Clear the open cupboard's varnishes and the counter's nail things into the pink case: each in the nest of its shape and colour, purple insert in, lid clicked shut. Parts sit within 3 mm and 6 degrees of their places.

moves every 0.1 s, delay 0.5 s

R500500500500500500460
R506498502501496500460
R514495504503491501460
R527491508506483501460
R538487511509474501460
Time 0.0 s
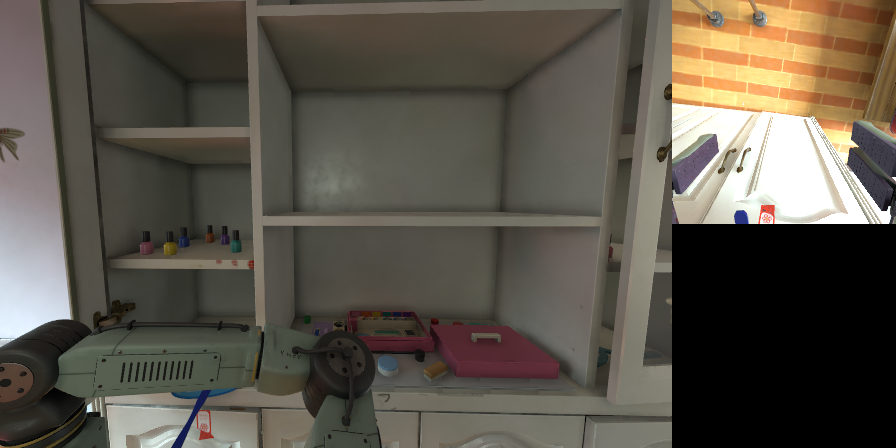C505 R417606312500600500400500492120e503564330 E495505

R546483513511469500460e550495490
R550482514512467499460e556490483
R551482514513467497460e559488477
R550483514513467495465e556495476
R550482515513468494500e555498472
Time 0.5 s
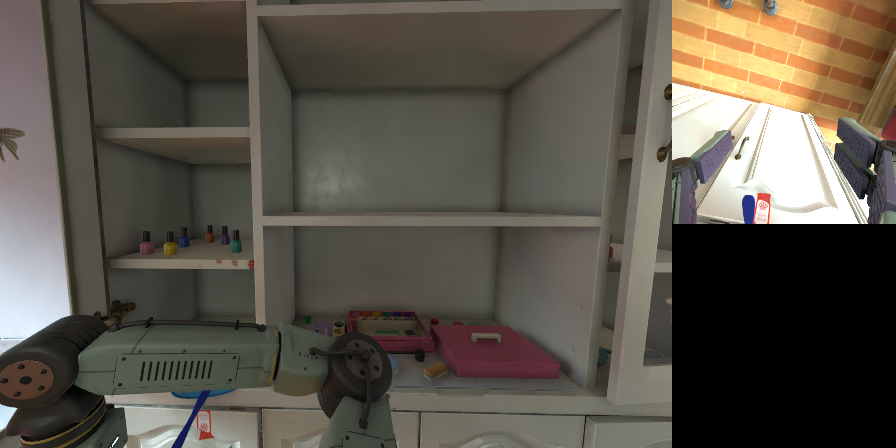C505 R425603314498600506403500474095e509565330 E495505

R550482515514468493500e555501468
R543485512512473493500e548498466
R531489509509480494500e534501474
R517494505505489496500e517503487
R507498503e506501495
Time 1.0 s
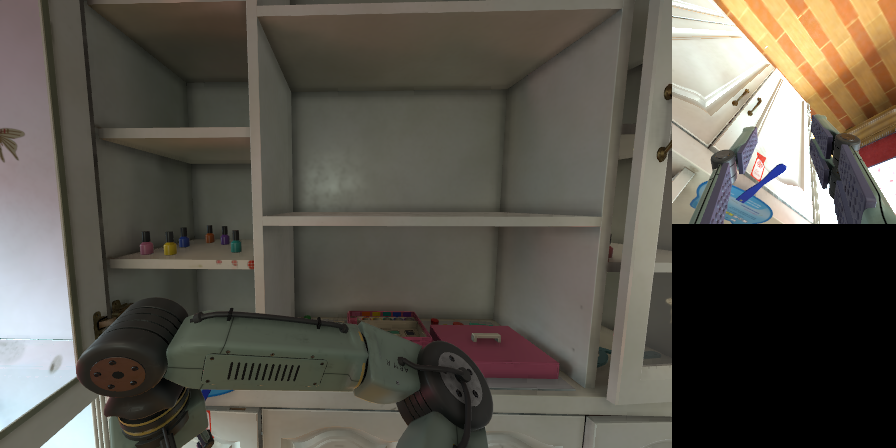C505 R450594321492596526434514426050e538562321 E495505

Re501499499
R500500500
R500500500500500500500
B501502500
R500500500 B502506499
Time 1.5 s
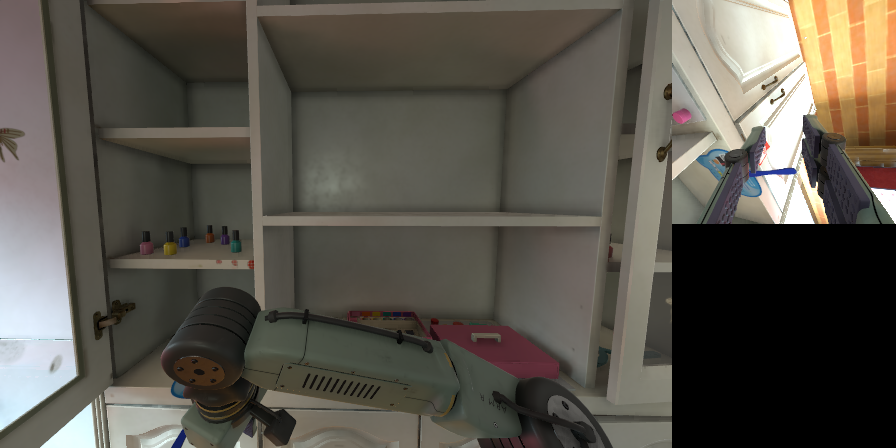C505 R467588326489592538466532411037e558564308 E495505

B504511497
B506517496
B509523495
B511528493
B513533492
R500500500 B514536492
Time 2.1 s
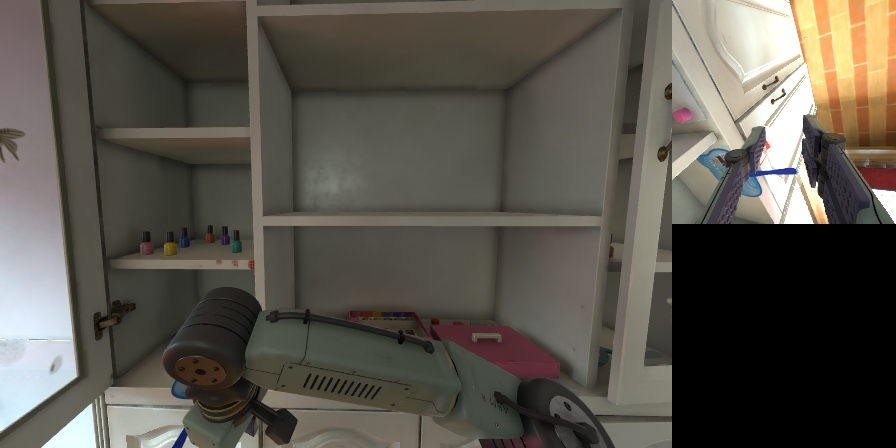C505 R467588326489592538466532411037e558564307 E495505

B515539491
B515541490
B516543490
B517544490
B517543490
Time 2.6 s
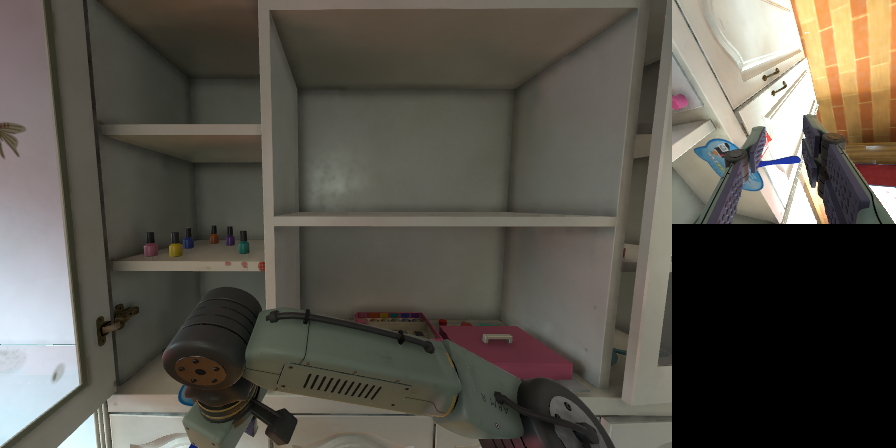C505 R467588326489592538466532411037e559564307 E495505

B517543490
B515541491
B514539491
B513535491
B512530492
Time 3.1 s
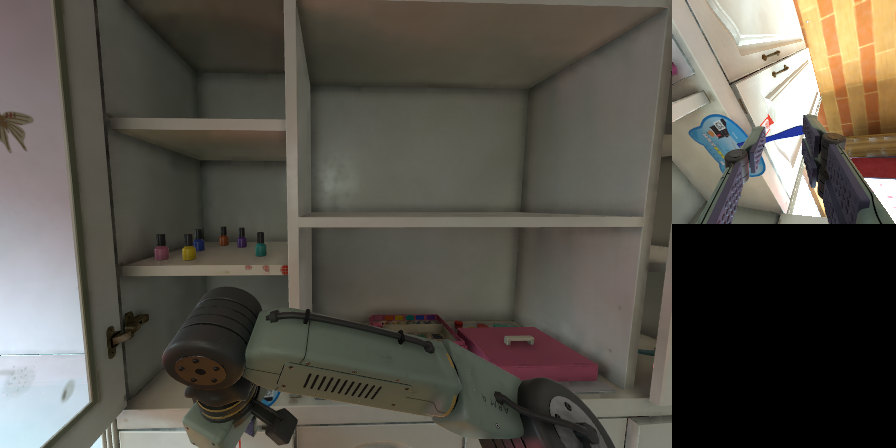C505 R467588326489592538466532411037e559564307 E495505

B511527494
B508522495
B506517496
B504510498
hold
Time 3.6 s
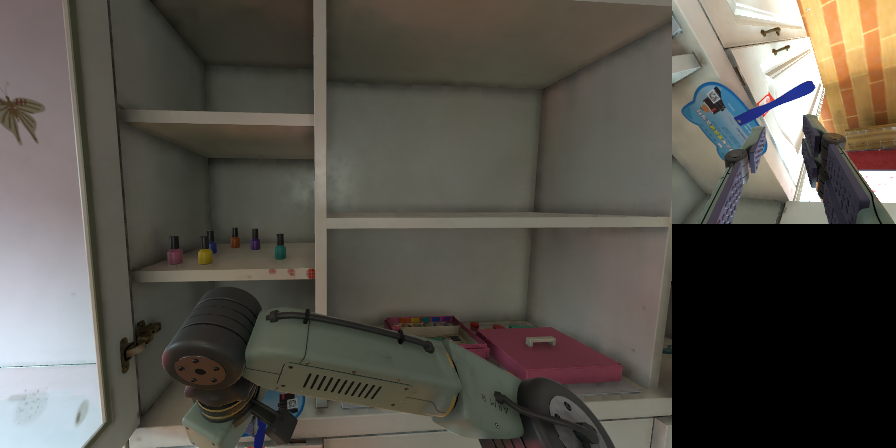C505 R467588326489592538466532411037e559564307 E495505

hold
hold
hold
hold
E500501
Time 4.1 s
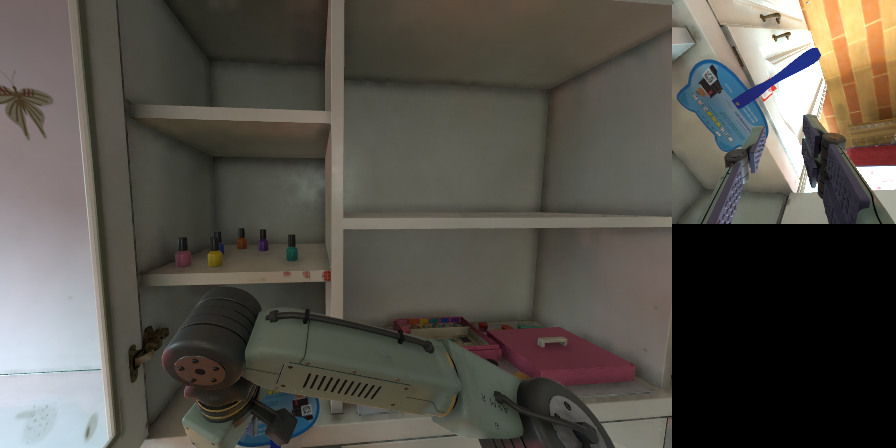C505 R467588326489592538466532411037e559563307 E495505

E503517
E508545
E514575
E517591
E516585
E511558
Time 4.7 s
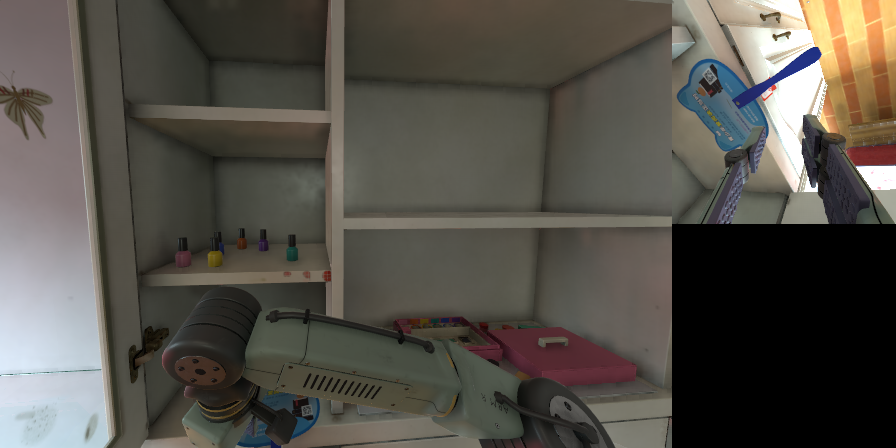C505 R467588326489592538466532411037e559563307 E495505

hold
hold
hold
hold
hold
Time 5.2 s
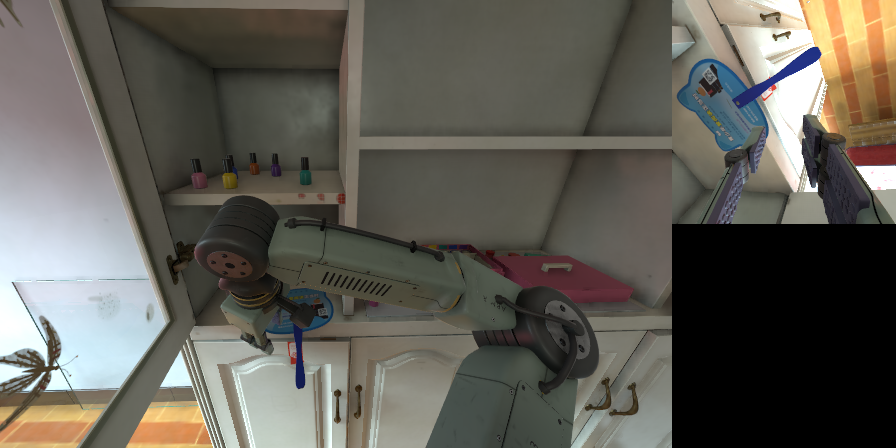C524 R473581328491592538461532414037e563556304 E499524

hold
R498493502502494498500
R496485505505488496500
R492474508509480494500e493493503
R490467511512474491500e496482494
R488462513515470488500e495480494
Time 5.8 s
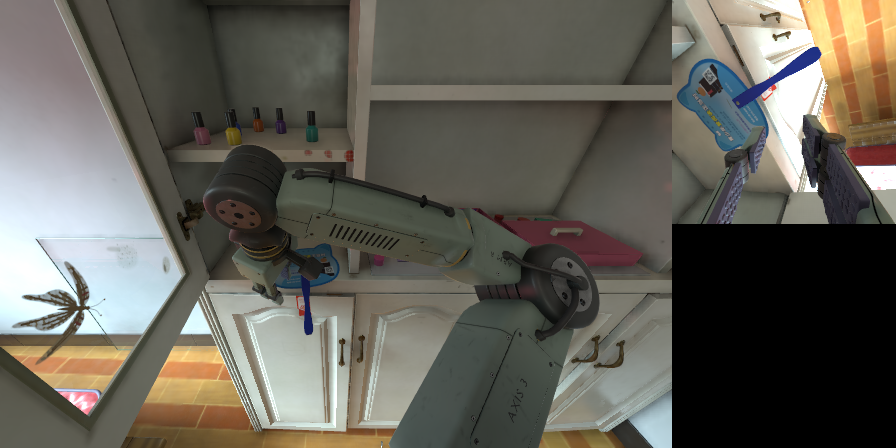C530 R475578329492592538459532414037e565553303 E500530

R489461513515469487500e492487500
R488461512516470486500e490493506
R488461513517471485500e489492506
R488462512517472484500e489491505
R488460513517473483500e489491504
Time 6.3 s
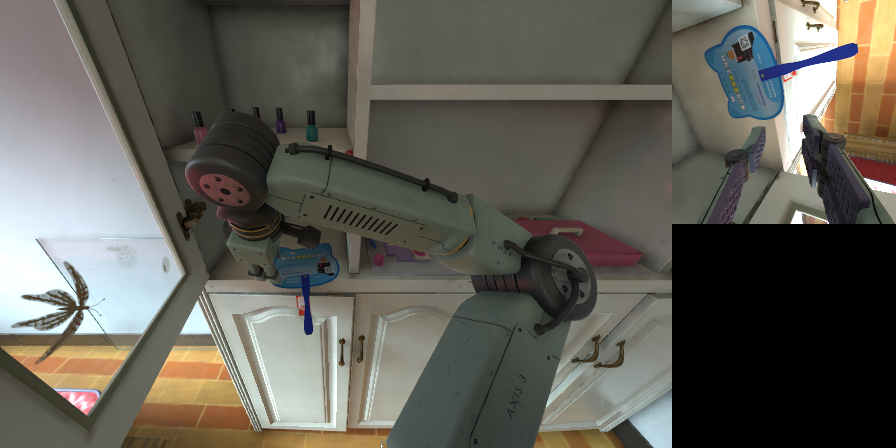C530 R472566333488587548492547412037e563550303 E500530

R489461513518474482500e489490502
R489461513519475481500e490490501
R488461512519476480500e489491503
R488460513520477479500e487493506
R488462512520478479500
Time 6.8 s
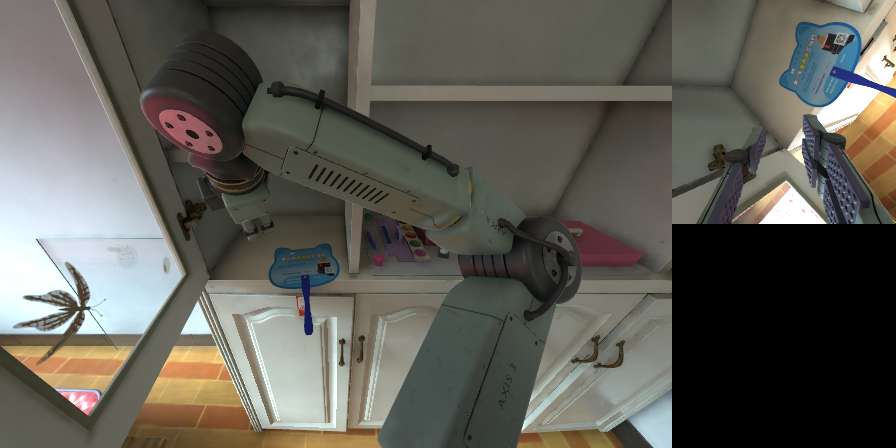C530 R466546339481575563549563440037e558544305 E500530

R489461513520479478500
R488460513521480477500
R489461515521482477500
R489467524519485479500e488497506
R491472534516488482500e482507517
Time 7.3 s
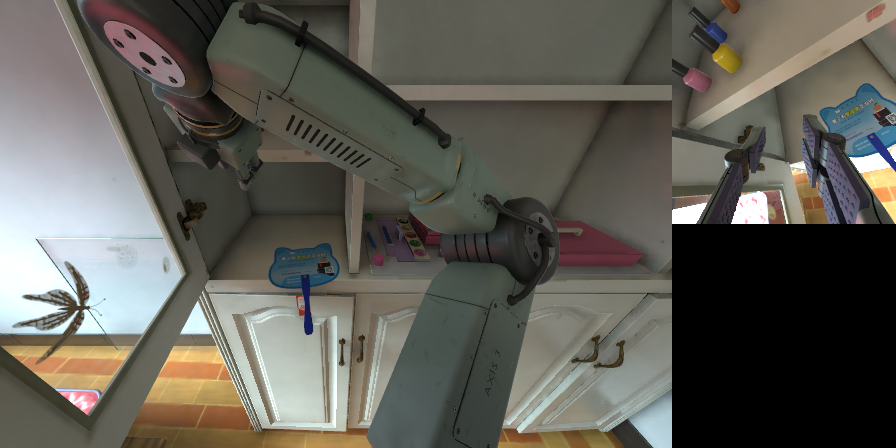C530 R460526346475561575586550489037e551539306 E500530

R493485535510493489500e484512519
R496494530505497495500e488512516
R499499517e494509510
R500500507
hold
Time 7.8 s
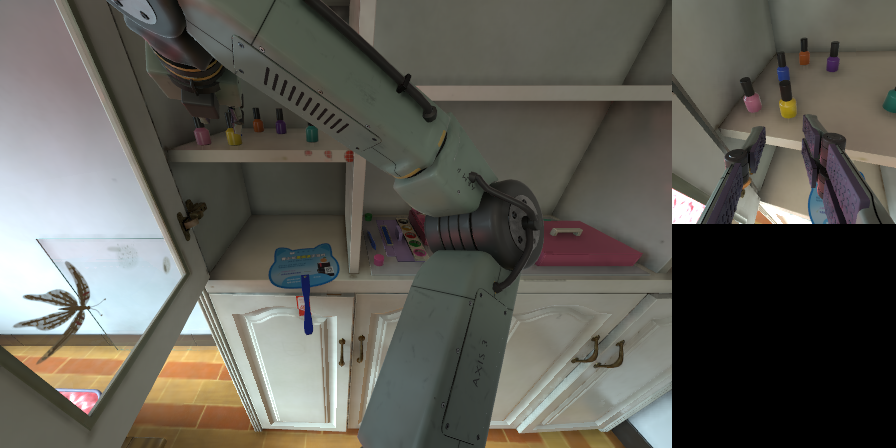C530 R454506355470544585595509529037e545534307 E500530

hold
R496504510
R492509522
R489512528e486516516
R490511525e485519518
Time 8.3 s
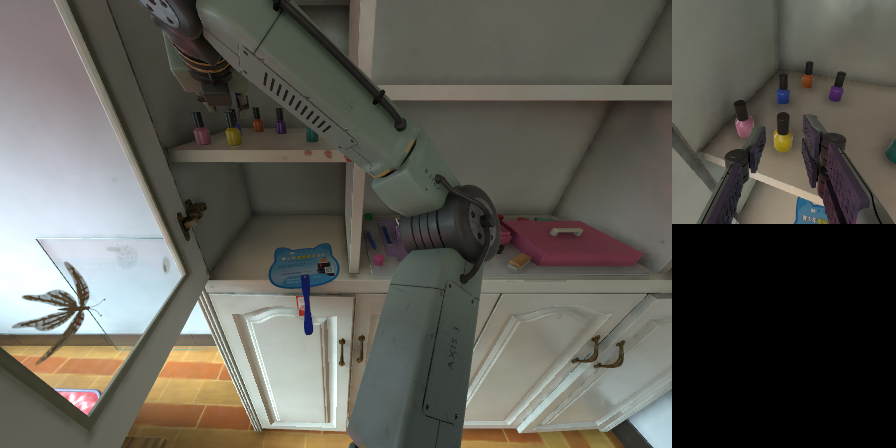C530 R453503365469541586594500534037e539538314 E500530

R493508517
R497504508
hold
hold
R500500500500500500462
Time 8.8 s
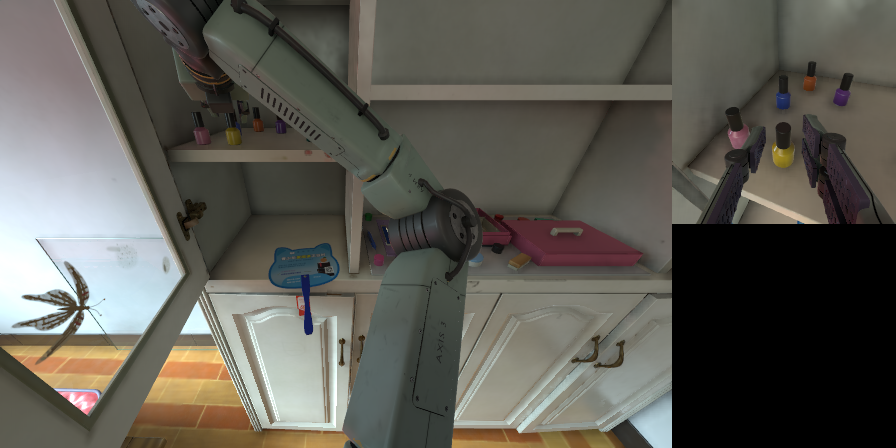C530 R450507374469541586594500534037e537541317 E500530

hold
hold
hold
hold
hold
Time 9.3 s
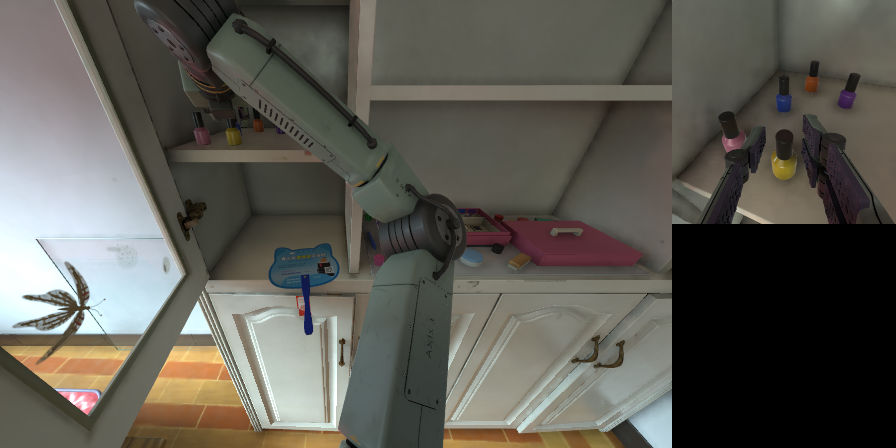C530 R448508377469541586594500534037e534544320 E500530

hold
hold
hold
hold
R501493497
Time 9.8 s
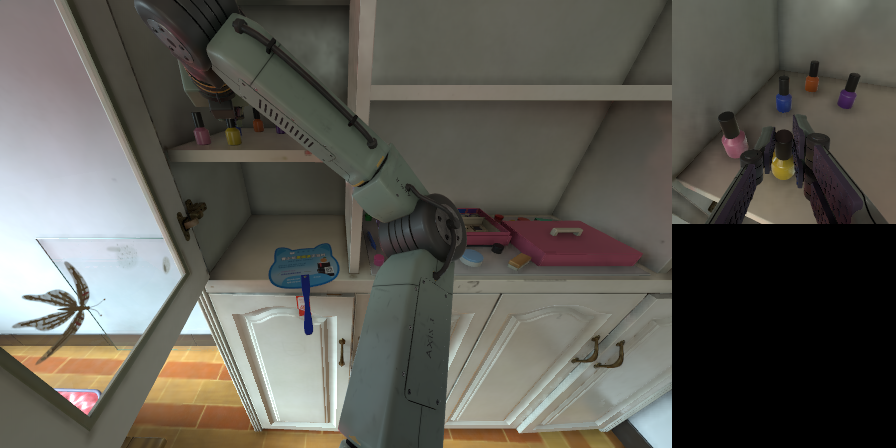C530 R448508377469541586594500534017e534544320 E500530

R503488490
R507488472
R513496457
R525505452500501500500
R539513455499502500500
R551522470499504500500e540519487
R558529484499506499500e553521476
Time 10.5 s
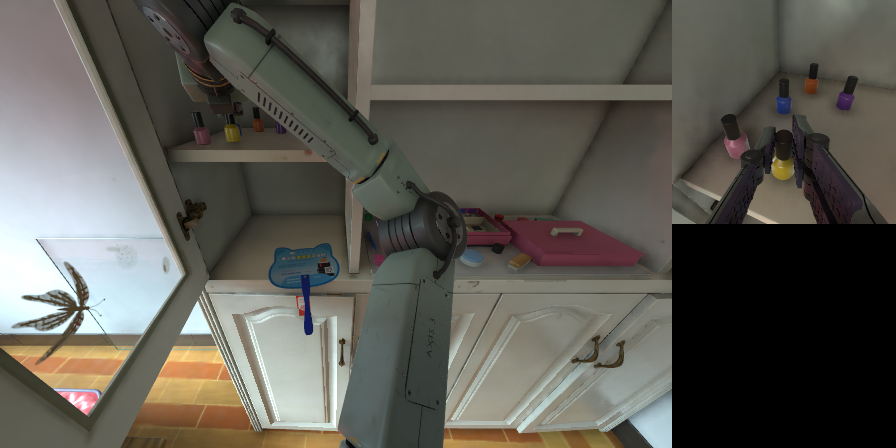C530 R449506375469541586594500534016e534543319 E500530

R562533493498506499500e562521462
R563533494498506500500e561524456
R562532494499506500500e555527452
R561532495499506500500e546535457
R562532495499506500500e537544464
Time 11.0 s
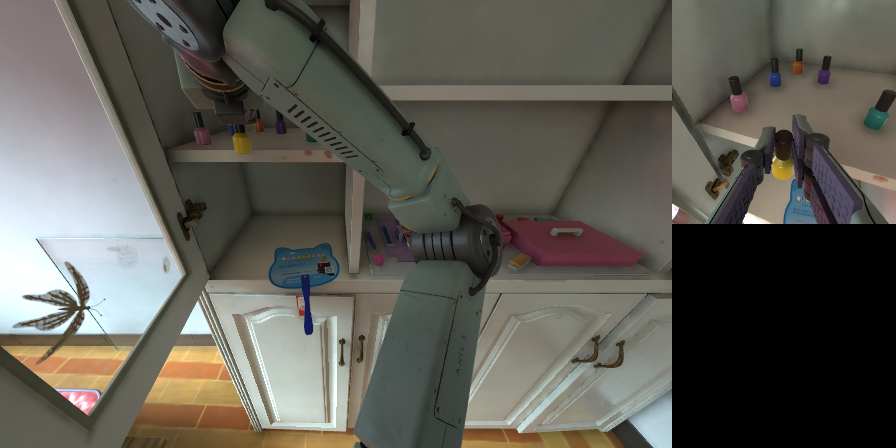C530 R464509354471540587595500531016e547546314 E500530

R561532496499506500500e529549469
R560531501500506499500e524550468
R560530508500506499500
R560529517499507500500
R557527525499507500500
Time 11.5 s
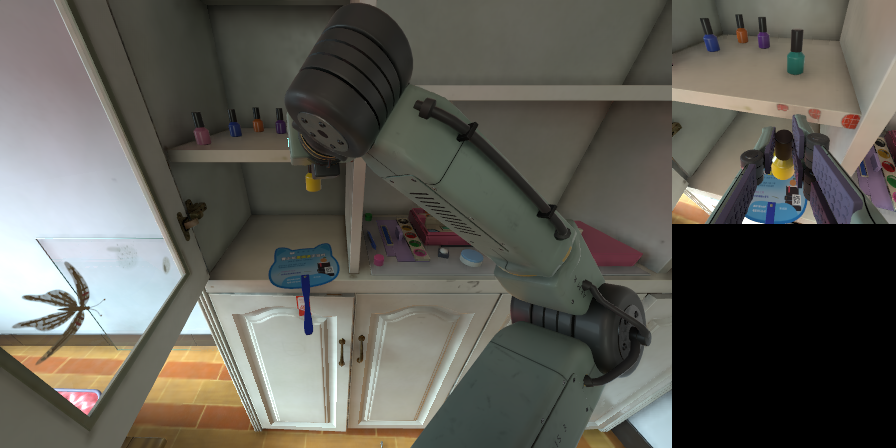C530 R496526351481541589598500521016e576561293 E500530

R555525534500507500500
R551523539500506500500
R549522543500506500500
R548521545500506499500
R548520546500506499500
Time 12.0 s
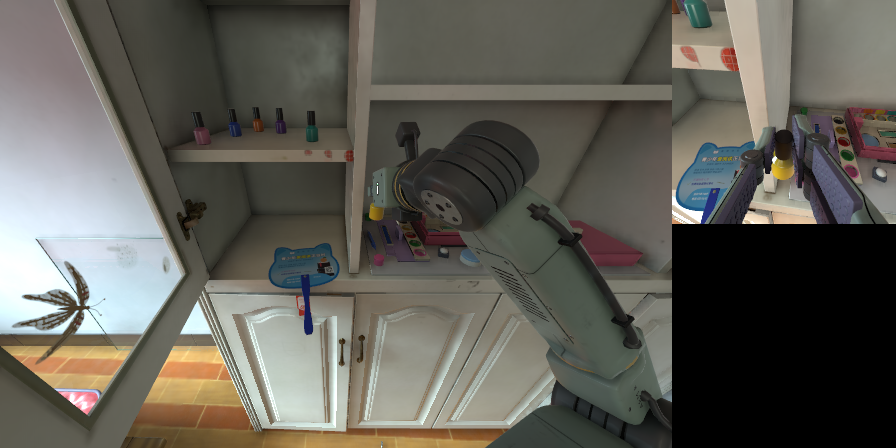C530 R527542353490541591599500511016e587587277 E500530

R548520546501506500500
R548520545501506500500
R549520546501506500500
R547519548501506499500e495499513
R544518549501505499500
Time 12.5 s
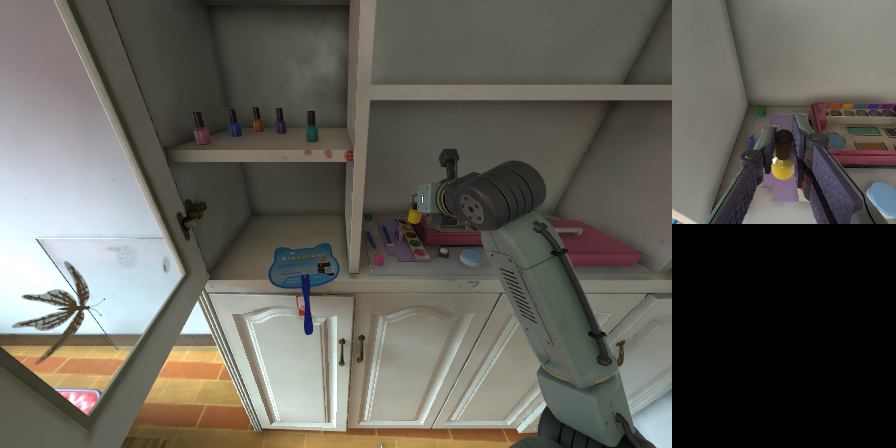C530 R554554373499542591600500501016e586602275 E500530

R540515552501504499500
R536512555501503500500e489483529
R529510555e495466521
R522509549e501451510
R516512533502502499500e502465503
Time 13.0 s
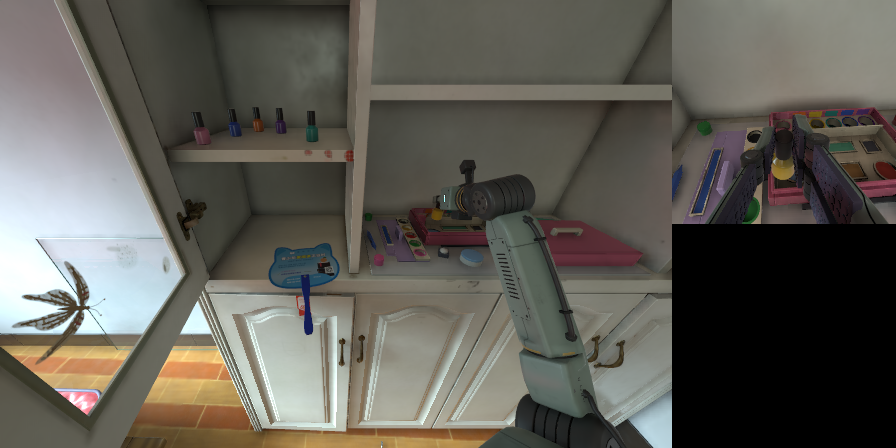C530 R580565397508542591600500491016e583605280 E500530

R508516515e501490500
R502512505e501501499
R500505502500500500500
hold
hold
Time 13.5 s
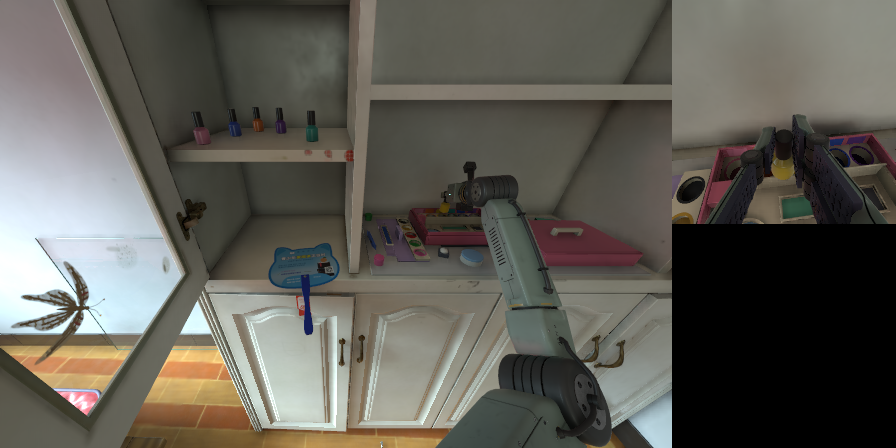C530 R597573424511542590599500488016e580591290 E500530

hold
hold
R499502499
R498505499499500499500
R499507499
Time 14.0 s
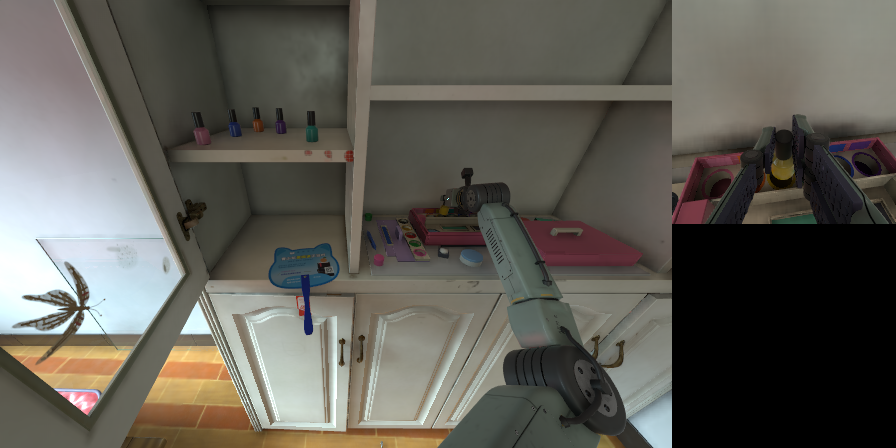C530 R599577428513540591599500486016e581589290 E500530

R499506500
R500508500
R500509500
R500510500
R500509500
R500508500
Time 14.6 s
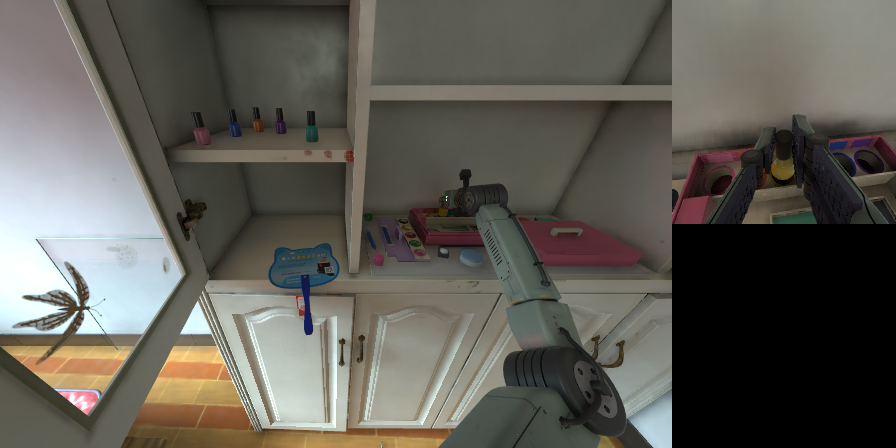C530 R599579428513541590599499486016e581590290 E500530

R500507500
R500505500
hold
hold
R501502500500500500510
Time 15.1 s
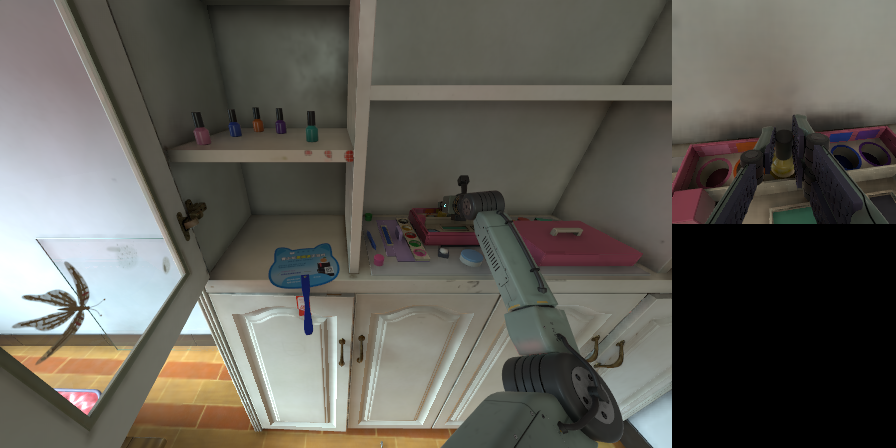C530 R599584428513541590599499486016e581593289 E500530

R500502500500500500508
hold
hold
hold
hold
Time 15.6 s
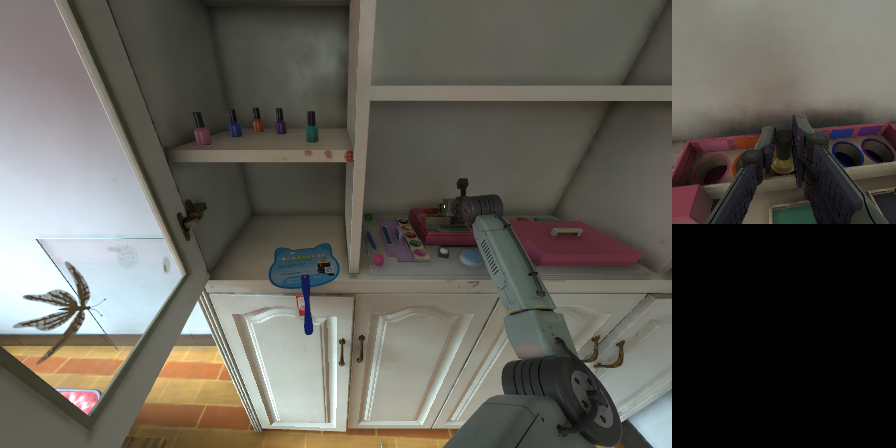C530 R599585428513541590599499486016e581594289 E500530

R500496495
R498488486
R492479473500499500500
R484473461500498500500
R474472455499496500500e515494466
R464474454498494501500e513494467
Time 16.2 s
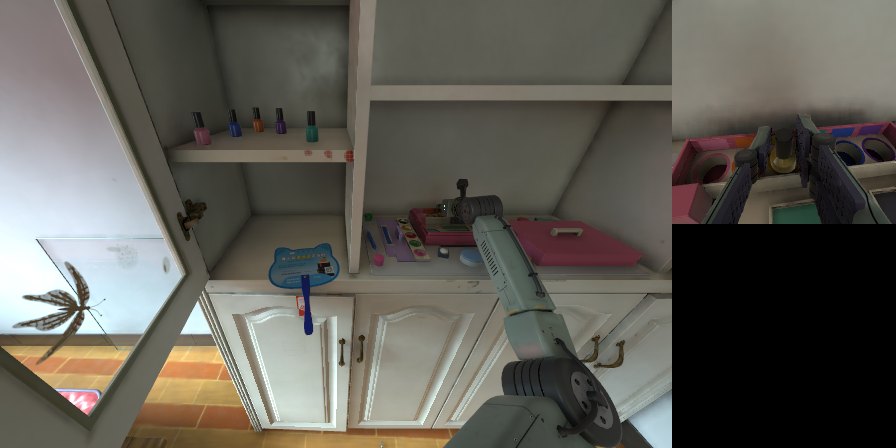C530 R599586428513541590599499486025e581595289 E500530

R456476455498492501513e510495472
R454478455498491501500e508497474
R455479456499491500500e507495475
R454477456499491500500e506492477
R454478456499491501500e505492479
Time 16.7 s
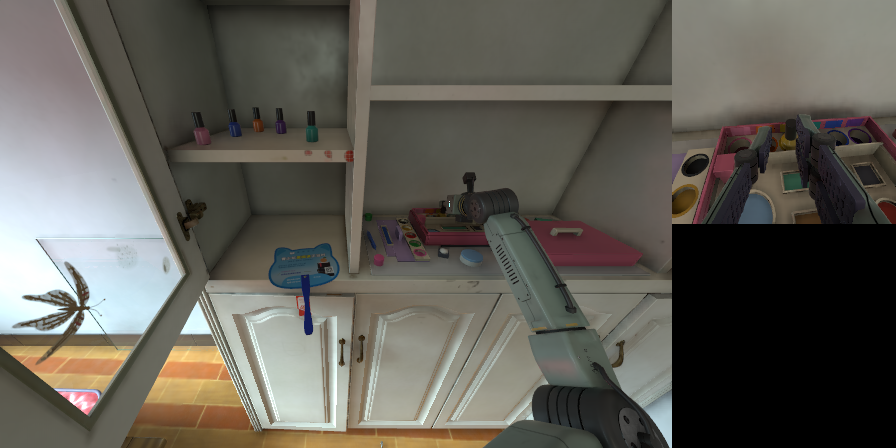C530 R592575412511541591599499488025e587593277 E500530

R454478456499491501500
R455478456499491501500
R453477456500491500500
R454477456500491500500
R453477457500491501500e502486490
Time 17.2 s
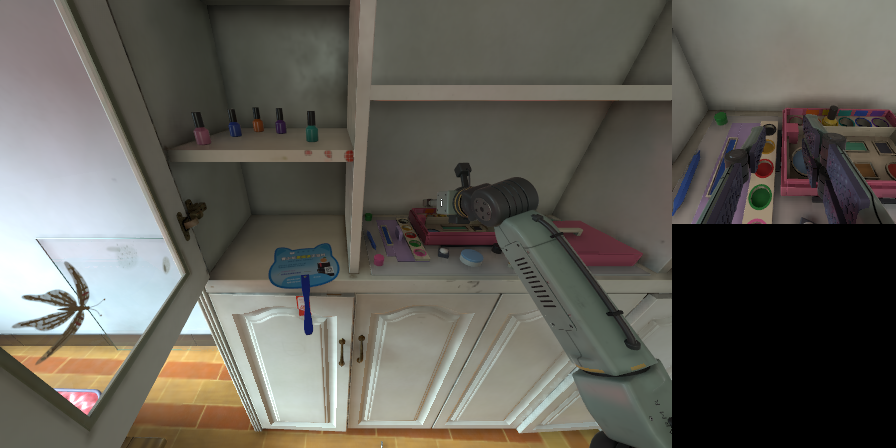C530 R570564389499542591600499502038e591591263 E500530

R451476461500491501500e501480494
R447475465500491500500e499475502
R444474473500491500500e497472513
R441472481499490500500e494464520
R439470489499490500500e490459528
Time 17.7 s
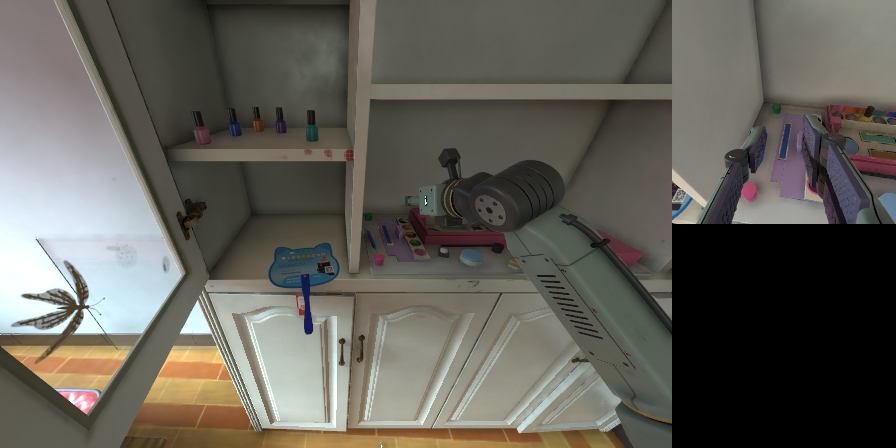C530 R546552366485542590599499516038e592586255 E500530

R438470496499490500500e486457532
R438471501499490501500e482458534
R440470503500490501500e477459534
R439470503500490500500e474461534
R439470503501491500500e470462533
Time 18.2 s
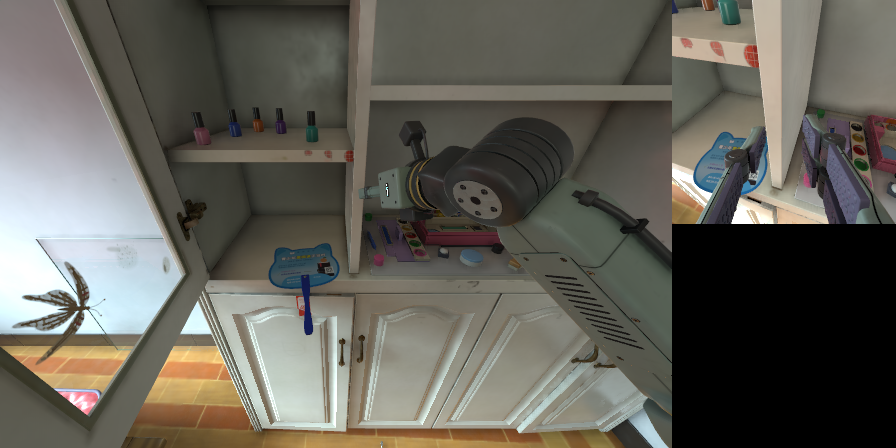C530 R519539350473542587595499530038e591573257 E500530

R439471504501491501500e466471542
R440471504501491501500e460487558
R440472505501491501500e448498571
R441473508502492501500e442500565
R444475517502493501500e441501554
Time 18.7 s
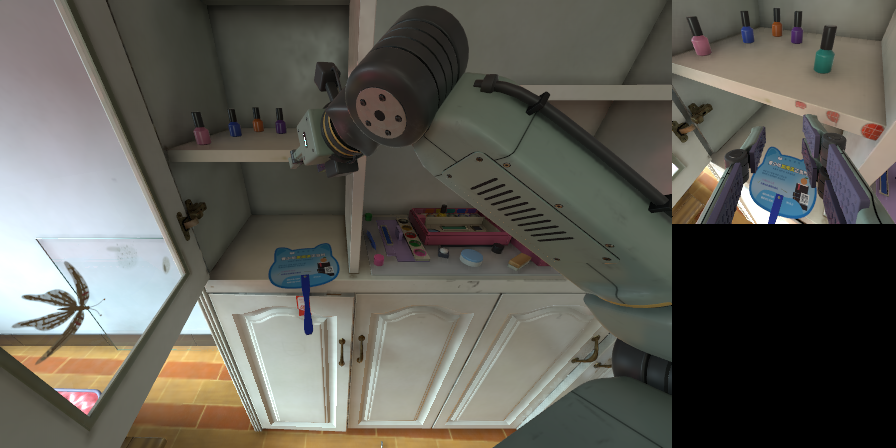C530 R488523350458543580589500546038e581550274 E500530

R451481530502494501500e448500539
R465489537501496501500e458505530
R479495536e470509523
R491500524
R497501512
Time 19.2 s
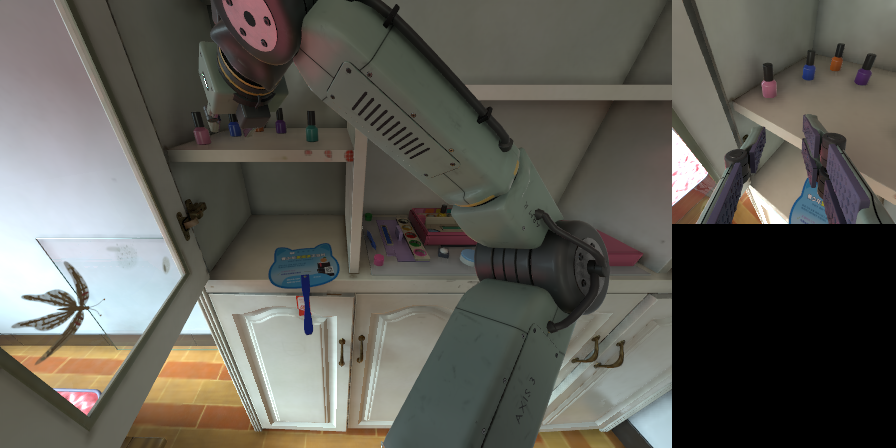C530 R456508352446542573580500560038e557542303 E500530

hold
hold
R501500501
R497502506
R489507515
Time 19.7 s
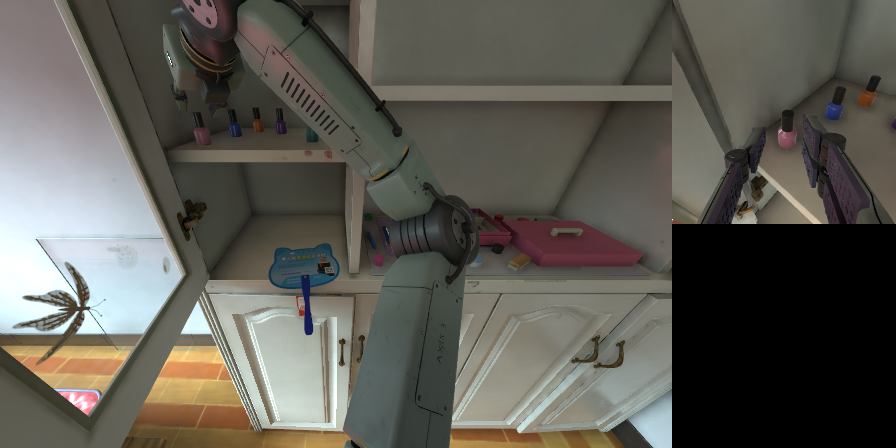C530 R439503368441542569576500565038e537544318 E500530

R483511521
R481513524
R485511518
R492506510
R498502503
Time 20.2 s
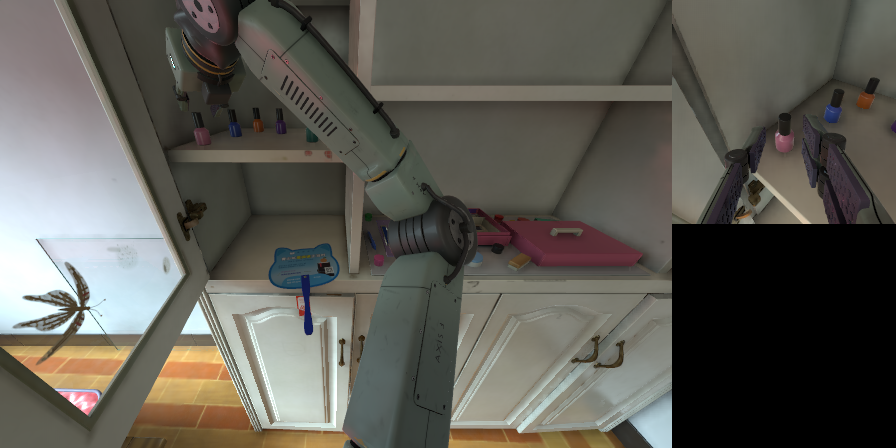C530 R439503369441541570576500564038e537544319 E500530

hold
R500500500
R500500500500500500462
hold
hold
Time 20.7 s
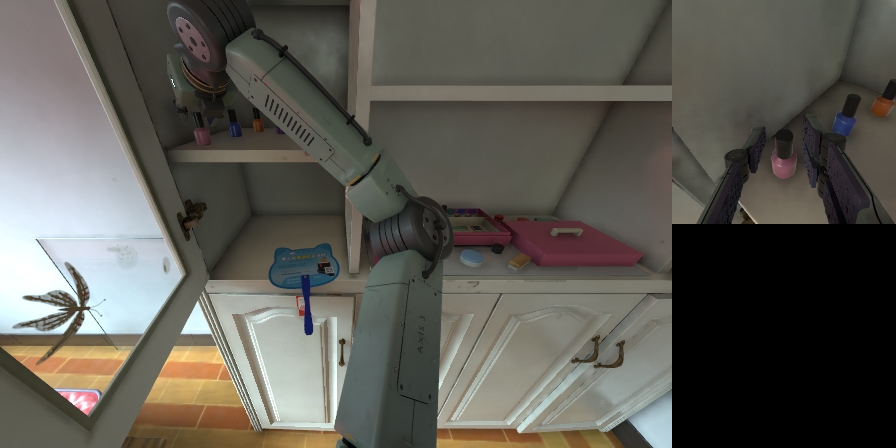C530 R431509378441541570576500564038e531546322 E500530

hold
hold
hold
hold
hold
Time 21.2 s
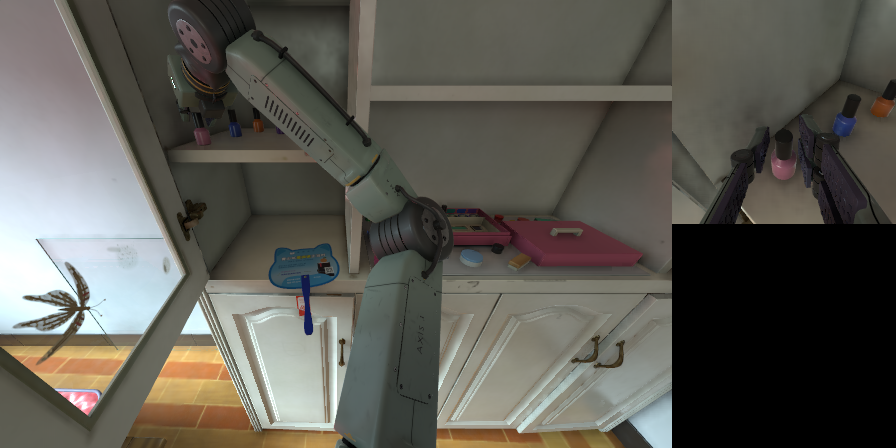C530 R431509378441541570576500564026e531547322 E500530

hold
hold
R502493497
R505487491
R513488475
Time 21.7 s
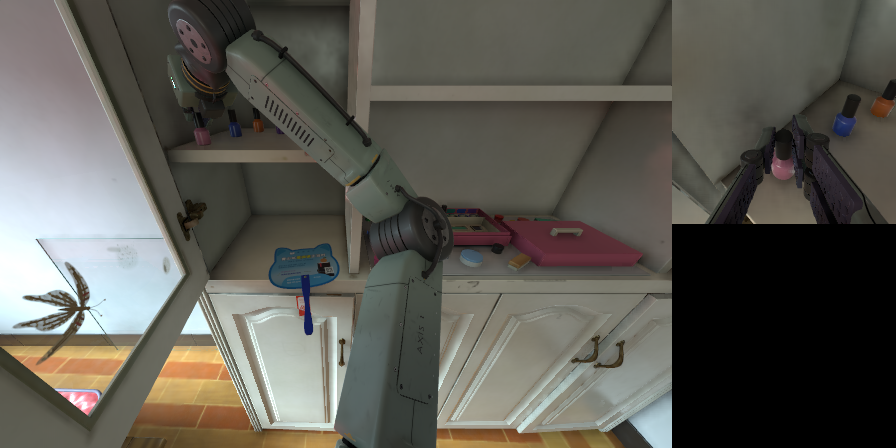C530 R431509378441541570576500564016e531547322 E500530

R523495460e524497488
R533502453500501500500e534502485
R542507453500502499500
R551515465499505499500
R558523479498507499500
R561528489497508499500e542526481
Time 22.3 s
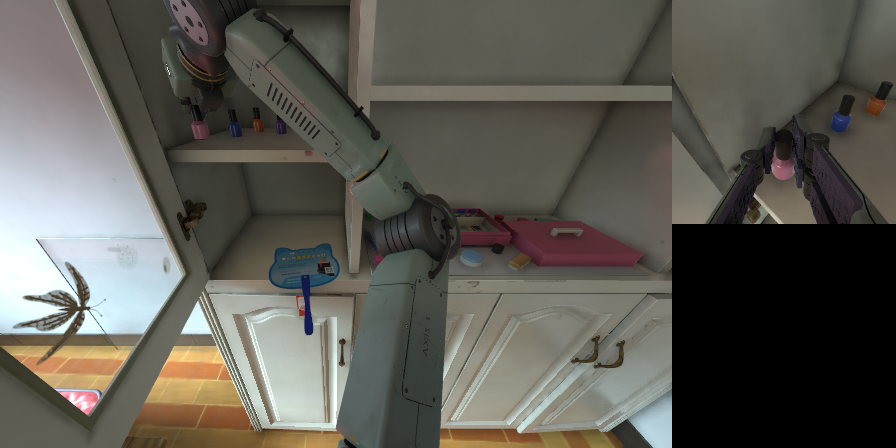C530 R435505371441540570576500564016e533545321 E500530

R564530493498509499500e543531478
R564529495498509499500e540532476
R564530495499509499500
R563530495499510499500
R563530495499510499500
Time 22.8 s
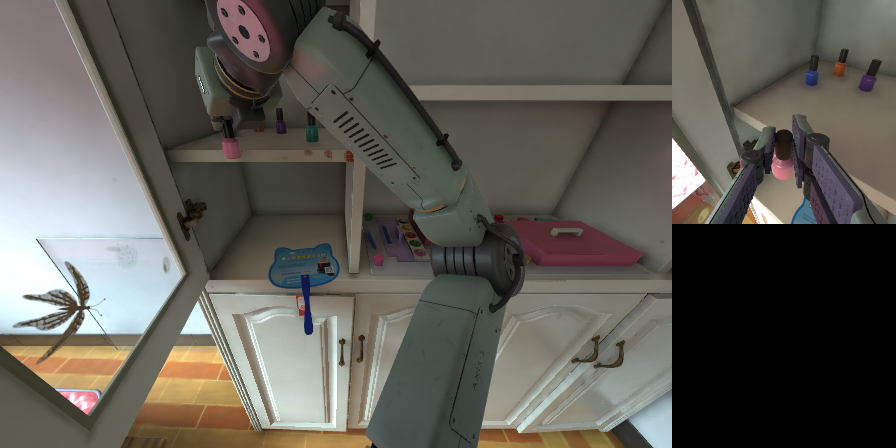C530 R460511353447541574581500558016e552551313 E500530

R564530496499510499500
R564530498500509500500e525545466
R564531504500510500500e520545466
R561530512500511500500e514542470
R556529523499511500500
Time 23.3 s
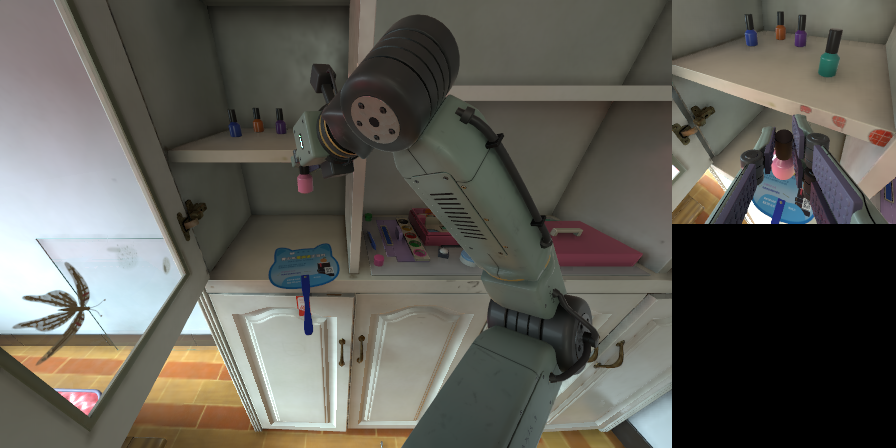C530 R492527350460542582590500544016e573569300 E500530

R552529533499511500500
R547527542499512499500
R543526549499512499500
R539524551500511499500
R538524552501511500500
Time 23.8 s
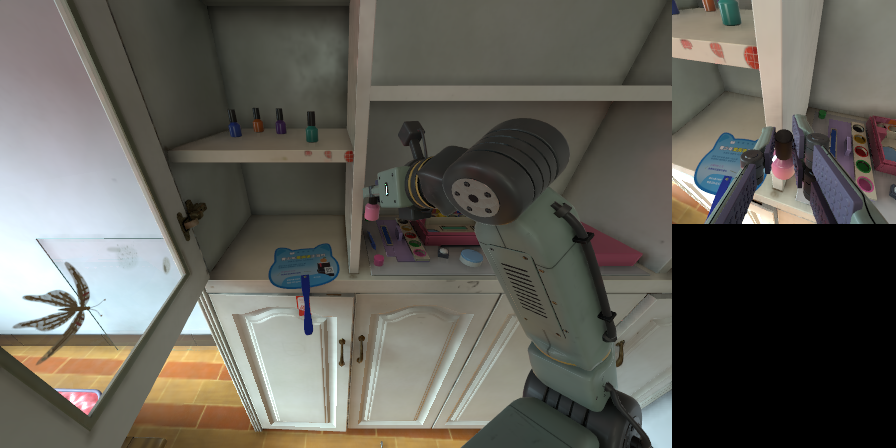C530 R525542353475541587596500528016e584592284 E500530

R537524552501512500500
R538525554501512500500
R537523553502511499500
R536521554502509499500
R535518558502508500500
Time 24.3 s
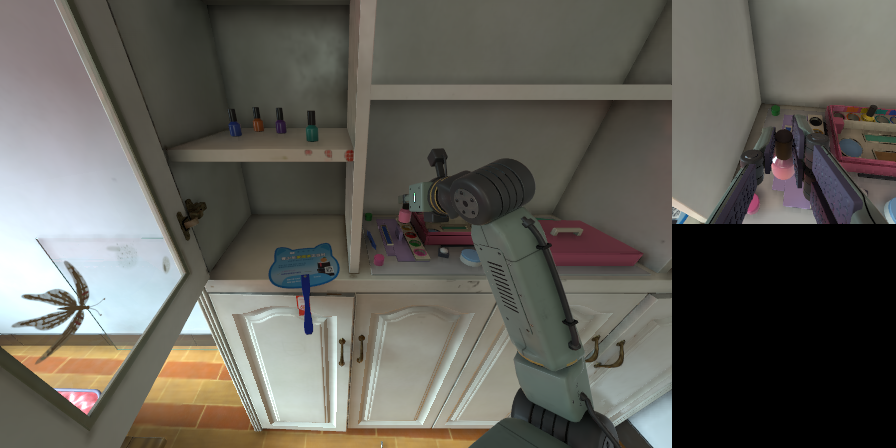C530 R548555376492543590600500509016e583605282 E500530

R531514558502506500500
R526511556
R521509549501502499500e489484522
R513514534e495490510
R506518518e502496498
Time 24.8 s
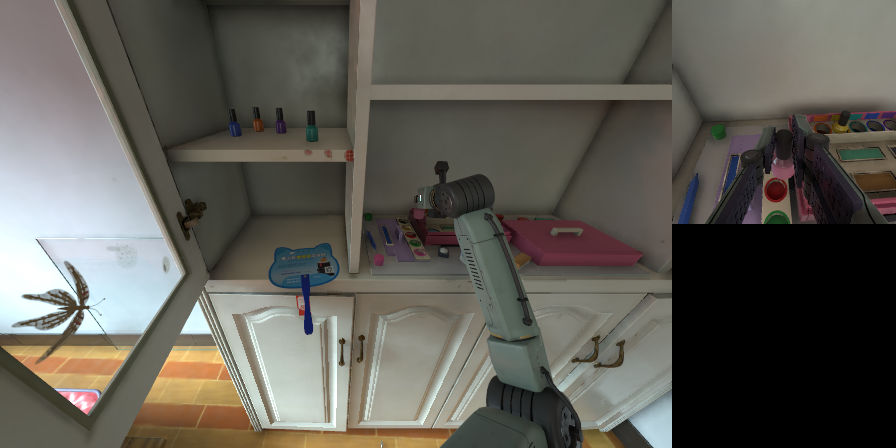C530 R568567403508542590600500491016e578609288 E500530

R502514506e503501496
Re502500497
hold
hold
R499502501
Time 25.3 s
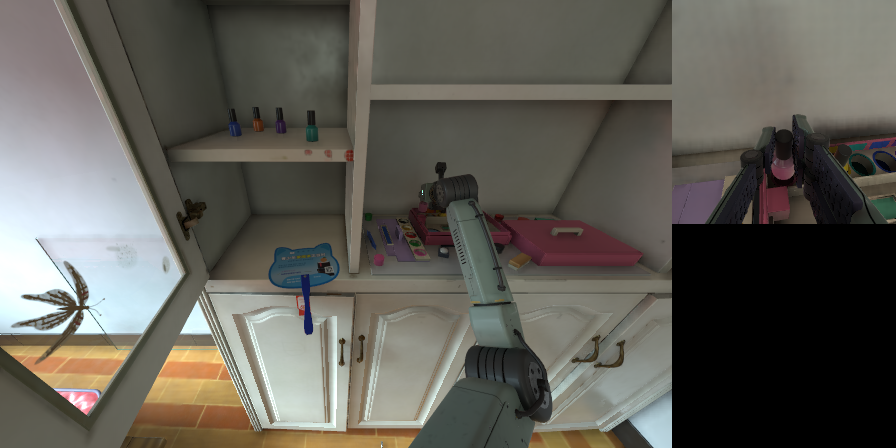C530 R579575427513541590599500486016e573603298 E500530

R499505500500500499500
R499507500
R500507500
R500508500
R500509500
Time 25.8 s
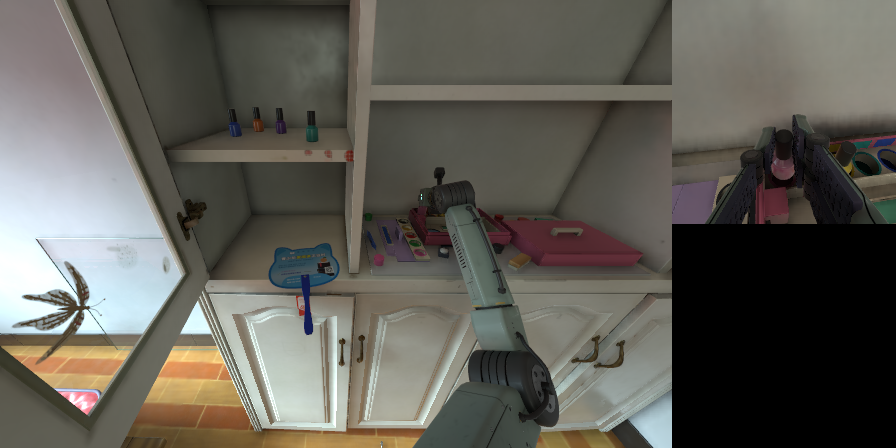C530 R580577428513541590599500486016e574603297 E500530

R500509500
R500510501e503501495
R500509500e505498494
R500508500e505497494
hold
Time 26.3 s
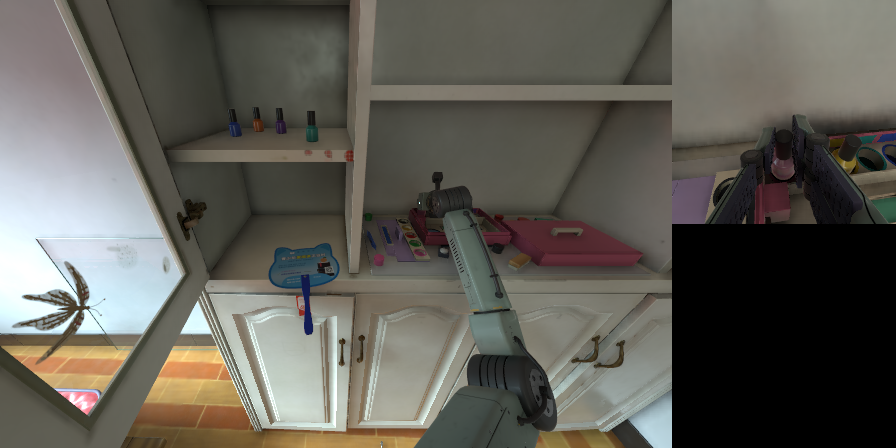C530 R579581428513540591599499486016e574605296 E500530

hold
hold
R500502500499500500510
R500502500499500500508
hold
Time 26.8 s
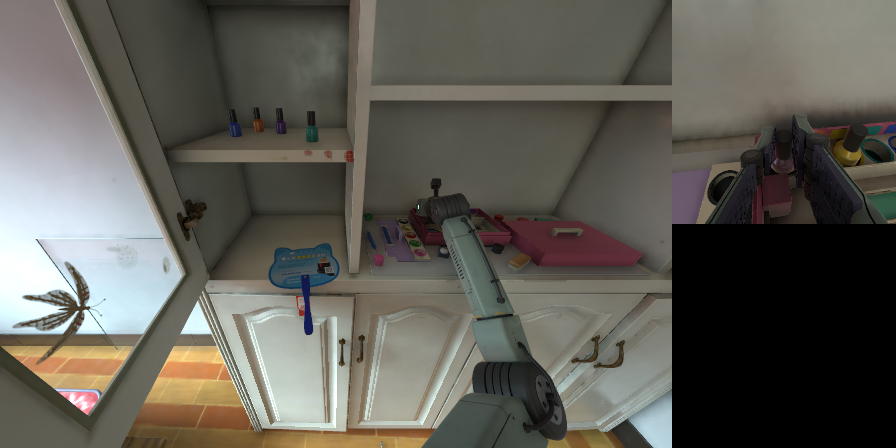C530 R579585428513540591599499486016e576606294 E500530

hold
hold
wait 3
R499495495
R498487485501500500500
R493477470
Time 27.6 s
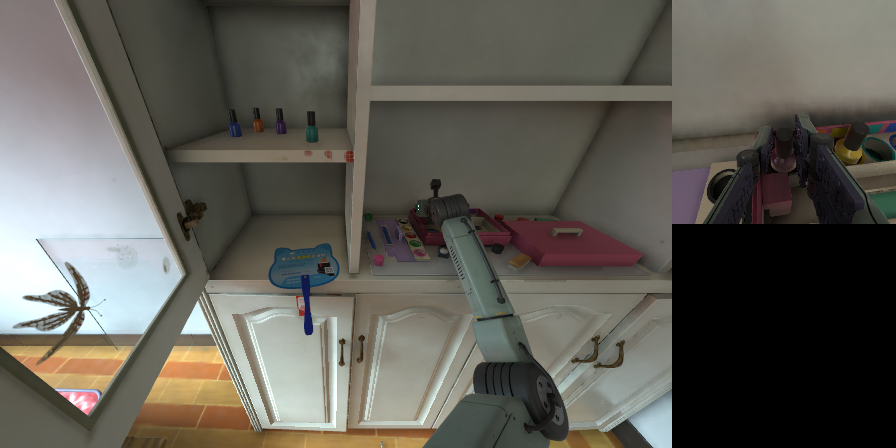C530 R579586428513541590599499486024e576606294 E500530

R484471456501499500500
R475470449500498500500
R467471447499497501500
R462472447499496501513
R461474448499495500500
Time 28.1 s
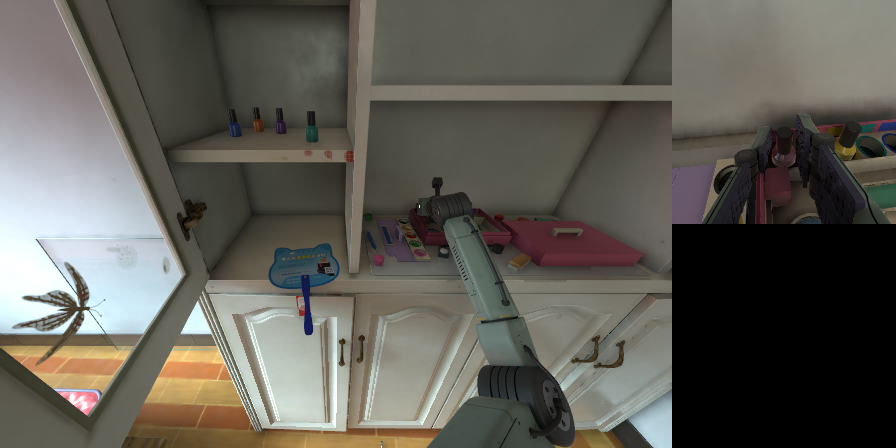C530 R578582423513540591599499486025e577606292 E500530

R461474448499496500500
R461474448499496501500
R460474448499496501500
R461473448499496501500
R460473449499495500500e506472494
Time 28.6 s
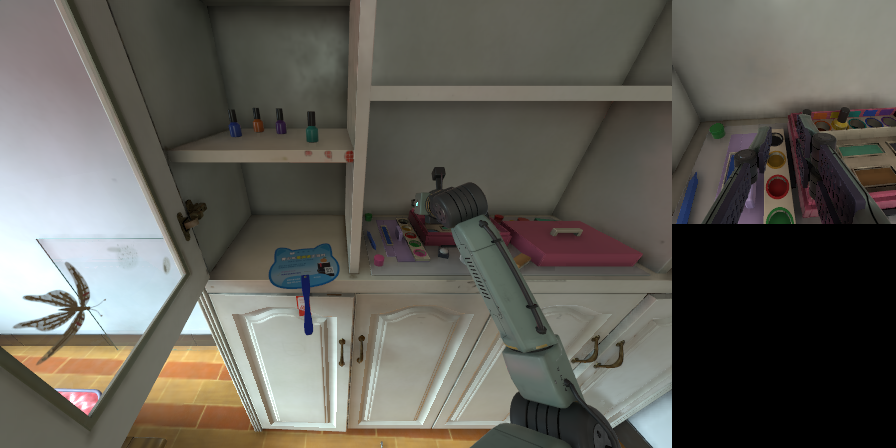C530 R563567397509540591600499490027e583605281 E500530

R458471450499495500500
R456467454499494500500
R454462463499494501500
R452458475499493501500
R449452486499492500500
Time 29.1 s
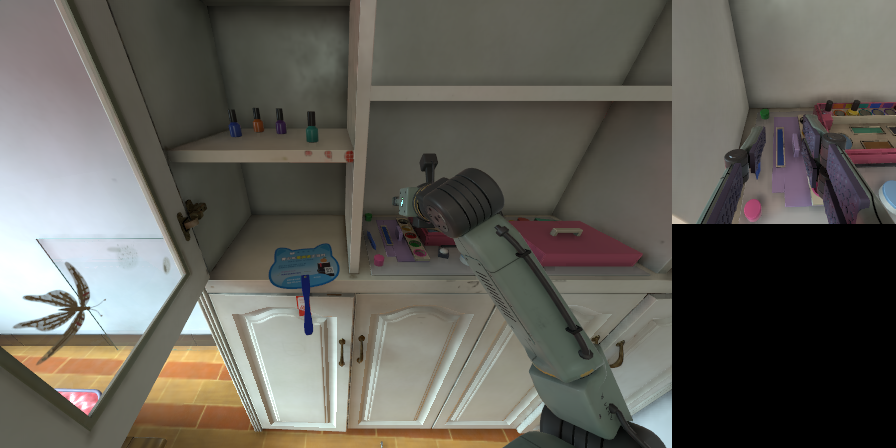C530 R543554370503540592600500497038e587598275 E500530

R449449495499491500500e479443525
R450448501500490500500e474446524
R452449508500492501500e470450523
R452449515501494501500e465451522
R461460527501500500500
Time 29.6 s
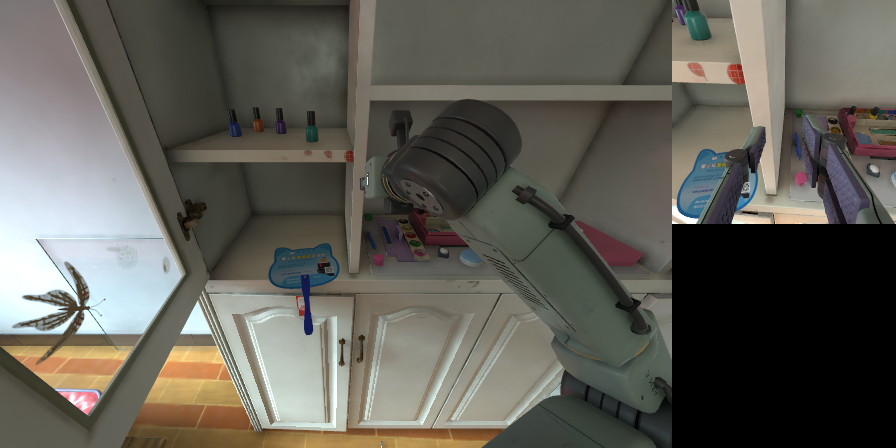C530 R520535350494541591600500507038e586577278 E500530

R472472544501509500500
R485486550501514500500
R494495543502513500500e475486517
R500499529502510500500e483499518
R501501514
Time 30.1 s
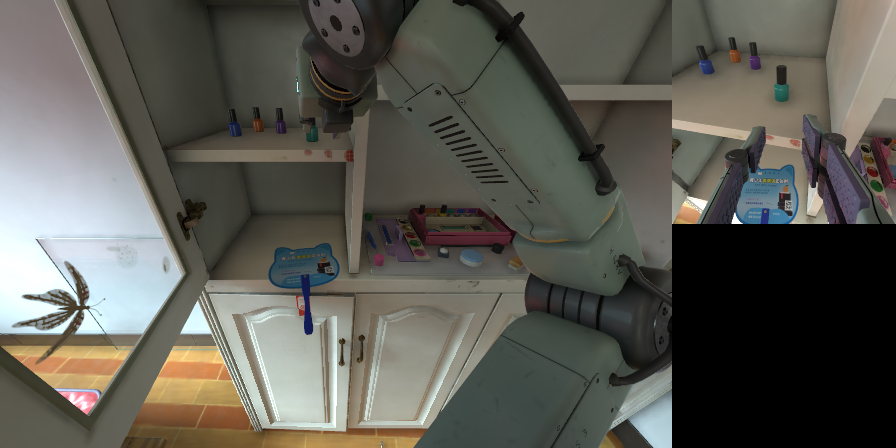C530 R495508354482541589598500519038e572548291 E500530

hold
hold
hold
hold
hold
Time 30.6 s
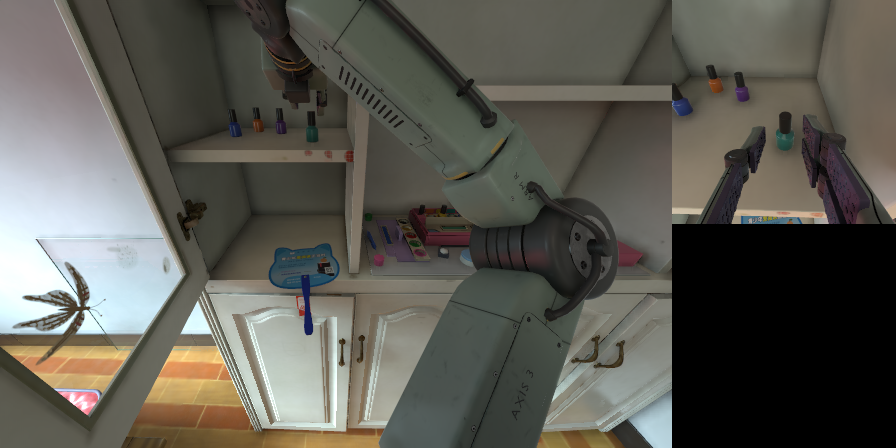C530 R489503373500541591600500501038e556536299 E500530

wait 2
R500506512
R500511524
R500514531500500501500e496513514
R500512527e493518520
R500507517e494515516
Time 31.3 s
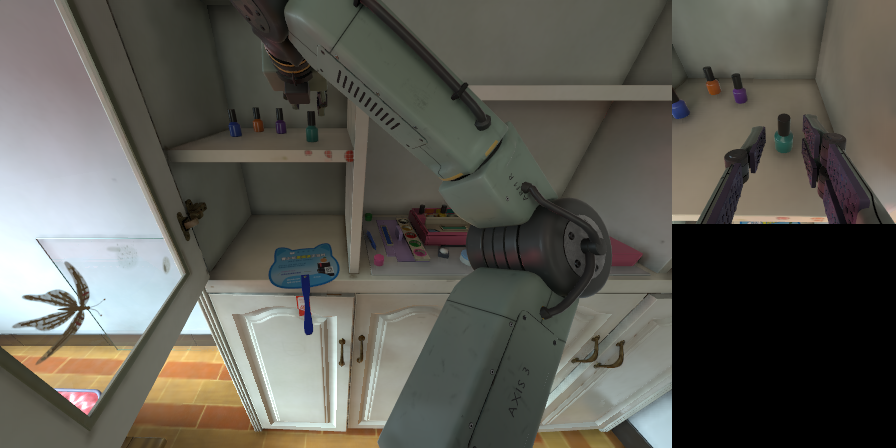C530 R489503374500540591600500500038e556536300 E500530

R500504508
hold
R500500500
R500500501500500500462
hold
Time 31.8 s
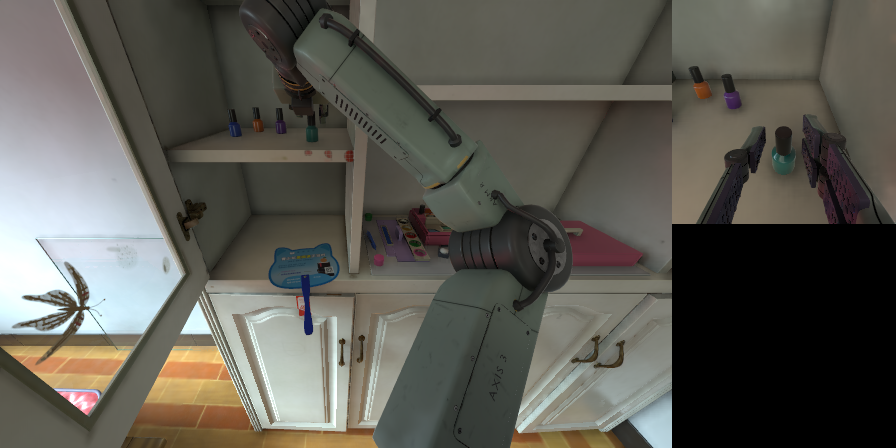C530 R489508386500541591600501500038e554541306 E500530

hold
hold
hold
hold
hold
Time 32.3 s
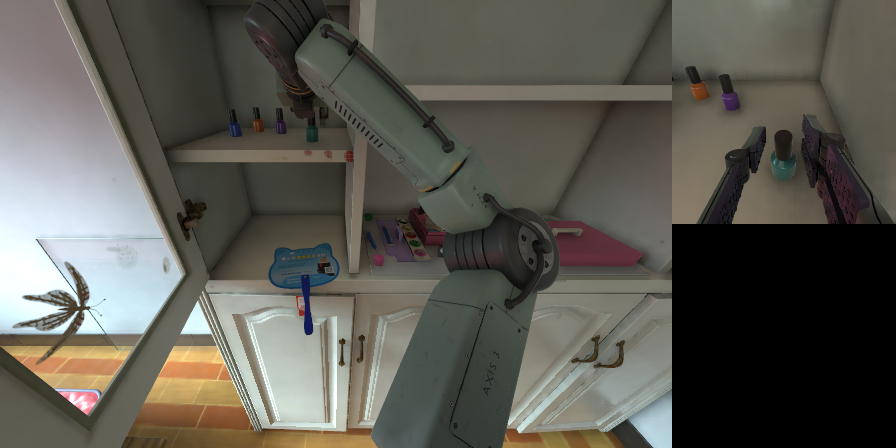C530 R489509387500541591600500500034e553543307 E500530

hold
hold
hold
R500493496500499500500
R500487489500497499500
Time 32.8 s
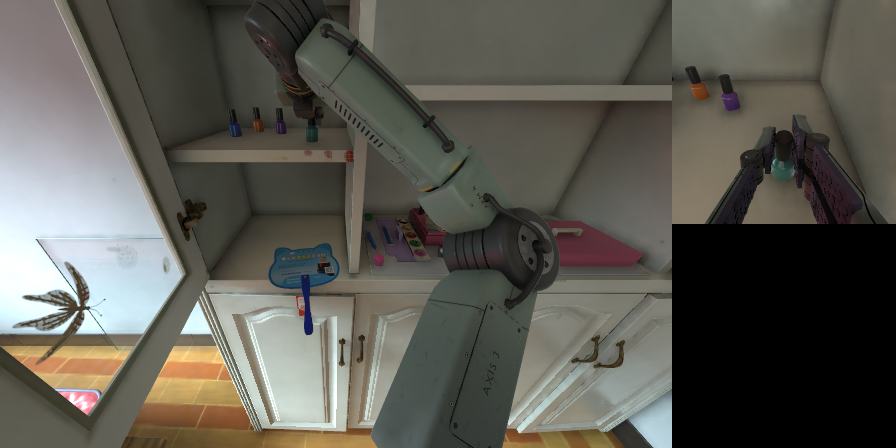C530 R489509387500540591600500500016e553543308 E500530

R501488471499494499500
R502495453499490500500
R504500441500487501500
R509506439500487500500
R520518448e533522479
R532532461e541525466
R541543476498503500500e543531460
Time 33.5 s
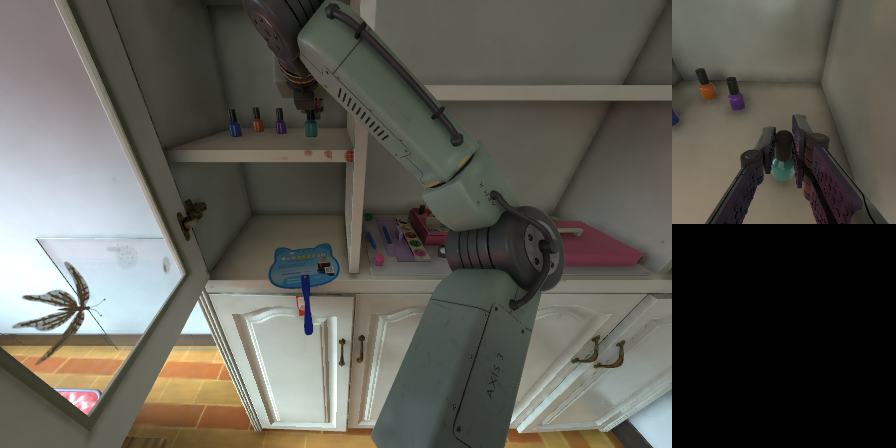C530 R489505381496541591600499505016e554542306 E500530

R547548486498506500500e541535455
R549550493499508500500e534540459
R550549496499509500500
R553547503499509500500
R554542512499508500500
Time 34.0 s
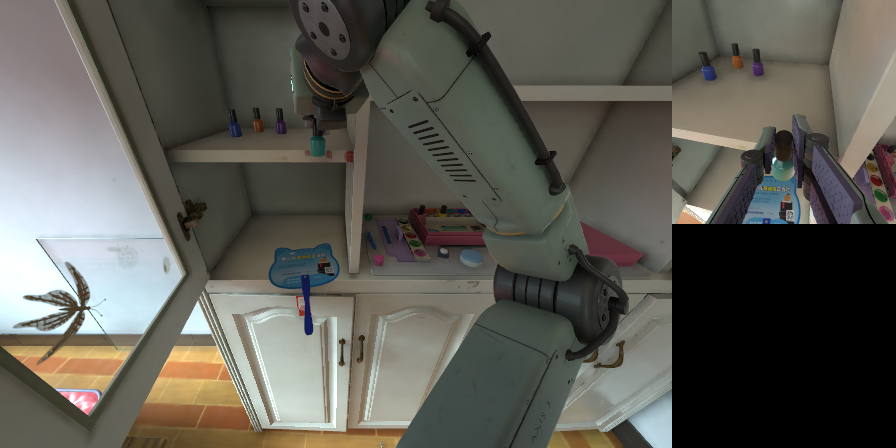C530 R497511354482540590598500520016e570553296 E500530

R555536522499507500500
R553529529500507500500
R553524535500506500500e501530489
R553521539500506499500e500525493
R552519541500505499500e498517498
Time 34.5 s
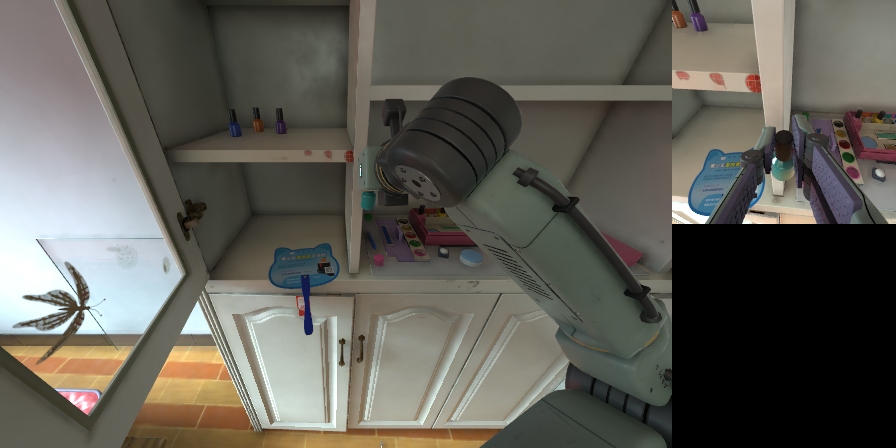C530 R522536351494540591600500507016e587576277 E500530

R551519543500505500500
R552518542501506500500
R552519542501506500500
R552519542501505500500
R551518543501505499500
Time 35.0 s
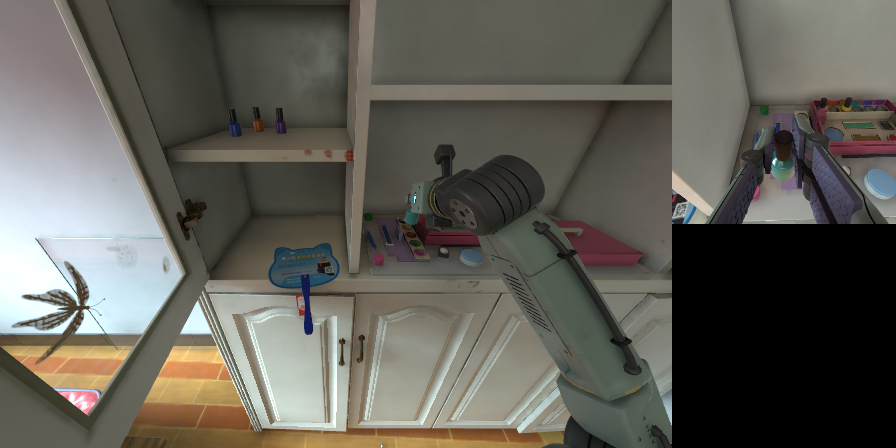C530 R550551366504541591600500496016e589596270 E500530

R550517544501505499500
R549516546501505499500
R544513550501504500500
R539510553501503500500
R530509554e489472529
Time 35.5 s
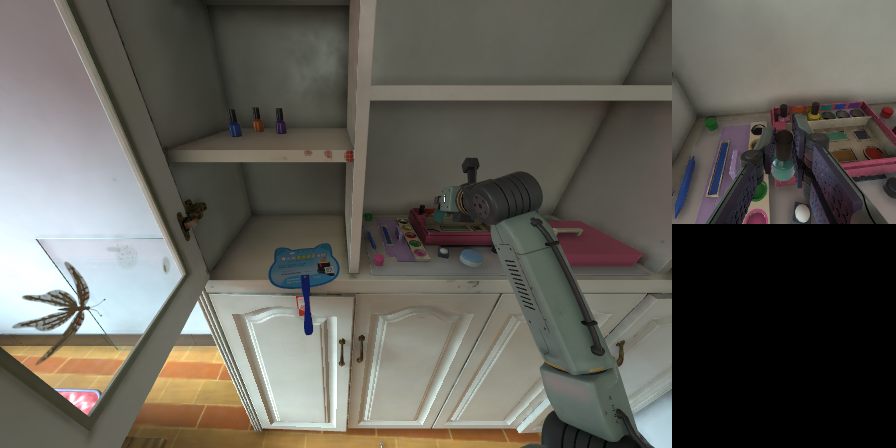C530 R577562388511542590599501487016e587602273 E500530

R522508549501502499500e494456518
R515512533e498466507
R509515515e500487500
R504513505e500501499
R501503502501500500500e500500499
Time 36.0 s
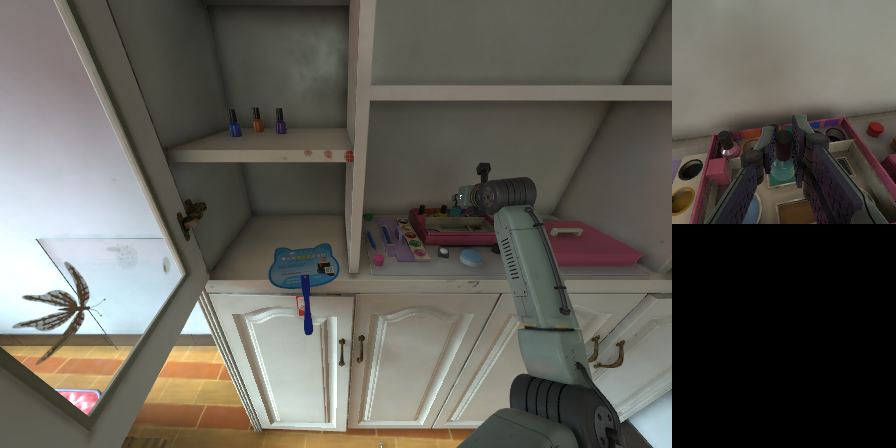C530 R602571413517542589598501481016e582599286 E500530

hold
hold
hold
hold
R499498500
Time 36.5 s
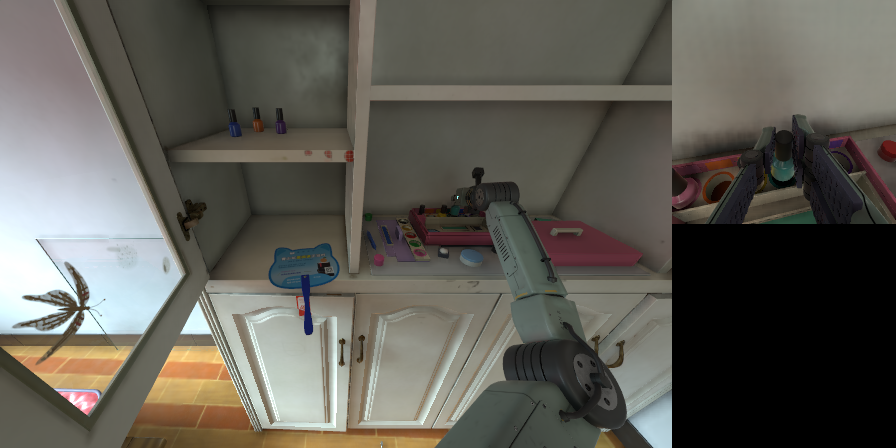C530 R609578428519541589598500479016e580587291 E500530

hold
hold
hold
R500505500499500499500
R500510500
R500512500499500499500
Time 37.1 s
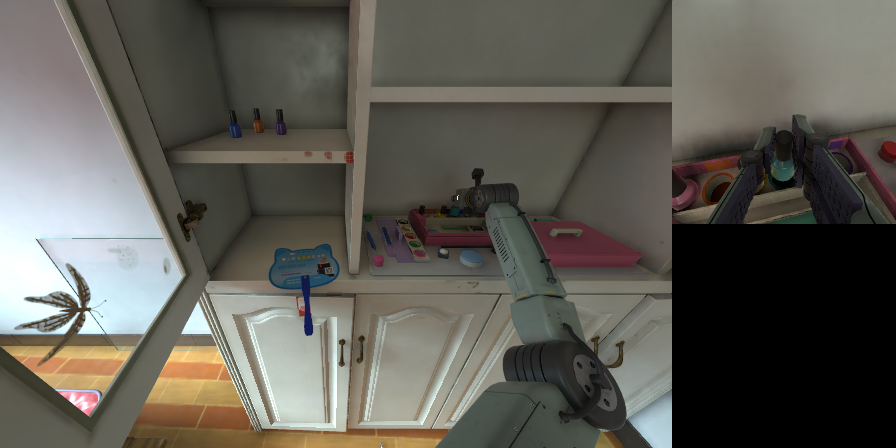C530 R609578428519540590598500479016e580588291 E500530

R500511500
R499509500
R500509500
R500508500
R500508500
R499505500
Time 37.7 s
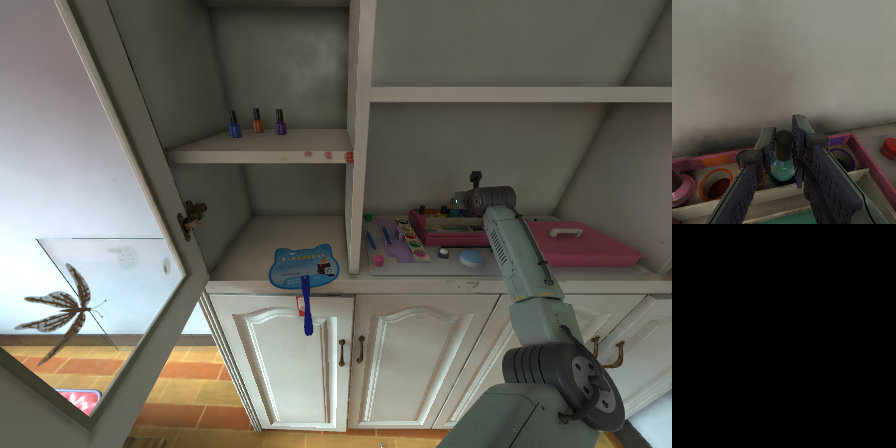C530 R609581428519541589598499479016e581589291 E500530

hold
hold
hold
hold
R500501500
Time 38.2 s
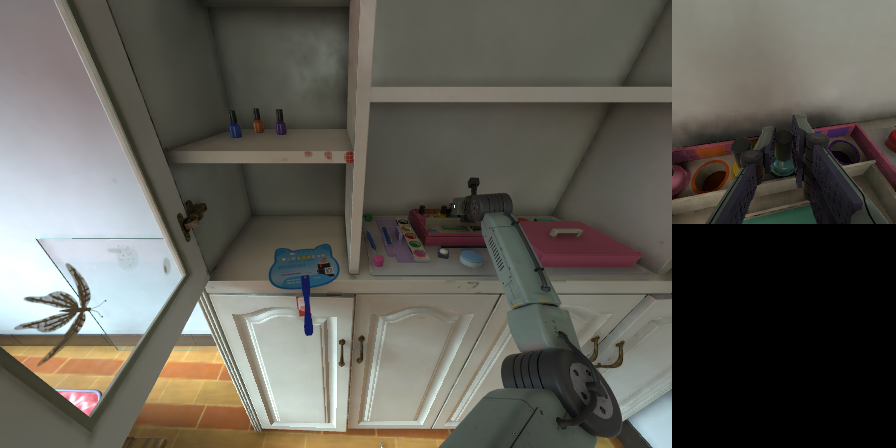C530 R609586428519541589598498479016e581592290 E500530

hold
hold
R500501500500500500510
R500501500500500500508
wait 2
R499495495
R497488485
R490479472
R479472459500499500500e517495466
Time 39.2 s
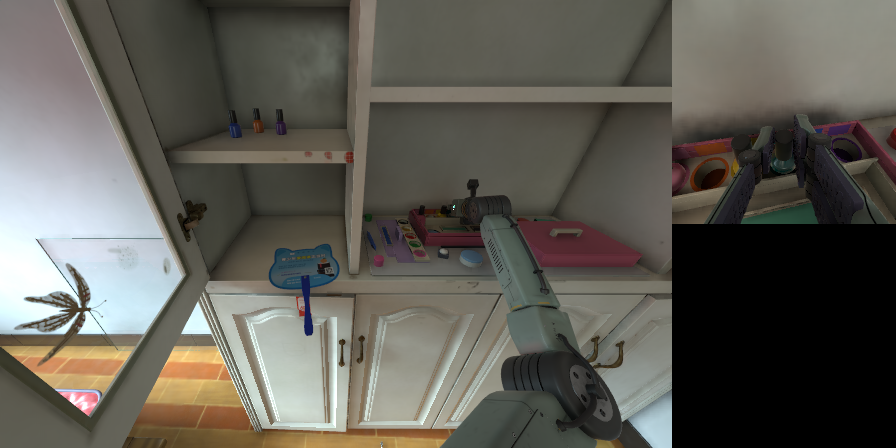C530 R608586428519541589598498479022e581592290 E500530

R467471453500497500500
R457474453499496501500
R451476455499495501513
R448478456499495501500
R448478456499495501500
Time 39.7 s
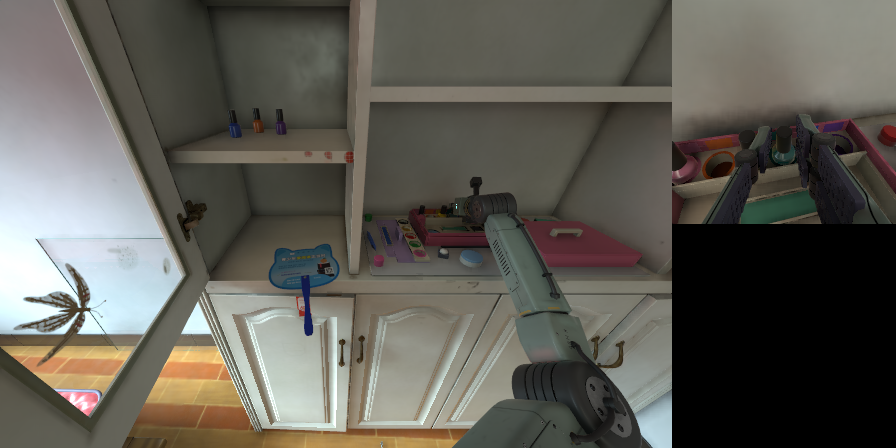C530 R607582422520541589598498479024e583592285 E500530

R449478456499494501500e505490477
R450478457499494500500
R448477455499495500500
R448478455500495501500
R448478455500495501500
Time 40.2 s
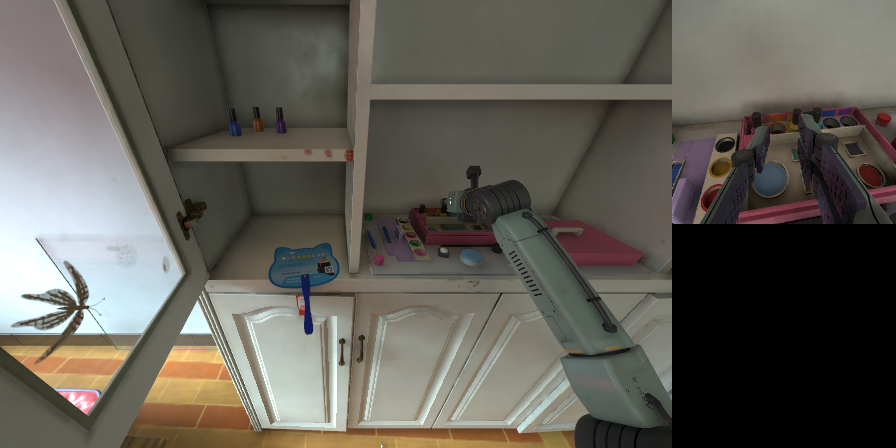C530 R585568398514541590599499485032e590590267 E500530

R449478457500495501500e501480489
R448477458499495500500e500474493
R447476461499494500500e498470497
R443474465500493500500
R440472472500493501500
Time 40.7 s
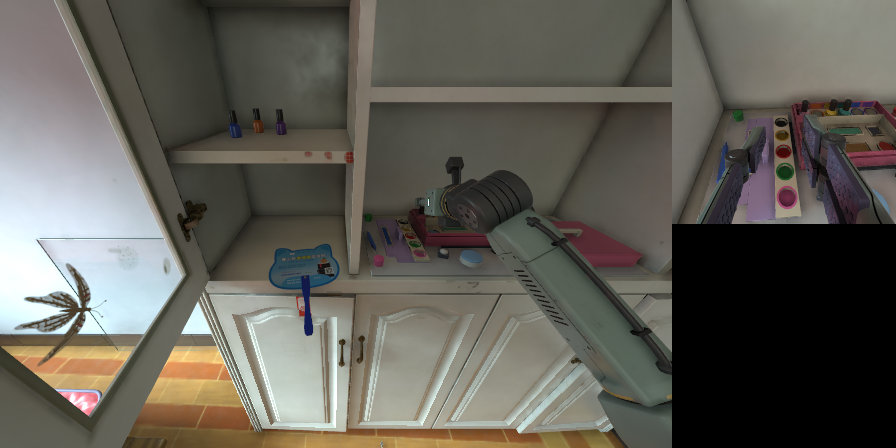C530 R559557375507541591600499493037e592586257 E500530

R437470481499493501500
R436469490499493500500e482450529
R435467497499492500500e477448531
R436467501499492500500e472450531
R437467503500492500500e468460539
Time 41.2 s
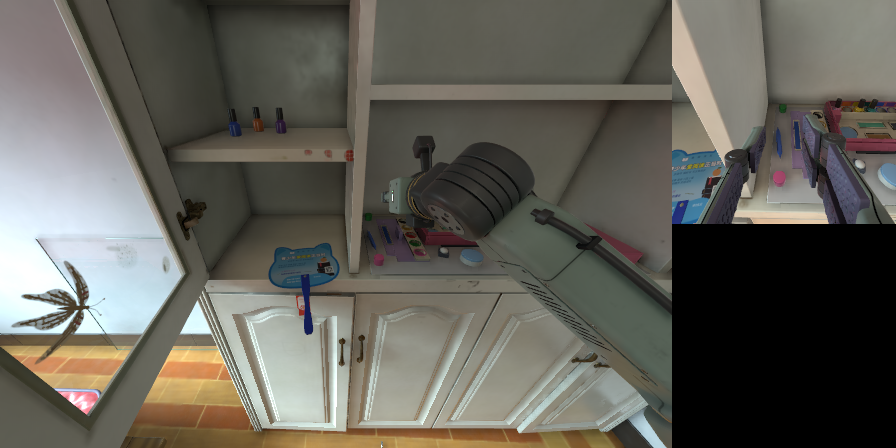C530 R532544354498541591600499502037e592572254 E500530

R437468504501492500500e461475558
R437467504501492501500e453487572
R437468504501492501500e446490570
R437468504501492500500e442486555
R440470511501493500500e442487544
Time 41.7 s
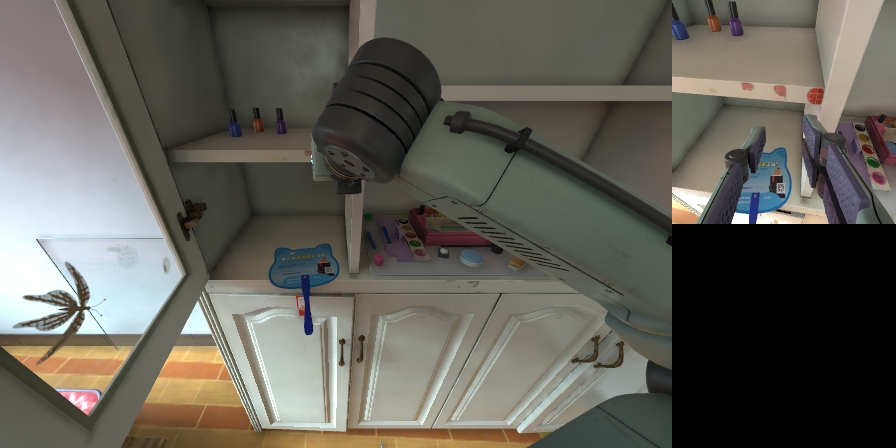C530 R499528349487542590599500514037e581547269 E500530

R445473523502494501500e443495540
R456481541502496501500e447507539
R469490557e455517535
R481497567501499500500e464521529
R488501569
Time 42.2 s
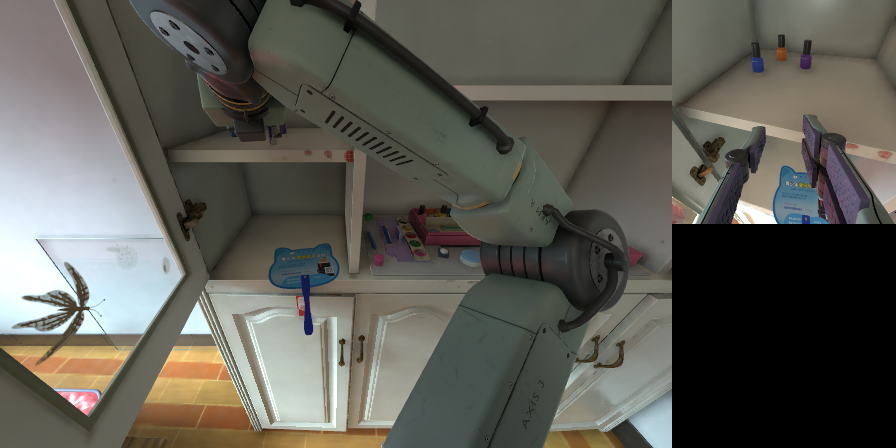C530 R466511351475542587596500528037e556537300 E500530

R492502561e478514515
R495501547e479514514
R497501530e485511510
R500501514
R502500504
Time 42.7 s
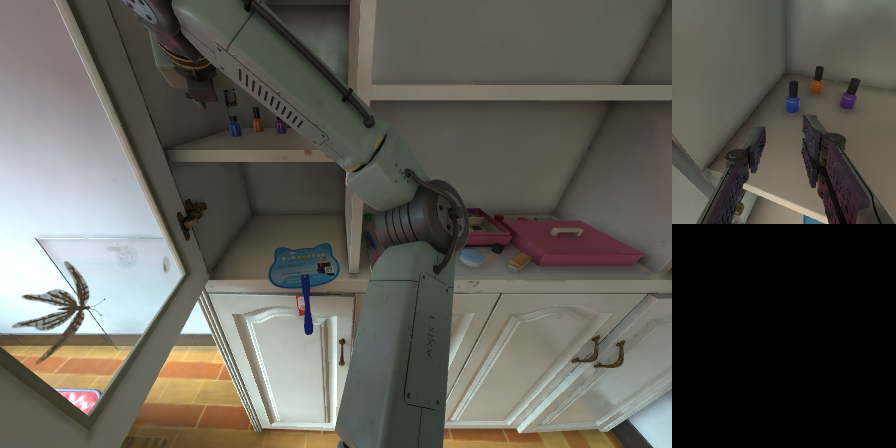C530 R445502373469542585594500534037e530539318 E500530

hold
hold
R497506511
R493511522
R490514528
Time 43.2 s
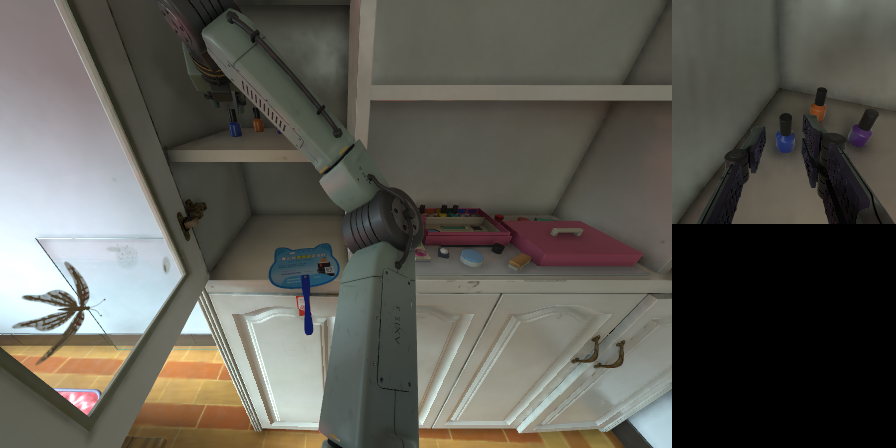C530 R442503394469541585594500534037e520544324 E500530

R490512525500500501500
R494508516
R498503507
hold
hold
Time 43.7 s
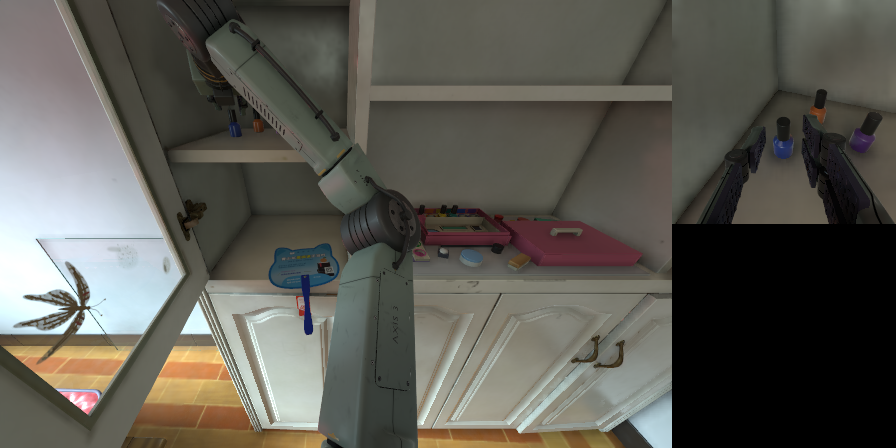C530 R441505398469541586594500534037e519545325 E500530

R500500500500500500462
hold
hold
hold
hold
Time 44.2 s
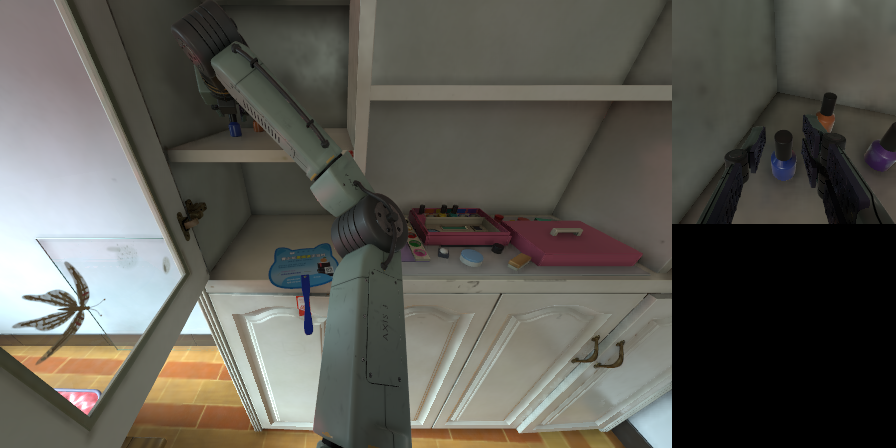C530 R438509406469541586594501534037e516547327 E500530

hold
hold
hold
hold
hold
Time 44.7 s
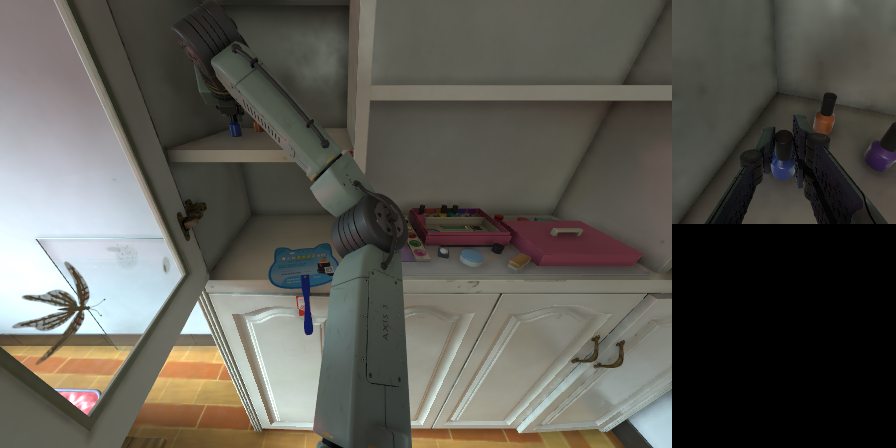C530 R438509406469541586594501534017e516547327 E500530

R501493496
R503487489
R506488471
R510495454
R513499441500500499500
R515499435
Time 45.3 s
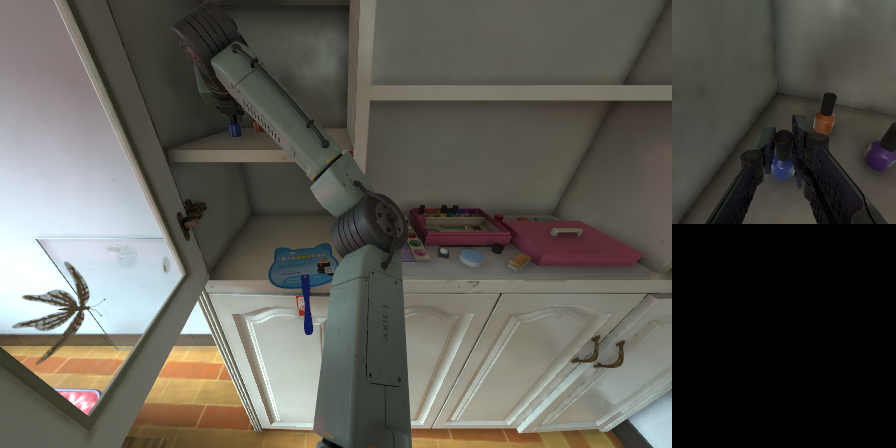C530 R438508406469541586594501534016e516547326 E500530

R516499433e522494490
R518501434e521493489
R528507442499502500500
R539514452498504500500e536501486
R552523469498506499500e553505477
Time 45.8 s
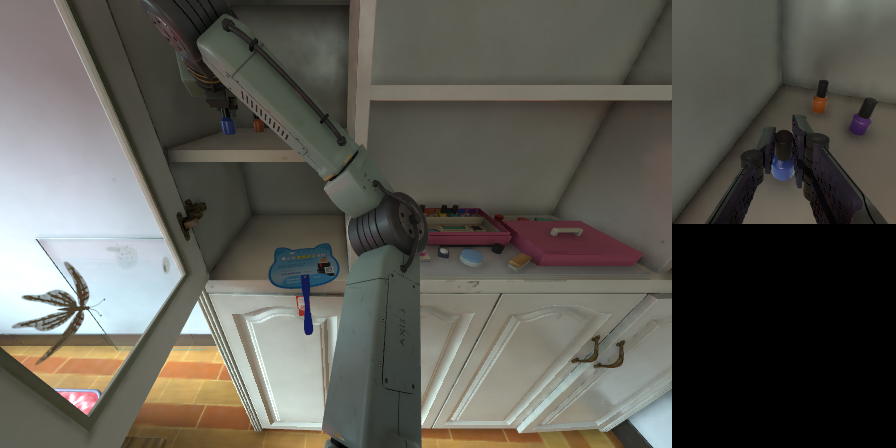C530 R443505385469540586594500534016e523546324 E500530

R559528485498507499500e562509468
R563532493498507499500e566515461
R565532494498507500500e563520456
R565532494498507500500e557525454
R563531495499507500500e551526449
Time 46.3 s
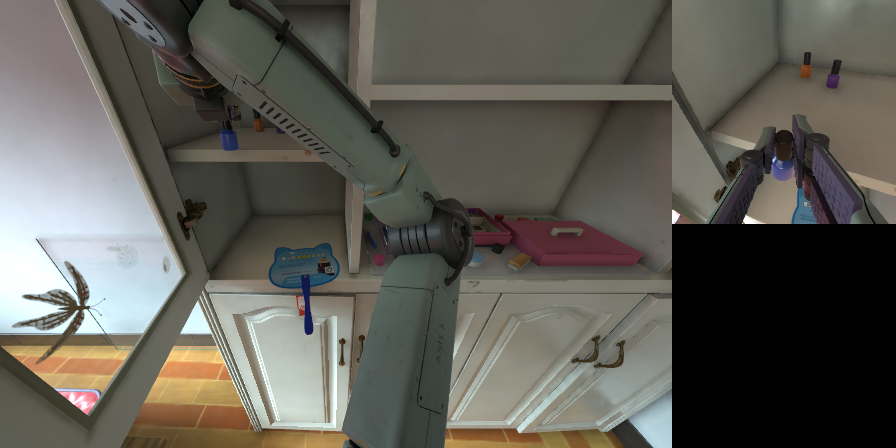C530 R457508355471540587595500531016e537545319 E500530

R563531495499508500500e545532451
R562531495500508500500e535541460
R562530499500508500500e528549467
R564530505500508499500e522550468
R562527512499507499500e515547473
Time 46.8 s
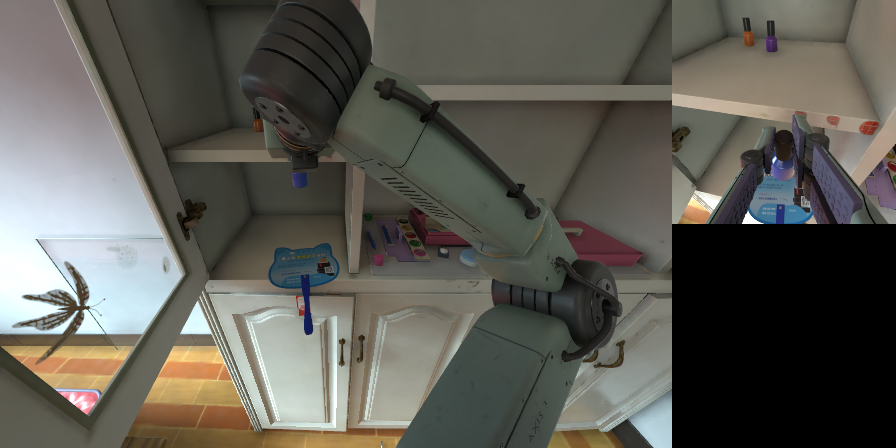C530 R490524351483541589598500519016e568554299 E500530

R561525519499507500500
R559523527499507500500
R559522533500507500500e502531486
R557520537500507500500e500523491
R556518539500507500500
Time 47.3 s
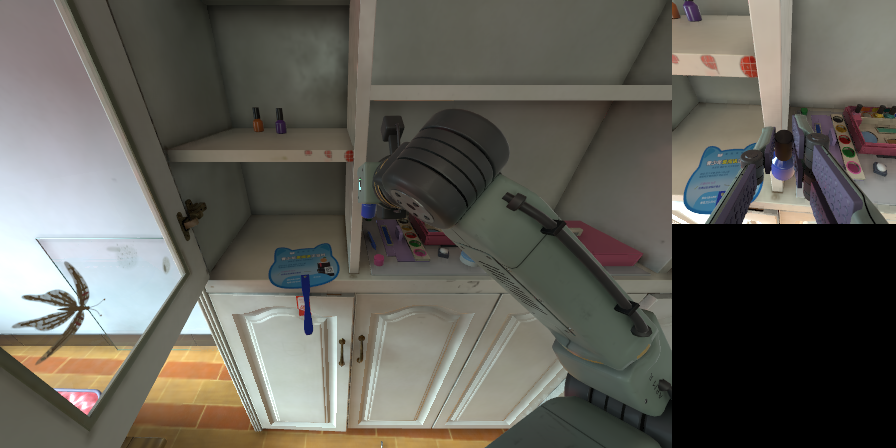C530 R523540351495541591600500506016e587576278 E500530

R556518541500507500500
R555518540500507499500
R555518540500507499500
R554517540501506500500
R555518541501506500500
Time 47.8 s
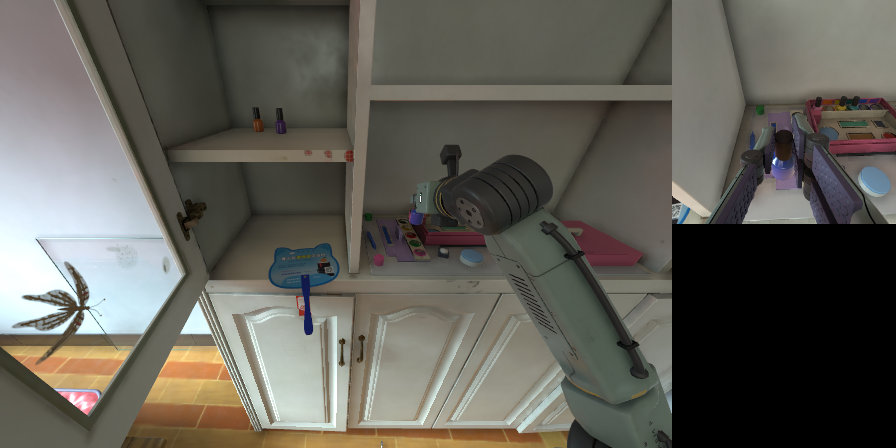C530 R553551366505542591600500494016e589595269 E500530

R555518541501507499500
R553516542502507499500
R552515544502506499500
R547513549501505499500
R540511552501504499500
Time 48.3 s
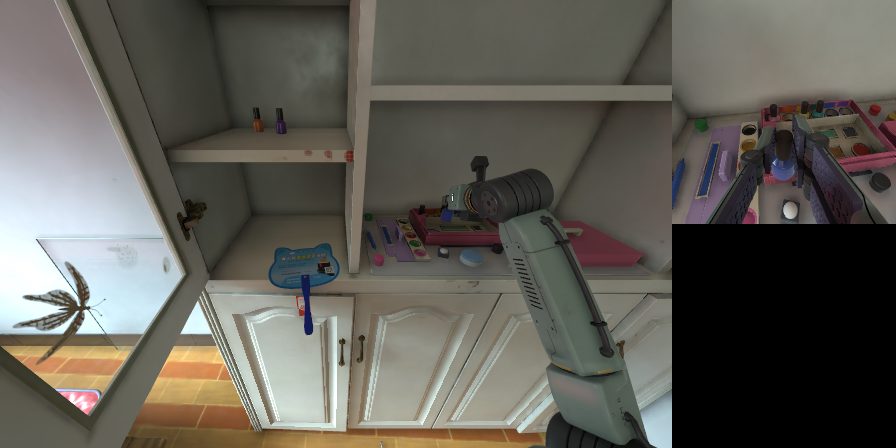C530 R582561387515542589599501484016e587601272 E500530

R530508552e488470532
R522508550e492453523
R515510535e495460511
R510515517e498482503
R503513507501501500500e500498500
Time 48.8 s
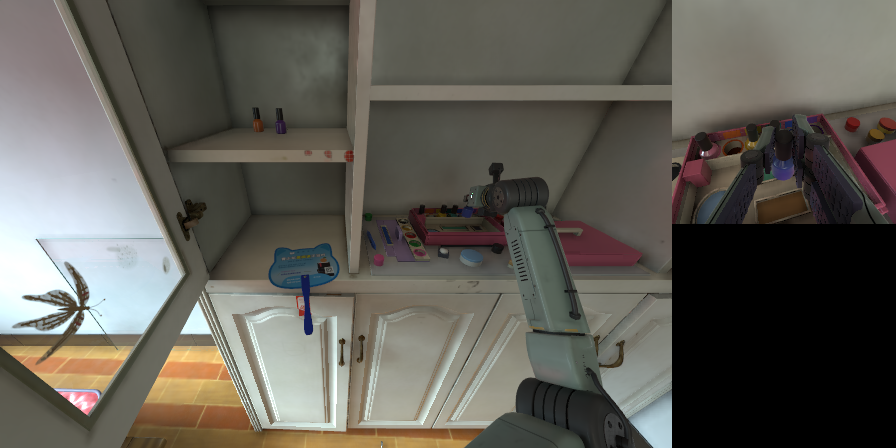C530 R609570410523542588597500474016e584599282 E500530

hold
R498499501
hold
hold
hold
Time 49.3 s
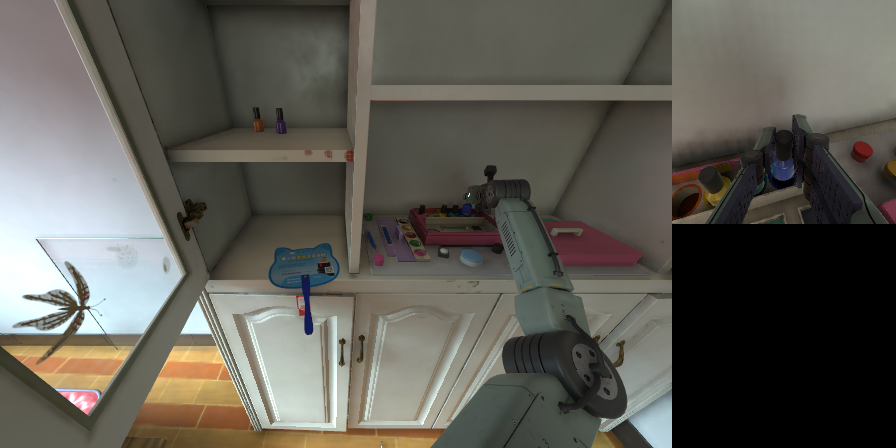C530 R619577427525541588596499473016e580584292 E500530

hold
R499499501
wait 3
R500502499
R500505499499500499500
R500507499
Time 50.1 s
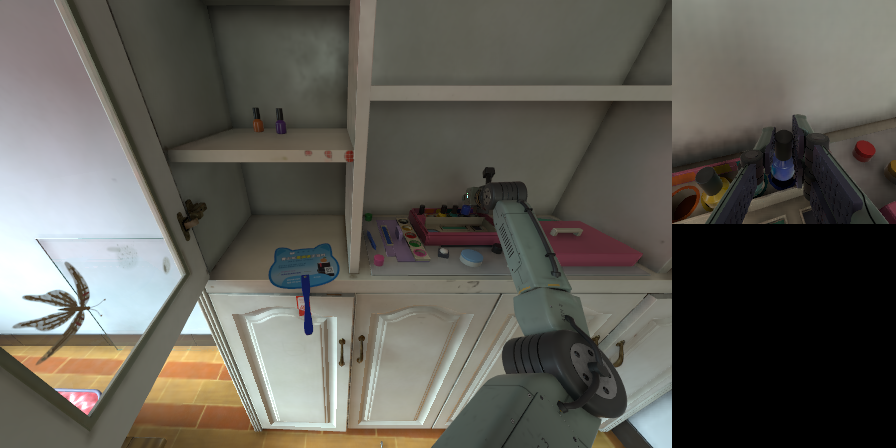C530 R618577428526540588596500472016e580584292 E500530

R499506500
R500507500
R500509500
R501511500
R500510500
R500508500
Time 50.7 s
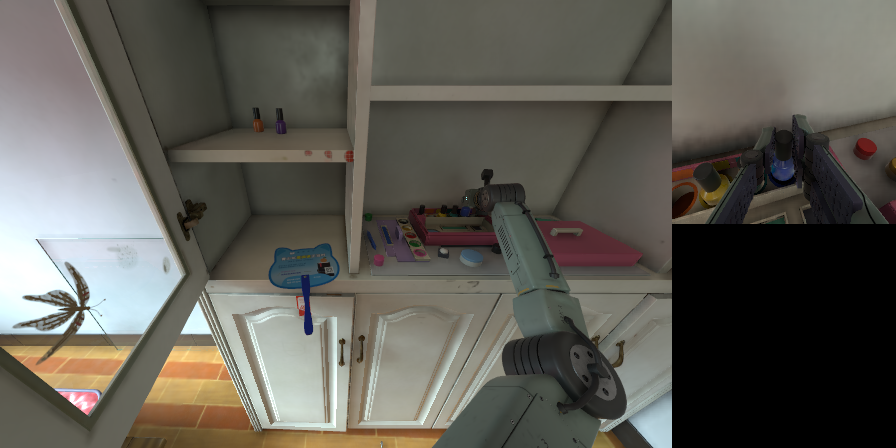C530 R618579428526541587596498472016e580585292 E500530

R500507500
R500505500
hold
hold
hold
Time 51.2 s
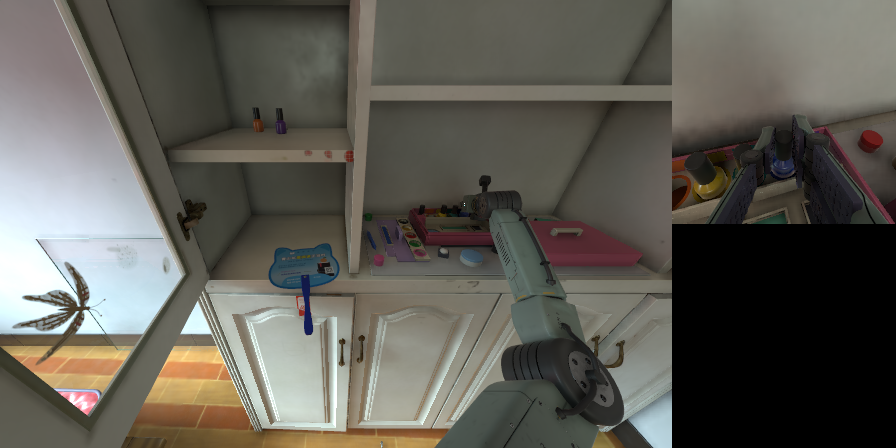C530 R618584428526541587596499472016e580588291 E500530

hold
R500502499
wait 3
R501502500499500500510
R501502500499500500508
hold
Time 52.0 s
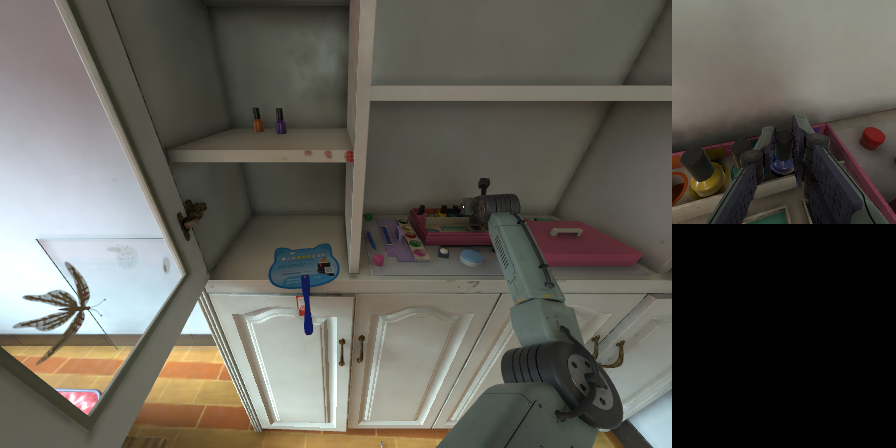C530 R618586428526541588596498472016e580589291 E500530

hold
R498495495
R495488486
R488480473501500500500
R478474462500499500500e517498465
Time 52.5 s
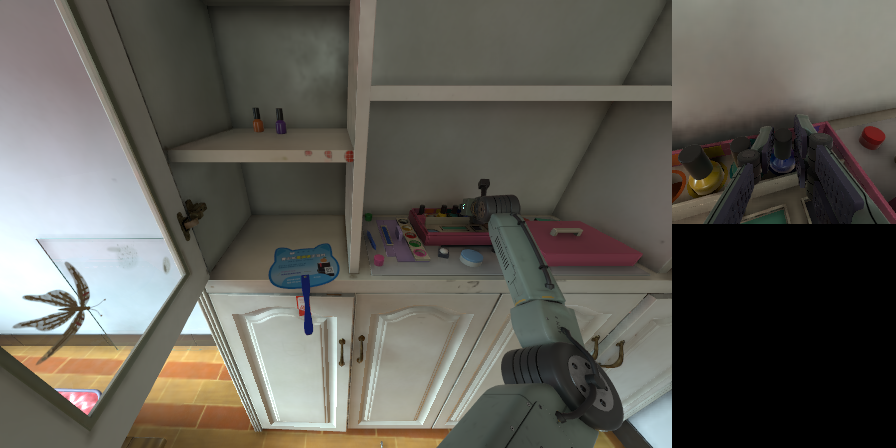C530 R618586428526541588596498472024e580589291 E500530

R467473457499498501500e517495460
R456475457499497501500
R450479459498496501513
R449479461498496501500
R448479460497496501500
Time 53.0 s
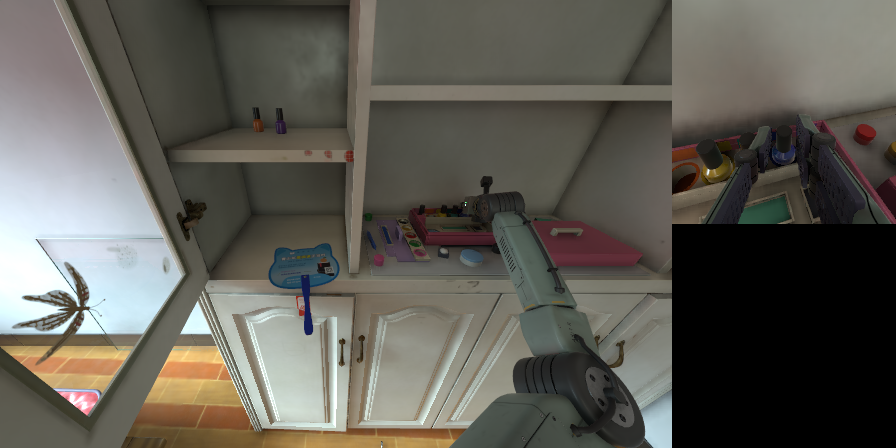C530 R616582422526540588596498472024e583589285 E500530

R447479459497496501500
R447479460498496501500e504484480
R448480460498496501500
R448480460498496501500
R447479460498496501500
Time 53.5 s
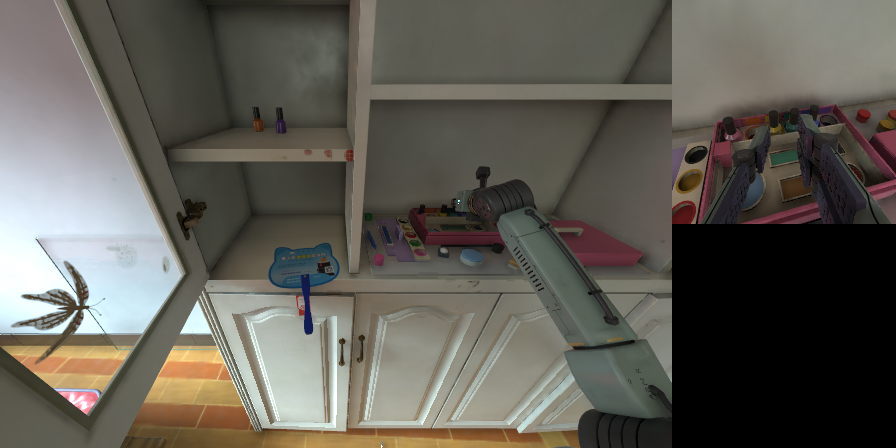C530 R594569400522542588597499476031e590587268 E500530

R447479460498496501500
R448480460498496501500
R447479460498495501500e497473495
R448478462498495501500
R447476467498495500500
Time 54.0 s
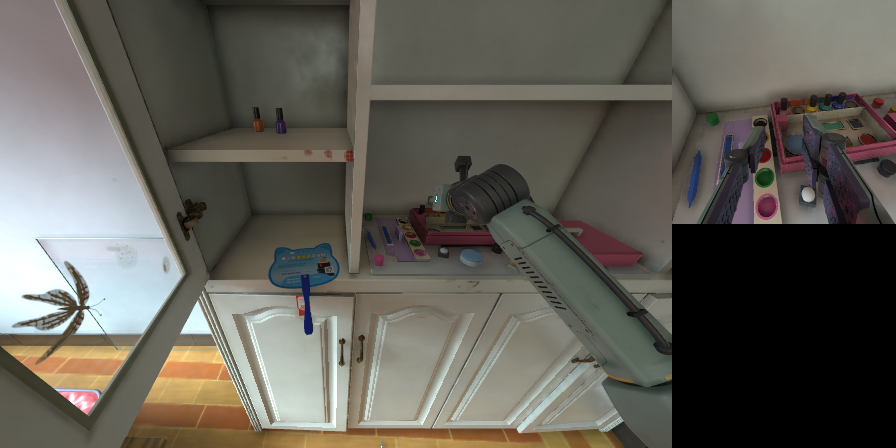C530 R567559379516544588598499482037e592581258 E500530

R443473472498494500500
R441470479498493501500e485458519
R441468487498492501500e481456522
R440464493498491500500e476455527
R441463500499491500500e473463538
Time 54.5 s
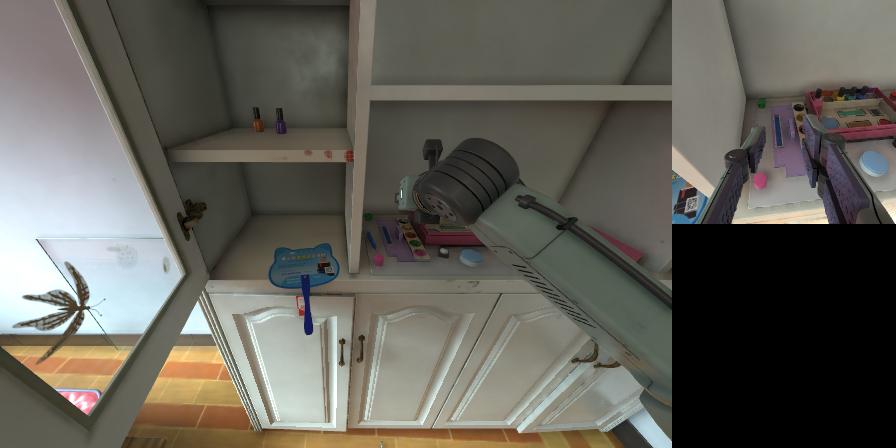C530 R541548359510547588599500489037e591569255 E500530

R441462503500490500500e469470547
R442463504500490501500e465479553
R442462505501490501500e460480551
R442463505501491500500e456480547
R447465511501493500500e453483544
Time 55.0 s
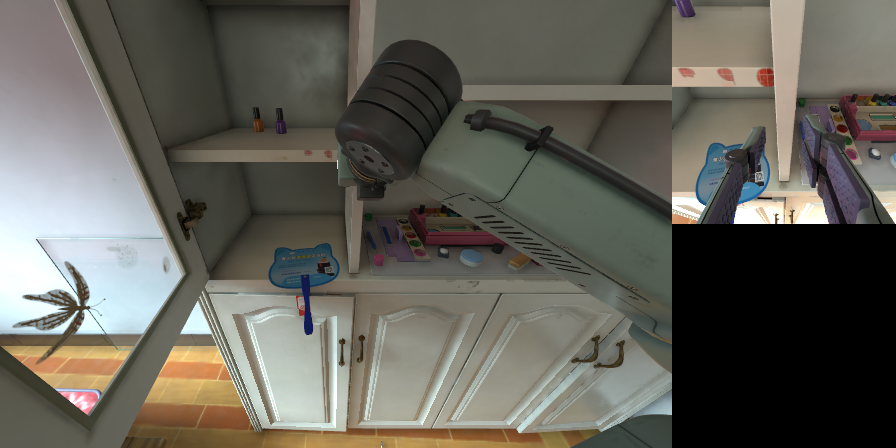C530 R511532349500550587600500500037e583548265 E500530

R453469523501495500500e450490543
R464477539501499500500e454496538
R478486555501504500500e458503535
R491493565501507501500e461511535
R498498569501509501500e464513531
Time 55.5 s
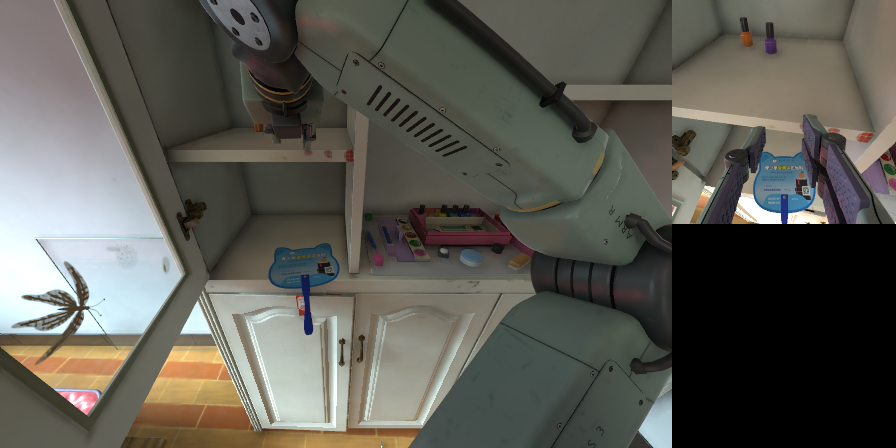C530 R481513351485550585598500517037e563534290 E500530

R500500570502510500500e464513527
R500500568503510500500e462512523
R500501560502508500500e463511519
R502501545502506500500e473505511
R502500528502505499500
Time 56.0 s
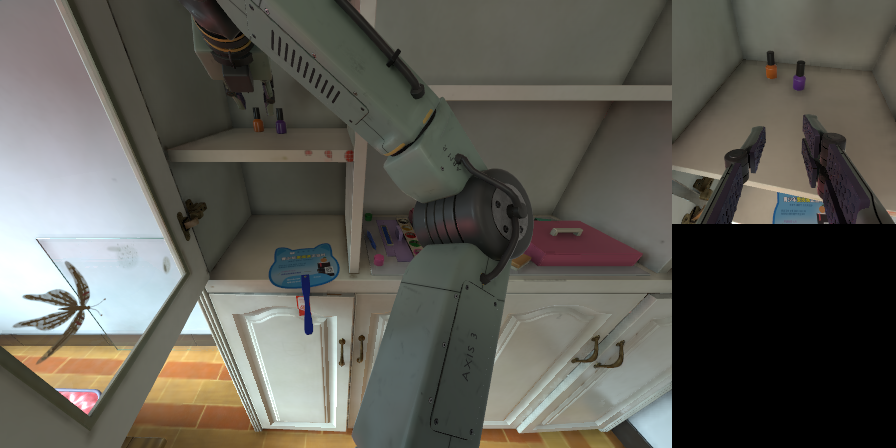C530 R465502372486550585599500517037e539532309 E500530

R502500512
R502500504502501500500
hold
hold
hold
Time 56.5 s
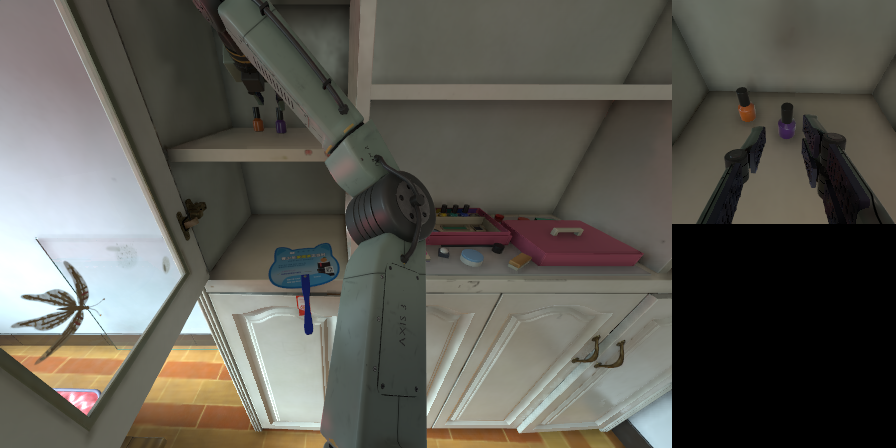C530 R464502403498550586600501502037e520536320 E500530

R500506511
R500512522
R500517528
R499515526
R500509517
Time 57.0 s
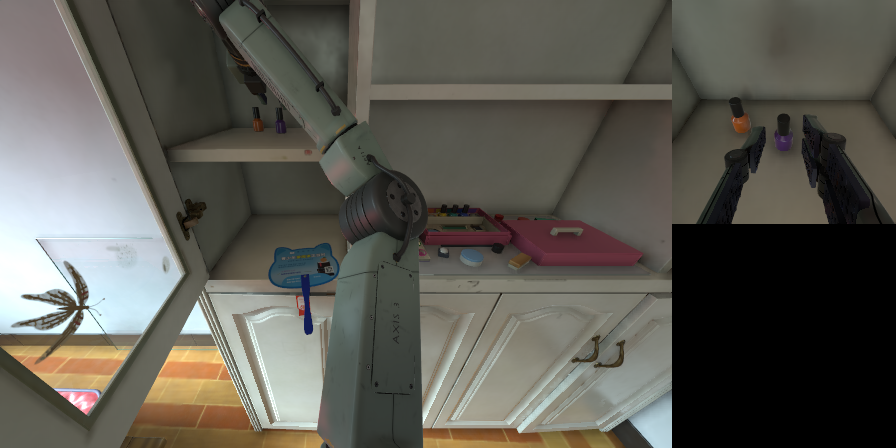C530 R465502406500548587600500500037e519537320 E500530

R500504508
hold
hold
hold
R500500500500500500462
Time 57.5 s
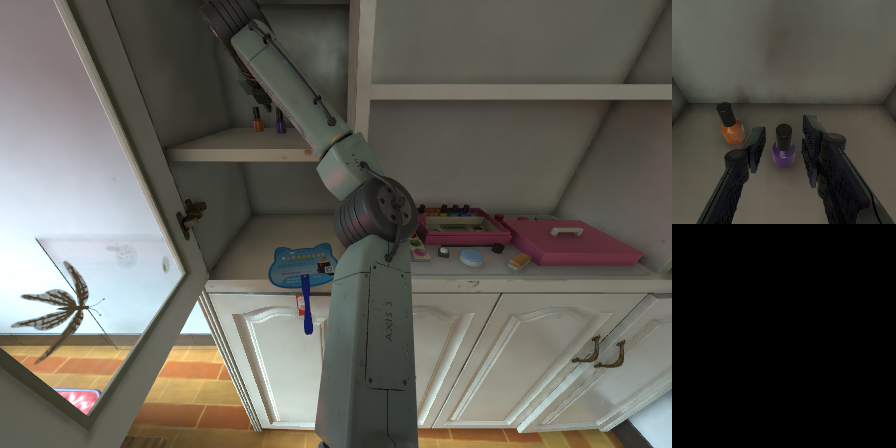C530 R464507416500549587600500500037e516540322 E500530

hold
hold
hold
hold
hold
hold
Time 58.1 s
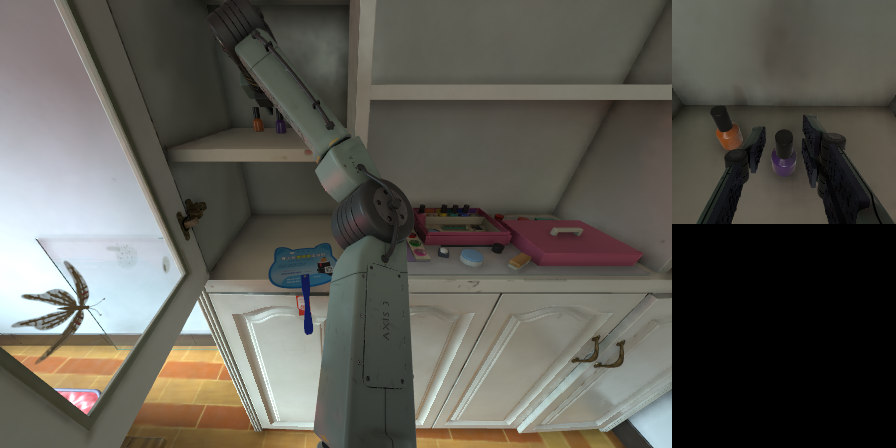C530 R464508418500548587600500500037e516540323 E500530

hold
hold
hold
hold
hold
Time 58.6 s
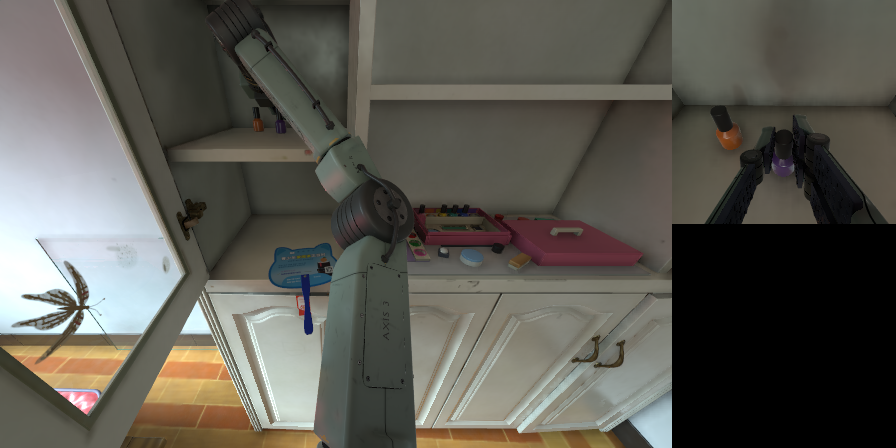C530 R464508418500548587600500500017e516540323 E500530

R500499500
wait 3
R501493496
R501488489500499500500e499497499
R501489472500496500500e509504502
R500495456499494500500
R501499443499493500500
R501499436499493500500e532502492
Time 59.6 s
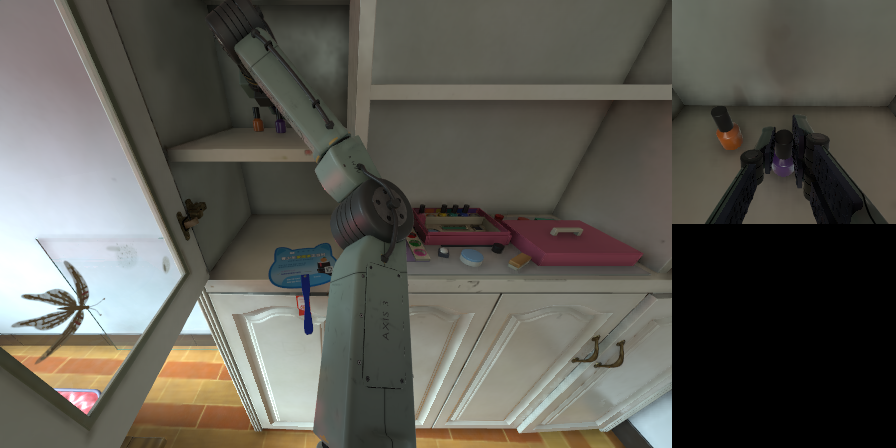C530 R464508418500548587600500500016e515540323 E500530

R501499432499492499500e530499490
R501500432498492499500e523499491
R502501431498492500500e519500493
R505502433499493500500e526493485
R515508441e537492477
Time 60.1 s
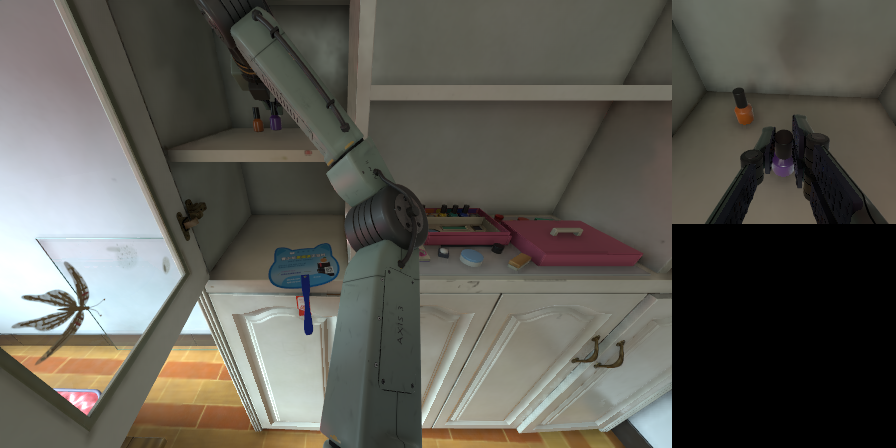C530 R465504402494548587600500507016e523543323 E500530

R528517454e547495469
R542527471498503500500e556503462
R553534484497507500500e560509455
R558537491497508500500e556517455
R559537493498509500500e551522455
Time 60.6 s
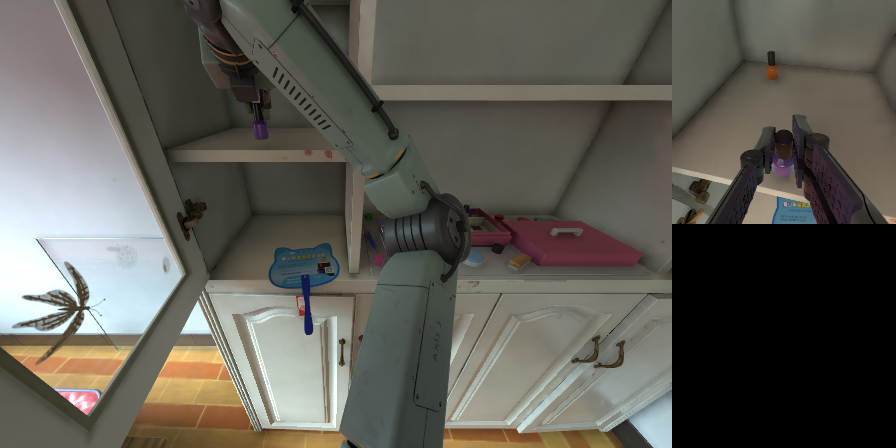C530 R466504366482548586598500521016e537542317 E500530

R558536494499509500500e546522450
R557536494499509500500e540526452
R558535496499509500500e533534460
R560535501500509500500e527542467
R560532508500509499500
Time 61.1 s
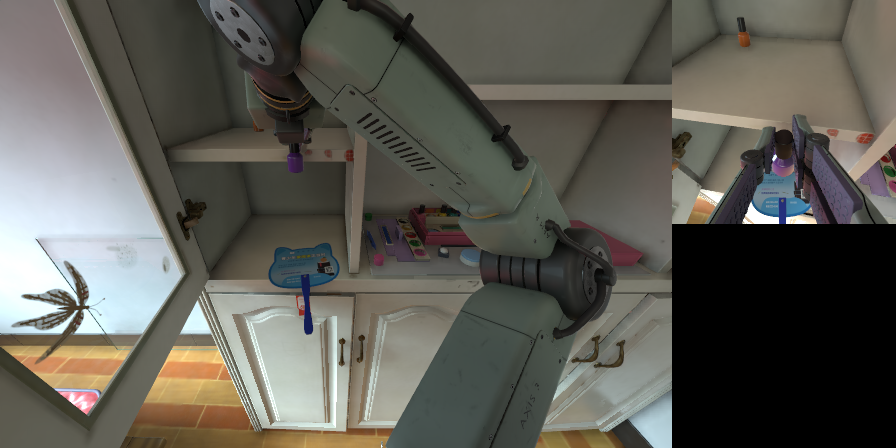C530 R488518352488549586599500514016e565545298 E500530

R560528514500509499500
R559523522499508500500
R557520528499507500500
R556518532500507500500e504523490
R555517534500507500500
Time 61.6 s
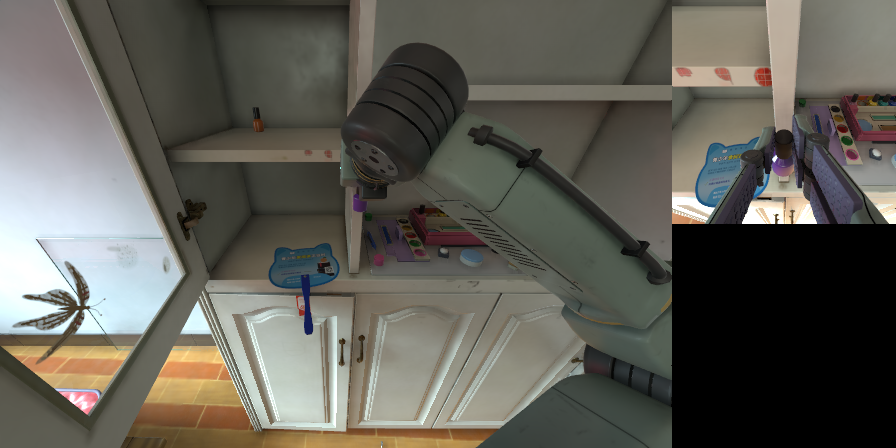C530 R518536350502549587600500498016e585562276 E500530

R556516535500506500500
R555516536500506499500
R556516536501507499500
R555515536501507499500
R555515536501506500500
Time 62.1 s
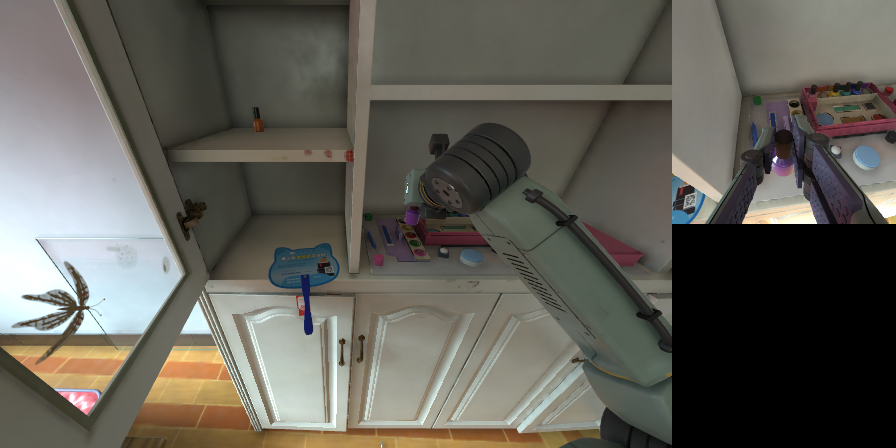C530 R549549361513550586599500485016e590581267 E500530

R554515536501506500500e497502511
R555516537501506499500
R555515536501506499500
R554514539501506499500
R551513541501506499500
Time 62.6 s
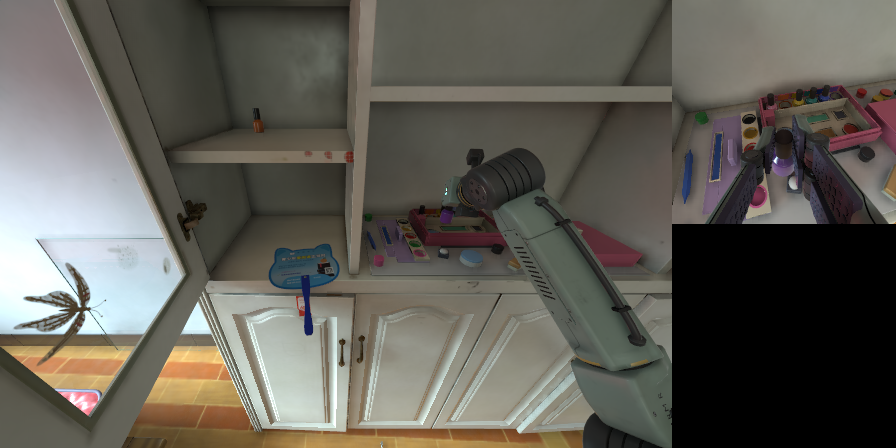C530 R578558380523550584597500474016e590589268 E500530

R545511546502505499500
R540509551502504499500
R532508552
R523507548
R513512533
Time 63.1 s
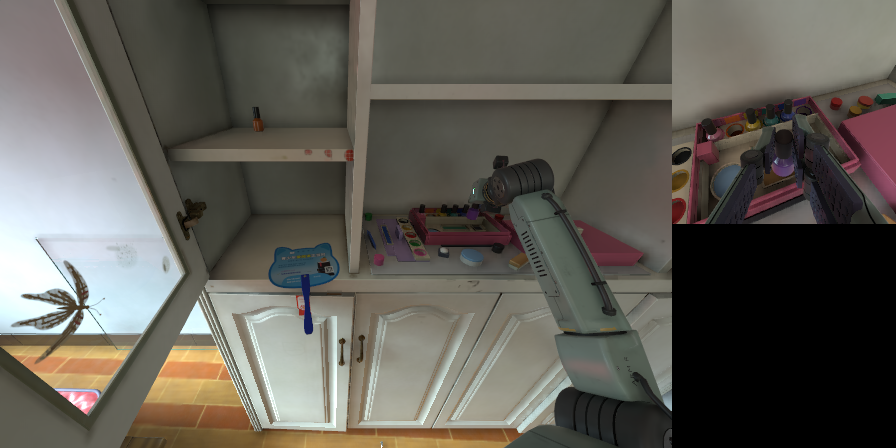C530 R607566399531550581593500465016e587589276 E500530

R505516517e491499510
R502512506e500502500
hold
hold
hold
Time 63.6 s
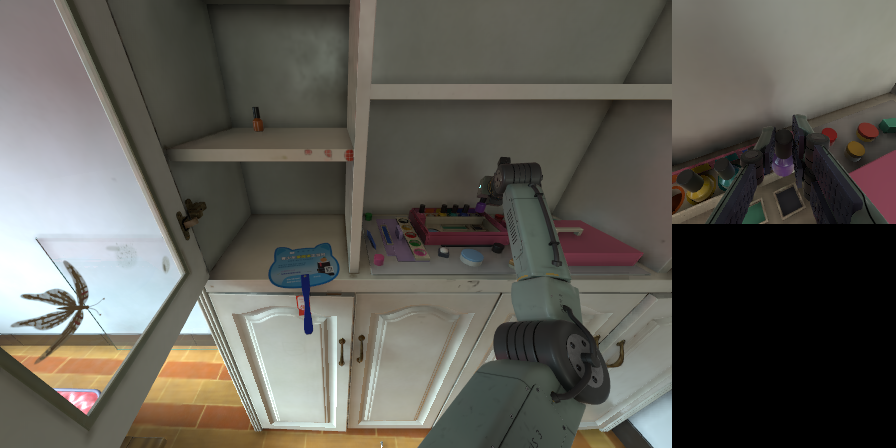C530 R627572423534550580592500460016e576580298 E500530

hold
hold
R499499501
hold
hold
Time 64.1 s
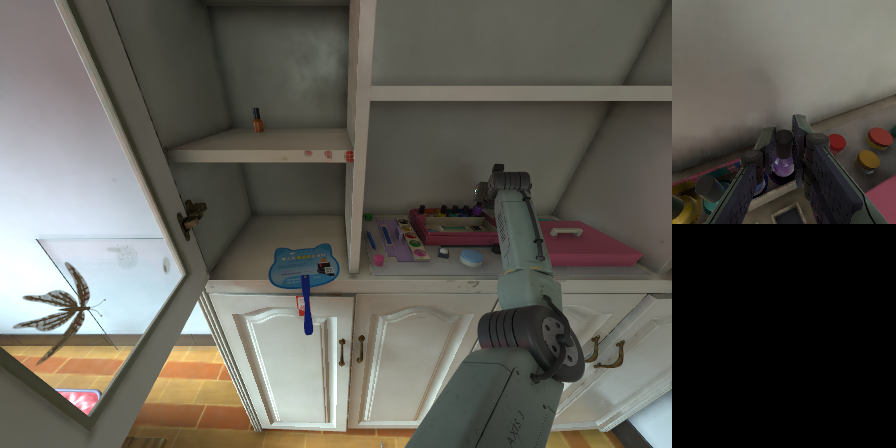C530 R628578428536548580591500459016e574580301 E500530

hold
R499505500
R499510499499500499500
R500513499
R501511500
R500509500
R500508500
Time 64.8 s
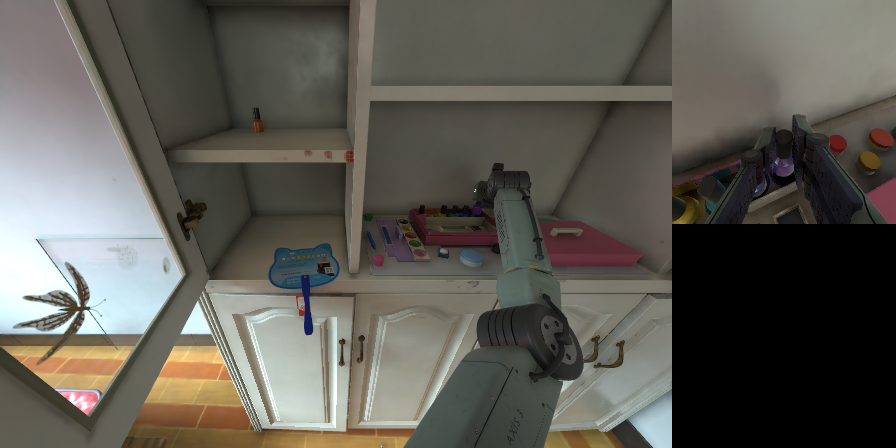C530 R628577428535548580591500460016e573580301 E500530

R500508500
R500508500
R500506500
hold
hold
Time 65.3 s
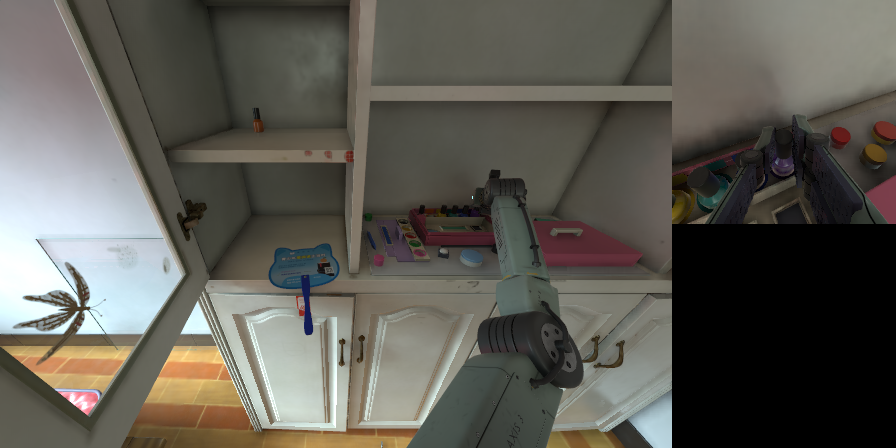C530 R628583428536549580591499460016e574584300 E500530

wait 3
R501501499
hold
hold
R500502500499500500510
R500502500499500500506
R500501500
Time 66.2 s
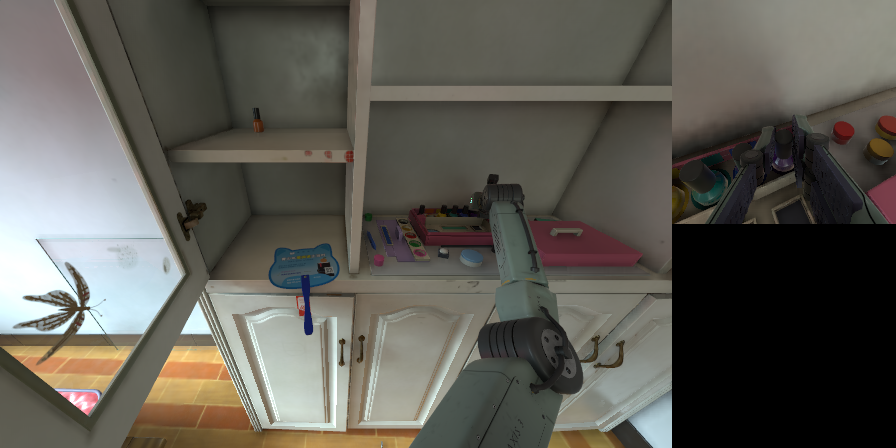C530 R628586428536549580591499460016e575586299 E500530

hold
R497494496
R494487488
R486478476501499500500
R476472464500498500500
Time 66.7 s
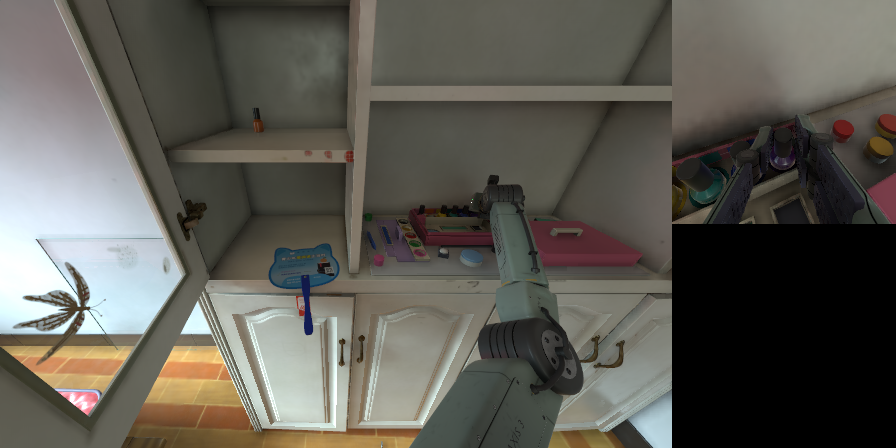C530 R628586428536549579591499460023e575586299 E500530

R463471459499496500500
R453475459499494501500e518503465
R447481461498492501515e515501467
R446482461498492501500e511501472
R446481461498492502500e508501478
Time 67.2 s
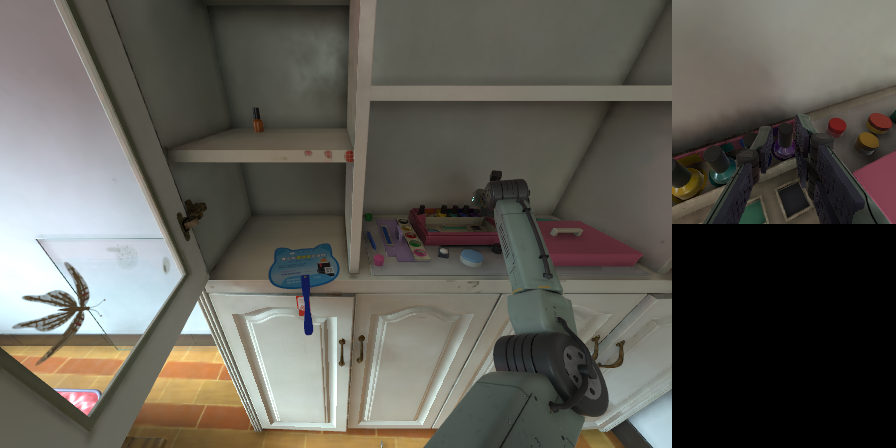C530 R624580421535548580592499460023e578587294 E500530

R445481461498491502500e507498480
R446482461499491501500e506496482
R445481461499491501500
R445480460499492501500
R445481461499492501500
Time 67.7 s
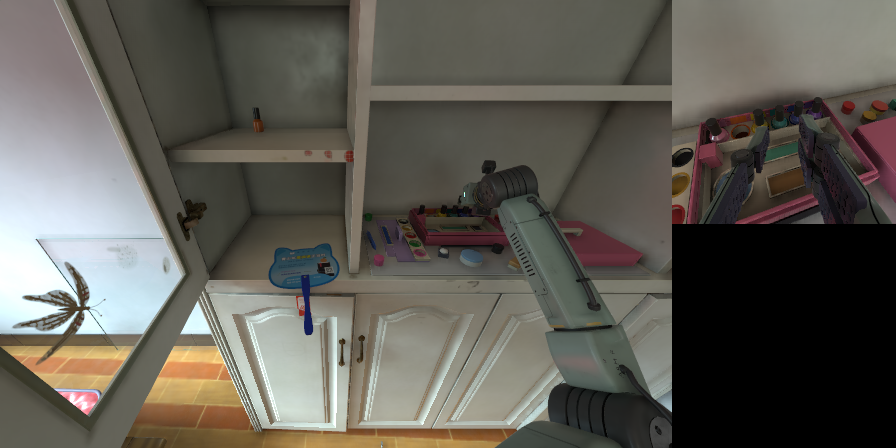C530 R599568400527550583595498470034e587590276 E500530

R445481461500491500500
R446481460500491500500e502488493
R445481460500491501500e501484494
R445480461500492501500e500482499
R444480465500492501500e499480504
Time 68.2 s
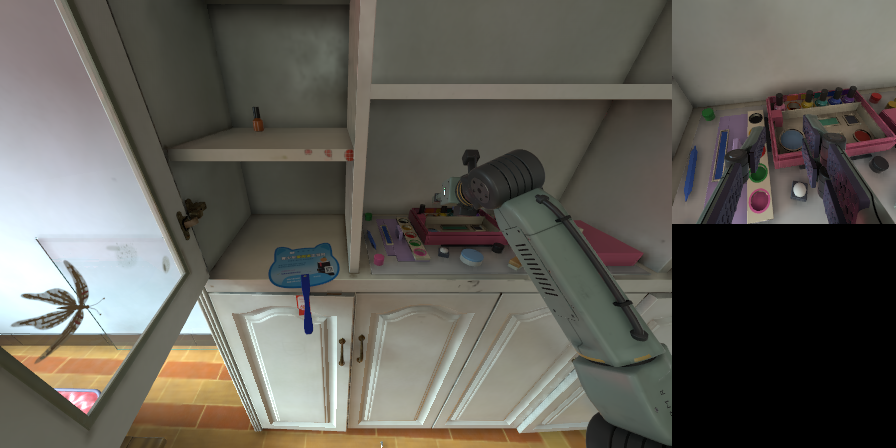C530 R571558379515551585599499483038e590588267 E500530

R442478469500492500500e497473509
R441476475500492500500e493465514
R438473481500493501500
R437472489500493501500
R437471495500494500500
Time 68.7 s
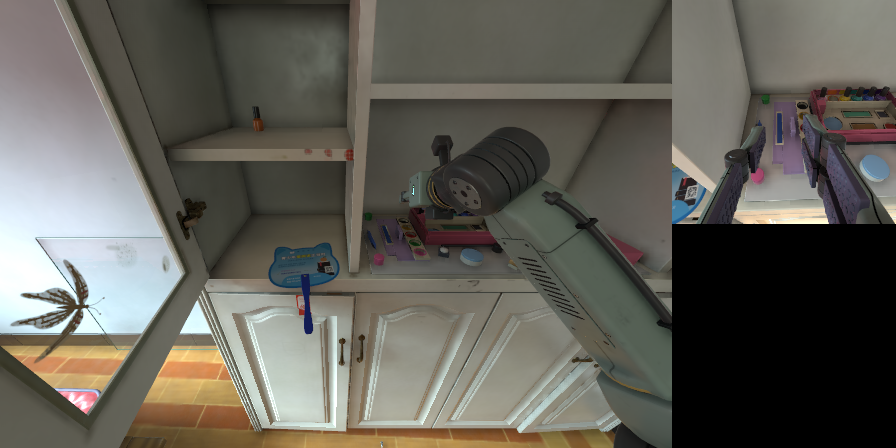C530 R543547359503549587600499497038e591581264 E500530

R438470500500494500500e471449528
R438469502500495500500e467449526
R437468503500495501500e463453525
R438469504501495501500e456464535
R437469504501495500500e451471541
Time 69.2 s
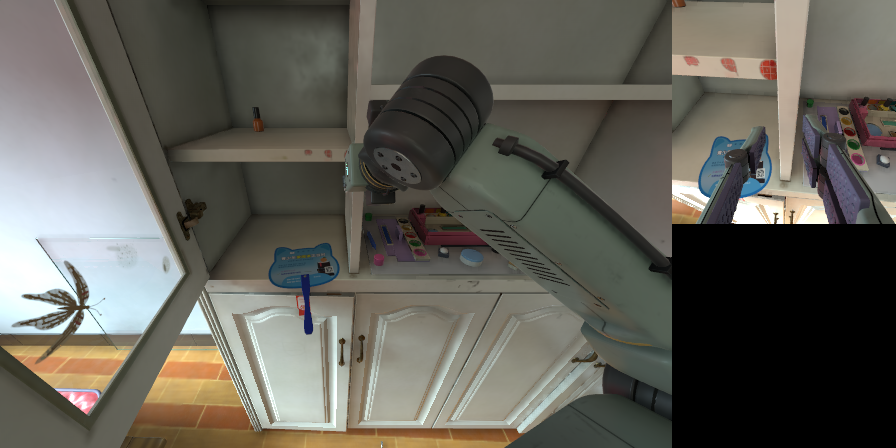C530 R512535349492549587600500509038e586563273 E500530

R439470504501495500500e447478542
R439469506501495501500e441482541
R441471510501496501500e439486536
R449475523501499500500e441491531
R464482540501502500500e449499526
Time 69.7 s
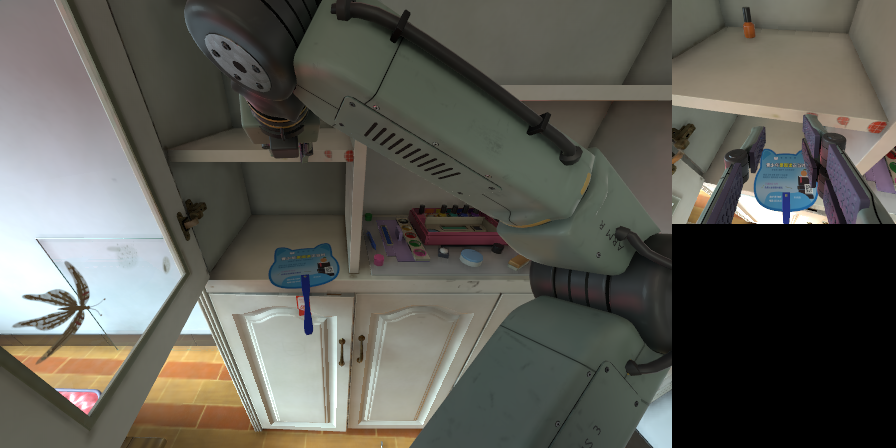C530 R479519350485549586598500517038e567538288 E500530

R479488557501505500500e455510527
R492496566501507500500e462517527
R499500569501508500500e464519525
R501501569501508500500e466515518
R501500569501508501500e462513514
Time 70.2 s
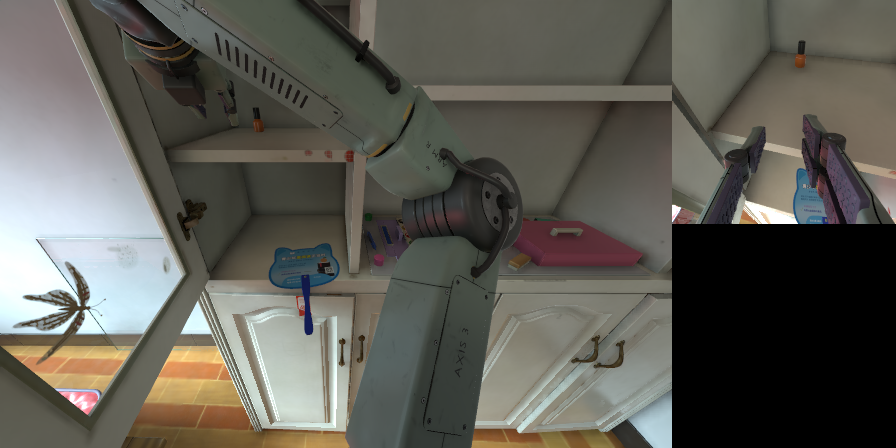C530 R450504357481549585597500522038e537529307 E500530

R501500570502508501500e457511512
R501501560502507500500e460507507
R501501547502506499500
R502501529503504499500
R502500513
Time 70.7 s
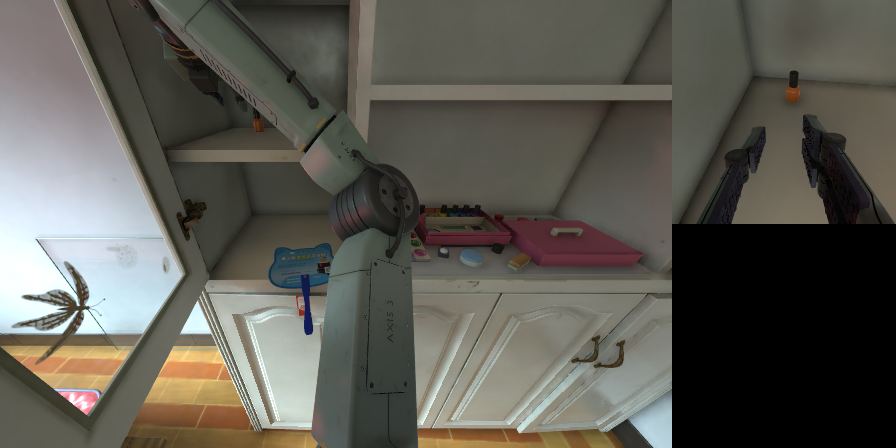C530 R446501391491550586599500510038e515534319 E500530

hold
hold
hold
R500507512
R500513523
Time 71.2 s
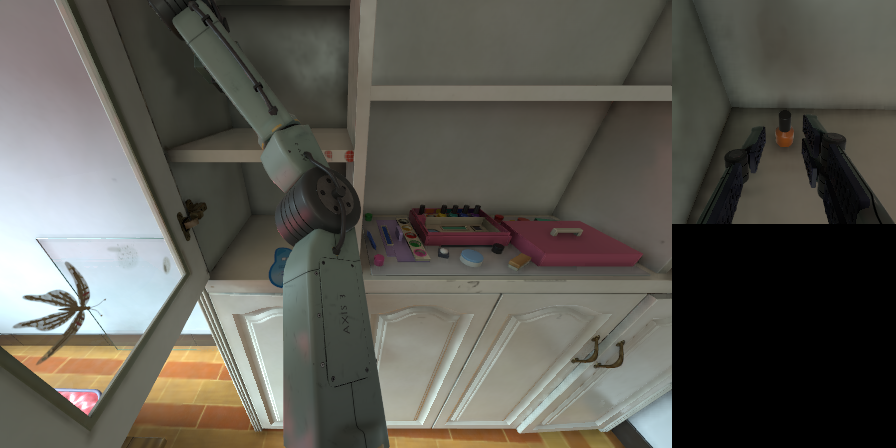C530 R446502414500549587600500500038e496536321 E500530

R500517529
R500515526500500501500
R500509517
R500504508
hold
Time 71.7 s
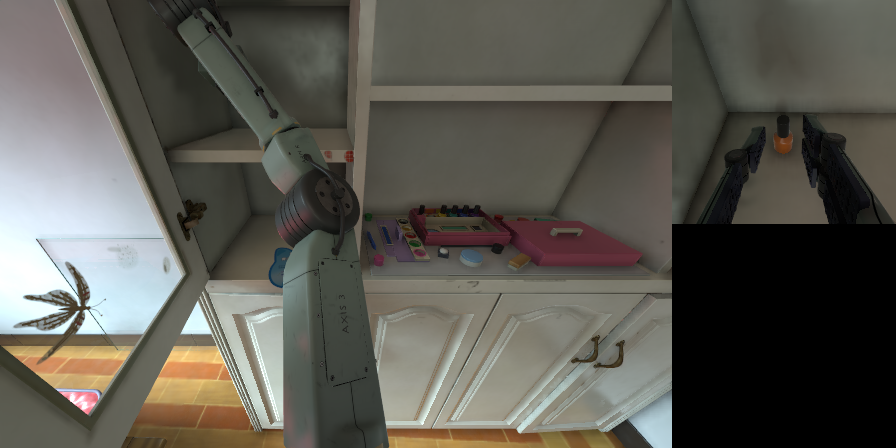C530 R446503418500548588600500500038e496537322 E500530

hold
hold
R500500500500500500462
hold
hold
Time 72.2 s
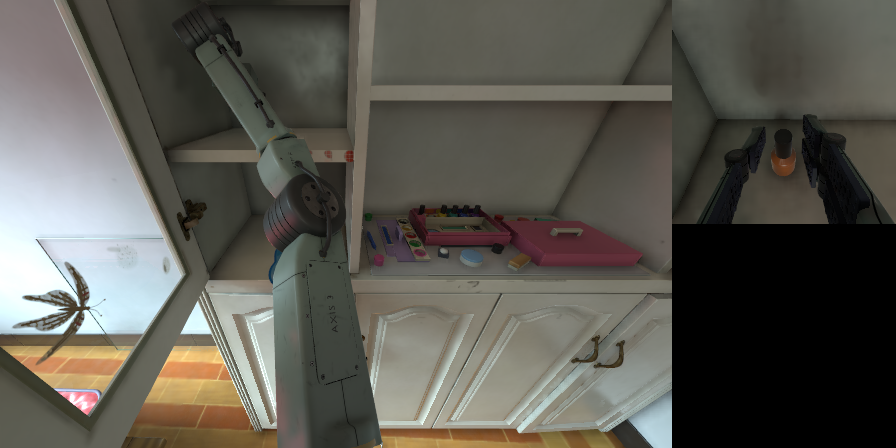C530 R446509427500548587600501500038e491539322 E500530

hold
hold
hold
hold
hold
hold
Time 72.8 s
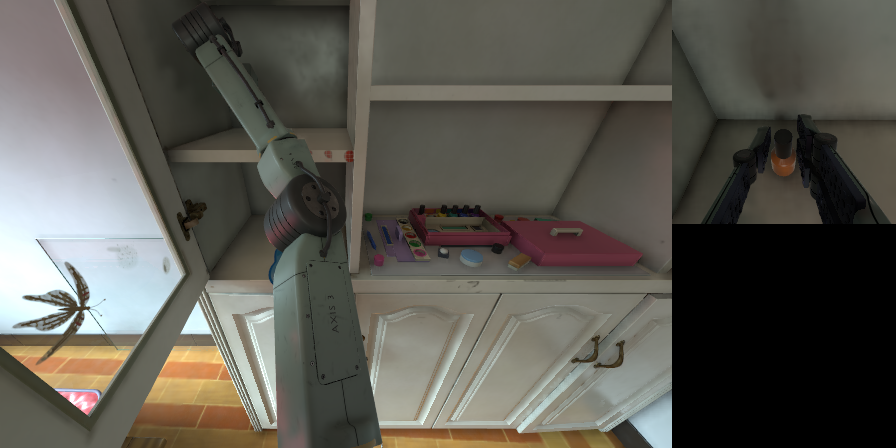C530 R446509427500548588600501500022e491539322 E500530

hold
R500493496
R500487490500499499500
R500488473500497499500
R501495457499495500500
R503500444499494500500
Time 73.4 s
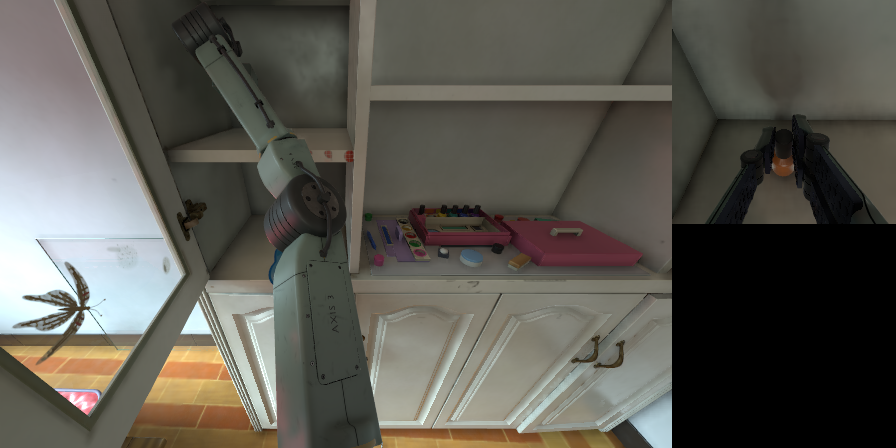C530 R446509427500548588600501500016e491539322 E500530

R502500435498493500500
R500499430498493500500e533504500
R500499430498493500500
R501500428499493499500
R502500430499493500500
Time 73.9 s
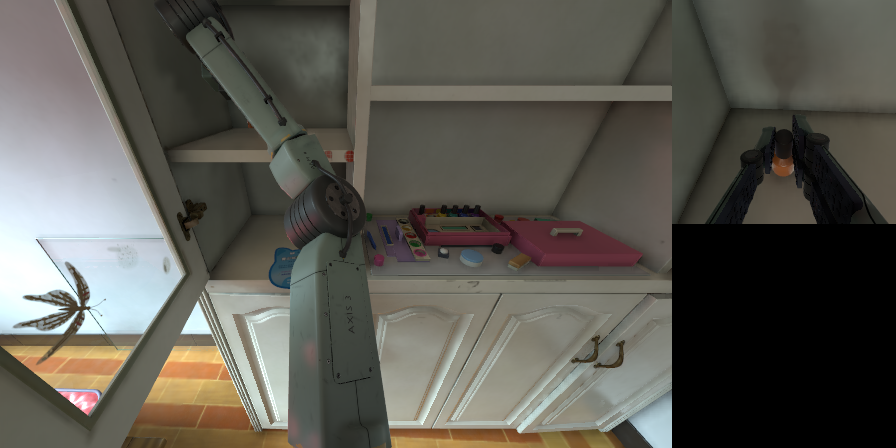C530 R446505414496548588600500505016e499539323 E500530

R507502433499494500500e520496494
R515506438499495500500e536487484
R531514455e554489476
R548523471498500500500e567497471
R560529485498503500500e574506465
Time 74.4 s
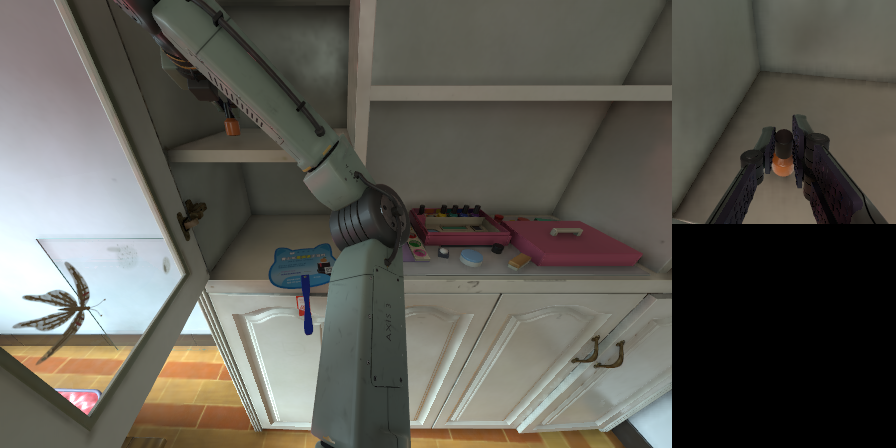C530 R447504378485548587598500518016e515543324 E500530

R563530492498504500500e568515465
R564532493498504499500e566521460
R565532494498505500500e562524455
R565531495499505500500e556526450
R564530495499505500500e549532451
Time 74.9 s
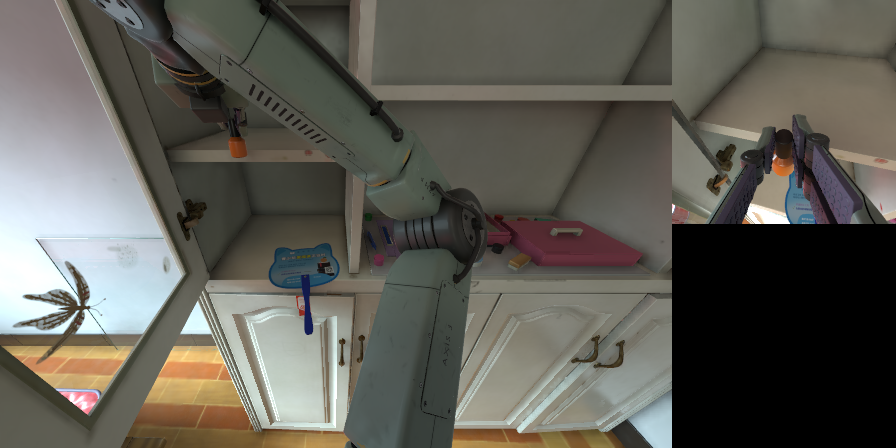C530 R462511353481547586598500522016e538540316 E500530

R563530496499505500500e540540459
R564530498500505500500e533549465
R562530506500505500500e525552471
R562531514499505499500e518551475
R558529525499505499500e511545482
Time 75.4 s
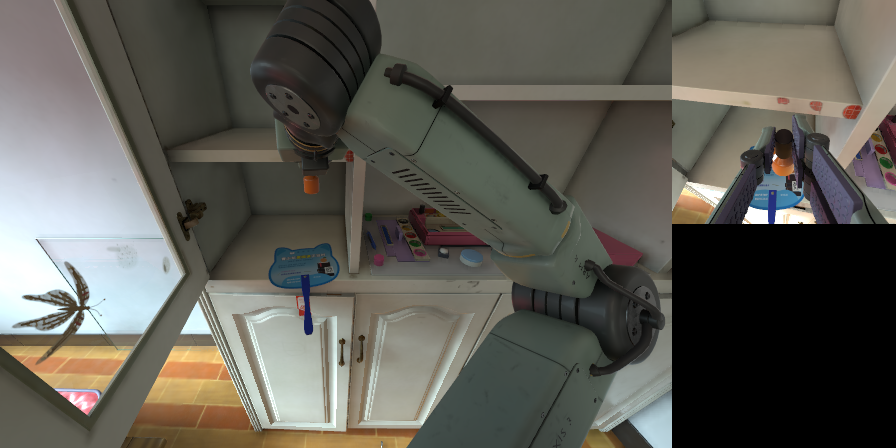C530 R495527350488548587599500514016e571551294 E500530

R555527534500506500500
R550525541500506500500
R547524547500506500500
R545523550500505499500e498517503
R544522550500505499500
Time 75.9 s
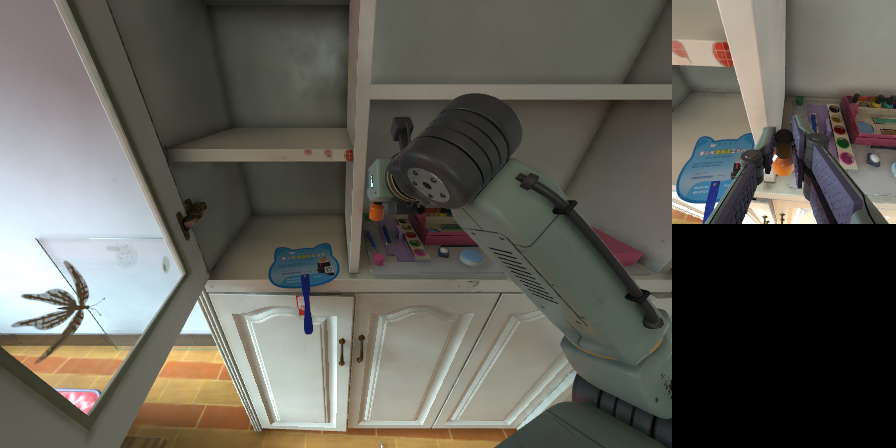C530 R527542353495549587600500506016e587576276 E500530

R545522549501506500500
R544522550501506500500
R544522551501505499500
R542520552501505499500
R540518555501504500500
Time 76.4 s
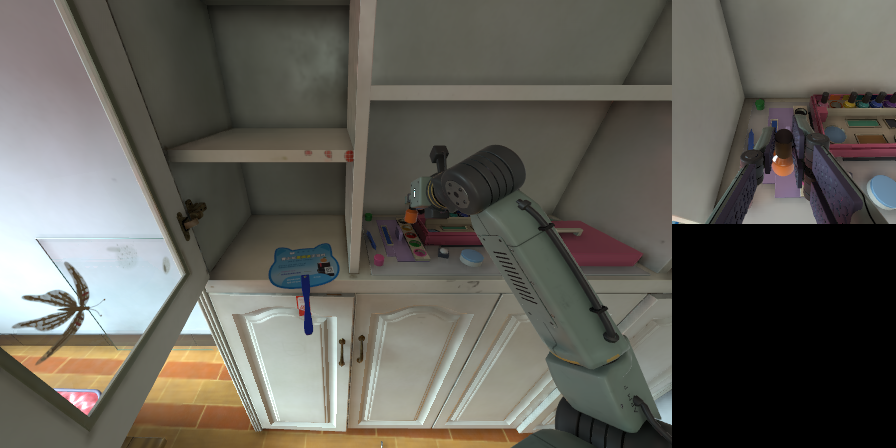C530 R553556376503549587600500497016e588592274 E500530

R537515559501503500500
R530511557
R524508553501502499500
R516512539
R507518521
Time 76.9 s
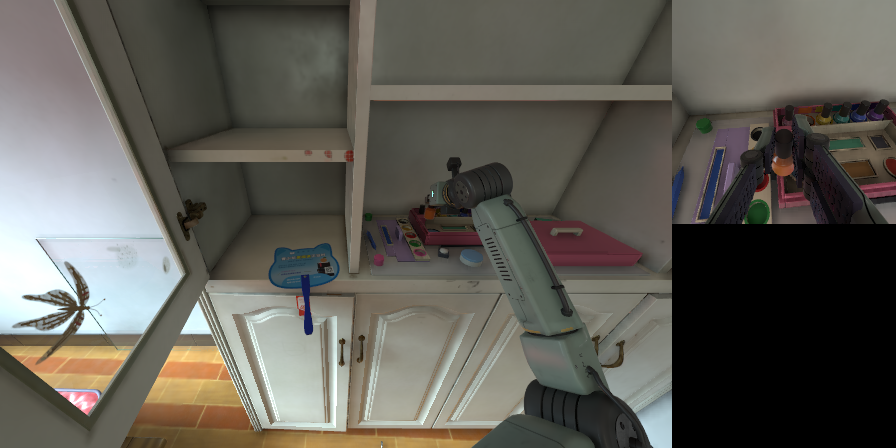C530 R576567402510549586599500489016e585596281 E500530

R502515509
hold
hold
hold
hold
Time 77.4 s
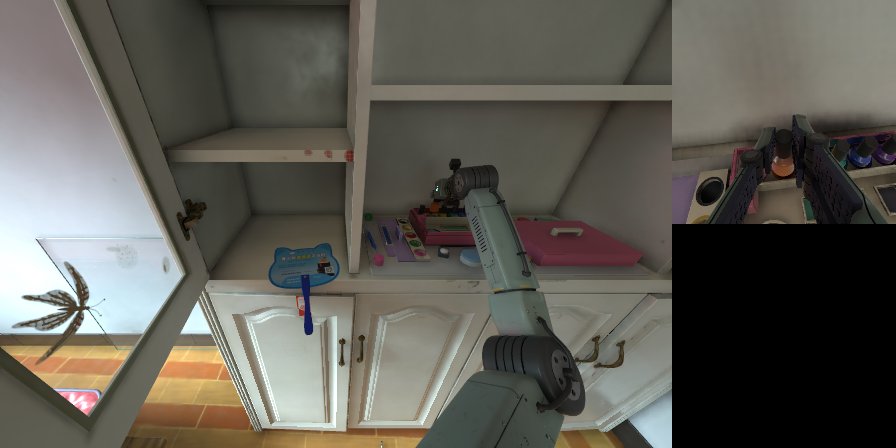C530 R589575426512550586599500486016e577592296 E500530

hold
hold
R499499500
hold
hold
hold
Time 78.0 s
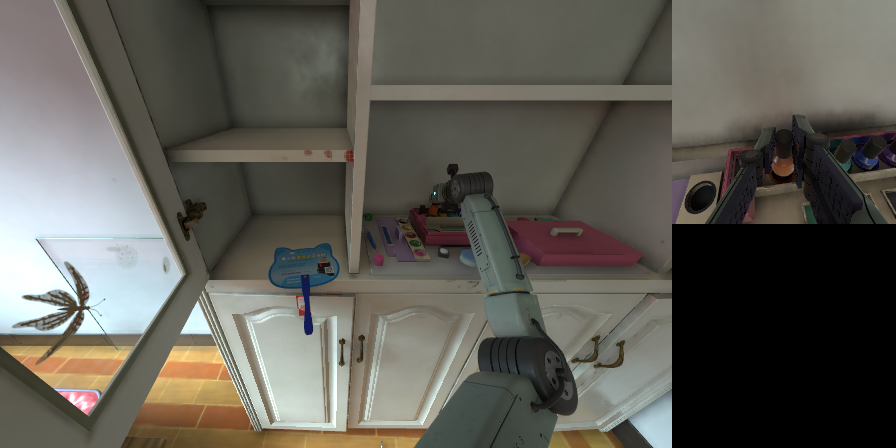C530 R589577428512549586599500486016e576594297 E500530

R500505500
R500510500500500499500
R500512500
R499511500
R499510500e502503497
R500510500
R500508499
R500508500
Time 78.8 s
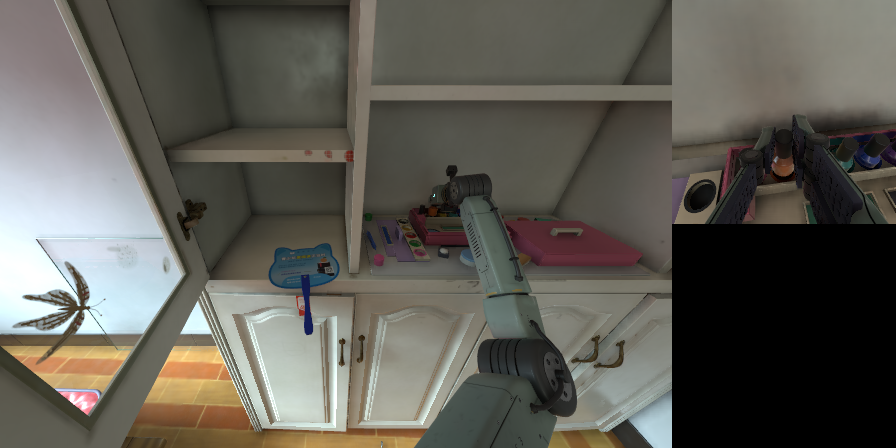C530 R589579428513549586599499486016e576595297 E500530

R500505500
R500502500
hold
hold
hold
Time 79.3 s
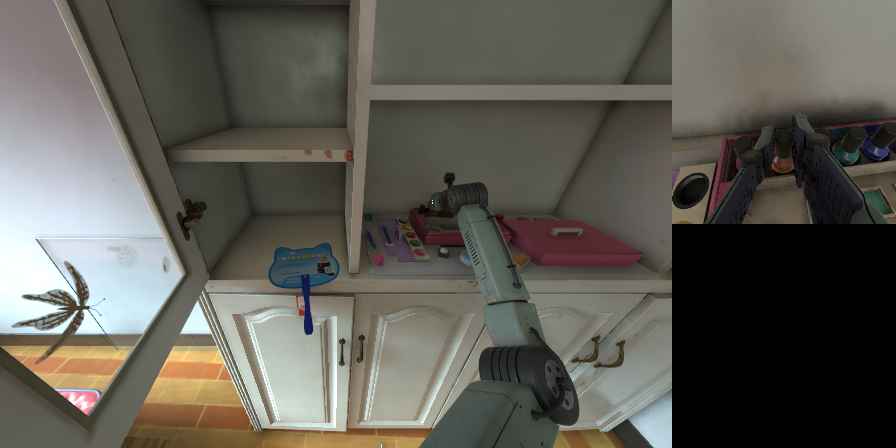C530 R589584428513549586599499486016e577598295 E500530

R500501500499500500510
R500501500499500500508
hold
hold
R500498498
R499491491501500500500
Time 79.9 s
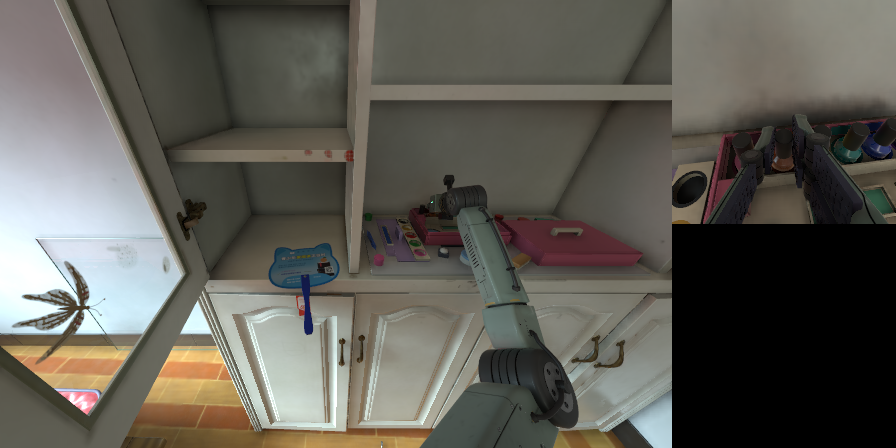C530 R589585428513548587599499486017e577599295 E500530

R497483481
R493478469498503505500
R487479461494506511500
R481486460489511518500
R477495461484515523500
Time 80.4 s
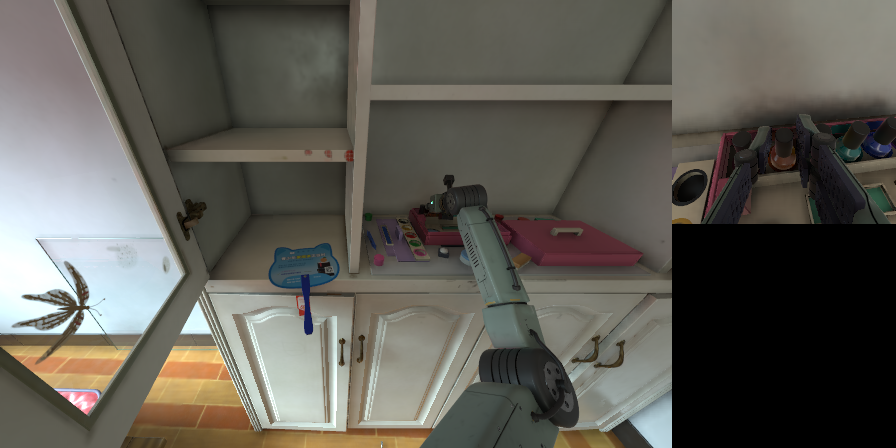C530 R589585427513549586599499486025e577598295 E500530

R475501463482519526500
R474502462481522526509
R474502462480523524500e497477507
R473501461480525522500e500467502
R474501461480527520500e502462496
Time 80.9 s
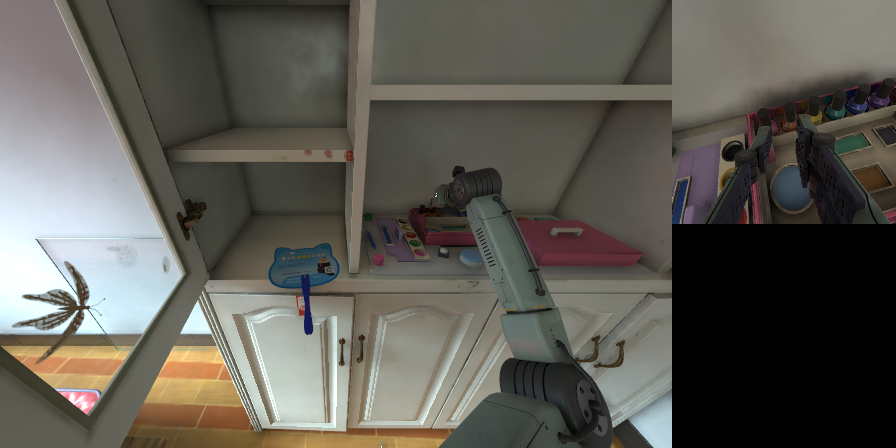C530 R583576410513559580596514474025e581596289 E500530

R475502461480528518500e502458493
R474501461479529516500e500454491
R474500461479529514500e498453490
R475501461479530512500e495454490
R476500463479530509500e492454489
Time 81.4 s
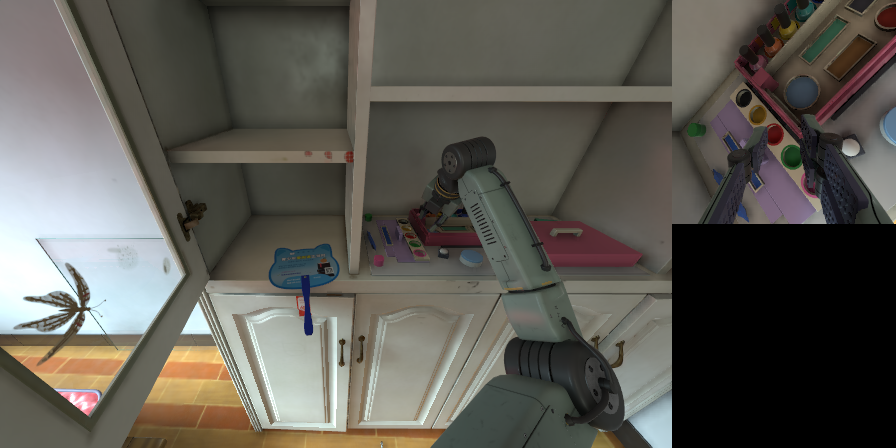C530 R569578390509585552564535432034e580585291 E500530

R481500470483524506500e491461492
R486499478487517504500e492471494
R493500488493509503500e496485497
hold
R499500500499501501500
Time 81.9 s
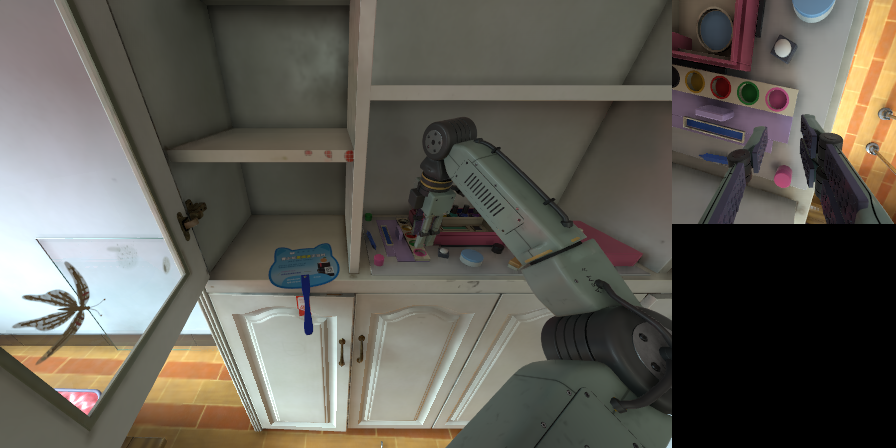C530 R556578370503599516512515402034e580563286 E500530

hold
hold
hold
B501498500
B502495500
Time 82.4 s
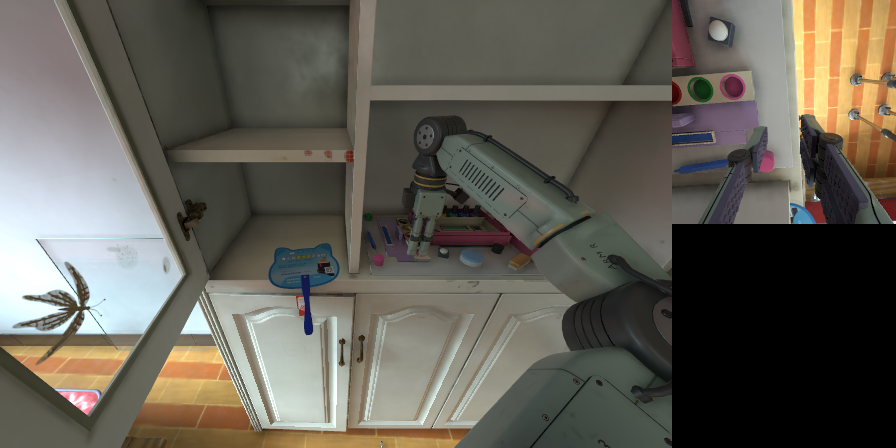C530 R551578362500600500491500400034e578551283 E500530

B504491500
B505487500
B507483500
B509479500
B510476500
B512473500
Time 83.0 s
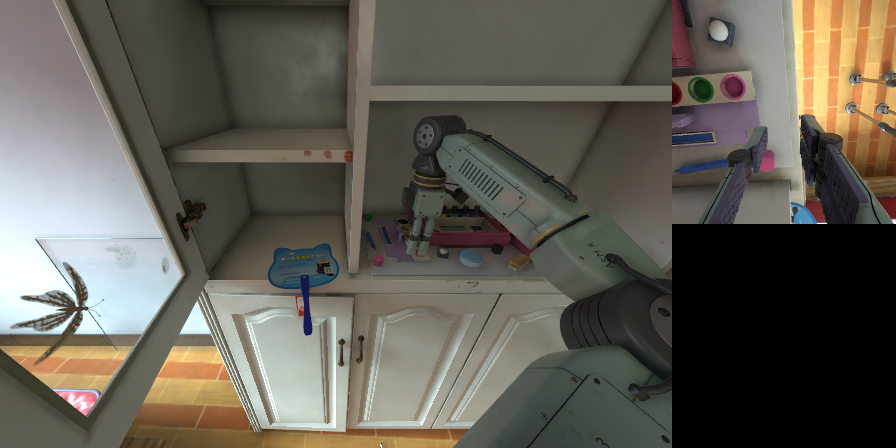C530 R551578362500600500491500400034e578551283 E500530

B513470500
B514467500
B515464500
B516463500
R500500500 B517460500
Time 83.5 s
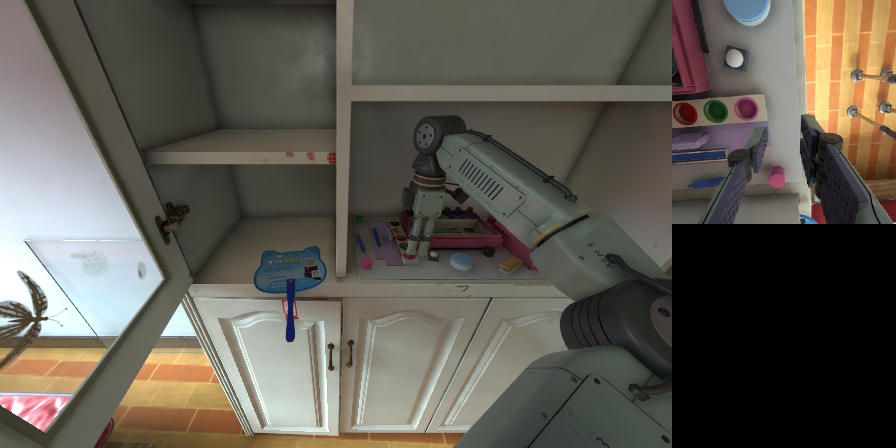C530 R551578362500600500491500400034e578551283 E500530

B518458500
B519457500
B519456500
B519455501
B520453501
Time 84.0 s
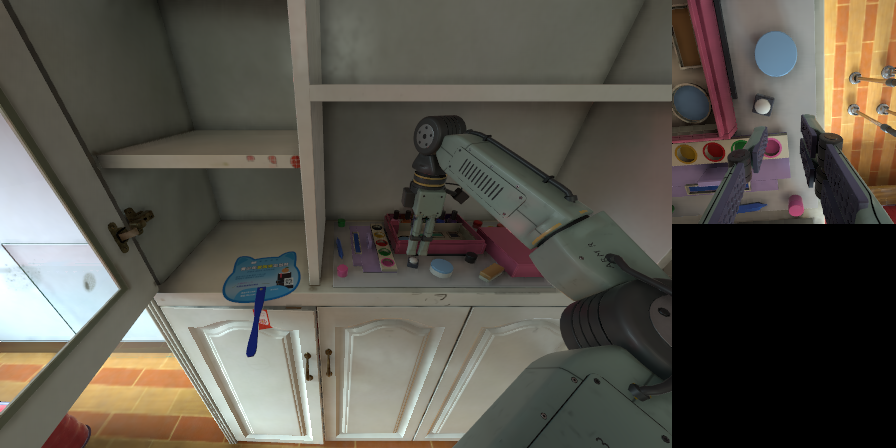C530 R551578362500600500491500400034e578551283 E500530

B521453500
B520454500
B520453500
B519454500
B519455500
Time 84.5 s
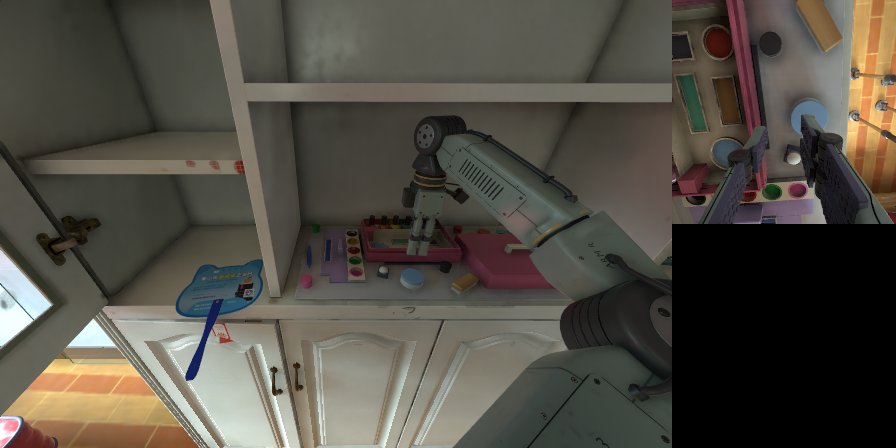C530 R551578362500600500491500400034e578551283 E500530

B519457500
B518457500
B518459500
B517461500
B515464500
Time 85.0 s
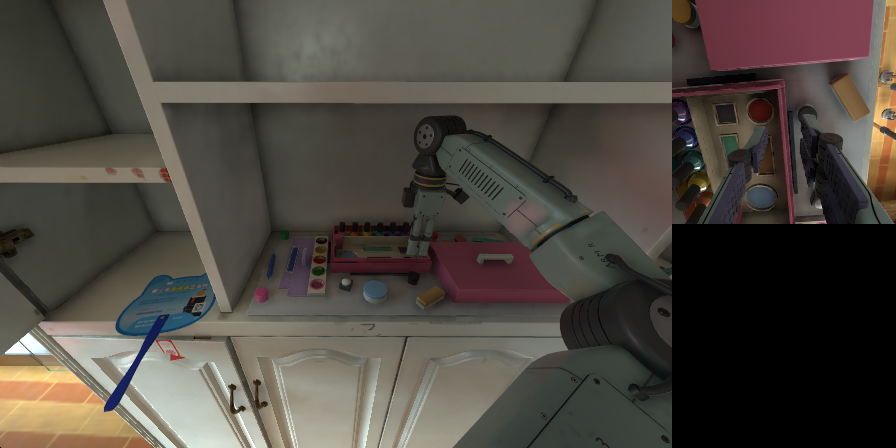C530 R551578362500600500491500400034e578551283 E500530

B514467500
B513469500
B512473500
B511475500
B509479500
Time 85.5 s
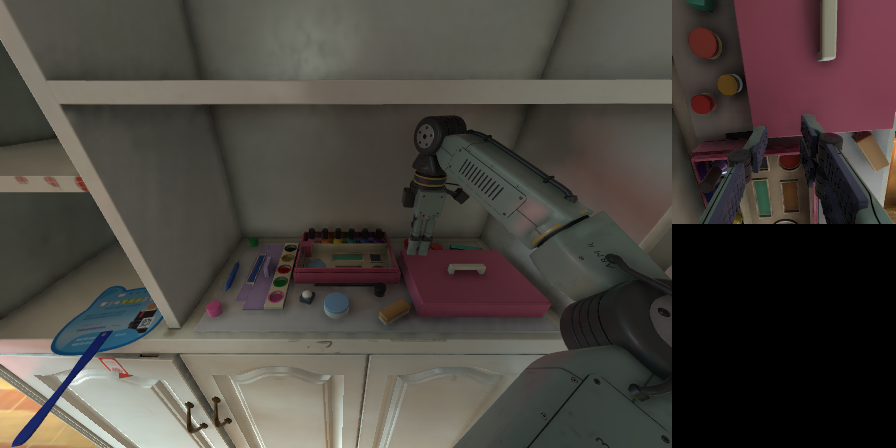C530 R551578362500600500491500400034e577551283 E500530

B507482500
B506486500
B505490500
B503494500
hold
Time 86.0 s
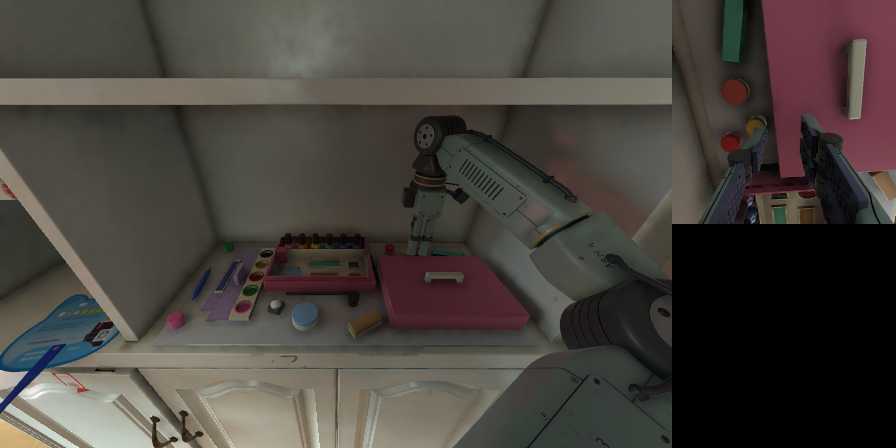C530 R551578362500600500491500400034e578551283 E500530

hold
hold
hold
hold
R512500505500503500500
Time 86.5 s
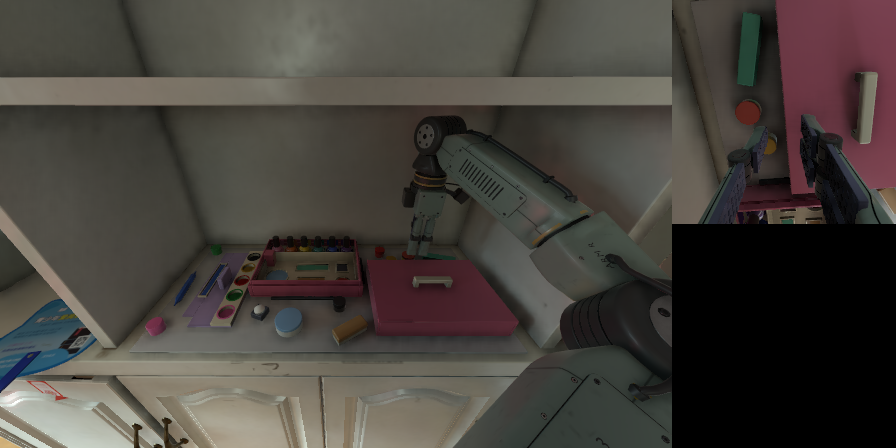C530 R551578362500600500491500400034e578551283 E500530

R526500511500506500500
R543503518500509500500e497501507
R552506521500511500500e495501510
R543512517500510499500
R525518510501506499500
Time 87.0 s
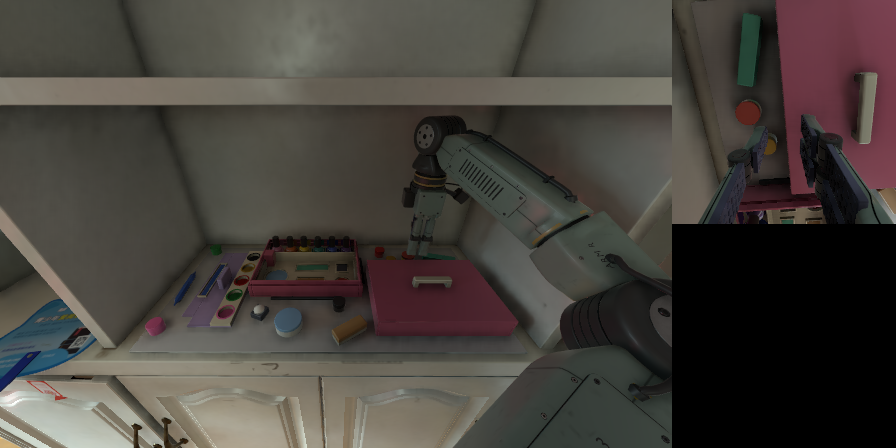C530 R552578363500600500491500400034e578551283 E500530

R511514505
hold
hold
R500500500
hold
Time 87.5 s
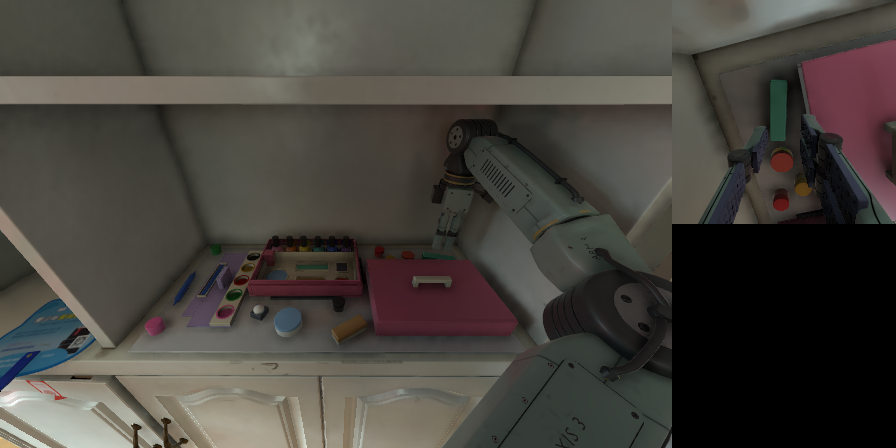C530 R572582371499600499475499403034e576552287 E500530

hold
hold
hold
R500501500
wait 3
R499510500500500500496
R499520499499501500500
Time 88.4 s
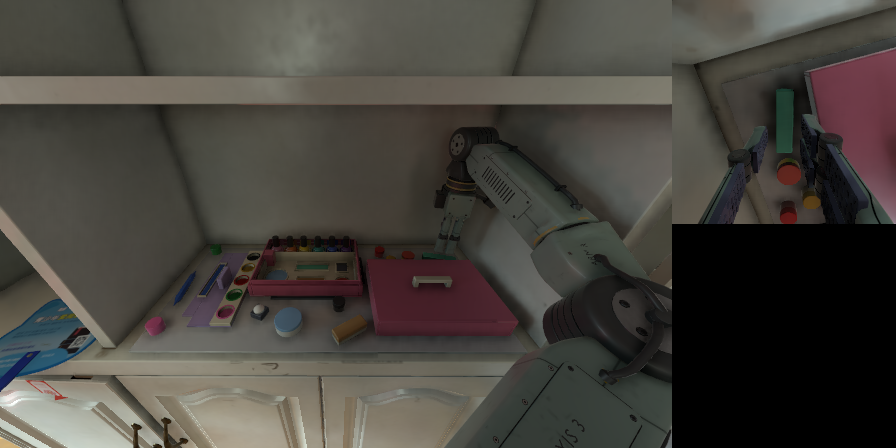C530 R574584372500600500474500403034e577554287 E500530

R500526499
R500523500500500500500e506509496
R500516500
R500507500
hold
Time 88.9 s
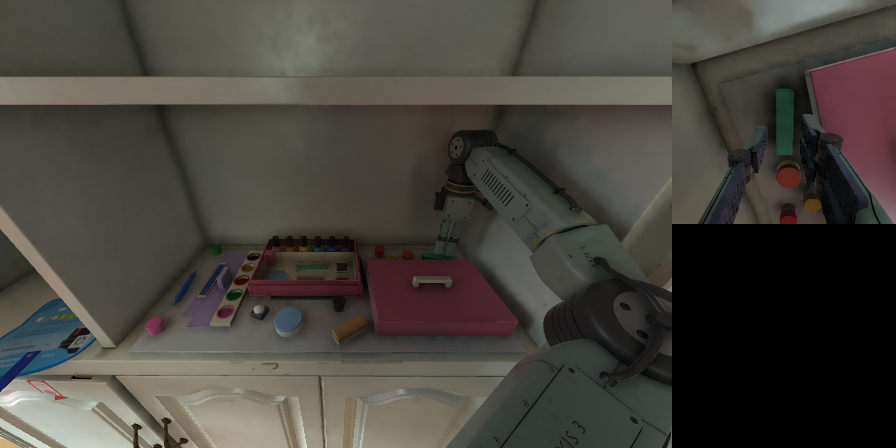C530 R574587372500600500474500403032e577555287 E500530

hold
R500500500500500500470
hold
hold
hold
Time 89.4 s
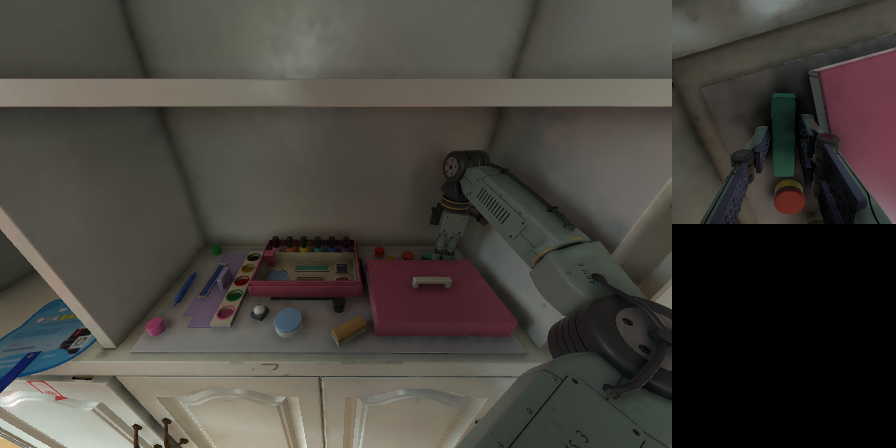C530 R574595372500600500474500404030e580560285 E500530

hold
hold
hold
hold
hold
hold
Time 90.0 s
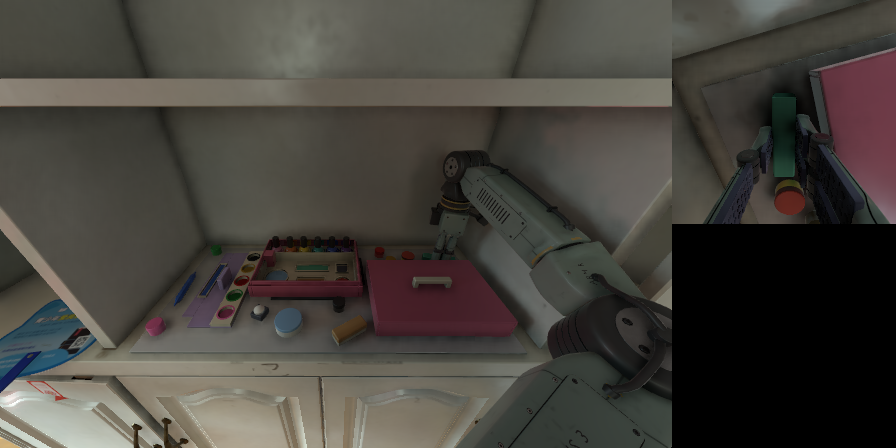C530 R574596372500600500474500404021e580560285 E500530

R500489500
R497477500
R486468500500498500500
R472469498500497500500e490482505
R455479497500496500500e492486504
R442491496500495500500e493492506
R436498496500494500500e493496509
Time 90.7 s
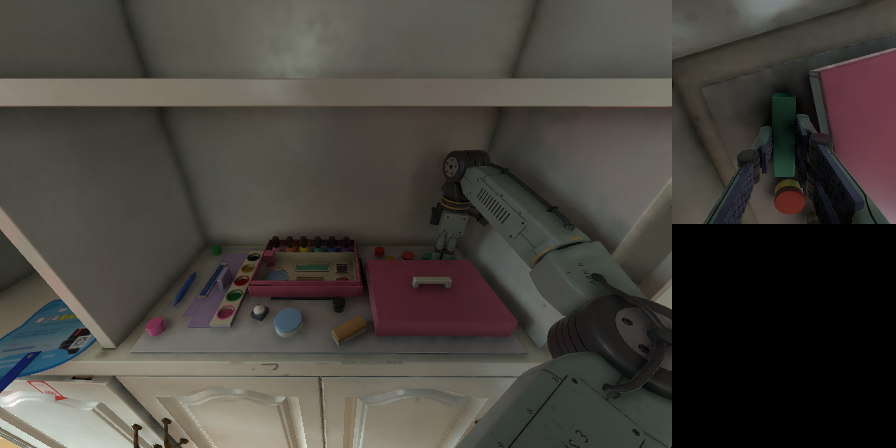C530 R574594372500600500474500404021e580560286 E500530

R435500495499495501500e491497512
R434500495500495501500e488496516
R435501495500494501500e486496518
R436500495500494501500e483495520
R434500495499494501500e479494523
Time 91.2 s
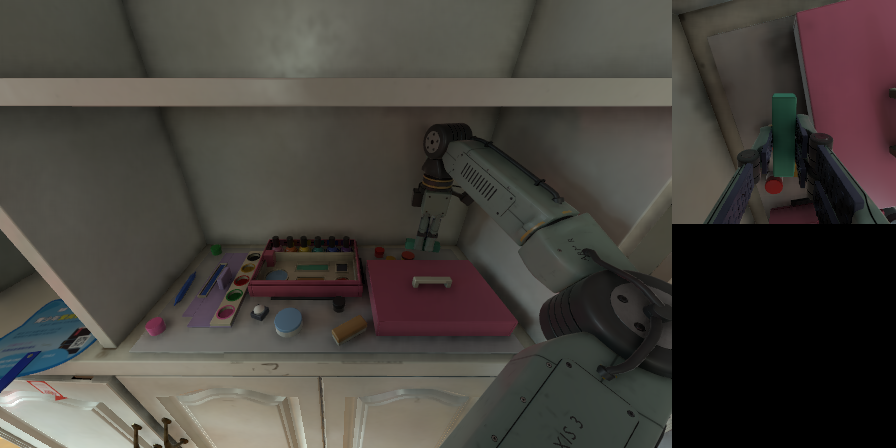C530 R556582371500600500479500402021e576553288 E500530

R434500495500495501500e476494524
R435501496500495501500e473495525
R442507496500495500500e475498523
R451515496500495500500e479502520
R468521498e490507513
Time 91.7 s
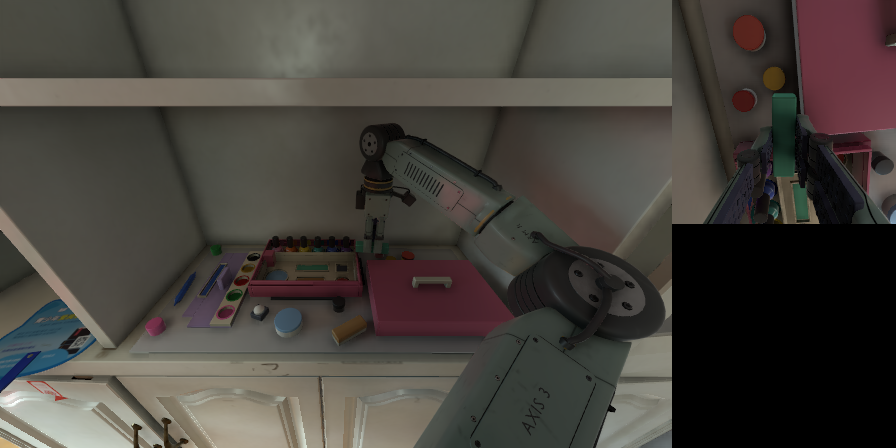C530 R523582368500600500489500401021e569550296 E500530

R484523499e498510507
R495515500
R499506500
hold
hold
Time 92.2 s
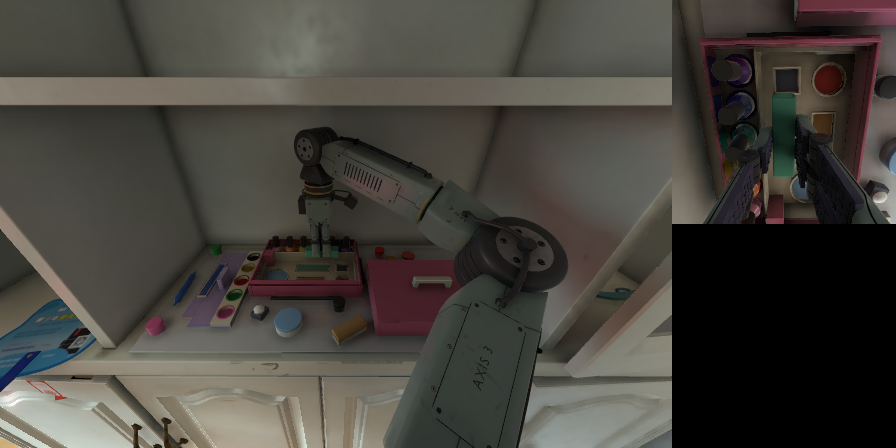C530 R492585366501600500498500400021e556548308 E500530

R500503500
R499506500
R499509500
R499509500
hold
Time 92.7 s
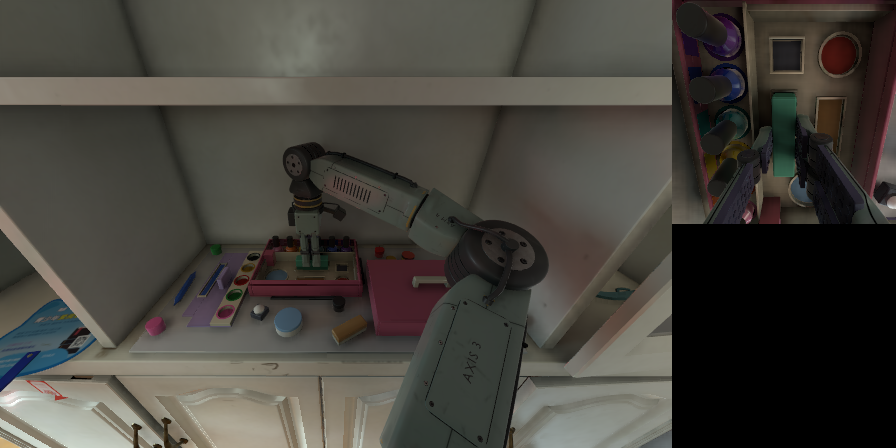C530 R487591365500600500499500400021e556551310 E500530

hold
R500502500500499500510
R500502500500499500505
hold
hold
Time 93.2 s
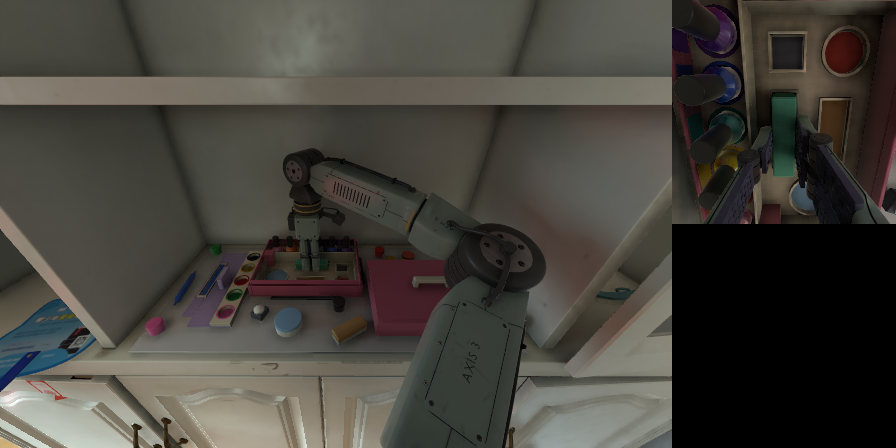C530 R487594366500600500499500400021e556552311 E500530

R500497499
R500485500500501500500
R500474498e495486497
R497473485500502500500e499483492
R495481470500503500540e506486487
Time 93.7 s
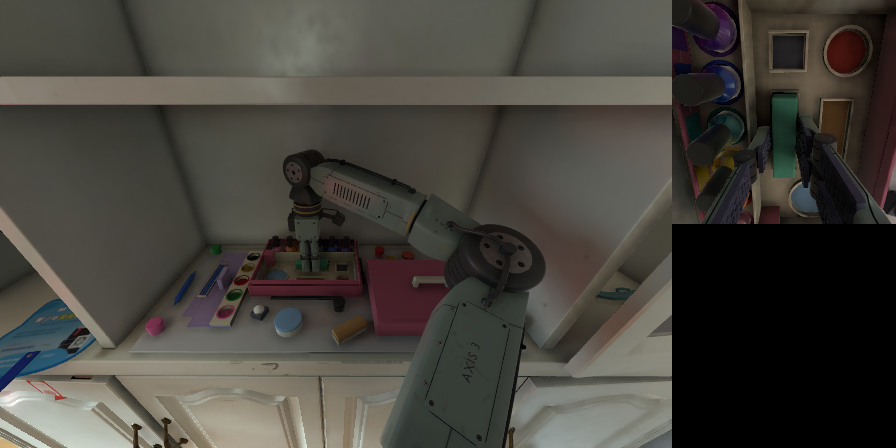C530 R487595365500600500500500400026e556553311 E500530

R491490451500504500500e513489482
R489496437499505500500e516489478
R487500429499505500500e516489477
R488502432499505500500
R490508446499505500500e510506494
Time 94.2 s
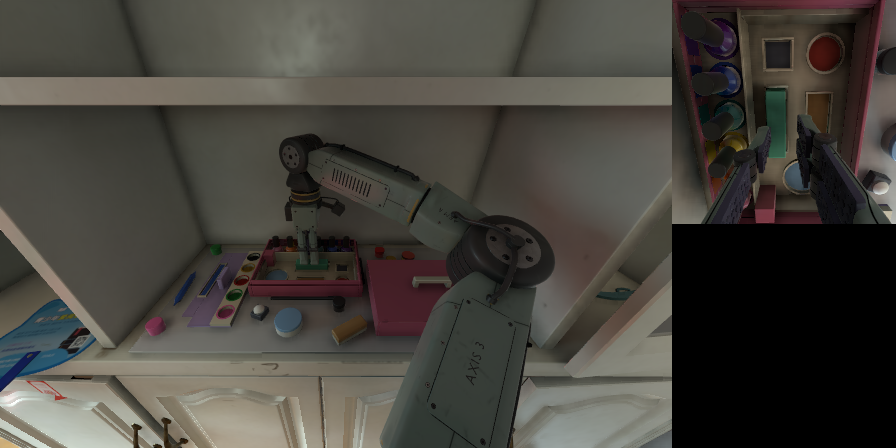C530 R486586361500600500497500400026e555548309 E500530

R494511465e507514503
R496509483498501501500e503512505
hold
hold
hold
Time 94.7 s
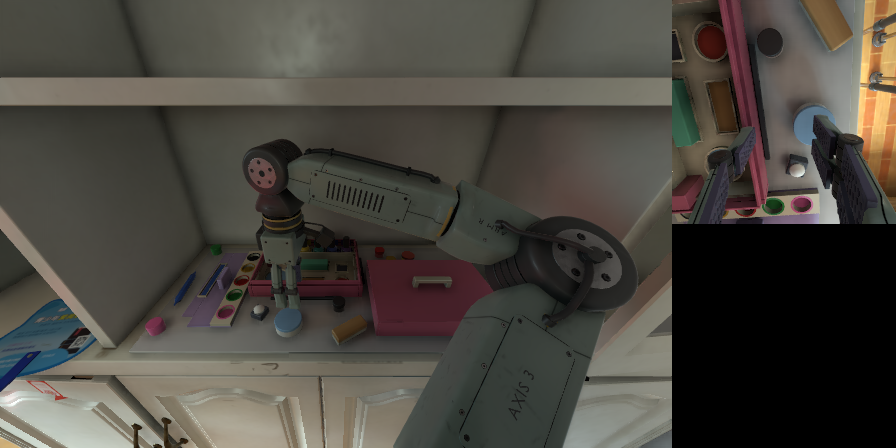C530 R480585329501600501489501401062e562543299 E500530

R500508500500501500500
R500514500
R501518501
R501517501
R500512500
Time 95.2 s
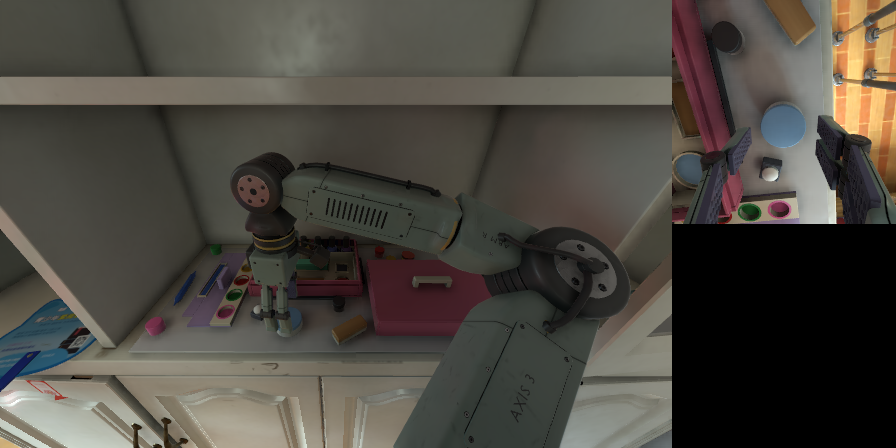C530 R479587323500600500487500401066e564546299 E500530

R499505499
R500501500
hold
hold
R500500500500500500460
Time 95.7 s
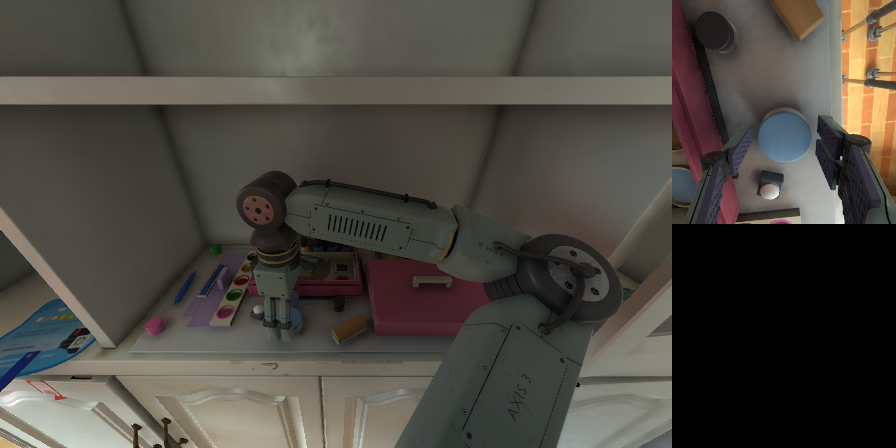C530 R479595323500600500486500401066e565549300 E500530

R500500500500500500460
R500500500500500500460
R500500500500500500460
R500500500500500500460
R500500500500500500490
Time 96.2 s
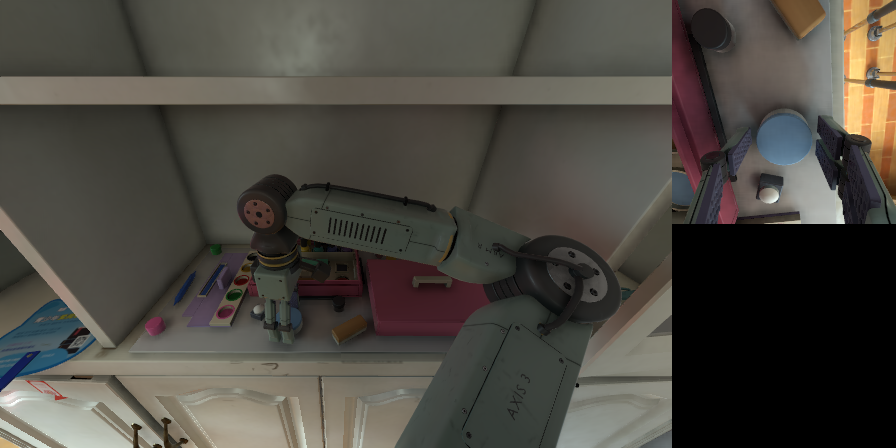C530 R479595323500600500486500401066e565550300 E500530

R500500500500500500490
R500500500500500500490
hold
hold
hold
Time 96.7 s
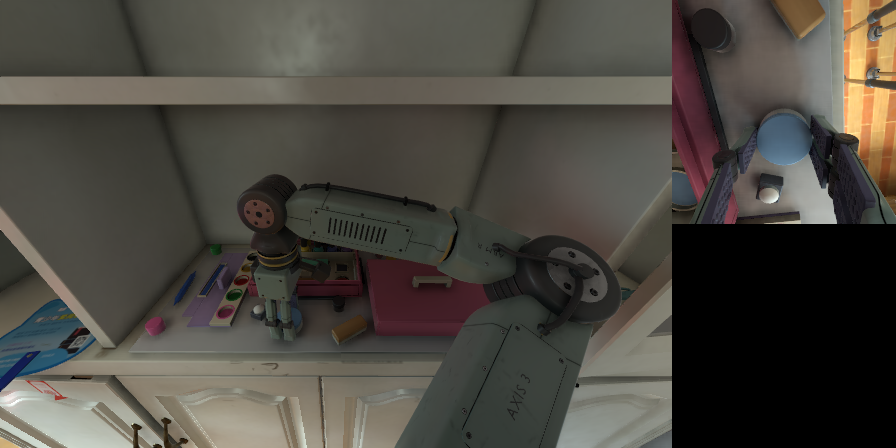C530 R479595323500600500486500401052e565550300 E500530

hold
R500489500
R499477502e496488498
R495468510e489483501
R491466522e482483508
R484476538e474489518
R479488551e468494525
R477498557e465498527
R477501556e466501526
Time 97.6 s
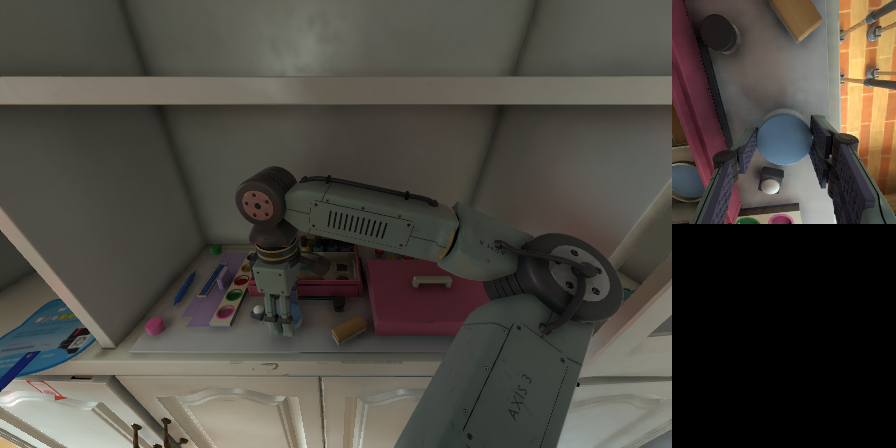C530 R479591323500600500486500401052e565548300 E500530

R482510544e474506521
R488520528e487510514
R495526513e499512507
R498526504e503511504
R500517500
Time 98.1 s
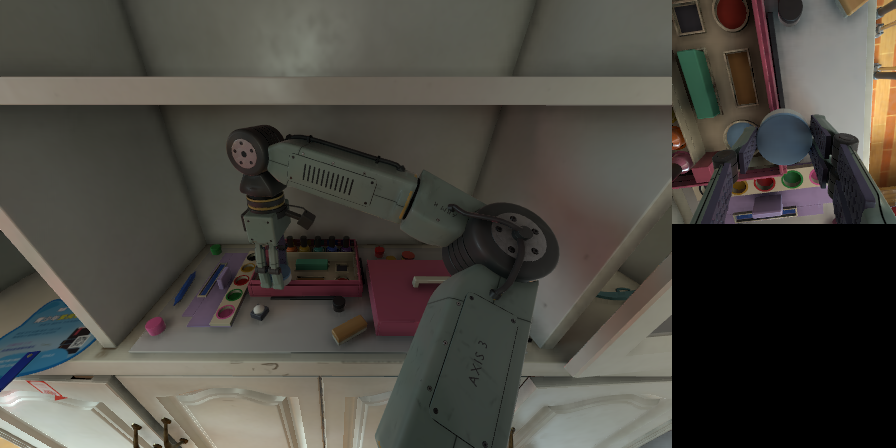C530 R471580343500600499486499401052e551543309 E500530

R500506500
hold
hold
R500503500
R500506499
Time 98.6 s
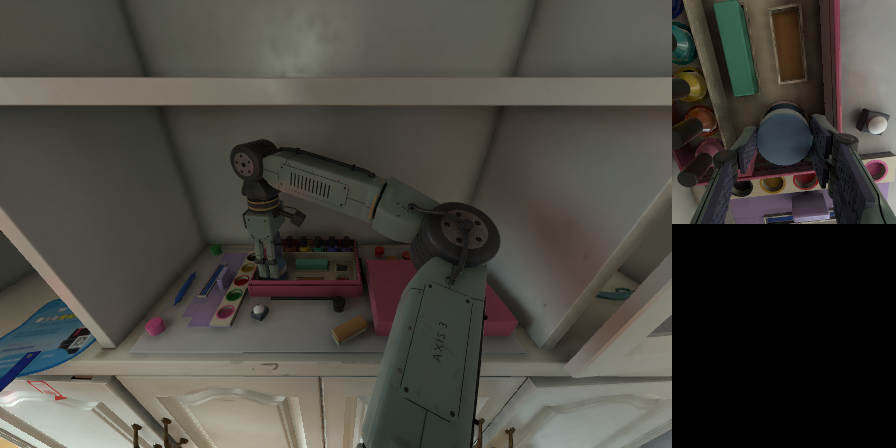C530 R465590357500600500486500401052e544548317 E500530

R500509499
R500509500
hold
R500502500
hold
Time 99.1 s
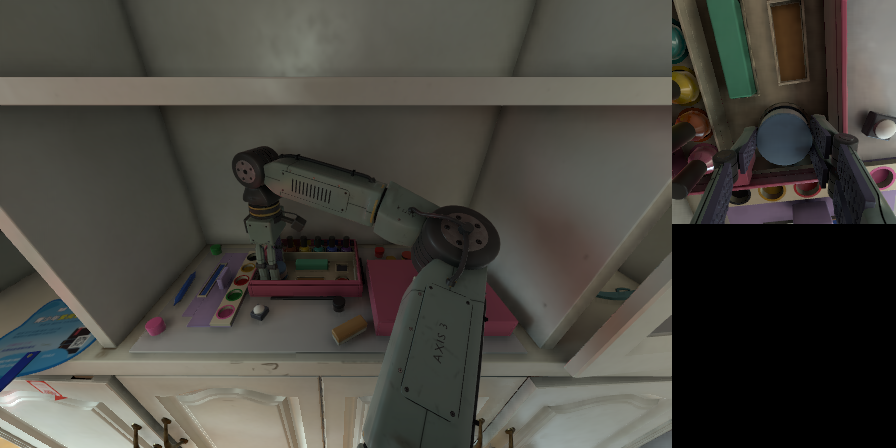C530 R465592357500600500486500401052e544549317 E500530

hold
R500500500
hold
hold
hold
R500500500500500500510
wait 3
R500495500
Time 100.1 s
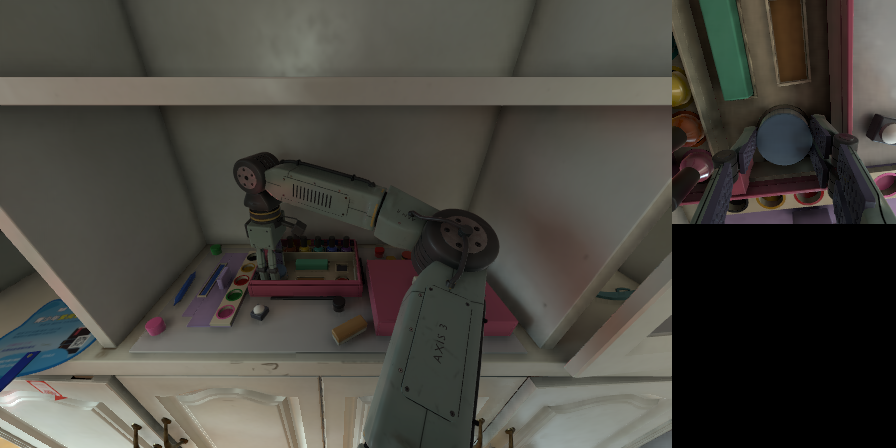C530 R465594357500600500486500401052e545550317 E500530

R500483500
R500472499
R502468497500499500500e497486495
R510474491500495500476e505488491
R525485480500489500500e523497484
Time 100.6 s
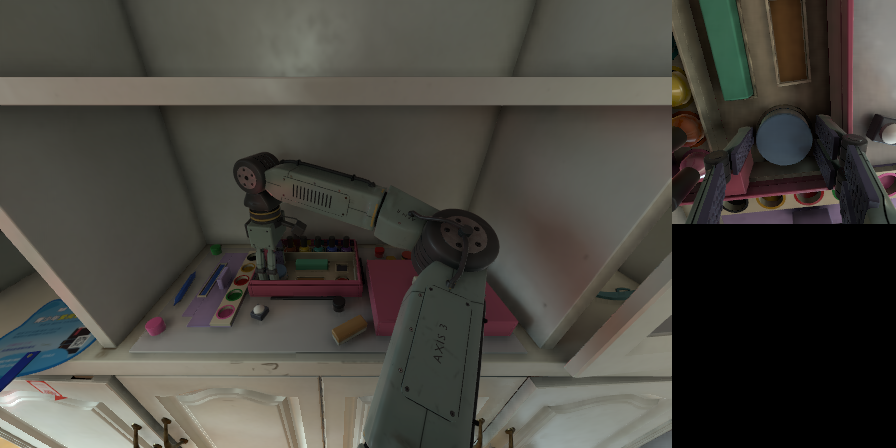C530 R465594357500600500486500401062e545550317 E500530

R539496468500483500500e538507477
R549500460500479500500e548516471
R553500455499477500500e549519466
R555500454499476500500e549510453
R556501454499475499500e547501440
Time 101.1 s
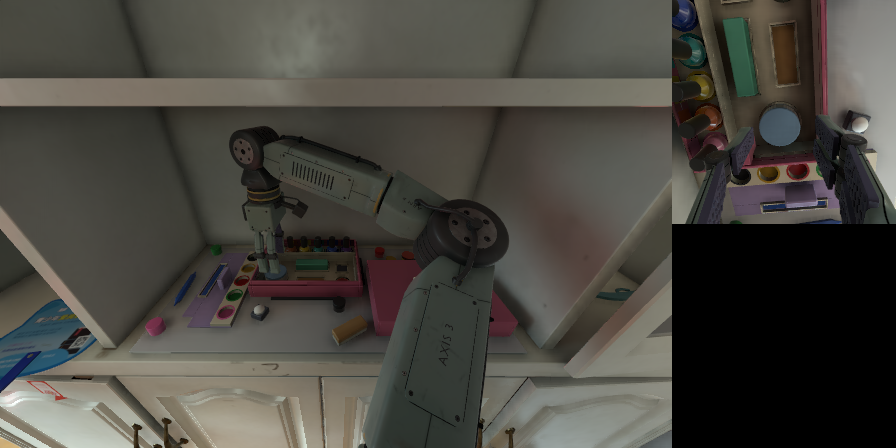C530 R468582354500600500491500400060e545545315 E500530

R552503456499477499500e540502439
R544508462499480499500e532506444
R529516475499487499500e521508461
R514519488498494500500e510504478
R504513496498498500500e504500490
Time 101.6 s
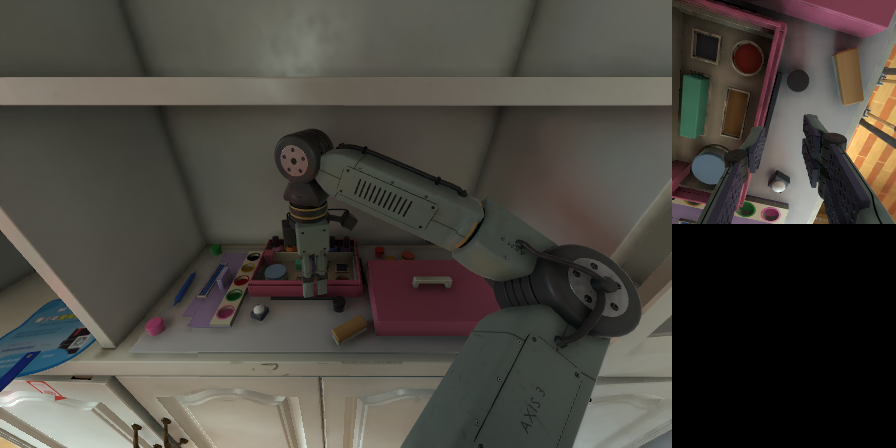C530 R494581332499600501529501404038e568551298 E500530

hold
hold
hold
R499507500
R499514500500501500500
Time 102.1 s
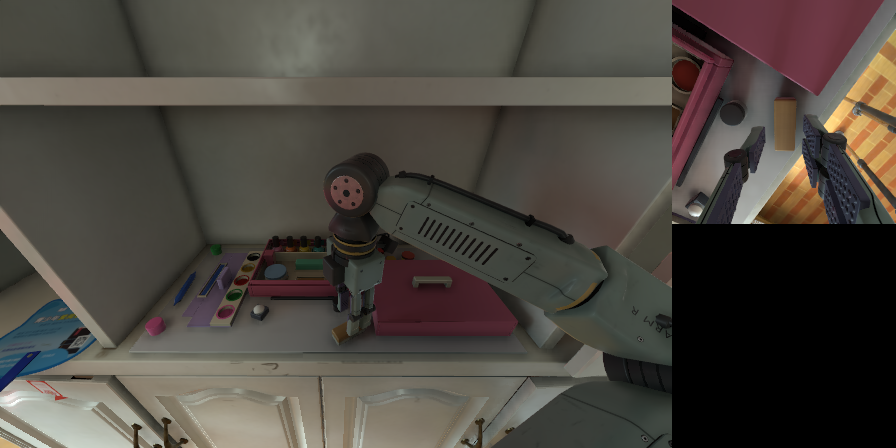C530 R510587319500600500552500414038e583554274 E500530

R499517500
R500516500
R500511499
R500505500
R500502500
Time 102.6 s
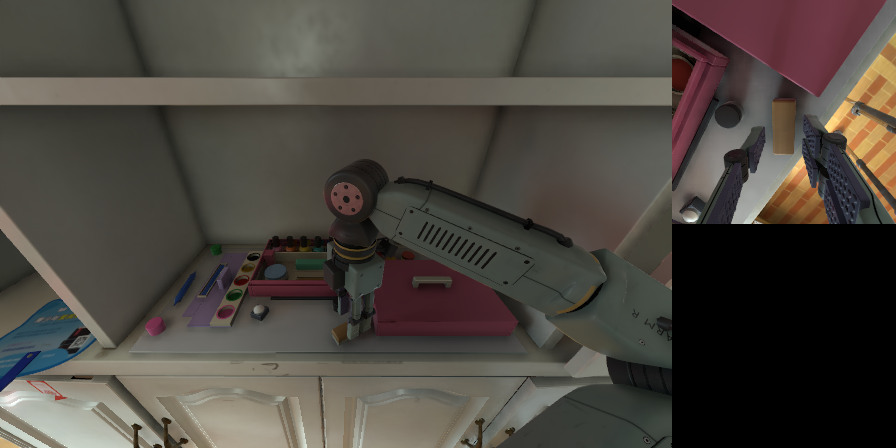C530 R509589319500600500552500414038e583554273 E500530

hold
hold
R500500500500500500462
hold
hold
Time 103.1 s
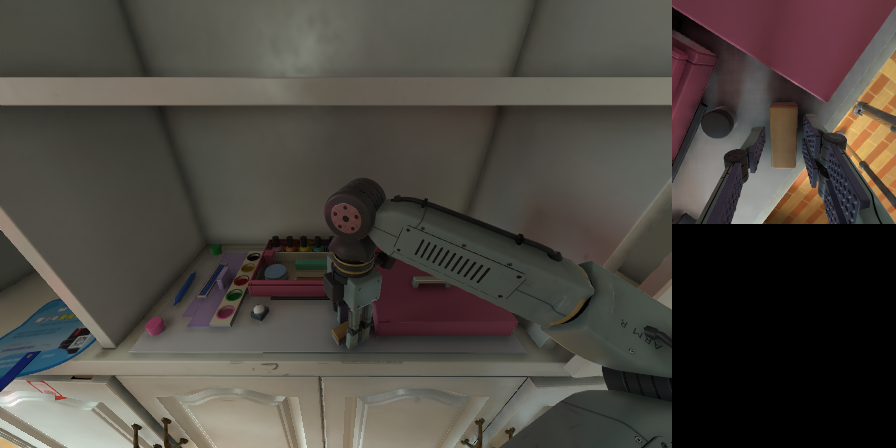C530 R509595319500600500551500414038e584557273 E500530

hold
hold
hold
hold
hold
R500487501e497491499
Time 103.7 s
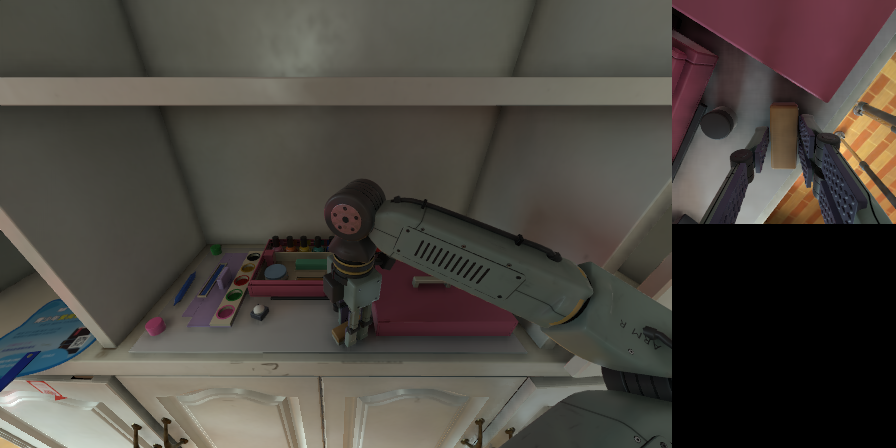C530 R509595319500600500551500414026e584557273 E500530

R499474503e493483501
R493465511500505499500
R485466523500511500500
R474477538500517500500e471467528
R467490550500523500500e466477541
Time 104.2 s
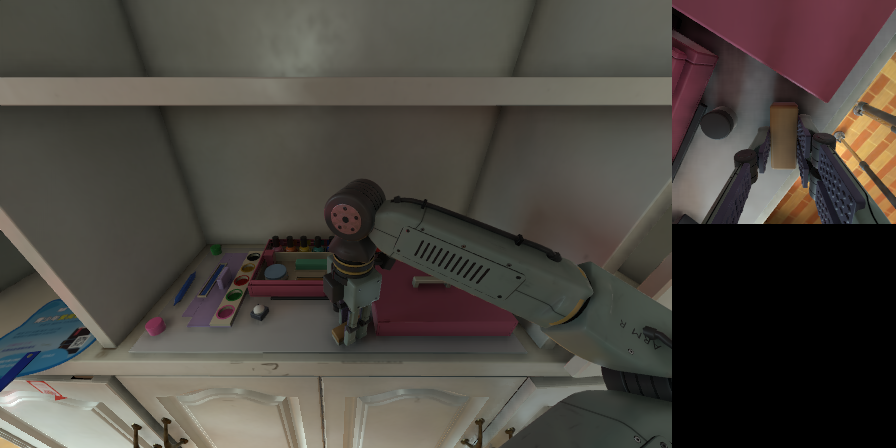C530 R509595319500600500551500414025e584557273 E500530

R463498556501525500500e463490550
R464502556502525500500e464505554
R472510542502520500500e473509540
R480518529501514500500e483508525
R490526515501507500500e495509512
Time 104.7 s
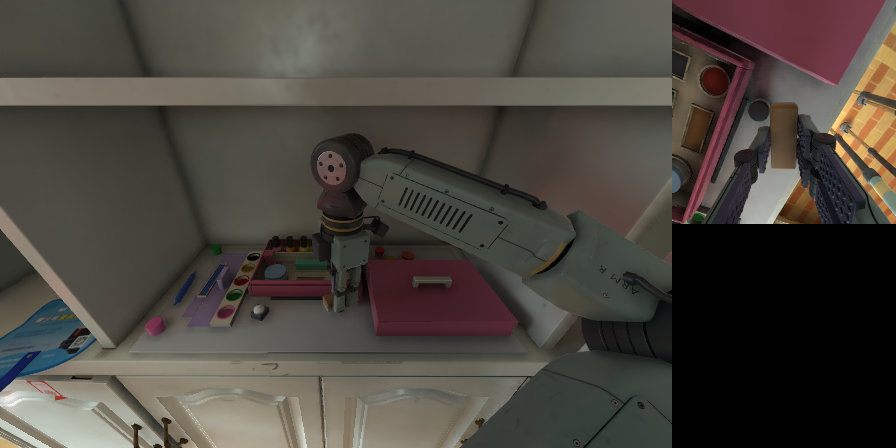C530 R503581328500600499538499408025e576545280 E500530

R497528505e503511504
R500519501
hold
hold
R500500499
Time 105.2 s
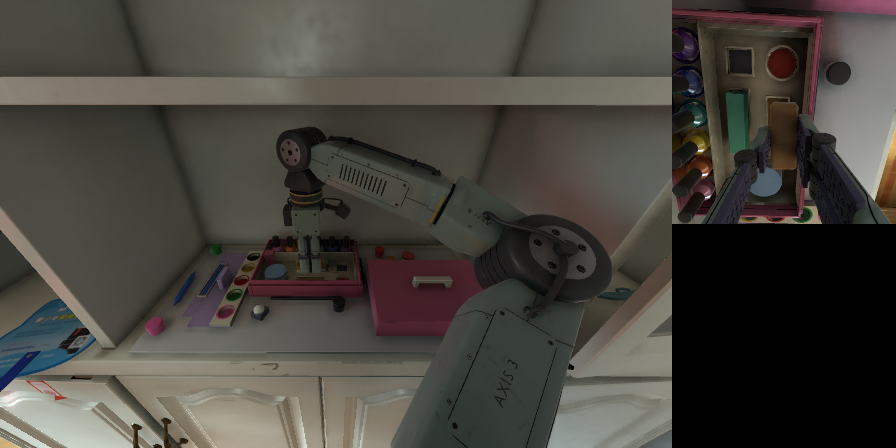C530 R488583351500600499502499400025e560544302 E500530

hold
R500502499500501500500
R500503499
R501504499
R501504500
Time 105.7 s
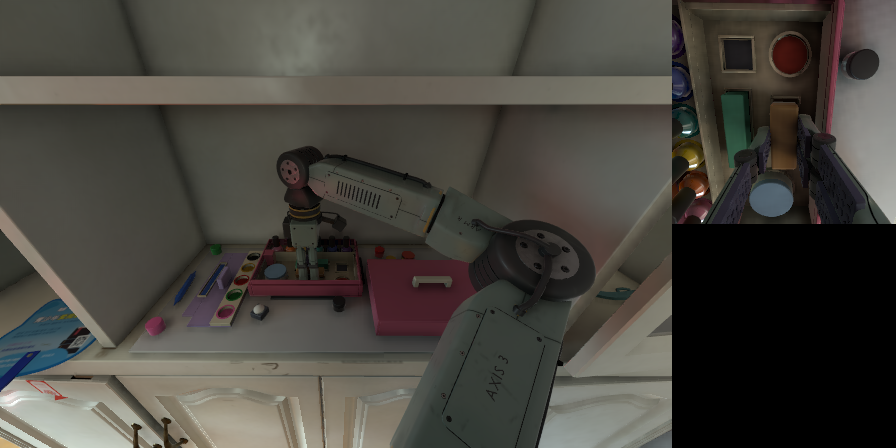C530 R487591353500600499500499400025e560547304 E500530

R500505500
R499507500
hold
R500502500
hold
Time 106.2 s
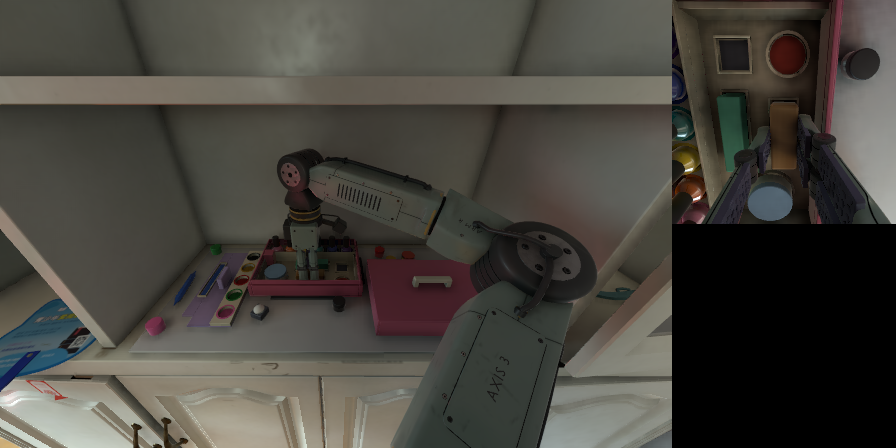C530 R487592352500600500499500400025e561548303 E500530

hold
R500501500500500500510
R500501500500500500509
hold
hold
R501493501500501500500
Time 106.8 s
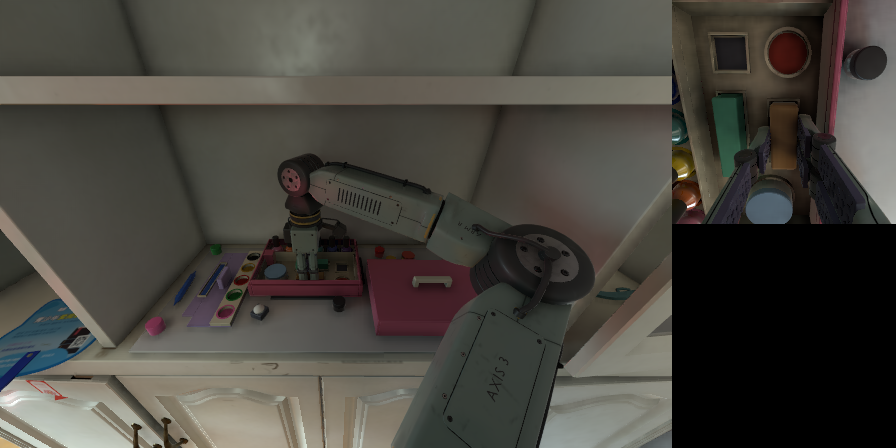C530 R487594352500600500499500400025e561549304 E500530

R503482501500502500500
R513476504500507500500e501488492
R529476510500516500500e506486485
R545483516500525500514e512490480
R556492520500532500500e515495478
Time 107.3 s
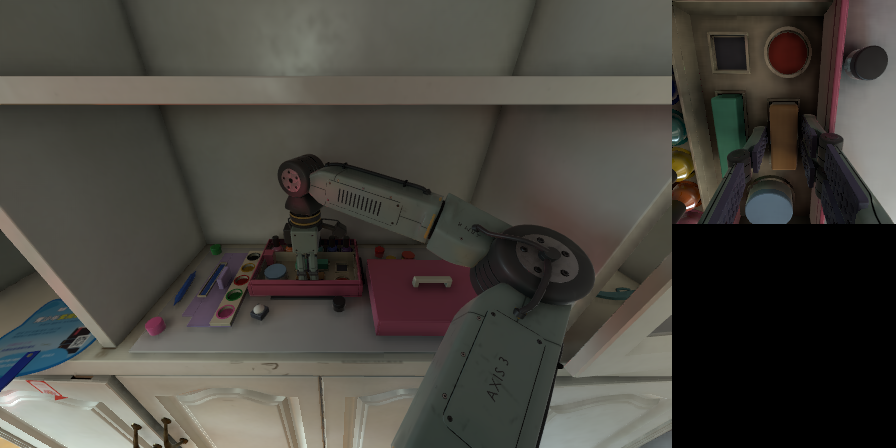C530 R487594352500600500499500400034e561549304 E500530

R560499521500534500500e515497479
R563500522500535499500e513498481
R563500522500535499500e510498484
R563500522500536499500e507498488
R563501522500536500500e505499492
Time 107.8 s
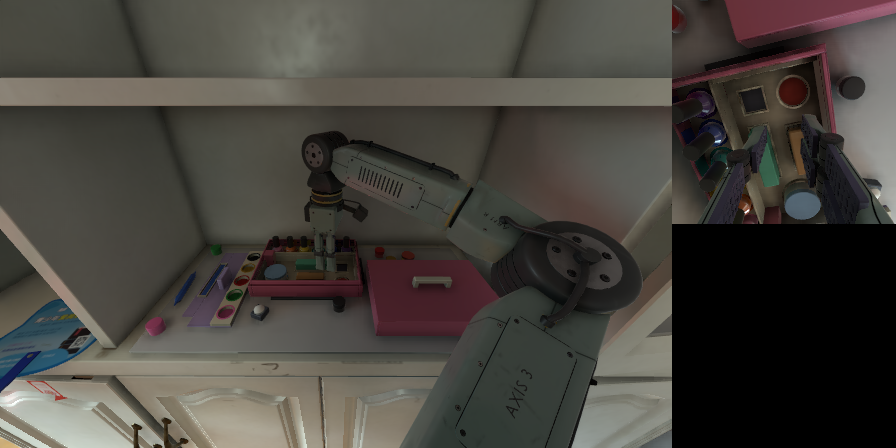C530 R501584357500600500472499404037e564544298 E500530

R561501521501535499500e502500496
R551505518501529499500e501503500
R536509513501520499500e502504501
R520510508501511499500
hold
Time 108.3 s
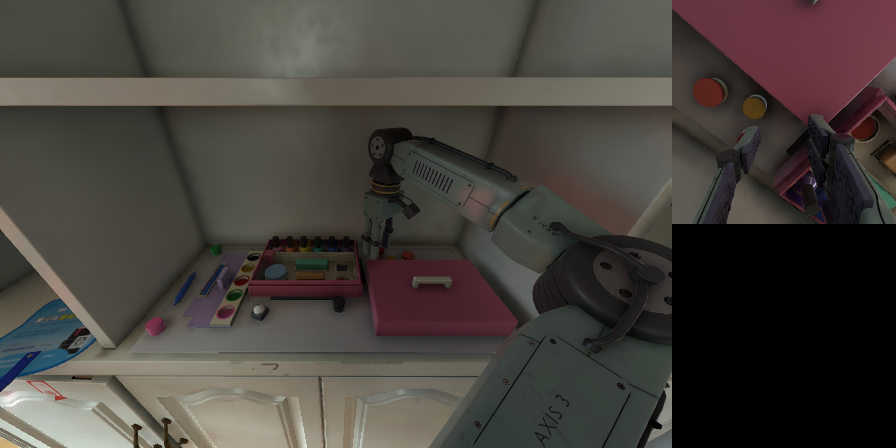C530 R533584368499600499420499440048e570544289 E500530

R501502501500501499500
hold
R500500500
R500502500500503500500
R500507499500508500500
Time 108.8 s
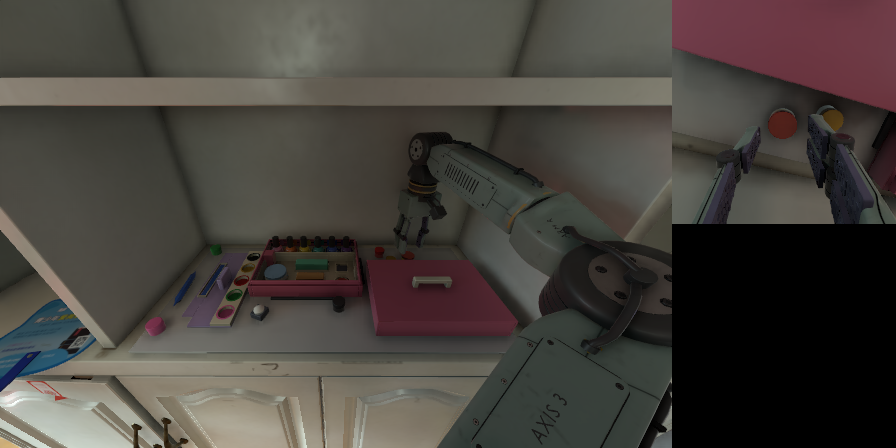C530 R553587375499600500403499474048e571545289 E500530

R500514499500511500500
R500520500500508500500
R500518500500504500500
R500510500500502500500
R500503500
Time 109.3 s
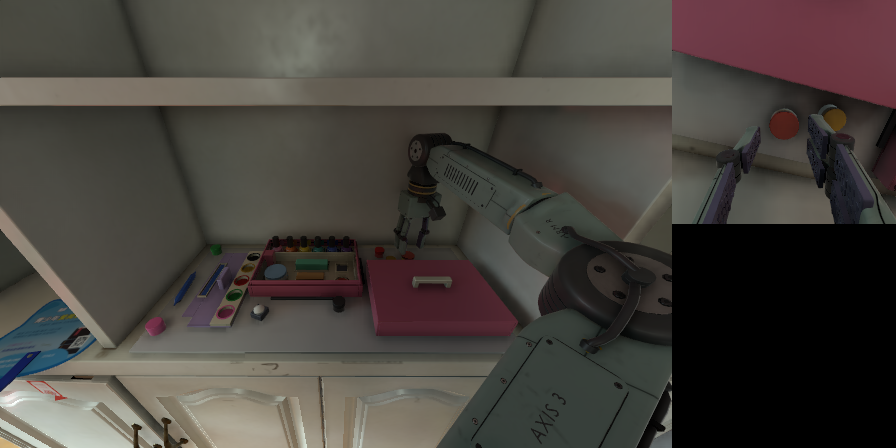C530 R554588375500600500403500478048e571545289 E500530

hold
R500500500500500500460
R500500500500500500460
R500500500500500500460
R500500500500500500460
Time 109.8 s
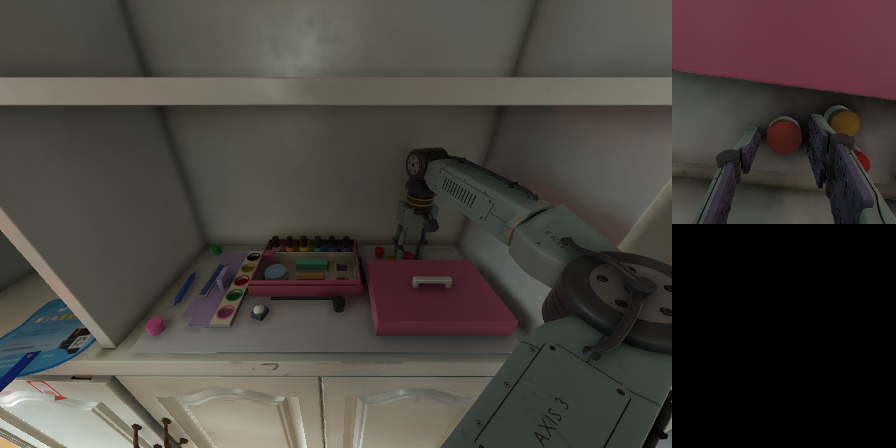C530 R554595375500600500401500488048e573548288 E500530

R500500500500500500464
hold
hold
hold
hold
hold
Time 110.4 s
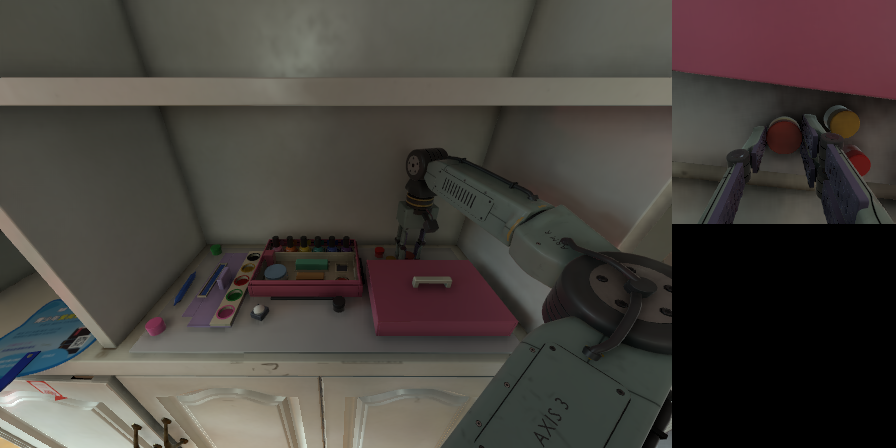C530 R554595375500600500401500488034e573548288 E500530

R500487500e495491500
R498473499e492487501
R489462495500505500500e494491502
R478462489500512500500e494490500
R460473479500522500500e498492496
R446487471499530500500e499492493
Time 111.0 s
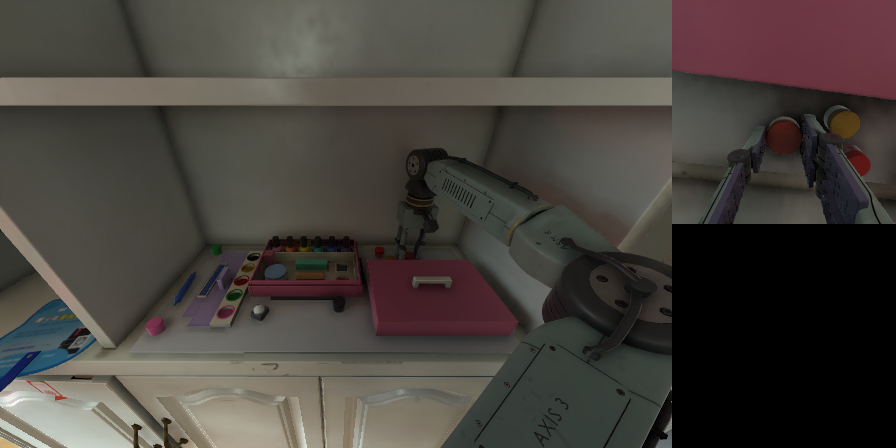C530 R554595375500600500401500488034e573548288 E500530

R437497467499535500500e501497496
R436500467499536501500e498497500
R437503468499535501500e498502506
R442507470499533501500e497508513
R457514478499524501500e500513513
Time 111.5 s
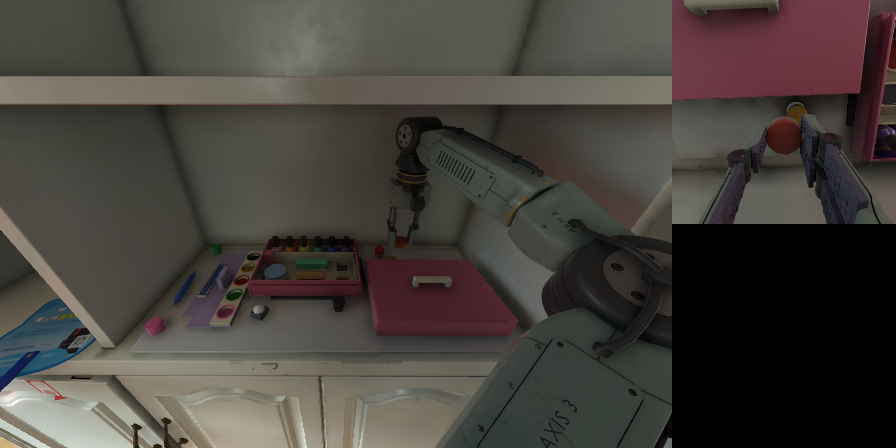C530 R541579369500600500401500510034e570542288 E500530

R476520488499514501500e501510507
R490515495
R497506498500502501500
hold
hold
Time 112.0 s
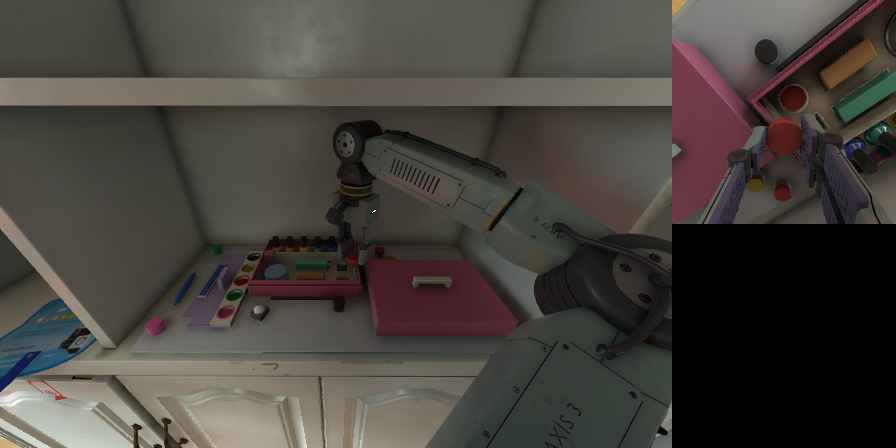C530 R511580353501600500424501565034e570542288 E500530

R500508501
R500515501
R500519500
R500517500
R500514500
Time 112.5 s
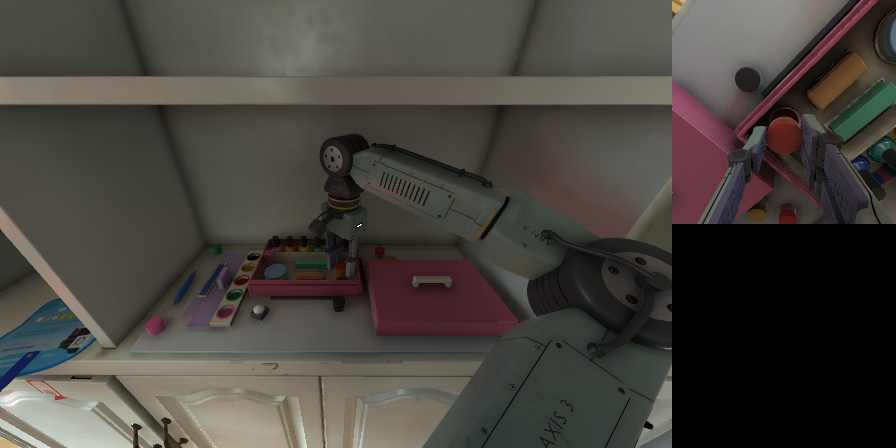C530 R507585351500600500430500571034e570544290 E500530

R500511500
hold
hold
R500502500500500500510
R500502500500500500505
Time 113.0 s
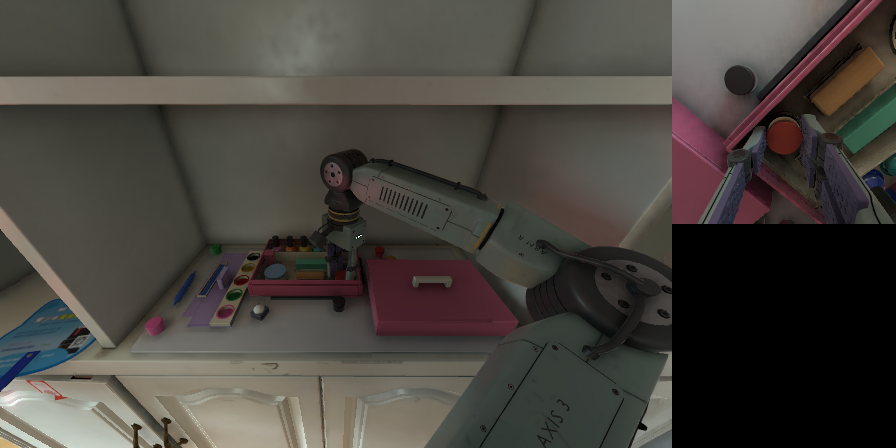C530 R507592351500600500430500571034e571548291 E500530

hold
hold
R500497500
R498487500
R494475501500499500500e491486502
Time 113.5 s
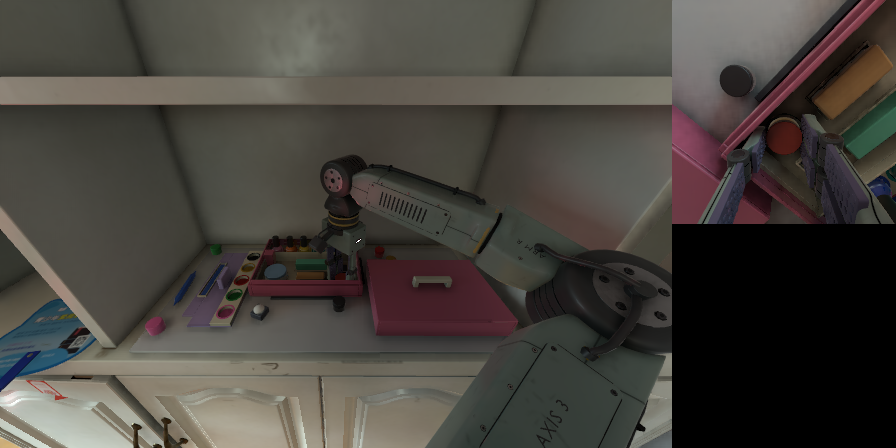C530 R507594351500600500430500571036e572549291 E500530

R480470503500495500500e482482511
R464473505500492500500e474484522
R448485504500488500500e468490531
R438495500500485499500e464504541
R437499485500483500500e467508537
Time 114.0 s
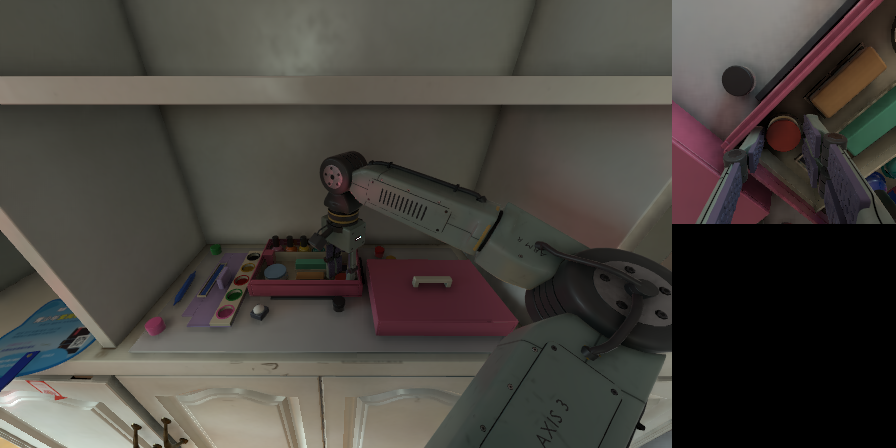C530 R506591351500600500430500571039e572548291 E500530

R442501468500483500500
R456502455501485500500
R466504450500486501500
R478510460500490501500
R487515474499494501500e498502502
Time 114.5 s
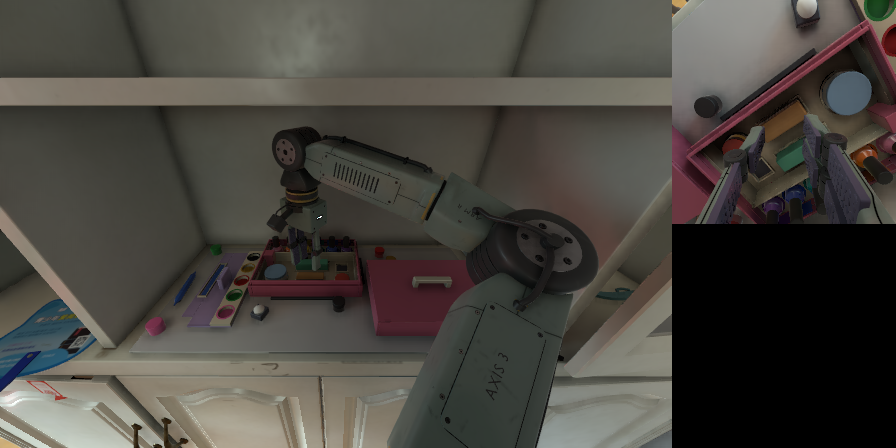C530 R482582352500600499417501556039e558543303 E500530

R495512489
hold
R500501500500500500500
hold
R500501500
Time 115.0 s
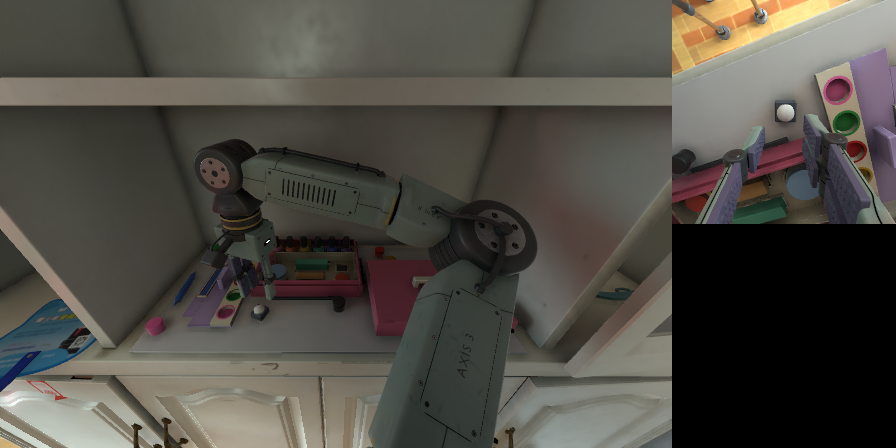C530 R463585331501600501406500535039e549544311 E500530

R500507500500501500500
R500515501500502500500
R500519501500502500500
R500518500
R500511499
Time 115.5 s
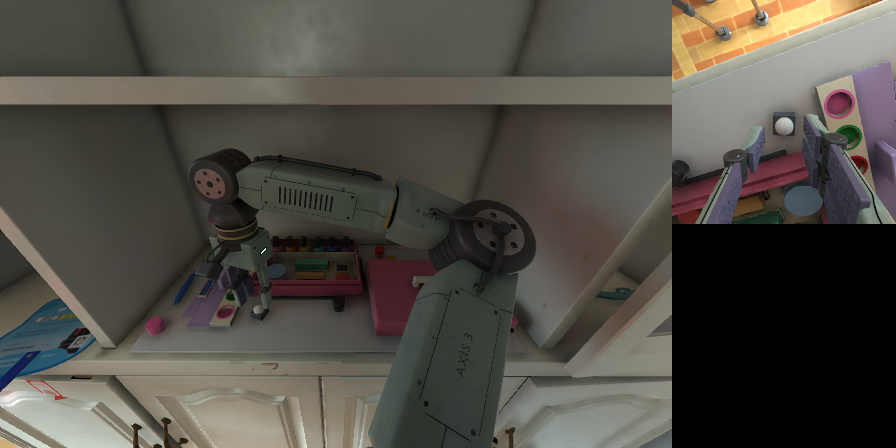C530 R462587330500600500406500534039e549544311 E500530

R500505500
hold
hold
R500500500500500501461
hold
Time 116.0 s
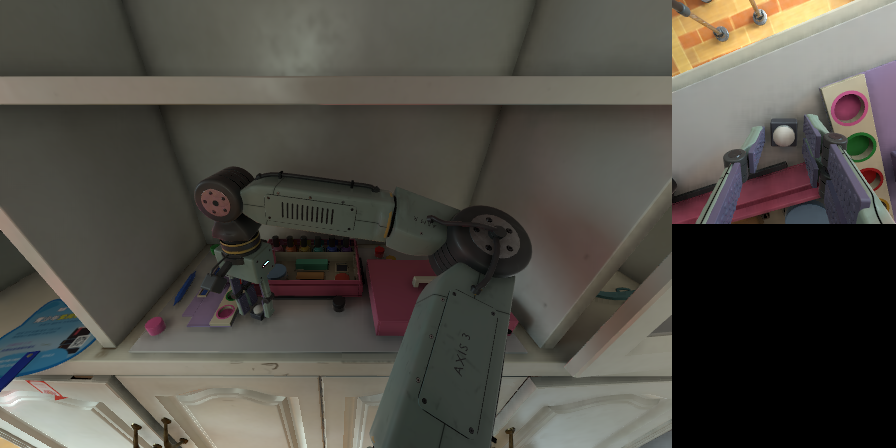C530 R462595330501600500407501536039e550546312 E500530

hold
hold
hold
hold
hold
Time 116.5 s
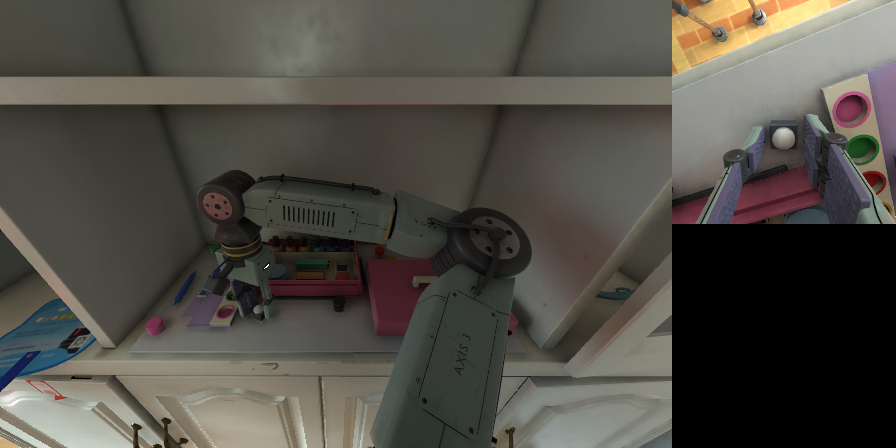C530 R462596330500600500407500536038e550547312 E500530

hold
R501487500
R503474502500502499500
R510466509500508499500e501483489
R520466517500516500500e507486486
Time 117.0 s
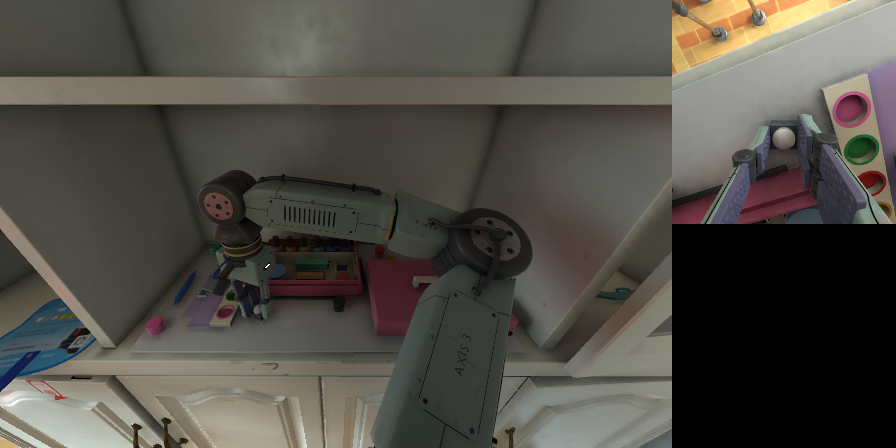C530 R462596330500600500407500536027e550547312 E500530

R534476527500526500500e516502489
R543491534500533500500e521508489
R549499539500538500500
R549500538500539499500
R550500539500540499500
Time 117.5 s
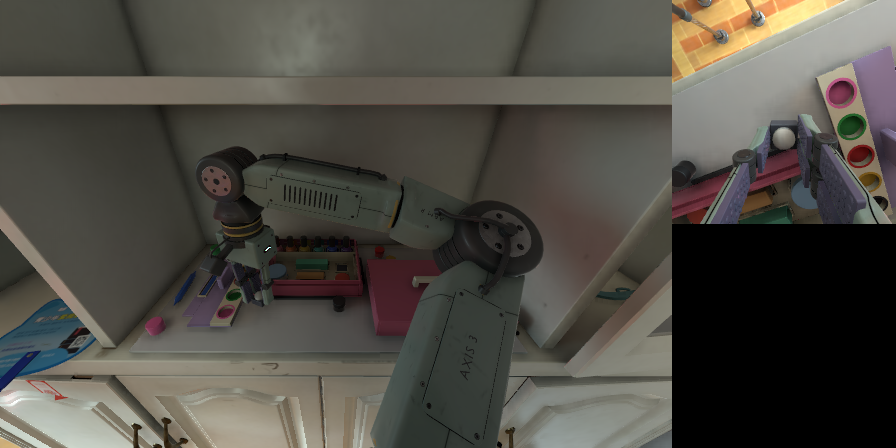C530 R465585332500600500410500543027e550543310 E500530

R550502540500539499500
R545510536501535499500e509498488
R536518529501528499500e507501492
R524525519501519500500
R511527509501509500500
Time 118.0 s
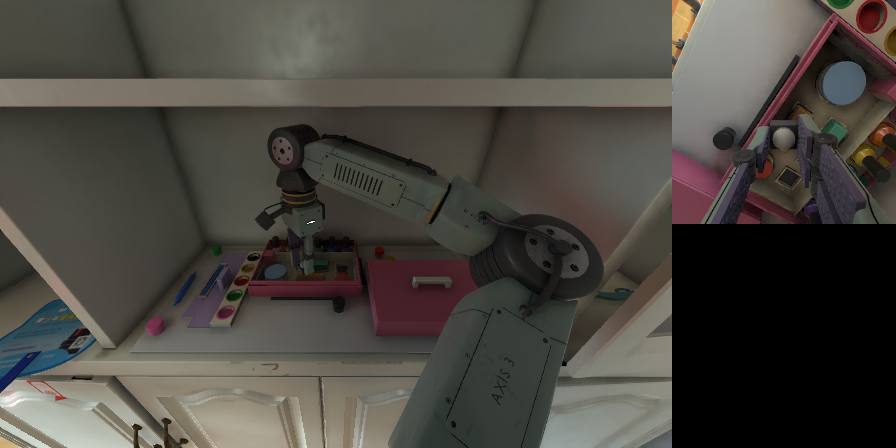C530 R488581350500600499451501587027e560544303 E500530

R503518502
R500506501
R500501500500500500500
hold
hold
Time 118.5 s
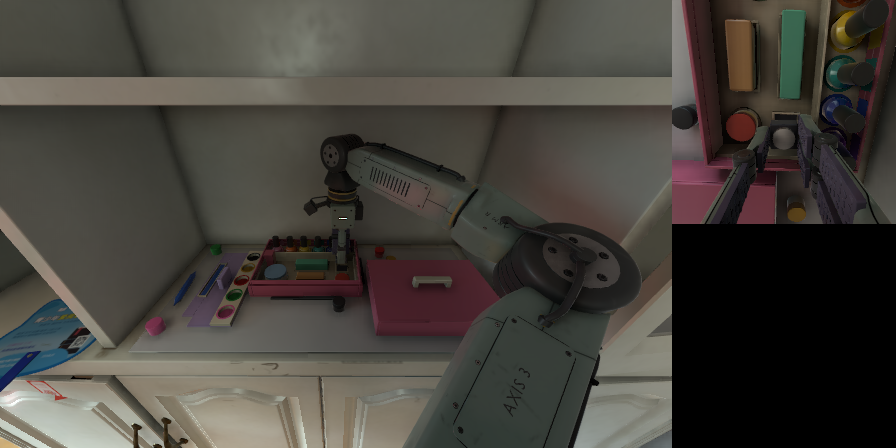C530 R506588364499600499499501600027e564545298 E500530

hold
R499501499
R499503499500501500500
R499504500
R500504500
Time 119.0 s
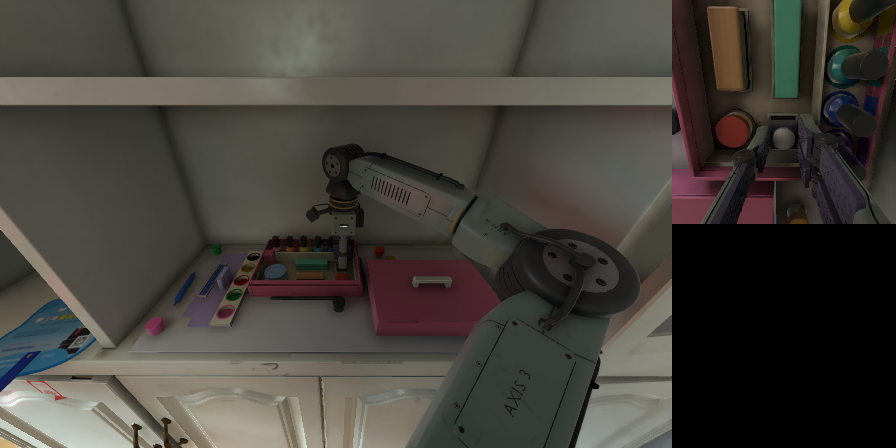C530 R507592365500600500500500600027e566547298 E500530

R500506500
R500507500
R500506500
hold
hold
R500500500
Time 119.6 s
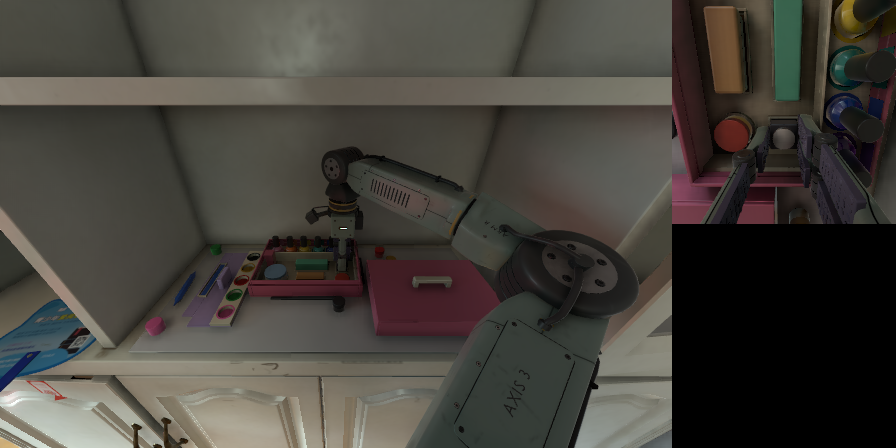C530 R507593365500600500501500600027e566548298 E500530

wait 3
R500500500500500500510
R500500500500500500505
hold
hold
R499496500
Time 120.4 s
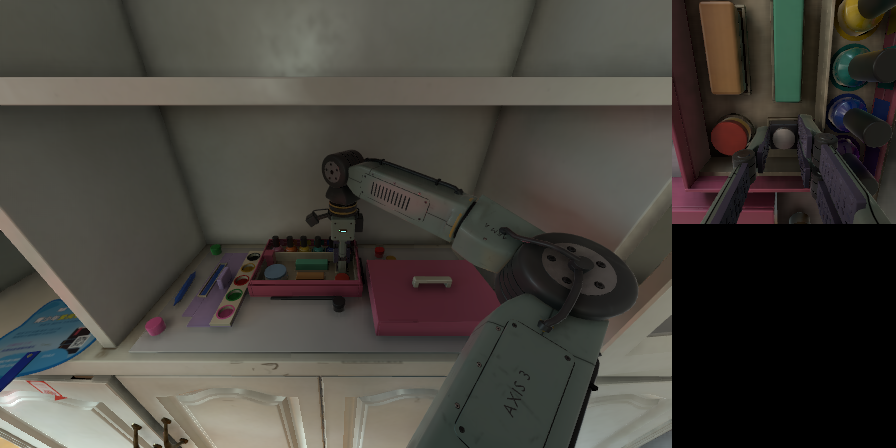C530 R507595365500600500501500600027e566548298 E500530

R497486500500498500500
R491477498500494500500
R479475496500486500500
R465480494500478500492
R453489492500471500500e477496521
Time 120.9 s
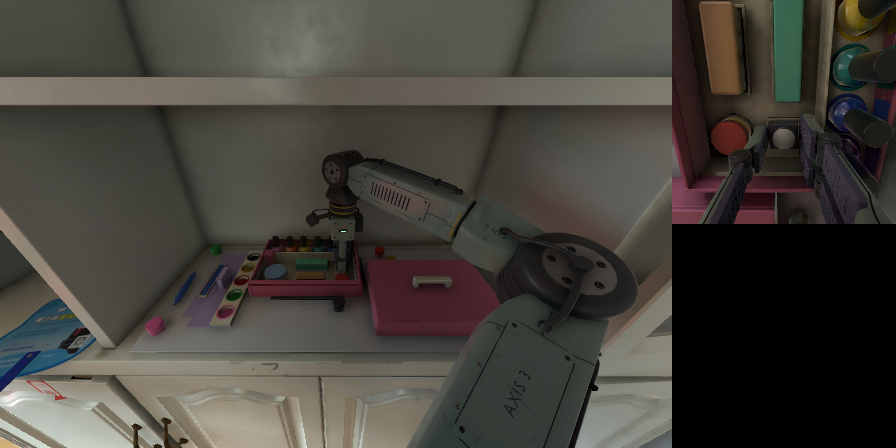C530 R507595365500600500501500600032e566548298 E500530

R446497491500466500500e473499524
R443500490500464500500e470503527
R443500490500464500500e467505528
R445500490500465500500e465505526
R443500489500464500500e462505525
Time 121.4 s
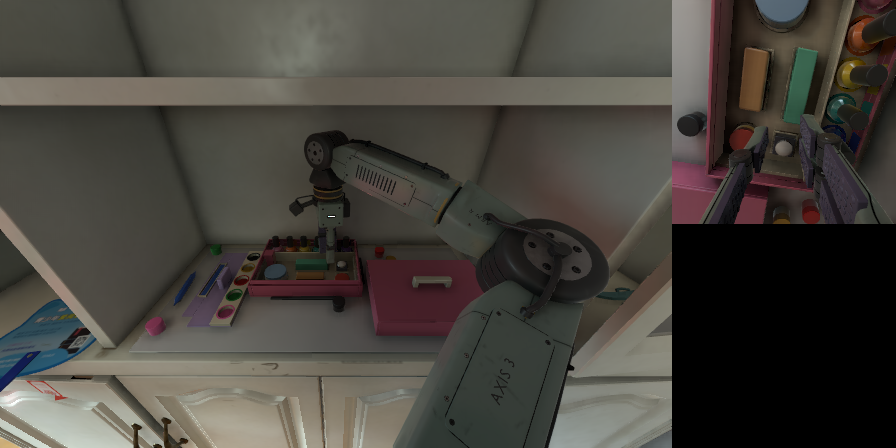C530 R496584363500600500478500597030e561546302 E500530

R444500490500464501500e460505523
R444500490500464501500e458505521
R445501490500465500500e456506519
R451502491500469500500e459505515
R462504493500476501500
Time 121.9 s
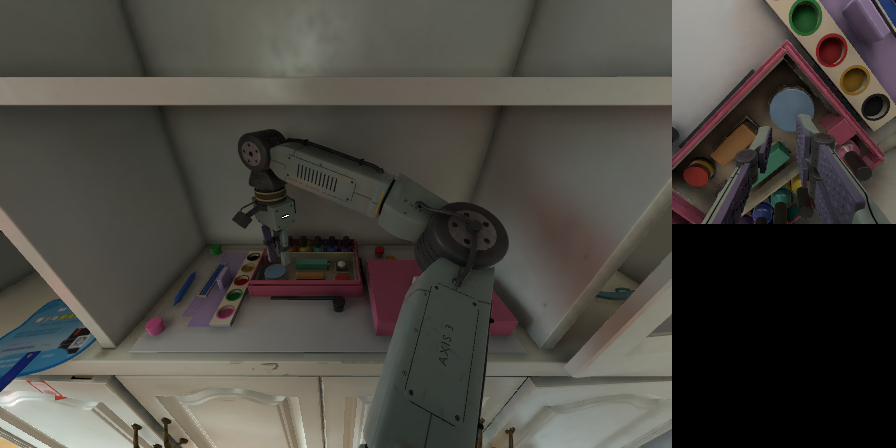C530 R467584358501600500424501564024e545546315 E500530

R477504496500485501500
R490503499
hold
hold
R501499500500500500500
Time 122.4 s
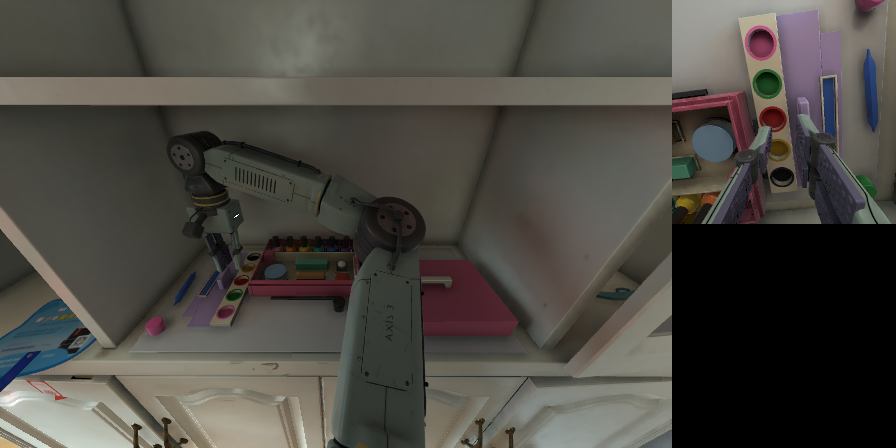C530 R439584353501600499400501509024e523549326 E500530

R500500500
R500503500
R500510500
R500516500
R500519500
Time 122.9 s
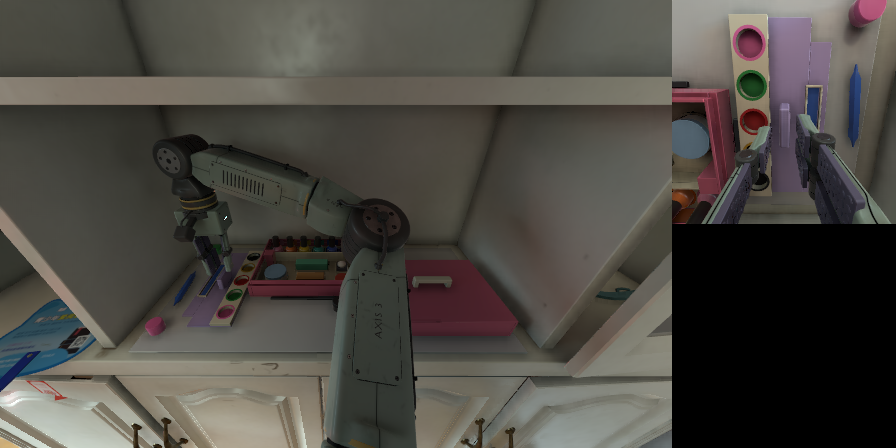C530 R435585352500600500400500500024e518550327 E500530

R500517499
R500509499
R500504500
hold
hold
R500500500500500500476
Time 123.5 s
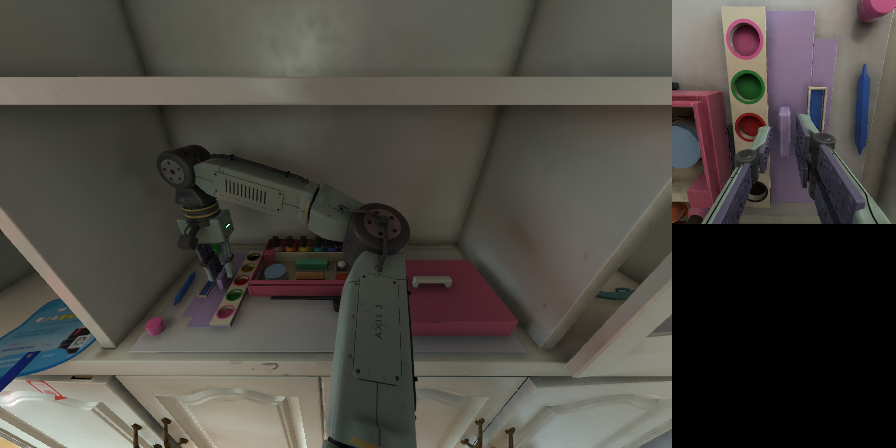C530 R435591352501600499400501500024e519553328 E500530

hold
hold
hold
hold
hold
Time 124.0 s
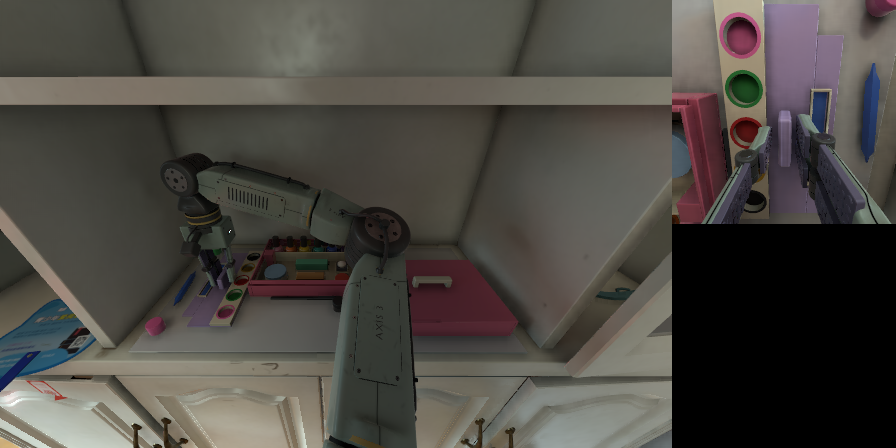C530 R435594352501600499400501500024e519555329 E500530

hold
hold
R500488500e499491497
R501476501e497485495
R502463499501501500500e495480493
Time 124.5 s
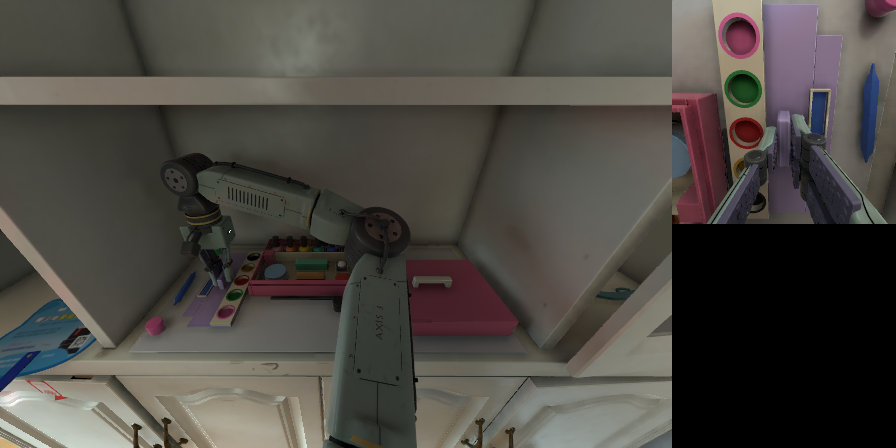C530 R435594352500600499400500500012e519555329 E500530

R504459496501503500500e497481492
R513469487500510500500e510483490
R525483478500519500500e526486487
R537494469500528500500e542488482
R543498463499533500500e550487476
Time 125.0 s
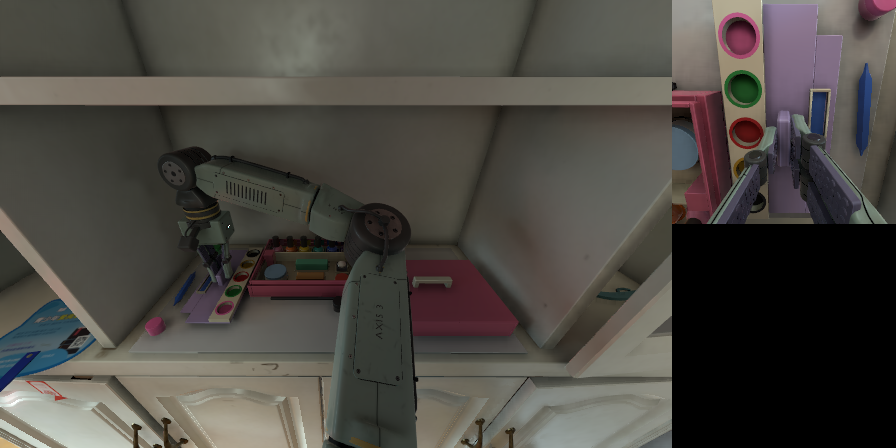C530 R435589352500600499400500500011e519552328 E500530

R546500465499535500500
R545500474499536500500
R543500491498537499500e537504480
R541500508498537499500e530508485
R538501527499537500500
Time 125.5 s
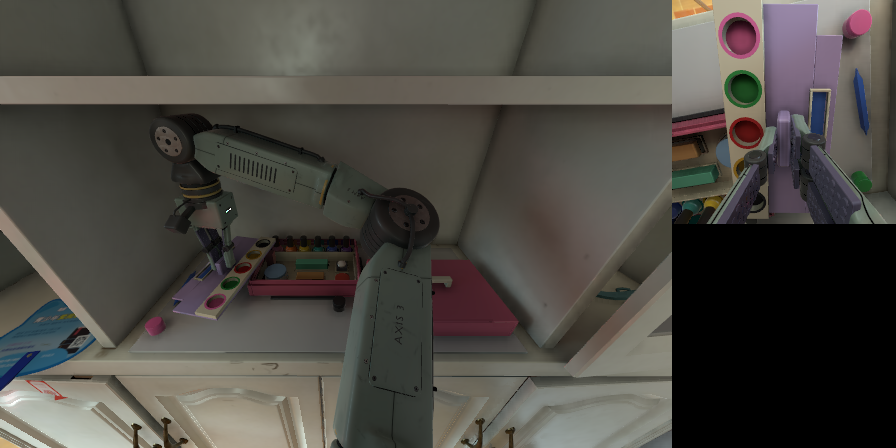C530 R445576344500600501403500526011e528543321 E500530

R536500541500537500500
R534501548500536500500
R532503549500534499500
R524508537501525499500
R515511523501516499500
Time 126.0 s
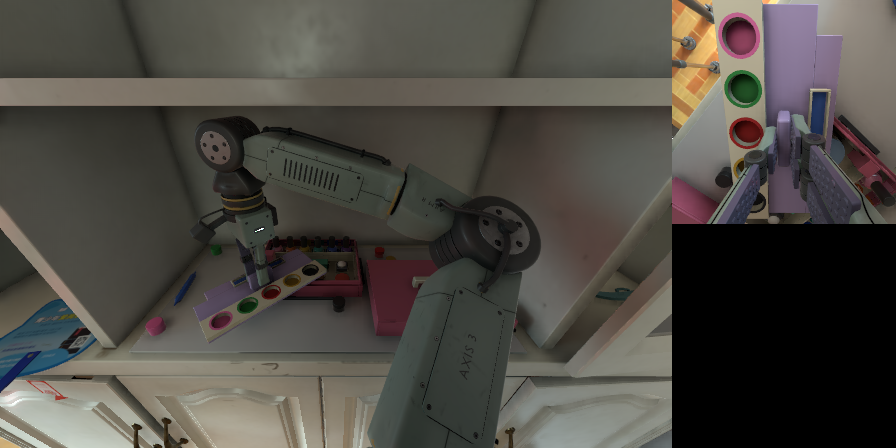C530 R467577335500600500438500579011e550542309 E500530

R507509510501507500500e502500498
R502504504501502500500
hold
hold
R499503500
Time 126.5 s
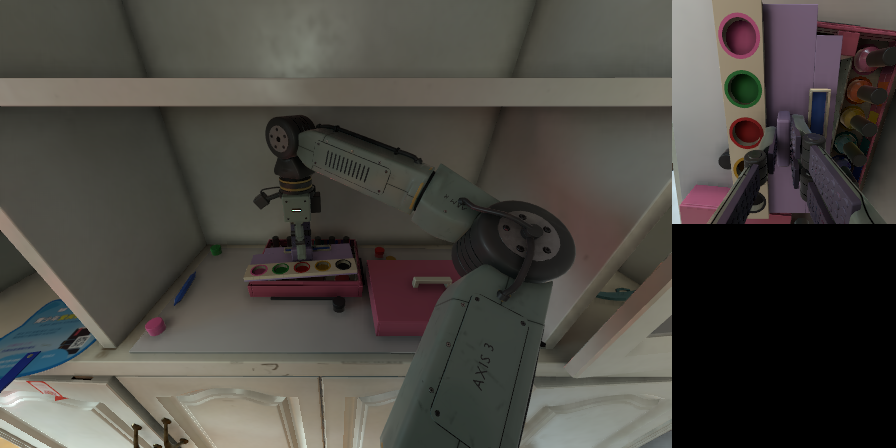C530 R484578356500600499493501600011e554542306 E500530

R499506499
R499509499
R500511500
R500511500
R501510500
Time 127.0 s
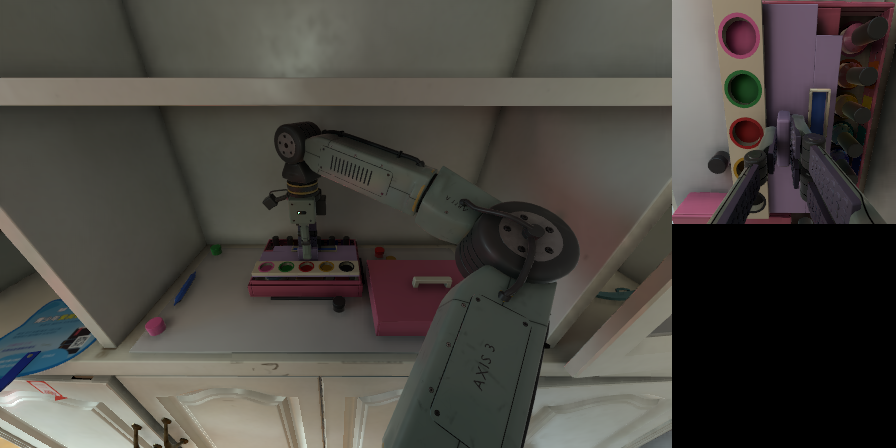C530 R486581359500600500500500600011e555542305 E500530

R500506500
R500502500
hold
hold
R500500500
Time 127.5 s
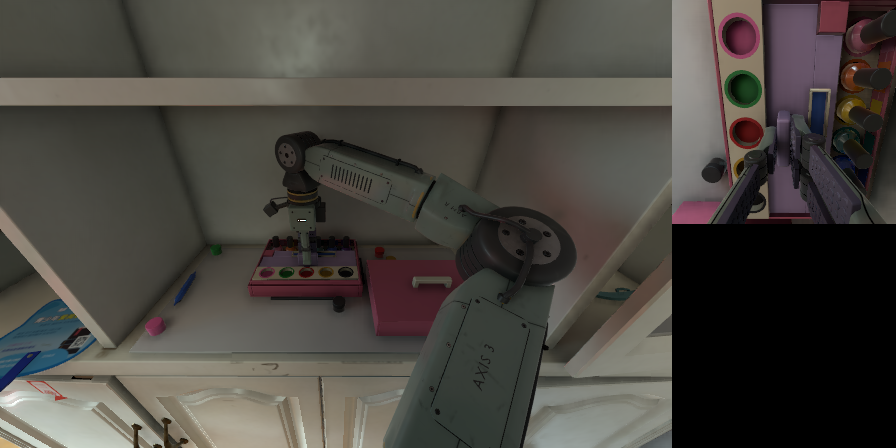C530 R485586359500600500500500600011e556544306 E500530

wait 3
R500500500500500500510
R500500500500500500508
hold
hold
R500496500
R500485500
R503477501500498499520
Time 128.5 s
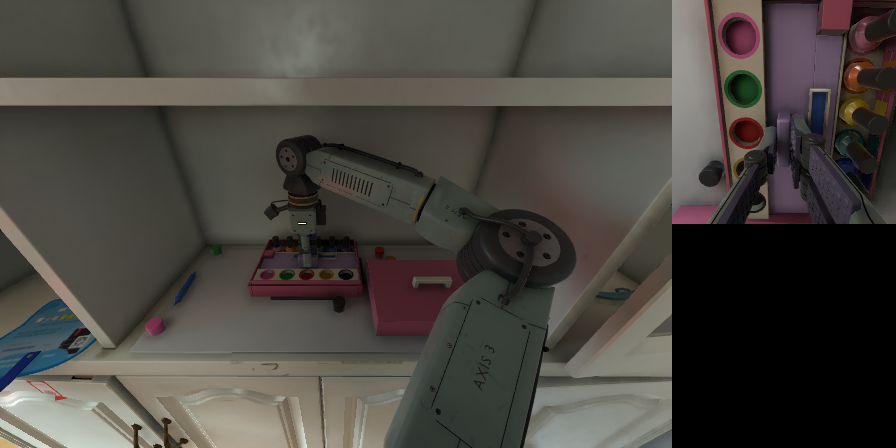C530 R486587359500600500500500600011e556545306 E500530

R509476504500493499500
R518482509500485500500
R531491514500476500500
R541498518500470500500e514514497
R546501520500466500500e514515497
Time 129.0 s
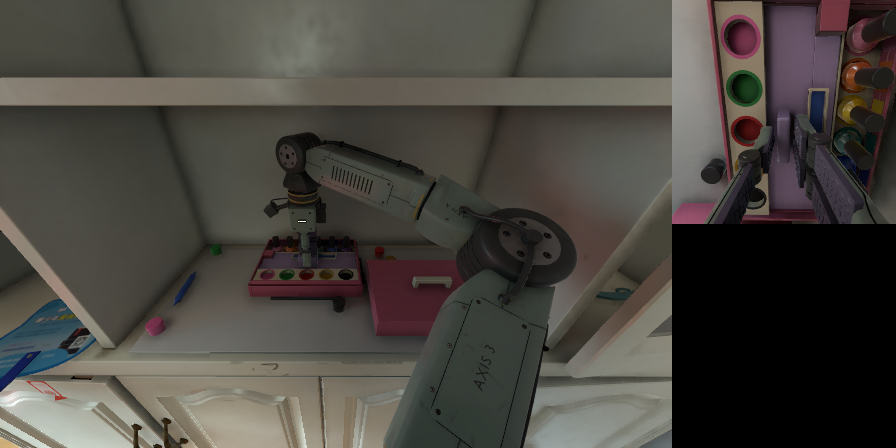C530 R486584359500600500500500600019e556544306 E500530

R546500520500465499500e512515498
R546500521500464499500e510514498
R546500521500463499500e507503494
R546501521501464499500e506499493
R544504520501466499500e506504495
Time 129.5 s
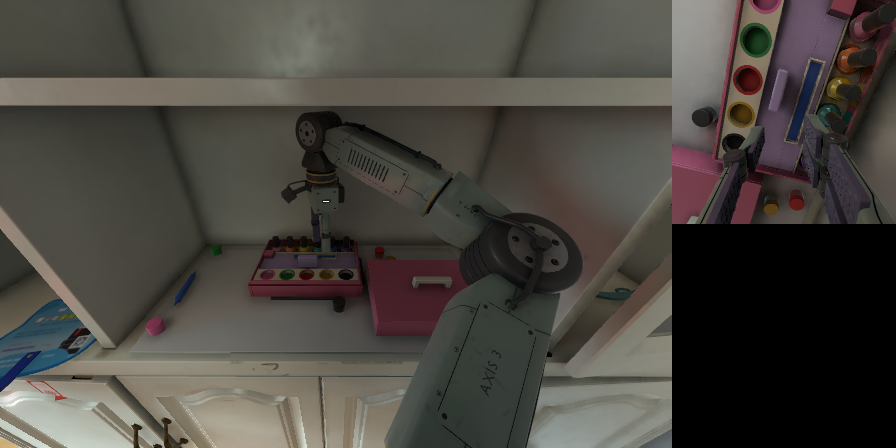C530 R498577364500600500468500595040e559546305 E500530

R539513517501470499500e507510498
R528521512500478499500e507507496
R516525507500487500500e507503494
R507522503
R502513501501498500500
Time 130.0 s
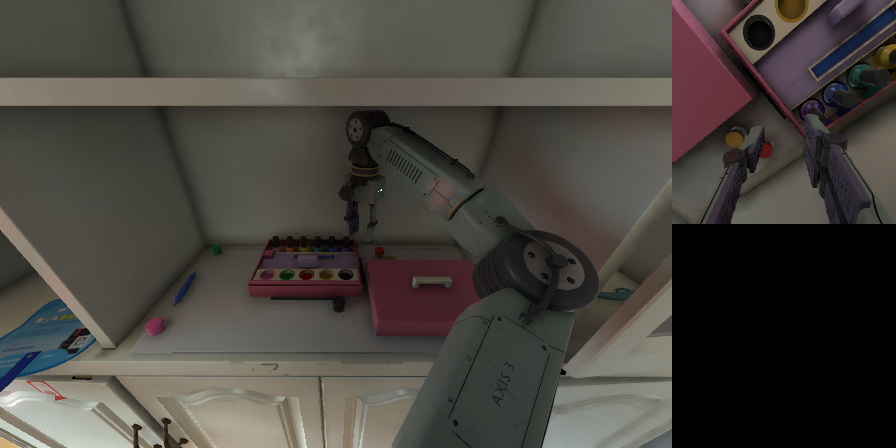C530 R521577375500600500418500557040e563550303 E500530

hold
R499500500
hold
R500502500500499499500
R500506500500494499500
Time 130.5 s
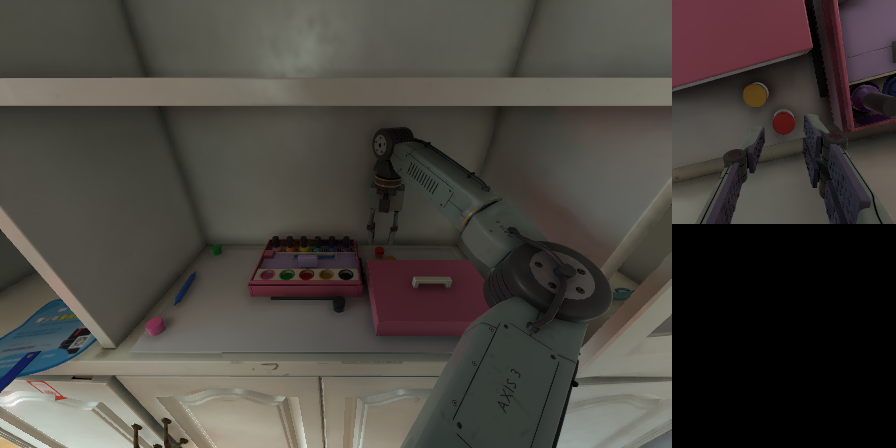C530 R534586381500600500404500526040e567554301 E500530

R500510499500490500500
R500515499500492500500
R500515499500495500500
R500510500
R500504500
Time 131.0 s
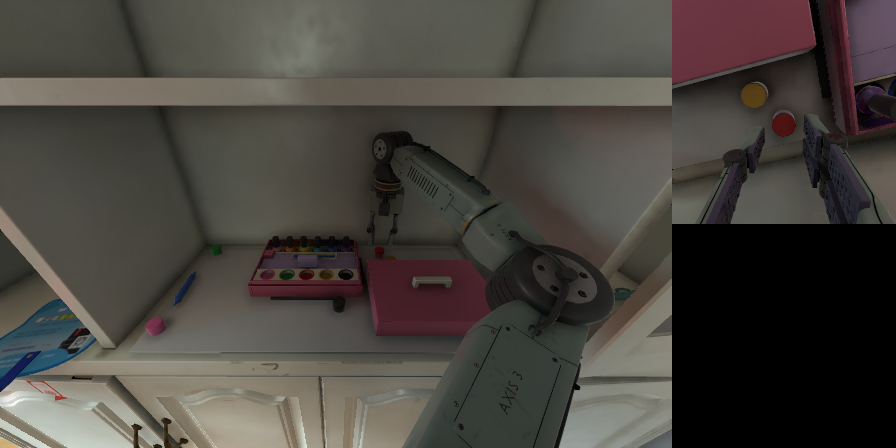C530 R534587381500600501403500525040e567555301 E500530

hold
R500500500500500500460
R500500500
hold
hold
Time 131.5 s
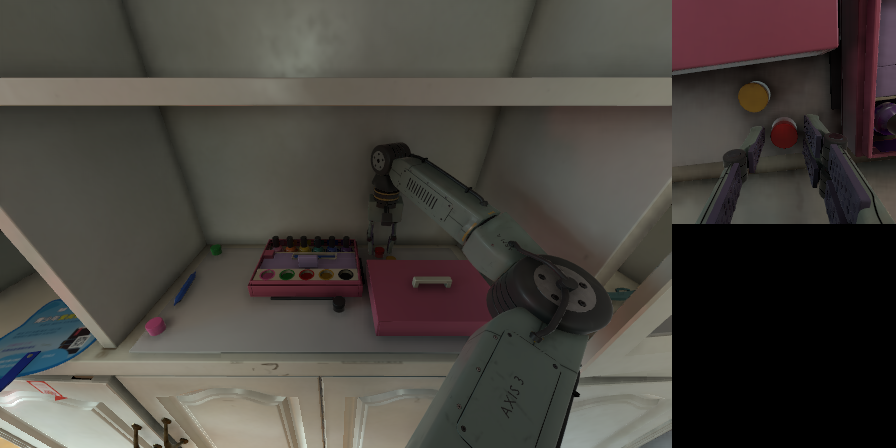C530 R534594380501600501401500514040e569559301 E500530

hold
hold
hold
hold
R500489500e497492500
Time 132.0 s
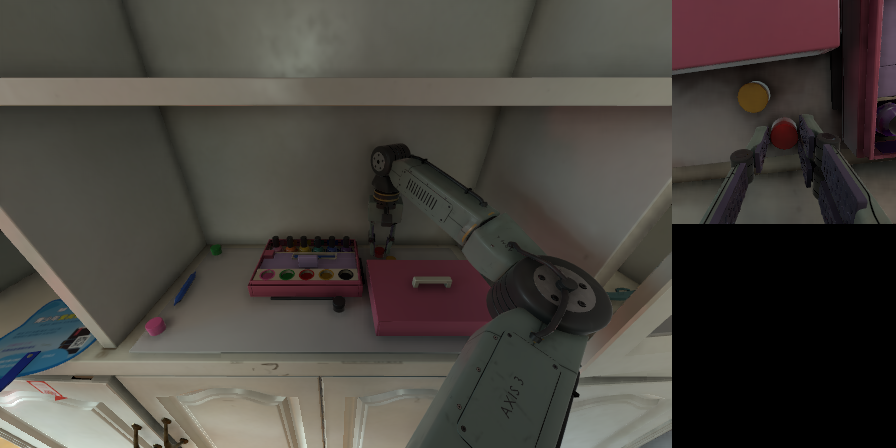C530 R534594380501600501401500514027e569559301 E500530

R499476500e493485501
R495464495e491480500
R489460487e493479497
R478469474e499483492
R467484463e505489487
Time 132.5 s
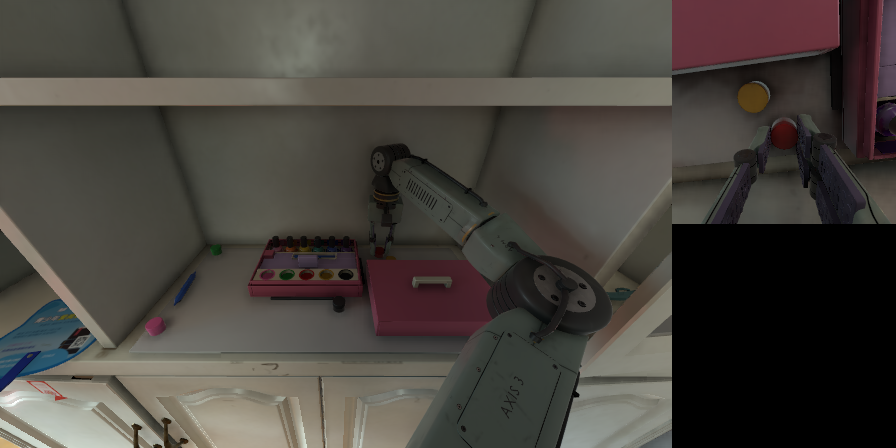C530 R534594380501600501401500514025e569559301 E500530

R458494457e506492487
R452498458e502493493
R447500463e495492501
R442501469e488491508
R441503476e481490515
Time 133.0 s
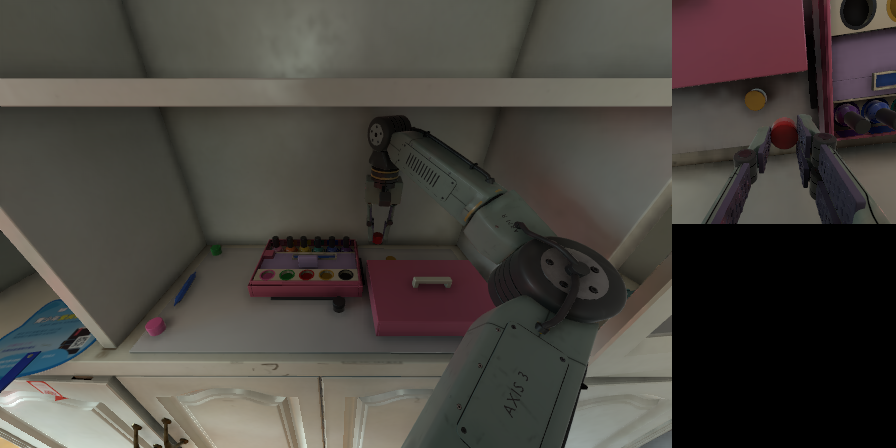C530 R529578375501600501401500514025e567550299 E500530

R442506480e478491518
R457511487e484496515
R475515493e492502510
R490512498e498504505
Re500503502
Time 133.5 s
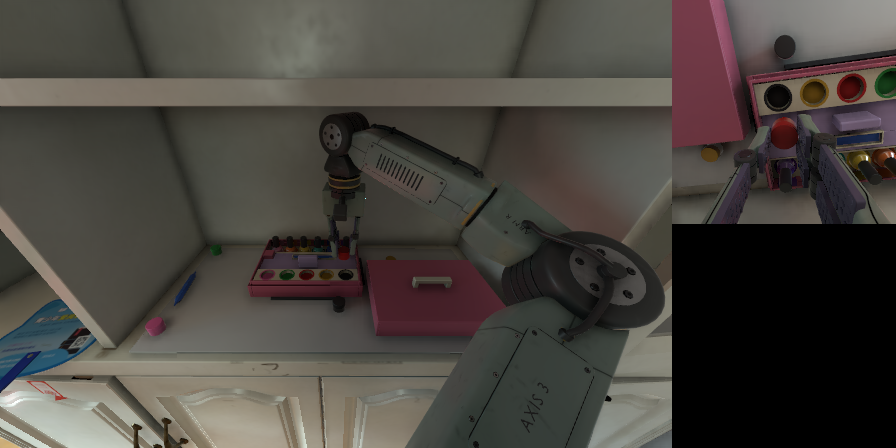C530 R505577355501600502401501514025e566545296 E500530

R499501500
hold
hold
hold
R500503500
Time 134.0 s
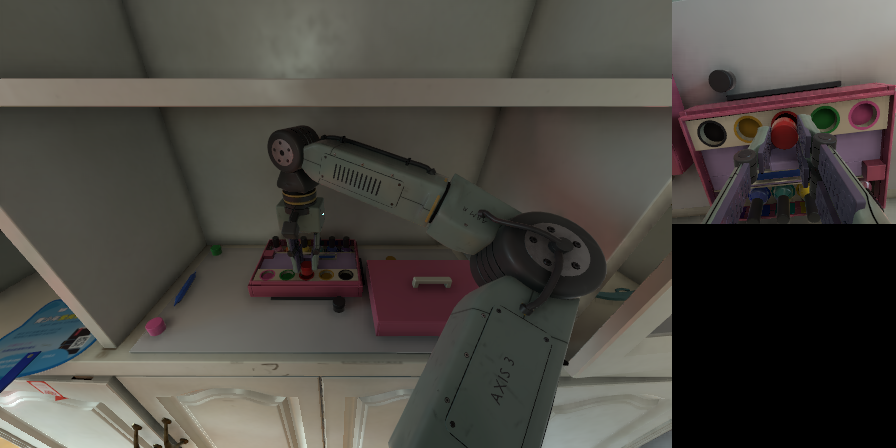C530 R486582349501600501401501514025e559544302 E500530

R500506500
R500509500499500500500
R500510500
R500507500
R500503500
hold
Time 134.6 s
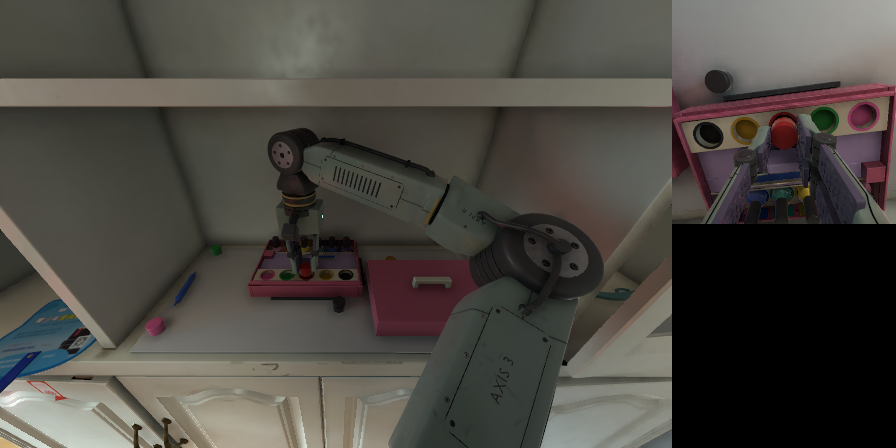C530 R486583349501600501401500514025e560544303 E500530

hold
R500501500500500500510
hold
hold
hold
hold
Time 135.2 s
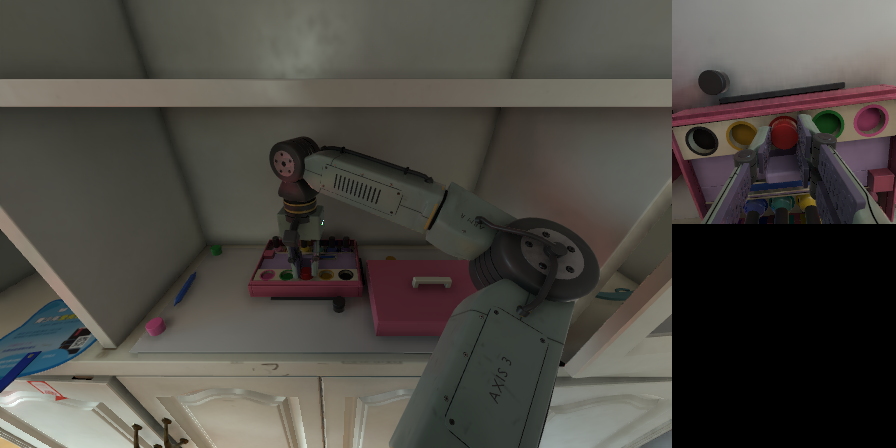C530 R486586349501600500401500514025e560546303 E500530

hold
R501494500
R502483498500499500500
R510479491500494500504e504492490
R523484481500486499500
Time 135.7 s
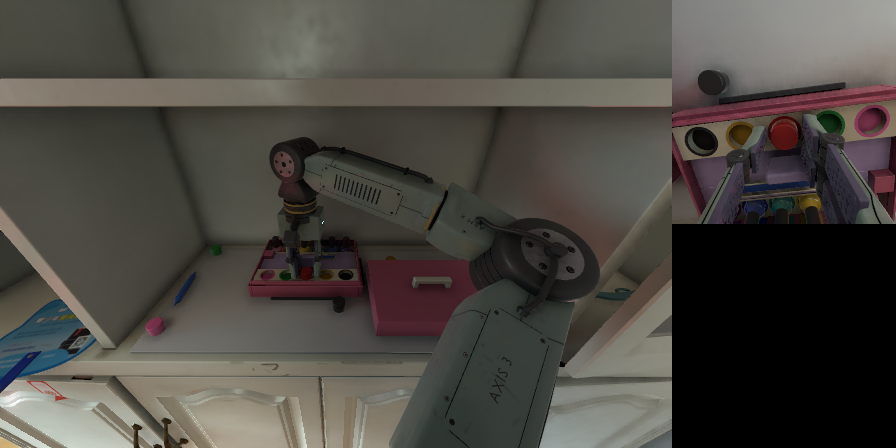C530 R486586349501600500401501514036e560546303 E500530

R535495473500479500500
R541506469500475500500e536524471
R536516473500479500500e532516466
R522523483499487500500e521509474
R509521492499494500500e510506488
hold
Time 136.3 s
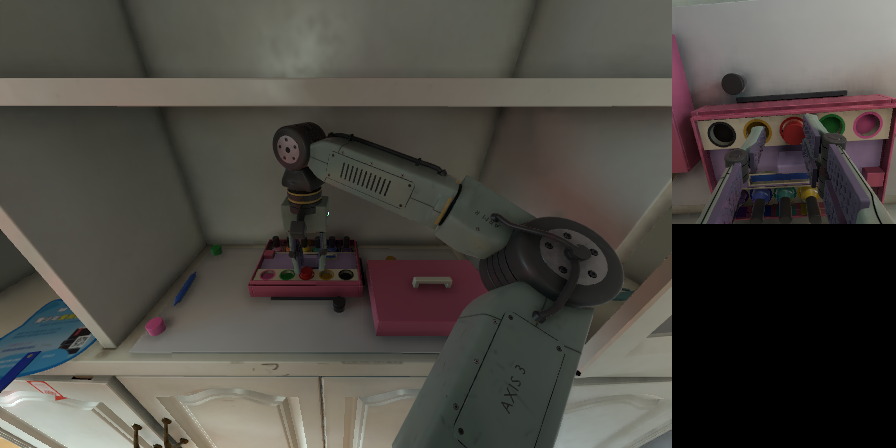C530 R490579345501600501400501504040e563544299 E500530

R501503499
hold
R500500500
R500502500499497500500
R500506499499492500500
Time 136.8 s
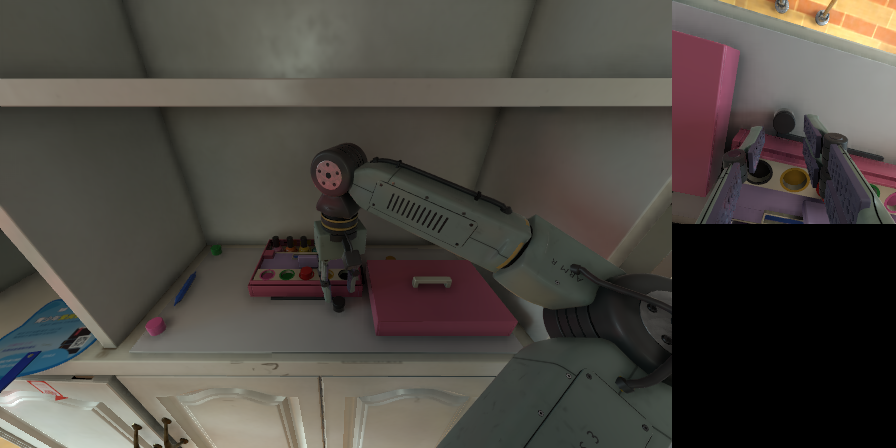C530 R504587335500600501403500475040e576552286 E500530

R500511499500490500500
R499516499500492500500
R499515499500496500500
R500509500
R501503500
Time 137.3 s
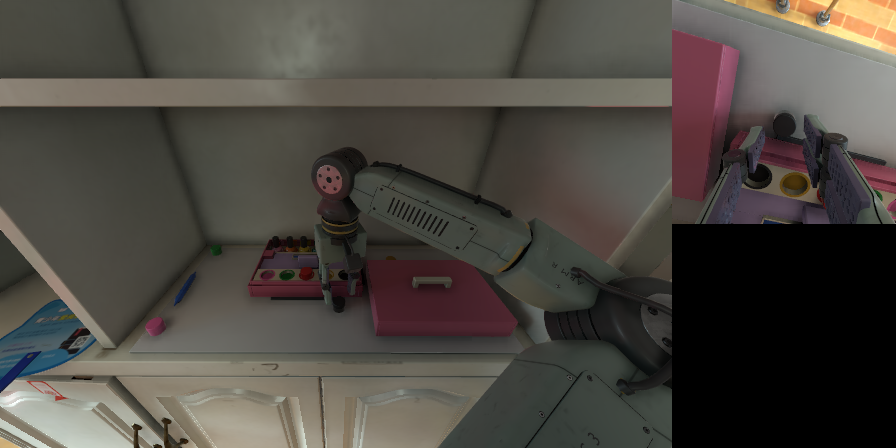C530 R504588334500600500404500473040e577553286 E500530

hold
R500500500
R500500500500500500460
hold
R500500500
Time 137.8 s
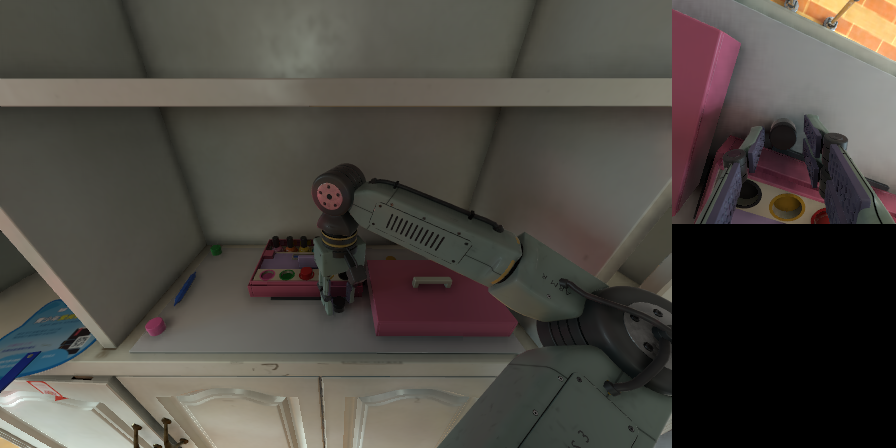C530 R504594334500600500407500462040e578558288 E500530

hold
hold
hold
hold
hold
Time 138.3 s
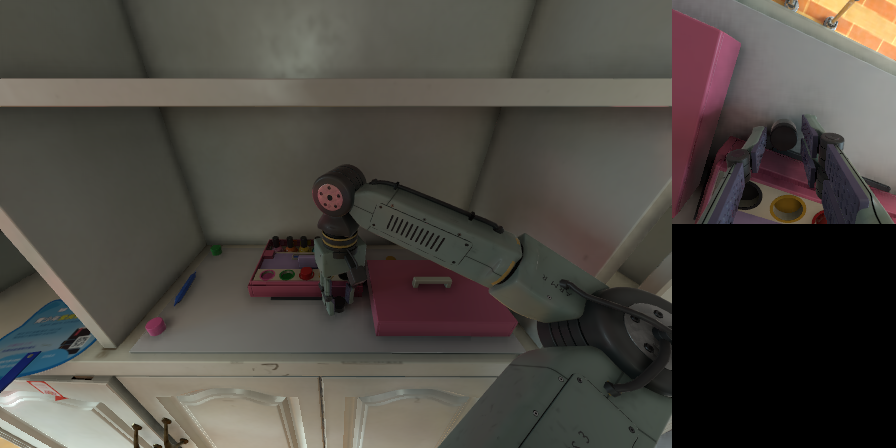C530 R504594334500600500407500463032e578558287 E500530

R500489500
R501476502500499500500e495486499
R502463507
R503459514
R507470528
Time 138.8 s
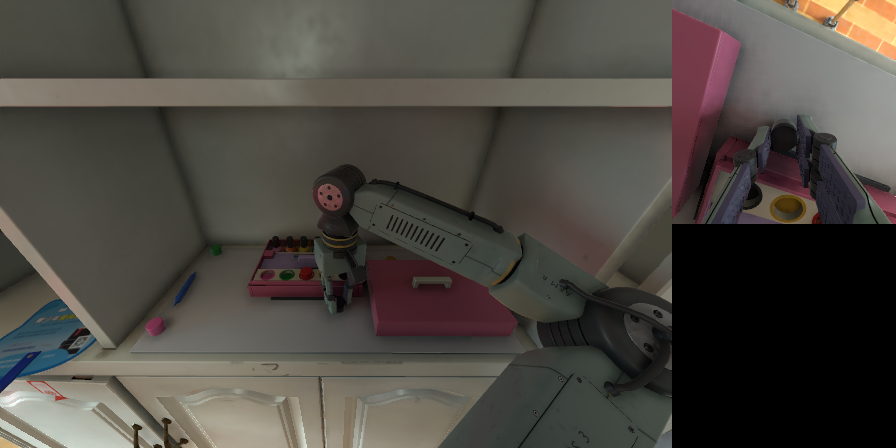C530 R504594334500600500407500463026e578558288 E500530

R510489537
R509507531e494502511
R505515520
R503513509
hold
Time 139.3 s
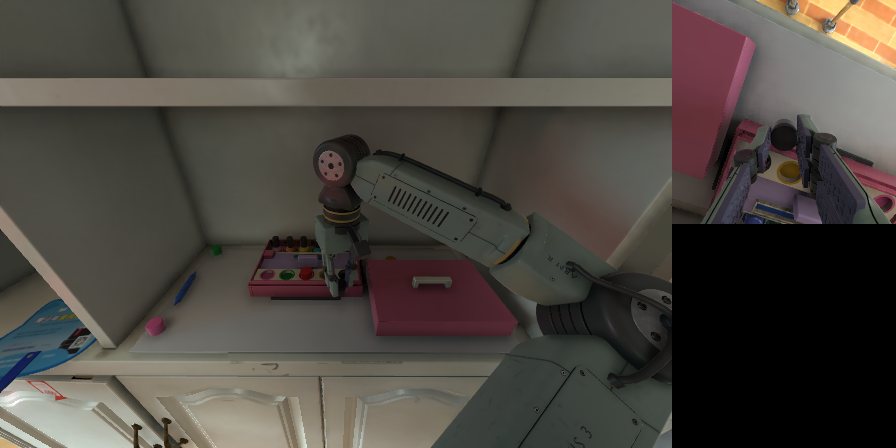C530 R505581337500600500408500462026e575552288 E500530

hold
hold
R499501499
R499503499
R500504499
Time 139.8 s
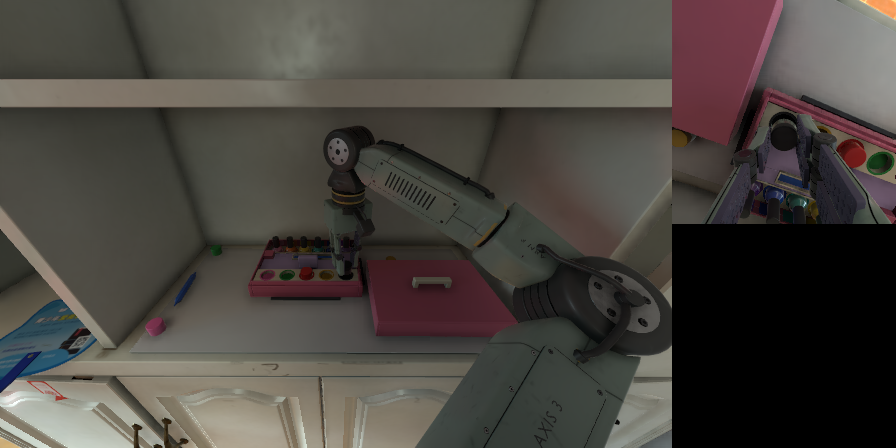C530 R509582349500600500408500462026e572553294 E500530

R500505500
R500507500e501499497
R500509500e501496495
R500507499e501497496
hold
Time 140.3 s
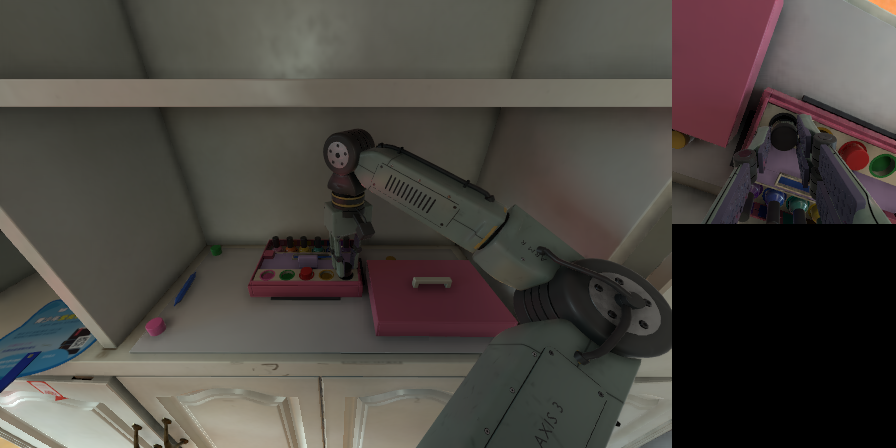C530 R509583349500600500408500462026e572553293 E500530

R500501500
hold
R500501500500500500510
hold
hold
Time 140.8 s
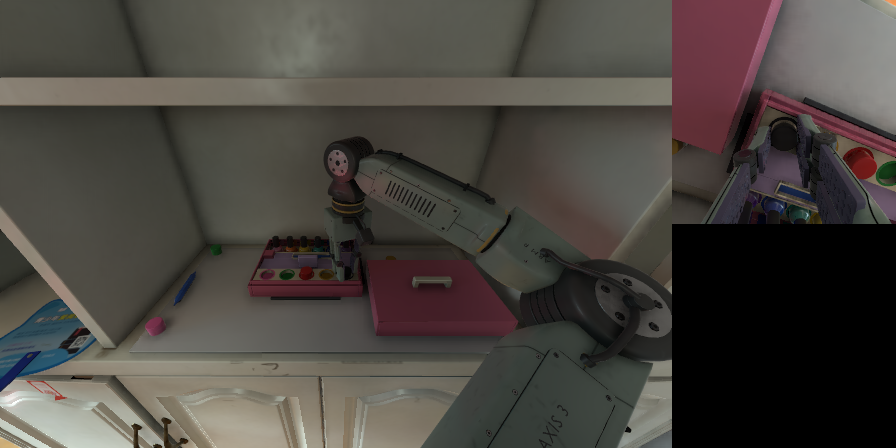C530 R509586349500600500408500462026e573552292 E500530

hold
R500498500
R502489502500501500500
R507480505500503500504
R520478513500507500500
R533482522500512500500e499491495
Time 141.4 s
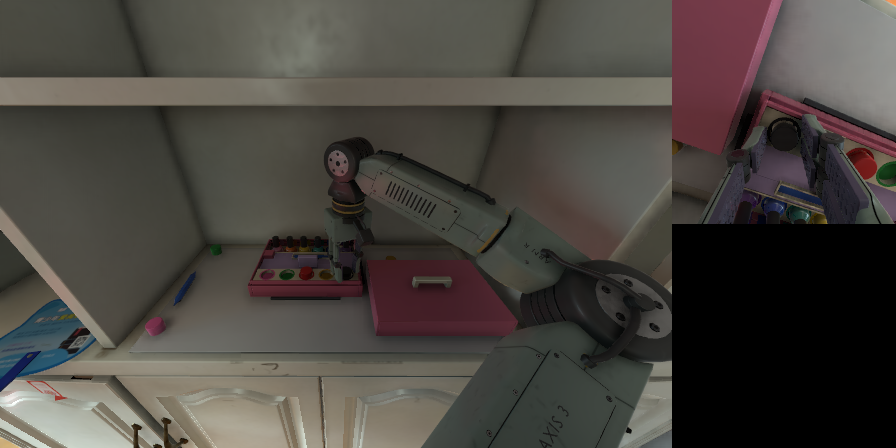C530 R509586349500600500408500462036e573553292 E500530

R545490530500516500500e500494495
R551497533500518499500e500498498
R550505533500518499500e501503501
R544511529500516499500e501505503
R530518520501511499500
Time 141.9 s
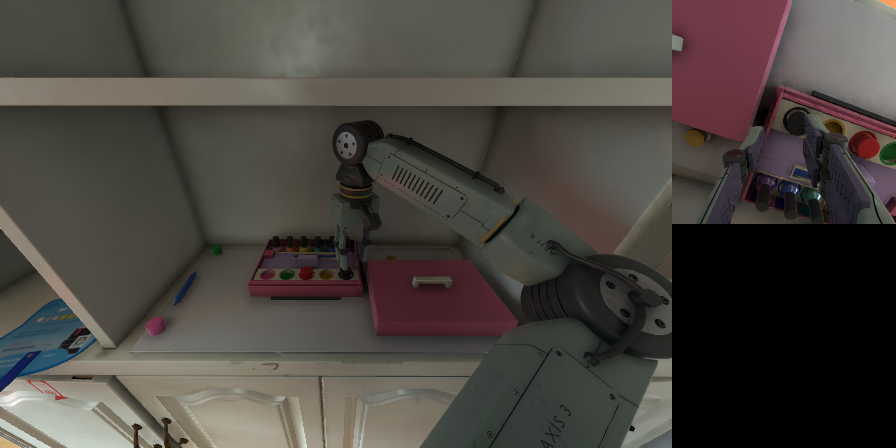C530 R514578353500600500405500468040e572550292 E500530

R516521510501505499500
R505515504
hold
hold
hold
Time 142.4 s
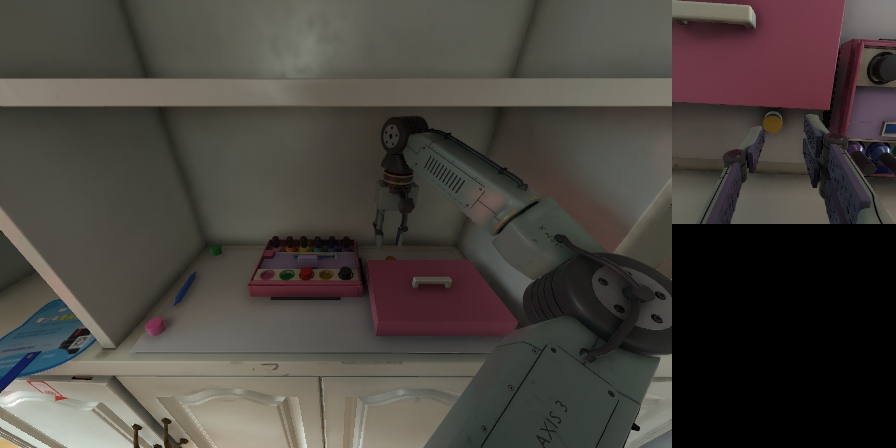C530 R538580368500600499400500498040e572550291 E500530

R500509499500501500500
R500518499
R500522499
R499520500e505508497
R499513500
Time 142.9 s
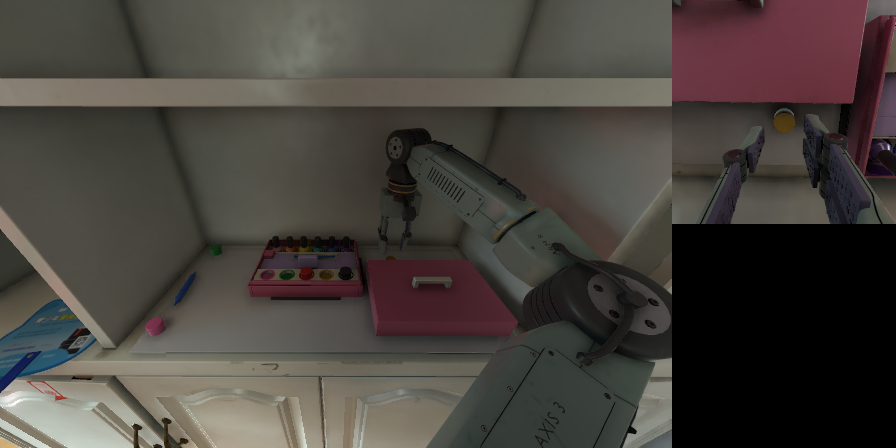C530 R540585370500600500400500500040e574553292 E500530

R500507500
hold
hold
R500500500500500501460
hold
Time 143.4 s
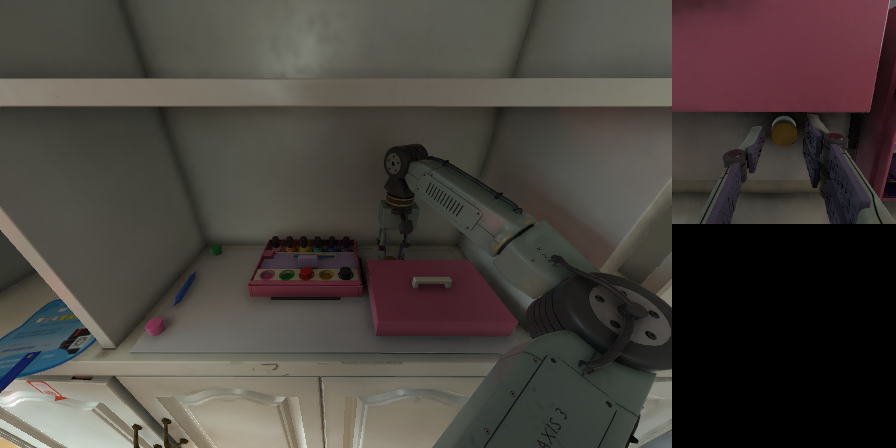C530 R540593370501600500400501501040e576557291 E500530

hold
hold
hold
hold
hold
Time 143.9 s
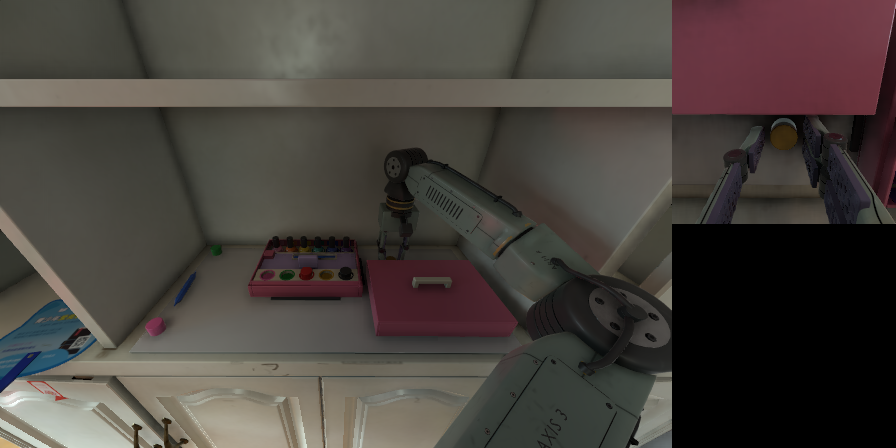C530 R540594370500600500400500501036e576558291 E500530

hold
R500487500
R499474500
R491462496e490479502
R481461491e488476501
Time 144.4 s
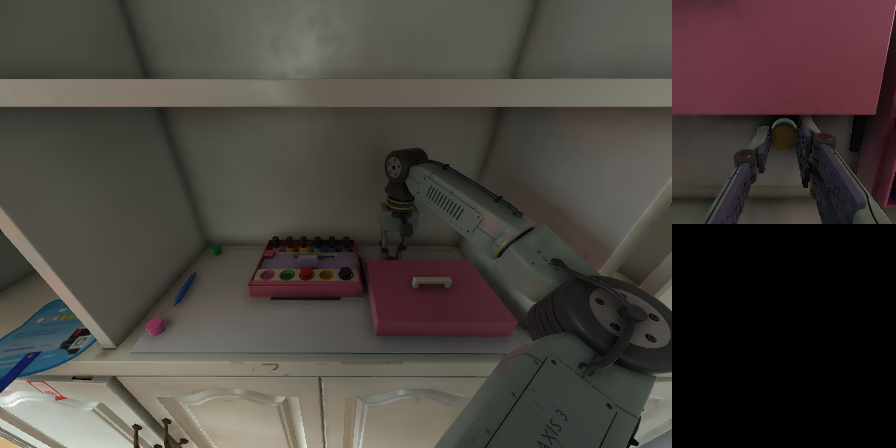C530 R540594370500600500400500501026e576558291 E500530

R463470483e490480500
R448485475e492487502
R439495471e492489504
R437499470e490490506
R441501471e488490508
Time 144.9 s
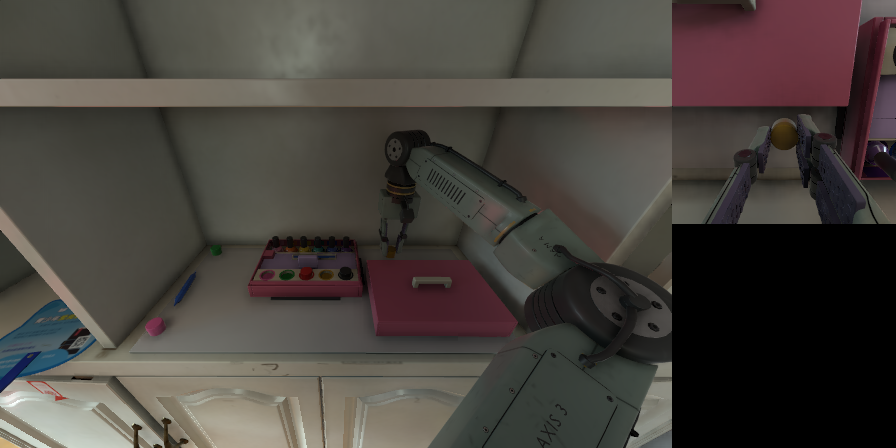C530 R538583369499600500400499501025e574553291 E500530

R448504474e488492509
R463511482
R481517491
R493514497
hold
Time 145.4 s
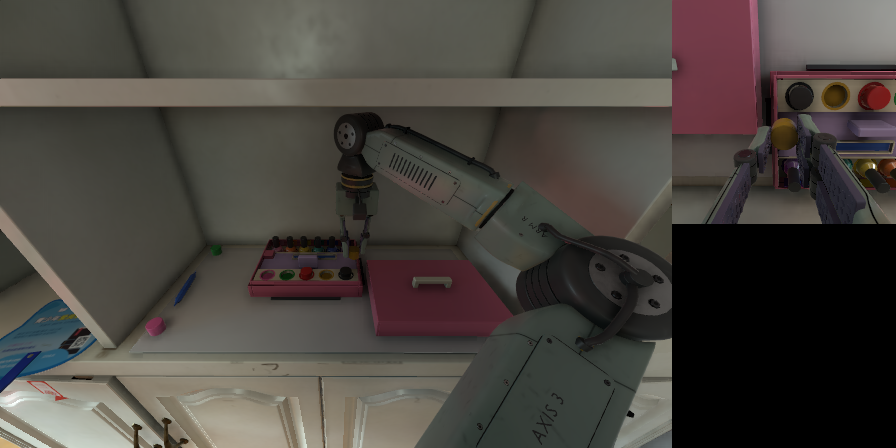C530 R510577356501600500400501501025e569545292 E500530

hold
R500500500
hold
R500503500
R500506500
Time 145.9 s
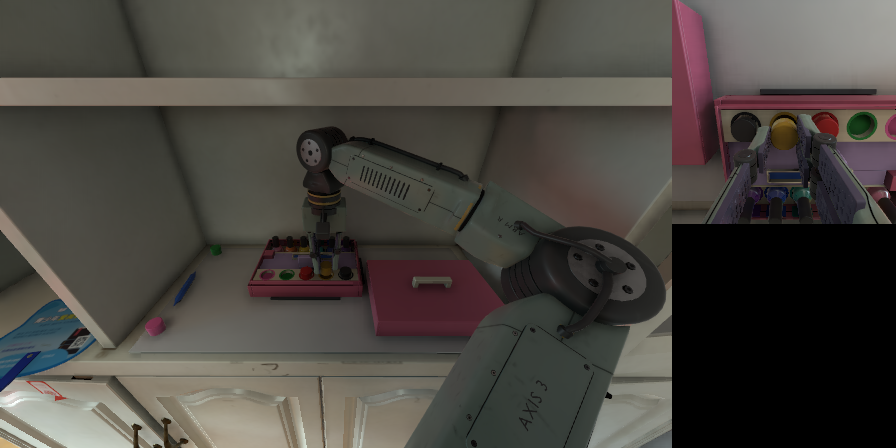C530 R497582349500600500400500501025e566544295 E500530

R500510500
R500511500
R500508500
hold
hold
R500501500500500500510
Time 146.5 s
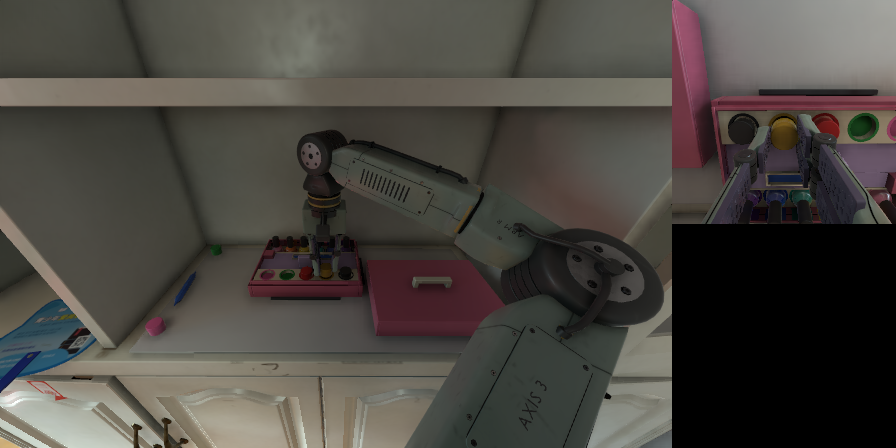C530 R497584349500600500400500501025e566545296 E500530

R500501500500500500506
hold
hold
R499493500
R497482500
R486478500500499500494e487486505
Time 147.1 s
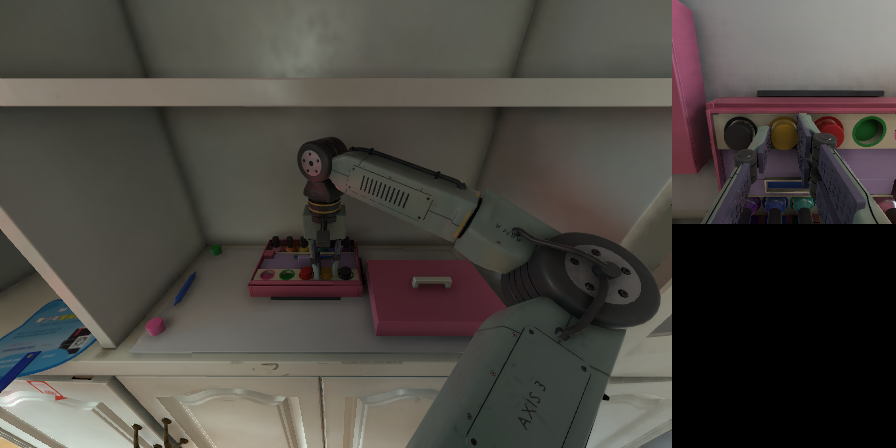C530 R497586349500600500400500501026e567547296 E500530

R469484499e479485513
R450492499500498501500e469490525
R437498499500498501500e462502537
R430500499500497501500
R430500499500497501500
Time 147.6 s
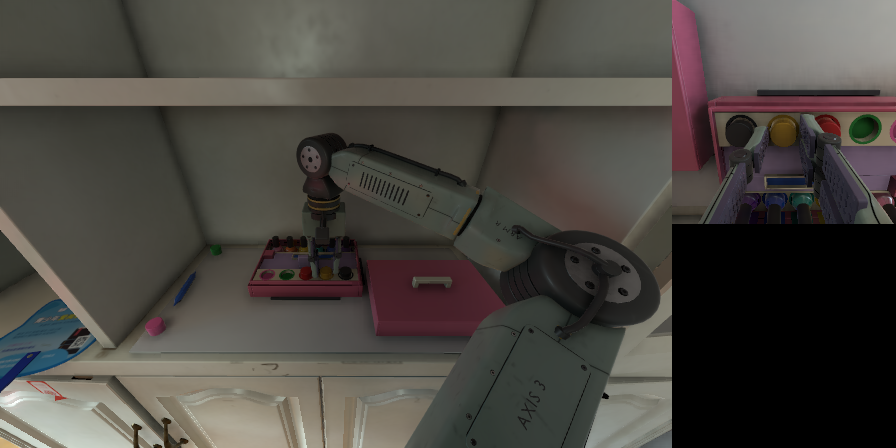C530 R497583349500600500400500501032e566545296 E500530

R430499499500498502500e447506534
R428500499500498502500
R428501500500497502500
R429500499501497502500
R432503498501498502500e442499511
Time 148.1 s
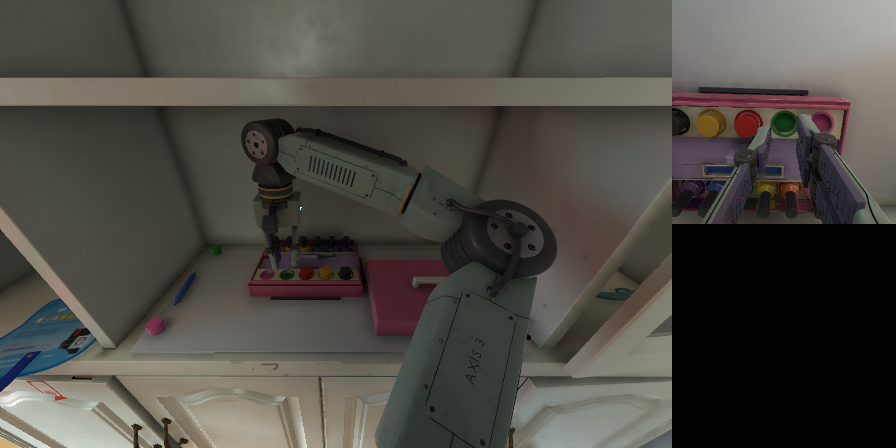C530 R471579349499600499400499497026e549542310 E500530

R438509499501498502500e447501507
R452516500501498502500e461506505
R471524501e479512506
R489522501e496510505
R498512501
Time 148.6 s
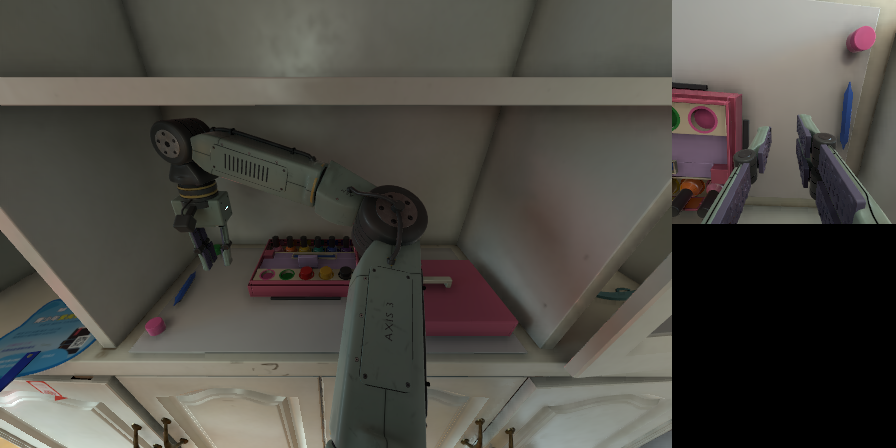C530 R434578348497600499400497492026e518543324 E500530

hold
hold
hold
hold
hold
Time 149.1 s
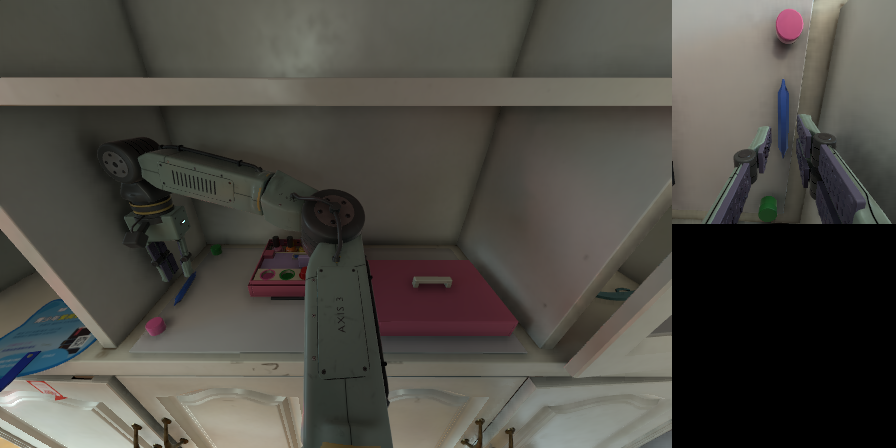C530 R413587348496600499401496490026e501547327 E500530

R501501500
hold
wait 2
R500508500
R500516499
R500521499
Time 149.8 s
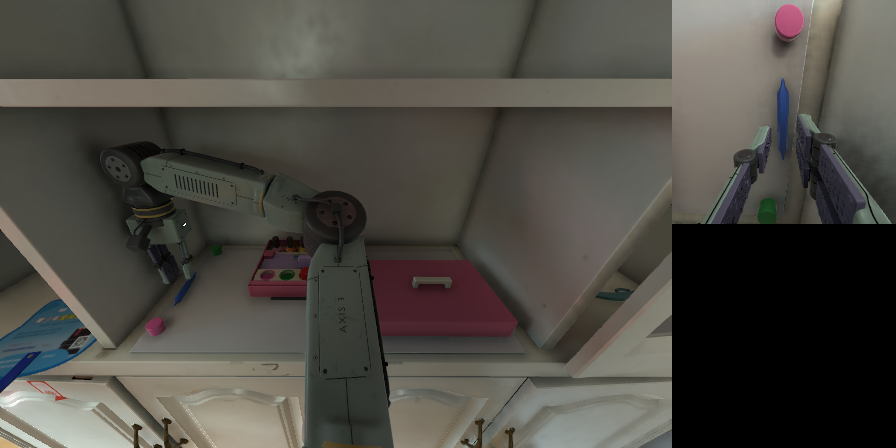C530 R413588348495600499401495490026e502547327 E500530

R499518500
R500512500
R500506500
hold
hold
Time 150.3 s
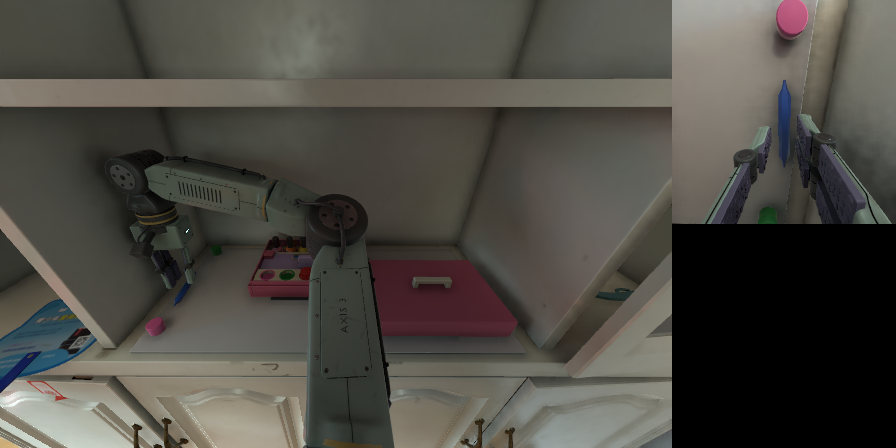C530 R413592348495600499401495490026e502549328 E500530

R500500500500500500474
hold
hold
hold
hold
hold
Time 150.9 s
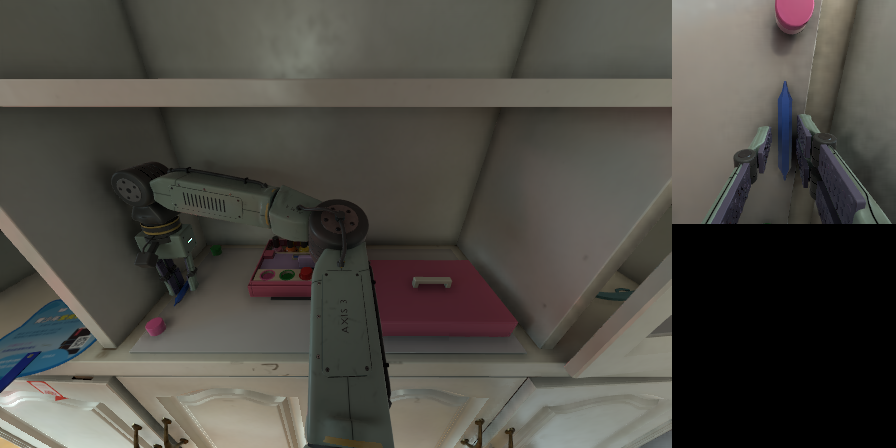C530 R413597348495600499401495490026e503552329 E500530

hold
hold
R500489501e498493497
R501476501e497487494
R504462501500498500500e498483492
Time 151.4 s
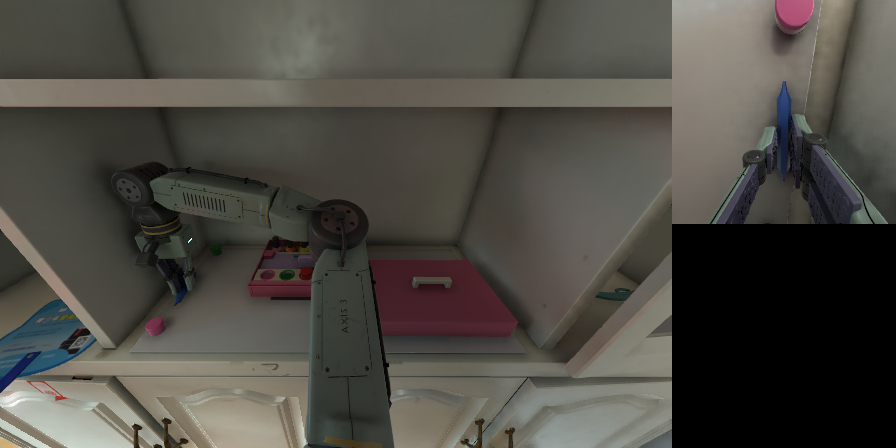C530 R413597348495600499401495490013e503552329 E500530

R511456503500494500500e501483492
R525463507500485500500e514489495
R541476511500477500500e528498498
R553491515500471500500e539506500
R560498517500467499500e544512500
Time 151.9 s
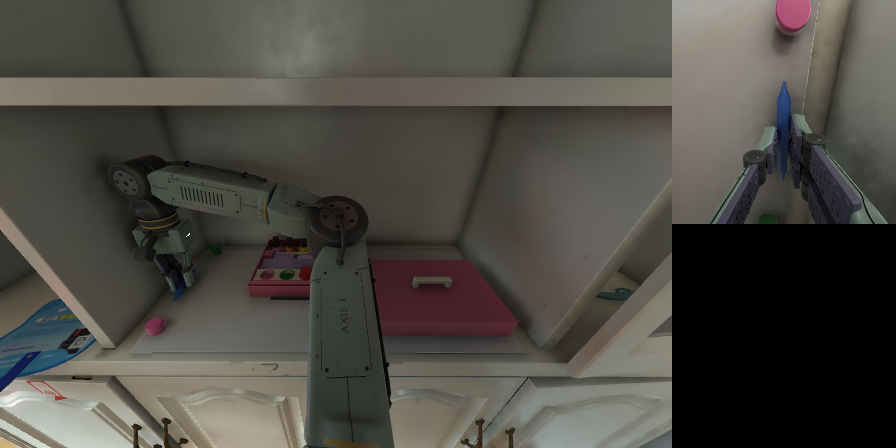C530 R413592348495600499401495490013e503549328 E500530

R562500517500465499500e544515499
R563501517499465499500e541516497
R562501517499466499500e540511492
R562501517500465499500e540503486
R562501517500465499500e538494481
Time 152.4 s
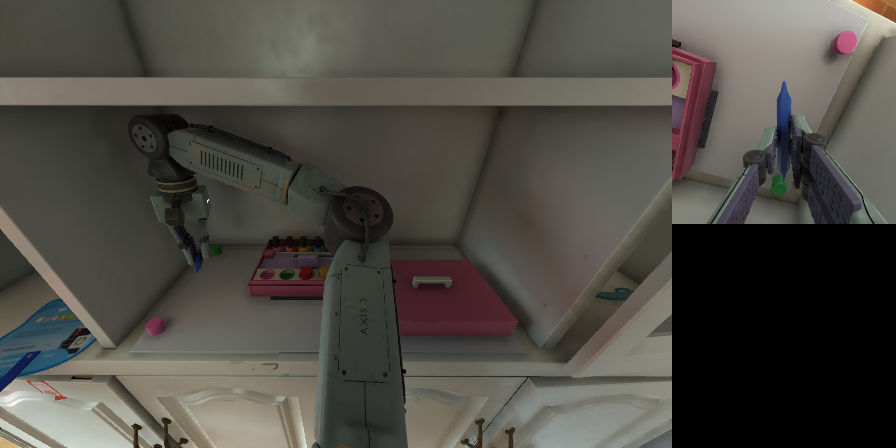C530 R429577352495600498408494461013e513545326 E500530

R561501517500466499500e534497482
R557506516500468499500e530499483
R549513514500472500500e527502484
R532519509500482500500e520506490
R516521504500491500500
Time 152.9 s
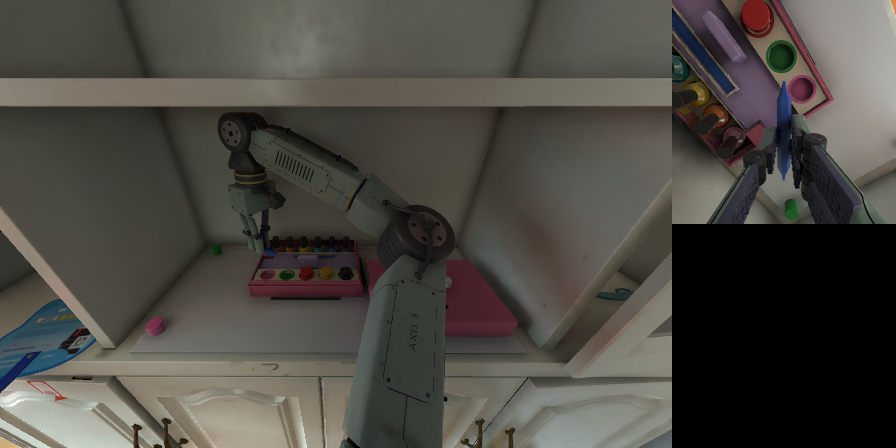C530 R461577361497600496449495414013e535551322 E500530

R505515501501496499500
hold
R500500500
hold
hold
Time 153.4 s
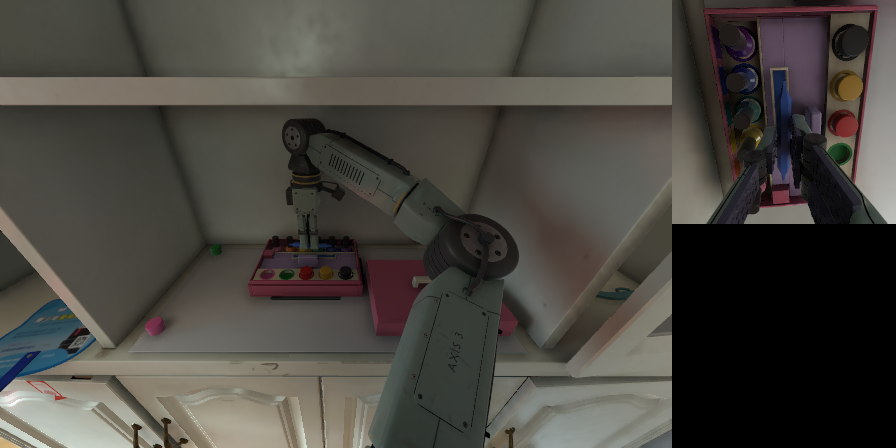C530 R487581368499600494497494400013e550551314 E500530

R499501499
R499503499499501500500
R499504499
R500504500
R500505500
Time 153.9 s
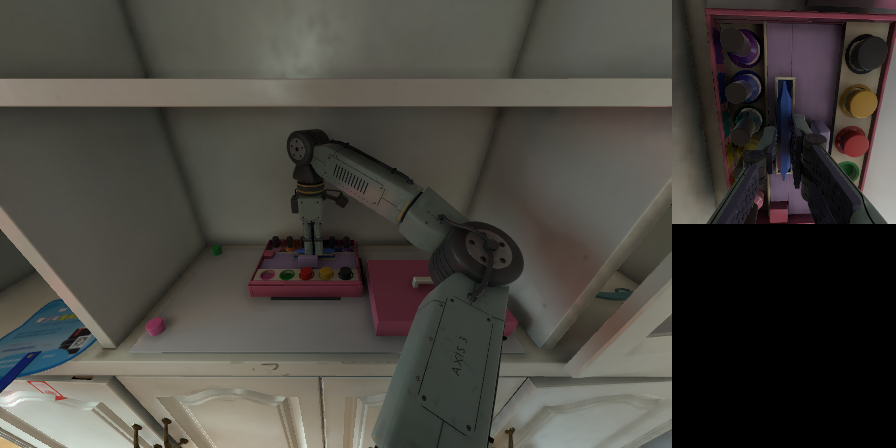C530 R489585369500600495500495400013e552554314 E500530

R500506500
R500504500
hold
hold
R500500500500500500510
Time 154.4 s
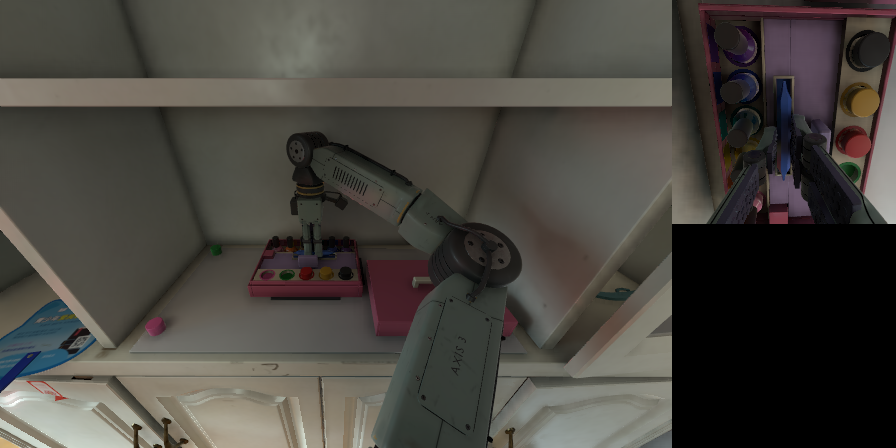C530 R488587368500600494500494400013e552554315 E500530

R500500500500500500509
hold
hold
R497495500
R492484500
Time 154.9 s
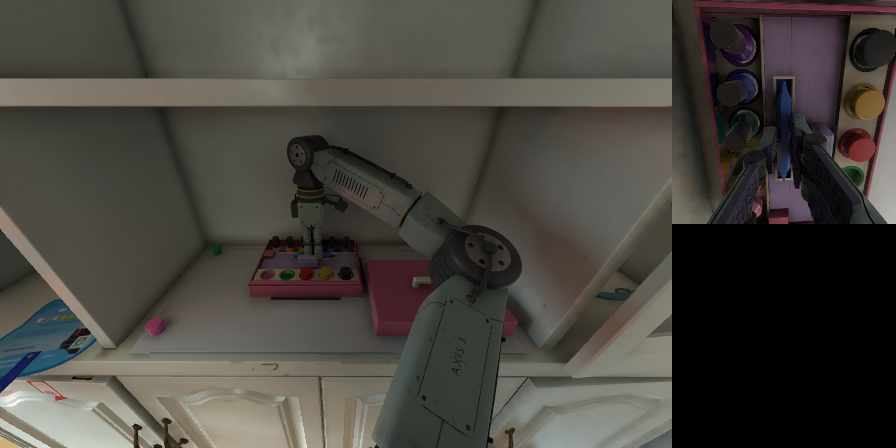C530 R488588368500600494499494400013e552555315 E500530

R478479500500500500518e481486506
R457484499501500500500e469485512
R440492499e458488518
R433498500501500500500e452493520
R430500504502500500500e445495520
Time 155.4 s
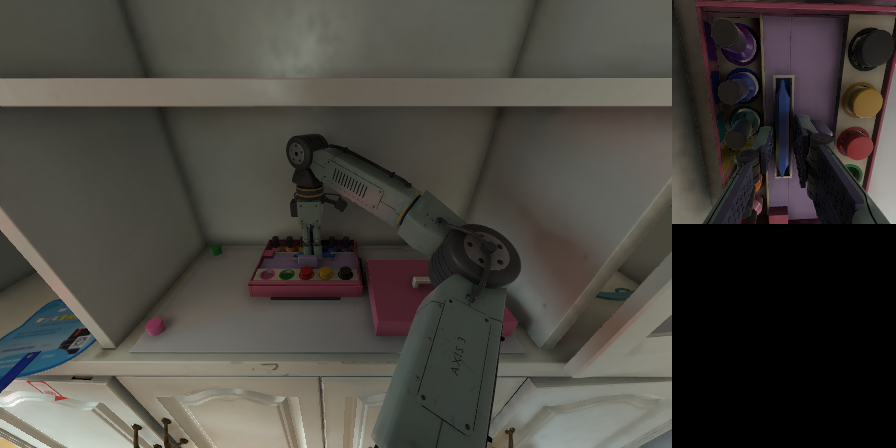C530 R488587368500600494500494400022e552555315 E500530

R429500509e440497517
R432500515502500500500e435499514
R432500522502500501500e428501510
R435503526503500501500e426503504
R440505527e424506497
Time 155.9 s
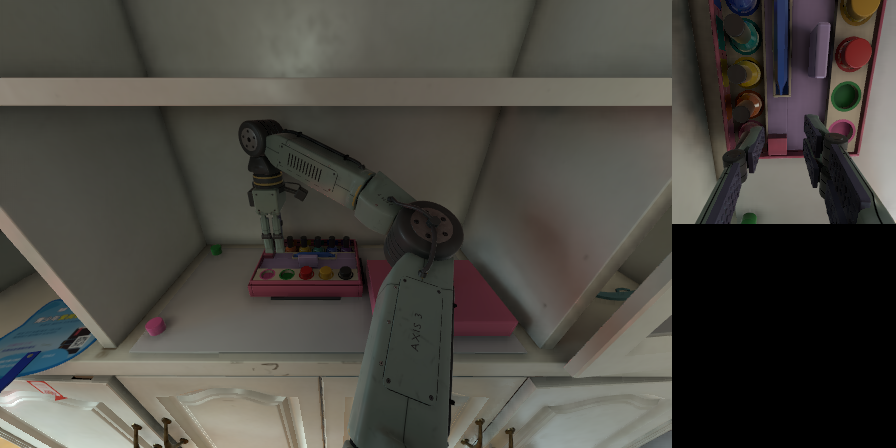C530 R461581368500600495499495400040e535549322 E500530

R451510523503500501500
R468518516
R485519509
R495512505
hold
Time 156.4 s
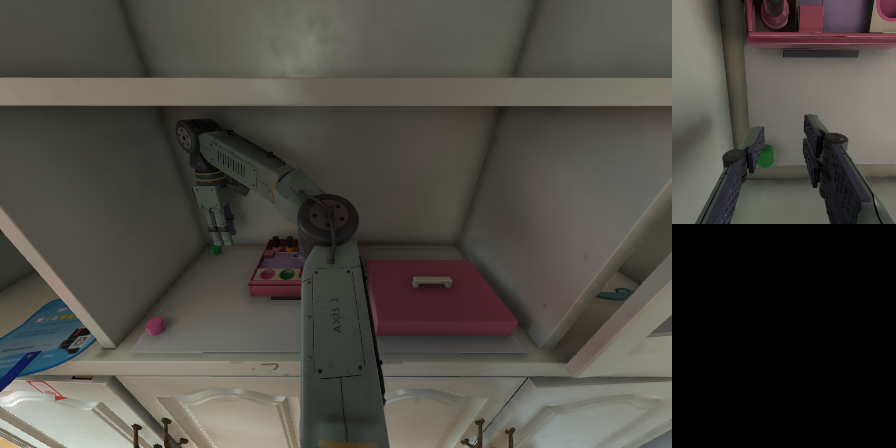C530 R427581378501600497499497400040e499549328 E500530

hold
hold
R501506500
R500512499
R500515499
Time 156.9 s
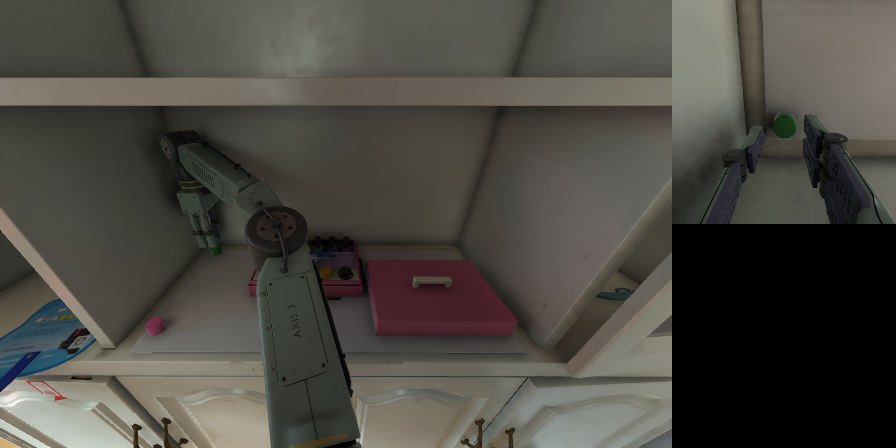C530 R415588384500600499499499400040e479553327 E500530

R500514499
R500510500
hold
R500501500
hold
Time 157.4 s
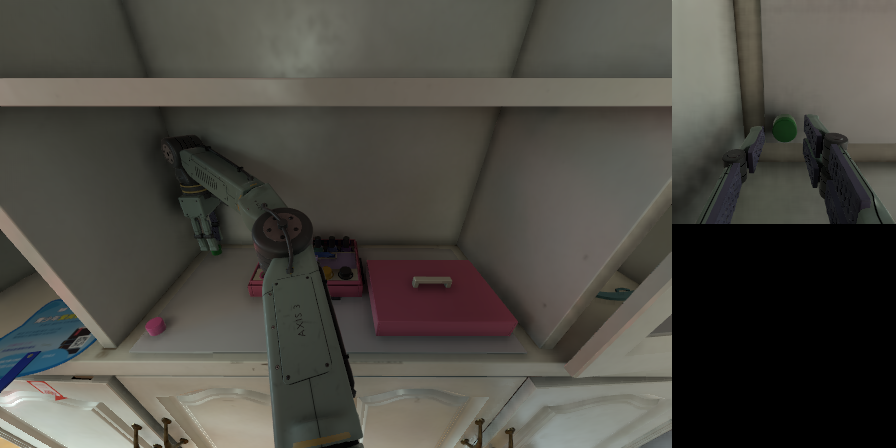C530 R415591384500600500499500400040e481555328 E500530

R500500500500500500460
hold
hold
hold
hold
hold
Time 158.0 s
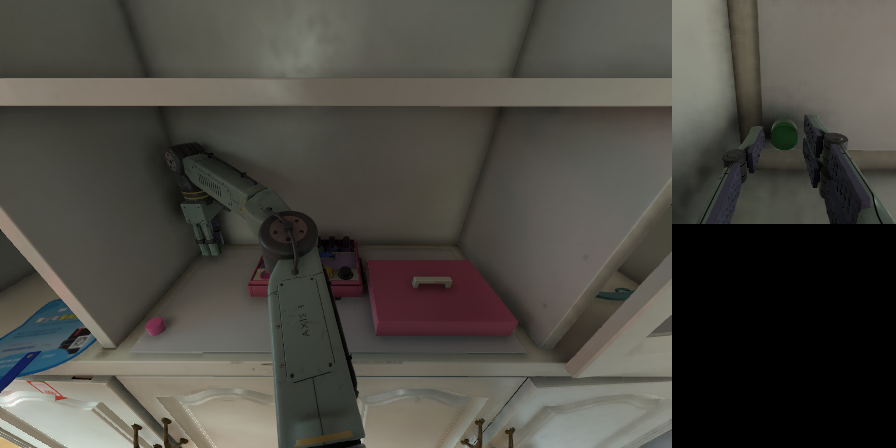C530 R415594384500600500499500400040e483557329 E500530

hold
hold
hold
hold
R501489499
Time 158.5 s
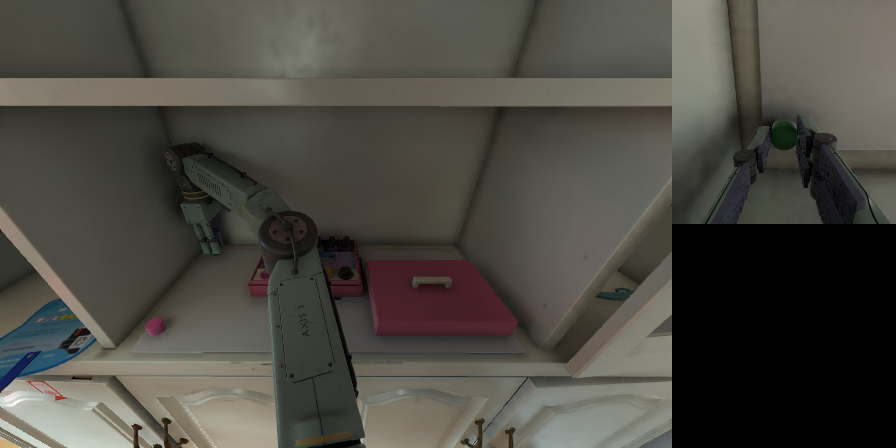C530 R415594384500600500499500400026e483557329 E500530

R504477498
R514468493e510481496
R526469486e530479498
R541480477e556484502
R552492470e572491501
R558499467e575495497
R560500466e572498491
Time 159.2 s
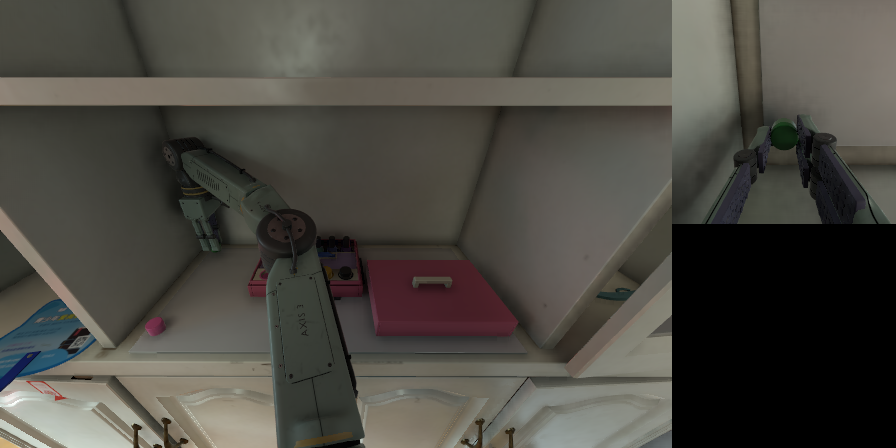C530 R415590383500600500499500400025e482555328 E500530

R560500465e567499486
R560500466e564501481
R558500467e558502478
R555501468e554504475
R543503474e541505479
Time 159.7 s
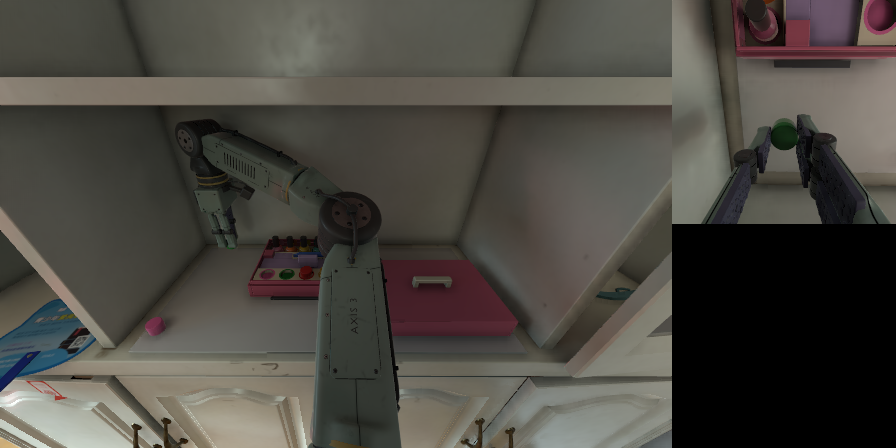C530 R436581371499600501499501400025e511547327 E500530

R530504483e527505485
R515503492
hold
hold
hold
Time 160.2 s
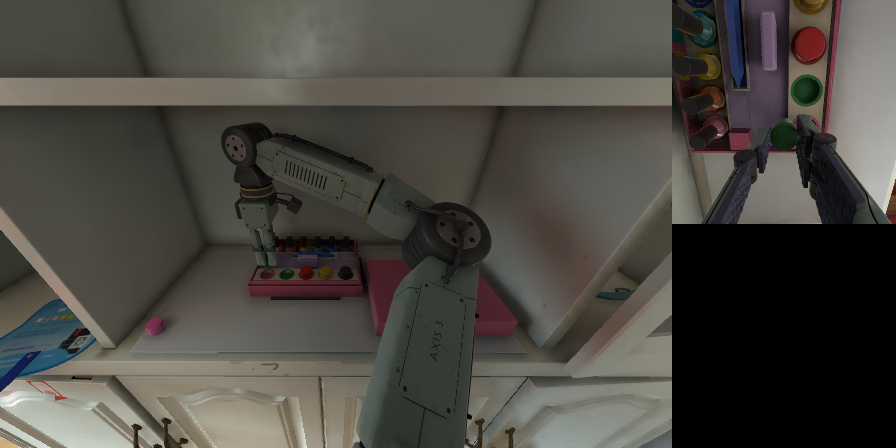C530 R466581354499600501499501400025e544548317 E500530

hold
R500503500
R499506500
R499510500
R500511501
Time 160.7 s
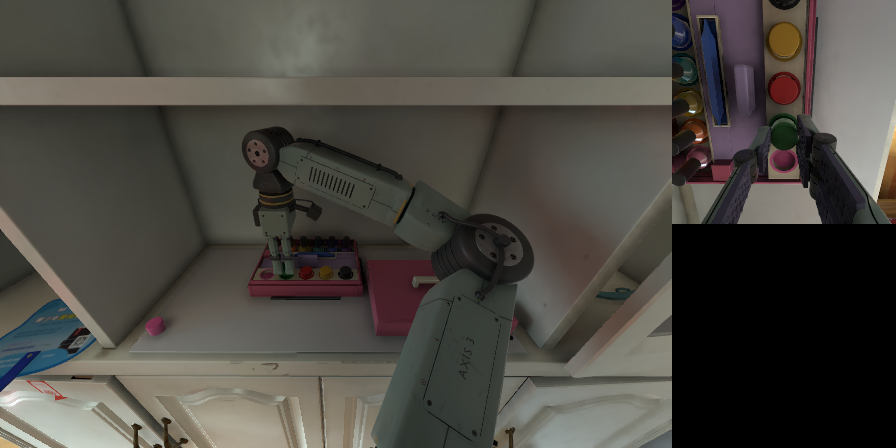C530 R474582349500600500499500400025e552549312 E500530

R500508500
R500502500
hold
hold
R500501500500500500510
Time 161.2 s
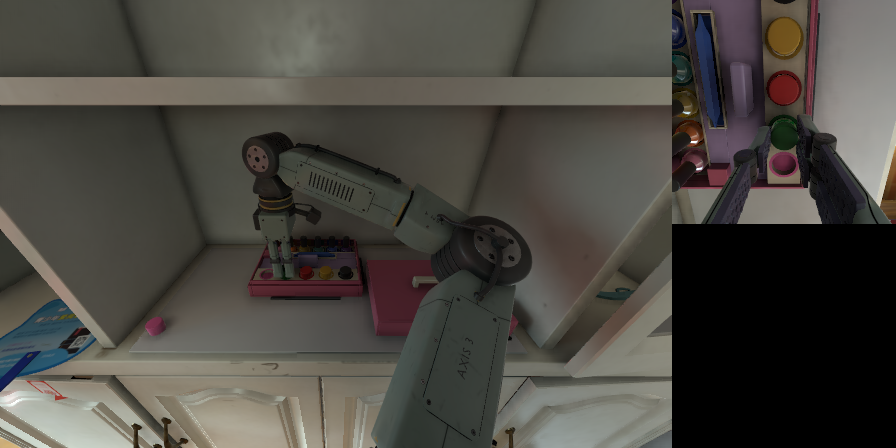C530 R474585349500600500499500400025e552550313 E500530

hold
hold
hold
R498494499
R495483498
R484477492500500500504e486484502
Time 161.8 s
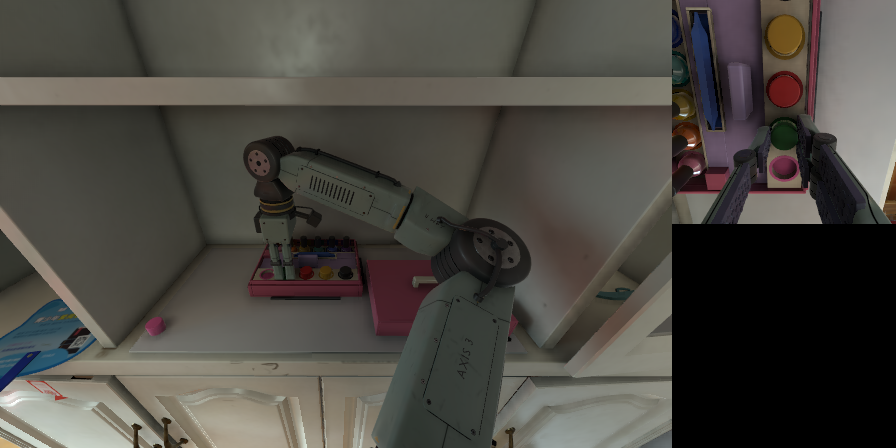C530 R474586350500600500499500400027e552552313 E500530

R468479484e476480506
R453486477e467481510
R443494473e460484513
R440499471e455486513
R438500470e450493516
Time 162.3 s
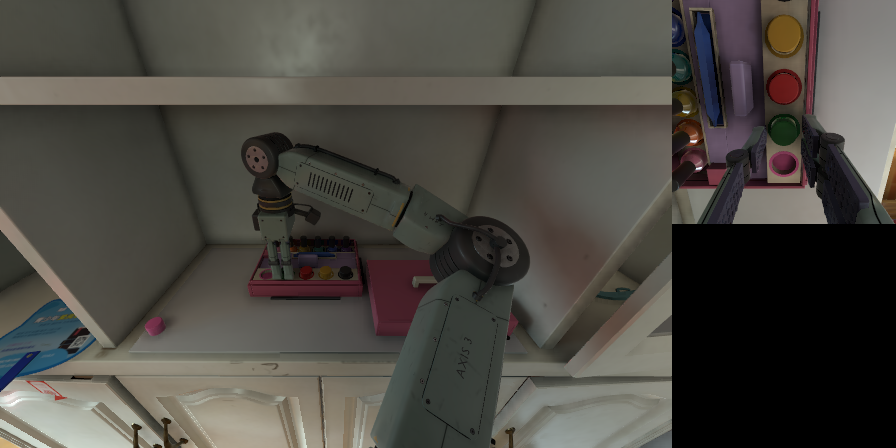C530 R473583349500600500499500400036e551550313 E500530

R439500471e447502518
R438500471e444500514
R443505473e448500509
R449513475e451511511
R463523482e465519511
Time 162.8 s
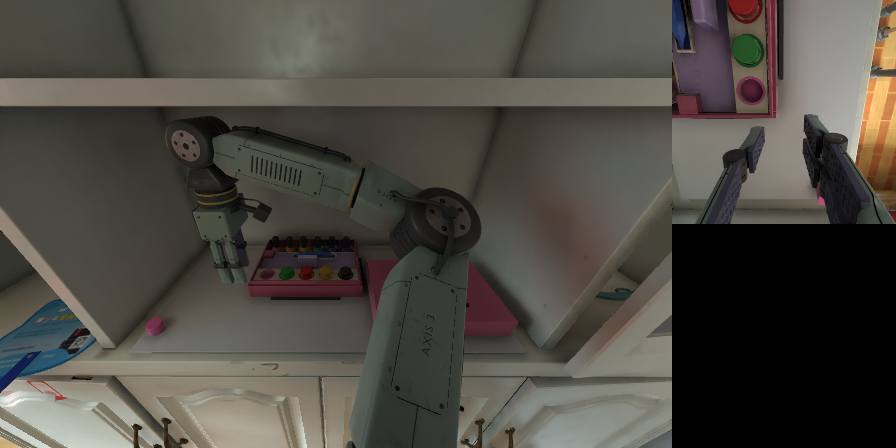C530 R449577338500600500499500400040e534541318 E500530

R481527491
R493523497
hold
hold
hold
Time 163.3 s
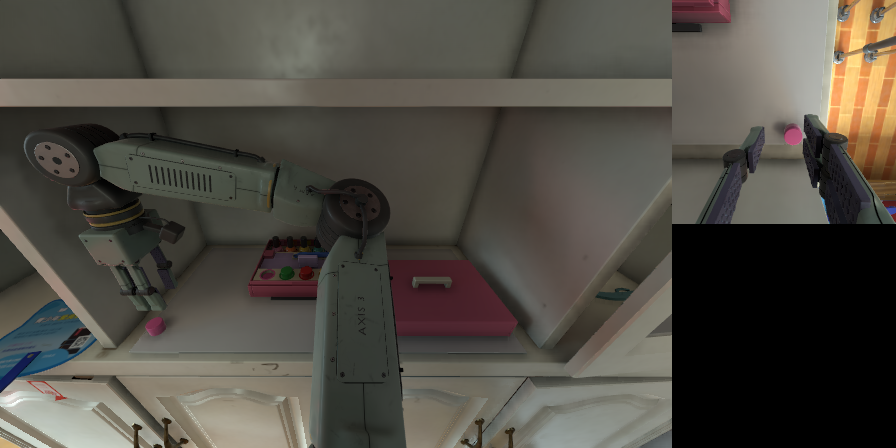C530 R419579323501600500499500400040e506542325 E500530

R500500500500499500500
hold
hold
R501506500500501500500
R501512501
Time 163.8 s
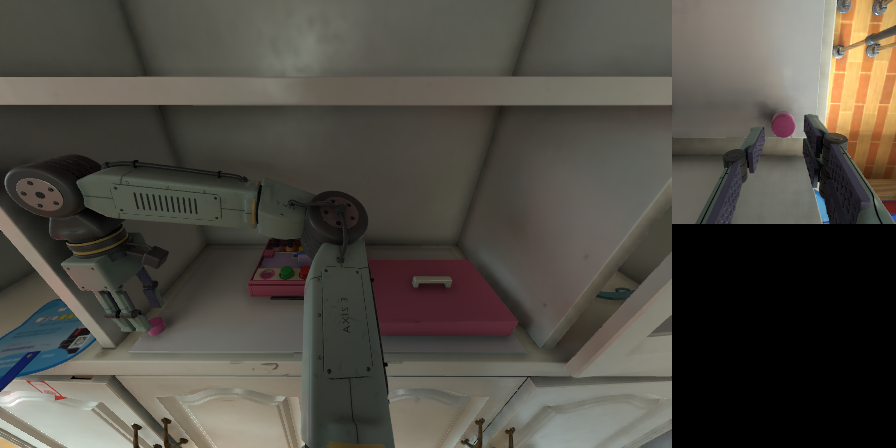C530 R414587321500600500499500400040e501547327 E500530

R501515501
R500514500
R500510500
R500505500
hold
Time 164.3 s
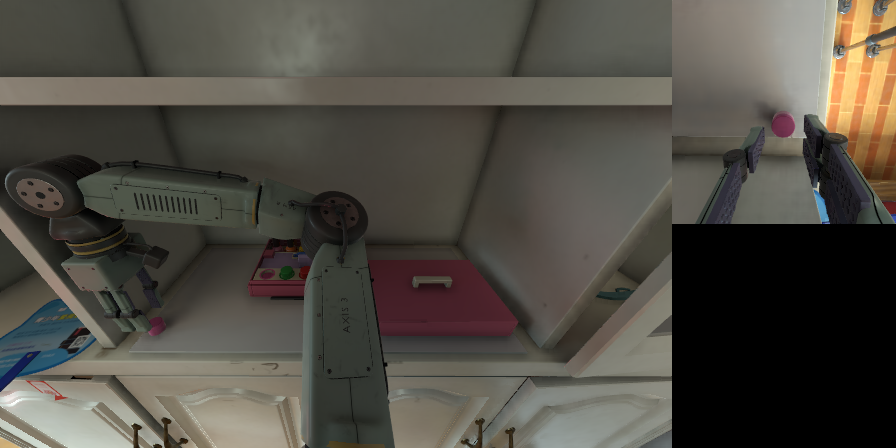C530 R414588321500600500500500400040e501548328 E500530

hold
R500500500500500500460
hold
hold
hold
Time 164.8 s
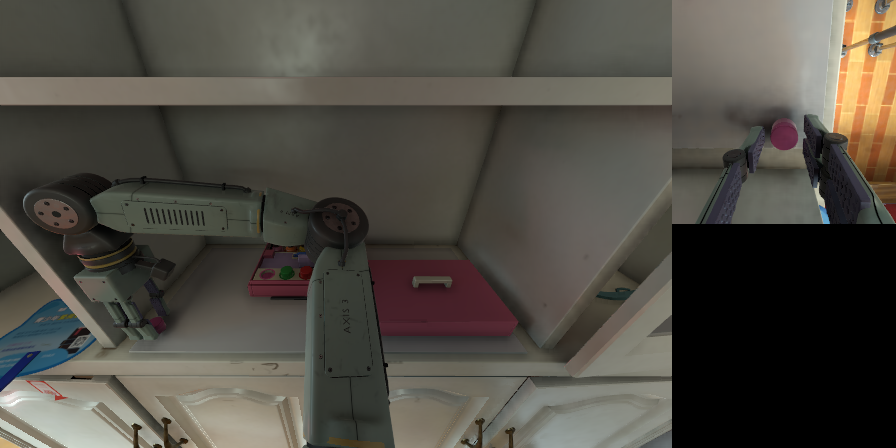C530 R414594321500600500499500400040e502551329 E500530

hold
hold
hold
hold
hold
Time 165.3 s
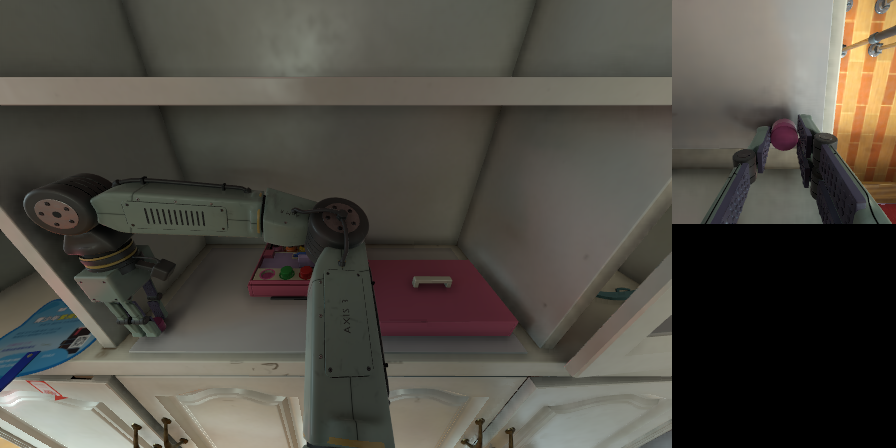C530 R414594321500600500499500400027e502551329 E500530

hold
R500487500e500492497
R503474502e501486494
R512465507e509486494
R525466515e519488494
R541478525e535496496
R554490532e547505497
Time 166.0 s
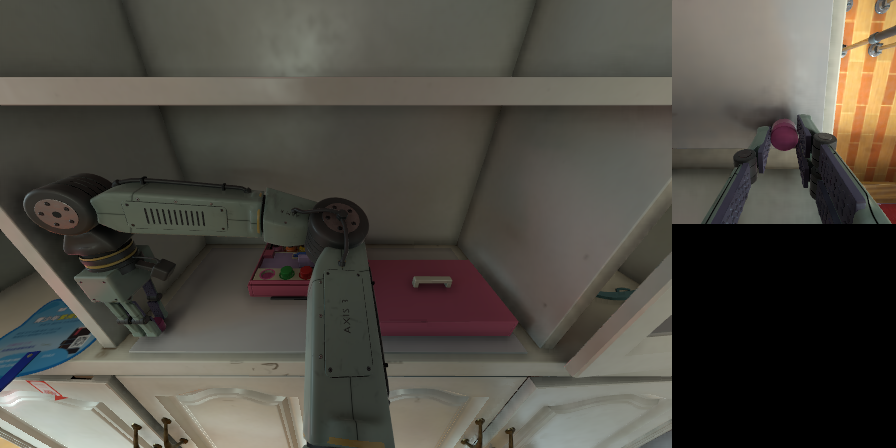C530 R414594321500600500499500400026e502551329 E500530

R559498536e550512497
R561500537e550513494
R560501536500499499500e547513491
R558502534e544505486
R544506526e534497484
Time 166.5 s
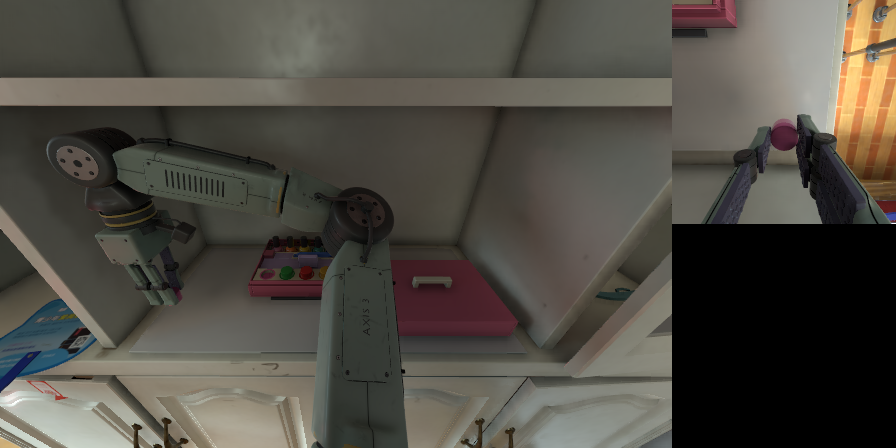C530 R427579328500600500499500400026e510545326 E500530

R530509518e523497488
R514508509
hold
hold
hold
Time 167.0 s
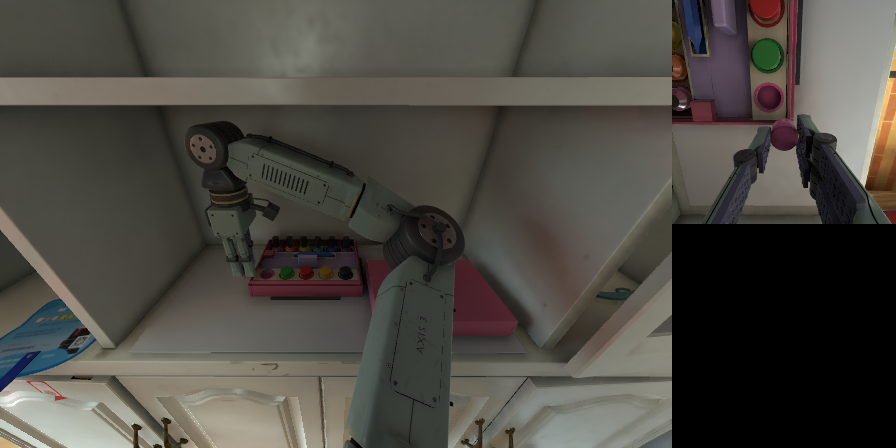C530 R457580346500600500500500400026e536551322 E500530

hold
R500503500
R500506499
R500510499
R500511500
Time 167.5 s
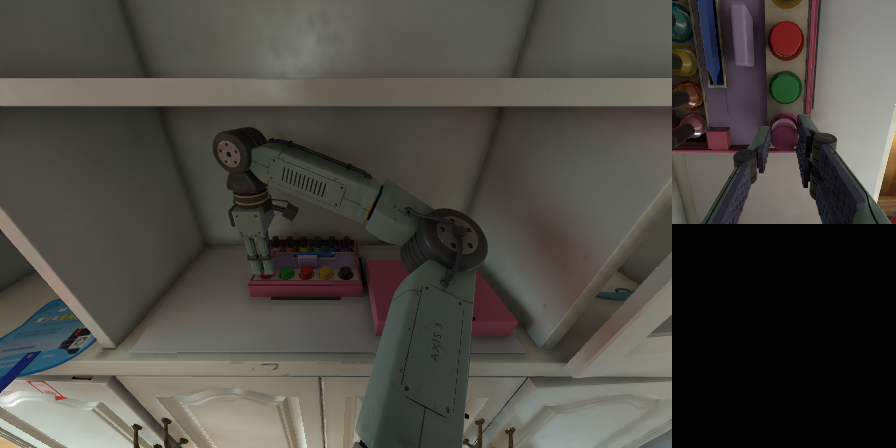C530 R463582350500600500500500400026e542551319 E500530

R500507500
hold
R500501500
hold
R500501500500500500510
hold
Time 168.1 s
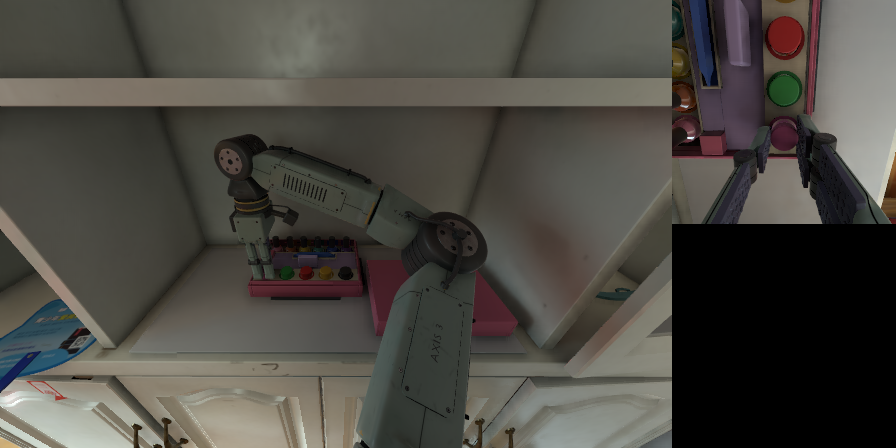C530 R463586349500600500500500400026e543553320 E500530

hold
hold
R501499500
R505490499501498500500
R512480498503494500540
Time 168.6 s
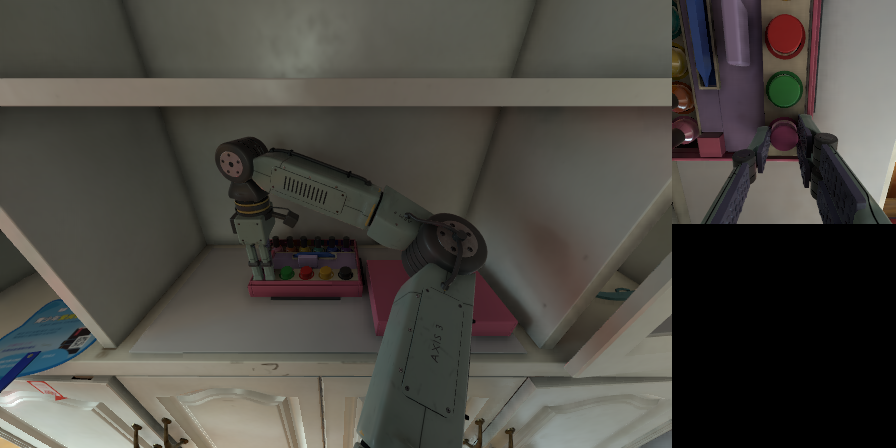C530 R463586350500600500500500400029e543553320 E500530

R531479496506484499540e524495483
R551485495510475498540e544492466
R564492493512470497540e557496453
R567495492513468496540e557503447
R568497492513467493539e555506440
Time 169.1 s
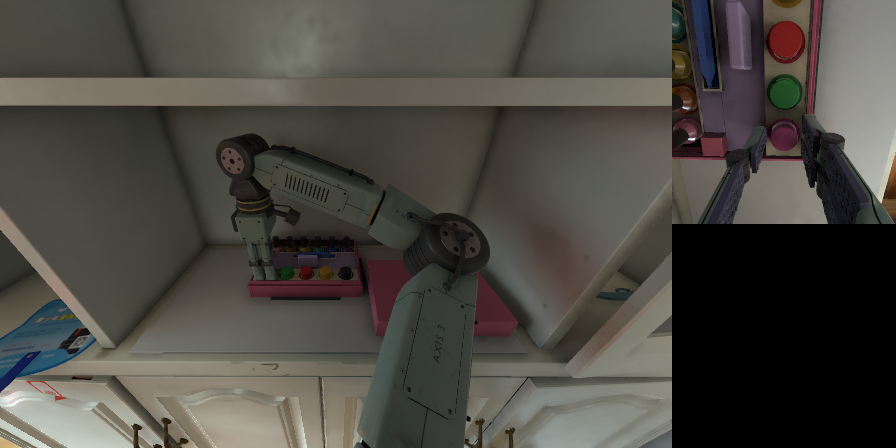C530 R464584349500600501502501400036e544553319 E500530

R568497492513467491500e548511438
R569497492512468490500e543513432
R567497492512469489500e537515427
R567497492513469487500e530525432
R567497492513470486500e524541444
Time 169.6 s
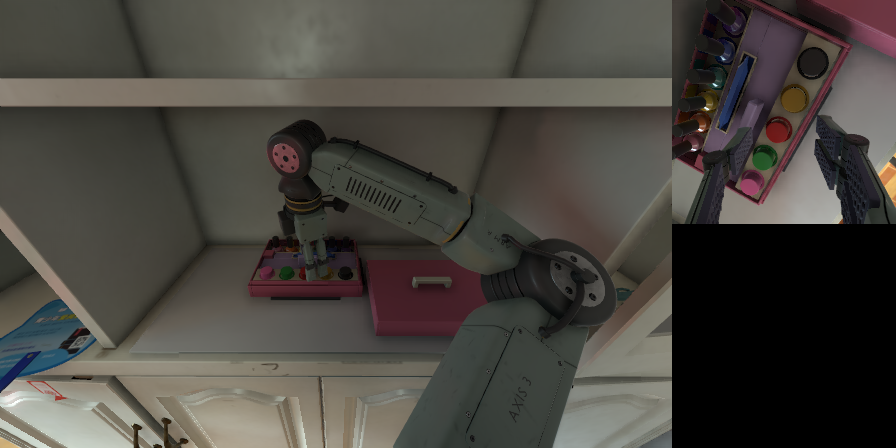C530 R492578346500598521548518414068e566551301 E500530

R567497493512471484500e518548452
R564498493512473484500e512549455
R552498494510478486500e506538465
R536498496507486490500
R519499499504493493500
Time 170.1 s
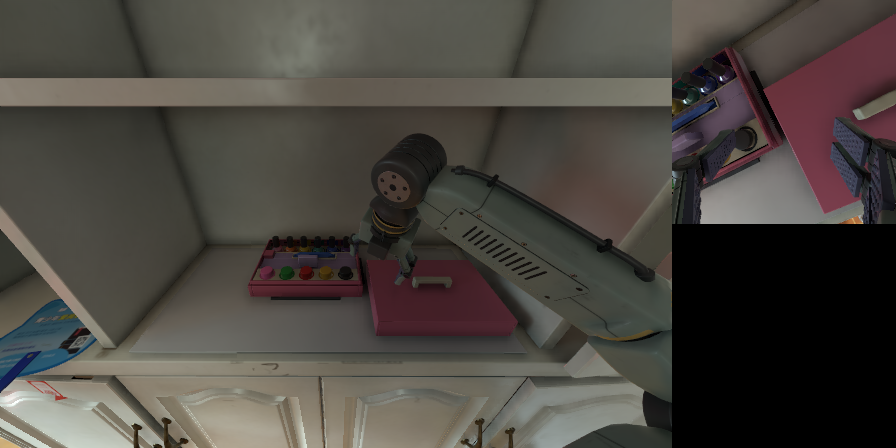C530 R528576342500590544590519460094e587560265 E500530

R506501500501498497500
hold
hold
hold
hold
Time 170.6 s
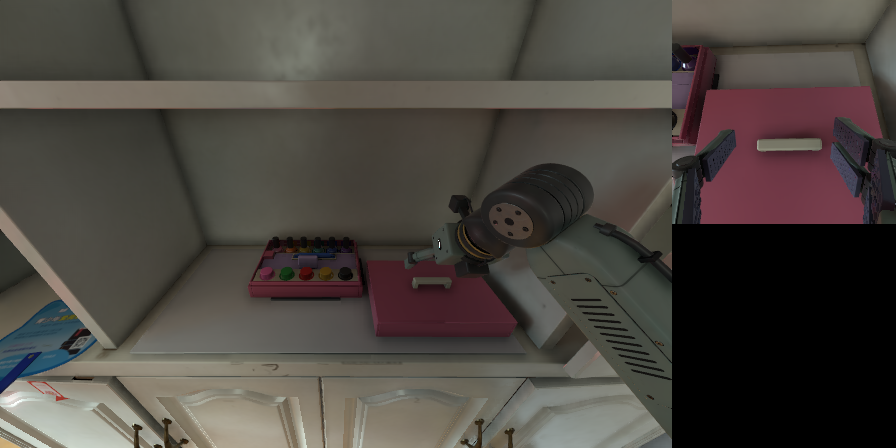C530 R554575338499581559600501499094e593582245 E500530

R499500500
hold
R499500500
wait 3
R500509499
R500518499
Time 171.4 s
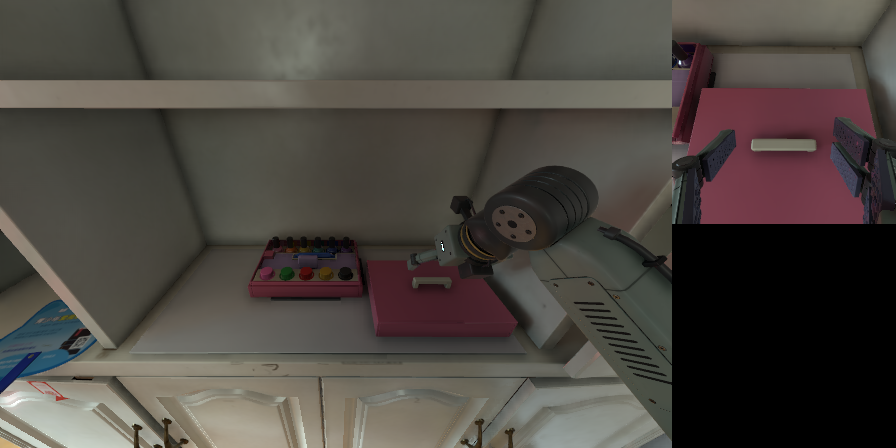C530 R555575339500581559600500499094e593583244 E500530

R501523499
R501521499
R500515499
R500507500
hold
hold
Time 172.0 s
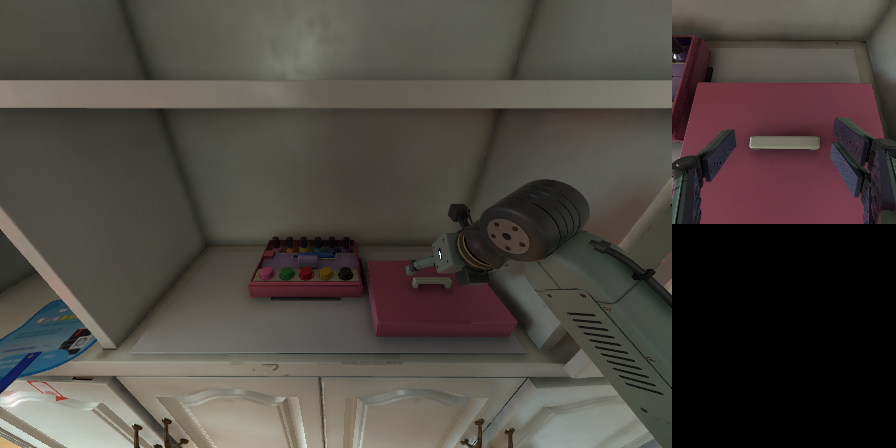C530 R555580338500581559600500499094e593586243 E500530

R500500500500500500460
R500500500500500500460
R500500500500500500460
R500500500500500500460
R500500500500500500460
R500500500500500500490
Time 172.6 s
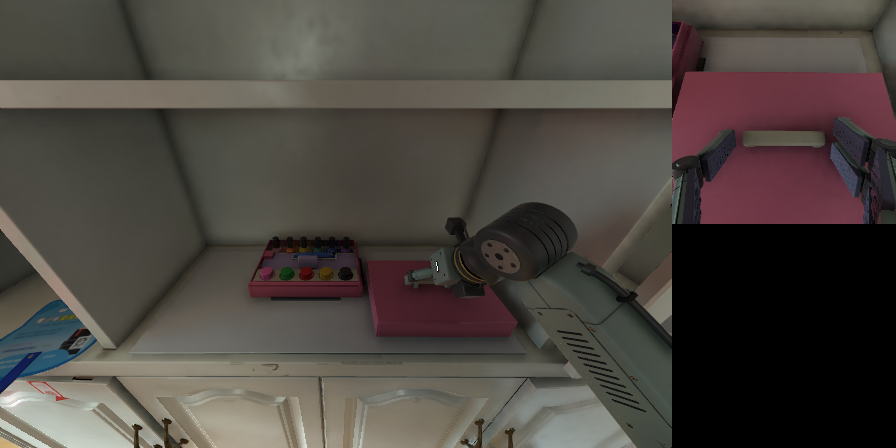C530 R555585338500581559600500499094e593591242 E500530

R500500500500500500490
R500500500500500500490
hold
hold
hold
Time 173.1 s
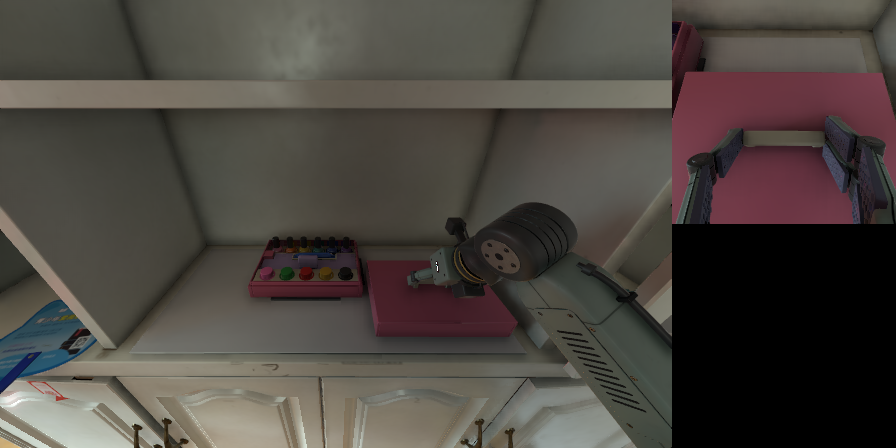C530 R555585338500581559600500499080e593591242 E500530

hold
R500487500e501488501
R499473501e501475506
R493457503e501464514
R484452506e498458522
R466464511e496460528
R450482517e492464536
R439493522e489466541
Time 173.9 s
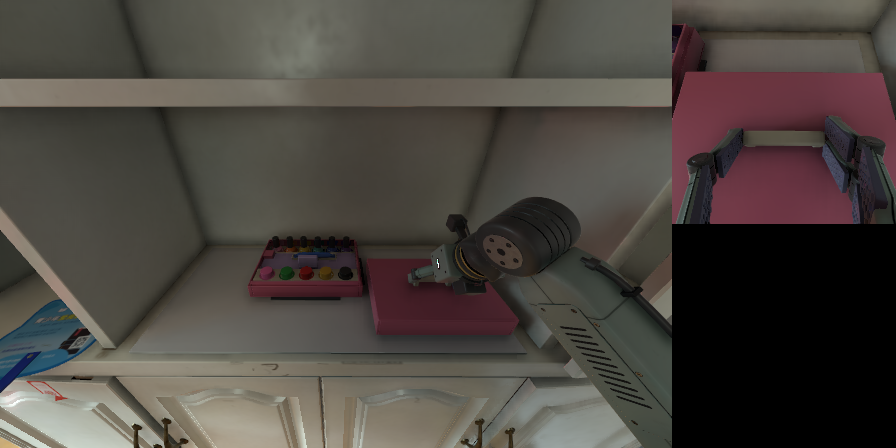C530 R555582338500581559600500499080e593590242 E500530

R434497523e485466545
R432499523e480466548
R434500522e475467547
R433500523e469467548
R435500522e465470546
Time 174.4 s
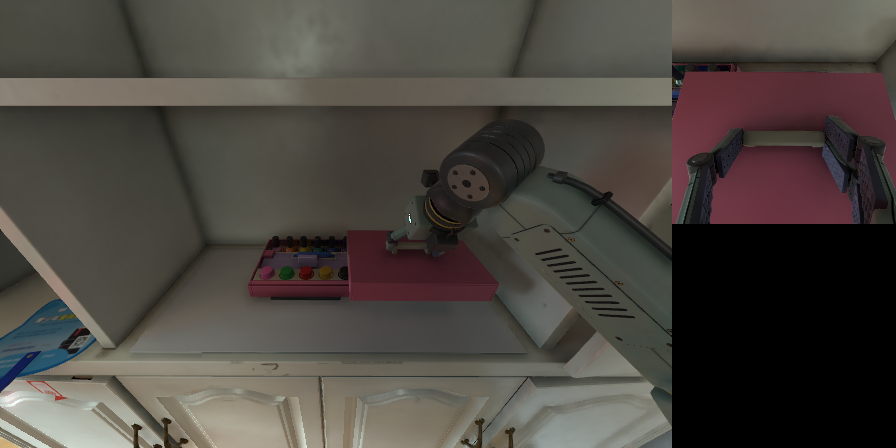C530 R539565344501581558600500499080e591570254 E500530

R439501521e464482550
R450504517e468497547
R467513511
R485519505
R496514501
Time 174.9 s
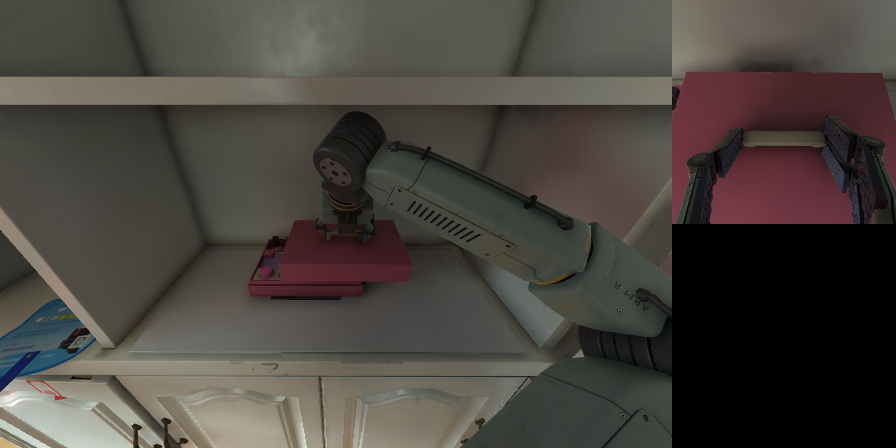C530 R504565356501581558600500499080e580551279 E500530

hold
R500500500
hold
hold
hold
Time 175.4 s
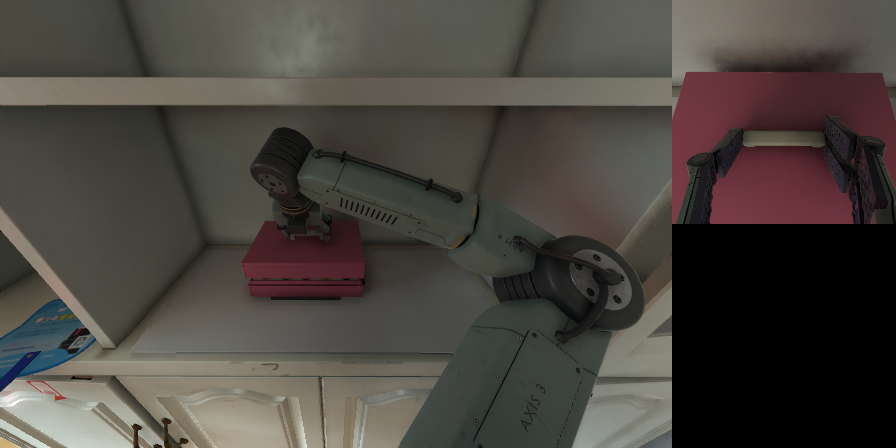C530 R485571362501581559600500499080e566548298 E500530

hold
R501499499
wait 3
R500502500
R501505499
R501507499
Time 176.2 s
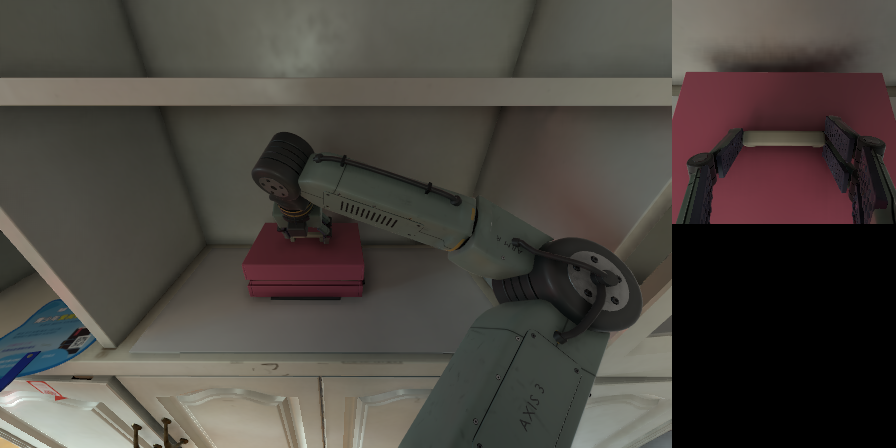C530 R486571362500581559600500499080e567549298 E500530

R500507499
hold
hold
hold
R499504500
hold
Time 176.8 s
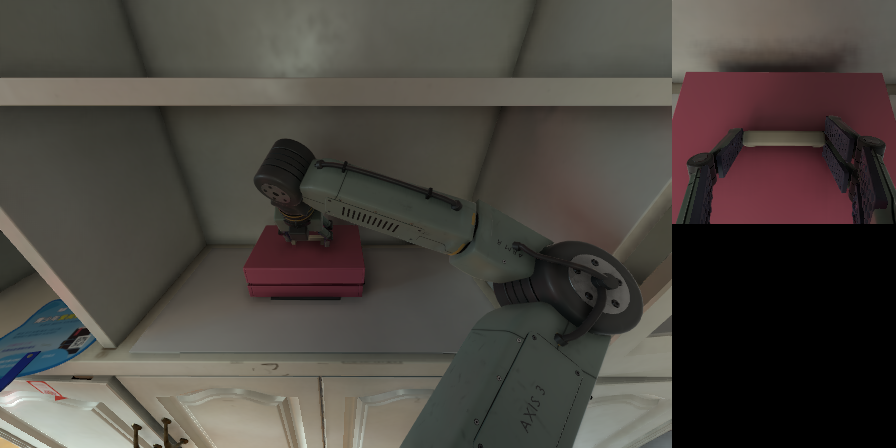C530 R486574362500581559600500500080e567550298 E500530

R500502500
R499500499500500500500
R499500500
R500500501
R501501500
R501501498
R500501498500501500500
R500502499
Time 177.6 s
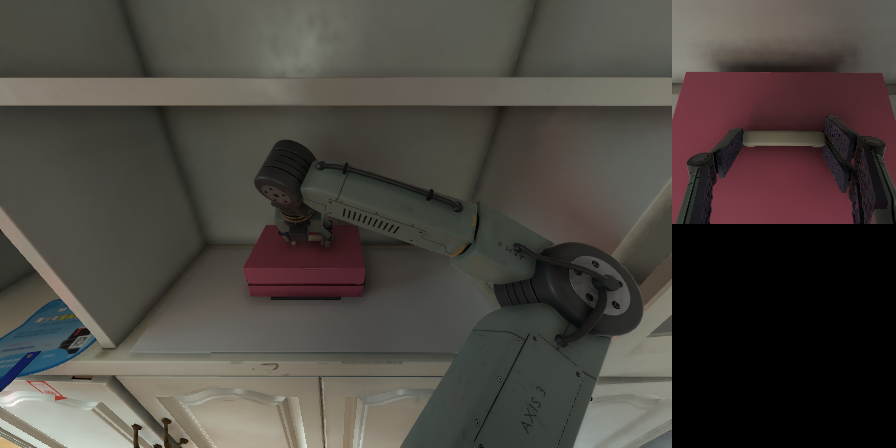C530 R486574362500580559600500500080e568550298 E500530

R500503499
R500503499500501500500
R500503500
R500504500501500499500
R501504499500499499500
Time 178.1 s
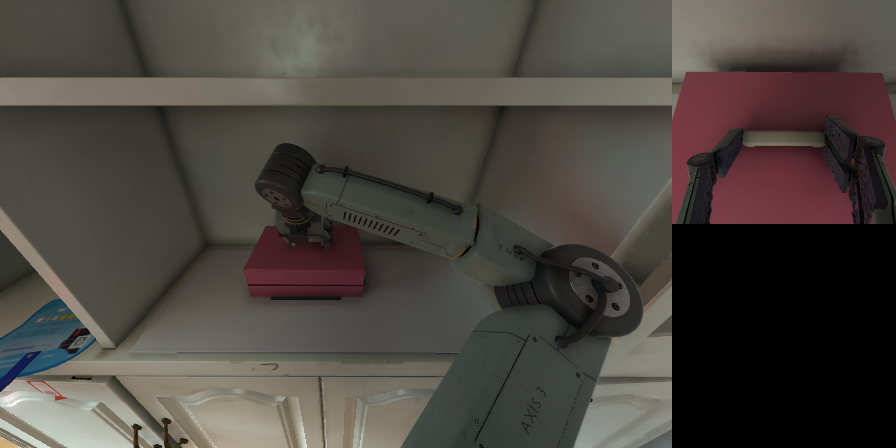C530 R486575362500580560600500499080e568551298 E500530

R501503499
R500504500
hold
R500504500499500499500
hold
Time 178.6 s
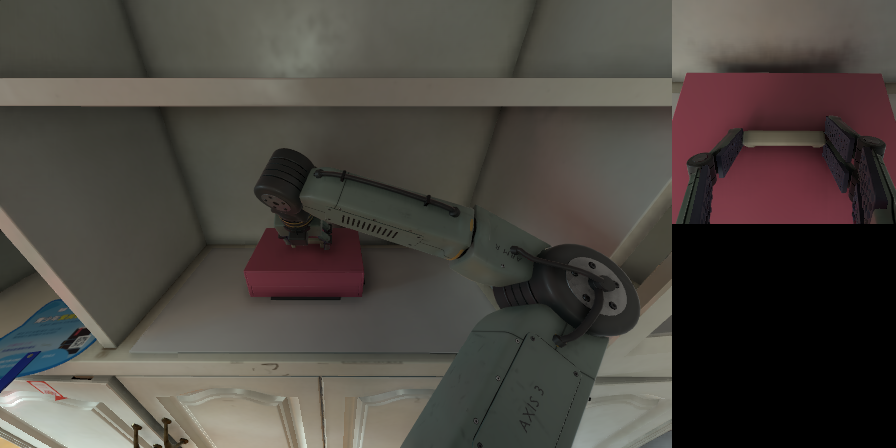C530 R486576362501580561600500499080e568551298 E500530

R500503501499501499500
R500500500500500500500
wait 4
R500501500
R500503500
R500505500
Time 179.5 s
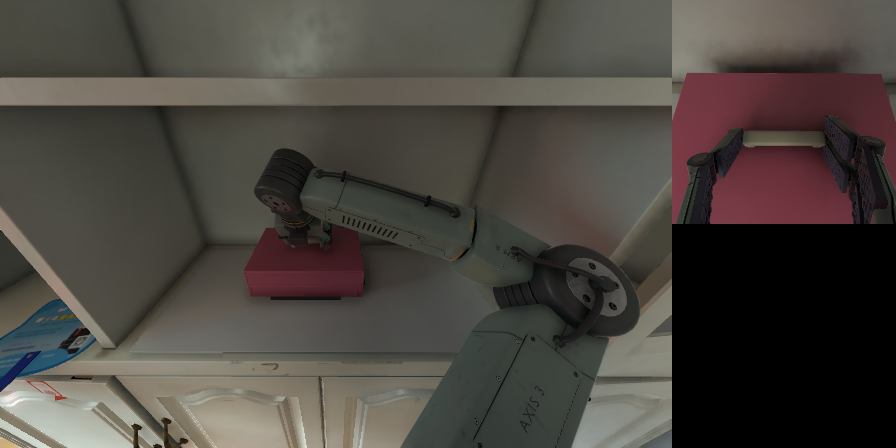C530 R486576362500580561600500500080e568551298 E500530

R500507500
R500508500
R500507500
R500503500
R500500500
R500498500
R500496500
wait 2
R500499499
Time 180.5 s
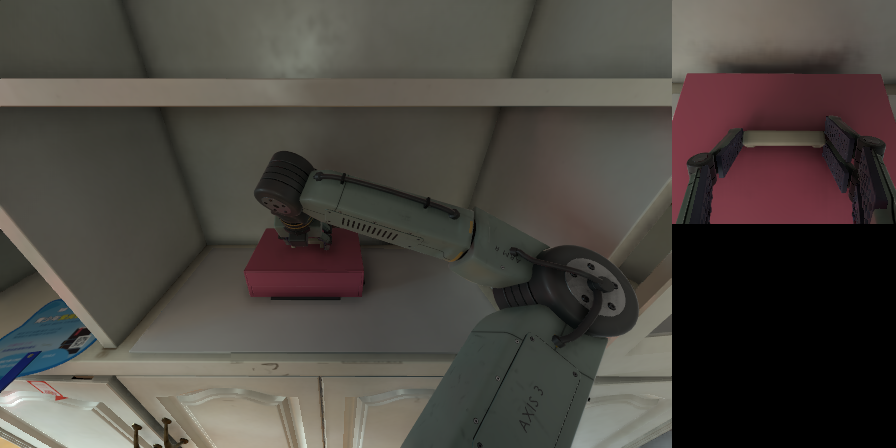C530 R485576363500579561600500500080e568552298 E500530

hold
hold
hold
R500500500500500500518
hold
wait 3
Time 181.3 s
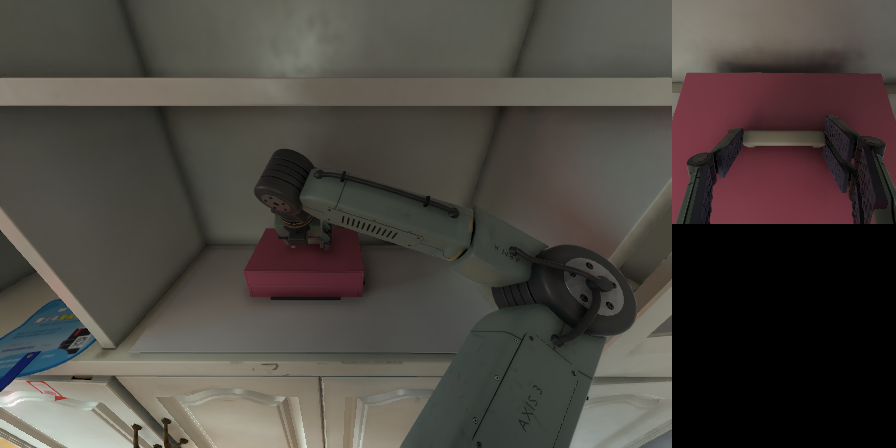C530 R486576362500580560600500500080e568552298 E500530

hold
R500498497
R500493489
R500487478500500500522
R500480464
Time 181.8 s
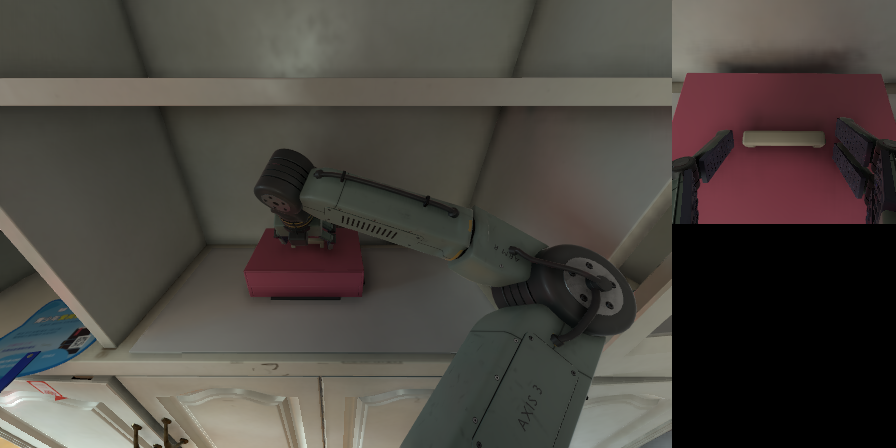C530 R485576363500580560600500500098e568552298 E500530

R500478453e504486484
R500480445e505485481
R500485443e504487483
R500487442e503488485
R500489448e501488487
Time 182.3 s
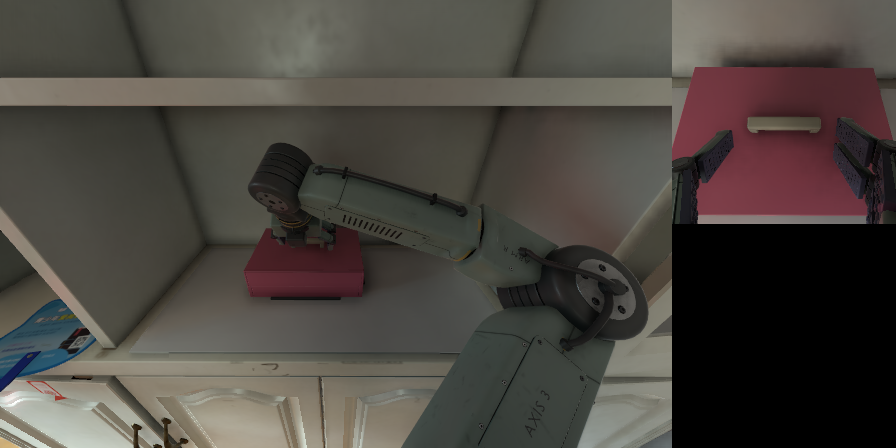C530 R485572356500580560600500500100e568551297 E500530

R500491460e500490491
R500495474e499493495
R500498489e499497498
R500500497
hold
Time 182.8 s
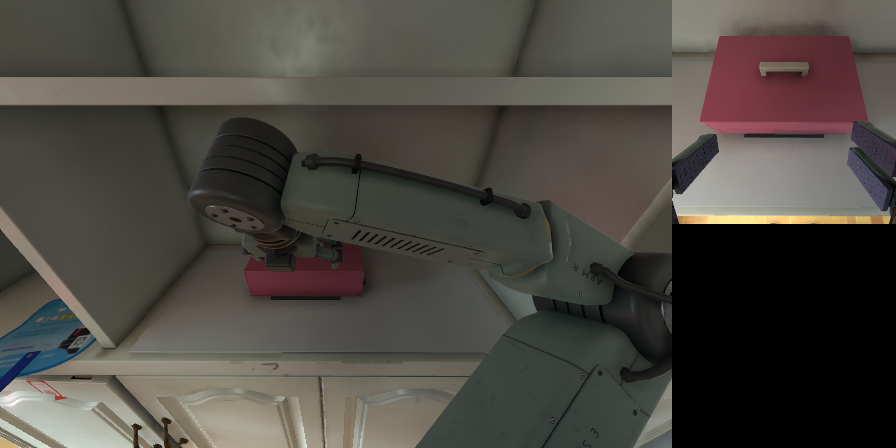C530 R485563328500579561600500500120e571544288 E500530

hold
hold
hold
R499499500
hold
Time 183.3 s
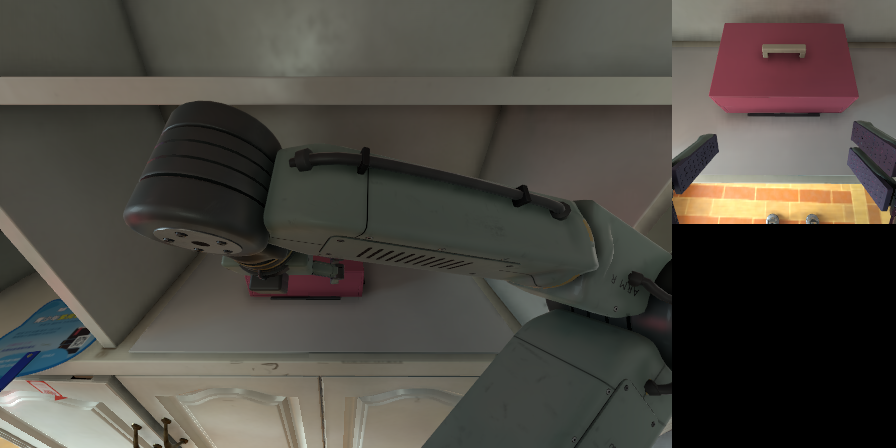C530 R485561319500580560600500500120e571541286 E500530

hold
hold
hold
hold
hold
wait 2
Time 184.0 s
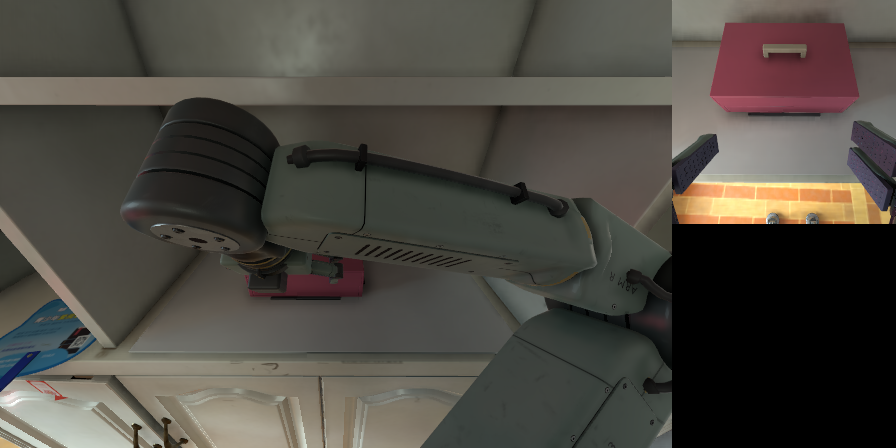C530 R485561319500580560600500500120e571541286 E500530

hold
hold
hold
hold
hold
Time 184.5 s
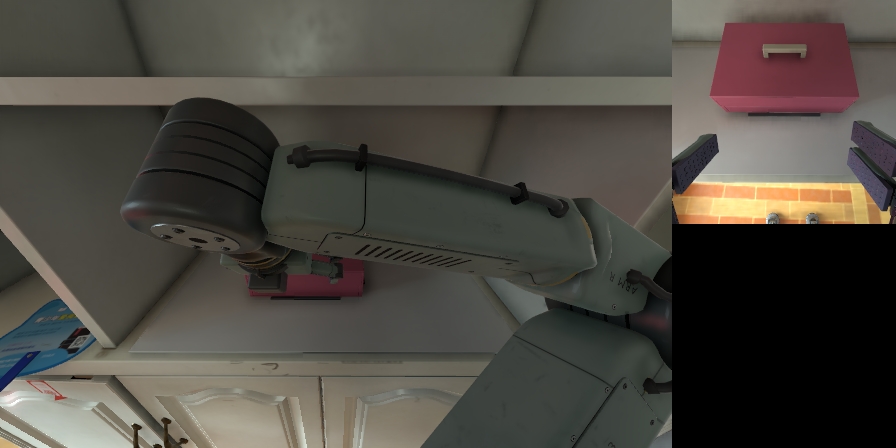C530 R485561319500580560600500500120e571541286 E500530

done
